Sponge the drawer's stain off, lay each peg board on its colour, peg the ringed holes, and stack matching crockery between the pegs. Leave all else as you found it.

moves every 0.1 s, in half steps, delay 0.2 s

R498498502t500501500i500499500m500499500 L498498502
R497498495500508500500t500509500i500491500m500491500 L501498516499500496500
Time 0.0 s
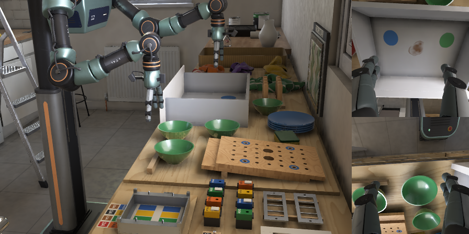C519 R478611597500600500519500598126t500425646i512574647m488574647e403579603 L543588697500600500481500402126t500575645i512426647m488426647e472555723

R495496485500520498500t500512500i500488500m500488500 L503498536498500488500
R490496473499532496500t500511500i500489500m500489500 L506500558496500482500
R488496464501542494500t500508499i500490499m500490499 L507498576495500476500
R486496454501552494500t500506500i500489500m500489500 L500490590494500469500
R488496449499558494500t500506500i500490500m500490500 L488482599493500465500
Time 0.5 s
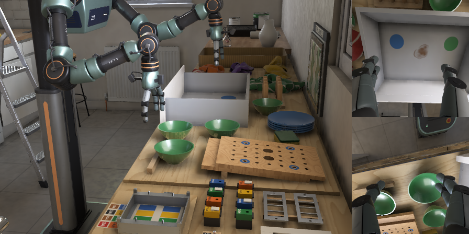C519 R477611591502600500541499591104t500439646i512559647m488559647e399574596 L545588708512599498481500402126t500575645i512426647m488426647e468563729

R487496446499562494500t500506500i500495500m500495500 L471474598492500463500
R487496448499562494500t500507500i500496500m500496500 L455464589492500461500
R485496446497562495500t500498500i500498500m500498500 L440456576492500463500
R485496446496564493500t500506501i500491500m500491500 L429450562493500467500
R486496444494564493500t500503500i500499500m500499500 L430452547494500473500
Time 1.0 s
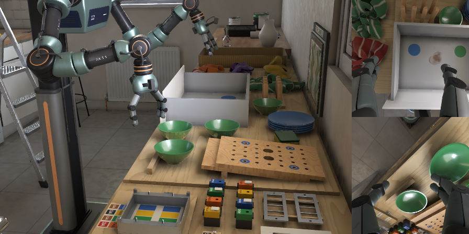C519 R473610574507600495587496548087t500445646i512549647m488549647e391563583 L534578733549587490480500402126t500575645i512426647m488426647e451581747

R488496443495564495500t500505500i500498500m500498500 L440460535496500478500
R489496445495564497500t500501499i500503500m500503500 L454470526497500484500
R489496445493564497500 L467478519498500490500
R489496445493564497500 L478486511499500494500
R486496444493564497500
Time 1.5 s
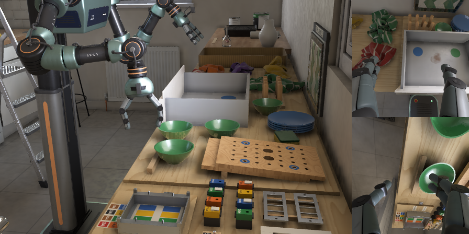C519 R471610559506599487600494495081t500450646i512548647m488548647e388556577 L522570740562577487480500402126t500575645i512426647m488426647e438587761

R486496442491566498500 L496498503
R488496443492566500500
R489496445494564501500
R490496449492560502500
R490496453492556502500
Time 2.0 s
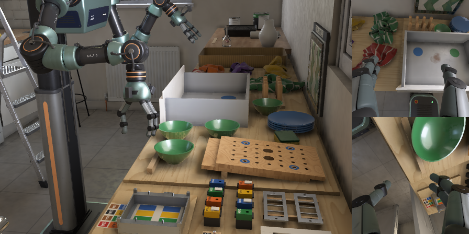C519 R468609543496598481579491439081t500450645i512548647m488548647e393555577 L521569740563577487480500402126t500575645i512426647m488426647e437587762

R490496461494544501500
R492496469496536501500
R494496481496526501500
R496496489498516500500
hold
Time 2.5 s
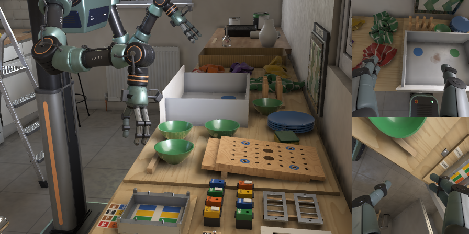C519 R466609532486597480547488412081t500450645i512548647m488548647e401556578 L521569740563577487480500402126t500575645i512426647m488426647e437587762

hold
hold
hold
hold
R498494502498500500500 L497498505
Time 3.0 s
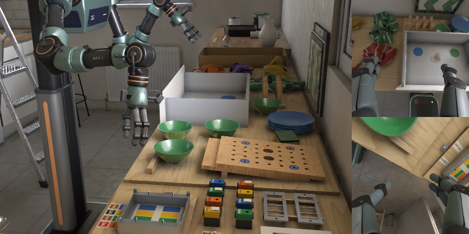C519 R465609532486597480546488412081t500450645i512548647m488548647e402556578 L521569740563577487480500402126t500575645i512426647m488426647e437587762

hold
R497496505
L499498504
hold
hold
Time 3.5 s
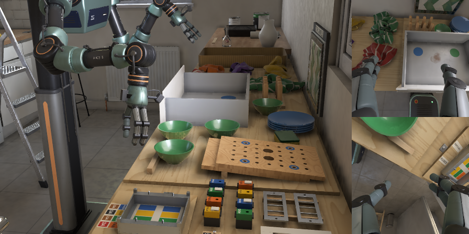C519 R465609532486597479546488412081t500450645i512548647m488548647e402556578 L521569741563577487480500402126t500575645i512426647m488426647e437587763

B499498504
B498493512
B496488522
B495483530
B493478538
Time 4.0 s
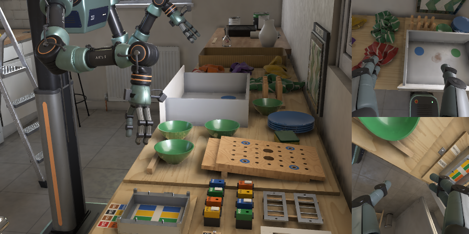C519 R470609533487597479549488414081t500450645i512548647m488548647e405556576 L518569744563577489484500401126t500575645i512426647m488426647e434587762

B492474546
B491470554
B491466561
B490462567
B490461570
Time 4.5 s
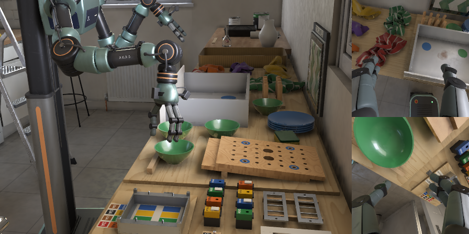C519 R494609537491597477564488424081t500450645i512548647m488548647e422556567 L502569753564577502502500400126t500575645i512426647m488426647e416587755

B489458575
B488456580
B488456579
B489454581
B489454581
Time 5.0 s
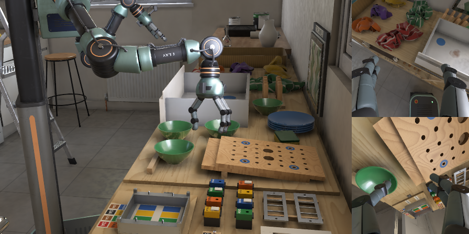C519 R532609554499597475585488448081t500450645i512548647m488548647e451556561 L471569761561577522534500406126t500575645i512426647m488426647e391587739

B489457577
B488458576
B489460572
B490461570
B491465562
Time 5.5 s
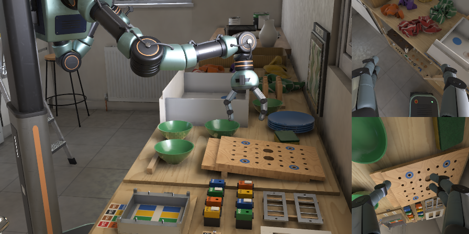C519 R559609577505597476595488473081t500450645i512548647m488548647e482556563 L445569761553577537557500418126t500575645i512426647m488426647e372587716

B491469555
B492472551
B493477542
B494481534
B496487524
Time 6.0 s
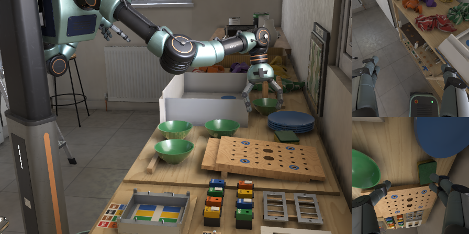C519 R576609600510597477599488494081t500450645i512548647m488548647e502556569 L425569755543577548574500433126t500575645i512426647m488426647e363587697

B497492516
hold
hold
hold
hold
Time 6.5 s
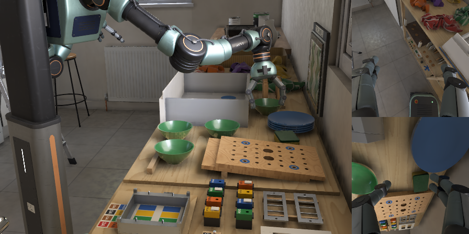C519 R578609605511597478599488498081t500450645i512548647m488548647e507556571 L421569754541577549576500435126t500575645i512426647m488426647e361587692

hold
hold
R498506498e500510502 L498508498e500508502
R496520501e501524504 L496522501e500522502
R496528501e501534504 L496532501e500532502
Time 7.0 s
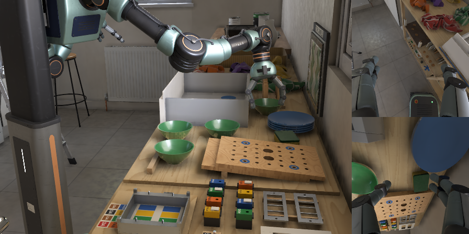C519 R578610605511597478599488498081t500450645i512548647m488548647e506557571 L421570754541577549576500435126t500575645i512426647m488426647e362588691

R498526500e500532502 L496528501e502530502
R498514500e500518502 L498514500e502518502
hold
L496498499
R496496499
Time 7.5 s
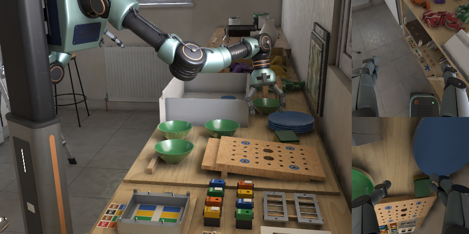C519 R578615605511597478599488498081t500450645i512548647m488548647e506563571 L421575754541577549576500435126t500575645i512426647m488426647e362594691

hold
hold
R505498487
R516496468
R528496445
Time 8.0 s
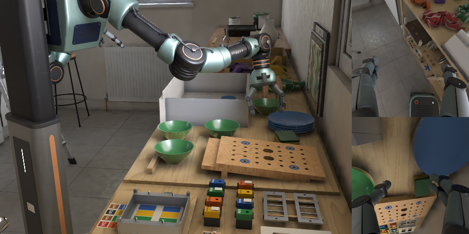C519 R579615603511597478599488498081t500450645i512548647m488548647e507562571 L421576754541577549576500435126t500575645i512426647m488426647e361594691

R537496431
R537496431
R534496438
R527496452
R517494464
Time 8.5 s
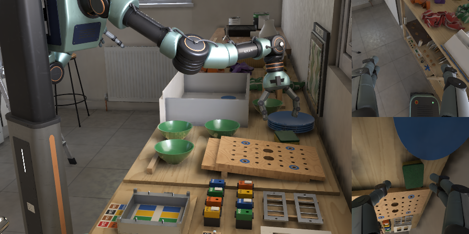C519 R588615587511597478599488498081t500450645i512548647m488548647e509556567 L421575754541577549576500435126t500575645i512426647m488426647e361594691

R508496480
hold
hold
hold
hold
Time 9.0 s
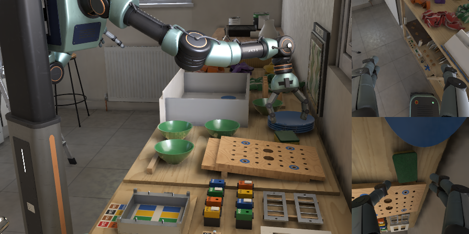C519 R591615582511597478599488498081t500450645i512548647m488548647e510554567 L421576754541577549576500435126t500575645i512426647m488426647e361594692

hold
R494512499500498500500
R491528498500496500500
R491542498500496500500
R494550499
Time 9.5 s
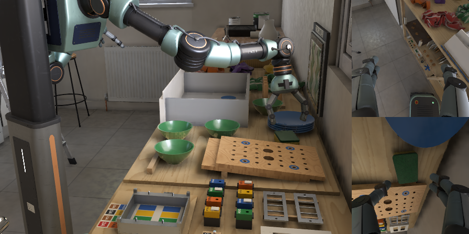C519 R591619582512597478599488500081t500450645i512548647m488548647e510555567 L421576754541577549576500435126t500575645i512426647m488426647e361594691

R496550501
R496546501
R496532501
R496516501
R496504499
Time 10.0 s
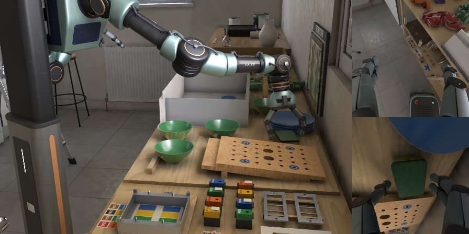C519 R590631582511597478599488500081t500450645i512548647m488548647e508561572 L421576754541577549576500435126t500575645i512426647m488426647e361594691

R498500498
hold
hold
Rt500505500i500496500m500496500
Rt500513500i500489500m500489500
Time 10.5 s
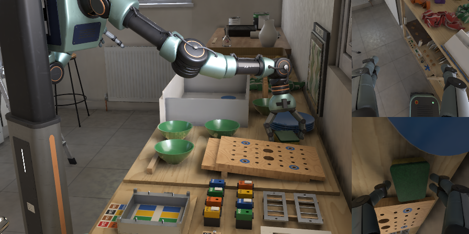C519 R590632582512597478599488500081t500450645i512548647m488548647e508561572 L421576754541577549576500435126t500575645i512426647m488426647e361594691

Ri500489500m500489500
Rt500509500i500488500m500488500
Rt500509500i500489500m500489500
Rt500505499i500496499m500496499
Rt500511498i500492498m500493498
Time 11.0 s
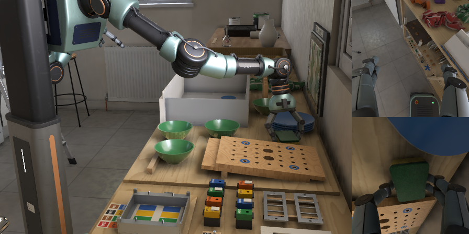C519 R590632582512597478599488500055t500463646i512535647m488535647e508561572 L421576754541577549576500435126t500575645i512426647m488426647e361594691

Rt500516497i500489498m500489498
hold
Rt500513498i500489499m500490499
Rt500511498i500490499m500490499
Rt500508498i500492499m500492499
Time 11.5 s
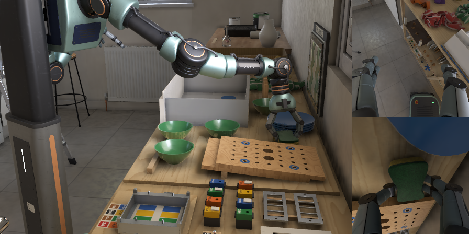C519 R590632582512597478599488500041t500472645i512530646m488529646e508561572 L421576754541577549576500435126t500575645i512426647m488426647e361594691

Rt500506499i500494499m500494499
R496492501t500503500i500496500m500497500
R496474501t500502500i500497500m500498500
R498450498t500502500i500498500m500498500
R498424498t500502500m500498500
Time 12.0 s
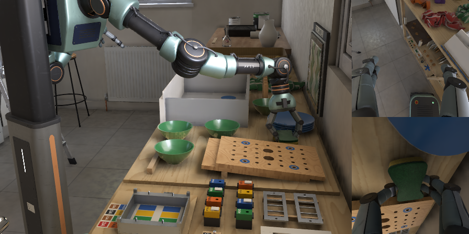C519 R590630582512597478599488500041t500471646i512529647m488528647e508560571 L421576754541577549576500435126t500575645i512426647m488426647e361594691

R496406501
R494392511t500503499i500497499
R490390529500498500500i500498499m500498499
R484414562500486500500
R477448597500476502500t500504499
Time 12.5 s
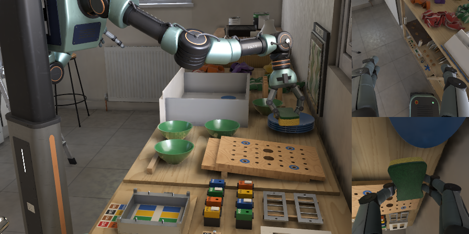C519 R590605585512597478599488501045t500468646i512530647m488530647e511550563 L421575754541577549576500435126t500575645i512426647m488426647e361594691

R473472618500474502500t500505499
R474486620500474500500t500507499i500494499m500495499
R472490622500474500500t500508498m500494499
R472490620500474500500i500493499
R471490618500474500500t500507499
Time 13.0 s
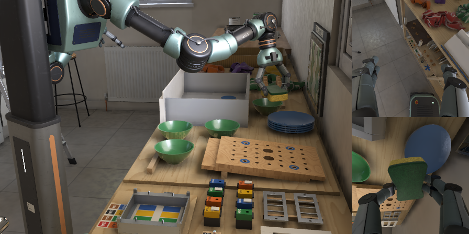C519 R583598616516597482596488525045t500468646i512530647m488530647e511560581 L421576754541577549576500435126t500575645i512426647m488426647e361594691

R472490620500474500500t500505499i500496499m500496499
R472490622500476500500t500504500m500497500
R472490620500476500500i500497500
R473490618502474498500t500503500
R473490618502474498500i500497500m500497500
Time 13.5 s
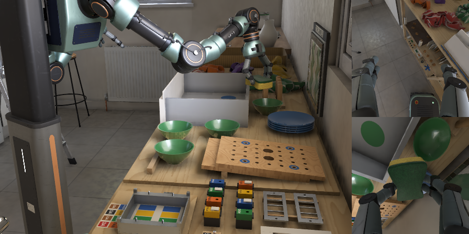C519 R575595652520597486586489549045t500468646i512530647m488530647e507566609 L421576754541577549576500435126t500575645i512426647m488426647e362594691

R473490618500474500500
R473488618500476500500
R473490616500476500500t500504499m500497499
R475490607502476498500i500497499
R480490590502480498500
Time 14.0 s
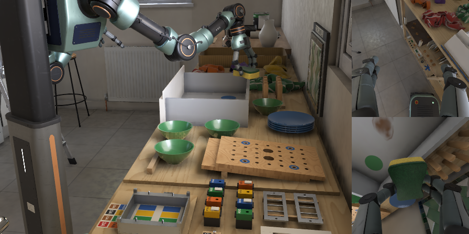C519 R569593682523597491574489566046t500468646i512531647m488531647e500560635 L421576754541577549576500435126t500575645i512426647m488426647e361594691

R484492571502484500500
R488494551502488500500t500505499i500496499
R491496535500492500500t500506499i500495499m500495499
R493498516500496500500t500507498i500494499
hold
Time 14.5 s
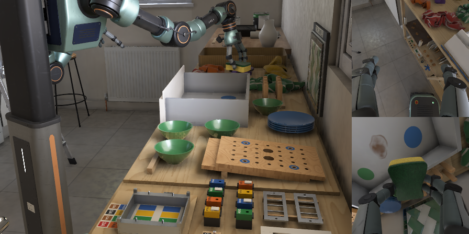C519 R565592701524597494563488576046t500468646i512531647m488530647e497550647 L421576754541577549576500435126t500575645i512426647m488426647e361594691

Rt500506499
hold
Ri500496500
Rt500504500m500496500
Rm500497500
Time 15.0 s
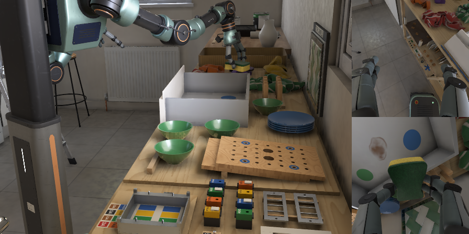C519 R565592701524597495563488577045t500468646i512530647m488530647e497550647 L421576754541577549576500435126t500575645i512426647m488426647e361594691

Ri500497499
Rt500504499
hold
hold
hold
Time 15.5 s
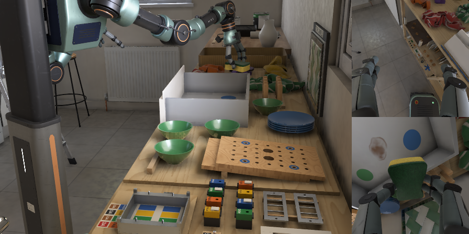C519 R565592701524597495563488576046t500467646i512531647m488530647e497550647 L421576754541577549576500435126t500575645i512426647m488426647e361594691

Rt500505499
Rt500506499i500495499m500496499
hold
hold
R491510494500504500500
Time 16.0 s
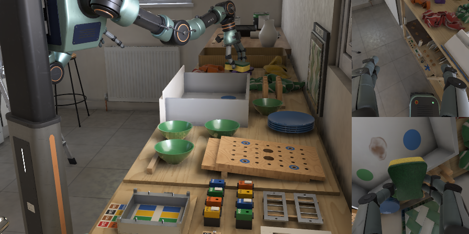C519 R565592701524597495563488576046t500468646i512531647m488530647e497550647 L421576754541577549576500435126t500575645i512426647m488426647e361594691

R480522490500510500500
R469536486500514500500t500505499i500496500
R460546482500518500500
R455554479500520500500
R455556479500522500500
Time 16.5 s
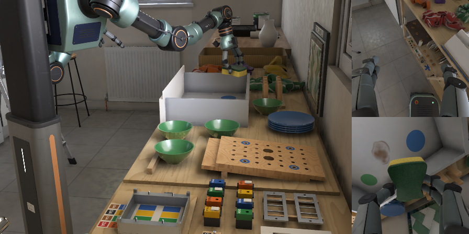C519 R559600699524597492571488570046t500468646i512531647m488530647e493558645 L421576754541577549576500435126t500575645i512426647m488426647e361594691

R460560482500520500500t500504499i500497499m500497499
R464564485500516500500
R478570490500510500500
R491570494t500506499i500496499
R497562496t500508499i500494499m500495500
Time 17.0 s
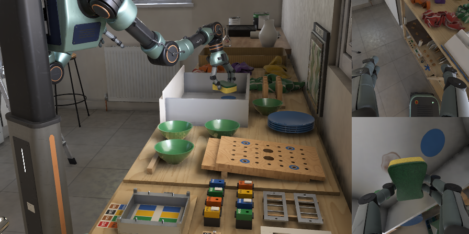C519 R550618695522597489581488558046t500467646i512531647m488530647e485569641 L420576754541577549576500435126t500575645i512426647m488426647e361594691

R498550498i500493499m500494499
R498532498
R500516498t500506499i500495499m500496499
R500506498t500505499i500496500
Rt500504499i500497500m500497500
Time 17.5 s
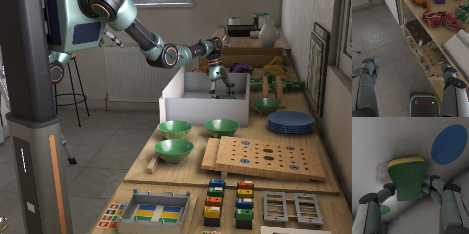C519 R550630695522597489581488557043t500469646i512529647m488529646e485570640 L420576754541577549576500435126t500575645i512426647m488426647e361594691

Rm500497500
Rt500503499i500497499m500498500
R497500495
R485500487
R469500478
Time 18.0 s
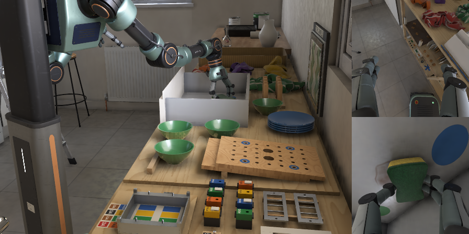C519 R549630694522597489581488557046t500468646i512531647m488531647e485570640 L421576754541577549576500435126t500575645i512426647m488426647e361594691

R450502463t500506499i500494499m500494499
R438502456t500508499i500492499m500492499
R443502459t500508499
R459502472
R490504492t500504499i500494499m500494499
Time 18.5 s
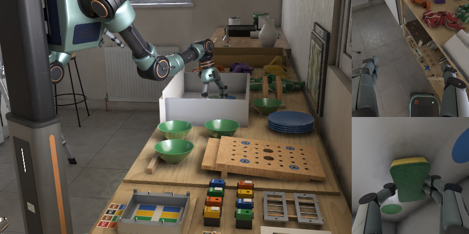C519 R538630686523597489581487557043t500471645i512531647m488531647e474582631 L420575754541577549576500435126t500575645i512426647m488426647e361594691

R518504510t500502499i500495499m500495499
R543504528m500496499
R557502539t500503500i500497500
R555498538i500499500
R540500526502500500500t500507499i500498500m500498500
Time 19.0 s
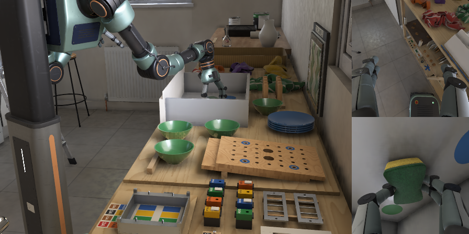C519 R544631690522597488581489557045t500466646i512528646m488528646e480576636 L420575754542576549576500435126t500575645i512426647m488426647e361594691

R509500504t500509499m500497500
R481498488t500511499i500497500
R455502470t500511498i500496499m500496499
R439502460t500507498i500496499m500496499
R441502459t500504499
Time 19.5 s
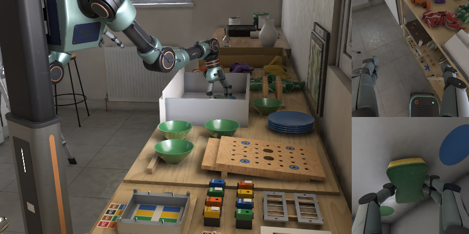C519 R544630691522597489581488557043t500471646i512530647m488530647e480576636 L421576754541577549576500435126t500575645i512426647m488426647e361594691

R455502470t500502500i500495500m500496500
R486502493t500501500i500496499
R517504515
R541504532
R556500542t500503500i500497500
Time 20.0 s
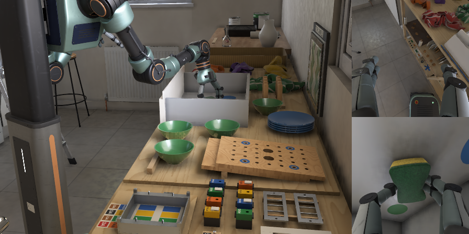C519 R538631687522597489581488557045t500469646i512530647m488531647e475581632 L420575754541577549576500435126t500575645i512426647m488426647e361594691

R555500538t500508499i500497500
R538500527t500511499i500496500m500496499
R509500506t500511498
R483502487t500513498i500496499m500495499
R457500468t500509498i500496499m500496499
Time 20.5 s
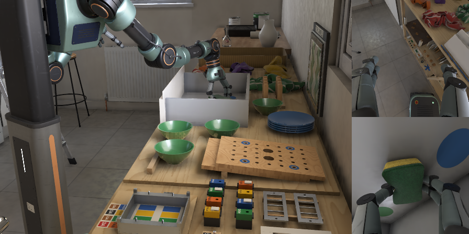C519 R547631694521597488581489557044t500467646i512528647m488528647e483571640 L420576754541577549576500435126t500575645i512426647m488426647e361594691

R438500458t500506499i500497499m500497499
R443502459t500503499
R457502470t500502500i500497500
R488502492m500496500
R518502510t500501500
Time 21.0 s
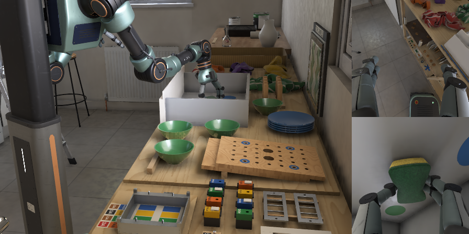C519 R536631687523597489581487557043t500471645i512531647m488531647e473583631 L420575754542577549576500435126t500575645i512426647m488426647e361594691

R544502528i500496499
R559502539
R555502538t500507499i500498499
R545500530t500511499i500497500m500496499
R526500515t500515498i500494499m500494498
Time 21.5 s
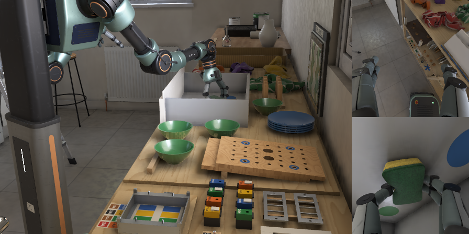C519 R546631694521597488581490557048t500463646i512528646m488528647e482572639 L420576754542576549576500435126t500575645i512426647m488426647e361594691

Rt500519497i500493499m500493498
Rt500515497
Rt500511498i500497499m500497499
Rt500507499i500499500m500498500
R500496498500500500500t500505499i500501500m500499500
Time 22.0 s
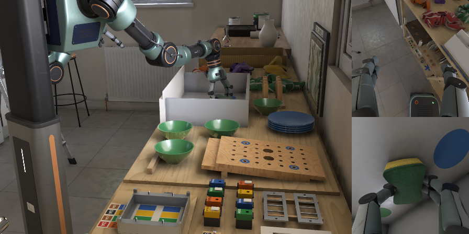C519 R548631695521597488581489557039t500470645i512525646m488526646e485569641 L420575754542576549576500435126t500575645i512426647m488426647e361594691

R502480500502500498500t500504499m500499500
R504460501m500499500
R502438498t500504500m500498500
R505420497502500500500t500504500i500498500m500498500
R520410496
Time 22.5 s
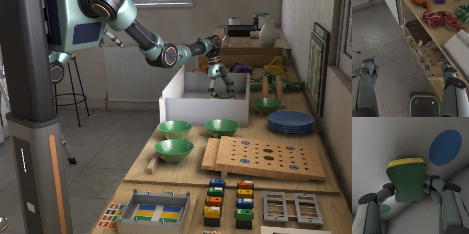C519 R549621696522597489581488557045t500468646i512530647m488530647e484570641 L421576754541577549576500435126t500575645i512426647m488426647e361594691

R536404497t500504499
R553414497500500500500
R561426498m500497499
R556440497
R546452497
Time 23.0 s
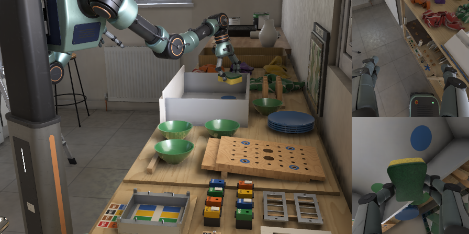C519 R560601695523597490581487557046t500467646i512531647m488530647e494559644 L421576754541577549576500435126t500575645i512426647m488426647e361594691

R532464496
R520474498t500506499i500496499m500496499
R508486498
R502494498
hold
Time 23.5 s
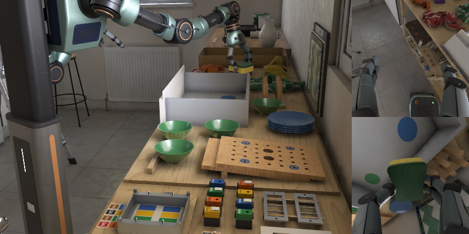C519 R569592695522597490581487557046t500467646i512530647m488530647e500548646 L421576754541577549576500435126t500575645i512426647m488426647e361594691

Ri500496499
hold
hold
R501498475500502498500
R506498450500506500500
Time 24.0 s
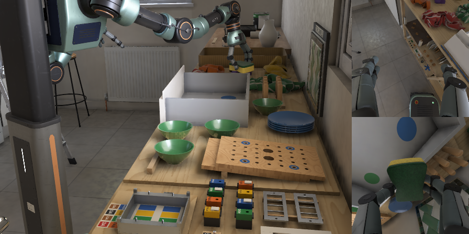C519 R569592695523597490581487557046t500467646i512530647m488530647e500548645 L421576754541577549576500435126t500575645i512426647m488426647e361594691

R511498426500512500500
R516498409500514500500
R517502392500516500500
R519504384500518500500
R520506378500520502500
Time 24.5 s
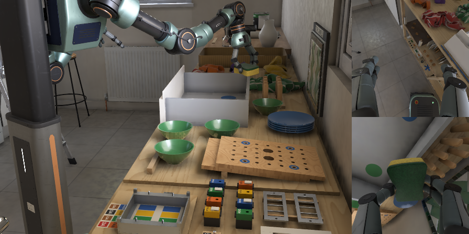C519 R573592675522597488586486549046t500467646i512530647m488530647e503560631 L421576754541577549576500435126t500575645i512426647m488426647e361594691

R521510381500518502500
R521514381500518500500
R520518379500518500500
R521522381498518500500
R521524381498518500500
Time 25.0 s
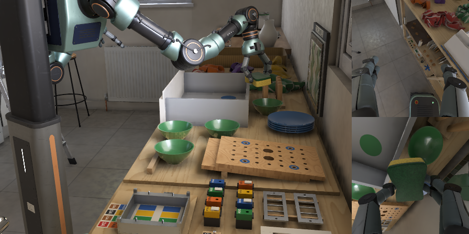C519 R579596642519597485594487533046t500467646i512530647m488530647e509565604 L421576754541577549576500435126t500575645i512426647m488426647e361594691

R519528384500518500500
R517530386500518500500
R517534386500518500500
R518536388502518500500
R518538390502516500500
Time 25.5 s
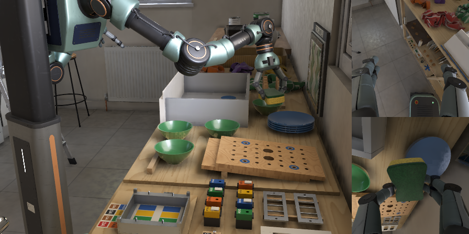C519 R586605610516597481598487516046t500467646i512530647m488530647e510560578 L421576754541577549576500435126t500575645i512426647m488426647e361594691

R519542392500516500500
R516558407500514500500
R511572432500510500500
R505576462500506500500
R500568490
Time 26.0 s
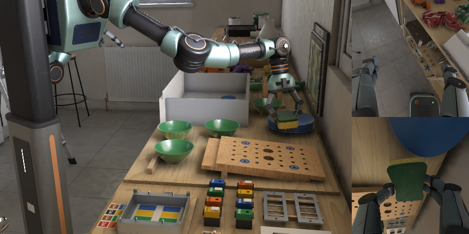C519 R591623583512597480599488502046t500467646i512530647m488530647e509556567 L421575754541577549576500435126t500575645i512426647m488426647e361594692

R496550501498500498500
R496532503
R496514501
hold
Rt500506499m500495499
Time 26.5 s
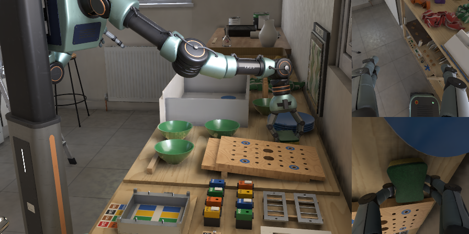C519 R591633582512597479599488501046t500468646i512530647m488531647e509561573 L421576754541577549576500435126t500575645i512426647m488426647e361594692

R498500500i500495499
hold
hold
Ri500496500m500496500
R498500498t500499500i500501500m500501500
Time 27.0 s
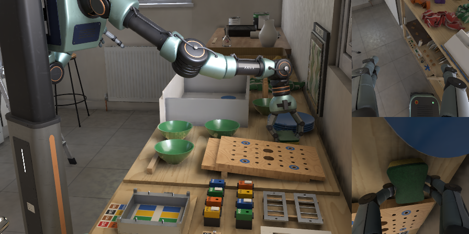C519 R591633582512597479599488501045t500468646i512530647m488530647e509561574 L421576754541577549576500435126t500575645i512426647m488426647e361594691

Rt500489500i500511500m500511500
R498498500t500483500i500517500m500517500
R498496500t500484500i500516500m500516500
R498490498t500489499i500511499
R496472499t500492499i500504499m500504499
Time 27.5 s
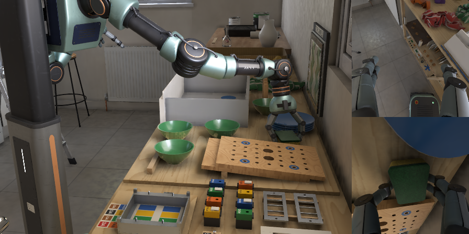C519 R591634583512597479599488501074t500454646i512545647m488545647e509561574 L421576754541577549576500435126t500575645i512426647m488426647e361594691

R496448499t500498500
R496426499t500501500
R496410499502502500500
R496412499502516502500t500502500
R496426503503532504500
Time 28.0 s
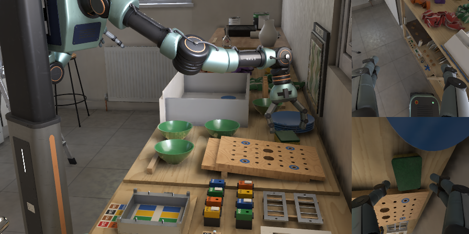C519 R591616582512597479599487499083t500449645i512549646m488549646e509555566 L421575754541577549576500435126t500575645i512426647m488426647e361594691

R495458507505546505500
R495486505505556505500
R493498506507562507500
R493500506507562505500
R493500506507562503500
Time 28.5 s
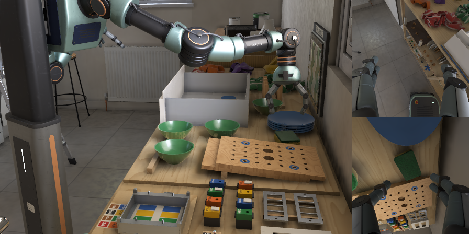C519 R590609584499598482590493457082t500450645i512549646m488549646e514552572 L421576754541577549576500435126t500575645i512426647m488426647e361594692

R493498504507562503500
R493500506509562502500
R493500506508564500500
R493500506508562498500
R491498504508560498500
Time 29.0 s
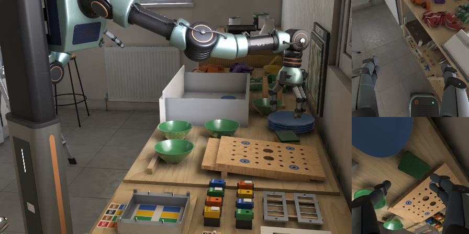C519 R589610586488599495545501410082t500450645i512549646m488549646e517549577 L421576754541577549576500435126t500575645i512426647m488426647e361594691

R491498504508560498500
R493498504507558496500
R493500504505548497500
R492498502504540497500
R495498503504528497500
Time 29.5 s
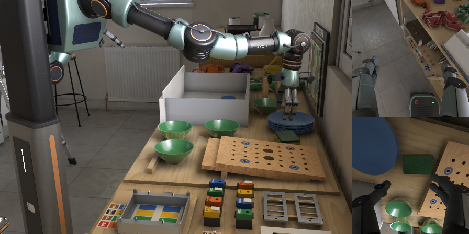C519 R588611587490599507495506400082t500450645i512549646m488549646e515549570 L421576754541577549576500435126t500575645i512426647m488426647e361594692

R494498501504518499500
R496496501502510500500
R496496501
hold
hold
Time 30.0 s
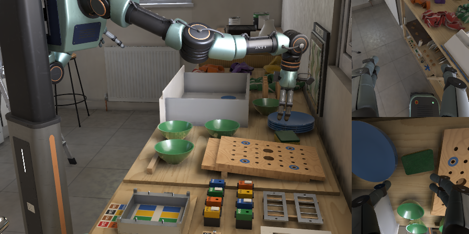C519 R587611588492599509483508402082t500450645i512549646m488549646e514548567 L421576754541577549576500435126t500575645i512426647m488426647e361594692

hold
hold
hold
hold
hold
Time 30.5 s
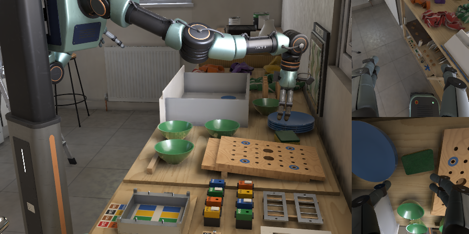C519 R587611588492599509483508402082t500450645i512549646m488549646e514548567 L421576754541577549576500435126t500575645i512426647m488426647e361594692

B498499500
B490495500
B480489500
B469483499
B460478499
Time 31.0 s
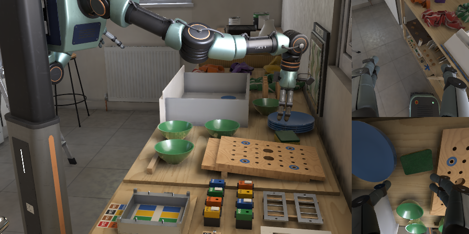C519 R586611585492599509483507402082t500450645i512549646m488549646e513548562 L420576751541577549576500435126t500575645i512426647m488426647e360594687

B453474499
R495498495 B449471499
B446469499
B444469499
B445470499
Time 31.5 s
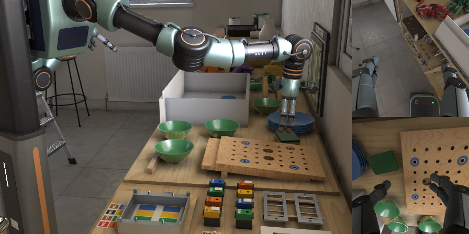C519 R580611549492599509482508402082t500450645i512549646m488549646e507548532 L414576716542577549576500435126t500575645i512426647m488426647e355594658

B448471499
B452473499
B458477499
B467482499
B476486499
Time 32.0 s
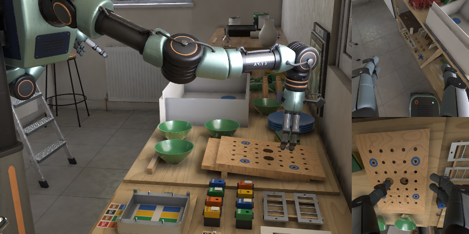C519 R574611521492599510482508402082t500450645i512549646m488549646e500548501 L409575688542576549576500435126t500575645i512426647m488426647e349594627

B487492500
hold
hold
hold
hold
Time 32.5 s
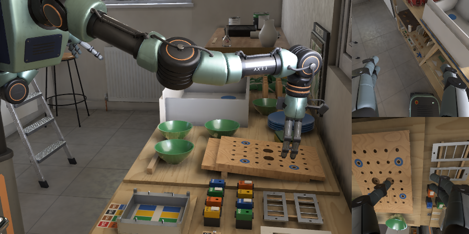C519 R573610514492599509482508402082t500450645i512549646m488549646e499548493 L408576681542577549576500435126t500575645i512426647m488426647e347594620

hold
hold
hold
hold
hold
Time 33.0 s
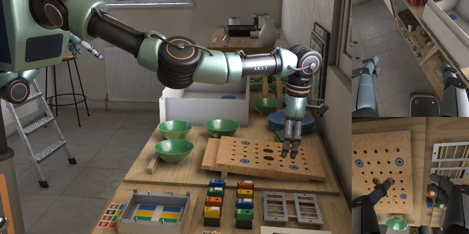C519 R573611513492599509482508402082t500450645i512549646m488549646e499548493 L408575681542576549576500435126t500575645i512426647m488426647e348594619

hold
R484500513i500499500m500499500
R473504528t500505500i500496500m500496500
R467506537498500500500t500503500i500497500m500497500
R464506544t500504500i500496500m500496500
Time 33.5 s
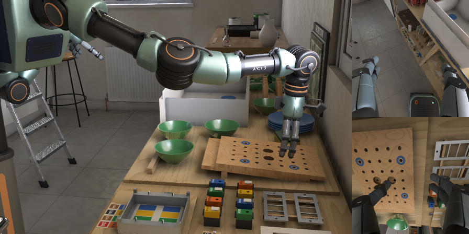C519 R570611517492599509482508402080t500451645i512548646m488548646e498549491 L408576681542577549576500435126t500575645i512426647m488426647e348594619

R469506537t500508500i500493500m500493500
R479504525t500499500i500499500m500498500
R488500511t500498500i500502500m500502500
R495498503
hold
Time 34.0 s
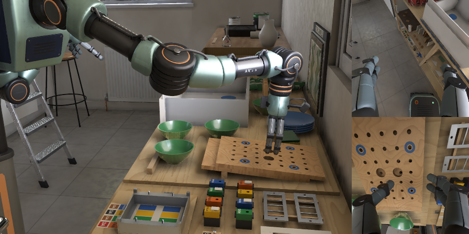C519 R564613525492599508482507402072t500454645i512544646m488543646e495551489 L408576681542577549576500435126t500575645i512426647m488426647e348594619

hold
hold
R495512497
R495528495
R493544495500502500500
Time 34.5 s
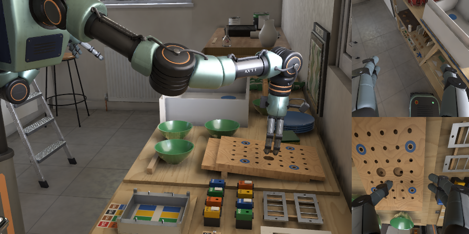C519 R564614525492599508482507402075t500453645i512546646m488546646e495552489 L408576681542577549576500435126t500575645i512426647m488426647e348594619

R493552495
R495552497500500498500
R496548499
R496534501
R498518498
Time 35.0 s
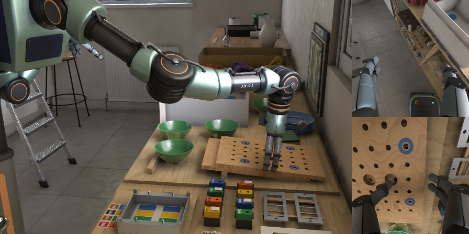C519 R563628524492599509482507402075t500453645i512546646m488546646e493558493 L408576681542577549576500435126t500575645i512426647m488426647e348594619

hold
hold
R498498500t500505500i500495500m500495500
Rt500512500i500488500m500488500
Rt500512500i500488500m500488500
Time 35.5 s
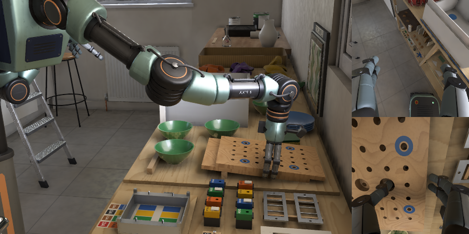C519 R563631524492599509482507402072t500455645i512543646m488544646e493559494 L408576681542577549576500435126t500575645i512426647m488426647e348594619

Rt500512500i500490500m500490500
Rt500506499i500495499m500496499
Rt500515497i500489498m500490498
Rt500522495i500484497m500484497
hold
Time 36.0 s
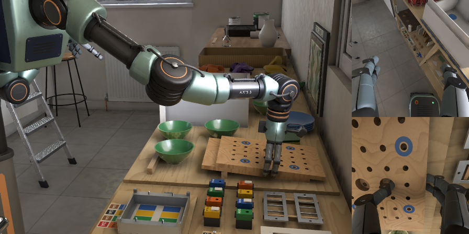C519 R564631524493599509481507402060t500461645i512538646m488538646e493559494 L408576681542577549576500435126t500575645i512426647m488426647e348594619

Rt500524495i500480497m500480497
hold
hold
R496494499
R496488499
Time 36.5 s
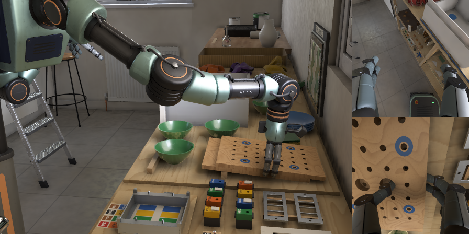C519 R564631524493599509481507402058t500461645i512537647m488537646e493559494 L408576681542577549576500435126t500575645i512426647m488426647e348594619

R496478501
R496466501
R496454501
R496444501
R498424500
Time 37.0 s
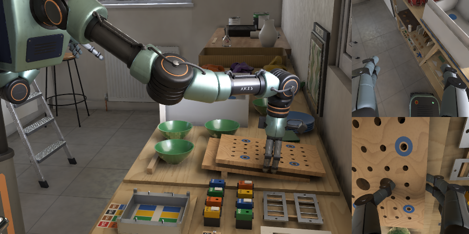C519 R563625524492599507481506402059t500461645i512537647m488537646e493557491 L408575681542577549576500435126t500575645i512426647m488426647e348594619

R498410500
R498402500
R495404507504502499500
R489414527504508497500
R483430548503512495500
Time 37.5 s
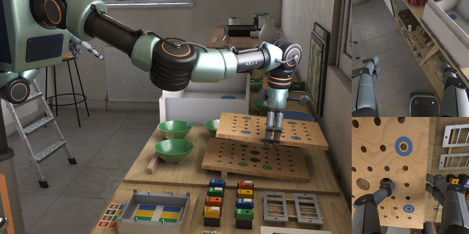C519 R563601525493599508480506402059t500461645i512537647m488537646e496545484 L408575681542577549576500435126t500575645i512426647m488426647e348594619

R480452571503518493500
R478476582502524491500
R478490580502524491500
R481494567503520493500
R484494550503514493500
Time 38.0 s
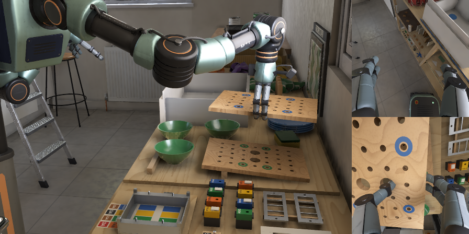C519 R559593542500600508464507407059t500461646i512537647m488537646e497549489 L408576681542577549576500435126t500575645i512426647m488426647e348594619

R488494533501508496500
R491494516504504497500
hold
hold
R498494500
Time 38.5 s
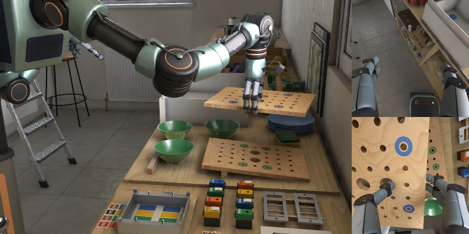C519 R557593550503600508457509410059t500461646i512537647m488537646e497554494 L408576681542577549576500435126t500575645i512426647m488426647e348594619

R498494500504500497500
hold
hold
hold
B504504503
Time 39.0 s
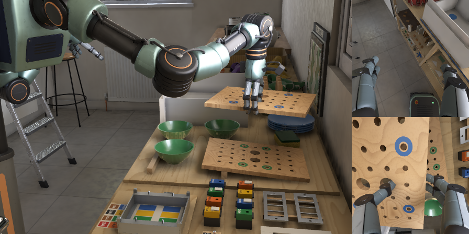C519 R557594551504600509457509410059t500461646i512537647m488537646e496554494 L408576681542577549576500435126t500575645i512426647m488426647e348594619

B512511507
B520519512
B528527518
B534533523
B539538525
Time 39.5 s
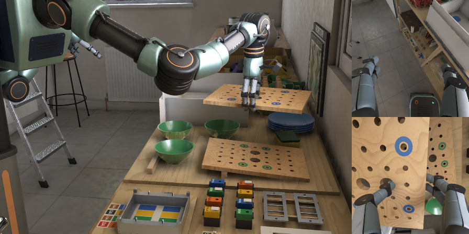C519 R556594567503600509460510409059t500461646i512537647m488537646e498554510 L403575692540576551578501438126t500575645i512426647m488426647e344593630

B543543528
B546546530
B547546531
B546545530
B543543529
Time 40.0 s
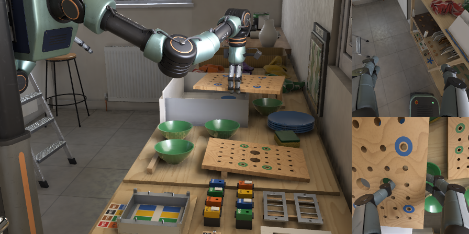C519 R548594626502600509472509405059t500461646i512537647m488537646e498554556 L381576732534577555585500447126t500575645i512426647m488426647e332594659

B541541528
B537536525
B531530520
R497494496 B524523516
B517517511
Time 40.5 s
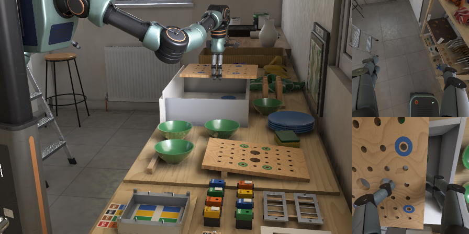C519 R537593671502600509481509402059t500461646i512537647m488537646e494553597 L361576761529577557589500455126t500575645i512426647m488426647e319594684

B509509506
hold
hold
hold
hold
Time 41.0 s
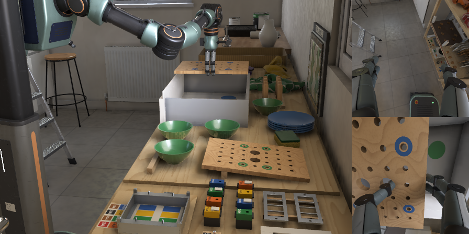C519 R535593677502600509482509402059t500461646i512537647m488537646e492553606 L357575764528577558590500457126t500575645i512426647m488426647e315594689

hold
hold
hold
hold
hold
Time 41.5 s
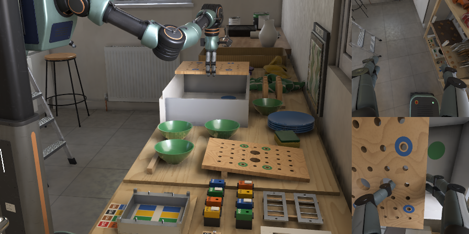C519 R535594678501600509482509402059t500461646i512537647m488537646e492554607 L357576765528577558590500457126t500575645i512426647m488426647e316594689

hold
R502494520
R506494542
R508494558
R509494562
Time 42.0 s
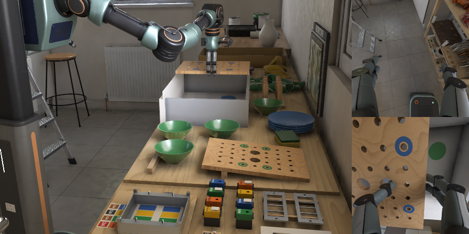C519 R537594681501600509482509402059t500461646i512537647m488537646e491557614 L358575764528577558590500457126t500575645i512426647m488426647e316594689

R506492550
R505492534
R501492514
hold
hold
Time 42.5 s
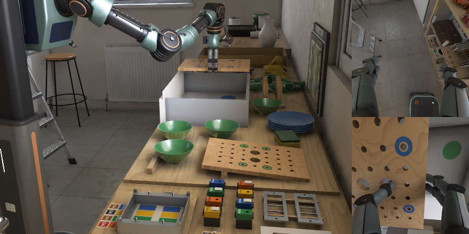C519 R539594693501600509482509402059t500461646i512537647m488537646e488559630 L358576765528577558590500457126t500575645i512426647m488426647e316594689

hold
hold
hold
hold
hold
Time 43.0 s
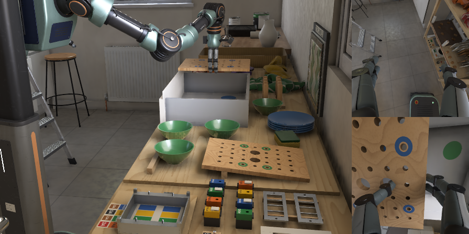C519 R539594693501600509482509402059t500461646i512537647m488537646e488559630 L358576765528577558590500457126t500575645i512426647m488426647e316594689

R496494501
hold
hold
hold
R497504496504500497500
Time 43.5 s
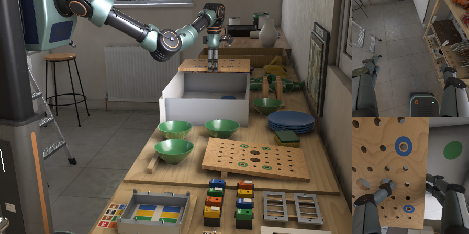C519 R539594694501600509482509402059t500461646i512537647m488537646e488559631 L358576765528577558590500457126t500575645i512426647m488426647e316594689

R495516495503500495500
R493516495502500489500
R492508500501500484500
R490504500498500480500
R488506502498500478500
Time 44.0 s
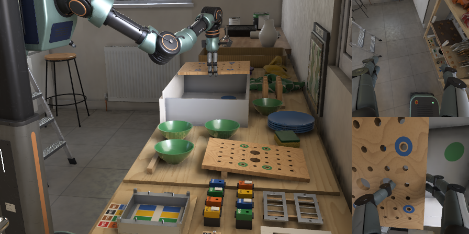C519 R539598693508599509483510402059t500461646i512537647m488537646e486563628 L358576764528577558590500457126t500575645i512426647m488426647e316594689

R488512500498502480500
R488520500501500485500
R488534500502500491500
R488544500
R490548500
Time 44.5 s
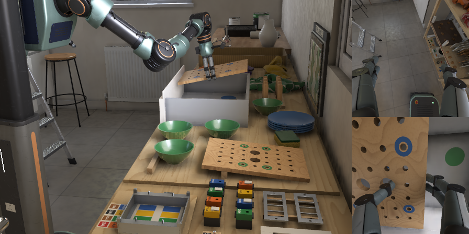C519 R536606694523597506484510402059t500461646i512537647m488537646e482569625 L357576764528577558590500457126t500575645i512426647m488426647e316594689

R492548500
R494546499502500502500
R496540499503500505500
R500532498506500511500
R500526500508500517500
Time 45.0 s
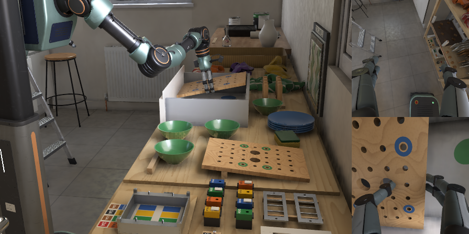C519 R535619694521598506484509402059t500461646i512537647m488537646e478573626 L357576765528577558590500457126t500575645i512426647m488426647e316594689

R502522500506500519500
R502522498506500519500
R500518498507500515500
R498510498506500509500
R498504500503500504500
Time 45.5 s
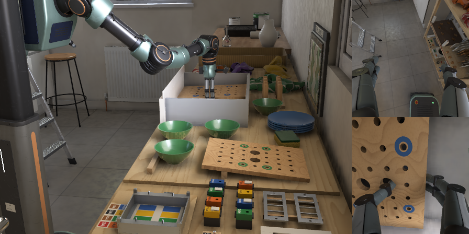C519 R536628694503600509482510402059t500461646i512537647m488537646e480570629 L358576765528577558590500457126t500575645i512426647m488426647e316594689

R499502504500500500500
R497502507
R498502509500500500500
R500502508500500500500
R499500506500500500500
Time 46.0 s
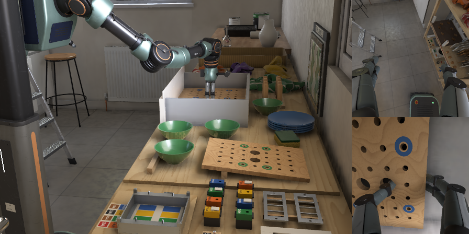C519 R536630695501600508482508402059t500461646i512537647m488537646e479570633 L357576765528577558590500457126t500575645i512426647m488426647e316594689

R499500504
R498498502
R498496500502500498500
hold
R496494501
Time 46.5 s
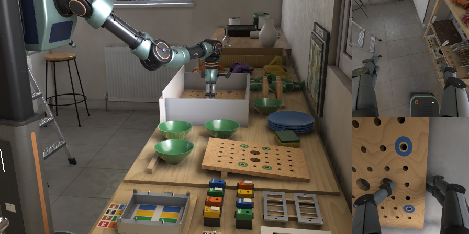C519 R537631696501600506482507402059t500461646i512537647m488537646e479569636 L357575764528577558590500457126t500575645i512426647m488426647e316594689

hold
hold
R498496500500500500500t500513498i500490499m500491499
R498494500t500499500i500499500m500499500
Rt500498500i500501500m500501500
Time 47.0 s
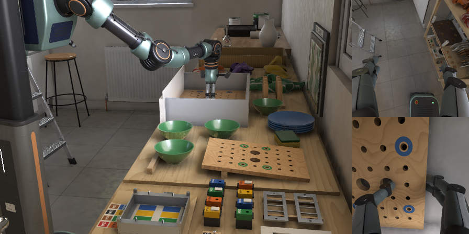C519 R537632696501600506482506402059t500461646i512537647m488537647e479569637 L357575764528577558590500457126t500575645i512426647m488426647e316594689

R496496499t500497500i500502500m500502500
Rt500496500i500503500m500503500
R498498498t500493500i500507500m500507500
R498496498t500495500
R498490498m500504500
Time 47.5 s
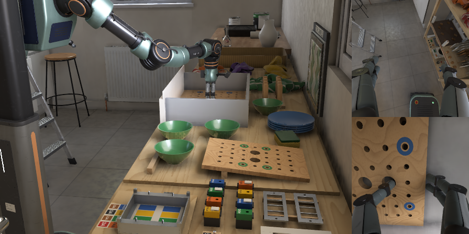C519 R537631697502600506482506402071t500455646i512543647m488543647e479569637 L357576764528577558590500457126t500575645i512426647m488426647e316594689

R497472496
R497448496
R497424496
R498406498
R498392498500498500500
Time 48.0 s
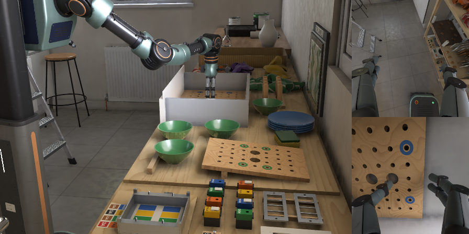C519 R536618696502600506482506402075t500453646i512546647m488545647e481568635 L357576764528577558590500457126t500575645i512426647m488426647e316594689

R496390501500492500500
R498420498500470500500
R498462498498448500500
R498488498498436498500
R498496498500434498500
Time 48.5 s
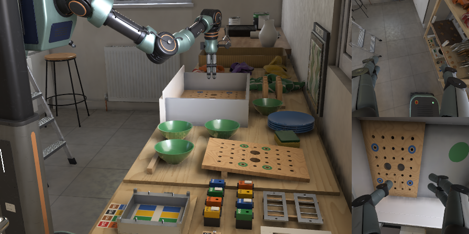C519 R536599696501600506510506401075t500453646i512546647m488545647e485562635 L357576764528577558590500457126t500575645i512426647m488426647e316594689

R498498498500434498500
R498498498500436498500
R496498499500436498500
R498496498500434498500
R498496498502434498500
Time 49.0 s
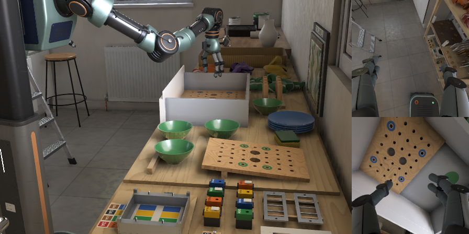C519 R536599696499600505561505421075t500453646i512546647m488545647e485561636 L357576764528577558590500457126t500575645i512426647m488426647e316594689

R498498498502436498500
R498498498502436498500
R498496500502436498500
R498498498502434498500
R498498498500434498500
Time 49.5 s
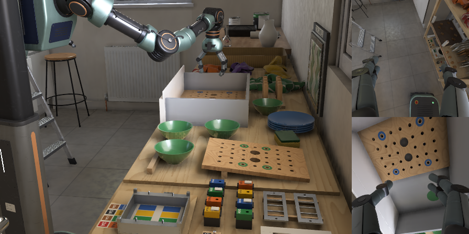C519 R536599697497600505597504477075t500453646i512546647m488545647e486561636 L357576764528577558590500457126t500575645i512426647m488426647e316594689

R498498498500436500500
R498496498502434500500
R498496498502434500500
R498496498502436500500
R496498499502434500500
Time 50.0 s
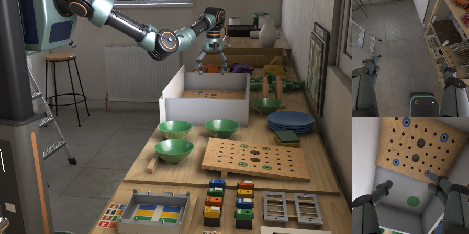C519 R537599696495600504595503531075t500453646i512546647m488545647e486560638 L357576764528577558590500457126t500575645i512426647m488426647e316594689

R496498499502436500500
R498498498502434500500
R498498498502434500500
R498496500502436502500
R498496500502436502500
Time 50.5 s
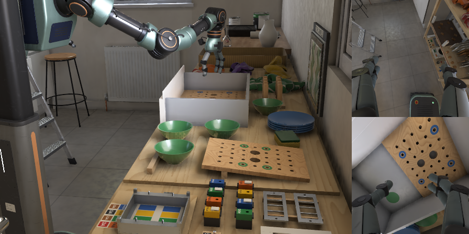C519 R536599696493600502559502581075t500453646i512546647m488545647e486559640 L357576764528577558590500457126t500575645i512426647m488426647e316594689

R498498498500436500500
R498498498500434500500
R498496498500436502500
R496496499500442502500
R496496499500450502500
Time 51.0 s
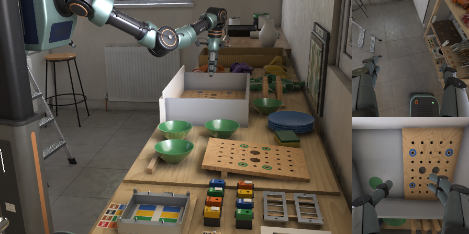C519 R537599696491600498497502600075t500453646i512546647m488545647e486557643 L357576764528577558590500457126t500575645i512426647m488426647e316594689

R498498498500458500500
R498498498502470500500
R498498498502480500500
R498496498500490500500
hold
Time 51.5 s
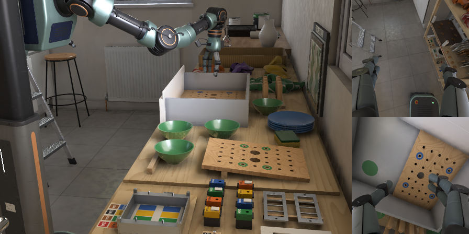C519 R537599696492600496466501594075t500453646i512546647m488545647e485557644 L357576764528577558590500457126t500575645i512426647m488426647e316594689

hold
hold
B500499497
B498494487
B495487472
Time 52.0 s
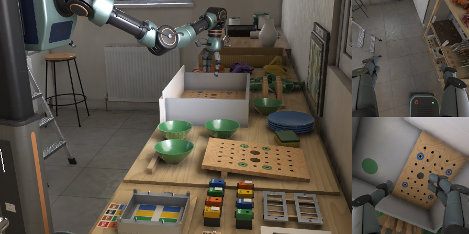C519 R537599695492600496467501594075t500453646i512546647m488545647e485557644 L358576765528577558590500456126t500575645i512426647m488426647e316594689

B493481458
B491476447
B489472438
B488469432
B488469429
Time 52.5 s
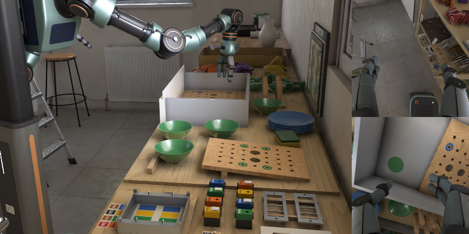C519 R556599650491600497485501599075t500453646i512546647m488545647e494557614 L394576752539577551580500440126t500575645i512426647m488426647e335594687

B488470430
B488471432
B489473438
B491477448
B493481457
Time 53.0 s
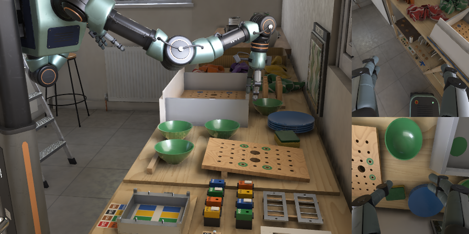C519 R566599587490600500510501599075t500453646i512546647m488545647e498557567 L435575726550577540562500422126t500575645i512426647m488426647e362594678

B495487471
B498494486
hold
hold
hold
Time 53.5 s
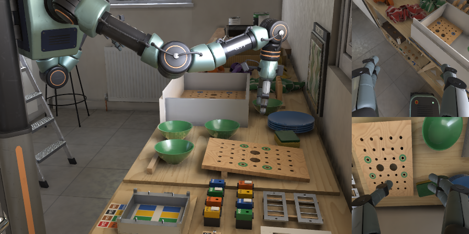C519 R566599568490600501518501598075t500453646i512546647m488545647e496557550 L445575717553577537557501418126t500575645i512426647m488426647e371594674

hold
hold
hold
hold
hold
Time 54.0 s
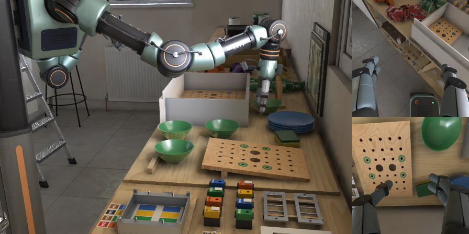C519 R566599569490600501518501598075t500453646i512546647m488545647e496557550 L445575717553577537557500417126t500575645i512426647m488426647e371594673

R489516496
R481540486
R477554478
R478556480
R480546484
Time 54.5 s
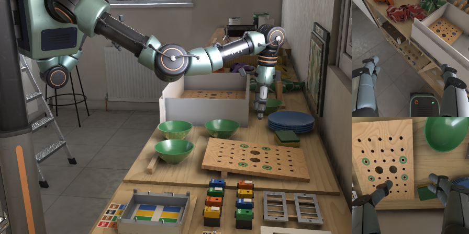C519 R563608566491600501518501598075t500453646i512546647m488545647e493561546 L445576718553577536557500418126t500575645i512426647m488426647e371594673

R485532489
R491514496
hold
hold
hold
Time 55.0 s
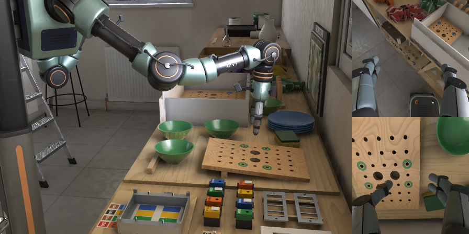C519 R561614564491600501518501598075t500453646i512546647m488545647e489564543 L445576718553577537557500418126t500575645i512426647m488426647e371594673

hold
hold
R498512498
R497530496
R495544495
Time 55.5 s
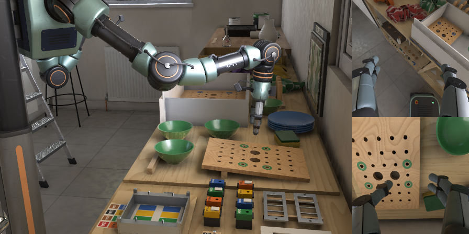C519 R561616564491600501518501598075t500453646i512546647m488545647e489564543 L445576718553577537557500418126t500575645i512426647m488426647e371594673

R495552495502502498500
R495552497
R498546500
R498534500
R498516500
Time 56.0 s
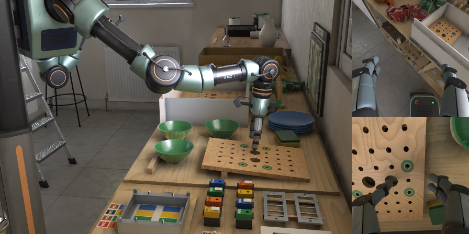C519 R560631563491600502519500598075t500453646i512546647m488545647e488567545 L445576718553577537557500418126t500575645i512426647m488426647e371594673

R496504501
R496500501
hold
hold
Rt500504500i500496500m500496500
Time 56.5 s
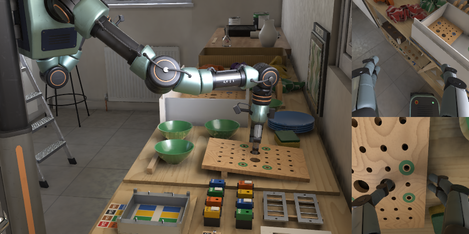C519 R560632563491600502519500598075t500453646i512546647m488545647e488567545 L445576718553577537557500418126t500575645i512426647m488426647e371594673

Rt500512500i500489500m500488500
Ri500489500
Rt500510500i500489500m500490500
Rt500504499i500498499m500497499
Rt500514497i500492498m500490498
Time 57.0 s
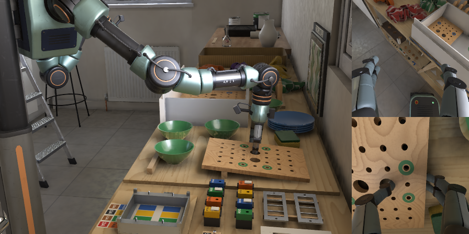C519 R560632563491600502518500598060t500461646i512538647m488538647e488567545 L445576718553577537557500418126t500575645i512426647m488426647e371594673

Rt500523494i500485497m500484497
Rm500483497
Rt500524494i500481497m500479496
hold
hold
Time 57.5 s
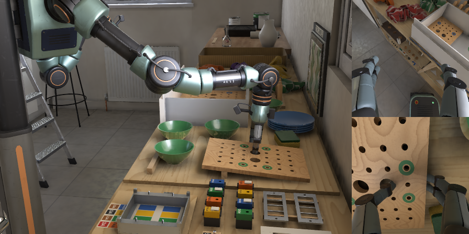C519 R560632563491600502518500598058t500463645i512538646m488538647e488567545 L445576718553577537557500418126t500575645i512426647m488426647e371594673

R498490498502500500500t500524494
R498484498506500499500
R497476496510500498500
R499468494512502498500
R498460490518502496500
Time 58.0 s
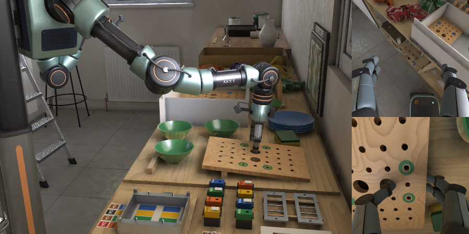C519 R561630563492599506518496598058t500463645i512538646m488538647e487567543 L445576718553577536557500418126t500575645i512426647m488426647e371594673

R498454488522502496500
R497450486520502496500
R497448484520502496500
R496434478524502495500
R495422475529502494500
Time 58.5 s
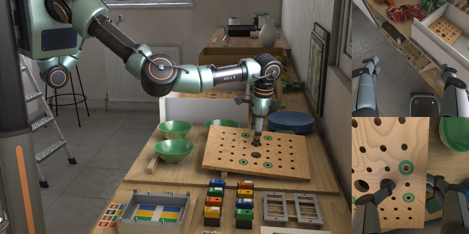C519 R561618560496596527520474594058t500462645i512537646m488537646e485563529 L445576717553577537557500418126t500575645i512426647m488426647e371594673

R495412475531504494500
R496406478527504494500
R495396487516502497500
R495392497
R495392507
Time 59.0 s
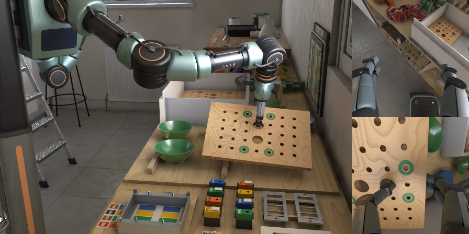C519 R561596555501588548520452586058t500462645i512537646m488537646e482549510 L445575717553577537557500418126t500575645i512426647m488426647e371594673

R496398521
R496420550498498498500
R496442578497498495500
R495468597494500493500
R496484599494500493500
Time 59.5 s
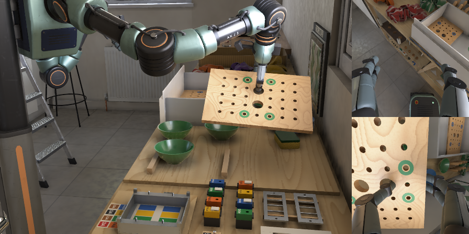C519 R561573568503588548518453586058t500462645i512537646m488537646e487546514 L445576717553577537557500418126t500575645i512426647m488426647e371594673

R497492593495500495500
R496492578495500495500
R496492558
R495492536497500496500
R495494517
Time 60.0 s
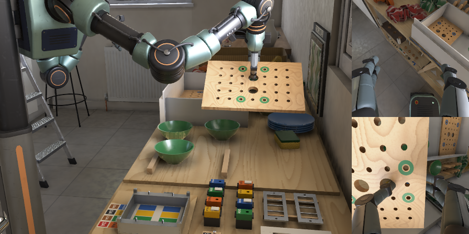C519 R561572589507589545517455588058t500462645i512537646m488537646e492556532 L445576718553577537557500418126t500575645i512426647m488426647e371594673

hold
hold
hold
R494494499496500501500
hold
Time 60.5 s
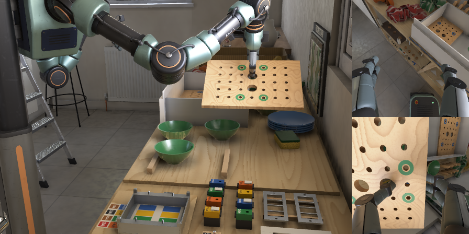C519 R561572590508589545516454587058t500462645i512537646m488537646e492557534 L445576717553577537557500418126t500575645i512426647m488426647e371594673

R496494501 B501503500
R496494501 B503511500
B505522500
B508534499
B511544499
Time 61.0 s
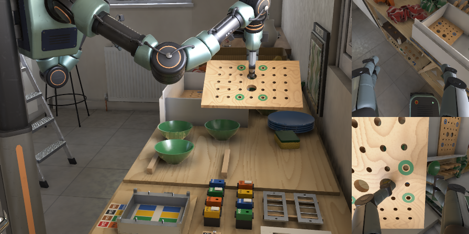C519 R560573593507589545516455588058t500462645i512537646m488537646e491557539 L444575721553576537557501418126t500575645i512426647m488426647e369594678

B514552500
B515558500
B515561499
B516563499
B515561500
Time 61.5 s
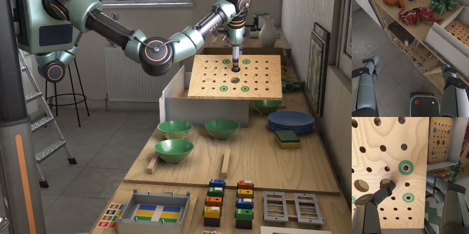C519 R549572622508589544516455588058t500462645i512537646m488537646e480557567 L433576750553577536556500417126t500575645i512426647m488426647e359594706

B514557500
B513551500
B512545499
B509537499
B506525500
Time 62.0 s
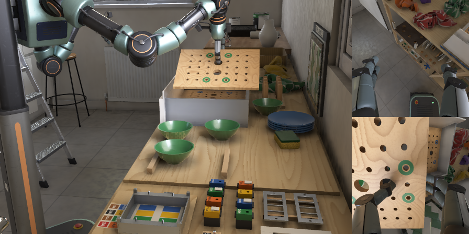C519 R537572654508589544517455588058t500462645i512537646m488537646e469557596 L422576782553577536556500417126t500575645i512426647m488426647e349594735

B504513500
hold
hold
hold
hold
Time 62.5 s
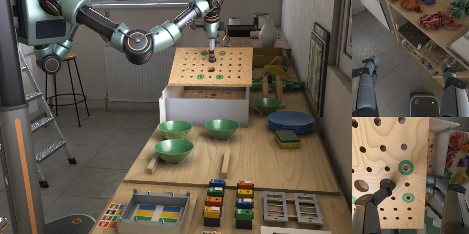C519 R536572657508589544517455588058t500462645i512537646m488537646e467557602 L420575785553577536556500417126t500575645i512426647m488426647e346594742

hold
hold
hold
hold
hold
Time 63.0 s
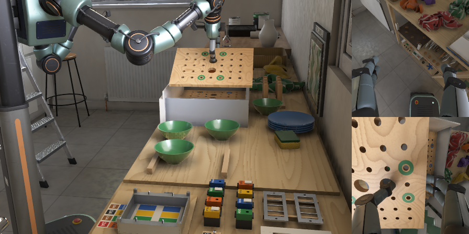C519 R536572658508589544517455588058t500462645i512537646m488537646e467557603 L420576786553577536556500417126t500575645i512426647m488426647e346594742

R496494521
R496492550
R496490568
R496492568
R495492554
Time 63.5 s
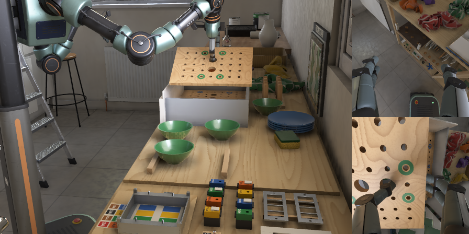C519 R536572667508589544517455588058t500462645i512537646m488537646e468558612 L420576786553577536556500417126t500575645i512426647m488426647e346594742

R495492534
R495492515
hold
hold
hold
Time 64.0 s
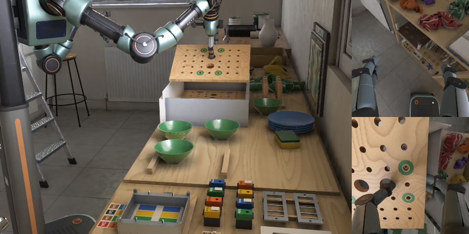C519 R536571675508589544517455588058t500462645i512537646m488537646e469560620 L420575786553577536556500417126t500575645i512426647m488426647e346594742

hold
R496508503500498500500
R495518507500498498500
R492518512498504492500
R490510512497508484500
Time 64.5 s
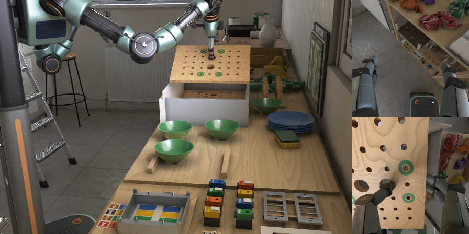C519 R536575676509589545516454588058t500462645i512537646m488537646e468561620 L420576786553577536556500417126t500575645i512426647m488426647e346594742

R490506512494510481500
R491506514494510481500
R491512514495508485500
R490522510496508489500
R489534506496504493500
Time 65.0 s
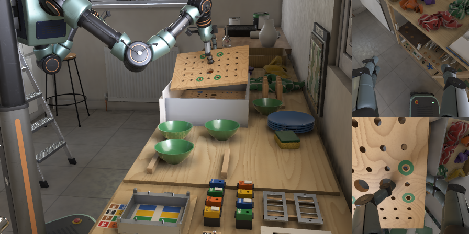C519 R535578680525587541516454587058t500462645i512537646m488537646e462568619 L420576786553577536556500417126t500575645i512426647m488426647e346594742

R488542502
R488546500
R490548500
R494548499
R495546497497498505500
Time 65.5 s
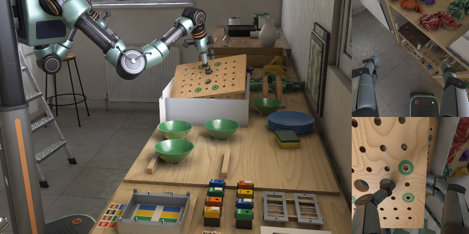C519 R533591681529587540516454587058t500462645i512537646m488537646e456575618 L420576786553577536556500417126t500575645i512426647m488426647e346594742

R497540495494496511500
R501532494493492516500
R501534494493492518500
R499534494491492518500
R499536494490492518500
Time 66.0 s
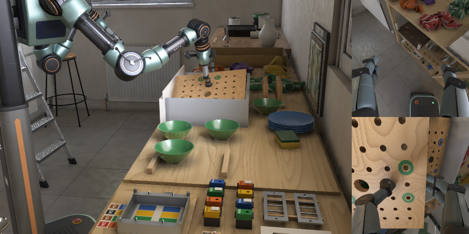C519 R533605680515591538517459590058t500462645i512537646m488537646e456575621 L420576786553577536556500417126t500575645i512426647m488426647e346594742

R499534496489494515500
R498538500484498509500
R498540502481500506500
R499534504482500504500
R498526502484500501500
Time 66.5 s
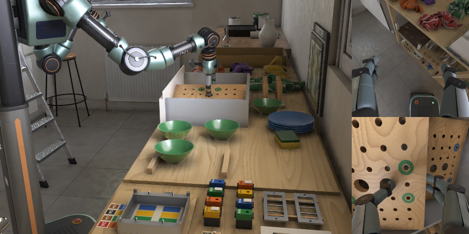C519 R533617679504596527517473595058t500462645i512537646m488537646e459572630 L420576786553577536556500417126t500575645i512426647m488426647e346594742

R496520501484500501500
R496518501482500502500
R498516500482500502500
R498516500482500504500
R498516500484500503500
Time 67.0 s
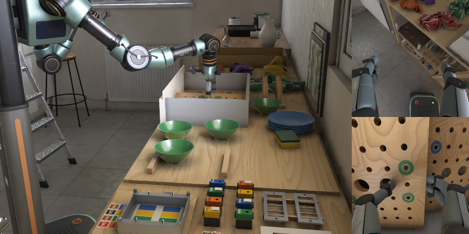C519 R533624680502599515518485597058t500462645i512537646m488537646e459571638 L420576786553577536556500417126t500575645i512426647m488426647e346594742

R496514503486500501500
R496510501488500500500
R496504499
R498498498
hold
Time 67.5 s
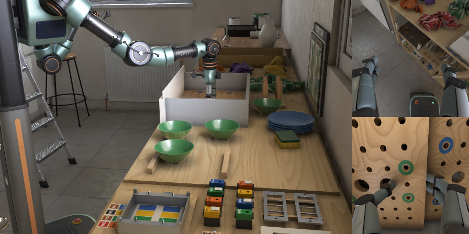C519 R533629680501600505518495598058t500462645i512537646m488537646e460568643 L420576786553577536556500417126t500575645i512426647m488426647e346594742

hold
R496496501t500519496i500486498m500486498
Rt500507499i500495500m500495500
Rt500499500i500501500m500501500
Rt500498500i500502500m500502500
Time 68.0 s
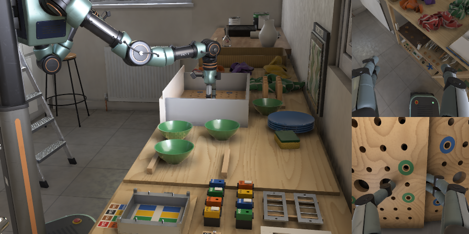C519 R533629680501600505518495598060t500461646i512538647m488538647e460568643 L420576786553577536556500417126t500575645i512426647m488426647e346594742

R498494498500500500500t500497500i500503500m500503500
Rt500494500i500506500m500506500
R498496498
R496492499
R496474499
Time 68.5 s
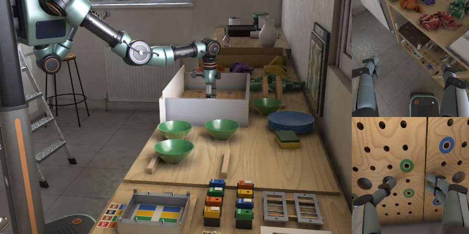C519 R533629680501600505518495598070t500456646i512543647m488543647e460568644 L420576786553577536556500417126t500575645i512426647m488426647e346594742

R496454499
R498430500
R498412498
R499398496
R500396488500496500500
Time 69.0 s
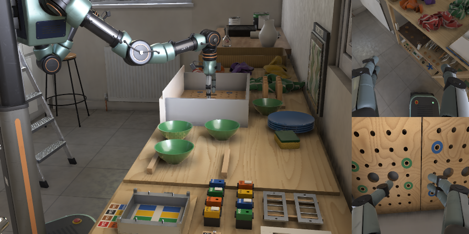C519 R533614680501600505518495598073t500455645i512544647m488544647e461567643 L420576786553577536556500417126t500575645i512426647m488426647e346594742

R508428468501480494500
R513468446499462486500
R520500427500450482500 L498498498
R524512419502444479500
R523518422500446480500
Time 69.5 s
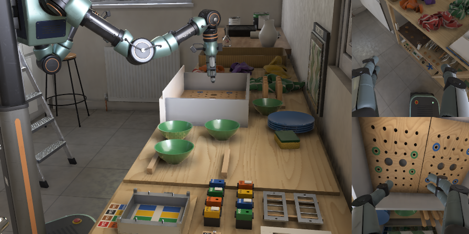C519 R537599669509599507492494600073t500455645i512544647m488544647e463567633 L420576786553577536556500417126t500575645i512426647m488426647e346594742

R520518427500450480500
R517516435500458482500
R514510448501466485500
R511508463500474490500
R507504476501482494500
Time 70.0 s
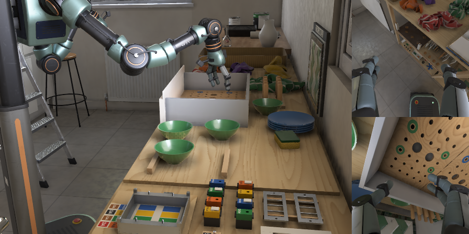C519 R544604650522596514448499586073t500455645i512544647m488544647e460569612 L420576786553577536556500417126t500575645i512426647m488426647e346594742

R502500487
R497498496500498498500
hold
hold
hold
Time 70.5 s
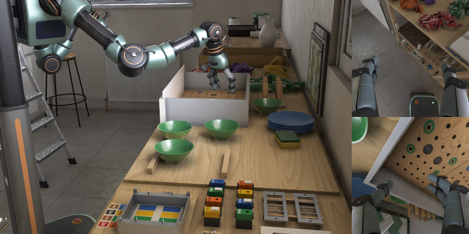C519 R545605648523596516443500582073t500455645i512544647m488544647e460568608 L420576786553577536556500417126t500575645i512426647m488426647e346594742

R498488500e501490506 L498488500e502490500
R498470500e501472504 L498472500e502472500
R496456501e503460504 L496458501e502460502
R496448499e503456504 L496450499e507456505
R496448499e503458504 L496450499e509458504
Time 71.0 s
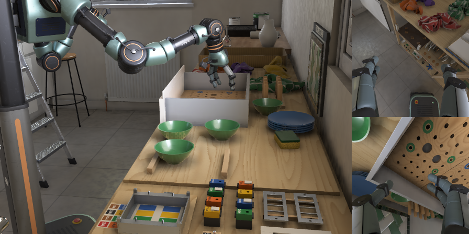C519 R545599648523596516443500582073t500455645i512544647m488544647e460563608 L420570786553577536556500417126t500575645i512426647m488426647e347588742

R498454500e503458504 L496456501e504460501
R498470500e499462506 L498470500e493462493
R496488501 Le491480494
hold
hold
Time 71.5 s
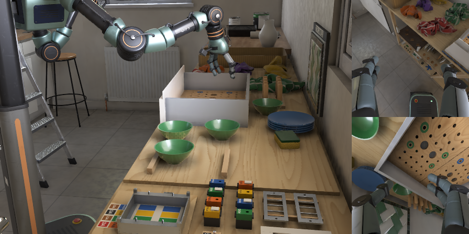C519 R545590648523596516443500582073t500455645i512544647m488544647e460553608 L420561786553577536556500417126t500575645i512426647m488426647e346579742

hold
hold
B501499501
B507495508
B519487520
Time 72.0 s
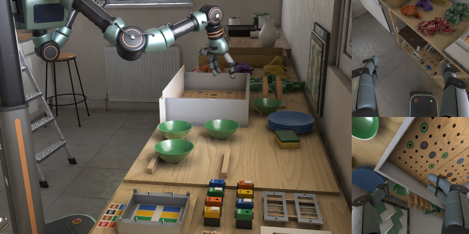C519 R545590648523596516443500582073t500455645i512544647m488544647e460553608 L420561786553577536556500417126t500575645i512426647m488426647e346579742

B532478533
B541472541
B547469548
B548468550
B545470547
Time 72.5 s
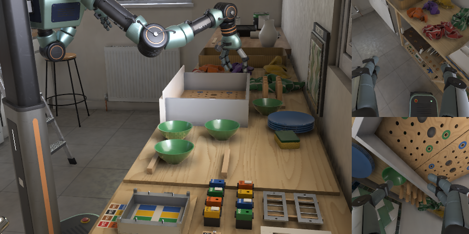C519 R566590673521596519433500574073t500455645i512544647m488544647e488553623 L425561794548576543566500425126t500575645i512426647m488426647e358579741

B538474540
B529481531
B517488519
hold
hold
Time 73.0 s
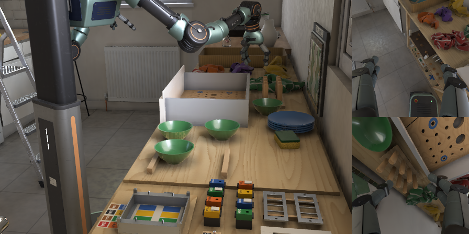C519 R587591703518596521424500565073t500455645i512544647m488544647e515554641 L431561804542577549576500435126t500575645i512426647m488426647e369579742

hold
L496498501
hold
hold
hold
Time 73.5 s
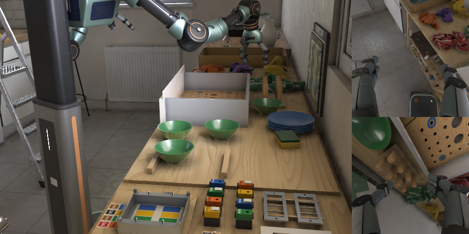C519 R586590702518596521424500565073t500455645i512544647m488544647e515553642 L430561804542577549576500435126t500575645i512426647m488426647e370579742

hold
hold
hold
R504508489t500506500i500494500m500494500
R516522476t500512500i500488500m500488500
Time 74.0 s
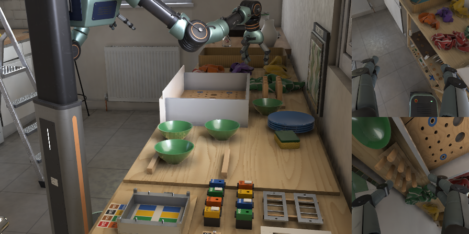C519 R586590702518596521424500565073t500455645i512544647m488544647e515553642 L430561803542576549576500435126t500575645i512426647m488426647e370579742

R523534463t500512500i500488500m500488500
R525538454t500503500i500498500m500498500
R523536454500500500500t500507499i500495499m500495499
R520532459t500503500i500496500m500496500
R514524471t500506499i500495499m500495499
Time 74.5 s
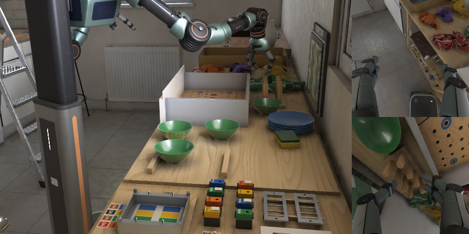C519 R592599693518596521424500565052t500465645i512534647m488534647e515552637 L430561803542577549576500435126t500575645i512426647m488426647e370579742

R510516480t500514497i500489498m500489498
Rt500503500i500498500m500498500
Rt500507499i500494500m500494500
R496496499t500493501i500504501m500504501
Rt500494501i500503501m500503501
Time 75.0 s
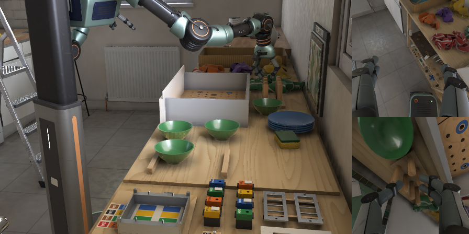C519 R595604688518596521424500565034t500475644i512526646m488526646e516551636 L430561804542577549576500435126t500575645i512426647m488426647e370579742

hold
hold
hold
R496508503t500504500i500495500m500496500
R495520503m500495500
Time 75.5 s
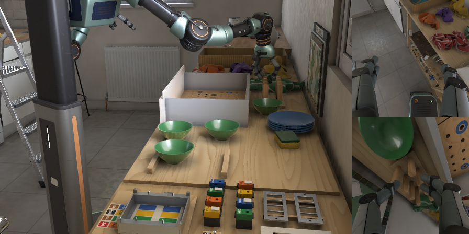C519 R595604688518596521424500565042t500470645i512529647m488529647e516551635 L430561804542577549576500435126t500575645i512426647m488426647e370579742

R495528503500502500500t500504500i500495500m500495500
R496534501t500504500i500495500m500495500
R498538498t500504500i500495500m500495500
R498534498t500504500i500495500m500495500
R496522501t500504500i500495500m500495500
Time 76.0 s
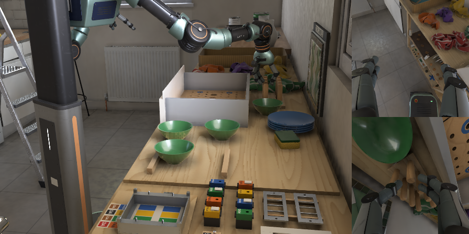C519 R595612689518596521424500565029t500476645i512522647m488522647e514554638 L430561804542577549576500435126t500575645i512426647m488426647e370579742

R496510501t500504500i500495500m500495500
Rt500504500i500495500m500495500
Rt500504500i500495500m500495500
Rt500504500i500494500m500495500
R498498498t500499500i500499500m500495500
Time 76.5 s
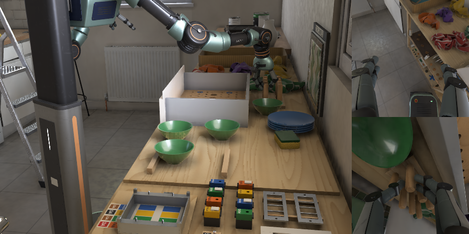C519 R595616689518596521424500565016t500482645i512515647m488515647e514554639 L430561804542577549576500435126t500575645i512426647m488426647e370579742

R498494498t500505498i500496498m500496498
R498476498t500514494i500490495m500491495
R498452498t500520491i500486494m500487494
R498428500t500515494i500489496m500490496
R496412501
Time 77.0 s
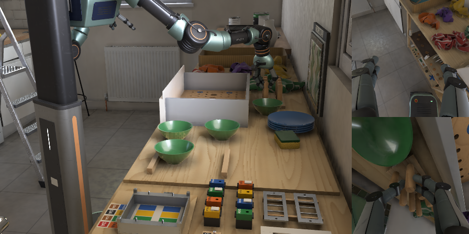C519 R595611689518596521424500565012t500483644i512513646m488512646e514553638 L430561804542577549576500435126t500575645i512426647m488426647e370579742

R489400508t500514494i500488495m500489496
R480394521500498500500t500515494
R459418547498492502500t500516493i500487494m500488495
R437450572499484504500t500518492i500485493m500486494
R426474589499482506500t500520491i500483493m500485494
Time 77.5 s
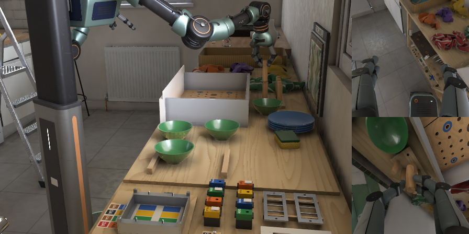C519 R590587694517596521423500563012t500484644i512513646m488512646e517549636 L430561803542577549576500435126t500575645i512426647m488426647e370579742

R426488589499482504500i500484493
R425494591501482504500
R424498589501484504500m500485493
R427508584501484504500
R434528575499484504500
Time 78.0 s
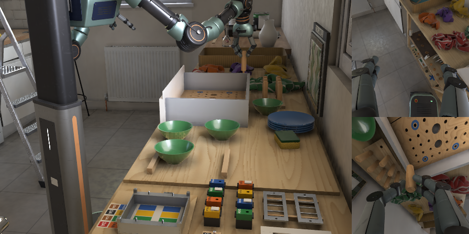C519 R568584721509597523412497548011t500484644i512513646m488512646e511557654 L430561804542577549576500435126t500575645i512426647m488426647e370579742

R460562545
R483588518
R496586499
R499574496
R500550498502500500500
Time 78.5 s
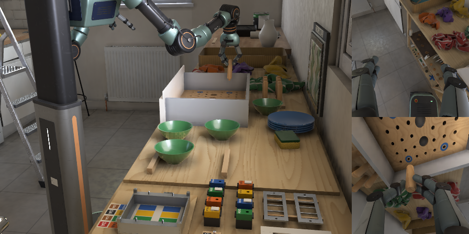C519 R561602729506597522410495543011t500484644i512513646m488512646e502563662 L430561804542577549576500435126t500575645i512426647m488426647e370579742

R498532498
R496516499
hold
hold
hold
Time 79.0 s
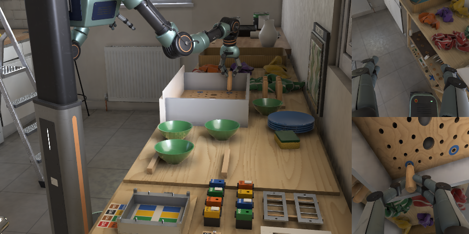C519 R561610729506597523410495543011t500484644i512513646m488512646e500565661 L430561804542577549576500435126t500575645i512426647m488426647e370579742

hold
hold
hold
R500498498
R502498498
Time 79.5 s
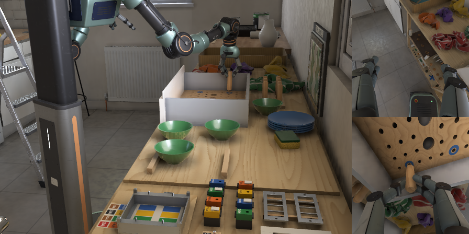C519 R561610729506597523410495543011t500484644i512513646m488512646e500565661 L430561804542577549576500435126t500575645i512426647m488426647e370579742

hold
hold
hold
R496498499500500498500
R495498497497500496500
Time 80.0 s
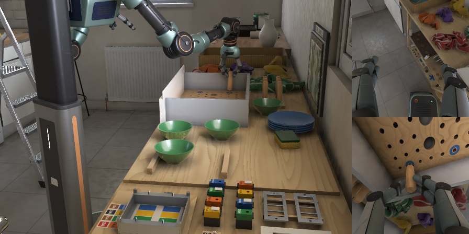C519 R562610729506597523410495543011t500484644i512513646m488512646e500565661 L430561804542577549576500435126t500575645i512426647m488426647e370579742

R495500497
R497504496
R498506498
R498506498
R498506498
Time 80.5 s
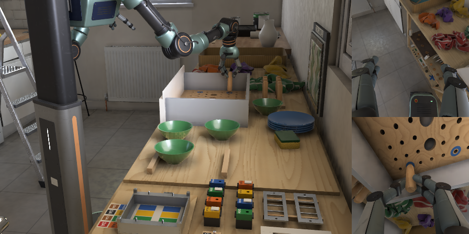C519 R561611729507597522410497543011t500484644i512513646m488512646e499565661 L430561804542577549576500435126t500575645i512426647m488426647e370579742

R498508498
R498508498
R498506498
R500504498
hold
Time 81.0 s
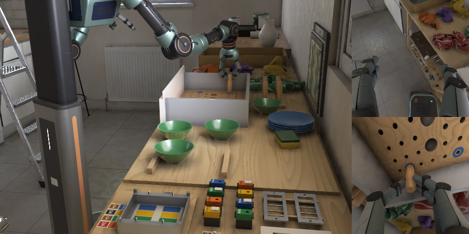C519 R561614729507597522410497543011t500484644i512513646m488512646e499566661 L430561804542577549576500435126t500575645i512426647m488426647e370579742

R498500498
hold
hold
R500498498t500510496i500491497m500492497
Rt500499500i500499500m500499500
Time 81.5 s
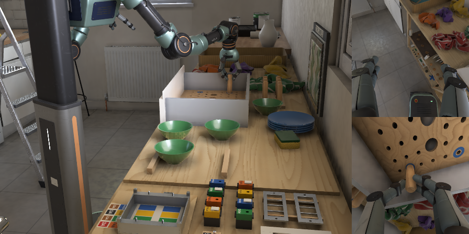C519 R561614729508597522410497543011t500484644i512513646m488512646e499566661 L430561804542577549576500435126t500575645i512426647m488426647e370579742

Rt500499500i500501500m500501500
R498500498t500498500i500503500m500503500
Rt500497500i500504500m500504500
R498494498t500492500i500511500m500510500
R498474498t500487500i500515500m500515500
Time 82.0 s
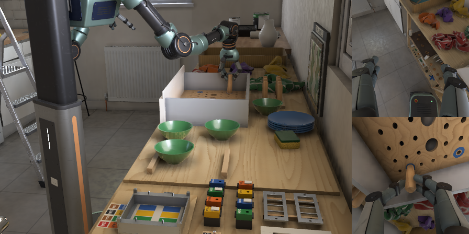C519 R561614729507597522410497543018t500481645i512516646m488515646e499566661 L430561804542577549576500435126t500575645i512426647m488426647e370579742

R502452498t500491500i500511500m500512500
R512436487 L498498498
R525434474502504498500
R551456451503516495500
R571486430507526493500
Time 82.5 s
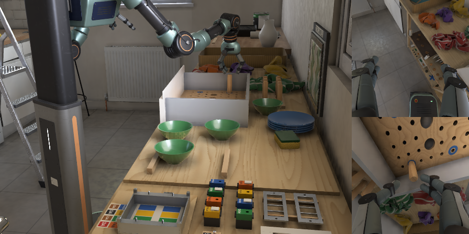C519 R564602726509597522410498544042t500470645i512529647m488529646e503563659 L430561804542577549576500435126t500575645i512426647m488426647e370579742

R584504420509530492500
R584506420507528493500
R584506422507526493500
R582506424506526491500
R577506427506526491500
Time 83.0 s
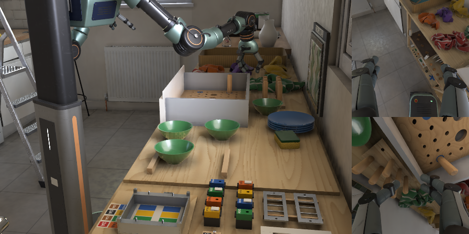C519 R587602706521595525424499566042t500470645i512529647m488529646e512557644 L430561803542577549576500435126t500575645i512426647m488426647e370579742

R573504430505524493500
R563502438505522493500
R551502451503518493500
R536502466503512495500
R524498477501508496500
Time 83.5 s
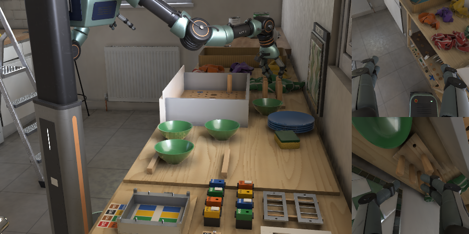C519 R606604689531592524440500580042t500470645i512529647m488529646e517550638 L430561803542577549576500435126t500575645i512426647m488426647e370579742

R508496488
hold
R496498499500500500500
hold
hold
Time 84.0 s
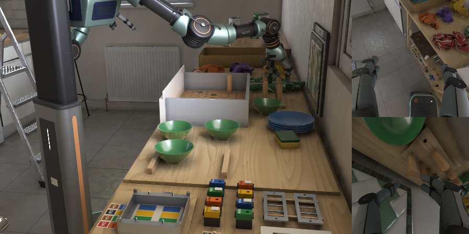C519 R610604685534591523443500582042t500470645i512529647m488529646e518549638 L430561804542577549576500435126t500575645i512426647m488426647e370579742

hold
hold
R496496501
R494496501
hold
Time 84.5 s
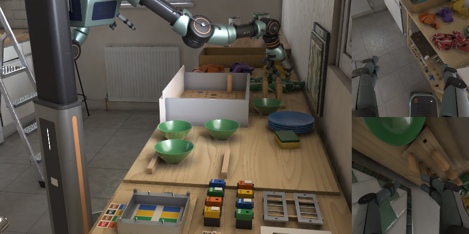C519 R610604685534591523443500582042t500470645i512529647m488529646e518549638 L430561804542577549576500435126t500575645i512426647m488426647e370579742

hold
hold
R494508501t500504500i500495500m500496500
R493518504
R493528504i500495500m500496500
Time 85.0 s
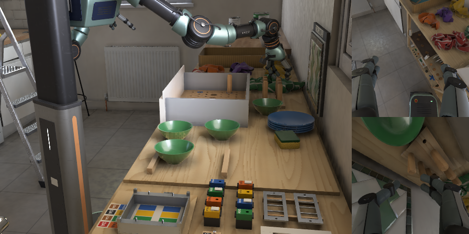C519 R610605686534591523443500582041t500470645i512528647m488529646e518550638 L430561804542577549576500435126t500575645i512426647m488426647e370579742

R494534501502502500500t500504500i500495500m500496500
R496536499i500495500m500496500
R496532499t500504501i500495500m500496500
R496522501t500503501i500495500m500496500
R498510500t500504500i500495500m500496500
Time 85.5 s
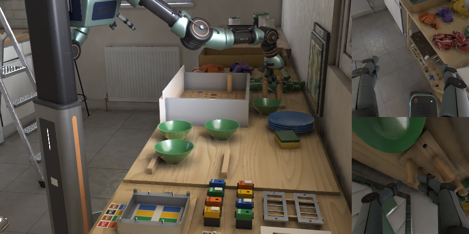C519 R609615686533591523444499583027t500477645i512520647m488522646e516551641 L430561804542577549576500435126t500575645i512426647m488426647e370579742

R498502498t500505500i500495500m500496500
Rt500505500i500495500m500496500
Rt500505500i500495500m500496500
Rt500505500i500495500m500496500
Rt500500499i500499500m500496500
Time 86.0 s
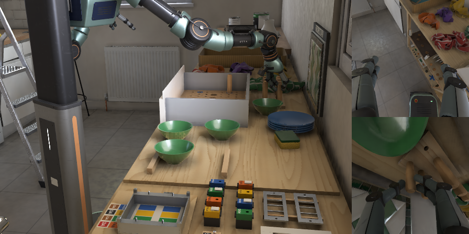C519 R609616686534591523444500583016t500482646i512514647m488517646e516552642 L430561804542577549576500435126t500575645i512426647m488426647e370579742

Rt500508496i500494497m500495498
R498484500t500517492i500488494m500489495
R498462500t500523489i500483492m500485493
R498436498t500522490
R496416499m500484494
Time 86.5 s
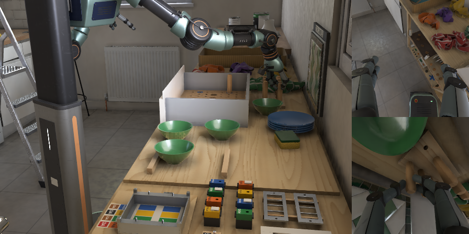C519 R609611686534591523444500583012t500485644i512512646m488515646e516551641 L430561804542577549576500435126t500575645i512426647m488426647e370579742

R490402502t500520491
R480392510
R456406525500494500500
R423438544500484502500
R401468557499480504500
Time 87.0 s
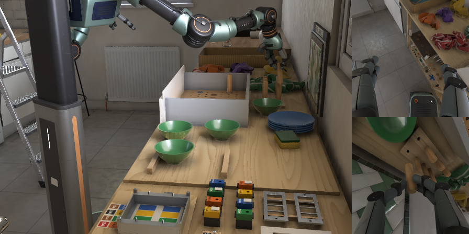C519 R605588689534591524442500582011t500485644i512512646m488516646e518548633 L430561803542577549576500435126t500575645i512426647m488426647e370579742

R394486563500480502500
R396496562500480502500
R394498563501480504500
R394496563501480504500t500519491m500483492
R394496563501480504500
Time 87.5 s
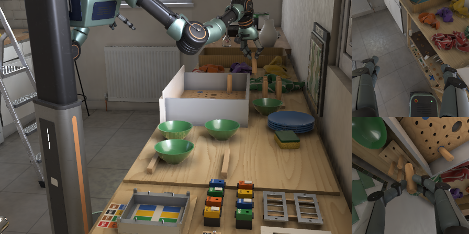C519 R577584705527592529428499570011t500485644i512512646m488516646e511556631 L430561804542577549576500435126t500575645i512426647m488426647e370579742

R396494562501480504500
R392496563500480502500
R396496562500480502500
R396496562499480504500
R396502562499482504500
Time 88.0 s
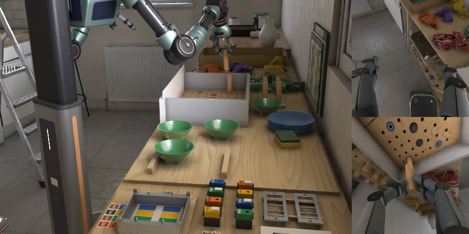C519 R546584724518592534416497554011t500485644i512512646m488516646e498568645 L430561804542577549576500435126t500575645i512426647m488426647e370579742

R400514559500482502500
R425542544500486502500
R461578520500492502500
R487594505
R499584496
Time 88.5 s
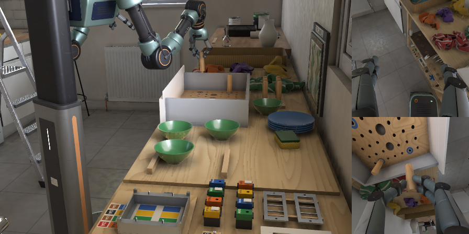C519 R526593736512593535410495543011t500485644i512512646m488516646e476577660 L430561804542577549576500435126t500575645i512426647m488426647e370579742

R501564496
R500544498
R498526500
hold
R498500498
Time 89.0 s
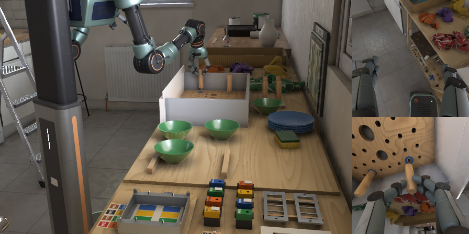C519 R527610736512593536410495543011t500485644i512512646m488516646e471579656 L430561804542577549576500435126t500575645i512426647m488426647e370579742

hold
hold
hold
hold
hold
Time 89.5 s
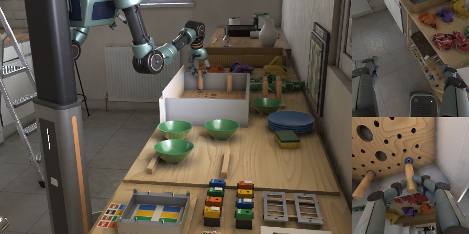C519 R526610735512593536410495543011t500485644i512512646m488516646e471579656 L430561804542577549576500435126t500575645i512426647m488426647e370579742

R502498498
hold
hold
hold
R497498495498500500500
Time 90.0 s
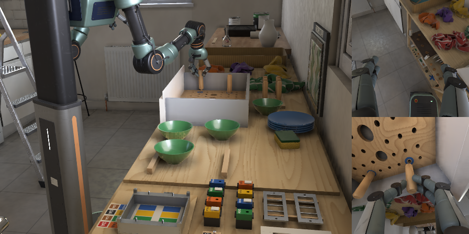C519 R527610735512593536410495543011t500485644i512512646m488516646e471579656 L430561804542577549576500435126t500575645i512426647m488426647e370579742

R496500491497500505500
R494502491497500505500
R497504495
R497506496498500502500
R498508498
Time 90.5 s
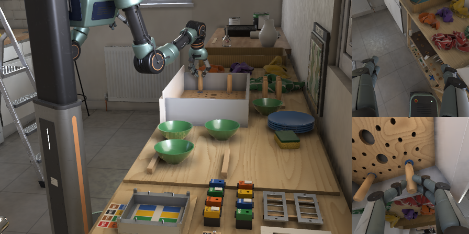C519 R526611734510594534410494543011t500485644i512512646m488516646e472579656 L430561804542577549576500435126t500575645i512426647m488426647e370579742

R500506498t500518492m500482492
R500498498
hold
hold
hold
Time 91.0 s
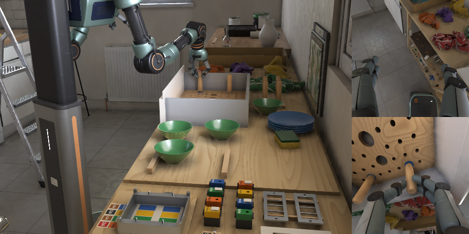C519 R526611734509594533410493543011t500485644i512511646m488516646e472579656 L430561804542577549576500435126t500575645i512426647m488426647e370579742

hold
hold
R498492498
R498488498502500498500
hold
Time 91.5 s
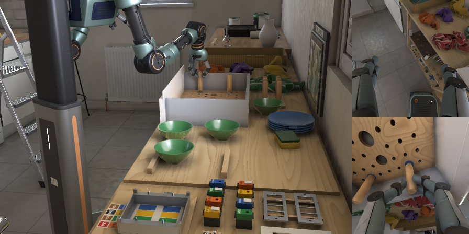C519 R526611734509594533410493543011t500485644i512511646m488516646e472579656 L430561804542577549576500435126t500575645i512426647m488426647e370579742

hold
hold
hold
hold
hold
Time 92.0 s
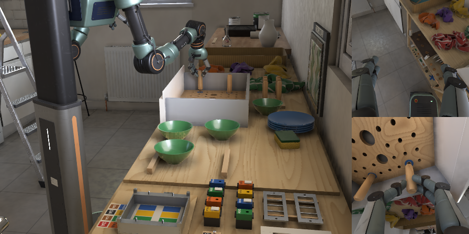C519 R526610734510594534410494543011t500485644i512511646m488516646e472579656 L430561804542577549576500435126t500575645i512426647m488426647e370579742

R498498500498500502500
R496500501
R496504499
R498506498
R500506498
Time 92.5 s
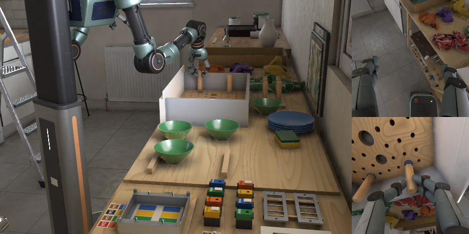C519 R526611734509594533410493543011t500485644i512511646m488516646e472579656 L430561804542577549576500435126t500575645i512426647m488426647e370579742

R500506498
R500508498
R498508498
R498508498
R500506498
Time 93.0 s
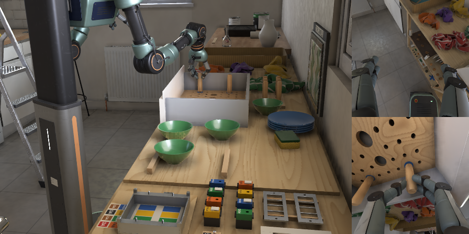C519 R526614734509594533410493543011t500485645i512511646m488516646e471579656 L430561804542577549576500435126t500575645i512426647m488426647e370579742

hold
hold
R498498498t500514494i500488495m500486494 L487510515t500496500i500504500m500504500
Rt500505498i500496498m500495498 L474524534t500488500i500512500m500512500
Rt500499500i500501500m500501500 L463532548t500488500i500512500m500512500
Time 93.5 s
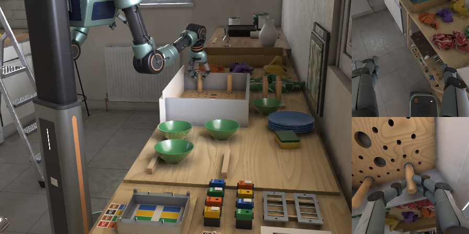C519 R526614734508594533410493543011t500485645i512511646m488516646e471579656 L429562805542577549576500435126t500574646i512427647m488427647e366578744

Rt500498500i500502500m500502500 L458538556t500490500i500511500m500511500
Rt500497500i500504500m500503500 L458538556t500493500i500511500m500511500
Rt500496500i500505500m500504500 L461534551t500494500i500511500m500511500
R502480498t500487500i500516500m500512500 L472526541t500495500i500511500m500511500
R502458498t500489500m500510500 L479520529t500494500i500511500m500511500
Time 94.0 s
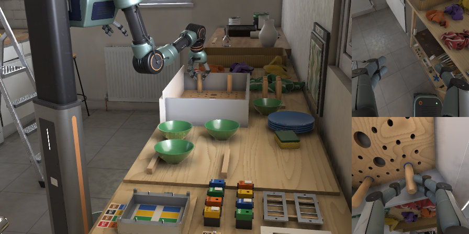C519 R525614734509594533410493543021t500480645i512516646m488520646e471579656 L418573821542577549576500435093t500558646i512447647m488447647e332565760

R501432496m500507500 L487510515t500493500i500511500m500511500
R498416492t500497500 L495502503t500492500i500511500m500511500
R496396482509508492500 Lt500491500i500512500m500512500
R492388473519520482500 Lt500491500i500512500m500512500
R489386468522526479500 L499496496t500491500i500505500m500505500
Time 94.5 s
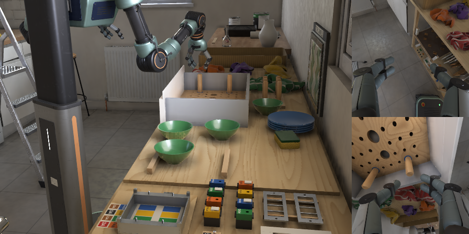C519 R525595733512593535411494545042t500470645i512529646m488529646e475578657 L416575824542577549576500435069t500548646i512462647m488462647e325559763

R489392468522524479500 Lt500491500i500505500m500505500
R490404471519520482500 Lt500489500
R493420477515516485500 Lt500499499i500503499m500503499
R497440484512512487500 Lt500493498i500508498m500508498
R498458488509508492500 Lt500495500i500501500m500501500
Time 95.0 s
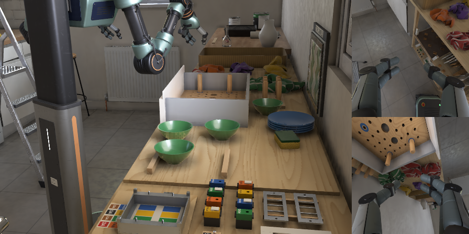C519 R523567726536580547421499562042t500470645i512529646m488529646e472579654 L416575824542577549576500435048t500535646i512470647m488470647e325559763

R498476490505504495500 Lt500492499i500504500m500504500
R499490494502502498500 Lt500498501i500497501m500497501
hold
hold
hold
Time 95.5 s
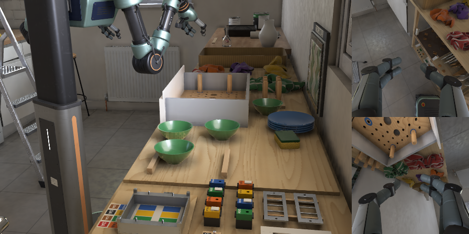C519 R523561724542577549424500565042t500470645i512529646m488529646e470579656 L416575824542577549576500435041t500530646i512472647m488472647e325559763

hold
hold
L501496494
R501500496
hold
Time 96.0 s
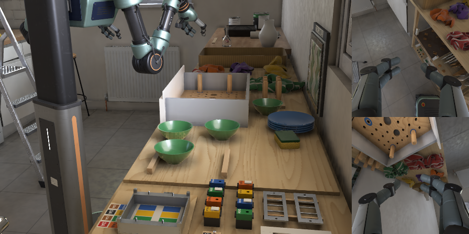C519 R523561724542577549424500565042t500470645i512529646m488529646e470579656 L416575824542577549576500435042t500530646i512471647m488471647e325560762

R499498496 L502498498
hold
R500498498
B500501496
B500503490
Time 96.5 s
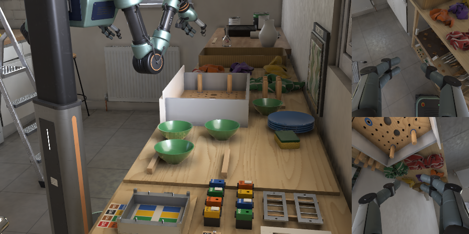C519 R523561724542577549424500565042t500470645i512529646m488529646e471579656 L417575824542577549576500435042t500530646i512471647m488471647e326560762

B501505484
L498498498 B501507479
B501510473
B501512467
B501513461
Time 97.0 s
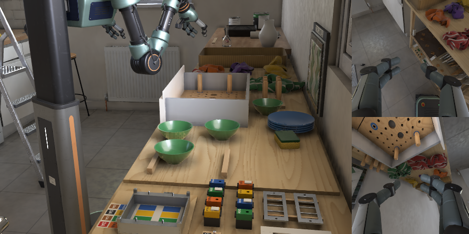C519 R525561717545577545429500571042t500470645i512529646m488529646e468579653 L426575824546577545570500429042t500530646i512471647m488471647e330560769

B502514455
B502516451
B502518448
B502519442
B503520437
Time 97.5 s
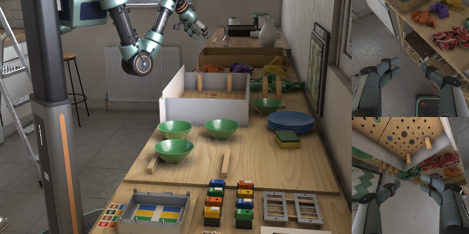C519 R526561699553577536443500582042t500470645i512529646m488529646e458579648 L448575823553577536556500417042t500530646i512471647m488471647e343560785

B503522433
B503523432
B504524426
B504525424
B504526423
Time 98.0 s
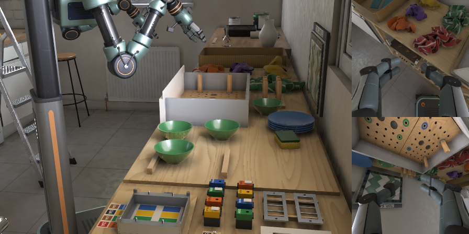C519 R522561677560577523465500594042t500470645i512529646m488529646e443579642 L476575816560577523535500406042t500530646i512471647m488471647e367560805

B504527419
B504527418
B504527417
B504528414
B504527417
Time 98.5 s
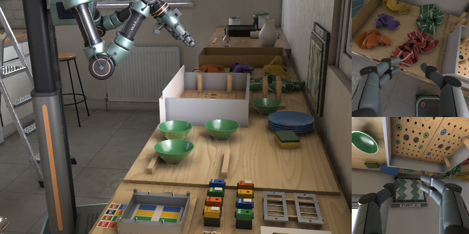C519 R509561650564577503495500600042t500470645i512529646m488529646e423579642 L508575797564577503505500400042t500530646i512471647m488471647e401560820

B505528415
B505528416
B504527418
B504527419
B504526421
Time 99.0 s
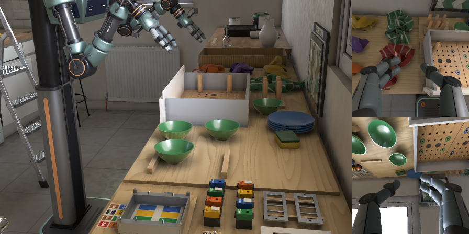C519 R486561627561577481530500595042t500470645i512529646m488529646e404579647 L535575764561577481470500405042t500530646i512471647m488471647e439560823

B504526422
B503525424
B503524426
B503522432
B504522434
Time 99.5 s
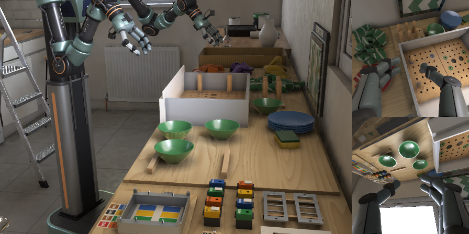C519 R464561615554577466554500584042t500470645i512529646m488529646e389579657 L547575735554577465446500416042t500530646i512471647m488471647e473560816

B503520438
B502519442
B502517448
B502516453
B502514458
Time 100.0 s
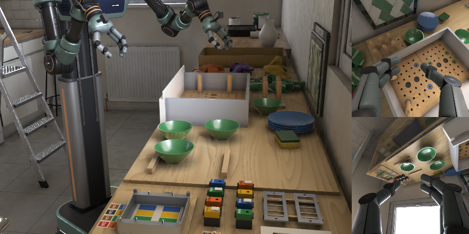C519 R442561610545577454572500570042t500470645i512529646m488529646e379579668 L551575707545577454428500430042t500530646i512471647m488471647e498560803

B501512462
B501510468
B501509474
B501507479
B500505486
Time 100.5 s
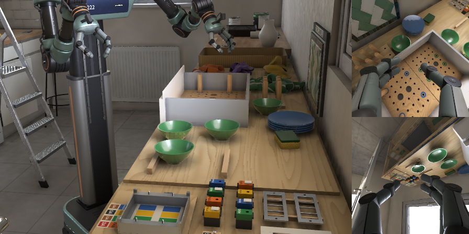C519 R429561609538577448581500559042t500470645i512529646m488529646e375579675 L551575690538577448419500441042t500530646i512471647m488471647e511560793

B500503492
hold
hold
L507502503507508496500
L518508507514516491500
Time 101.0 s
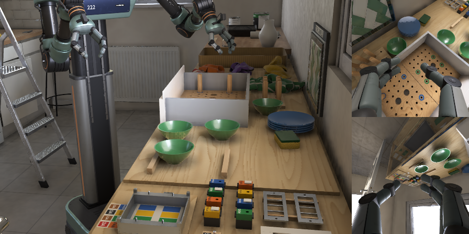C519 R427561609537577447582500557042t500470645i512529646m488529646e374579677 L550575688537577447418500443042t500530646i512471647m488471647e514560791

L526514509522524487500
L533520510527530484500
L539524512533536481500
L542524514535538481500
L544524514537542482500
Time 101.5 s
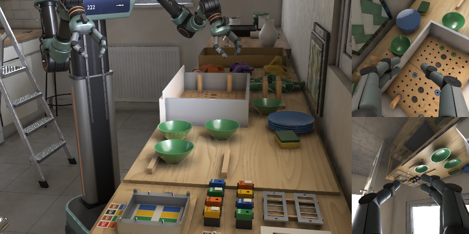C519 R427561609537577447582500557042t500470645i512529646m488529646e374579677 L558580690535583456408521467042t500530646i512471647m488471647e515560786

L546526513538544484500
L546526513538544486500
L544524514536544486500
L544524514536546488500
L546526513537548490500
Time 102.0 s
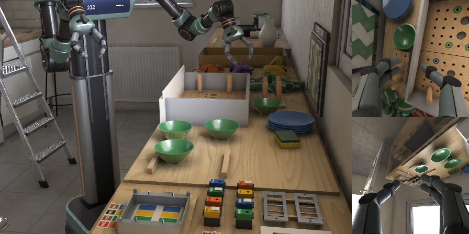C519 R427561609537577447582500557042t500470645i512529646m488529646e374579677 L571588694532591473409537516042t500530646i512471647m488471647e517562775

L546526513535548493500
L546526513536548495500
L544526514536548497500
L544524514534550497500
L544524514533548499500
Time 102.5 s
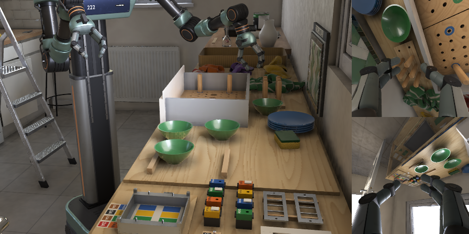C519 R427561609537577447582500557042t500470645i512529646m488529646e374579677 L586597698528596493432525569042t500530646i512471647m488471647e519561762

L541522512531544502500
L533518510527538503500
L526514509521532502500
L518510507515522501500
L511506506510514500500
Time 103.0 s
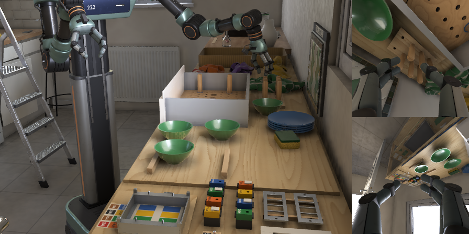C519 R427561609537577447582500557042t500470645i512529646m488529646e374579677 L595603701526596506460505591042t500530646i512471647m488471647e522557751

L505502503506508499500
L500498502
hold
hold
hold
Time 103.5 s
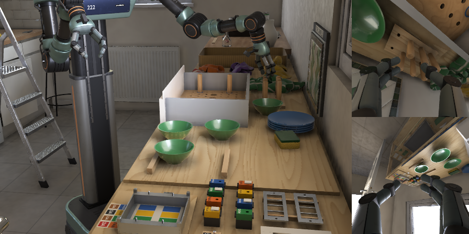C519 R427561609537577447582500557042t500470645i512529646m488529646e374579677 L597604702526596509466500594042t500530646i512471647m488471647e522556749

L496508503t500494500i500505500m500505500
L495520503
L494530501t500494500i500505500m500505500
L496536501t500494500i500505500m500505500
L496536501t500494500i500505500m500505500
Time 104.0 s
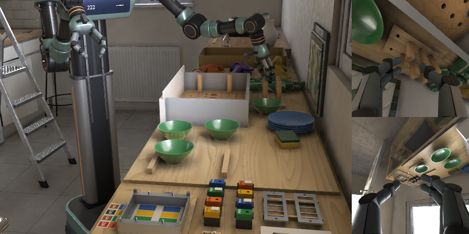C519 R427561609537577447582500557042t500470645i512529646m488529646e374579677 L597609702526596509466500594031t500524646i512476647m488476647e521557749

L496532501t500494500i500505500m500505500
L498522502t500494500i500505500m500505500
L498512502t500494500i500505500m500505500
Lt500494500i500505500m500505500
Lt500499500i500502500m500506500
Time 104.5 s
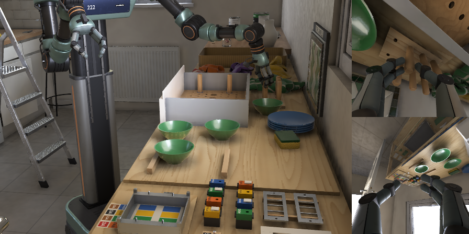C519 R427561609537577447582500557042t500470645i512529646m488529646e374579677 L597616702526596509466500594017t500516646i512482647m488482647e520558748

Lt500494497i500504498m500504498
Lt500486493i500510496m500510496
L498494500t500478489i500516493m500515493
L498476500t500478489i500517493m500516493
L498452500
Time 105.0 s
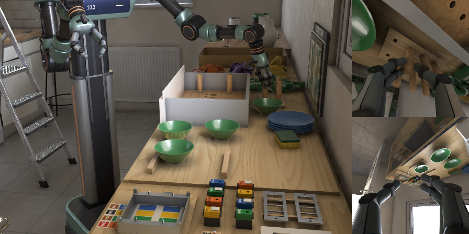C519 R427561609537577447582500557042t500470645i512529646m488529646e374579677 L596616702526596509466500594012t500514645i512484646m488485646e520558748

L496428503i500517493m500516493
L496412503
L494398501500502500500
L488392500500508500500
L475418497498528500500
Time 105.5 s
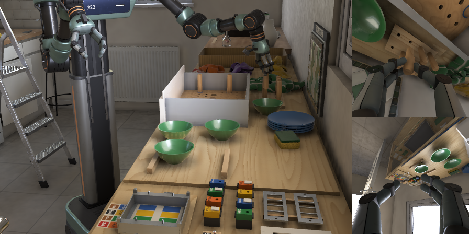C519 R427561609537577447582500557042t500470645i512529646m488529646e374579677 L596596702526596509467500594011t500513645i512484646m488485646e523555750

L461456498498548502500
L453482498500558502500
L452492496498560500500
L450496494498560502500
L452496496498560502500
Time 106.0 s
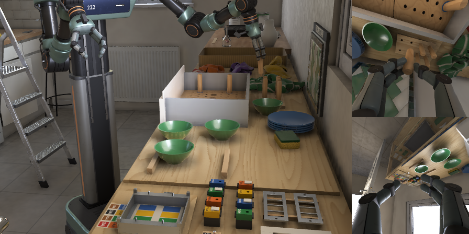C519 R427561609537577447582500557042t500470645i512529646m488529646e374579677 L586585700527596496510501600011t500513645i512484646m488485646e523557760

L452496494498560502500
L452496494500560502500
L452496496500560502500
L452496496498560502500
L452496494498560502500
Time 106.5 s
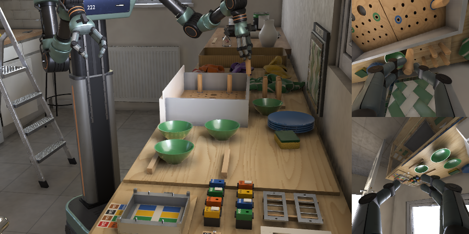C519 R427561609537577447582500557042t500470645i512529646m488529646e374579677 L572584698518597481566502575011t500513645i512484646m488485646e522557771

L452496494500562502500
L452496494501560504500
L452498494501560504500
L456510493500556502500
L460530494502550500500
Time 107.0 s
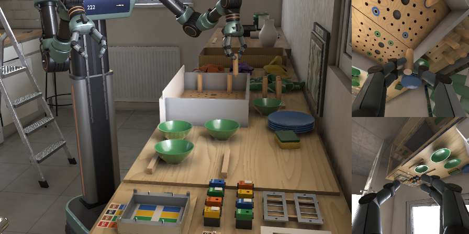C519 R427561609537577447582500557042t500470645i512529646m488529646e374579677 L560584696504597475595504532011t500513645i512484646m488485646e522558774

L473562497502532502500
L490586500
L496588501
L498572502
L498552502
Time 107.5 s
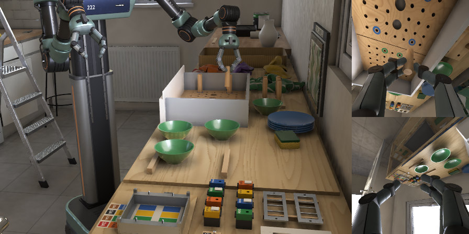C519 R427561609537577447582500557042t500470645i512529646m488529646e374579677 L555601695497597476600505508011t500513645i512484646m488485646e514564773

L498534500
L498516500
hold
hold
hold
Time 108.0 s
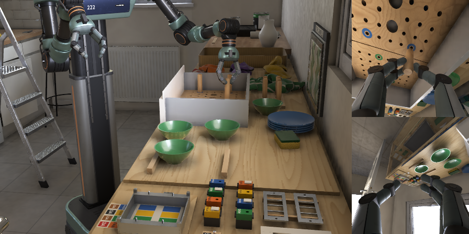C519 R427561609537577447582500557042t500470645i512529646m488529646e374579677 L555610695497597476600505508011t500513645i512484646m488485646e511567773

hold
hold
hold
L498496500
hold
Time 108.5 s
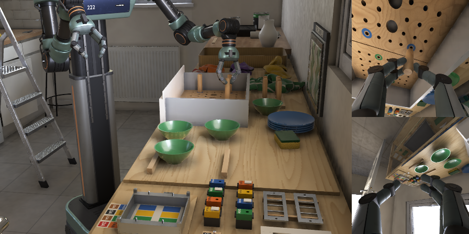C519 R427561609537577447582500557042t500470645i512529646m488529646e374579677 L555610695497597476600505508011t500513645i512484646m488485646e511567773

hold
hold
L498498502
L501496506504500497500
L501498506506500499500
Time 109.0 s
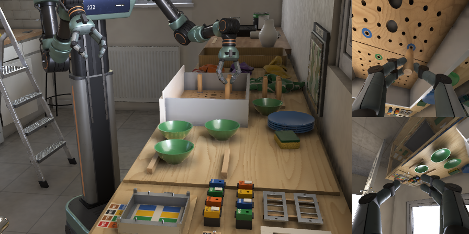C519 R427561609537577447582500557042t500470645i512529646m488529646e374579677 L555610695497597476600505508011t500513645i512484646m488485646e511567773

L498502502504500499500
L498506502
L498508502
L496508503
L496508501t500481491i500518493
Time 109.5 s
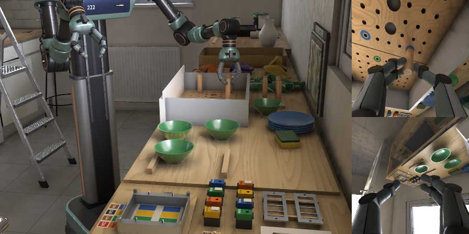C519 R427561609537577447582500557042t500470645i512529646m488529646e374579677 L556611695498598479600504508011t500513645i512484646m488485646e511567771

L498498500
hold
hold
hold
hold
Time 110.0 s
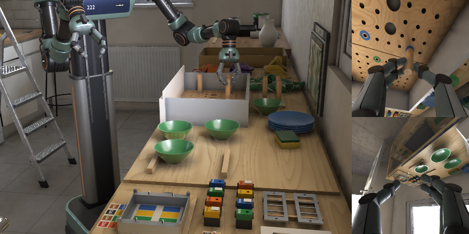C519 R427561609537577448582500557042t500470645i512529646m488529646e374579677 L556612695498598479600504508011t500513645i512485646m488485646e510567771

hold
L498488500
L498482500502500500500
L498486500
hold
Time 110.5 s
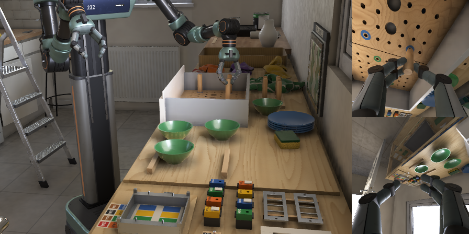C519 R427561609537577447582500557042t500470645i512529646m488529646e374579677 L555609695498598480600503508011t500513645i512485646m488485646e511567771

hold
hold
hold
L498498502
L496500503
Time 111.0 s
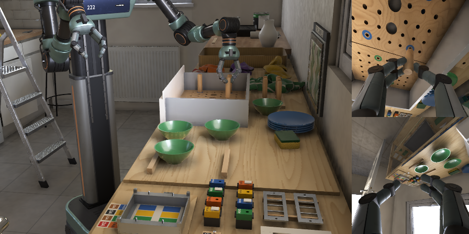C519 R427561609537577447582500557042t500470645i512529646m488529646e374579677 L555609695498598480600504508011t500513645i512485646m488485646e511567771

L495502505
L496504503
L498506502
L498508500
L498510500
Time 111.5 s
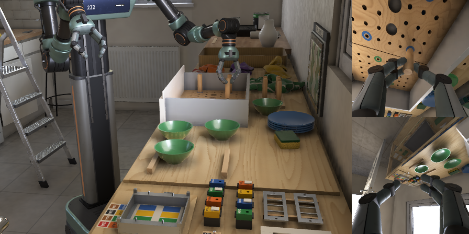C519 R427561609537577447582500557042t500470645i512529646m488529646e374579677 L555611696498598480600504508011t500513645i512485646m488485646e511567771

L498508500
L496508501
L496508503
L498506502
hold
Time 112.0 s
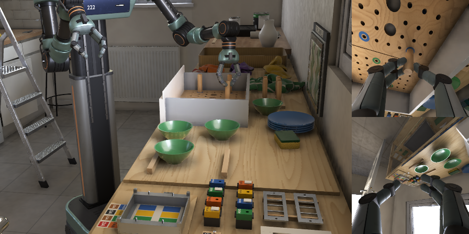C519 R427561609537577447582500557042t500470645i512529646m488529646e374579677 L555614696498598480600504508011t500513645i512485646m488485646e509568771

hold
L498498500t500485494i500513495m500512496
L498496500t500495498i500505498m500504498
Lt500501500i500499500m500499500
L498498502t500502500i500498500m500498500
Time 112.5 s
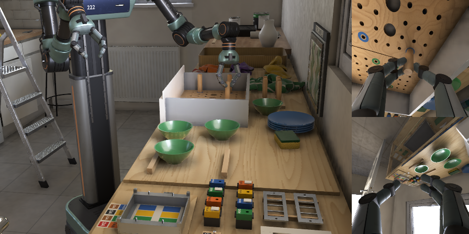C519 R427561609537577447582500557042t500470645i512529646m488529646e374579677 L555614696498598480600504508012t500514645i512484646m488485646e509568771

Lt500503500i500497500m500497500
L498494502t500504500i500496500m500496500
L498472500t500514500i500487500m500487500
L502450500i500489500m500489500
L519436502498496500500i500493500
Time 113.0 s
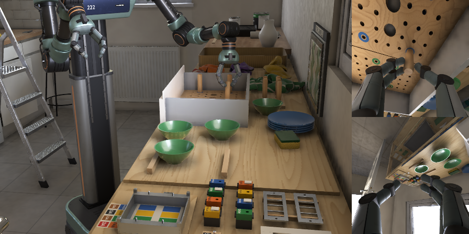C519 R427561609537577447582500557042t500470645i512529646m488529646e374579677 L555610696498598480600503508031t500524646i512475646m488476646e510568771

L542438506496490499500m500497500
L579460506493480495500
L610490508489470494500
L622506508486466493500
L620510510486466493500
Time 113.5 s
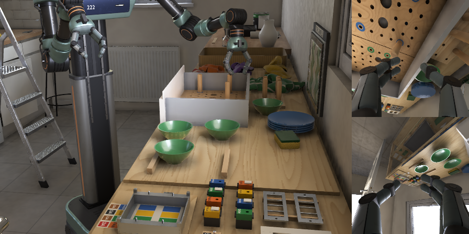C519 R427561609537577447582500557042t500470645i512529646m488529646e374579677 L575601697505596474597502526041t500530645i512471646m488471646e520559772

L616510509488468492500
L610508508488470492500
L593506507490474492500
L577506507493478493500
L554504503495484495500
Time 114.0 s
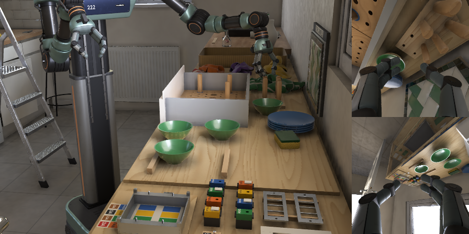C519 R427561609537577447582500557042t500470645i512529646m488529646e374579677 L603603699517593467587501549042t500530645i512471646m488471646e528552764

L535500501497490495500
L516498501499494496500
L502498502
hold
hold
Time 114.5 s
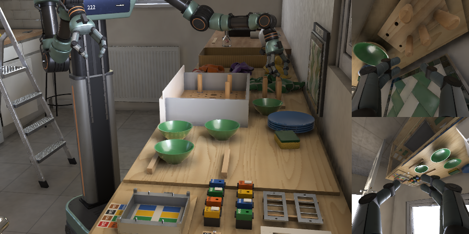C519 R427561609537577447582500557042t500470645i512529646m488529646e374579677 L613604699523592467582500557042t500530645i512471646m488471646e530548759

hold
hold
L494506501498500500500t500496500i500504500m500504500
L490518502t500495500i500505500
L491530504t500495500m500505500
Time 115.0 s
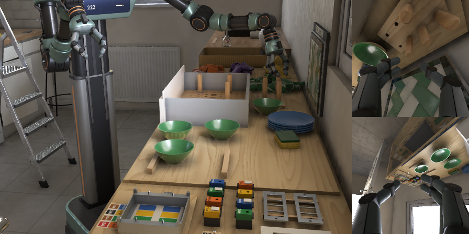C519 R427561609537577447582500557042t500470645i512529646m488529646e374579677 L612606700523591466582501557038t500528645i512473646m488473646e530549759

L495534503500500498500t500495500i500505500m500504500
L496534501t500495500i500505500m500504500
L496532501t500495500m500504500
L498520500t500495500i500505500m500504500
L498512500t500495500i500505500m500504500
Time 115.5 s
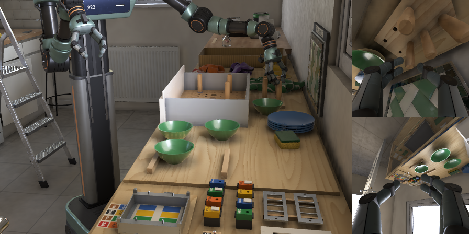C519 R427561609537577447582500557042t500470645i512529646m488529646e374579677 L612615700523591466582500557024t500520645i512480646m488479646e528550757

Lt500495500m500504500
Lt500495500i500505500m500504500
Lt500501500i500500501m500504500
Lt500501500i500499500m500501500
L496498501t500491496i500506497m500505498
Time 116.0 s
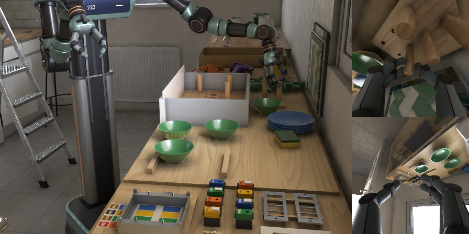C519 R427561609537577447582500557042t500470645i512529646m488529646e374579677 L612616700523591466582500557016t500516646i512483647m488483647e528550756

Lt500482493i500513495m500510496
L494498501t500483493m500510496
Lm500511496
hold
hold
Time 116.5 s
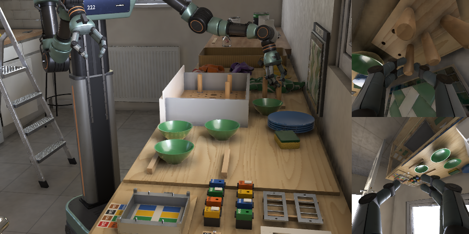C519 R427561609537577447582500557042t500470645i512529646m488529646e374579677 L611616700523591466582500557013t500514645i512484646m488484646e528551757

L496476501t500486494
L496450501
L498426502
L496410503
L488396502
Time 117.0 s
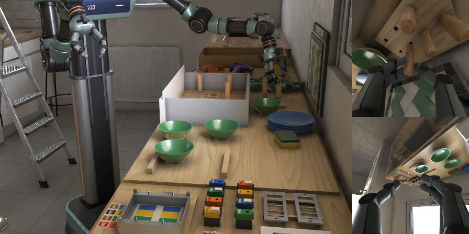C519 R427561609537577447582500557042t500470645i512529646m488529646e374579677 L611607700523591466582500557013t500514645i512484646m488484646e529550760

L476390501500504500500
L441420502500518502500t500484493i500514495m500513495
L407454503500532502500t500482491i500515494m500514494
L387480505500540502500t500480490i500517493m500516493
L380492504499542504500
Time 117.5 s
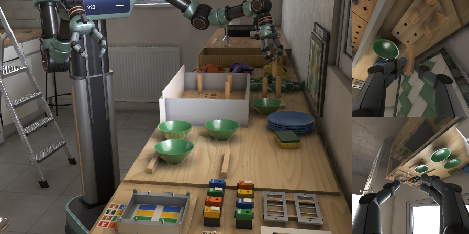C519 R427561609537577448582500557042t500470645i512529646m488529646e374579677 L597585700518591463590500543012t500514645i512485646m488484646e530548773

L378496505501540504500
L380498502501540504500
L380498502501540504500
L378496503501542504500
L378496503500540502500
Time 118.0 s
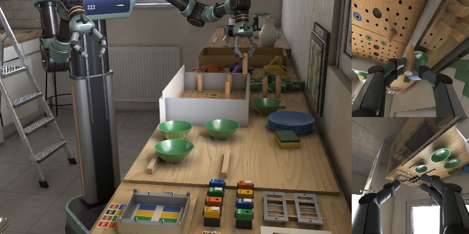C519 R427561609537577447582500557042t500470645i512529646m488529646e374579677 L567584701503592461599502510012t500514645i512485646m488484646e527546791

L380496502500540502500
L380496502501540504500
L384498501501540504500
L386512501502540502500
L400528500502534502500
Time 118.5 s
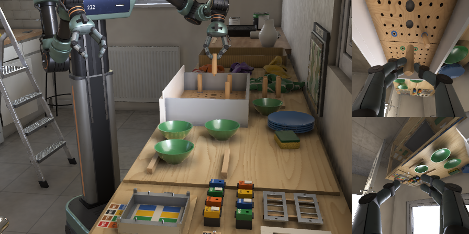C519 R427561609537577447582500557042t500470645i512529646m488529646e374579677 L534584701487592464596503473012t500514645i512485646m488484646e523548797

L435562501500522502500
L474588501
L492588502
L498572502
L500554502
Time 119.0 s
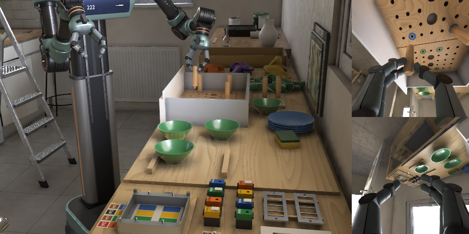C519 R427561609537577447582500557042t500470645i512529646m488529646e374579677 L520601701480592468590504457012t500514645i512485646m488484646e505565793

L498534500
L498514500
hold
L498498502
hold
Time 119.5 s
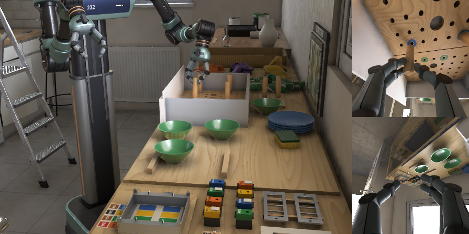C519 R427561609537577447582500557042t500470645i512529646m488529646e374579677 L520610701480592468590504457012t500514645i512485646m488484646e500569792

hold
hold
hold
L500498500
hold
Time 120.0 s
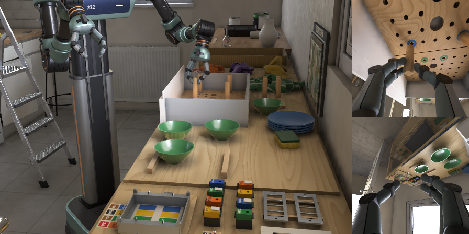C519 R427561609537577447582500557042t500470645i512529646m488529646e374579677 L520610701480592468590504457012t500514645i512485646m488484646e500569792

hold
hold
L500496502
L503496505
L505496505
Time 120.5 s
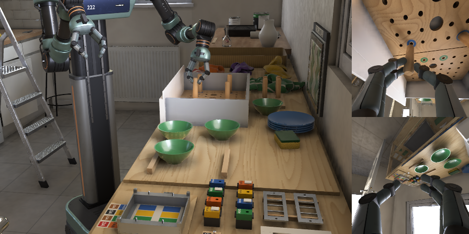C519 R427561609537577447582500557042t500470645i512529646m488529646e374579677 L520610701480592468590504457012t500514645i512485646m488484646e500569792

L505498505
L503500504
L499502504
L498504502
L498506500
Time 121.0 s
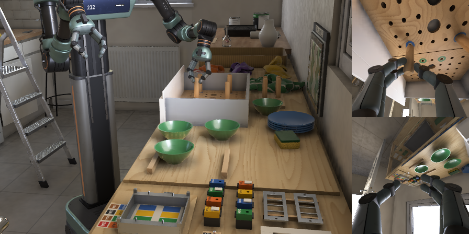C519 R427561609537577447582500557042t500470645i512529646m488529646e374579677 L522611702480592468590504457012t500514645i512485646m488484646e501567793

L498508500
L498508500
L498498500
L498498502
hold
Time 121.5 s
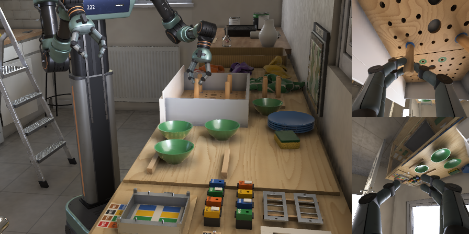C519 R427561609537577447582500557042t500470645i512529646m488529646e374579677 L521611701480593468590504457012t500514645i512485646m488484646e501568792

hold
hold
hold
L498490502
L498484502
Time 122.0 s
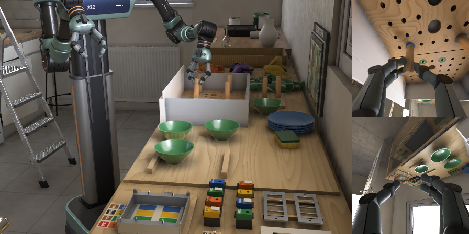C519 R427561609537577447582500557042t500470645i512529646m488529646e374579677 L521611702480592468590504457012t500514645i512485646m488484646e501568792

L498486500
hold
hold
hold
hold
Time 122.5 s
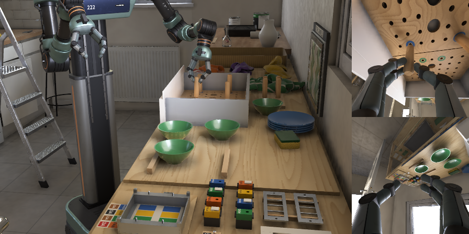C519 R427561609537577447582500557042t500470645i512529646m488529646e374579677 L521609702480592468590504457012t500514645i512485646m488484646e502567793

hold
L498500500
L496504501
L496506501
L496506503
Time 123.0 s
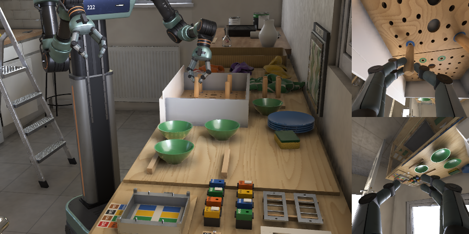C519 R427561609537577447582500557042t500470645i512529646m488529646e374579677 L521610701480593468590504457012t500514645i512485646m488484646e502567793

L498506502
L498506500
L498506500
L498508500
L498508502502500500500
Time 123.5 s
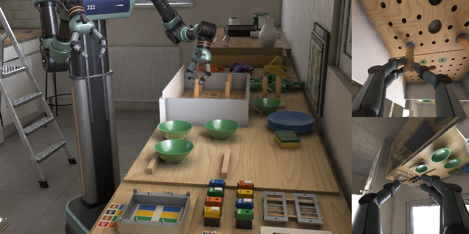C519 R427561609537577447582500557042t500470645i512529646m488529646e374579677 L521612701480592467590504457012t500514645i512485646m488484646e500568792

L498506502
hold
hold
hold
L498496500t500490496i500508497m500508497
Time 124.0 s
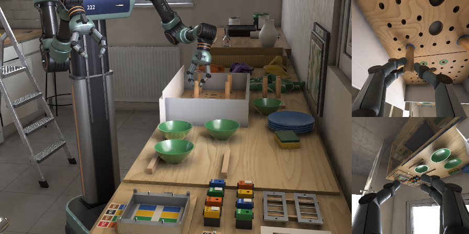C519 R427561609537577447582500557042t500470645i512529646m488529646e374579677 L521614702480593468590505457012t500514645i512485646m488484646e499569792

Lt500499500i500501500m500501500
Lt500501500i500499500m500499500
Lt500502500i500497500m500497500
Lt500503500i500496500m500496500
L498494502t500509500i500492500m500492500
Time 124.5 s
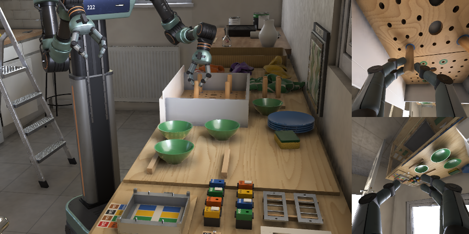C519 R427561609537577447582500557042t500470645i512529646m488529646e374579677 L521614702480593468590505457017t500517645i512482646m488482646e499569792

L498474502t500513500i500489500m500489500
L500450502m500492500
L513430503500496500500
L532424508498492500500
L568438513498480498500
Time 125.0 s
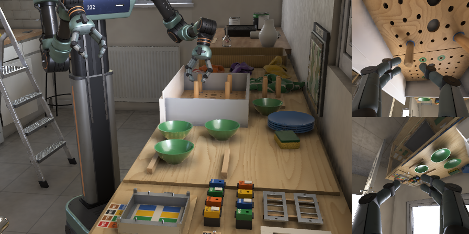C519 R427561609537577447582500557042t500470645i512529646m488529646e374579677 L524602702481593468591504459041t500529645i512471646m488472646e506564793

L598462519498470498500
L615476521498466498500
L619484521498466498500
L616492519498466498500
L618500519497464496500
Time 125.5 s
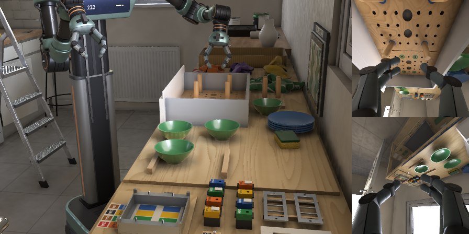C519 R427561609537577447582500557042t500470645i512529646m488529646e374579677 L549594706490592463598503483042t500530645i512471646m488471646e524542801

L616510519497464496500
L614516519497466496500
L608522519499468496500
L599528516499470496500
L582528514499474496500
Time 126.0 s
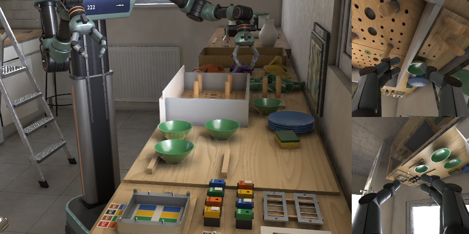C519 R427561609537577447582500557042t500470645i512529646m488529646e374579677 L585598712506591460598502518042t500530645i512471646m488471646e527544795

L568524511499478496500
L546516507502486498500
L529510504502490498500
L513504502
hold
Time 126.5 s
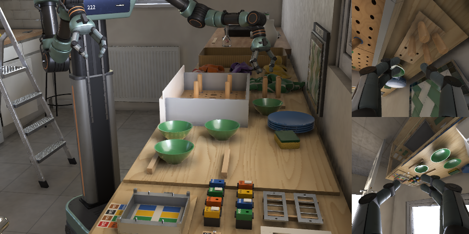C519 R427561609537577447582500557042t500470645i512529646m488529646e374579677 L600604714513591461594500533042t500530645i512471646m488471646e528548784

hold
hold
hold
L496498501
hold
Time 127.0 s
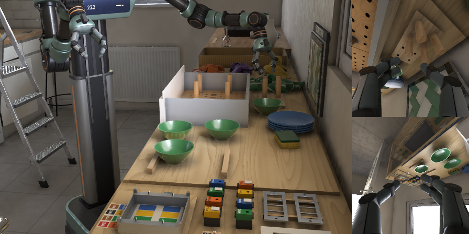C519 R427561609537577447582500557042t500470645i512529646m488529646e374579677 L600604714514591462594500533042t500530645i512471646m488471646e528548784

hold
hold
hold
L493506504t500496500i500505500m500504500
L491518504
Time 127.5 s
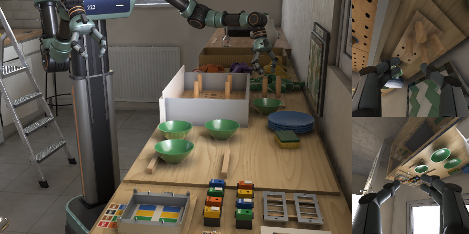C519 R427561609537577447582500557042t500470645i512529646m488529646e374579677 L600604715514591462594500533041t500530645i512471646m488471646e528548784

L492528502t500496500m500504500
L494536501t500496500i500505500m500504500
L496536501t500496500i500505500m500504500
L496532501t500496500m500504500
L498522500t500496500i500505500m500504500
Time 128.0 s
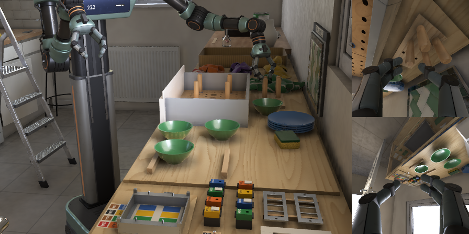C519 R427561609537577447582500557042t500470645i512529646m488529646e374579677 L599612715514591462594500533029t500524645i512478646m488477646e526551782

L496512501t500496500i500505500m500504500
L496504501t500496500m500504500
Lt500496500i500505500m500504500
L498496500t500496500i500505500m500504500
Lt500496500i500505500m500504500
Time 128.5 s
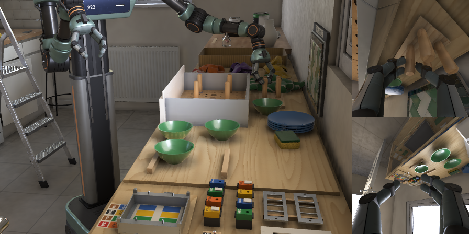C519 R427561609537577447582500557042t500470645i512529646m488529646e374579677 L599616715514591462594500533018t500518645i512484646m488483646e525553781

Lt500499500i500501500m500500501
Lt500492497i500506498m500506498
L496484501t500484493i500512495m500512495
L496462501t500478489i500516492m500517492
L496438503m500516493
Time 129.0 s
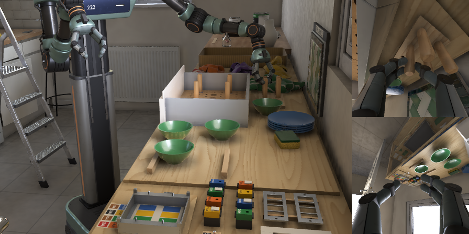C519 R427561609537577447582500557042t500470645i512529646m488529646e374579677 L599615715514591462594500533013t500516645i512487647m488484646e525552781

L498418502t500479490i500516493m500517493
L491402498
L480392490
L458408474500506502500
L429434453500520502500
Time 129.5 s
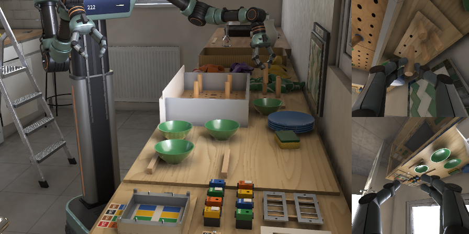C519 R427561609537577447582500557042t500470645i512529646m488529646e374579677 L597593714514591462594500533012t500515644i512487646m488485646e529543789

L408466439501528504500
L399486435501530504500
L399494435501528504500
L397494435502526502500
L399494437502526502500
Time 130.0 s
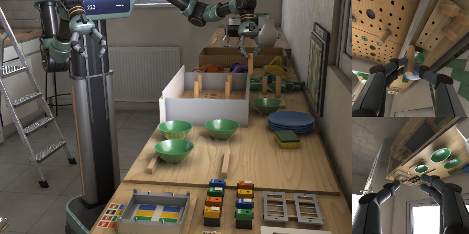C519 R427561609536577447582500557042t500470645i512529646m488529646e374579677 L571584696501592461600502509012t500515644i512487646m488485646e527549784

L396494433501526504500
L403500436501526504500
L406514438502526502500
L425542452502520502500
L460578475500510502500
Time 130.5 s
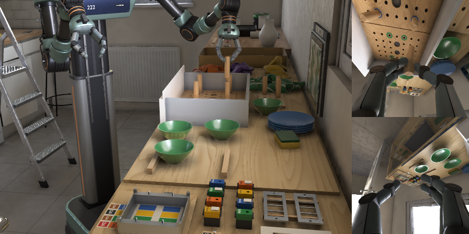C519 R427561609537577447582500557042t500470645i512529646m488529646e374579677 L545586678491593464599504485012t500515644i512487646m488485646e515564763

L487592497
L499582504
L501562504
L498544502
L498526500
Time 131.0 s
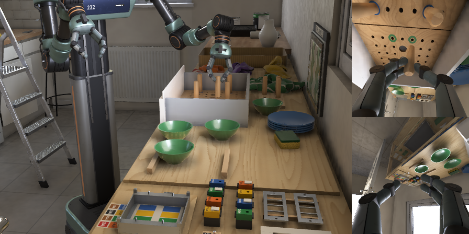C519 R427561609537577447582500557042t500470645i512529646m488529646e374579677 L542607677489593464598505482012t500515644i512487646m488485646e504571761

hold
hold
hold
hold
hold
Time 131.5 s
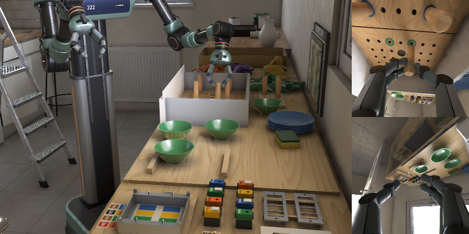C519 R427561609537577447582500557042t500470645i512529646m488529646e374579677 L542610677489593464598505482012t500515644i512487646m488485646e503572761

hold
hold
hold
hold
hold
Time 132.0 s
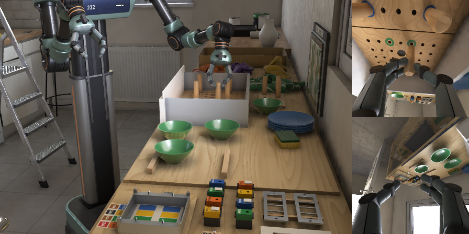C519 R427561609537577447582500557042t500470645i512529646m488529646e374579677 L542610677489593464598505482012t500515644i512487646m488485646e503572761

L501498504
L502500508
L500502510
L499504506
L498506502
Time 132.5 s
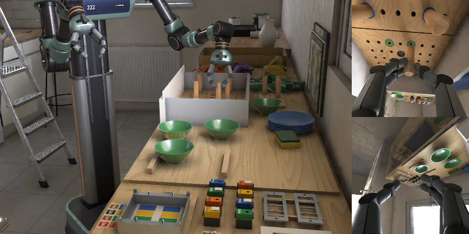C519 R427561609537577447582500557042t500470645i512529646m488529646e374579677 L543610678489593464598505482012t500515644i512487646m488485646e504572763

L498506500t500481491i500517493m500518493
L498506500
L498508502
L498508502
L498506502
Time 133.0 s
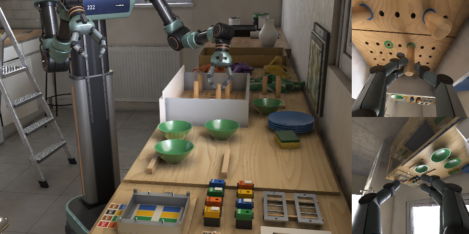C519 R427561609537577447582500557042t500470645i512529646m488529646e374579677 L543613678489593464598505482012t500515644i512487646m488485646e503572763

L498506500
hold
hold
hold
Lt500487495i500511496m500512496
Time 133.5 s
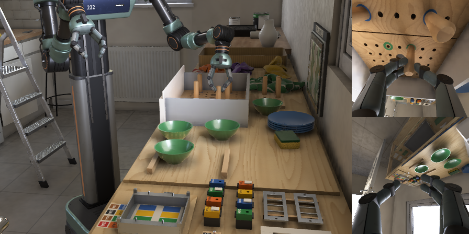C519 R427561609537577447582500557042t500470645i512529646m488529646e374579677 L543614678489593464598505482012t500515644i512487646m488485646e503572763

L500498502t500497499i500503499m500503499
Lt500501500i500499500m500499500
Lt500502500i500497500m500498500
Lt500503500i500496500m500497500
L498494500t500505500i500493500m500495500
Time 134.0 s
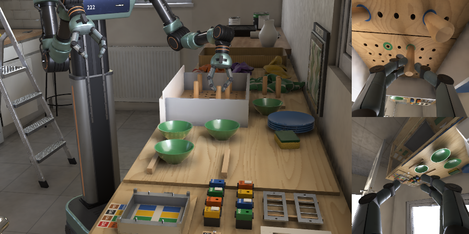C519 R427561609537577447582500557042t500470645i512529646m488529646e374579677 L543614678489593464598505482016t500517645i512486646m488483647e503572763

L496474501t500513500i500486500m500488500
L500452502t500511500i500488500m500490500
L514438509500496500500
L534434516500492500500
L567454529500484498500
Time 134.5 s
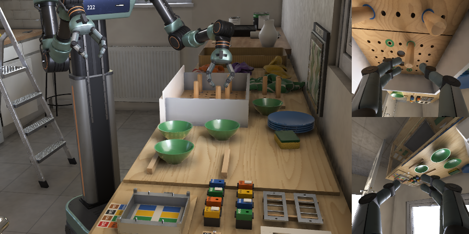C519 R427561609537577447582500557042t500470645i512529646m488529646e374579677 L544606679490593464599505483040t500529645i512472647m488472647e506570763

L592484542500476498500
L606500548498472498500
L608504549498470498500
L604504548498470498500
L604504548499468496500
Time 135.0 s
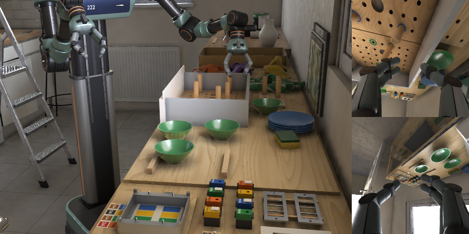C519 R427561609537577447582500557042t500470645i512529646m488529646e374579677 L572601691500592462600504508042t500530645i512471647m488471647e519560772

L602504549499466496500
L600504549499466496500
L598504551499466496500
L592504551499464496500
L576502542499468496500
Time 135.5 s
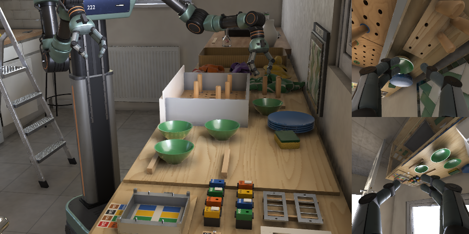C519 R427561609537577447582500557042t500470645i512529646m488529646e374579677 L601603704514592463592502539042t500530645i512471647m488471647e527552773

L562502534501472496500
L542500524501480496500
L526500517499486496500
L512498510
hold
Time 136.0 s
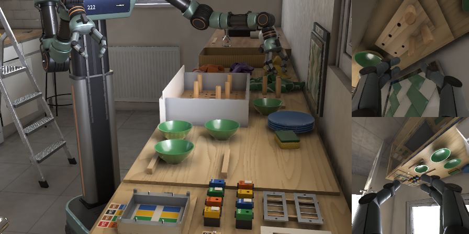C519 R427561609537577447582500557042t500470645i512529646m488529646e374579677 L614604712523591466583500556042t500530645i512471647m488471647e531548770

hold
hold
hold
hold
hold
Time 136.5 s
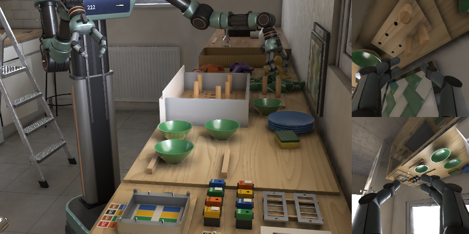C519 R427561609537577447582500557042t500470645i512529646m488529646e374579677 L615604712524591466582500557042t500530645i512471647m488471647e531547769

hold
L494496501
hold
hold
hold
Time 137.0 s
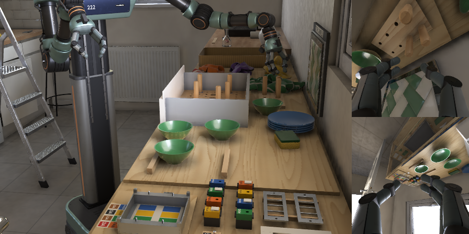C519 R427561609537577447582500557042t500470645i512529646m488529646e374579677 L615604712523591466582500557042t500530645i512471647m488471647e531548770

L494506501t500496500i500505500m500505500
L492518500
L492530500500500502500t500496500i500505500m500505500
L494536501t500496500i500505500m500505500
L496536501t500496501i500505500m500505500
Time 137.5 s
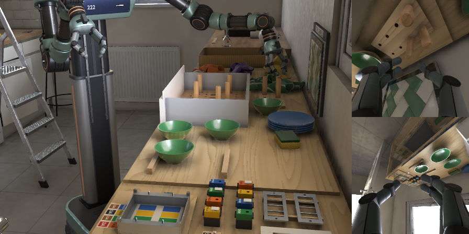C519 R427561609537577447582500557042t500470645i512529646m488529646e374579677 L614609712523591466582500557033t500526645i512476646m488476647e530549769

L496532501t500496501i500505500m500505500
L496522501t500496500i500505500m500505500
L496512501t500494500i500505500m500505500
L496504501t500494500i500505500m500505500
Lt500495500i500505500m500505500
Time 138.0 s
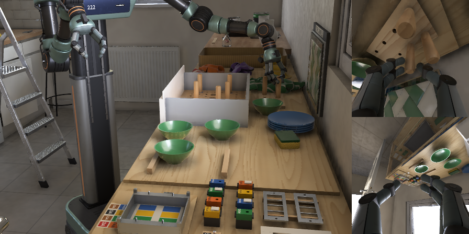C519 R427561609537577447582500557042t500470645i512529646m488529646e374579677 L614616712523591466582500557021t500520646i512482647m488482647e529550766

Li500505500m500506500
Lt500495498i500503499m500504499
L496494503t500486494i500508496m500509496
L498474502t500478490i500514494m500515493
L498450500t500477489i500516493m500517492
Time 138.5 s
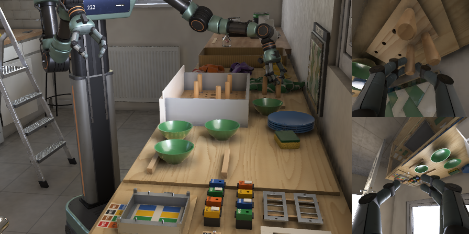C519 R427561609537577447582500557042t500470645i512529646m488529646e374579677 L613616712523592467582500557013t500516645i512486646m488486647e529550766

L496428501i500516493
L494410501m500518492
L485394497
L469392490
L436420478500510500500
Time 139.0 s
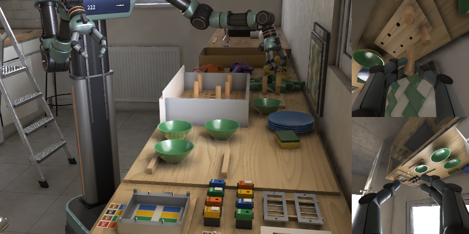C519 R427561609537577447582500557042t500470645i512529646m488529646e374579677 L612593711523591467582500557012t500515645i512486646m488486647e531546773

L406454468500518502500
L390480463501520504500
L388492462501520504500
L384496461501520504500
L383496459501520504500
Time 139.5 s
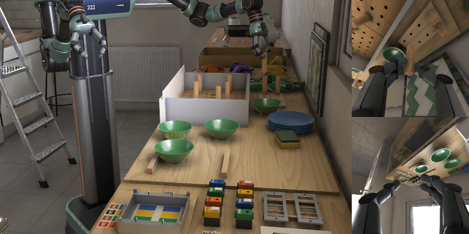C519 R427561609537577447582500557042t500470645i512529646m488529646e374579677 L586584702516592465590501543012t500515645i512486646m488486647e529547783

L388496460500520502500
L386496460498520502500
L386496462501520504500
L388496462501520504500
L386494460501520504500
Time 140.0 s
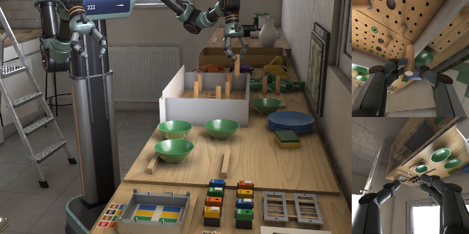C519 R427561609537577447582500557042t500470645i512529646m488529646e374579677 L555584691507593463597503526012t500515645i512486646m488486647e521557781

L388498462501520504500
L390508461500520502500
L401526467500518502500
L437560480500510502500
L476588493
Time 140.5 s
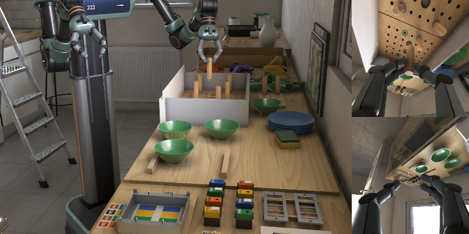C519 R427561609537577447582500557042t500470645i512529646m488529646e374579677 L528586681499593463599504510012t500515645i512486646m488486647e499574764

L496590501
L501574504
L501554504
L498534502
L498516500
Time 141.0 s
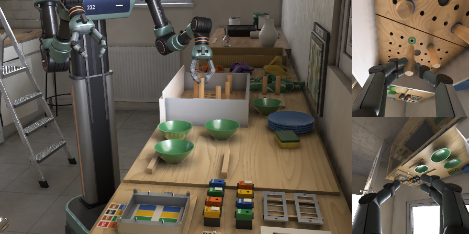C519 R427561609537577447582500557042t500470645i512529646m488529646e374579677 L525608680498593463600505508012t500515645i512486646m488486647e487579766

hold
hold
hold
hold
hold
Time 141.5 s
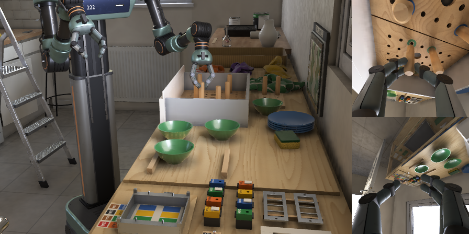C519 R427561609537577447582500557042t500470645i512529646m488529646e374579677 L525610680499593463600505508012t500515645i512486646m488486647e486579767

hold
L500498502
hold
hold
hold
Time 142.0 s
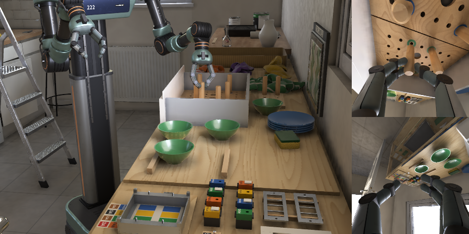C519 R427561609537577447582500557042t500470645i512529646m488529646e374579677 L525610680499593463600505508012t500515645i512486646m488486647e487579767

L501498504
L501500506
L500500508
L500500508
L499502506
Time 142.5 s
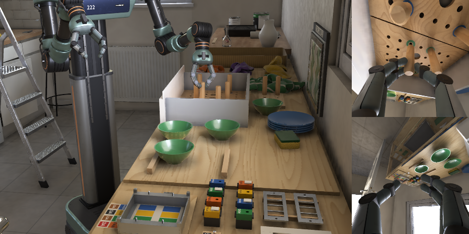C519 R427561609537577447582500557042t500470645i512529646m488529646e374579677 L526610681499593463600505508012t500515645i512486646m488486647e487578768

L499504504
L498506502
L498506500
L498506500
L498510502
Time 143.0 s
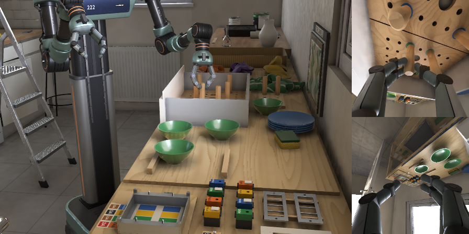C519 R427561609537577447582500557042t500470645i512529646m488529646e374579677 L526611681499593463600505508012t500515645i512486646m488486647e487578769

L498498502
hold
hold
hold
hold
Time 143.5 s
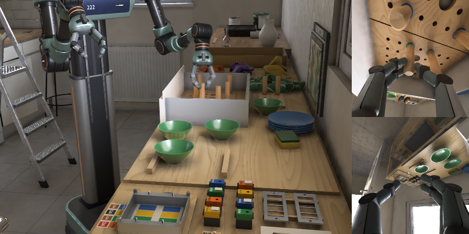C519 R427561609537577448582500557042t500470645i512529646m488529646e374579677 L526611681498593463600505508012t500515645i512486646m488486647e487578769

hold
L500492502
L500486500
L500488500
hold
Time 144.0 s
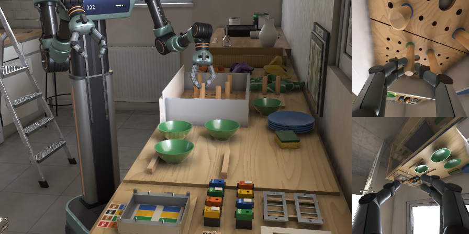C519 R427561609537577447582500557042t500470645i512529646m488529646e374579677 L526610681499593463600505508012t500515645i512486646m488486647e488578769

hold
hold
hold
hold
L496500501
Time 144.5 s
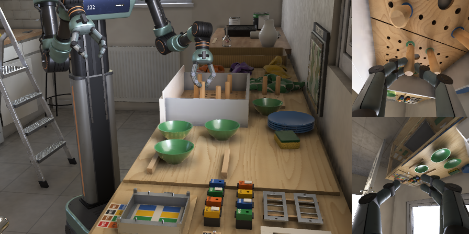C519 R427561609537577447582500557042t500470645i512529646m488529646e374579677 L526610681499593463600505508012t500515645i512486646m488486647e488578769

L494504501
L496506501
L498506500
L498506500
L498506502t500480490i500516494m500519491
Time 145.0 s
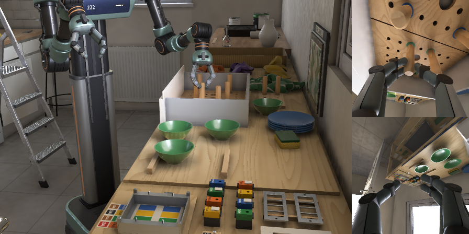C519 R427561609537577447582500557042t500470645i512529646m488529646e374579677 L526611681499593463600505508012t500515645i512486646m488486647e487579769

L498508502
L498508502
L498508500
L498506500
hold
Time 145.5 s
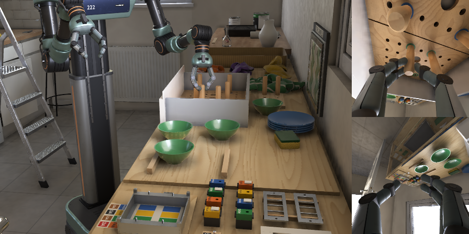C519 R427561609537577447582500557042t500470645i512529646m488529646e374579677 L526614681498593463600505508012t500515645i512486646m488486646e486579769

hold
L498498502t500484493i500512495m500514494
Lt500495498i500504499m500505498
Lt500501500i500499500m500499500
L498500502t500502500i500498500m500498500
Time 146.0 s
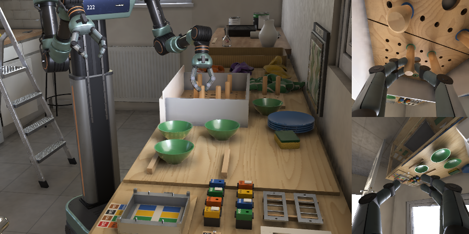C519 R427561609537577447582500557042t500470645i512529646m488529646e374579677 L526614681499593463600505508013t500516645i512486646m488485647e486579769

Lt500503500i500497500m500497500
L500494502t500504500i500496500m500496500
L500474502t500512500i500487500m500487500
L500452502m500489500
L509434506500498500500
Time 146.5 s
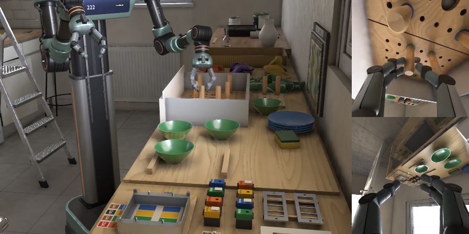C519 R427561609537577447582500557042t500470645i512529646m488529646e374579677 L526611682499593463600505508031t500525645i512477646m488476647e487579769

L526426515502496500500
L556440533502490500500
L584458550504484499500
L598474561504480499500
L598482561504480499500
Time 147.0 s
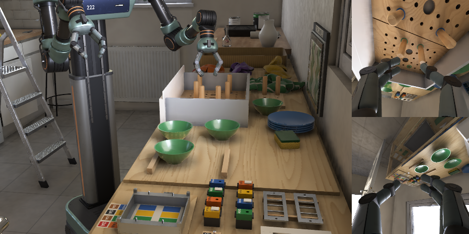C519 R427561609537577448582500557042t500470645i512529646m488529646e374579677 L540596690503594465598504518041t500530645i512471646m488471647e505570776

L598488561504480499500
L598494560504480497500
L598500560504480497500
L598504560504480499500
L598510560504480499500
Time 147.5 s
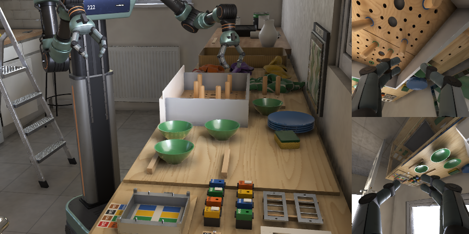C519 R427561609537577447582500557042t500470645i512529646m488529646e374579677 L568595707510595470593502536042t500530645i512471646m488471647e522551792

L598516558504482499500
L591522555504482499500
L584524550504482497500
L570522545504486497500
L554518534504490499500
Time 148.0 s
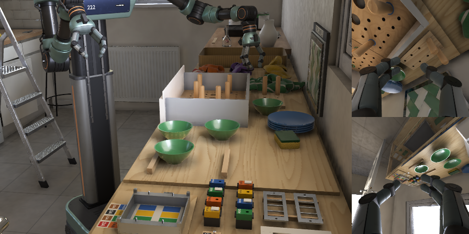C519 R427561609537577447582500557042t500470645i512529646m488529646e374579677 L592600721514596475586501551042t500530645i512471646m488471647e527545792

L540514525504492499500
L526508517502494498500
L512502510
hold
hold
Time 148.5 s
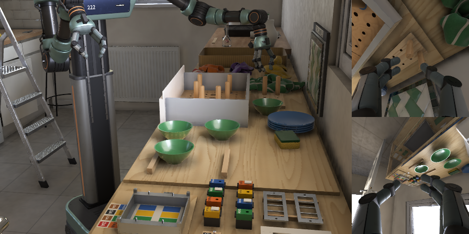C519 R427561609537577447582500557042t500470645i512529646m488529646e374579677 L603604727516596477583500556042t500530645i512471646m488471647e529545787

hold
hold
hold
hold
L494496499
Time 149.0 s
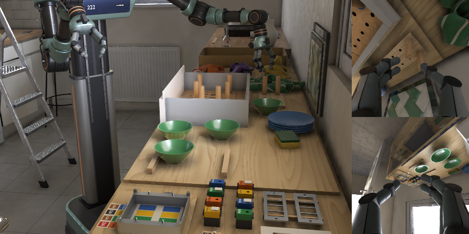C519 R427561609537577447582500557042t500470645i512529646m488529646e374579677 L603604727516596477583500556042t500530645i512471646m488471647e529545787

hold
hold
hold
L494508501500498500500t500495500i500505500m500505500
L492520500
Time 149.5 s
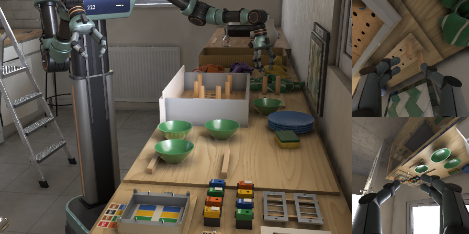C519 R427561609537577447582500557042t500470645i512529646m488529646e374579677 L602604727516596477583500556042t500530645i512471646m488471647e528545787

L492530500m500505500
L494536501500500500500t500495500i500505500m500505500
L496536501i500504500m500505500
L496530501t500496500i500504500m500505500
L496522501t500496500i500504500m500505500
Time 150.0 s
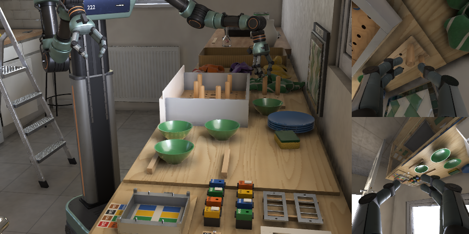C519 R427561609537577447582500557042t500470645i512529646m488529646e374579677 L601612727516596478582500557027t500523645i512478646m488478647e526549785

L496512501t500496500i500504500m500505500
L498504500t500496500i500504500m500505500
Lt500496500i500504500m500506500
Lt500496500i500504500m500506500
Lt500501500i500504500m500500499
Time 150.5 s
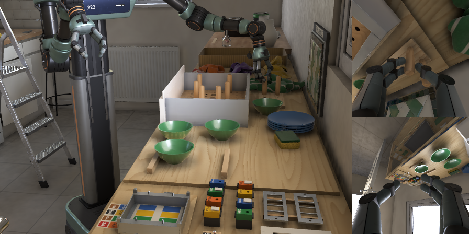C519 R427561609537577447582500557042t500470645i512529646m488529646e374579677 L601616727516596478582500557016t500517645i512483646m488485647e526551783

L496492501i500505500m500500499
L496474501t500491497i500505498m500508497
L498450500t500482493i500509496m500515495
L498428500t500482493i500509496
L496412499i500510496
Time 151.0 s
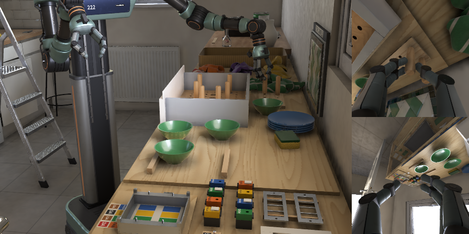C519 R427561609537577447582500557042t500470645i512529646m488529646e374579677 L601611727516596478582500557013t500517645i512486646m488487647e527549785

L490394492
L479392478
L457420450500508502500t500483493i500511496m500515494
L437454423500516502500t500485493i500510496m500514494
L428478409500518502500
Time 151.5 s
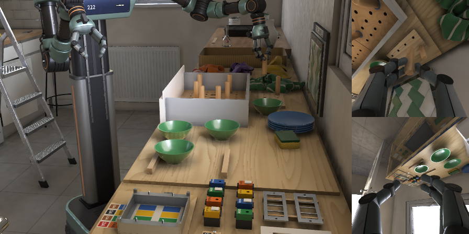C519 R427561609537577447582500557042t500470645i512529646m488529646e374579677 L597587721515596477583500555012t500516645i512486646m488487647e531541789

L426490407500518502500
L423496405500518502500
L424496407500518502500
L424496407500518502500
L426494407500516502500
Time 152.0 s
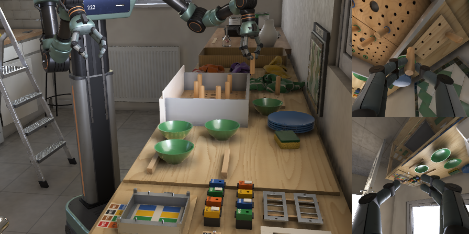C519 R427561609536577447582500557042t500470645i512529646m488529646e374579677 L575584693509597476592501539012t500516645i512486646m488487647e525555768

L423496405500516502500
L424496407500516502500
L426496407500518502500
L426494409500518502500
L427496411500516502500
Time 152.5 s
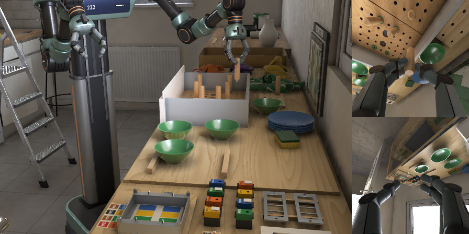C519 R427561609536577447582500557042t500470645i512529646m488529646e374579677 L555584666503597475597503523012t500516645i512486646m488487647e512562740

L426498409500516502500
L429510413500516502500
L437528423500514502500
L460560453498508500500
L484588483498504500500t500483492i500512495m500516493
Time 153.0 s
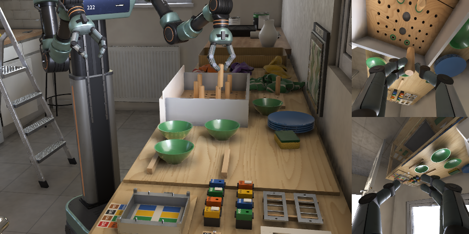C519 R427561609537577447582500557042t500470645i512529646m488529646e374579677 L538587644498597477599505510012t500516645i512486646m488487647e497559719

L498592500t500481491i500513494m500518492
L501572504t500479490i500515494m500519492
L499552506
L498534502t500484493i500510496m500515494
L498516502t500485494m500514494
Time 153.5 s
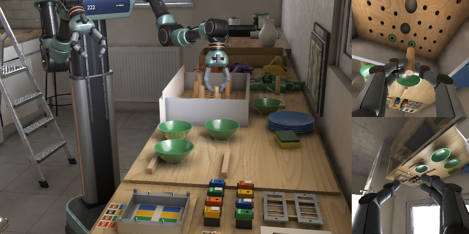C519 R427561609537577447582500557042t500470645i512529646m488529646e374579677 L536609642497597476600505508012t500516645i512487646m488487647e493563721

hold
L500498502
hold
hold
hold
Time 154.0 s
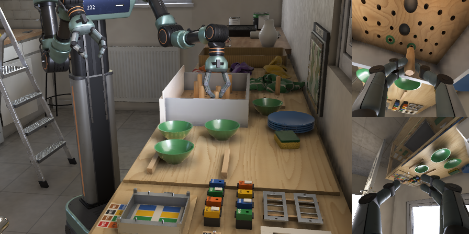C519 R427561609537577447582500557042t500470645i512529646m488529646e374579677 L536610642497597476600505508012t500516645i512487646m488487647e493563721

hold
hold
L501496504
hold
hold
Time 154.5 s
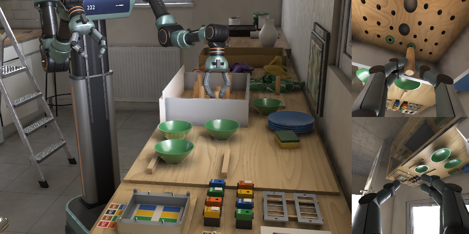C519 R427561609537577447582500557042t500470645i512529646m488529646e374579677 L537610642497597476600505508012t500516645i512487646m488487647e493563721

hold
L499500504500500498500
L498500509499500496500
L498502509
L499502504
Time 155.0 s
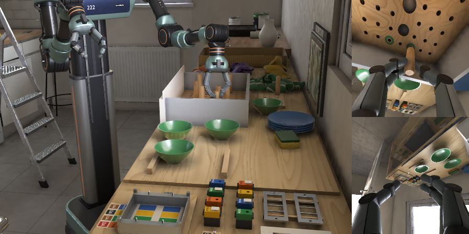C519 R427561609537577448582500557042t500470645i512529646m488529646e374579677 L537610643499597476600504508012t500516645i512487646m488487647e493564722

L498506502
L498506502
L498508502
L498508502
L498508502
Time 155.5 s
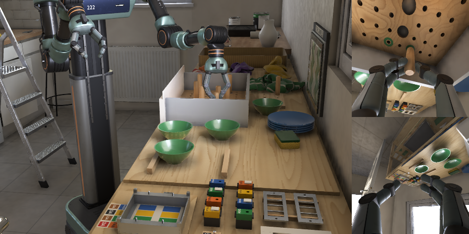C519 R427561609537577448582500557042t500470645i512529646m488529646e374579677 L537613643499597476600504508012t500516645i512487646m488487647e492564723

L498506502
L498504502
hold
hold
Lt500492497i500505498m500507497
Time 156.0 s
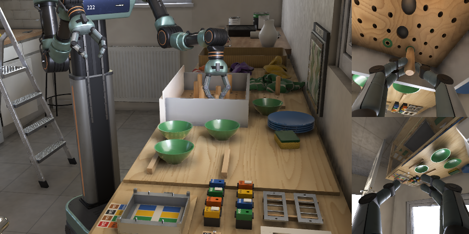C519 R427561609537577447582500557042t500470645i512529646m488529646e374579677 L536614643499597475600503508012t500516645i512487646m488487647e492564723

L500498502t500501500i500501500m500501500
Lt500502500i500499500m500499500
L500500502t500503500i500497500m500498500
Lt500503500i500496500m500496500
L498494502t500507500i500491500m500490500
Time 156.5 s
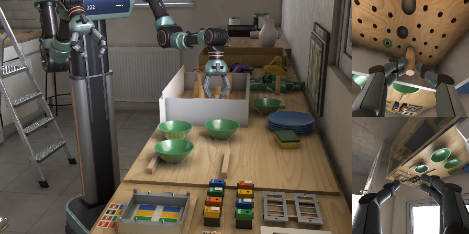C519 R427561609537577448582500557042t500470645i512529646m488529646e374579677 L537614643499597476600504508017t500519646i512484646m488485647e492564723

L498472502t500511500i500487500m500486500
L501448504t500509500m500489500
L513434516500498498500
L532432534498496498500
L560458561496490499500
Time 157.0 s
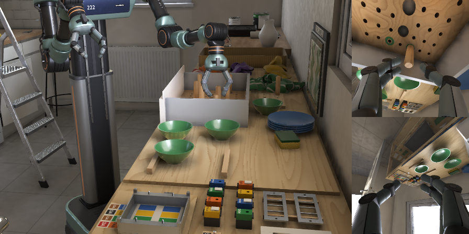C519 R427561609537577448582500557042t500470645i512529646m488529646e374579677 L538605644499597475600503509041t500530646i512472646m488472647e493564723

L580488584496484499500
L591502596495482497500
L591502594495482497500
L586504591495482497500
L584504589495484497500
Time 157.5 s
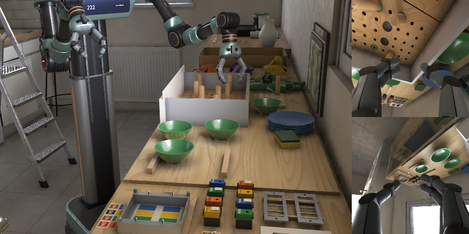C519 R427561609537577447582500557042t500470645i512529646m488529646e374579677 L561601668506596472597501524042t500530646i512471646m488471647e508566742

L586504589495484497500
L588502592493484497500
L588504592493484497500
L588504592495482497500
L586502589495482497500
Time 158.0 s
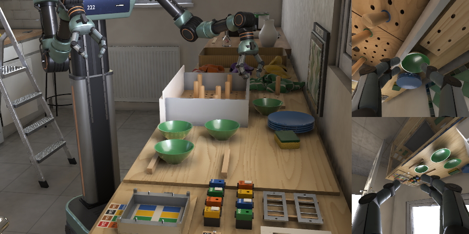C519 R427561609537577447582500557042t500470645i512529646m488529646e374579677 L586602693513594468592501539042t500530646i512471646m488471647e521559766

L586502591495484495500
L584502589495484495500
L578502582495484497500
L565502570497488496500
L552502557497490496500
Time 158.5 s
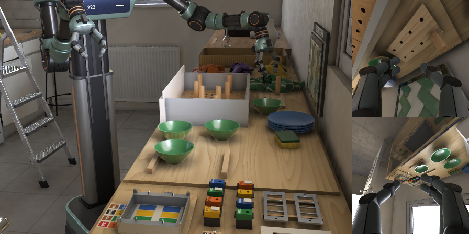C519 R427561609537577447582500557042t500470645i512529646m488529646e374579677 L609604716520592466585500552042t500530646i512471646m488471647e529549778

L537500539498492498500
L524498528500494498500
L509496514
hold
hold
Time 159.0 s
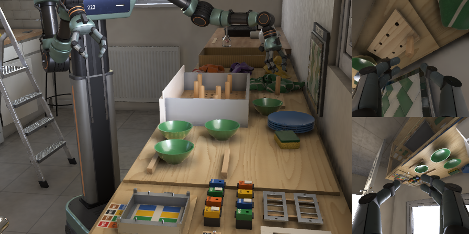C519 R427561609537577447582500557042t500470645i512529646m488529646e374579677 L617604725523591466582500557042t500530646i512471646m488471647e531545778

hold
hold
hold
hold
L495496497
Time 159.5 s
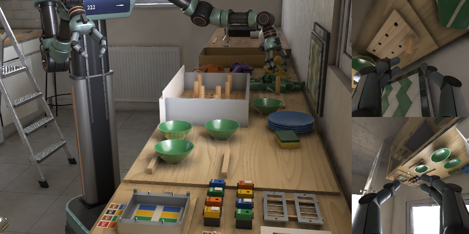C519 R427561609537577447582500557042t500470645i512529646m488529646e374579677 L617604725523591466582500557042t500530646i512471646m488471647e531545778

hold
hold
L496498501
hold
Lt500496500i500504500m500505500
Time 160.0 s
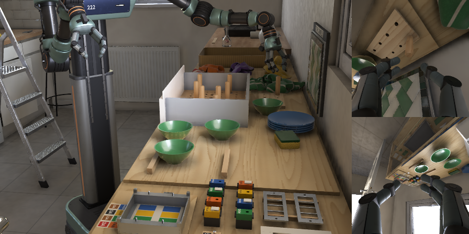C519 R427561609537577447582500557042t500470645i512529646m488529646e374579677 L617604724523591467582500557042t500530646i512471646m488471647e531545778

L494506501t500495500
L492518502t500495500i500504500m500506500
L492528502t500495500i500504500m500506500
L494534501t500495500i500504500m500506500
L496534501t500495500i500504500m500506500
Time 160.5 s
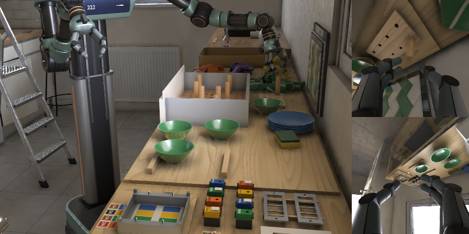C519 R427561609537577447582500557042t500470645i512529646m488529646e374579677 L616610724523591466582500557030t500524646i512476646m488478647e530546777

L496532501t500495500i500504500m500506500
L498522500t500495500i500504500m500506500
L496512501t500495500i500504501m500506500
Lt500495500i500504501m500506500
L496498503t500495500i500505500m500506500
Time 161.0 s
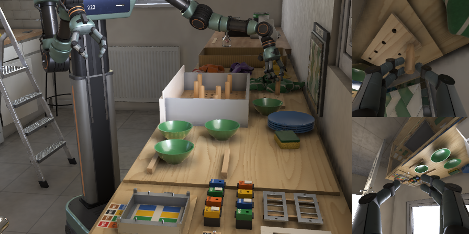C519 R427561609537577447582500557042t500470645i512529646m488529646e374579677 L616616724523591466582500557017t500517646i512481646m488486647e530548774

Lt500496499i500504499m500503499
Lt500488495i500510496m500509496
L498494500t500480490i500516494m500514493
L498474500t500478488i500518492m500516492
L498448500t500478489i500519492m500516493
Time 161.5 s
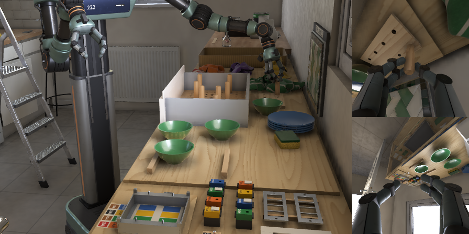C519 R427561609537577447582500557042t500470645i512529646m488529646e374579677 L616616724523591467582500557010t500514645i512483647m488490646e530548774

L496424501m500515493
L494408499i500522491m500511495
L484396493t500481491
L471394479500502500500
L442424457500508502500
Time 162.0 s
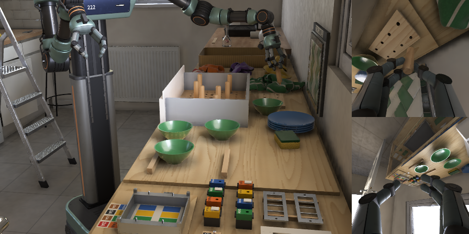C519 R427561609537577447582500557042t500470645i512529646m488529646e374579677 L615596724524591467582500557007t500512644i512482647m488494645e532543783

L418458437500514502500
L403482426500518502500
L401492424501516504500
L400496422501516504500
L403496424498516502500m500509496
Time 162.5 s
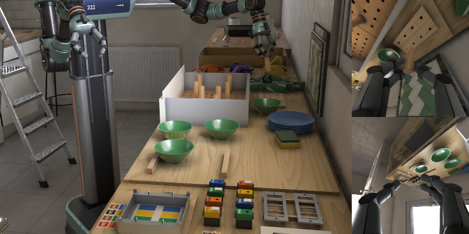C519 R427561609536577447582500557042t500470645i512529646m488529646e374579677 L594585707518592465588500547007t500512644i512482647m488494645e530545784

L403496426498514502500
L401496426500514502500
L400494422500516502500
L403494424500516502500
L401496424500516502500
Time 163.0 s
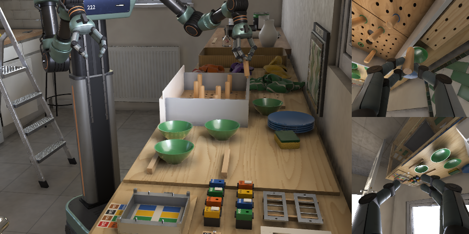C519 R427561609537577447582500557042t500470645i512529646m488529646e374579677 L568584686512592463594502534007t500512644i512482647m488494645e521559769

L400496422500516502500
L403496424500514502500i500523490
L403496424500514502500
L403496426500516502500
L404496428500516502500
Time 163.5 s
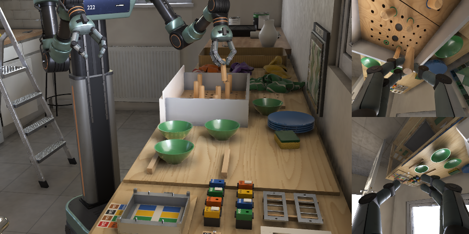C519 R427561609536577447582500557042t500470645i512529646m488529646e374579677 L541584664505593462598503520007t500512644i512482647m488494645e501570744

L405508428500514502500
L415524434500512502500m500508497
L445558460500508500500
L476590484
L496592501
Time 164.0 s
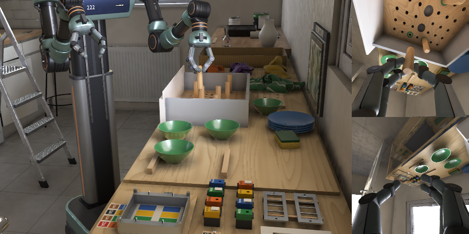C519 R426561609537577448582500557042t500470645i512529646m488529646e374579677 L519590646499593463600504508007t500512644i512482647m488493645e478571726

L503574505
L501556504
L498538502
L498516502
hold
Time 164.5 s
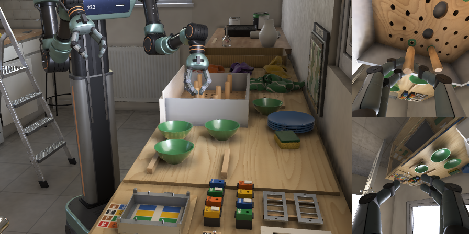C519 R427561609537577447582500557042t500470645i512529646m488529646e374579677 L519610646499593463600505508007t500512644i512482647m488493645e476574732

L498498502
Li500524489
hold
hold
hold
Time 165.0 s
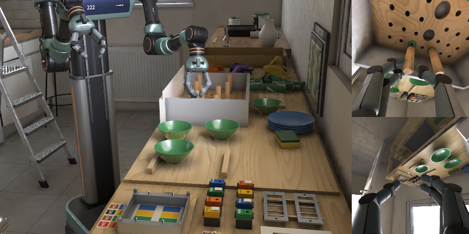C519 R427561609537577447582500557042t500470645i512529646m488529646e374579677 L519610646499593463600504508007t500512644i512482647m488493645e475574732

hold
L501498504
L503498504
hold
hold
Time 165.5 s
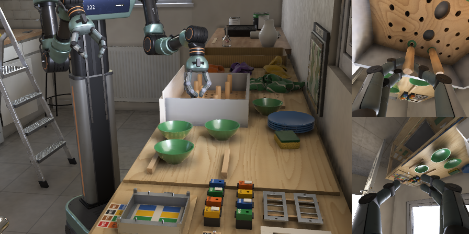C519 R427561609537577447582500557042t500470645i512529646m488529646e374579677 L519610646499593463600504508007t500512644i512482647m488493645e476574732

hold
L500496502504500501500
L500492502509500502500
L502494500513500503500
L504498499515500503500i500525488m500507497
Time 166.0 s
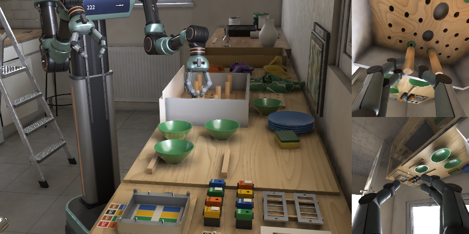C519 R427561609537577447582500557042t500470645i512529646m488529646e374579677 L519610646498594467599505509007t500512644i512482647m488493645e477573730

L504498499513500502500
L500498500509500502500
hold
hold
hold
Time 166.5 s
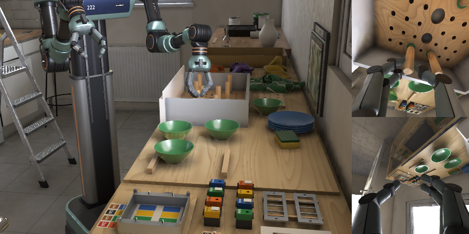C519 R427561609537577448582500557042t500470645i512529646m488529646e374579677 L520610646496597475599507509007t500512644i512482647m488493645e479570726

hold
L500498502
hold
hold
hold
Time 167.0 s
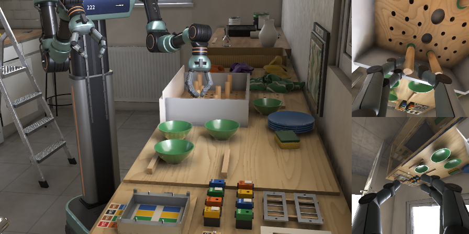C519 R427561609537577448582500557042t500470645i512529646m488529646e374579677 L520610646496597475599507509007t500512644i512482647m488493645e479570726

hold
L498502500
L498504500
L498506500
L500508502
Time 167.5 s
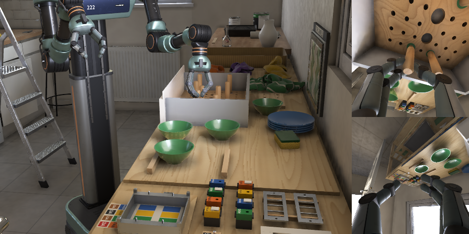C519 R427561609537577447582500557042t500470645i512529646m488529646e374579677 L520610645496597475599507509007t500512644i512482647m488493645e479570726

L500508502t500482491m500506498
L498508502
L498508502
L498508502
L500508502
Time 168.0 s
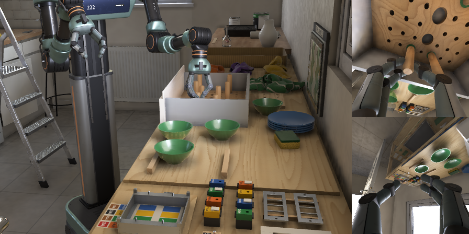C519 R427561609537577447582500557042t500470645i512529646m488529646e374579677 L520613645496597475599507509008t500512644i512482647m488493646e479570726

L500506502
hold
hold
Lt500491496i500514495m500503499
Lt500499500i500501500m500501500
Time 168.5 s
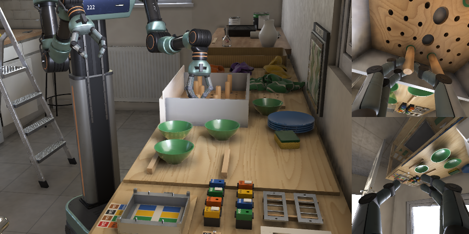C519 R427561609537577447582500557042t500470645i512529646m488529646e374579677 L520615645496597475599507509008t500512644i512482647m488493646e479570726

Lt500502500i500499500m500498500
Lt500503500i500498500m500497500
Lt500503500i500497500m500495500
L498494502t500508500i500493499m500487500
L498476502t500514501i500487500m500481501
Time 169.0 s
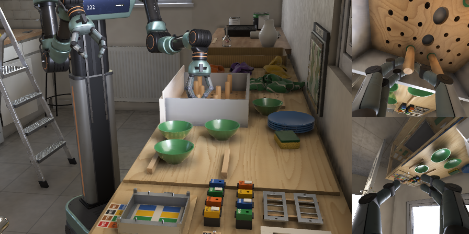C519 R427561609537577448582500557042t500470645i512529646m488529646e374579677 L520615645496597475599507509014t500516645i512479647m488491646e479570726

L498458502i500492500
L498446502i500497500
L498444500i500501500m500495500
L500452500
L500466502t500501500
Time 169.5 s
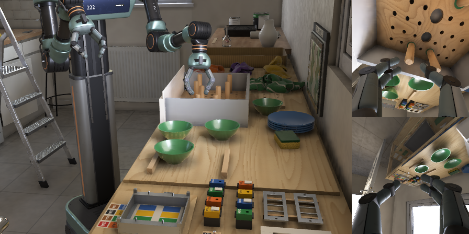C519 R427561609537577447582500557042t500470645i512529646m488529646e374579677 L520603645496597475599507509041t500529646i512470647m488472647e480569724

L498482502
L498492502
hold
hold
hold
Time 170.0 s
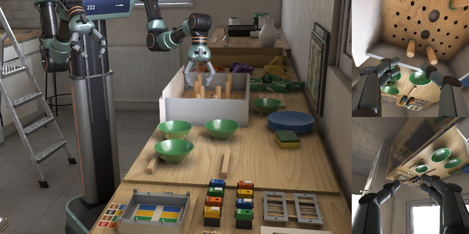C519 R427561609537577448582500557042t500470645i512529646m488529646e374579677 L520600645496597475599507509042t500530646i512470647m488471647e480568723

Lt500504501i500496501m500496501
Lt500523502i500478502m500478502
Lt500548496i500451496m500451496
Lt500557486i500441486m500441486
Lt500548480i500450481m500454484
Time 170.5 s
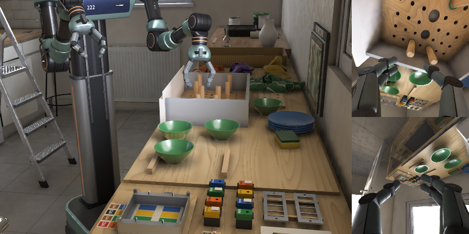C519 R427561609537577448582500557042t500470645i512529646m488529646e374579677 L520600645496597475599507509085t500552648i512449649m488450649e480568723

Lt500529483i500470483m500469483
Lt500514490i500486490
Lt500506494
Lt500503497
Lt500501498
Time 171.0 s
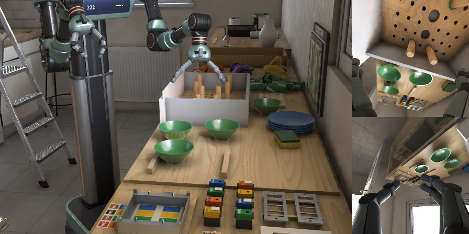C519 R427561609537577447582500557042t500470645i512529646m488529646e374579677 L520600645496597475599507509126t500601628i512399629m488398629e480568723

L507498503502500498500t500493506i500509505m500509505
L520496506505502497500t500488510i500513508m500513508
L530494508507502494500t500488510i500513508m500512507
L537492509507500494500t500488509i500512508m500511507
L534492507507500494500t500494504i500506504m500506504
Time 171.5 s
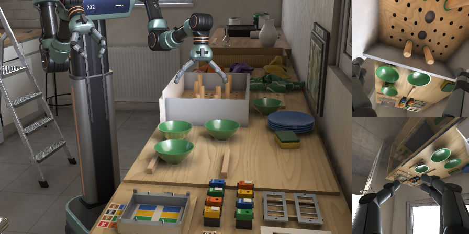C519 R427561609537577447582500557042t500470645i512529646m488529646e374579677 L524599646498598478600504508126t500592635i512409636m488409636e483567722

L526494507505500495500t500495503i500505503m500505503
L513496505503500495500t500499501i500499500m500499500
Lt500495503i500503502m500503502
L498496502t500499501i500502502m500502502
Lt500495502i500505502m500505502
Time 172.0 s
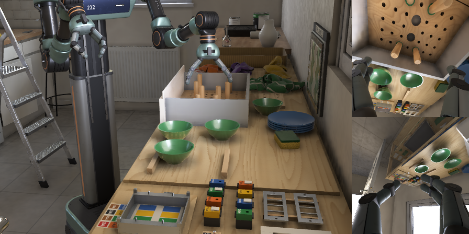C519 R427561609537577447582500557042t500470645i512529646m488529646e374579677 L530599647502598482600500509126t500584640i512415640m488414640e487565721

L500498502t500490505i500509504m500509504
Lt500501500i500499500m500501501
Lt500504498i500497499
L500500502
hold
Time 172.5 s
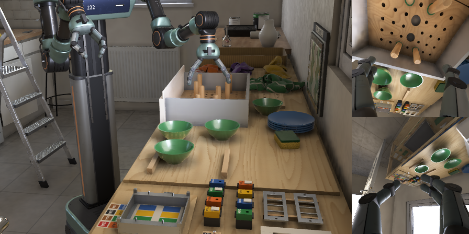C519 R427561609537577448582500557042t500470645i512529646m488529646e374579677 L530599647502598482600500509126t500581642i512419643m488419643e487565721

hold
hold
B502498500
B509491500
B520480500
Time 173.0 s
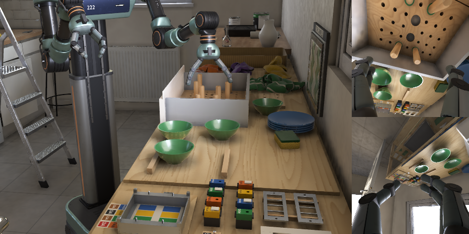C519 R427561609537577447582500557042t500470645i512529646m488529646e374579677 L530599647502598482600500509126t500583641i512418642m488418642e487565721

B529471499
B536463499
B540459499
B543456499
B540460499
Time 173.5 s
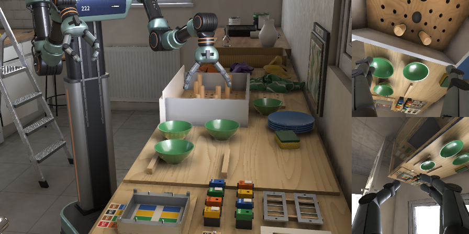C519 R421562582536577447582500557042t500470645i512529646m488529646e369579654 L525599620502598482600500508126t500583641i512418642m488418642e482565697

B537464499
B530470499
B522477499
B512487500
hold
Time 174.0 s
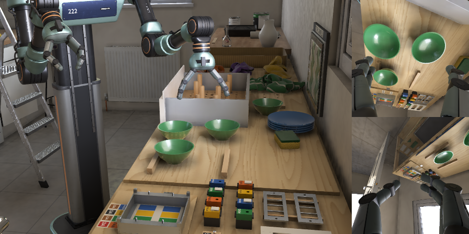C519 R416562558536577448582500557042t500470645i512529646m488529646e365579629 L520599596502598483600500508126t500583641i512418642m488418642e478565672

hold
hold
hold
hold
hold
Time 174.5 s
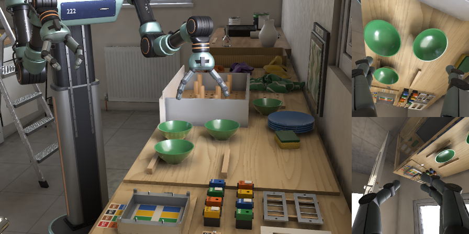C519 R417561560536577447582500557042t500470645i512529646m488529646e364579628 L520599598502598482600500508126t500583641i512418642m488418642e477565671

hold
hold
hold
hold
L515512505
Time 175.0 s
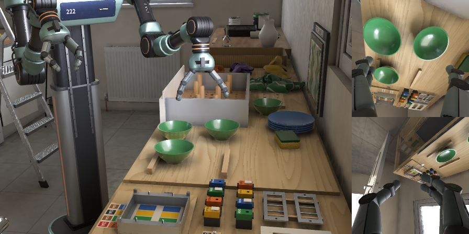C519 R417561559536577447582500557042t500470645i512529646m488529646e364579627 L520599597502598482600500508126t500583641i512418642m488418642e477565671

L536526507
L553538511
L562546516
L560546516
L552538514
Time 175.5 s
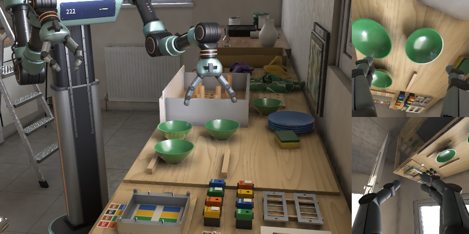C519 R417561559536577447582500557042t500470645i512529646m488529646e364579627 L531607599502598483600500508126t500583641i512417642m488418642e485564674

L539528510
L524518507
L511508504
hold
hold
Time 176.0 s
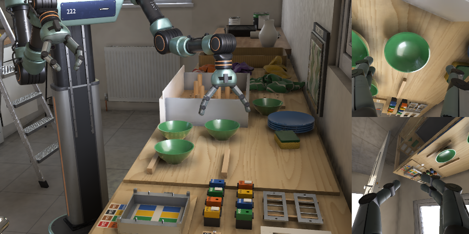C519 R417561559536577447582500557042t500470645i512529646m488529646e364579627 L540615601501598482600500508126t500583641i512417642m488418642e491562675

hold
hold
hold
hold
L498496500
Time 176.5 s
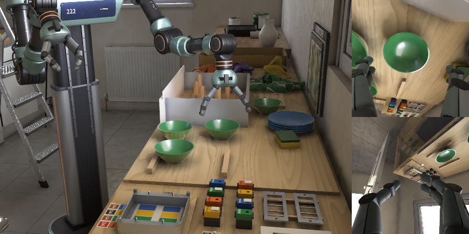C519 R417561559536577447582500557042t500470645i512529646m488529646e364579627 L540615601502598482600500508126t500583641i512417642m488418642e491562675

hold
hold
hold
L492508500t500498502i500501501m500502501
L487520498t500492504i500506503m500507503
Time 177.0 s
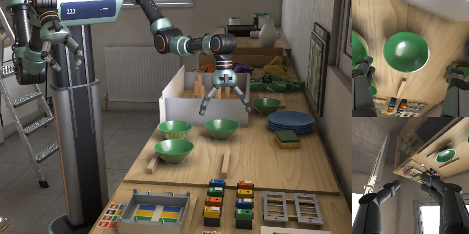C519 R417561559536577447582500557042t500470645i512529646m488529646e364579627 L540614601502598482600500508126t500583641i512417642m488418642e491562675

L487534498t500495503i500504503m500505503
L489540498500500502500t500494503i500505502m500505502
L492542500t500487505i500510504m500509504
L496538501t500500499i500504502m500502501
L498526502t500495502i500507503m500506503
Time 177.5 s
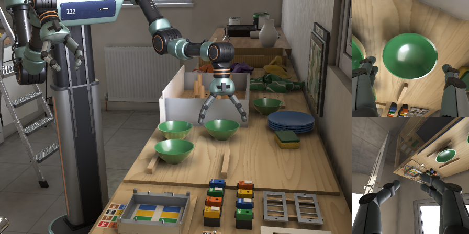C519 R417561559536577447582500557042t500470645i512529646m488529646e364579627 L538624600501598483600501508126t500574645i512424645m488425646e490562674

L500514502t500507497i500496498m500496498
Li500496498
Lt500505498m500495498
L498498502
hold
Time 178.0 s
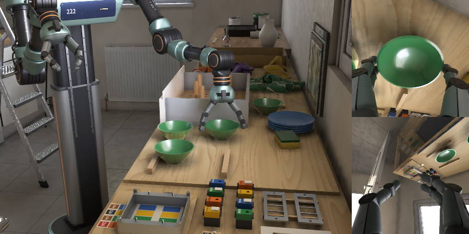C519 R417561559536577447582500557042t500470645i512529646m488529646e364579627 L538628600501598482600501508126t500577644i512424645m488424645e490562674

Lt500494502i500502502m500504502
Lt500484502i500510502m500512502
Li500511501m500512501
Lt500490500i500512500m500512500
Lt500501501i500499500m500501501
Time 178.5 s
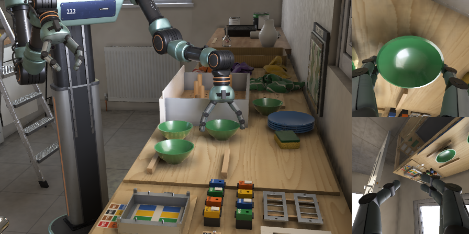C519 R417561559536577447582500557042t500470645i512529646m488529646e364579627 L538628600501598483600501508118t500567645i512432646m488431646e490562674

Lt500494503i500502502m500505503
Lt500486504i500507503m500510504
Lt500484504i500511504m500513504
Lt500483503i500512503m500515503
hold
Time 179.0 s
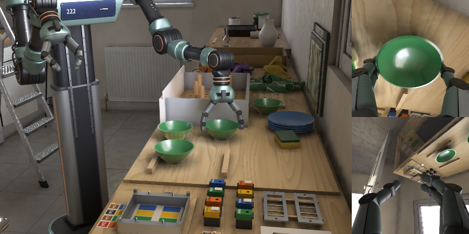C519 R417561559536577447582500557042t500470645i512529646m488529646e364579627 L538628600501598482600501508118t500567646i512432647m488431647e490562674

Lm500515503
hold
hold
L498494502
L498490502
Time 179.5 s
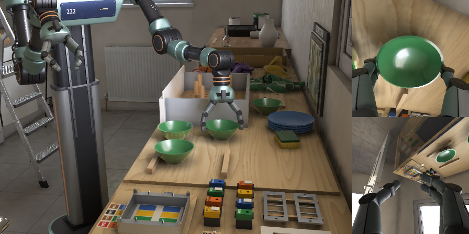C519 R417561559536577447582500557042t500470645i512529646m488529646e364579627 L538628600501598483600501508117t500567646i512433647m488432647e490562674

L500482502
L498472502
L498460502
L498446502
L498426502
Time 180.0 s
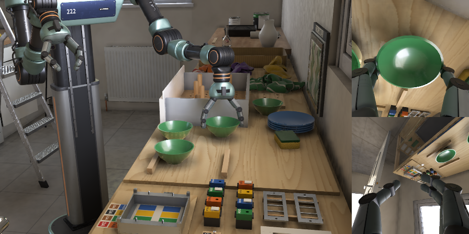C519 R417561559536577447582500557042t500470645i512529646m488529646e364579627 L538623600501598482600501508117t500567646i512433647m488432647e490562674

L498412502
L502402508
L504400518
L509416545500506500500
L517438572500512500500
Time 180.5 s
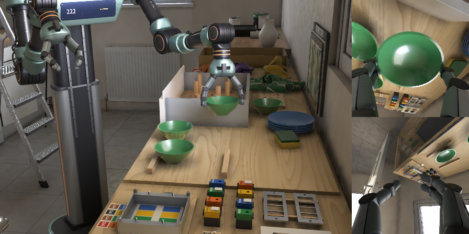C519 R417561559536577447582500557042t500470645i512529646m488529646e364579627 L538600602501598482600500508116t500566646i512432647m488434647e492561675

L521456592500514500500i500513503m500511502
L521470602500514500500
L513482605500516502500
L507486605500518502500
L499492604500520500500
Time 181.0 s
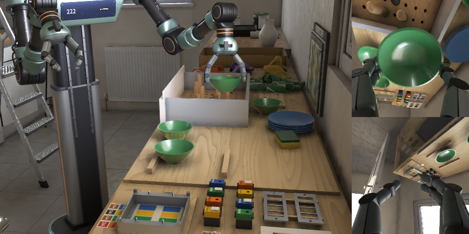C519 R417561559536577447582500557042t500470645i512529646m488529646e364579627 L543589626499598482600500495115t500566646i512432647m488435647e501565695

L490498602500520500500
L475508599500522500500
L462518592500522500500
L454524575500520502500
L456524554500518502500
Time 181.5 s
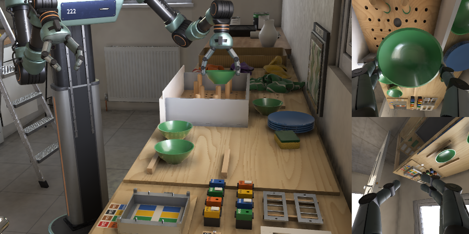C519 R417561559536577447582500557042t500470645i512529646m488529646e364579627 L539590653496598482597499475115t500566646i512432647m488435647e510559732

L464520536500514502500
L476512521500508500500i500514503m500509502
L486504511
hold
hold
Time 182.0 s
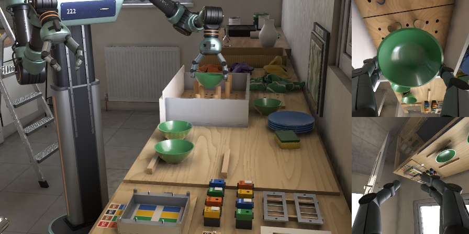C519 R417561559536577447582500557042t500470645i512529646m488529646e364579627 L531596662494598483594500465115t500566646i512432647m488435647e510551747

hold
hold
L494506499
L490518500
L492534502
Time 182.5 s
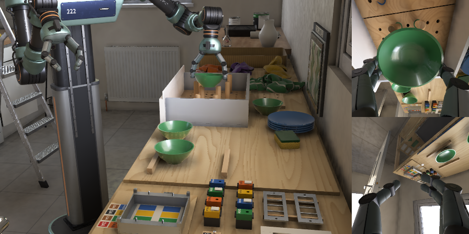C519 R417561559536577447582500557042t500470645i512529646m488529646e364579627 L530596662493598483594500465115t500566646i512432647m488435647e510552746

L496546501
L498550500
L496550501
L496550501
L498550500
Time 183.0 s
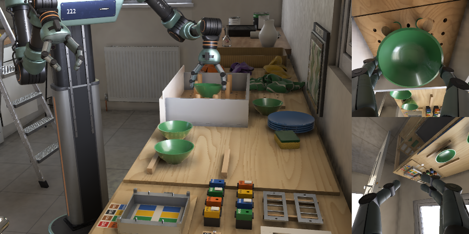C519 R417561559536577447582500557042t500470645i512529646m488529646e364579627 L530611662493598483594500465115t500566646i512432647m488435647e502560744

L498546502
L498540502
L498526500
L496512501
L499506504
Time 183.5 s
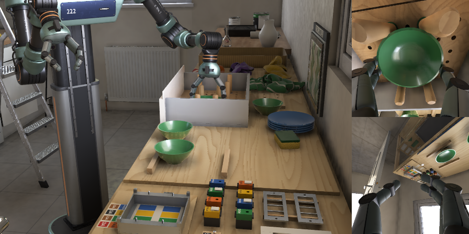C519 R417561559536577447582500557042t500470645i512529646m488529646e364579627 L530621661493598482594500465115t500566646i512432647m488435647e496566741

hold
hold
Lt500489502i500511503m500507502
Lt500496501i500504501m500502501
Lt500501500i500499500m500499500
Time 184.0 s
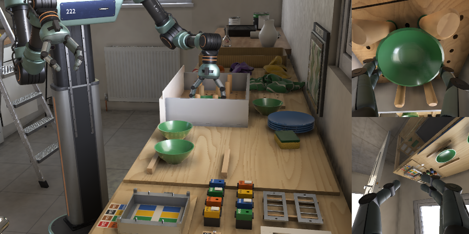C519 R417561559536577447582500557042t500470645i512529646m488529646e364579627 L530621661494598483594500465116t500566646i512432647m488435647e495566741

Lt500502500i500498500m500498500
Lt500503500i500497500m500497500
L498494502t500504500i500496500m500496500
L496472503t500511497i500489496m500488496
L496448501t500510496m500488495
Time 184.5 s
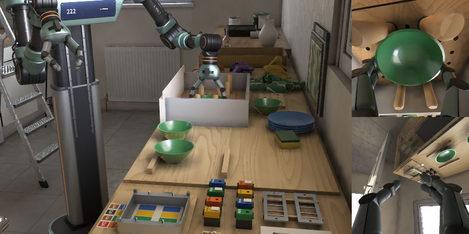C519 R417561559536577447582500557042t500470645i512529646m488529646e364579627 L530622662493598483594500465124t500570646i512427646m488431647e495566741

L498426500t500510495m500490495
L506410501500498500500i500497498
L533408503500486500500
L564416503500470500500
L591444506500458502500
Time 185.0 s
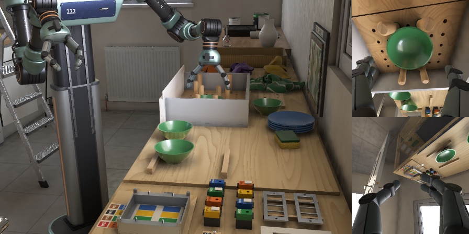C519 R417561559536577447582500557042t500470645i512529646m488529646e364579627 L533602662495598483595500470126t500583641i512418642m488418642e507555746

L611468506500450500500
L622486506500446500500
L622500508500444498500
L618514506500446498500
L616526507502446498500
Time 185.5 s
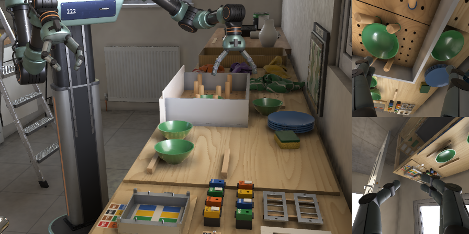C519 R417561559536577447582500557042t500470645i512529646m488529646e364579627 L563594664502598482599501516126t500584640i512418642m488418642e517548739

L608538507502448498500
L595550505502454498500
L562560504502470498500
L529564500502486498500
L509554502
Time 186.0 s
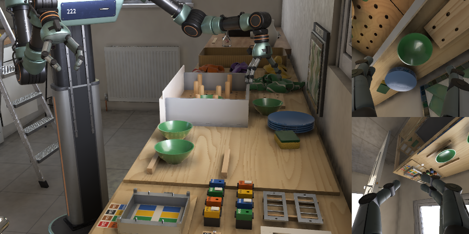C519 R417561559536577447582500557042t500470645i512529646m488529646e364579627 L591607665509599485583501556126t500584640i512418642m488418642e520550719

L500536502
L496518501
L496504499500500498500
L496500501
hold
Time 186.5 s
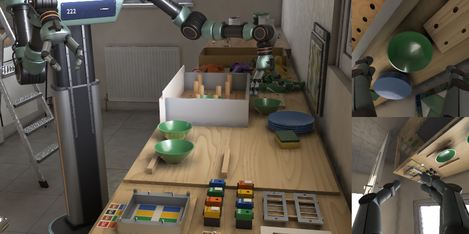C519 R417561559536577447582500557042t500470645i512529646m488529646e364579627 L592615665510598486582500557126t500584640i512418642m488418642e518552716

hold
hold
L496508501t500494503i500505503m500504502
L496520501
L498532500i500505503m500503502
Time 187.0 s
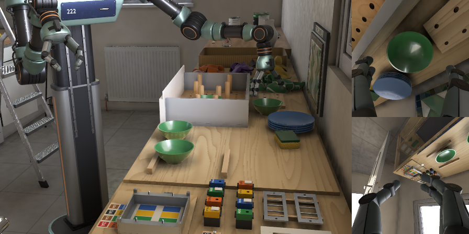C519 R417561559536577447582500557042t500470645i512529646m488529646e364579627 L592616665510598486582500557126t500582641i512418642m488419642e518552716

L498538498m500502502
L496538499t500503499m500498499
L498532500t500497501i500505502m500503501
L498522500t500501500i500502501m500502501
L496512501t500494503i500505502m500506503
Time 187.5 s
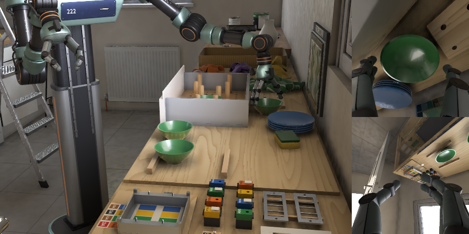C519 R417561559536577447582500557042t500470645i512529646m488529646e364579627 L592626665510598486582500557126t500579643i512424645m488421644e517553711

L496504501t500501500i500498499m500501501
hold
hold
Lt500501500
hold
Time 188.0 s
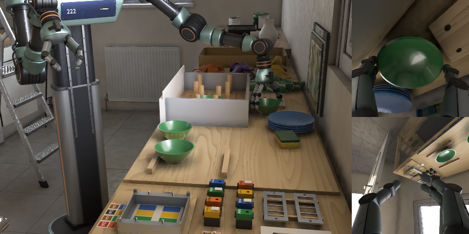C519 R417561559536577447582500557042t500470645i512529646m488529646e364579627 L592628665510598486582500557126t500578644i512424645m488424645e517554710

hold
Lt500489501i500507501m500508501
Lt500485501i500511501m500511501
Lt500486501i500511501m500512501
Lt500497501i500501501m500501501
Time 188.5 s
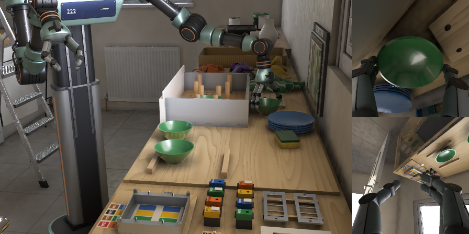C519 R417561559536577447582500557042t500470645i512529646m488529646e364579627 L592628665510598486582500557119t500568645i512432646m488432646e517554710

Lt500496503i500503502m500505502
Lt500489505i500509504m500511504
Lt500485505i500513504m500514504
Lt500485504i500511503
Lt500483503i500512502m500514503
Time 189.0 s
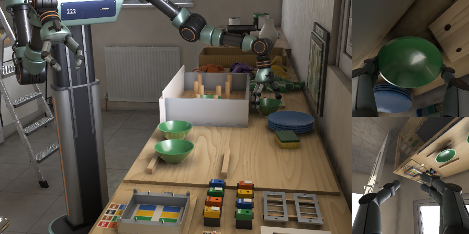C519 R417561559536577447582500557042t500470645i512529646m488529646e364579627 L592628665510598486582500557119t500568647i512433647m488432647e517554710

L498500502
hold
hold
hold
L498496502
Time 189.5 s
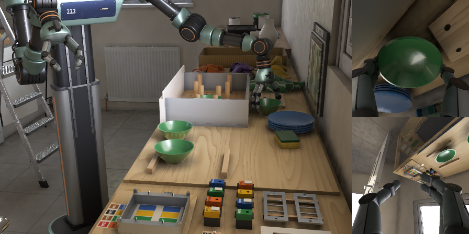C519 R417561559536577447582500557042t500470645i512529646m488529646e364579627 L592628665510598486582500557117t500567646i512433647m488432647e517554710

L498490502
L498482500
L498472500
L496460501
L496444501
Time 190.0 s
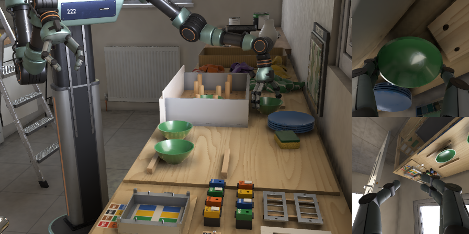C519 R417561559536577447582500557042t500470645i512529646m488529646e364579627 L592625665510598486582500557117t500567646i512433647m488432647e517553712

L496426501
L496412501
L493402497
L491400496498504500500t500485503m500515503
L484420493500518500500
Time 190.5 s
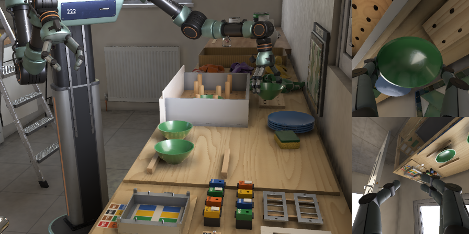C519 R417561559536577447582500557042t500470645i512529646m488529646e364579627 L592605665510598486582500557117t500567646i512433647m488432647e520550719

L477446488500532500500
L472468481500542500500
L469480480500546500500
L467486478500548500500
L465486479500548500500
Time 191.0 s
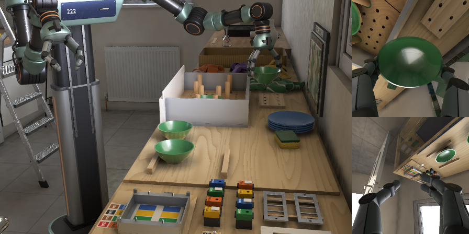C519 R417561559536577447582500557042t500470645i512529646m488529646e364579627 L586592661506598483595500530117t500568646i512434647m488433647e521548720

L465486479500546500500
L467486480500546500500
L470488482500540500500
L474488485498532500500
L479490488500524500500
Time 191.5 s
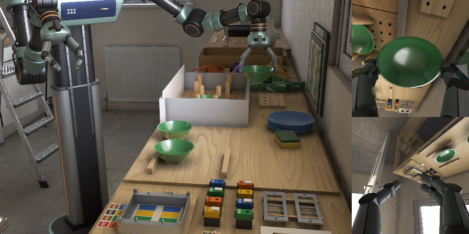C519 R417561559536577447582500557042t500470645i512529646m488529646e364579627 L578590655498598482599500487118t500568646i512434647m488433647e520549717

L486492493500516500500
L491494498500508500500
hold
hold
L496498501500500500500
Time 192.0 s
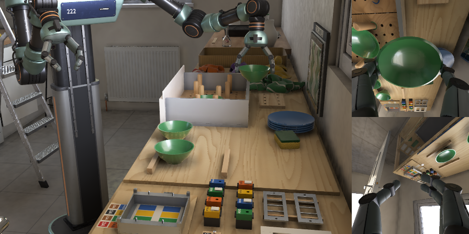C519 R417561559536577447582500557042t500470645i512529646m488529646e364579627 L575589653495598483596500474118t500568646i512434647m488433647e520550715

B499493505
B498480514
B497466524
L487488497 B496454532
B495445538
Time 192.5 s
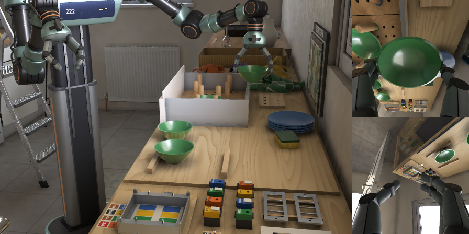C519 R416561556539577449579501561042t500470645i512529646m488529646e359579622 L569590658496598482598500479117t500568646i512434647m488433647e512550716

B495440542
B495441541
B496444539
B496448537
B497458531
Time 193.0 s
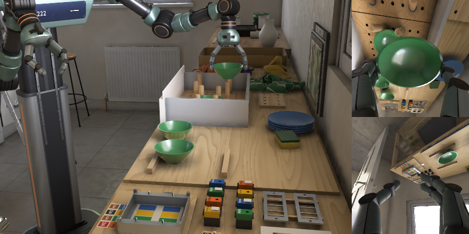C519 R409561543546577455570500571042t500470645i512529646m488529646e345579601 L546588666499598482600500492117t500568646i512434647m488433647e481550716

B497470522
B499484512
hold
hold
hold
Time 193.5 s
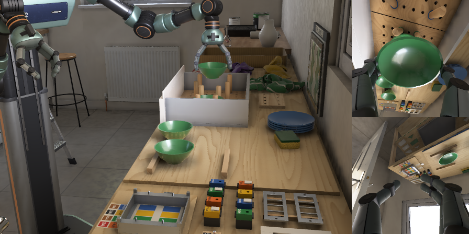C519 R407561537549577459565499576042t500470645i512529646m488529646e340579590 L536588669500598482600499500117t500568646i512434647m488433647e467550715

hold
hold
hold
hold
hold
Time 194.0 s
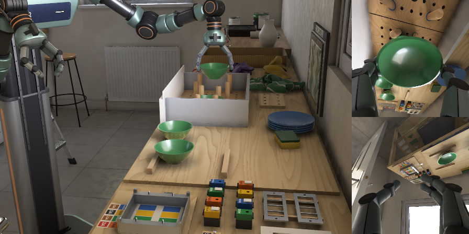C519 R408561538549577458565500576042t500470645i512529646m488529646e340579590 L537589670500598482600500500117t500568646i512434647m488433647e468550716

hold
hold
L488504490
L477514478
L474520473
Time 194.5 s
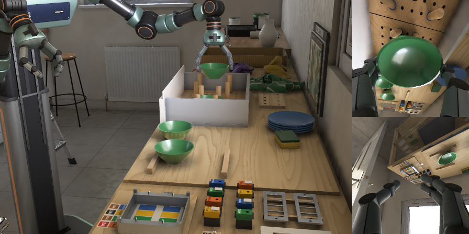C519 R409561538549577458565500576042t500470645i512529646m488529646e340579590 L536590668500598482600500499117t500568646i512434647m488433647e467550715

L474522473
L477518476
L485512485
L492504491
hold
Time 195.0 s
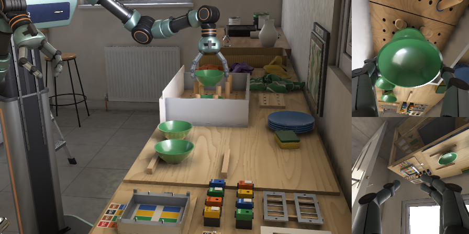C519 R408561538549577458565500576042t500470645i512529646m488529646e340579590 L531595662500598482600500499117t500568646i512434647m488433647e464555712

hold
hold
hold
L494506499
L492518500
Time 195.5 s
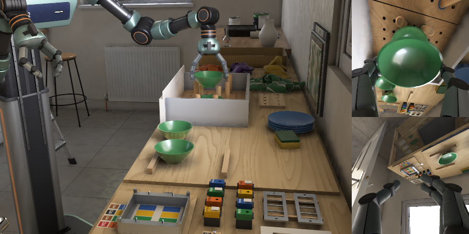C519 R408561538549577458565500576042t500470645i512529646m488529646e340579590 L531596662500598482600500499117t500568646i512434647m488433647e464555712

L494536499
L496548501
L496554501
L498554500
L498550498m500516503
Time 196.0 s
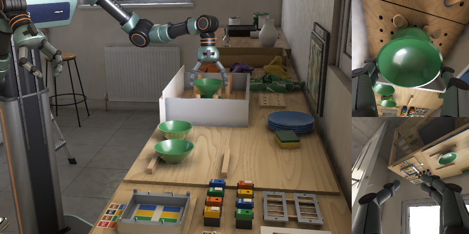C519 R408561538549577458565500576042t500470645i512529646m488529646e340579590 L530608662500598482600500499117t500568646i512434647m488433647e461558711

L496542499
L496526501
L496512501
L496502501
L498500500
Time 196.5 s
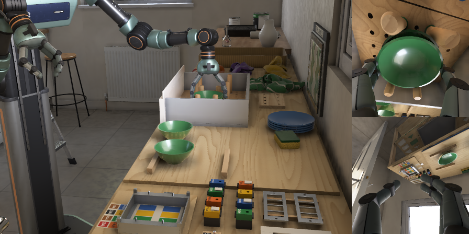C519 R408561538549577458565500576042t500470645i512529646m488529646e340579590 L530617662500598482600500499117t500568646i512434647m488433647e459561709

hold
hold
Lt500489502i500508502m500511503
L498496498t500496501i500503501m500504501
Lt500501500i500499500m500499500
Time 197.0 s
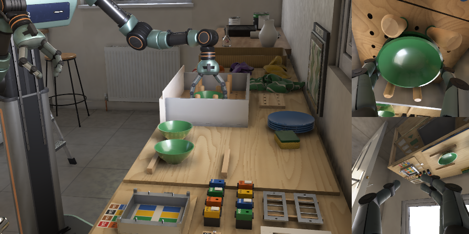C519 R408561538549577458565500576042t500470645i512529646m488529646e340579590 L530617662500598482600500499118t500569646i512434647m488433647e459561708

L498498500t500502500i500498500m500498500
Lt500503500i500497500m500497500
L496492501t500503501i500496501m500496501
L496472501t500510496i500487496m500489496
L496450501t500511495i500488495m500489495
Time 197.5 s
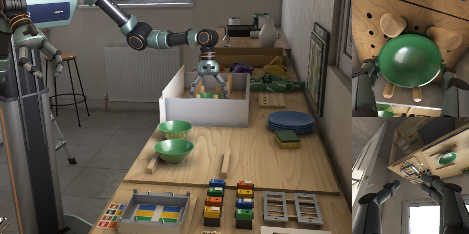C519 R408561538549577458565500576042t500470645i512529646m488529646e340579590 L530617662500598482600500499126t500573646i512430647m488429647e459561709

L497430496
L496418489
L484430454500504500500t500501499
L472450416500508500500
L461480398500510502500
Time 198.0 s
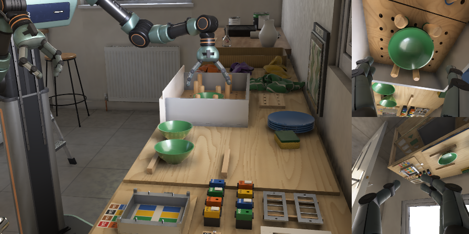C519 R408561538549577458565500576042t500470645i512529646m488529646e340579590 L529600657500598482600499498126t500584641i512418642m488418642e462558708

L453498391500510500500
L446512395500510500500
L443520401500508500500
L438528405500508500500
L436532409500508500500
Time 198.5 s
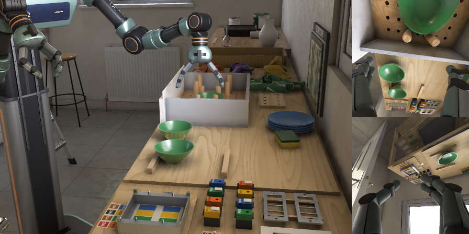C519 R408561538549577458565500576042t500470645i512529646m488529646e340579591 L515601626498598483599500489126t500584641i512418642m488418642e455563684

L435538413498506500500
L439538423500506498500
L446534436500506498500
L455528450
L468522466498502500500
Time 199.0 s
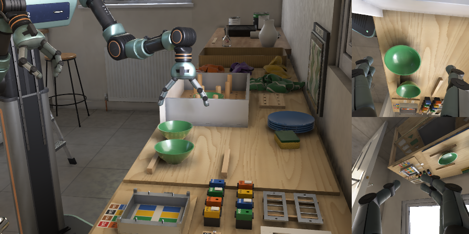C519 R408561538549577458565500576042t500470645i512529646m488529646e340579591 L501610606497598483599500483126t500584641i512418642m488418642e443566667

L477516478
L490506490
hold
hold
hold
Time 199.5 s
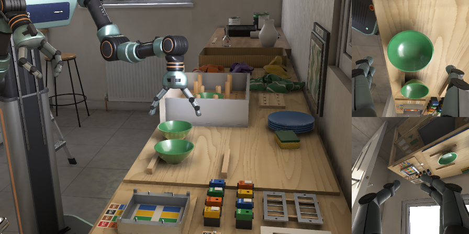C519 R408561538549577458565500576042t500470645i512529646m488529646e340579590 L496614600497598482598500482126t500584641i512418642m488418642e439566663

hold
hold
hold
L499498504
hold
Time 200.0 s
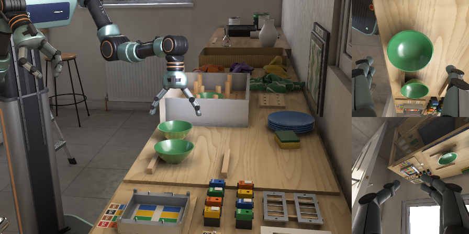C519 R408561538549577458565500576042t500470645i512529646m488529646e340579590 L496614600497598482598500482126t500584641i512418642m488418642e439566663

hold
hold
L498510502t500498501i500502501m500501501
L499524504502502500500t500494503i500505502m500504502
L499536504t500496502i500504502
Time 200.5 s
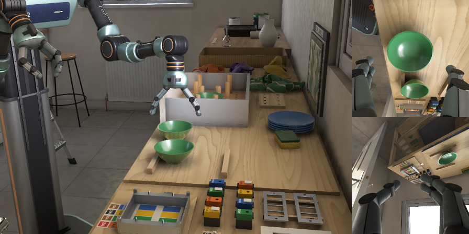C519 R408561538549577458565500576042t500470645i512529646m488529646e340579590 L496616600497598482598500482126t500583641i512418642m488418642e439566664

L500538502500500500500
L498540502t500493503i500506503m500507503
L498536502t500500501i500501501m500502501
L498526502t500500501i500501501m500501501
L498514502
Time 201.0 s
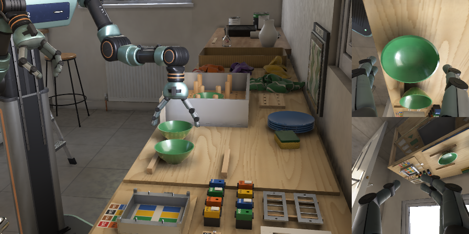C519 R408561538549577458565500576042t500470645i512529646m488529646e340579590 L496627601496598483598500481126t500577644i512424645m488424645e439566664

L498506500
hold
hold
hold
L498496502
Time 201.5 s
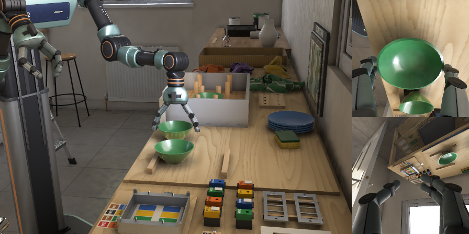C519 R408561538549577458565500576042t500470645i512529646m488529646e340579590 L496628601497598483598500481126t500578644i512423645m488423645e439566664

Lt500494501i500504501m500504501
Lt500486501i500512501m500512501
Lt500488501i500511501m500511501
Lt500489500i500512500m500512500
Lt500500502i500500501m500502502
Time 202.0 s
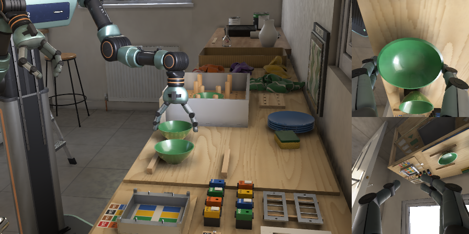C519 R408561538549577458565500576042t500470645i512529646m488529646e340579590 L496628601497598483598500481118t500568645i512434646m488432646e439566664

Lt500493504i500503503m500507504
Lt500486505i500508504m500511505
Lt500484504i500511503m500513504
Lt500484503i500512502m500515503
Lt500484503
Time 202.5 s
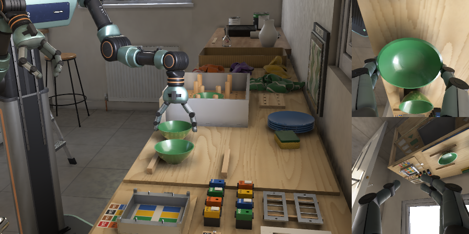C519 R408561538549577458565500576042t500470645i512529646m488529646e340579590 L496628601497598483598500482118t500568647i512434648m488432647e439566664

hold
Li500510502
hold
hold
L500496502
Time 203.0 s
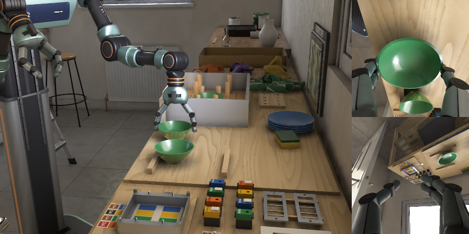C519 R408561538549577458565500576042t500470645i512529646m488529646e340579590 L496628601497598483598500481117t500568646i512435647m488432647e439566664

L500490502
L500482500
L498474500
L498460500
L496444503
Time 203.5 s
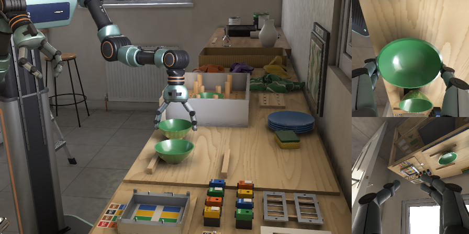C519 R408561538549577458565500576042t500470645i512529646m488529646e340579590 L496625601497598483598500481117t500568646i512435647m488432647e439566664

L498422500
L498408502
L503398505
L511396512
L532410534500496500500
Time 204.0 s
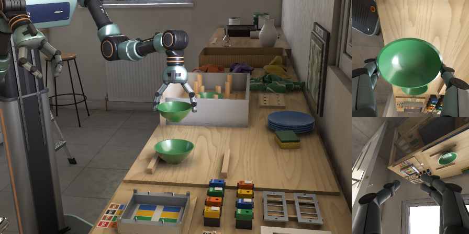C519 R408561538549577458565500576042t500470645i512529646m488529646e340579590 L497601601497598483598500482117t500568646i512435647m488432647e440565663

L551434561500492500500
L564456581500490500500
L563474589500492500500
L560486594500492500500
L554494595500492500500
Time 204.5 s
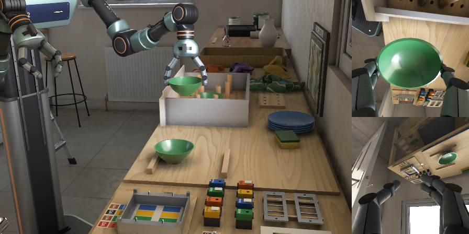C519 R408561538549577459565500576042t500470645i512529646m488529646e340579590 L510588617498598482599500488117t500568646i512435647m488432647e453561673

L551502598500492500500
L545510599500492500500
L543516599500494500500
L541520600500494500500
L532520585500494500500
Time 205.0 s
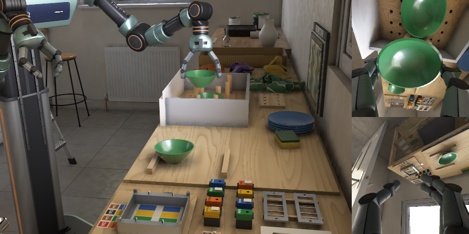C519 R408561538549577458565500576042t500470645i512529646m488529646e340579590 L525591647499598482600500495117t500568646i512435647m488432647e462559697

L523518571
L514512550500496500500
L509506533
L503502516
L499498504
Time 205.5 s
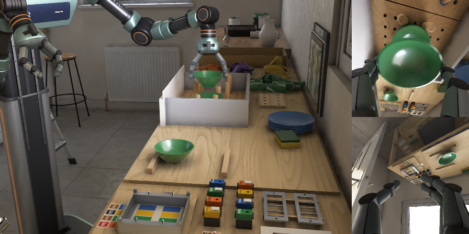C519 R408561538549577458565500576042t500470645i512529646m488529646e340579590 L531596662499598482600501499117t500568646i512435647m488432647e464555711

hold
hold
hold
hold
hold
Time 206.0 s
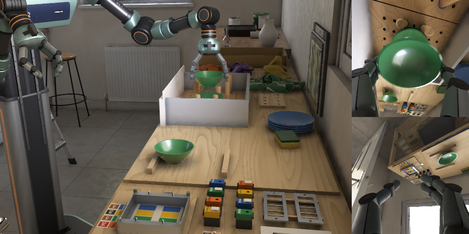C519 R408561538549577458565500576042t500470645i512529646m488529646e340579590 L531596662499598482600500499117t500568646i512435647m488432647e464555712

L495494497
hold
hold
hold
L495506503
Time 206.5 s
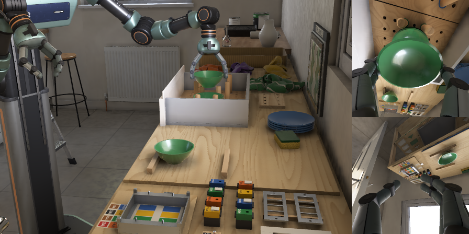C519 R408561538549577458565500576042t500470645i512529646m488529646e340579590 L531595662499598482600500499117t500568646i512435647m488432647e464555711

L495516507
L495530507
L496542503
L496548499
L498544498
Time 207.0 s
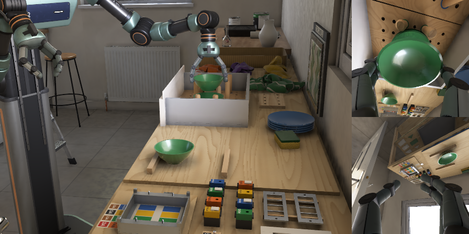C519 R408561538549577458565500576042t500470645i512529646m488529646e340579590 L530604662499598482600501499117t500568646i512435647m488432647e462557712

L498542500
L496538501
L496524501
L498510500
hold
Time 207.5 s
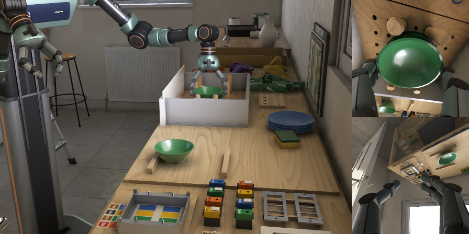C519 R408561538549577458565500576042t500470645i512529646m488529646e340579590 L531614662499598482600501499117t500568646i512435647m488432647e460560710

hold
hold
Rt500499501i500501501
Rt500488502i500511502m500511502
Rt500464501i500530501m500536501 L496498501
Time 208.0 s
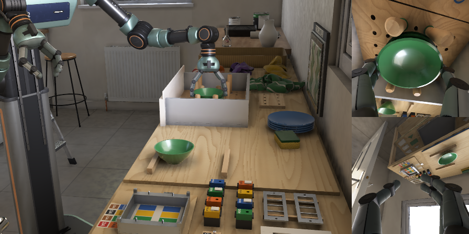C519 R408561538549577458565500576043t500469645i512530647m488529646e340579590 L531614662499598482600501499118t500568646i512434647m488432647e460560709

Rt500444490i500551494m500552495
Rt500444481i500555486m500552486
Rt500462481i500543482m500540482
Rt500480486i500526484m500525484
hold
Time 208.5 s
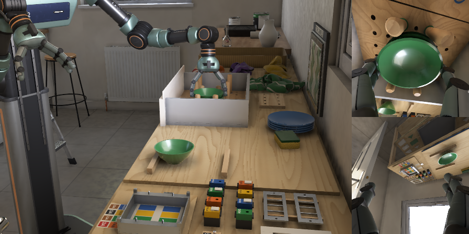C519 R408561538549577458565500576126t500406633i512590638m488589638e340579590 L530614662499598482600501499118t500568646i512434647m488432647e460560709

Rt500495495
Rt500498497i500503498
R494504499500498502500t500504504i500494504m500494504 Lt500489502i500508502m500510502
R485520497506496507500t500512510i500487508m500487508 L498498500t500497501i500502501m500503501
R473542495511492514500m500487508 Lt500501500i500499500m500499500
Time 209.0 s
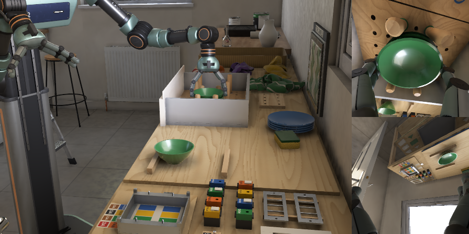C519 R408562538548578459564500577126t500400628i512598632m488597632e339579590 L530614662499598482600501499118t500568646i512434647m488432647e460560709

R462562492515486521500t500513510i500489507m500489507 Lt500502500i500498500m500498500
R453576489518484527500t500502501i500501499m500497502 Lt500503500i500497500m500497500
R447588490521482532500t500506504i500497502m500493504 Lt500503500i500495500m500496500
R447590490521480532500i500496503m500497502 L498490500t500510496i500487495m500488495
R454578493520482527500t500503502 L498472502t500511495
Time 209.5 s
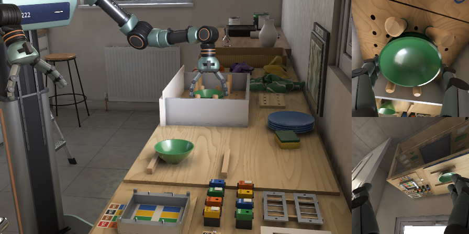C519 R398580536534591476554502584126t500412637i512588637m488585640e321575577 L530614662499598482600500499126t500573646i512430647m488428646e460560709

R462564494517486523500t500499500i500499501m500501500 L496448501
R473544495510490518500t500508504i500493503m500493503 L489428494i500496498
R481530498506494511500t500502501i500498501m500499500 L477416486498496498500
R490514500503496505500t500505502i500495503m500496502 L458418476488478492500
Rt500508504i500492504m500493503 L437424464477460488500
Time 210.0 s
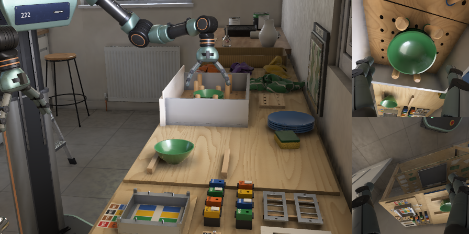C519 R389596535517598492543500590126t500419641i512581642m488579643e315573574 L528600661500598482600500500126t500584641i512418642m488418642e461558713

Rt500500501i500499500m500501500 L421428453471454490500
Rt500504502i500497501m500498501 L413428446471452490500
Rt500494497i500506497m500506497 L413428442471452490500
Ri500505498 L415432442471456490500
Rm500504498 L419436443473458489500
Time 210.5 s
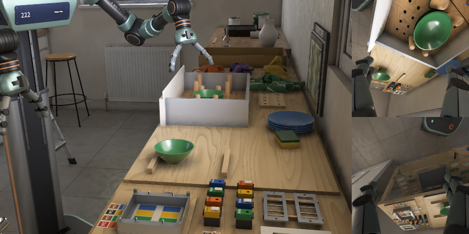C519 R388597535516598492542500591126t500422643i512578644m488578643e316573574 L509580647523590464591493542126t500584641i512418642m488418642e453559727

L426438448476460491500
L439448460480468492500
L448456468484472493500
L460468475489478496500
L470474482491484496500
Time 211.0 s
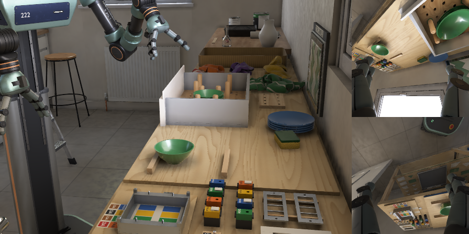C519 R388597534516598492543500591126t500417640i512582642m488582642e316573574 L491565634545579458571497571126t500584641i512418642m488417642e435576704

L482484491493490497500
R498498502 L494494499
L500500502500500500500
hold
hold
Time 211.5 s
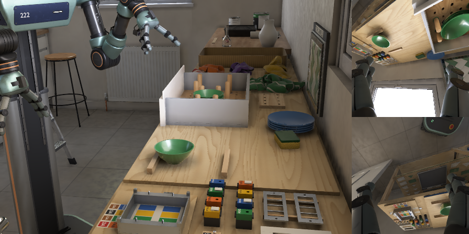C519 R388597534516598492542500591126t500417640i512582642m488582642e316573574 L487561631549576458565500576126t500584641i512418642m488417642e424579689

L498498502
B501500501
B506502509
B516505522
B527508536
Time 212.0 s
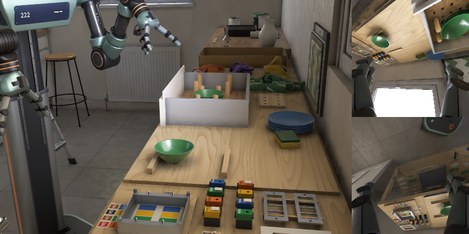C519 R391597535517598492541500591126t500417640i512582642m488582642e317573573 L488561633550576459563499577126t500584641i512418642m488417642e424579690

B536511549
B543514559
B548517567
B551518572
B551518573
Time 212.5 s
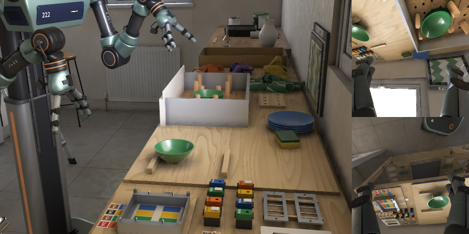C519 R441597537518598496520500598126t500417640i512582642m488582642e356573561 L515561654558577471546499589126t500584641i512418642m488417642e438579696

B548517569
B545516565
B539513555
B531510544
B522507531
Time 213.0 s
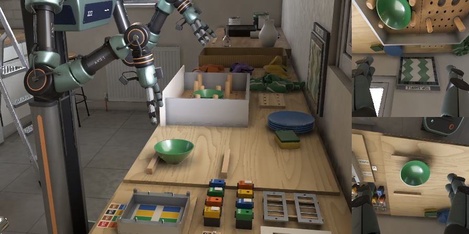C519 R491597553518598500498500600126t500417640i512582642m488582642e407573556 L537561684562577484525500597126t500584641i512418642m488417642e453579708

B512504517
hold
hold
hold
hold
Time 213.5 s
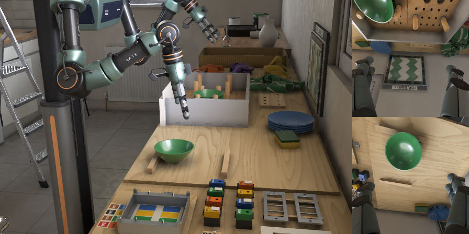C519 R502597559518598501492500600126t500417640i512582642m488582642e419573557 L540561692563576488519500598126t500584641i512418642m488417642e456579711

hold
hold
hold
hold
L494496501
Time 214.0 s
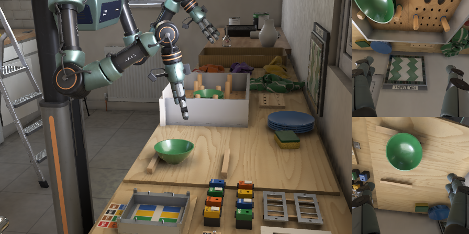C519 R503597559518598501492500600126t500417640i512582642m488582642e420573557 L541561692563577488519500598126t500584641i512418642m488417642e457579711

hold
R496506499
R491520494
R482536490
R474550483
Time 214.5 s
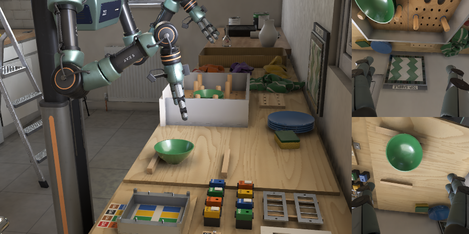C519 R502599558518598501492500600126t500417640i512582642m488582642e418573557 L541561692563576488519500598126t500584641i512418642m488417642e457579711

R472552483
R474546485
R481538488
R486528491500500500500
R491516496
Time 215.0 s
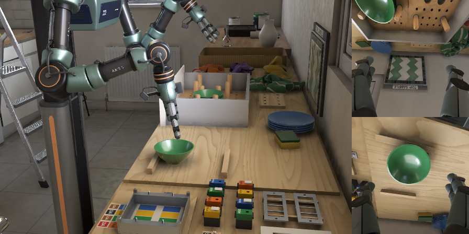C519 R495613553518598501492500600126t500417640i512582642m488582642e407571553 L540561692563576488519500598126t500584641i512418642m488417642e457579711

hold
hold
hold
hold
hold
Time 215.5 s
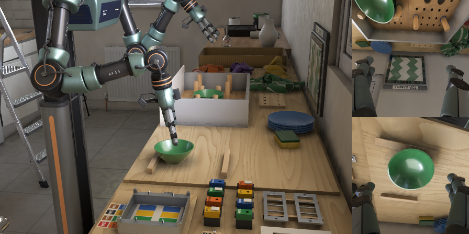C519 R495615553518598501492500600126t500417640i512582642m488582642e406570553 L541561692563576488519500598126t500584641i512418642m488417642e457579711

hold
hold
R499496504
hold
hold
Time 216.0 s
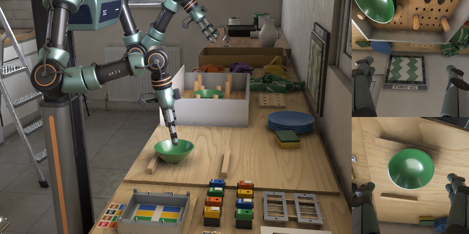C519 R495614553518598501492500600126t500417640i512582642m488582642e406570553 L541561692563576488519500598126t500584641i512418642m488417642e457579711

hold
R498510502t500505503i500495503m500497502
R500524502
R500536502m500497502
R498542500m500497502
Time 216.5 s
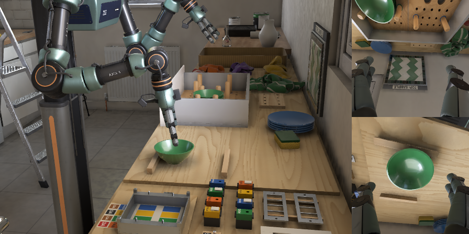C519 R495617553518598501492500600126t500420642i512579644m488580643e406571555 L541561692563576488519500598126t500584641i512418642m488417642e457579711

R498542500t500503501i500497501m500498501
R498536502t500501500i500499500m500498501
R498526502t500503501i500496502m500497501
R498514500t500508503i500492503m500492503
R498506500t500499500i500501500m500500501
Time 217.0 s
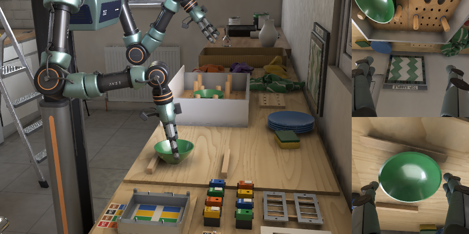C519 R495628553518598501492500600126t500424644i512575646m488576645e405574560 L541561692563576488519500598126t500584641i512418642m488417642e457579711

Rm500502500
hold
hold
hold
Rt500512501i500492501m500490501
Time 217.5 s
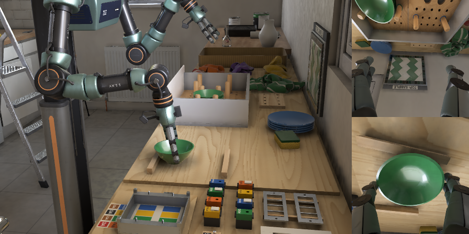C519 R495628553518598501492500600126t500423644i512576645m488577645e405574560 L541561692563576488519500598126t500584641i512418642m488417642e457579711

Rt500515501i500488501m500487501
Rt500514501i500489501m500488501
Rt500503502i500499501m500499501
Rt500505504i500497503m500495503
Rt500512505i500491504m500489504
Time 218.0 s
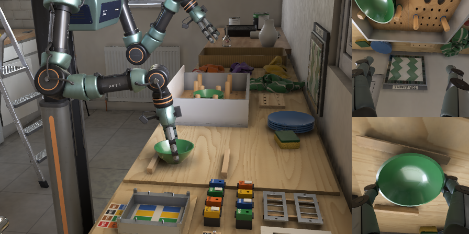C519 R495629553518598501492500600118t500433645i512568646m488568646e405574561 L541561692563576488519500598126t500584641i512418642m488417642e457579711

Rt500515504i500487504m500486504
Rt500516503i500487503m500486503
R498500500
hold
hold
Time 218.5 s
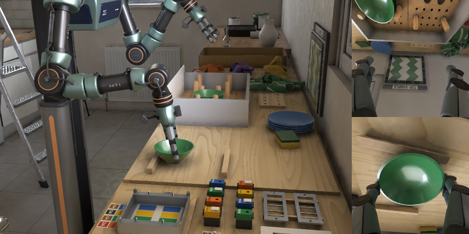C519 R495628553518598501492500600118t500433646i512567648m488568647e405574561 L541561692563576488519500598126t500584641i512418642m488417642e457579711

R498496500
R498490500
R498482500
R498474502
R498462502
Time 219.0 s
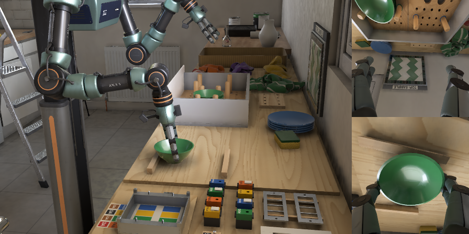C519 R495626553518598501492500600118t500432646i512567648m488567647e405574560 L541561692563576488519500598126t500584641i512418642m488417642e457579711

R498446500
R500426500
R500412500
R500402498
R499400494500496502500
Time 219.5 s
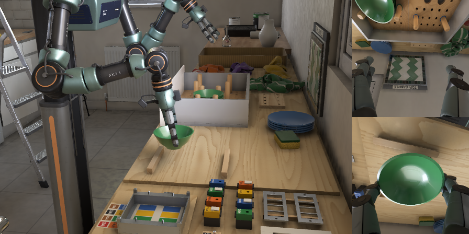C519 R495608553518598501492500600118t500432646i512567648m488567647e407569551 L541561692563576488519500598126t500584641i512418642m488417642e457579711

R497412486500486502500
R498432480500478500500
R498452482502478500500
R499470486502484500500
R498484492500492500500
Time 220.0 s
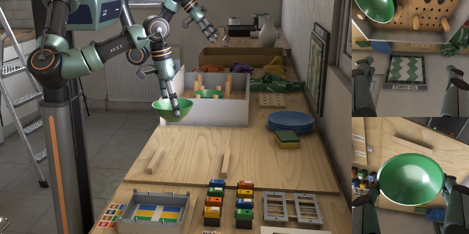C519 R495590549517598504479500598118t500432646i512567648m488567647e410556534 L541561692563576488519500598126t500584641i512418642m488417642e457579711

hold
hold
hold
B500500501
B498499507
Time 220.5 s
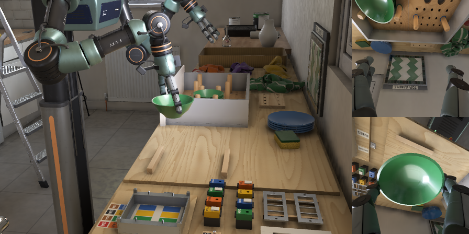C519 R495589548517598505476500597118t500432646i512567648m488567647e410553532 L541561692563576488519500598126t500584641i512418642m488417642e457579711

B495496518
B492494530
B489491542
B487489552
B485487561
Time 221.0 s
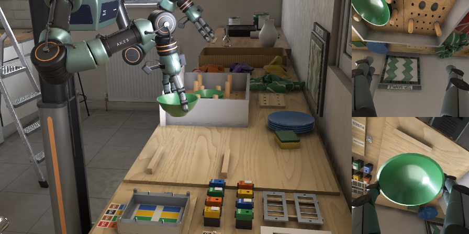C519 R501589554516598506467500595118t500432646i512567648m488567647e417553530 L533561701564577494510500599126t500584641i512418642m488417642e448579713

B483486568
B482486572
B482485574
B482484576
B482485572
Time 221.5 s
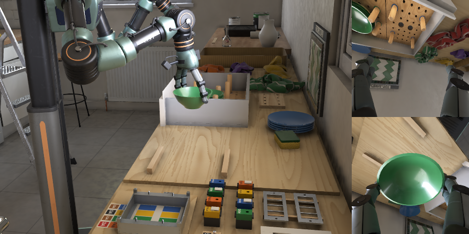C519 R513589575514598510444500583118t500432646i512567648m488567647e439553531 L507561726564576511484500599126t500584641i512418642m488417642e421579715

B483486568
B485487561
Rt500515503i500490502m500486503 B487489552
B489491543
B492494531
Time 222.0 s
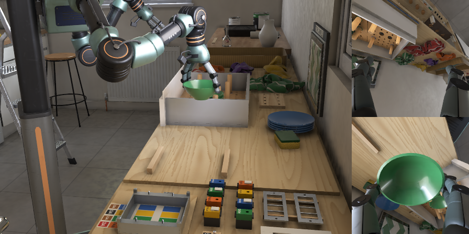C519 R520589597511598513425500566118t500432646i512567648m488567647e459553536 L476561741559576526460500592126t500584641i512418642m488417642e396579710

B495496521
B498499509
B499498508
B498495518
B496491532
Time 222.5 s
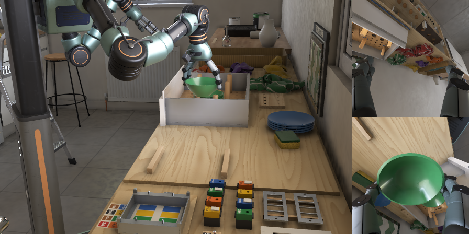C519 R521589604510598514421500561118t500432646i512567647m488567647e465553538 L467561744557576530453500588126t500584641i512418642m488417642e390579707

B494488543
B492486554
B491483563
B491481569
B491480572
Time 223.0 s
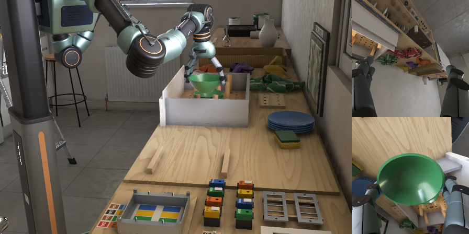C519 R525589620508598516411500546118t500432646i512567647m488567647e481553545 L447561749551576540438500579126t500584641i512418642m488417642e377579699

B491480575
B491480575
B491480573
B491482568
B492484561
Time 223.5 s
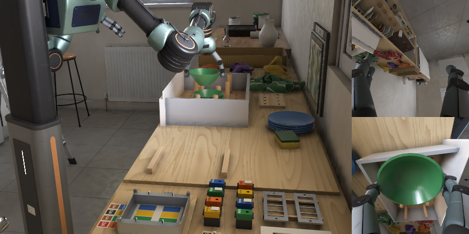C519 R525589647503598517402500519118t500432646i512567647m488567647e503553563 L414561749538576552419500559126t500584641i512418642m488417642e360579682

B493486551
B495489541
B496492529
B498496517
hold
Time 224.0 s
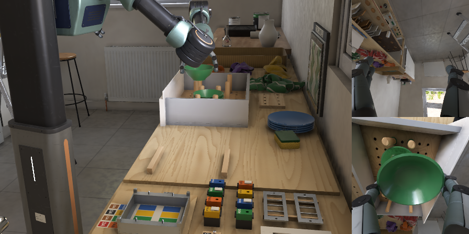C519 R520589665500598517400500500118t500432646i512567647m488567647e514553578 L392561744527576559409500542126t500584641i512418642m488417642e353579668

hold
hold
hold
hold
R513506491
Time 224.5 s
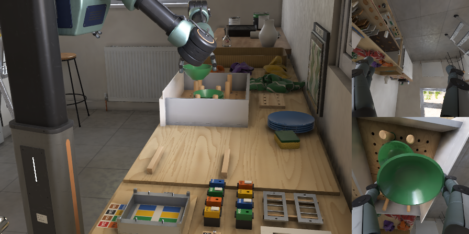C519 R520589665500598517400500500118t500432646i512567647m488567647e515553579 L391561744527576559409500542126t500584641i512418642m488417642e352579668

R528516486
R538522484
R540522484502502500500
R532518485
R520512488
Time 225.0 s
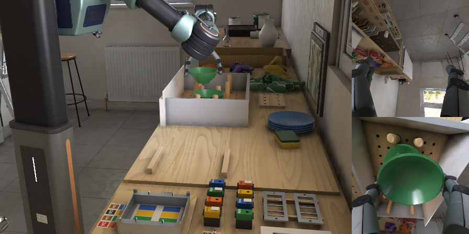C519 R528594662500598518400500501118t500432646i512567647m488567647e519546573 L392561744527576559409500542126t500584641i512418642m488417642e352579668

R509504494
hold
hold
hold
hold
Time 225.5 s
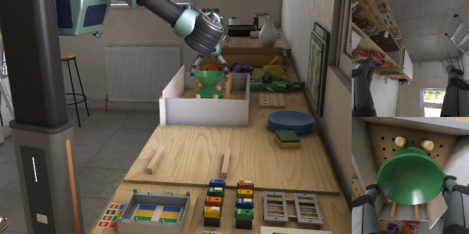C519 R531596661500598518400500501118t500432646i512567647m488567647e520543572 L392561744527576559409500542126t500584641i512418642m488417642e352579668

hold
hold
R495496497
hold
hold
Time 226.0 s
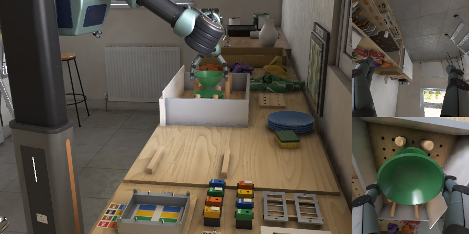C519 R531596661500598518400500501118t500432646i512567647m488567647e520543572 L392561744527576559409500542126t500584641i512418642m488417642e352579668

Rm500485503
hold
R498498498
R496508501
R495518503
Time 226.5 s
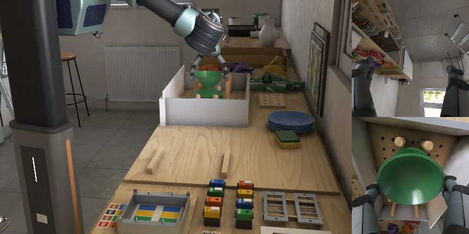C519 R531596661500598518400500501118t500432646i512567647m488567647e520543572 L392561744527576559409500542126t500584641i512418642m488417642e352579668

R496534501
R498548498
R498552498
R496546499
R496528499
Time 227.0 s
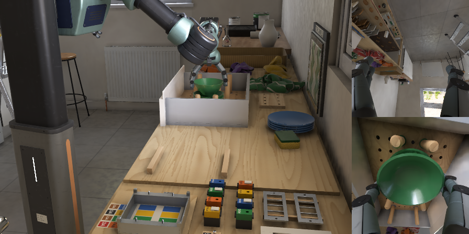C519 R530608662500598518400499501118t500432646i512566647m488567647e513553573 L392561744527576559409500542126t500584641i512418642m488417642e352579668

R497514496
hold
hold
hold
Rt500511502i500493502m500489503
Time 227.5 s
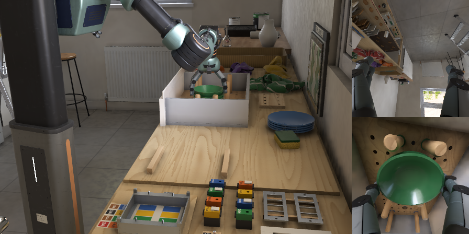C519 R530611661500598518400500501118t500432646i512567647m488567647e510556574 L392561744527576559409500542126t500584641i512418642m488417642e352579668

Rt500504501i500497501m500496501
Rt500499500i500501500m500501500
Rt500498500i500502500m500502500
Rt500497500i500503500m500503500
R498492500t500497501i500504500m500504500
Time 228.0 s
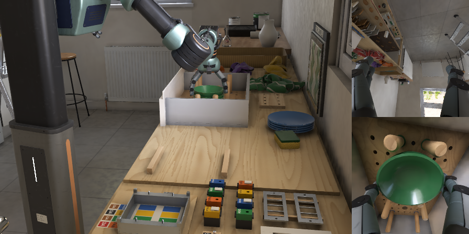C519 R530611661500598518400500501123t500429645i512569647m488569647e510556574 L392561744527576559409500542126t500584641i512418642m488417642e352579668

R498474500t500490496i500512495m500511495
R502456498t500489495m500511495
R516444489496506503500
R534446477494514509500i500504498
R561466461491526516500
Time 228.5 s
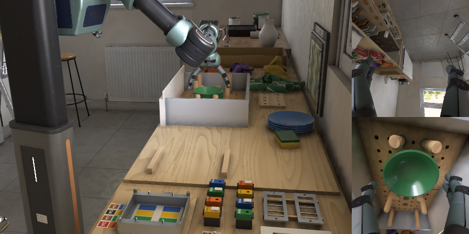C519 R533602660499599517400498504126t500417641i512581642m488581642e516550573 L392561744527576559409500542126t500584641i512418642m488417642e352579668

R585490446488536519500
R594502442487540517500
R594504442488540511500
R592502440489538504500
R592502440490538500500
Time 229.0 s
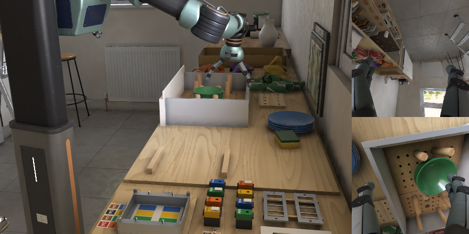C519 R557600646489599508409487539126t500416641i512582642m488582642e525534571 L392561744527576559409499542126t500584641i512418642m488417642e352579668

R592502440491538496500
R592504440492540491500
R588502443497538486500
R581502445501536484500
R566502454500530482500
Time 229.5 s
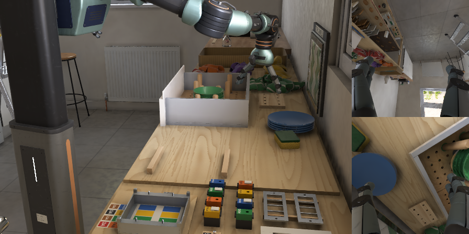C519 R581602631495600505426493567126t500416641i512582642m488582642e527531573 L392561744527576559409500542126t500584641i512418642m488417642e352579668

R554500462501524484500
R541498471503518487500
R527498482502512491500
R511498492501506494500
hold
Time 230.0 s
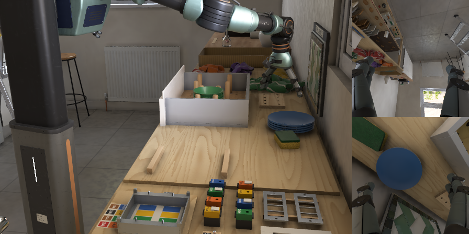C519 R596602622509599507442500581126t500416641i512582642m488582642e528528572 L392561744527576559409500542126t500584641i512418642m488417642e352579668

hold
hold
hold
R498498498
R498508498e498514502 L496508499e502510500
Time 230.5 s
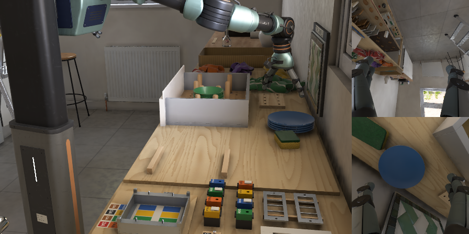C519 R596603622510599507442500582126t500416641i512582642m488582642e528527571 L392561744527576559409500542126t500584641i512418642m488417642e352579668

R496524499e500530502 L496526499e502526500
R496538499e498544502 L498540498e502540498
R498546498e499552504 L498548500e501544494
R498544498e499552504 L498548500e499542494
R498540498e498544502 L496542499e500542498
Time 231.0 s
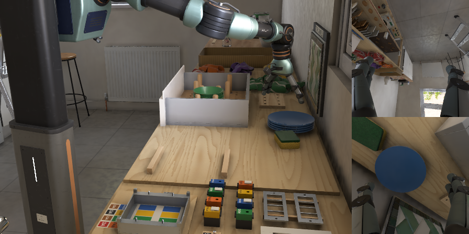C519 R596612622510599507442500582126t500416641i512582642m488582642e528535572 L392571744527576559409500542126t500584641i512418642m488417642e352587667

R496528499e502534498 L495528497e506538509
Re504516497 L496510499e507522513
hold
hold
hold
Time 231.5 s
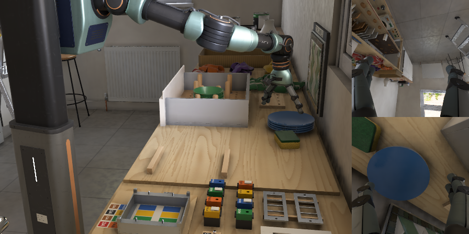C519 R596617622510599507442501582126t500416641i512582642m488582642e528542571 L392576744527576559409499542126t500584641i512418642m488417642e352594668

hold
R517498494t500497498i500504498m500504498
R533498493500502500500t500489491i500512491m500512491
R532500496t500482485i500520487m500520487
R524500495500502500500
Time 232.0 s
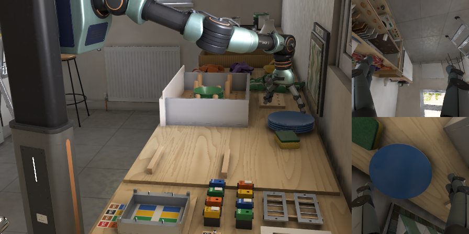C519 R601618621510599507443500582126t500410636i512589638m488588638e528546575 L392576744527576559409499542126t500584641i512418642m488417642e352594668

R509498496
hold
hold
hold
hold
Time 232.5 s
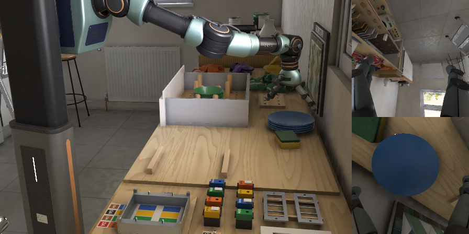C519 R603618621510599507443500582126t500398626i512602629m488602629e528548580 L392576744527576559409500542126t500584641i512418642m488417642e352594668

hold
hold
R498506492
R499518486
R499532484
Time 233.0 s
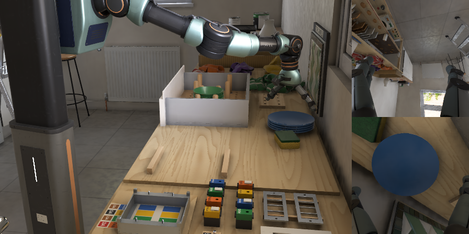C519 R604619620510599507443500582126t500398626i512602629m488602629e528548580 L392576744527576559409500542126t500584641i512418642m488417642e352594668

R497540486
R499540494
R498536498
R496526499
R496514499
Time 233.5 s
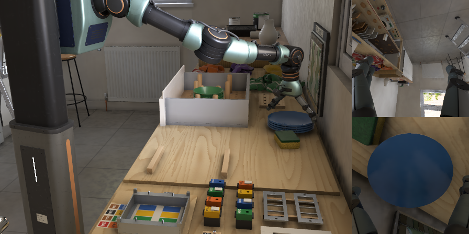C519 R604629618510599507443500582126t500398626i512602629m488602629e527553584 L392576744527576559409500542126t500584641i512418642m488417642e352594668

R498504498
hold
hold
hold
Rt500508507i500490505m500490505
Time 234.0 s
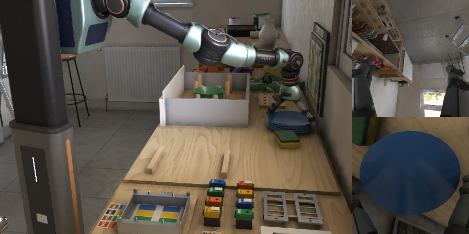C519 R604631618510599507443500582126t500398626i512602629m488602629e526554585 L392576744527576559409499542126t500584641i512418642m488417642e352594668

Rt500512510i500487508m500487508
Rt500512510m500488508
Rt500502502i500501500m500499501
R496498499t500503502i500499501m500499501
Rt500507504i500495503m500495502
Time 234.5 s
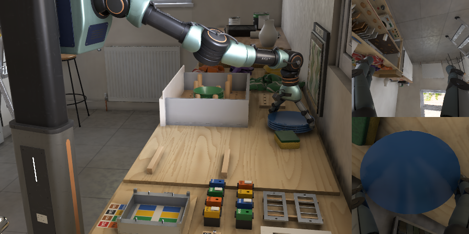C519 R604631618510599507443500582126t500406633i512593635m488592635e526554585 L392576744527576559409500542126t500584641i512418642m488417642e352594668

Rt500508504m500494503
Rt500508505i500493504m500493504
Rt500509506i500493504m500493504
hold
Rt500509505
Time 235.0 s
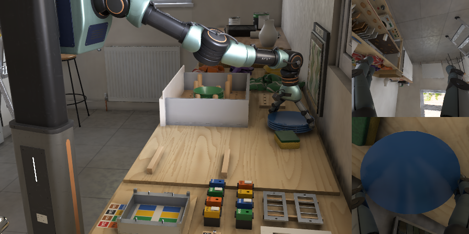C519 R604631618510599507443500582126t500407634i512592635m488591636e526554585 L392576744527576559409500542126t500584641i512418642m488417642e352594668

Ri500494503
R498498498
R498496498
hold
R498494498
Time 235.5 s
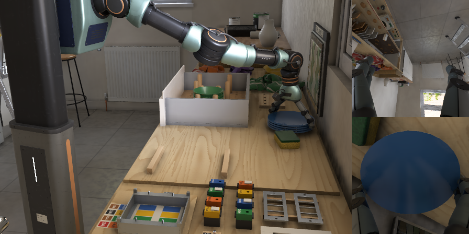C519 R604631618510599507443500582126t500408634i512591635m488590636e526554585 L392576744527576559409500542126t500584641i512418642m488417642e352594668

R496492499
R496490499
R498486500
R498482500
R496480501
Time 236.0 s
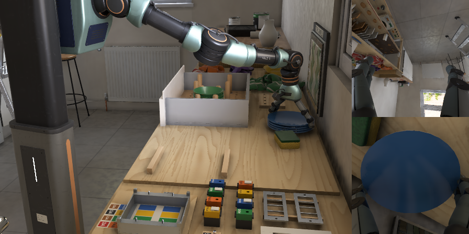C519 R604630618510599507443500582126t500408634i512591635m488590636e526554584 L392576744527576559409499542126t500584641i512418642m488417642e352594668

R495476497t500507505i500493504m500493504
R497470496
R498464498
R496460499
R496454499
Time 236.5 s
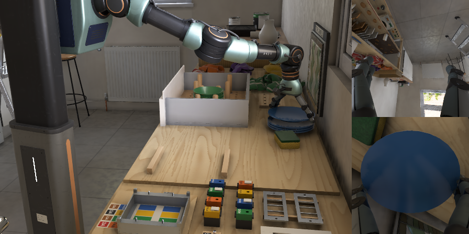C519 R604623618510599507443500582126t500408634i512591635m488590636e527551581 L392576744527576559409499542126t500584641i512418642m488417642e352594668

R498448498
R495440503
R489436508
R480440522502496502500
R468450541502492502500
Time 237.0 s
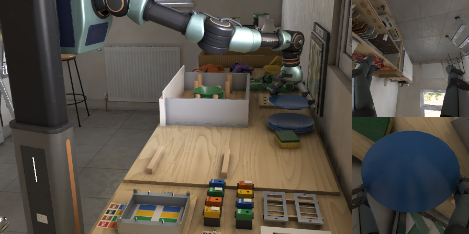C519 R603611619510599507443500582126t500408634i512591636m488590636e529542575 L392576744527576559409499542126t500584641i512418642m488417642e352594668

R457464558500488500500
R451480569500486500500
R446496576500486500500t500509505i500493504m500493504
R442500583500484500500t500508504i500495503
R452498567500486500500t500496498i500503499m500504498
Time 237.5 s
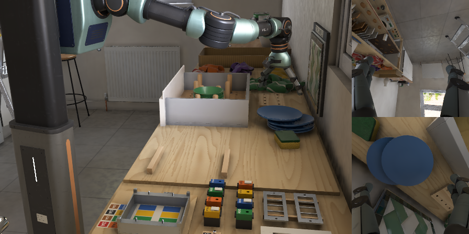C519 R592604636509599508435500576126t500416639i512585639m488583640e529543576 L391576744527576559409499542126t500584641i512418642m488417642e352594668

R474498534
Ri500504498
Rm500502499
R497496496
hold
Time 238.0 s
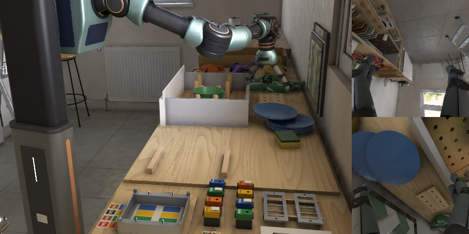C519 R586604645508599508430500572126t500412637i512587639m488587638e528549580 L392576744527576559409500542126t500584641i512418642m488417642e352594668

hold
hold
hold
hold
Rt500492494i500509495m500508495
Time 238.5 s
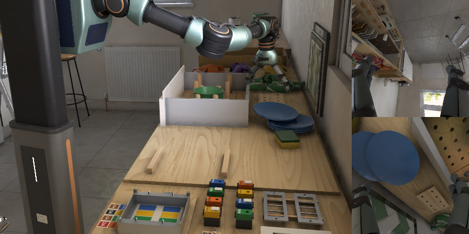C519 R586604645508599508430500572126t500412637i512587639m488587638e528549580 L392576744527576559409500542126t500584641i512418642m488417642e352594668

Rt500486488i500516490m500515490
Rm500514491
hold
hold
hold
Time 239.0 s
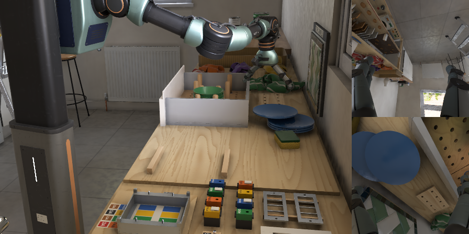C519 R586604645508599508430500572126t500399626i512602629m488602629e528549580 L392576744527576559409500542126t500584641i512418642m488417642e352594668

hold
hold
hold
hold
hold
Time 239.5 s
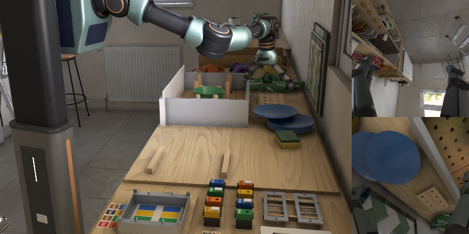C519 R586604645508599508430500572126t500398625i512602629m488602628e528549580 L392576744527576559409500542126t500584641i512418642m488417642e352594668

hold
hold
hold
hold
R497500496500512500500
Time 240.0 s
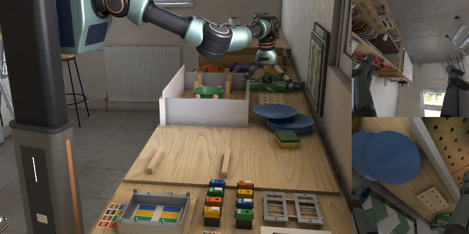C519 R586604645508599508430500572126t500398625i512602629m488602628e528549580 L392576744527576559409500542126t500584641i512418642m488417642e352594668

R498502492498526500500
R502506489498538500500
R503508487498546502500
R503510485498556502500
R503510483498562502500
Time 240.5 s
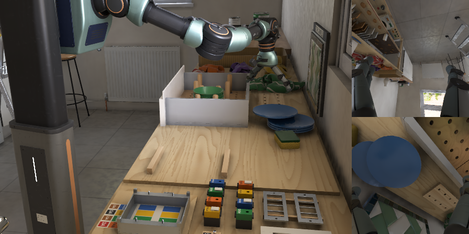C519 R587606643509599505452500588126t500398625i512602629m488602628e528550581 L392576744527576559409500542126t500584641i512418642m488417642e352594668

R505510483499566504500
R505510483501564504500
R505510483501566504500
R505510483501566504500
R505512483500566502500
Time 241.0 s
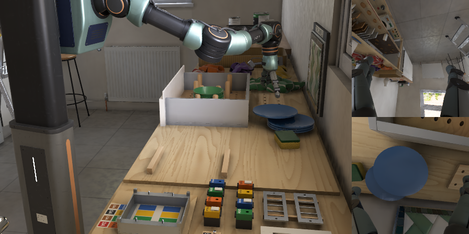C519 R589609638506600499511500599126t500398625i512602629m488602628e527552584 L392576744527576559409500542126t500584641i512418642m488417642e352594668

R504512481500564502500
R505510483503562504500
R503508485503558504500
R503506485502550502500
R502506487500540500500
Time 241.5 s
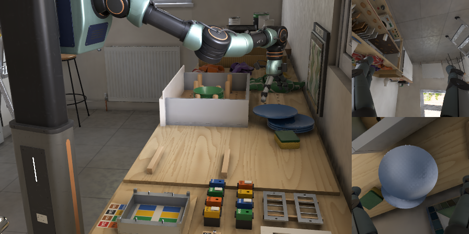C519 R591613634502600498566500575126t500398625i512602629m488602628e527553586 L392576744527576559409500542126t500584641i512418642m488417642e352594668

R500504490500530500500
R499500494502520500500
R497498496500510500500
hold
R498498498
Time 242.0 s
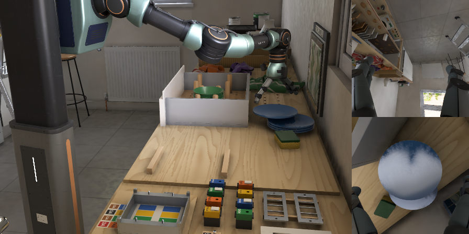C519 R592615632501600498583500556126t500398625i512602629m488602628e527553585 L392576744527576559409500542126t500584641i512418642m488417642e352594668

hold
hold
R496496499
hold
hold
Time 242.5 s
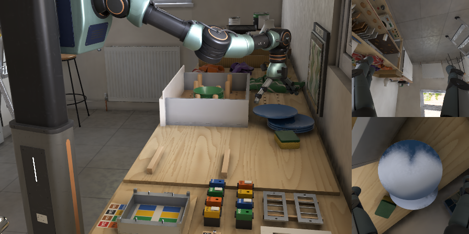C519 R592615632501600498582500557126t500398625i512602629m488602628e527553585 L392576744527576559409499542126t500584641i512418642m488417642e352594668

R498508498502500500500
R496520499504500501500
R496532501
R496538501
R496538501
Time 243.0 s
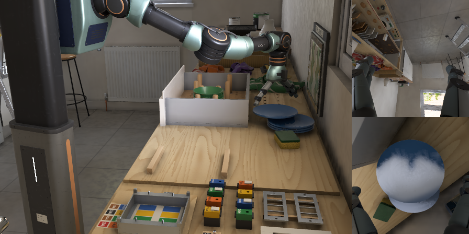C519 R592619632500600500582500557126t500398625i512602629m488602628e526554586 L392576744527576559409500542126t500584641i512418642m488417642e352594668

R498534498
R498524498
R498512498
R498504498
hold
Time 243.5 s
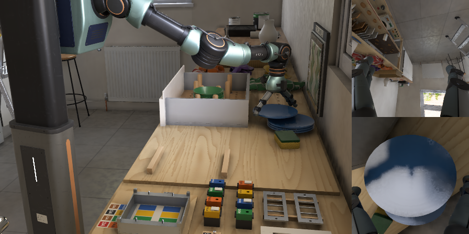C519 R592628632500600500582500557126t500398625i512602629m488602628e525558590 L392576744527576559409500542126t500584641i512418642m488417642e352594668

hold
hold
Rt500508508i500490506m500490506
Rt500512510i500487508m500486508
Rt500512510i500488507m500487508
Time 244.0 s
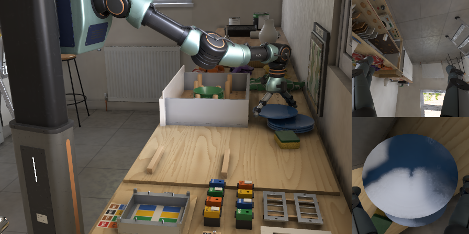C519 R592628632500600500582500557126t500399627i512600630m488601630e525558590 L392576744527576559409499542126t500584641i512418642m488417642e352594668

Ri500496502m500495503
Rt500503502i500501499m500499500
Rt500506504i500499501m500497502
Rt500509505i500495503m500493504
Rt500510505i500493504m500492504
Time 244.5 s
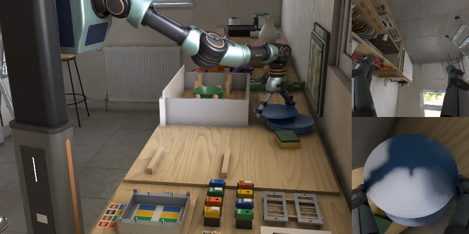C519 R592628632500600500582500557126t500407634i512593635m488592635e525558590 L392576744527576559409500542126t500584641i512418642m488417642e352594668

Rt500510505i500492504m500491505
hold
hold
Rt500509506
hold
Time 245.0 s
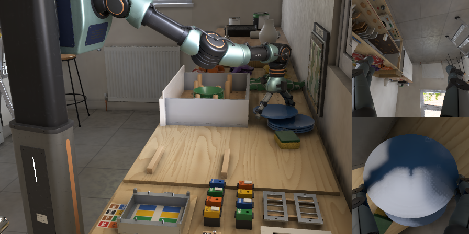C519 R592628632500600500582500557126t500409634i512591635m488591635e525558590 L392576744527576559409500542126t500584641i512418642m488417642e352594668

hold
hold
R498496498
hold
R498494498
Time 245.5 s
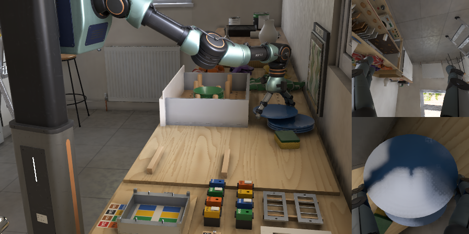C519 R592628632500600500582500557126t500408635i512591635m488590636e525558590 L392576744527576559409500542126t500584641i512418642m488417642e352594668

R496492499
R496490499
R498488498
R498486498
R496484501
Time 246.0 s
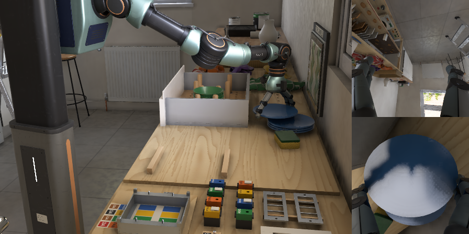C519 R592627632500600500582500557126t500409635i512591635m488590636e525558589 L392576744527576559409499542126t500584641i512418642m488417642e352594668

R496488501
R498490498t500508505i500493505m500491505
hold
hold
hold
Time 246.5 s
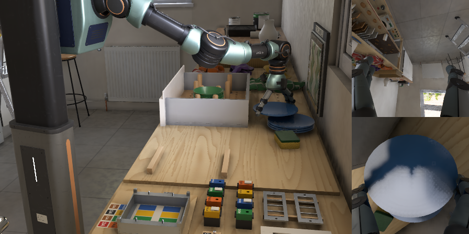C519 R592625632500600500582500557126t500408635i512590636m488590636e525557588 L392576744527576559409499542126t500584641i512418642m488417642e352594668

hold
R496492499
R496490499
R498486498
R498490498t500511505i500495502m500494503
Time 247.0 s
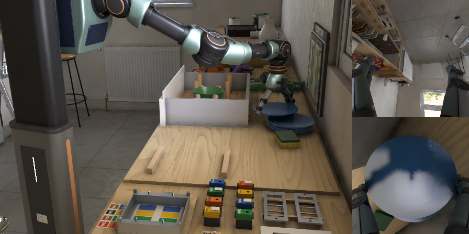C519 R592624632500600500582500557126t500412637i512587639m488586638e525556588 L392576744527576559409499542126t500584641i512418642m488417642e352594668

R498490498t500504503i500499500m500499502
R498492498t500502501m500500501
R498494498t500498499i500502499m500501500
R496498499t500493496i500504498m500504497
Rm500504498
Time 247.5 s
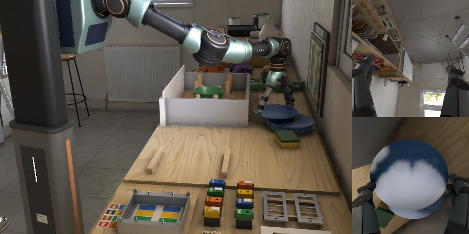C519 R592622632500600500582500557126t500418641i512584640m488583641e526556587 L392576744527576559409499542126t500584641i512418642m488417642e352594668

hold
hold
R498494498t500499499i500501499m500501499
R498490498t500491492i500510493m500510493
R498486498t500486488i500515490m500516490
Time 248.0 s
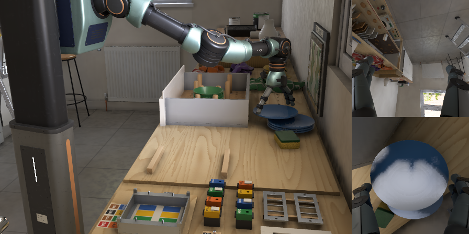C519 R592622632500600500582500557126t500412637i512587638m488587639e526556587 L392576744527576559409499542126t500584641i512418642m488417642e352594668

R496488499
R496490499i500508495m500507495
R498492498
hold
hold
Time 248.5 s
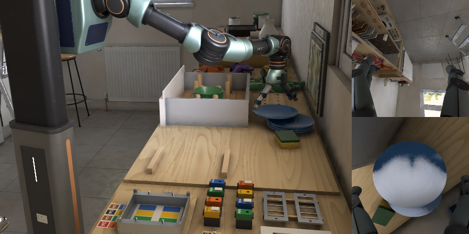C519 R592620632500600500582500557126t500398626i512602628m488602629e526555586 L392576744527576559409500542126t500584641i512418642m488417642e352594668

R498496498
hold
hold
hold
R497496496500490500500
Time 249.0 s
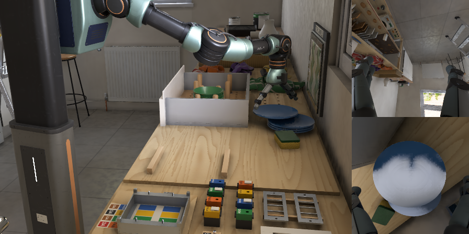C519 R592620632500600500582500557126t500398626i512603628m488602629e526555586 L392576744527576559409500542126t500584641i512418642m488417642e352594668

R497498496500480500500
R497500495500470500500
R499504494500466500500
R499520494500474500500
R497534496500488500500
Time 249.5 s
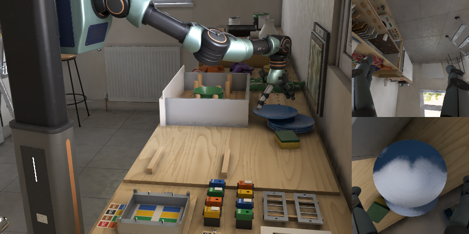C519 R592621631500600500569500572126t500398626i512603628m488602629e526555586 L392576744527576559409500542126t500584641i512418642m488417642e352594668

R496532499500496500500
R496520501
R498508498
hold
hold
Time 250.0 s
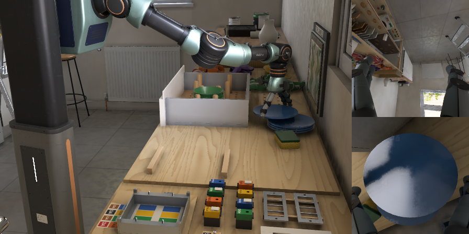C519 R592628631500600500565500576126t500398626i512603628m488602629e525558589 L392576744527576559409500542126t500584641i512418642m488417642e352594668

hold
Rt500508507i500490506m500490505
Rt500512511i500486509m500487509
Rt500512510i500487508m500487508
Rt500513510i500488508m500488508
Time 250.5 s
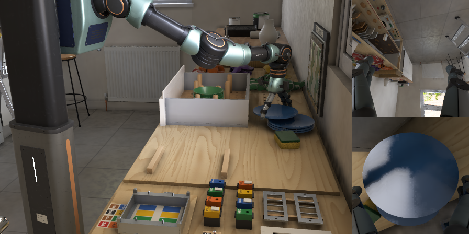C519 R592628631500600500565500576126t500406633i512593635m488592635e525558589 L392576744527576559409499542126t500584641i512418642m488417642e352594668

Rt500502501i500501499m500501499
R496498499t500505503i500499501m500499500
Rt500508504i500495502m500496502
Ri500493504m500494504
Rt500510505i500491504m500492504
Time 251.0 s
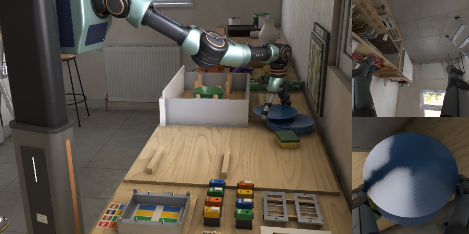C519 R592628630500600500565500576126t500409635i512592635m488592635e525558589 L392576744527576559409500542126t500584641i512418642m488417642e352594668

Rt500510506i500491505m500491505
Rm500492504
hold
hold
hold
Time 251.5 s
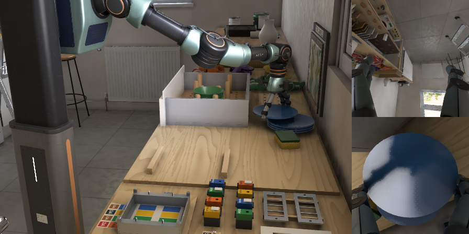C519 R592628631500600500565500576126t500409635i512591635m488590636e525558589 L392576744527576559409500542126t500584641i512418642m488417642e352594668

R498496498
hold
R498494498
hold
hold
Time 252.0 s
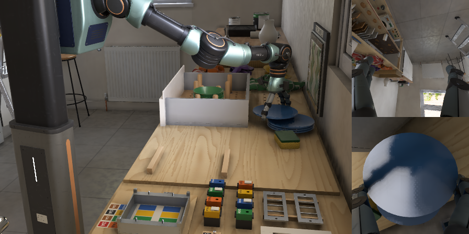C519 R592627630499600500565501576126t500409635i512591636m488590636e525557589 L392576744527576559409499542126t500584641i512418642m488417642e352594668

R498494500
R498492500
R496490499
R496490499
Rt500509505
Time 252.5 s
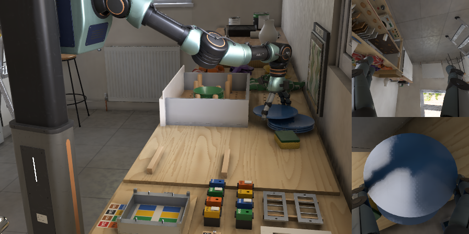C519 R592627631500600500565500576126t500409635i512591636m488590636e525557588 L392576744527576559409499542126t500584641i512418642m488417642e352594668

R498494498
hold
hold
hold
hold
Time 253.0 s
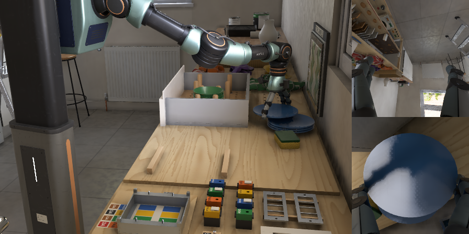C519 R592627631500600500565500576126t500409635i512591636m488590636e525557588 L392576744527576559409499542126t500584641i512418642m488417642e352594668

hold
hold
hold
hold
Rt500508504i500491505m500492504
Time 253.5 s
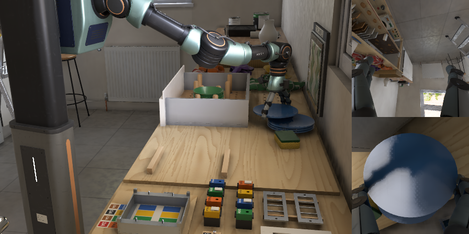C519 R592627631500600500565500576126t500409635i512591636m488590636e525557588 L392576744527576559409499542126t500584641i512418642m488417642e352594668

hold
hold
hold
hold
hold
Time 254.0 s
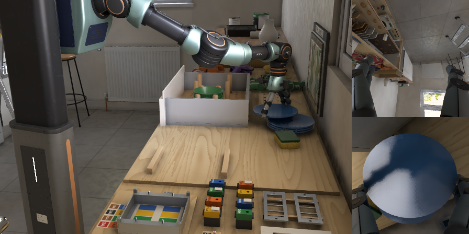C519 R592627631500600500565500576126t500408634i512590636m488589636e525557588 L392576744527576559409499542126t500584641i512418642m488417642e352594668

hold
hold
hold
hold
hold
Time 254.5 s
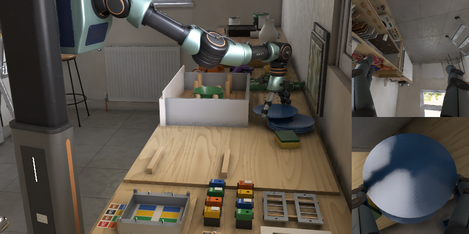C519 R592627631500600500565500576126t500408634i512590636m488589636e525557588 L392576744527576559409499542126t500584641i512418642m488417642e352594668

hold
hold
hold
hold
hold
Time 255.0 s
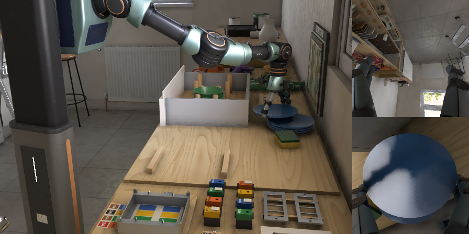C519 R592627631500600500565500576126t500408634i512590636m488589636e525557588 L392576744527576559409499542126t500584641i512418642m488417642e352594668

hold
hold
hold
hold
hold
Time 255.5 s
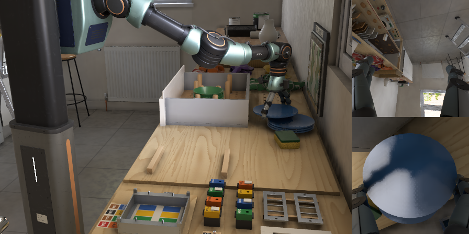C519 R592627631500600500565500576126t500408634i512590636m488589636e525557588 L392576744527576559409499542126t500584641i512418642m488417642e352594668

hold
hold
hold
hold
hold
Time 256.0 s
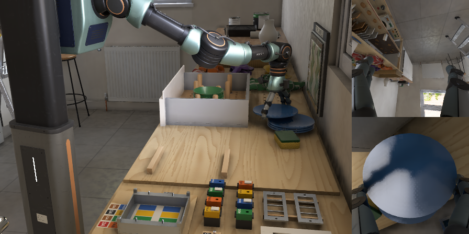C519 R592627631500600500565500576126t500408634i512590636m488589636e525557588 L392576744527576559409499542126t500584641i512418642m488417642e352594668

hold
Rt500510506i500493504m500494504
hold
hold
hold
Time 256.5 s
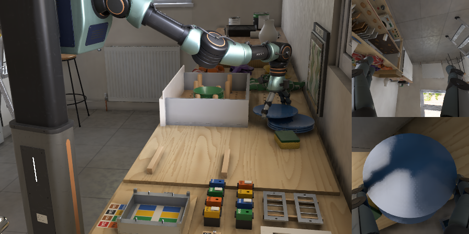C519 R592627631500600500565500576126t500409635i512590636m488590636e525557588 L392576744527576559409499542126t500584641i512418642m488417642e352594668

hold
hold
hold
hold
hold
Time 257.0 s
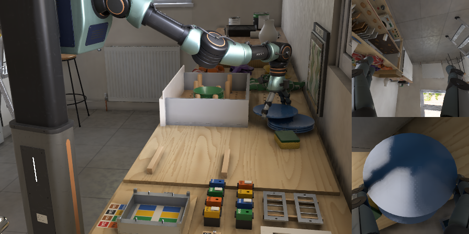C519 R592627631500600500565500576126t500409635i512590636m488590636e525557588 L392576744527576559409499542126t500584641i512418642m488417642e352594668

hold
R496484499
R496472499
R498462498
R498456498
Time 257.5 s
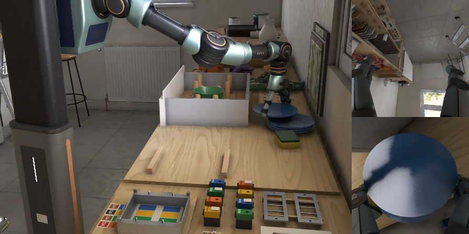C519 R592623631500600500565500576126t500409635i512590636m488590636e526556587 L392576744527576559409499542126t500584641i512418642m488417642e352594668

R496450499
R496444501
R495438505
R490434512
R486440529500508500500
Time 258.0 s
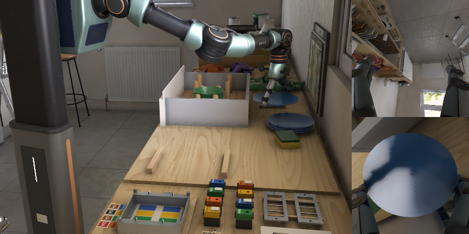C519 R592609632500600500565500576126t500409635i512590636m488590637e528550583 L392576744527576559409499542126t500584641i512418642m488417642e352594668

R479448549502516500500
R472462565502518500500
R467472576500520500500
R461478588500524500500
R456480595500526500500
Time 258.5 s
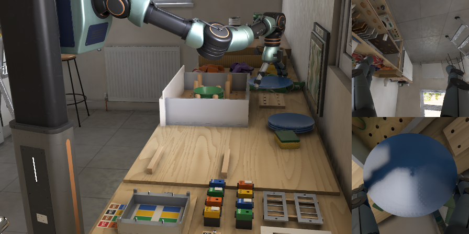C519 R585599648500600501576500565126t500409635i512590636m488590636e528552592 L392576744527576559409499542126t500584641i512418642m488417642e352594668

R451484592500526500500
R449486592500526500500
R447490590500526500500
R443494591500526500500
R441498590500526500500
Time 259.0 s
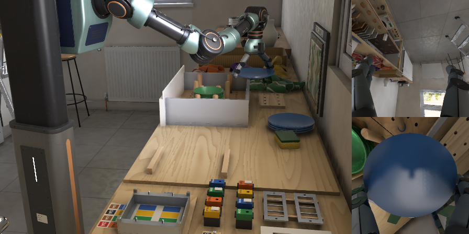C519 R572597674500600500590500543126t500409635i512590636m488590637e522560614 L392576744527576559409499542126t500584641i512418642m488417642e352594668

R437502589500526500500
R434506587500526498500
R433510583500526498500t500508505i500491505m500492504
R436510576502524500500
R442512565502522500500
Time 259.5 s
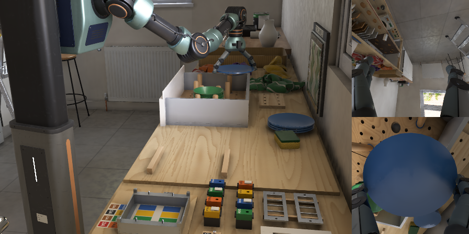C519 R557599696500600500598500522126t500409635i512590636m488590637e511563635 L392576744527576559409499542126t500584641i512418642m488417642e352594668

R446514556500520500500
R454512546500516500500i500493504m500494503
R461508539502514500500
R466508532500512500500
R474504524500508500500
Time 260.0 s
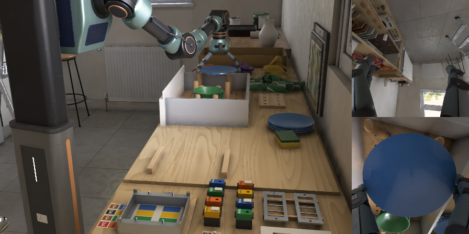C519 R544603711500600500600500504126t500408635i512590637m488589637e501563646 L391576744527576559409500542126t500584641i512418642m488417642e352594668

R483502516502506500500
R489498506
R494498499500500500500
hold
hold
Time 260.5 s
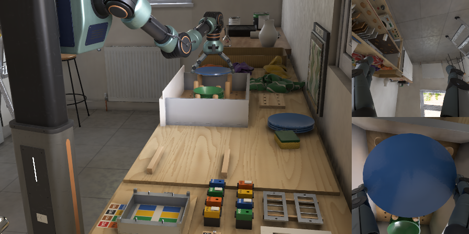C519 R540605715500600500600500499126t500408635i512590636m488589637e498563649 L391576744527576559409500542126t500584641i512418642m488417642e352594668

hold
hold
hold
R501494496
hold
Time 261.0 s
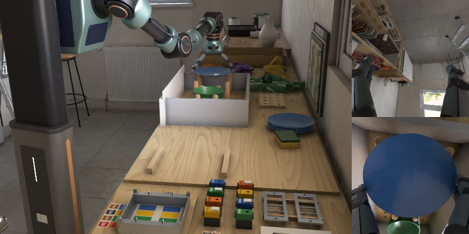C519 R540605715500600500600500500126t500408635i512590636m488589637e498563649 L391576744527576559409500542126t500584641i512418642m488417642e352594668

hold
hold
R498508498
R498520498
R497530496
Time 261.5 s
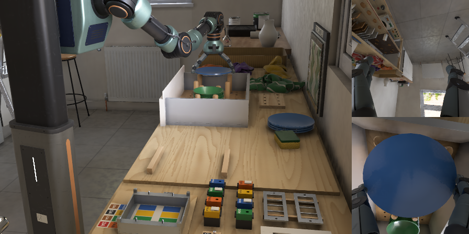C519 R540606715500600500600500500126t500408635i512590636m488589637e498563649 L391576744527576559409500542126t500584641i512418642m488417642e352594668

R500536498
R499544496
R497548496
R497546496t500510505i500493503m500494503
R498540498
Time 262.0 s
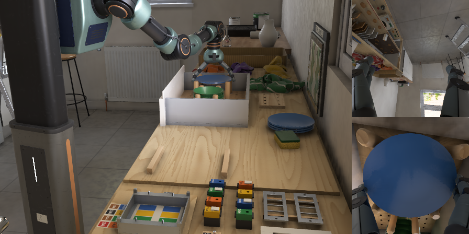C519 R540619715500600500600500500126t500408635i512590636m488589637e497565648 L392576744527576559409500542126t500584641i512418642m488417642e352594668

R498534498
R498528498
R498522498
R498518498
R498512498
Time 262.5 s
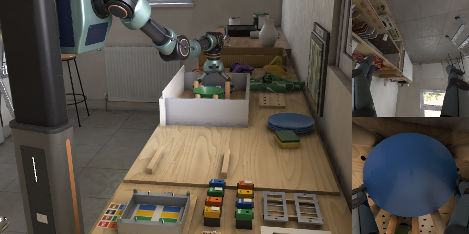C519 R540628715500600500600500500126t500409635i512590636m488590636e496565648 L392576744527576559409500542126t500584641i512418642m488417642e352594668

R498506498
hold
R497498496
hold
hold
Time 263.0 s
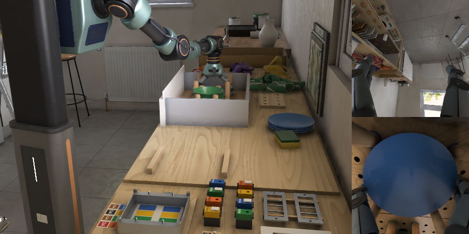C519 R540631715500600500600500500126t500409635i512590636m488590636e496565648 L391576744527576559409500542126t500584641i512418642m488417642e352594668

Rt500507504i500494504m500495503
R500494498t500502501i500498501m500498501
Rt500499499i500501499m500501499
R498496498t500498498i500503498m500502498
Rt500497497i500504498m500504498
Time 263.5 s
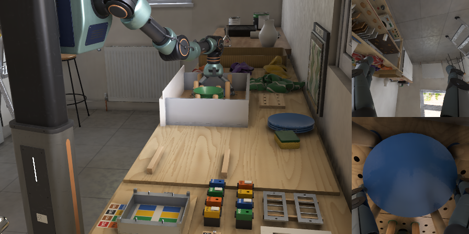C519 R540630715500600500600500500126t500408634i512591635m488591635e496565648 L391576744527576559409500542126t500584641i512418642m488417642e352594668

R498492498t500496496i500506497m500506497
R498474498t500492493i500509495m500510494
R498452498
R499430496t500495496
R499410496m500503498
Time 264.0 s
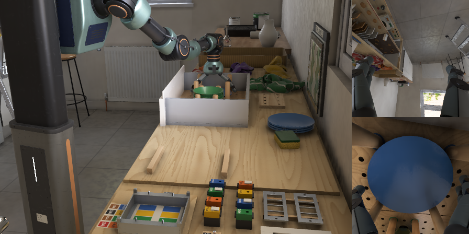C519 R540625715500600500600500500126t500400627i512601630m488599630e497565648 L391576744527576559409500542126t500584641i512418642m488417642e352594668

R502394491
R510392480498496500500
R530428449498474500500
R549474419498452500500
R561498400498442500500
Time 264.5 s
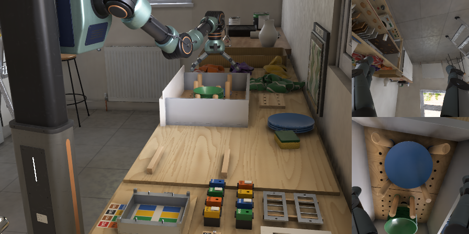C519 R545601708501600500599499513126t500398626i512602629m488603628e501564645 L391576745527576559409500542126t500584641i512418642m488417642e352594668

R563508399498442500500
R563512399498444500500
R561512400498444500500
R561512398500444500500
R561512398500444500500
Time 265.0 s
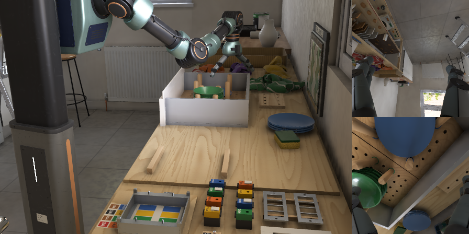C519 R561603683501600499581500559126t500398626i512602629m488603628e514567622 L392576744527576559409500542126t500584641i512418642m488417642e352594668

R563512397498444498500
R561510400500444498500
R560510402500444500500
R561510400500444498500
R561510400500444498500
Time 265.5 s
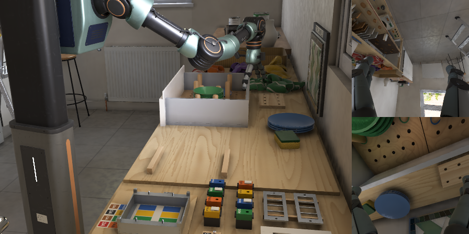C519 R581607653502600499534500594126t500398626i512602629m488603628e524560598 L392576744527576559409500542126t500584641i512418642m488417642e352594668

R559510400500444498500
R558510402500444498500
R555508409500448498500
R545508421500456498500
R536506437500464498500
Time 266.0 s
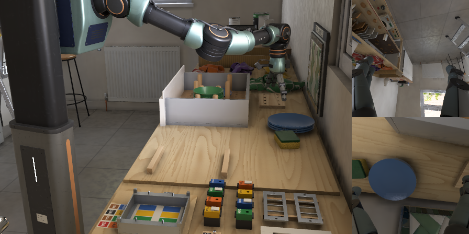C519 R598611627503600501485500599126t500398626i512602629m488602628e528549584 L392576744527576559409500542126t500584641i512418642m488417642e352594668

R527502454500474498500
R516500468500482498500
R505500483
hold
hold
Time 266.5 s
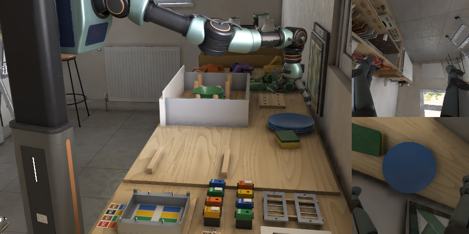C519 R604612618504600502467500594126t500398626i512602629m488602628e529546582 L392576744527576559409500542126t500584641i512418642m488417642e352594668

hold
hold
hold
R496496501
hold
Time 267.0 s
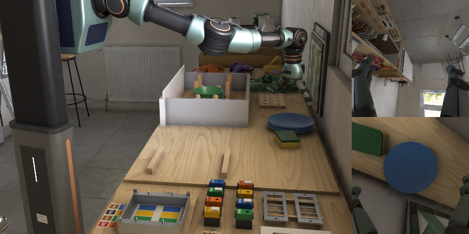C519 R604612618504600501467500594126t500398626i512602629m488602628e529546582 L392576744527576559409499542126t500584641i512418642m488417642e352594668

hold
hold
R496502499 L496504499
R496514499e501520506 L498516498e502518500
R496528499e501536504 L498530498e505534503
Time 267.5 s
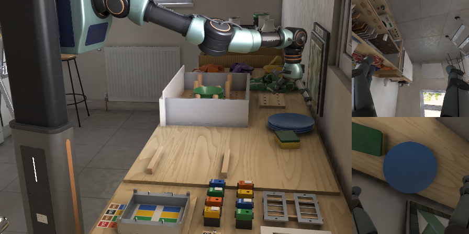C519 R603613618504600501467500594126t500398626i512602629m488602628e529547582 L392576744527576559409500542126t500584641i512418642m488417642e352594667

R496534499e501540504 L498536498e505540505
R498524498500498500500e501530504 L498524500e503528504
L496510501e502514502
R496498499500500500500
hold
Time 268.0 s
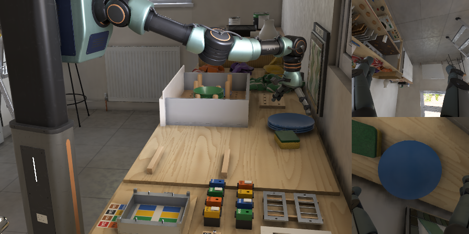C519 R603620618504600501466500594126t500398626i512602629m488602628e529554582 L392583744527576559409499542126t500584641i512418642m488417642e352602668

hold
L498500498
R498498498
R500498498
R502500500
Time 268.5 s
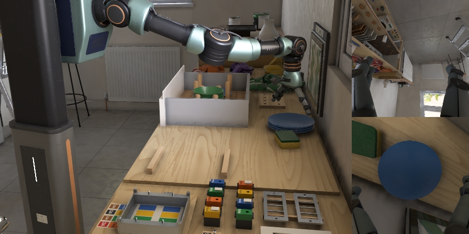C519 R603620618504600501467500594126t500398626i512602629m488602628e529554583 L392583744527576559409500542126t500584641i512418642m488417642e352602668

hold
hold
hold
hold
hold
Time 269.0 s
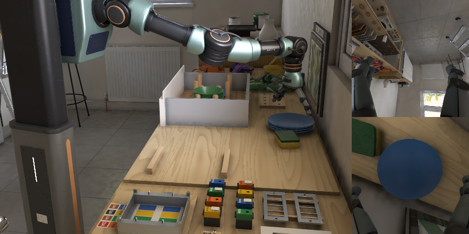C519 R604620618504600501467500594126t500398626i512602629m488602628e530555584 L392583744527576559409500542126t500584641i512418642m488417642e352602668

R497508496
R495520497
R496532499
R498538498500498498500
R498538498
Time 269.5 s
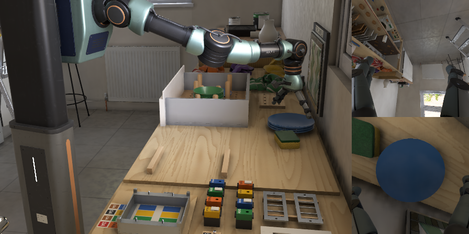C519 R604626618504600501467500594126t500398626i512602629m488602628e529556586 L392583744527576559409499542126t500584641i512418642m488417642e352602668

R498532498
R496524499
R496514501
R498504498
hold
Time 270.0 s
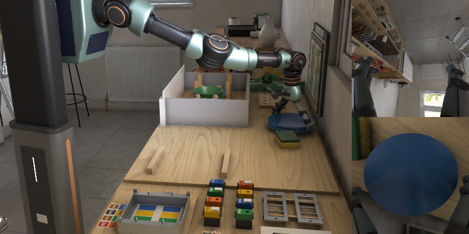C519 R604633618504600501466500594126t500398626i512602629m488602628e528560590 L392583744527576559409500542126t500584641i512418642m488417642e352602668

hold
hold
Rt500508508i500491506m500490506
Rt500512511i500487508m500486509
Rt500512510i500488507m500487508
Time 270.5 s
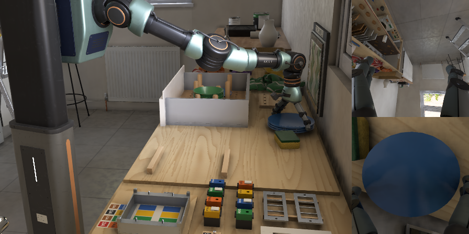C519 R604633618504600501466500594126t500402629i512598632m488598632e528560590 L392583744527576559409499542126t500584641i512418642m488417642e352602668

Rt500512509i500490506m500493505
Rt500503501i500503498m500501499
Rt500506503i500501500m500498501
Rt500508504i500497502m500494503
Ri500494504m500492505
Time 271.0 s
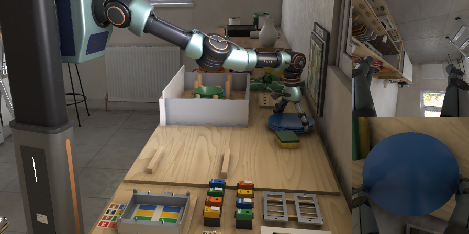C519 R604633617504600501466501594126t500409635i512594634m488594634e528560590 L392583744527576559409500542126t500584641i512418642m488417642e352602668

Ri500493504
hold
hold
Ri500495503
R496496499
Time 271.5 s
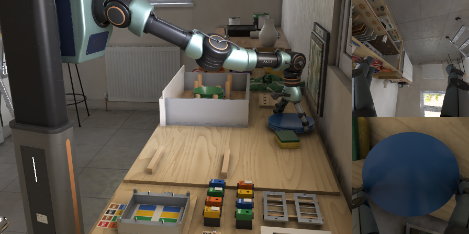C519 R604633618504600501466500594126t500409635i512592635m488592635e528560590 L392583744527576559409500542126t500584641i512418642m488417642e352602668

hold
R498494498
hold
hold
R496492501
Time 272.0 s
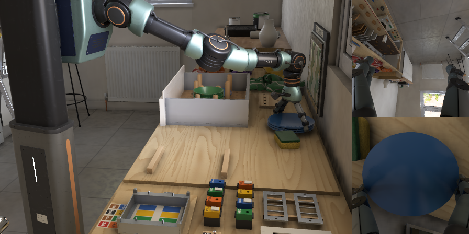C519 R604633618504600501466500594126t500409635i512592635m488592635e528560589 L392583744527576559409499542126t500584641i512418642m488417642e352602668

R496490501
R498490498
R498490498
hold
R496490499
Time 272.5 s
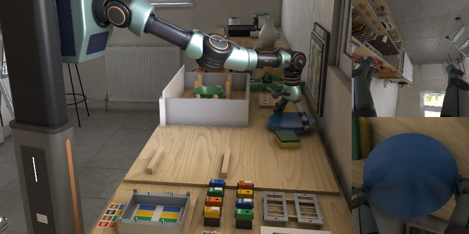C519 R604632618504600501466500594126t500409635i512591636m488592635e528559589 L392583744527576559409499542126t500584641i512418642m488417642e352602668

R496490499
R496490499
R496488499
R498486498t500506503m500492504
R498486498t500508505i500493504m500491505
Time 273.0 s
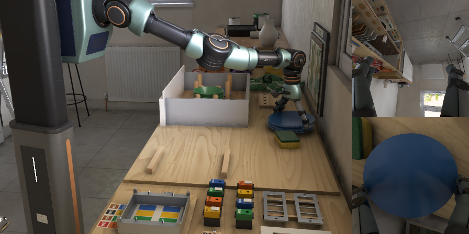C519 R604631618504600501466501594126t500409635i512591636m488592635e528559588 L392583744527576559409499542126t500584641i512418642m488417642e352602668

R496486499
R496486499
R496484499i500495502
R496480499
R496478499
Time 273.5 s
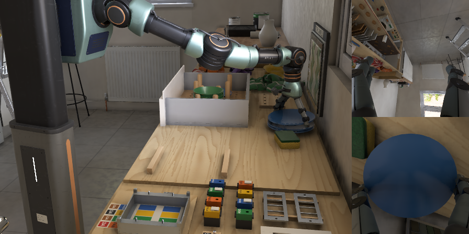C519 R604628618504600501466501594126t500409635i512590636m488591636e528558586 L392583744527576559409499542126t500584641i512418642m488417642e352602668

R496476499
R498470498
R498462498
R496456499
R496448499
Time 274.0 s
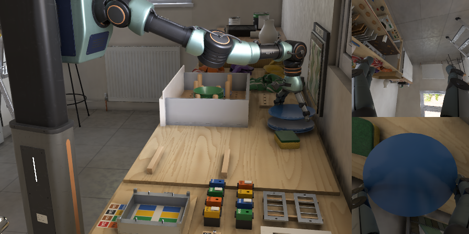C519 R604622618504600501466501594126t500409635i512590636m488591636e529555584 L392583744527576559409499542126t500584641i512418642m488417642e352602668

R494442501
R490440510
R486438521
R481444539502494500500t500507504i500495503
R475452556502488500500
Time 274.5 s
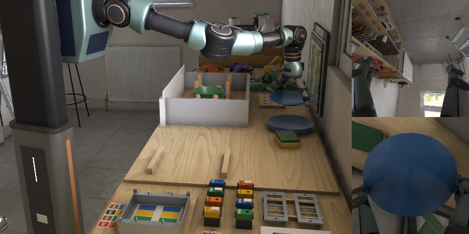C519 R603608620504600501466501594126t500409635i512590636m488591636e531549580 L392583744527576559409499542126t500584641i512418642m488417642e352602668

R467468570500484500500
R464478581500484500500
R458482592500482500500
R456482595500482500500
R453482598500480500500
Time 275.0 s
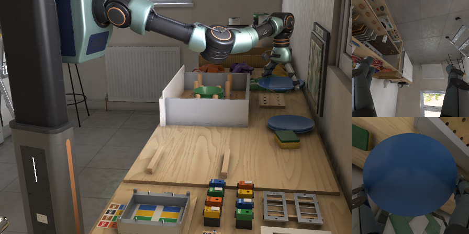C519 R594600643504600502451500587126t500409635i512590636m488591636e530555590 L392583744527576559409499542126t500584641i512418642m488417642e352602668

R449484598500478500500
R445488599500478500500
R444490595500478500500
R440492596500478500500
R438494594500476500500
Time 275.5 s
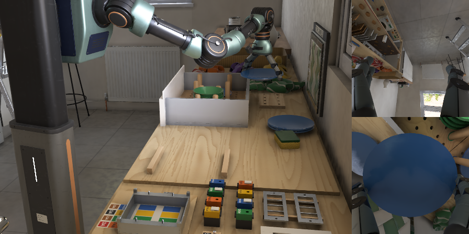C519 R581597667504600502436500577126t500409635i512590636m488591636e525563612 L392583744527576559409499542126t500584641i512418642m488417642e352602668

R435498591500476500500
R434500587502476500500
R429504584502474500500
R427508582500474500500
R427512574500476500500t500507504i500494504m500491505
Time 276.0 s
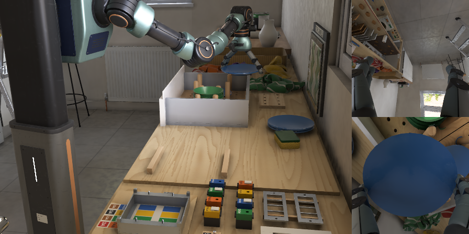C519 R562598695503600503419500558126t500409635i512590636m488591636e515567632 L392583744527576559409499542126t500584641i512418642m488417642e352602668

R432512565500478500500
R439512551500478500500
R446512544500480500500
R454510534502486500500
R459508529502488500500
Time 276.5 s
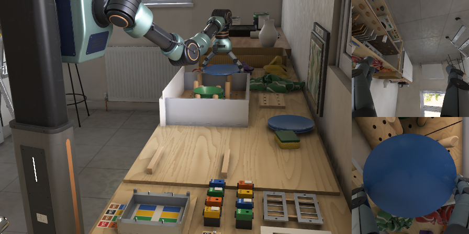C519 R545603711502600503409501541126t500408635i512590637m488590636e504570644 L391583744527576559409500542126t500584641i512418642m488417642e352602668

R471506520500490500500
R478504513500494500500
R489500504500498500500
hold
hold
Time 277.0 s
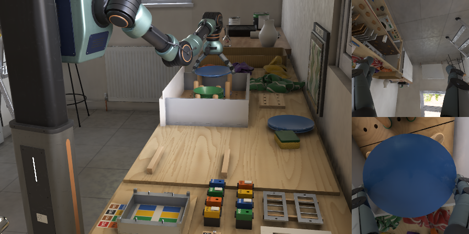C519 R540605715502600504406501535126t500408635i512590637m488590636e499571648 L391584744527576559409500542126t500584641i512418642m488417642e352602668

hold
hold
hold
hold
Ri500495502m500492504
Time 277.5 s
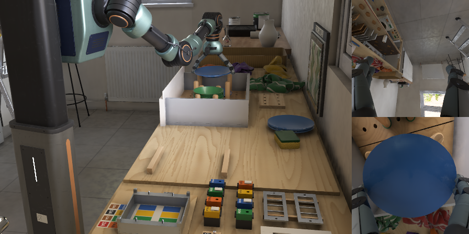C519 R540605715502600504406501535126t500408635i512590637m488590636e499571648 L391583744527576559409500542126t500584641i512418642m488417642e352602668

hold
hold
R500506498
R500518500
R500528500
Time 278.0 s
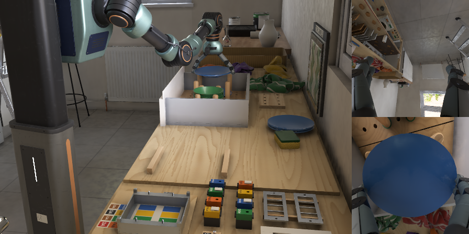C519 R540606715502600504406501535126t500408635i512589636m488590636e499571648 L391583744527576559409500542126t500584641i512418642m488417642e352602668

R498534498
R498540498
R498542498
R498542498
R498536498
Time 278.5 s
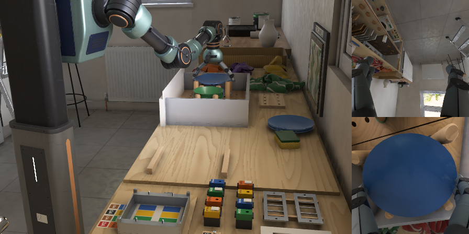C519 R540618715502600504406501535126t500408635i512589636m488590636e497573647 L392583744527576559409500542126t500584641i512418642m488417642e352602668

R497532496
R499526496
R500522498
R498516498
R498510498
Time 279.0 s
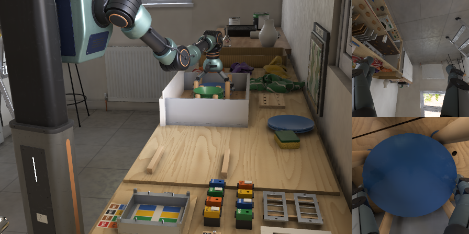C519 R540626715502600504406501535126t500408635i512589636m488590636e496575646 L392583744527576559409500542126t500584641i512418642m488417642e352602668

R498506498
hold
hold
hold
Rt500504502i500498501m500496502
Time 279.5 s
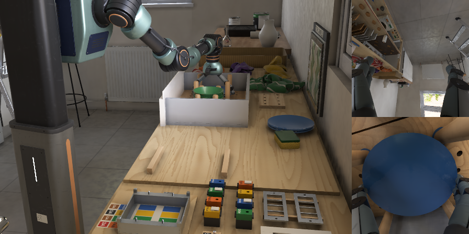C519 R540628715502600504406501535126t500408635i512590636m488590636e496575646 L391583744527576559409500542126t500584641i512418642m488417642e352602668

Rt500501500i500500501m500500501
Rt500498499i500502499m500502499
R500498498t500497498i500503498m500503498
R500498498t500496496i500504497m500504497
R497492496t500492493i500509495m500509495
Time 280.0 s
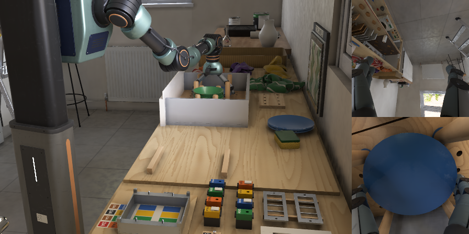C519 R540628715502600504406501535126t500406633i512592635m488592635e496575646 L391583744527576559409500542126t500584641i512418642m488417642e352602668

R497472496t500492493i500509495m500509495
R500452498m500506496
R500428498i500503498
R499410496i500501499
R508398488502502502500
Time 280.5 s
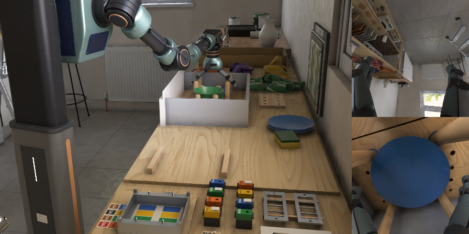C519 R540616715502600504406501535126t500398626i512602629m488602629e497574646 L391583744527576559409500542126t500584641i512418642m488417642e352602668

R519398474507506505500
R546430444515516511500
R569472416522524518500
R578496402522528520500
R579504398518528517500
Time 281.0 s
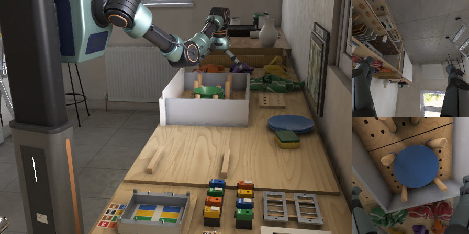C519 R549599705496599514411490545126t500398626i512602629m488602628e510571635 L391584745527576559409500542126t500584641i512418642m488417642e352602668

R572508402511528514500
R566510405509526513500
R565516401504526511500
R565520399502526510500
R563522397497524507500
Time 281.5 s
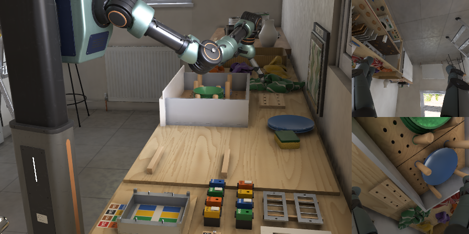C519 R572603675488596527430473566126t500398626i512602629m488602628e525566605 L391583744527576559409500542126t500584641i512418642m488417642e352602668

R559524400493524504500
R555526401490524500500
R555528399487522498500
R551530402485522497500
R551532400483522495500
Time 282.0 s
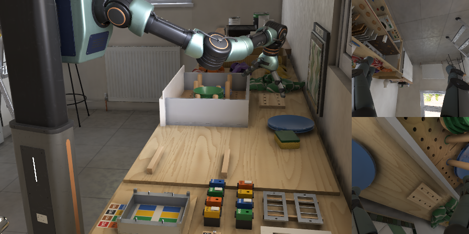C519 R589611648492597522447477582126t500398626i512602629m488602628e529558589 L392583744527576559409500542126t500584641i512418642m488417642e352602668

R546532405482520493500
R543532410482520490500
R535528421482518490500
R528524435484514493500
R519516453489510494500
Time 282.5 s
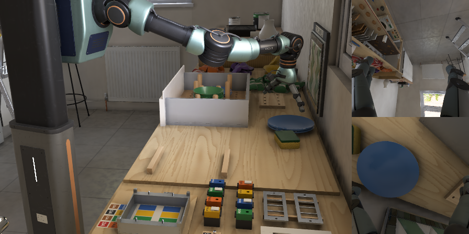C519 R601619625500600508461493592126t500398626i512602629m488602628e529555585 L392583744527576559409500542126t500584641i512418642m488417642e352602668

R512510469493506495500
R505504483495502497500
hold
hold
hold
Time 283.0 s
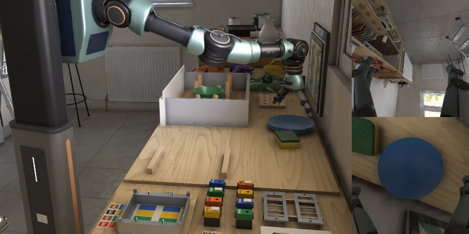C519 R605622618503600502466499594126t500398626i512602629m488602628e529555586 L392583744527576559409499542126t500584641i512418642m488417642e352602668

hold
hold
hold
R496496501
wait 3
R494508499500502500500
R491520498
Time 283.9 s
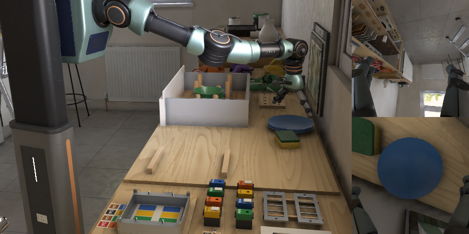C519 R605622618503600502466500594126t500398626i512602629m488602628e529556586 L392583744527576559409500542126t500584641i512418642m488417642e352602668

R491532498
R496538499
R496538501
R496534499
R496524499
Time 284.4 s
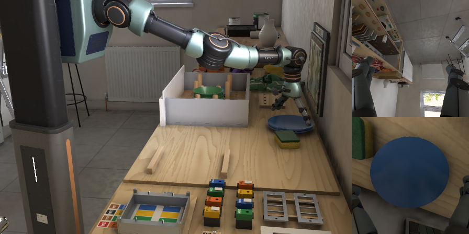C519 R604631618503600502467500594126t500398626i512602629m488602628e528559589 L392583744527576559409499542126t500584641i512418642m488417642e352602668

R498514498
hold
hold
hold
Rt500509508i500490506m500490506
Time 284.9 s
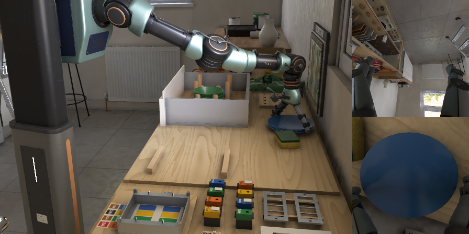C519 R604636618503600502466500594126t500398626i512602629m488602629e528561592 L392583744527576559409499542126t500584641i512418642m488417642e352602668

Rt500512510i500487508m500487508
Rt500512510i500487508m500487508
Rt500513509i500488508m500488508
R496498499t500502501i500501499m500501499
Rt500505503i500500499m500499501
Rt500508504i500497501m500495502
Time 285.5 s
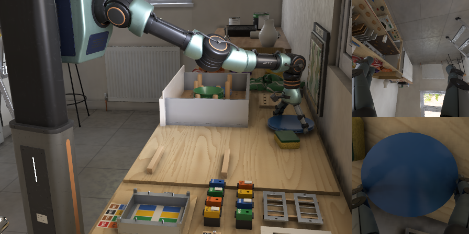C519 R604635618504600501466500594126t500407634i512591636m488592635e528560592 L392583744527576559409500542126t500584641i512418642m488417642e352602668

Rt500509505i500495503m500493504
Rt500509505i500494504m500492504
Ri500494504
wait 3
R496496499
hold
R498494498
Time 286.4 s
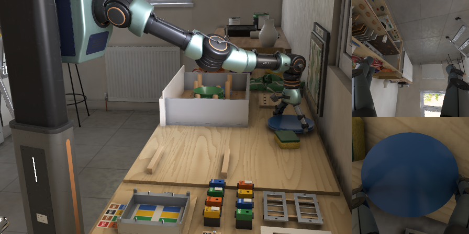C519 R604635618503600501466500594126t500408634i512591636m488591635e528560591 L392583744527576559409500542126t500584641i512418642m488417642e352602668

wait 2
R498492498
R498490498
hold
R496490499
R496490499
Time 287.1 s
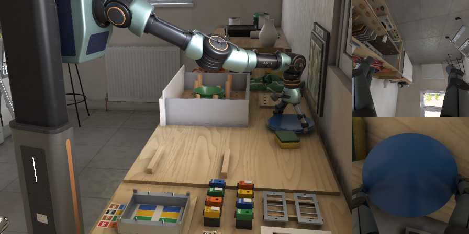C519 R604635618503600501466500594126t500409634i512590636m488591635e528560591 L392583744527576559409499542126t500584641i512418642m488417642e352602668

R496490499
R498490498
R498488498
R496486499t500507505m500492505
R496486499
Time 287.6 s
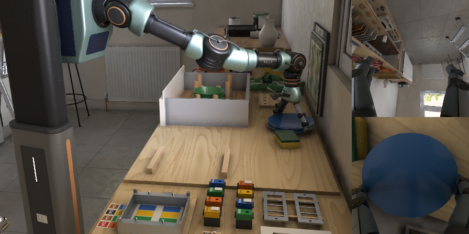C519 R604633618503600502466500594126t500409634i512590636m488591635e528560590 L392583744527576559409499542126t500584641i512418642m488417642e352602668

R498488498
R496488499
R496484499
R496482499
R496482499
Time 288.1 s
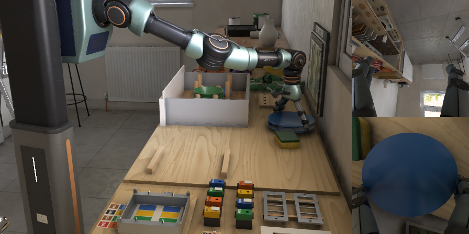C519 R604631618503600501466500594126t500408635i512590636m488591636e528559588 L392583744527576559409499542126t500584641i512418642m488417642e352602668

R496480499
R498474498
R498468498
R496462501
R496456499
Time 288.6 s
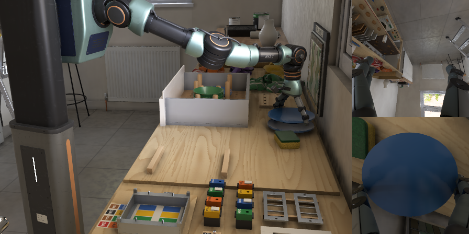C519 R604626618503600502466500594126t500408635i512590636m488591636e529557586 L392583744527576559409499542126t500584641i512418642m488417642e352602668

R496448499
R496444499
R493436506
R489432515
R483438534500496500500
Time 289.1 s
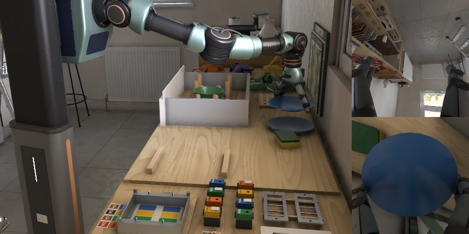C519 R603612619504600502466500594126t500408635i512590636m488591636e530551581 L392583744527576559409499542126t500584641i512418642m488417642e352602668

R476448552500490500500
R469462570500486500500
R464474583500484500500t500507503
R461480590500482500500
R456482595500480500500
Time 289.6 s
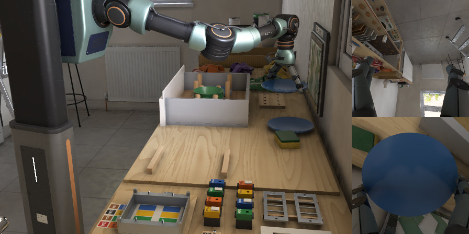C519 R597601635504600502458500591126t500408634i512590636m488591636e531553587 L392583744527576559409499542126t500584641i512418642m488417642e352602668

R452482596500480500500
R451484598500480500500
R447486599502478500500
R445488599502478500500
R442490596500478500500
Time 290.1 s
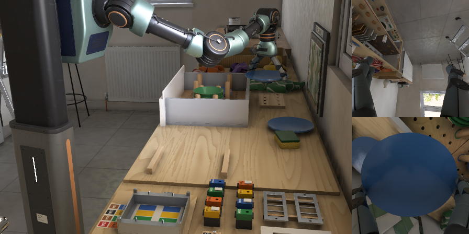C519 R583597664503600503439500579126t500408634i512590637m488590636e527561608 L392583744527576559409499542126t500584641i512418642m488417642e352602668

R438494596500476500500
R434498595500474500500
R431500592500474500500
R430502586502476500500
R429506582502476500500
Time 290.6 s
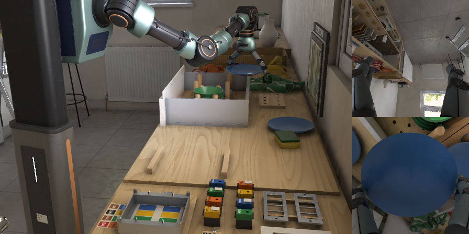C519 R568597688502600503424500565126t500408634i512590637m488590636e518566629 L392583744527576559409499542126t500584641i512418642m488417642e352602668

R431510573500474500500t500508505i500496502
R433512563500476500500
R436514554502480500500
R446512544502482500500
R452510534500484500500
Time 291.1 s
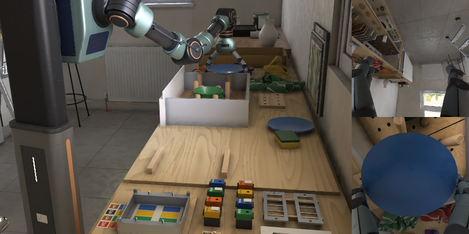C519 R548602709502600504411500545126t500408634i512590636m488590636e506569643 L392584744527576559409500542126t500584641i512418642m488417642e352602668

R461508528500488500500
R470506521500490500500
R478502513500492500500
R487500507
hold
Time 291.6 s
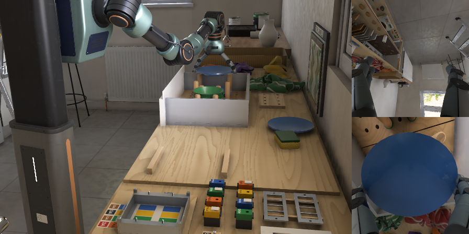C519 R540604715501600504407500536126t500408634i512590636m488590636e499570648 L391583744527576559409500542126t500584641i512418642m488417642e352602668

hold
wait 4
R499496496
hold
hold
hold
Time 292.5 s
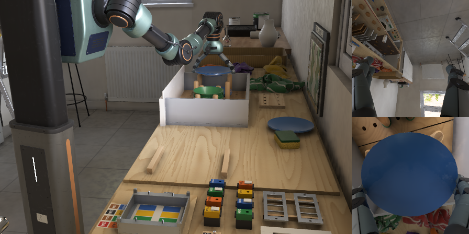C519 R540605715501600504406500535126t500408634i512590636m488590636e499570648 L391583744527576559409500542126t500584641i512418642m488417642e352602668

R495506497
R495516497
R495526497
R498532498
R498538498
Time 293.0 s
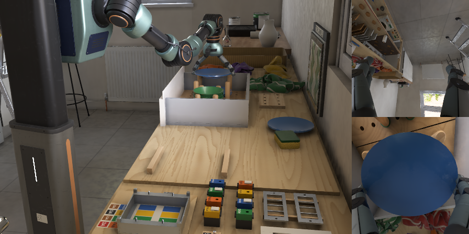C519 R540609715501600504406500535126t500408634i512590636m488590636e499571648 L391583744527576559409500542126t500584641i512418642m488417642e352602668

R498540498
R497538496
R498532498
R498530498
R500526498
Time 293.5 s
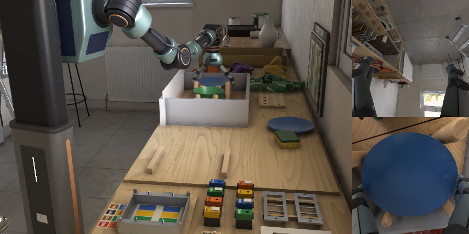C519 R540621715501600504406500535126t500408634i512590636m488590636e497574646 L392583744527576559409500542126t500584641i512418642m488417642e352602668

R499520496
R497516496
R498510498
R498504498
R498500498
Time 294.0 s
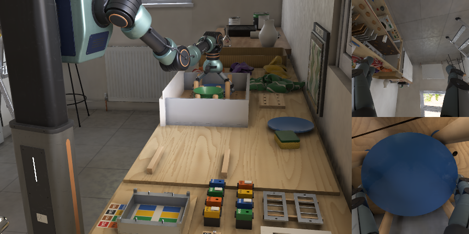C519 R540627715501600503406500535126t500408634i512590636m488590636e496575646 L392583744527576559409500542126t500584641i512418642m488417642e352602668

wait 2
Rt500506504i500497502m500495503
R500496498t500502501i500499500m500498501
Rt500499499i500501499m500501499
Rt500498498i500502498m500502498
Rt500497497i500504498m500503498
R498492498t500496496i500505497m500505497
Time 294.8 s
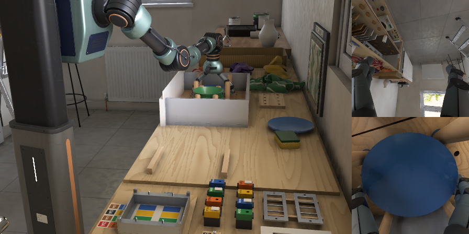C519 R540627715501600504406500535126t500407633i512591635m488592635e497575646 L391584744527576559409500542126t500584641i512418642m488417642e352602668

R498474498t500493494i500510494m500510494
R498452498
R500428498
R501412494t500498498
R511400483505504503500
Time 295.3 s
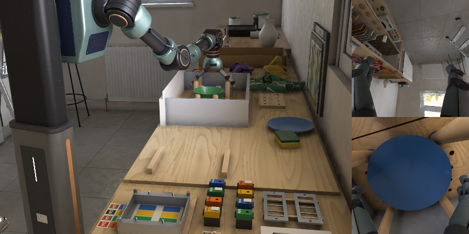C519 R540618715501600504406500535126t500399626i512601629m488602629e497573646 L391583744527576559409500542126t500584641i512418642m488417642e352602668

R524406468509510506500
R549438439517518511500
R570478414522524518500
R578502402520526518500
R576508401515528515500
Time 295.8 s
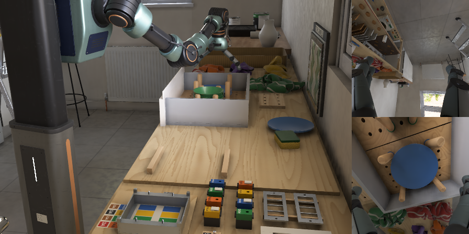C519 R550599704495599516412488546126t500399626i512601629m488602628e511571633 L391584745527576559409500542126t500584641i512418642m488417642e352602668

R570512402511528514500
R566512405507526513500
R562516404504524509500
R563520401502524508500
R560524402497524505500
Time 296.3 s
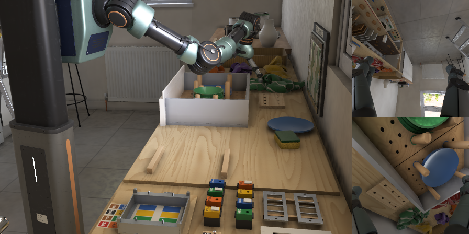C519 R570603677488596527429473565126t500399626i512601629m488602628e525566604 L392583744527576559409500542126t500584641i512418642m488417642e352602668

R557526400493524504500
R555528401490524500500
R553530401487522498500
R551532400485522497500
R549534402483522495500
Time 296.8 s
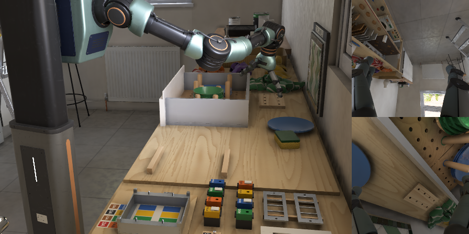C519 R586610653491597524444475579126t500399626i512601629m488602628e529558589 L392583744527576559409500542126t500584641i512418642m488417642e352602668

R547534402480520492500
R541534412480518490500
R534528426484516491500
R526522439486514493500
R519516453489510494500
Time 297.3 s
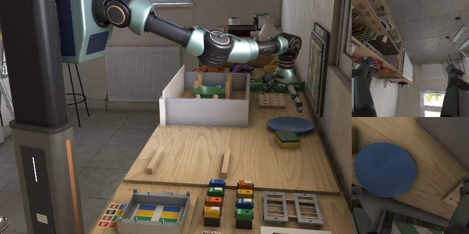C519 R600620627499600509460492591126t500399626i512601629m488602628e529556585 L392583744527576559409500542126t500584641i512418642m488417642e352602668

R510510469493506495500
R505504485495504497500
hold
hold
R496496499
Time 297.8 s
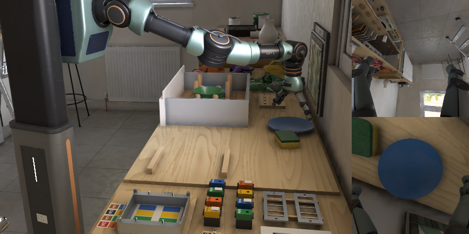C519 R604624618503600501467500594126t500399626i512601629m488602628e529556586 L392583744527576559409499542126t500584641i512418642m488417642e352602668

hold
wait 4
R496496501
hold
hold
hold
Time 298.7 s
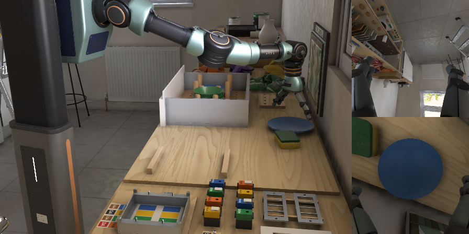C519 R604624618504600501466500594126t500399626i512601629m488602628e529556586 L392583744527576559409500542126t500584641i512418642m488417642e352602668

R496508499
R494520499
R494532499
R496538499
R496540501
R498534500
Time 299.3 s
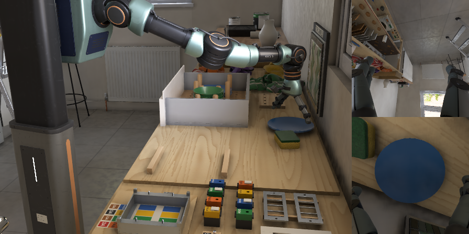C519 R604631618503600501466500594126t500399626i512601629m488602628e528559589 L392583744527576559409500542126t500584641i512418642m488417642e352602668

R498522498
R496512499
R498504498
hold
hold
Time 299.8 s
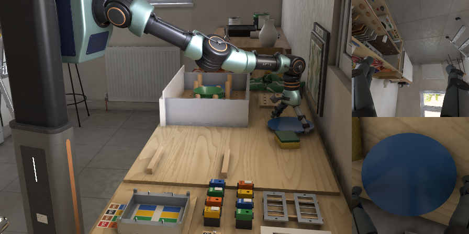C519 R604637618504600501466500594126t500399626i512601629m488602628e528561593 L392583744527576559409500542126t500584641i512418642m488417642e352602668

R496496499
hold
hold
Rt500504504i500495503m500495503
Rt500511510i500487508m500487508
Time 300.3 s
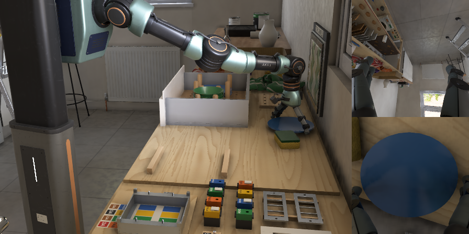C519 R604637618504600501466500594126t500399626i512601629m488602628e528561593 L392583744527576559409499542126t500584641i512418642m488417642e352602668

Rt500511510i500487508m500487508
Rt500511509i500488508m500487508
Rt500501500i500500499m500499500
Rt500504502i500501499
Rt500507504i500498501m500498501
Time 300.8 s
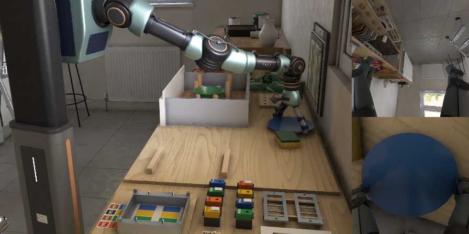C519 R604637618504600501466500594126t500407634i512590636m488591636e528561593 L392583744527576559409500542126t500584641i512418642m488417642e352602668

Rt500509505i500495503m500494503
Ri500494504m500494504
Rt500508505i500492504m500492505
hold
hold
Ri500494503m500493504
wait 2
R498496498
hold
R498494498
hold
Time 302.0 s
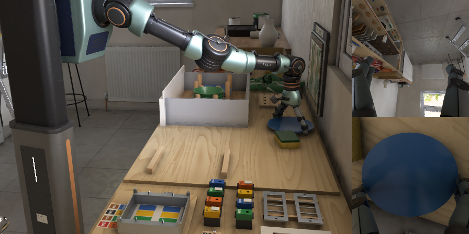C519 R604637618504600501466500594126t500408634i512590636m488591636e528561593 L392583744527576559409500542126t500584641i512418642m488417642e352602668

hold
R496492499
hold
R498490498
hold
R498490500
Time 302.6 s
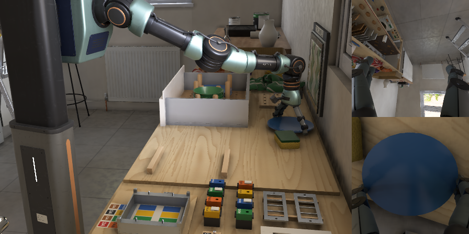C519 R604636618503600501467500594126t500408635i512590636m488591636e528561592 L392583744527576559409499542126t500584641i512418642m488417642e352602668

R496490499
R496488499
R496490499
R496488499
R496486499
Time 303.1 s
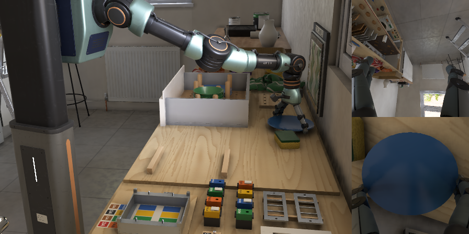C519 R604635618504600501466500594126t500408635i512590636m488591636e528560591 L392583744527576559409499542126t500584641i512418642m488417642e352602668

R498486498
R496488499
R496486499
R496484499
R498480498
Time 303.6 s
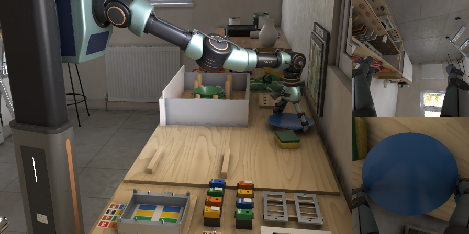C519 R604632618504600501467500594126t500408635i512590636m488591636e528560589 L392583744527576559409499542126t500584641i512418642m488417642e352602668

R498478498
R496474499
R496470499t500507504i500493504
R495464497
R496458499
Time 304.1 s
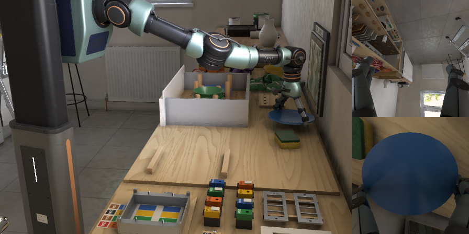C519 R604627618504600501466500594126t500408635i512590636m488591636e529558587 L392583744527576559409499542126t500584641i512418642m488417642e352602668

R496452499
R496446499
R496438501
R495434505
R491432518502496500500
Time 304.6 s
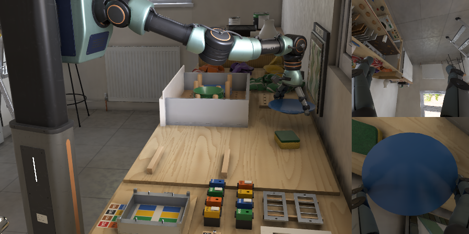C519 R604613619504600501466500594126t500408634i512589636m488591636e530552582 L392583744527576559409499542126t500584641i512418642m488417642e352602668

R489434535502492500500
R483450557500488500500
R477464576500482500500
R471474590500480500500
R468476594500480500500
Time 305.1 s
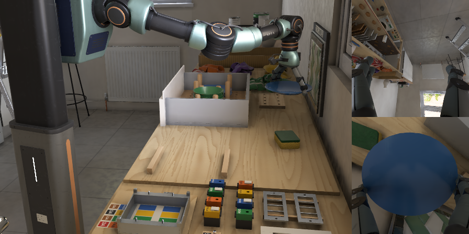C519 R601601631504600502458499591126t500408634i512589636m488590636e531551587 L392583744527576559409499542126t500584641i512418642m488417642e352602668

R464480595500478500500
R460482594500478500500
R454486595500478500500
R450488596500476500500
R446492593500476500500
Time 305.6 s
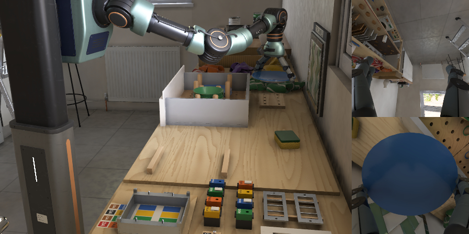C519 R590597659503600503439500579126t500408634i512589636m488590636e529558607 L392583744527576559409499542126t500584641i512418642m488417642e352602668

R441494592502478500500
R438496586502478498500
R436498585500476500500
R431502584500476500500
R429504580500478500500
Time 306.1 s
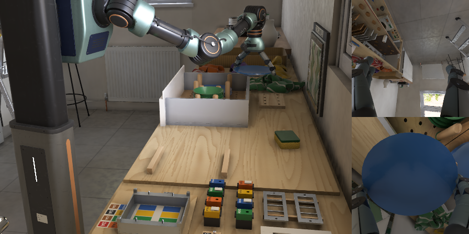C519 R574597684502600503423500563126t500408634i512589636m488590636e521563625 L392583744527576559409499542126t500584641i512418642m488417642e352602668

R424508575500478500500
R423510571502478500500
R427510562502480500500
R432510555500482500500
R438510547500486500500
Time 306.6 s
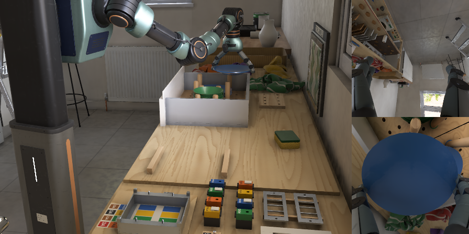C519 R554601704502600504411500546126t500408634i512589636m488590636e510568639 L392583744527576559409500542126t500584641i512418642m488417642e352602668

R445508542500486500500
R453506532500488500500
R461504526500490500500
R471504518502494500500
R479502515502496500500
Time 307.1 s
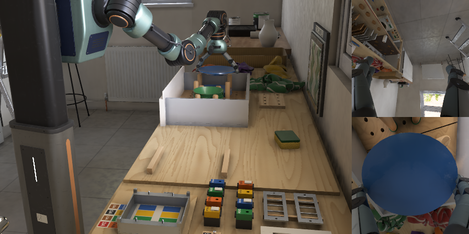C519 R541604714502600504407500536126t500408634i512589636m488590636e501570647 L391583744527576559409500542126t500584641i512418642m488417642e352602668

hold
R496496499
hold
hold
hold
hold
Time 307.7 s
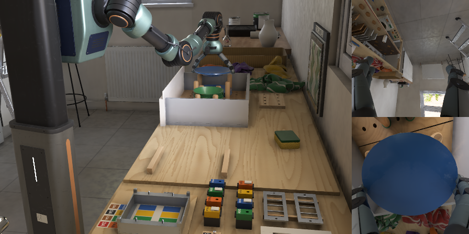C519 R540604715502600504406500535126t500408634i512589636m488590636e499571648 L391583744527576559409500542126t500584641i512418642m488417642e352602668

hold
R499496496
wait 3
R498508500
R498520500
R498532498
R500536498
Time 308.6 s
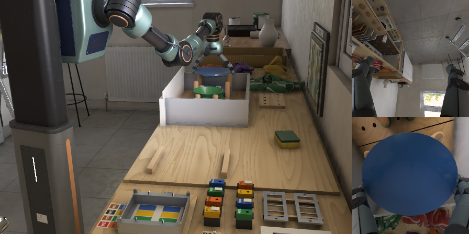C519 R540607715502600504406500535126t500408634i512589636m488590636e499571647 L391583744527576559409500542126t500584641i512418642m488417642e352602668

R498540498
R498538498
R497536496
R497532496
R498526498
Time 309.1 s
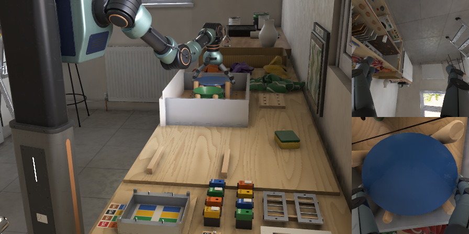C519 R540619715502600504406500535126t500408634i512589636m488590636e497574646 L391583744527576559409500542126t500584641i512418642m488417642e352602668

R498518498
R498512498
R498508498
R500502498
hold
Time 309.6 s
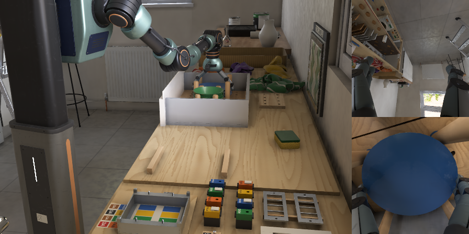C519 R540625715502600504406500535126t500408634i512589636m488590636e496575645 L392583744527576559409500542126t500584641i512418642m488417642e352602668

hold
Rt500506503i500492504
Rt500505503i500494503m500495503
Rt500502501i500498501m500498501
Rt500499500i500501499m500501499
Rt500498498i500503498m500503498
Rt500497498i500504498m500504498
Rt500496496i500506497m500505497
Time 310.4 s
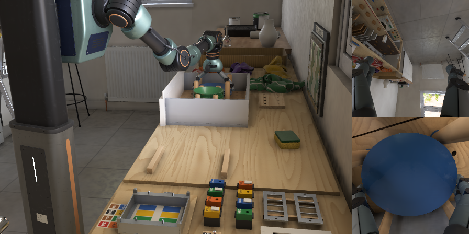C519 R540625715502600504406500535126t500406632i512591635m488592635e497575645 L391583744527576559409500542126t500584641i512418642m488417642e352602668

R498492498t500493493i500510494m500509494
R498474498m500508495
R498452498i500506496
R500428498
R497412496
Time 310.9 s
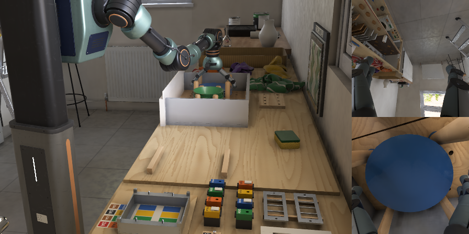C519 R540617715502600504406500535126t500399626i512600630m488602629e497574646 L391583744527576559409500542126t500584641i512418642m488417642e352602668

R491402487509500496500
R485406477520500490500
R478438464527502484500
R473466459533504483500
R469482457535502483500
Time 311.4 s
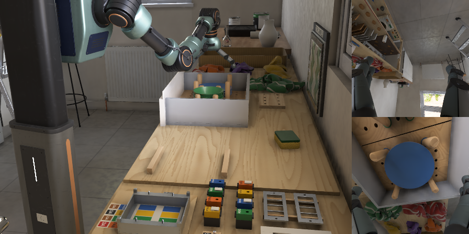C519 R537596710511597521407503536126t500399626i512601629m488603628e499578639 L391583744527576559409500542126t500584641i512418642m488417642e352602668

R454480456537502482500
R439474453540502484500
R425468452536502486500
R411466455531502490500
R407468464523502493500
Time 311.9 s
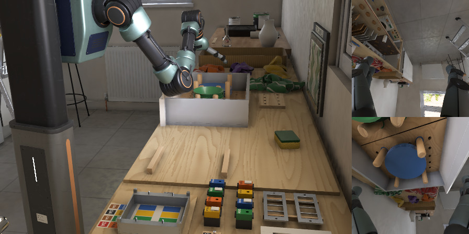C519 R524590700525583549408504539126t500399626i512601629m488603628e496592612 L392583744527576559409500542126t500584641i512418642m488417642e352602668

R419472476512502500500
R431478483505502503500
R453486491
R470492494500502502500
R487494495
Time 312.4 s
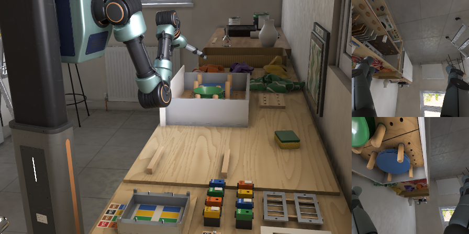C519 R504583694527577558409500542126t500399626i512601629m488603628e474601612 L391584745527577559409500542126t500584641i512418642m488417642e352602668

hold
R500498498
hold
hold
hold
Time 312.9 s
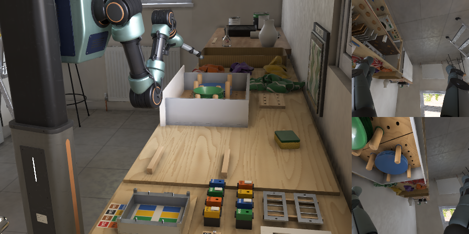C519 R503583693527577558409500542126t500399626i512601629m488603628e470601614 L391583744527576559409500542126t500584641i512418642m488417642e352602668

hold
hold
hold
hold
R500498498
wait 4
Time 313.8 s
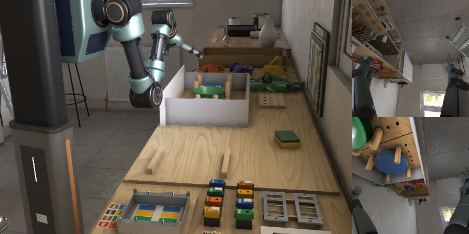C519 R503583693527577558409500542126t500399626i512601629m488603628e470601614 L391583744527576559409500542126t500584641i512418642m488417642e352602668

hold
hold
hold
hold
hold
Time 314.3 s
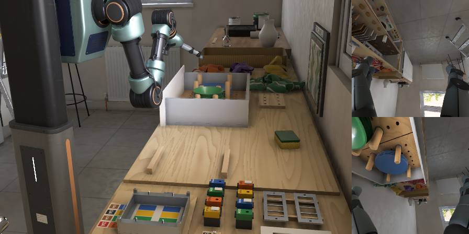C519 R503583693527577558409500542126t500399626i512601629m488603628e470601614 L391583744527576559409500542126t500584641i512418642m488417642e352602668

done
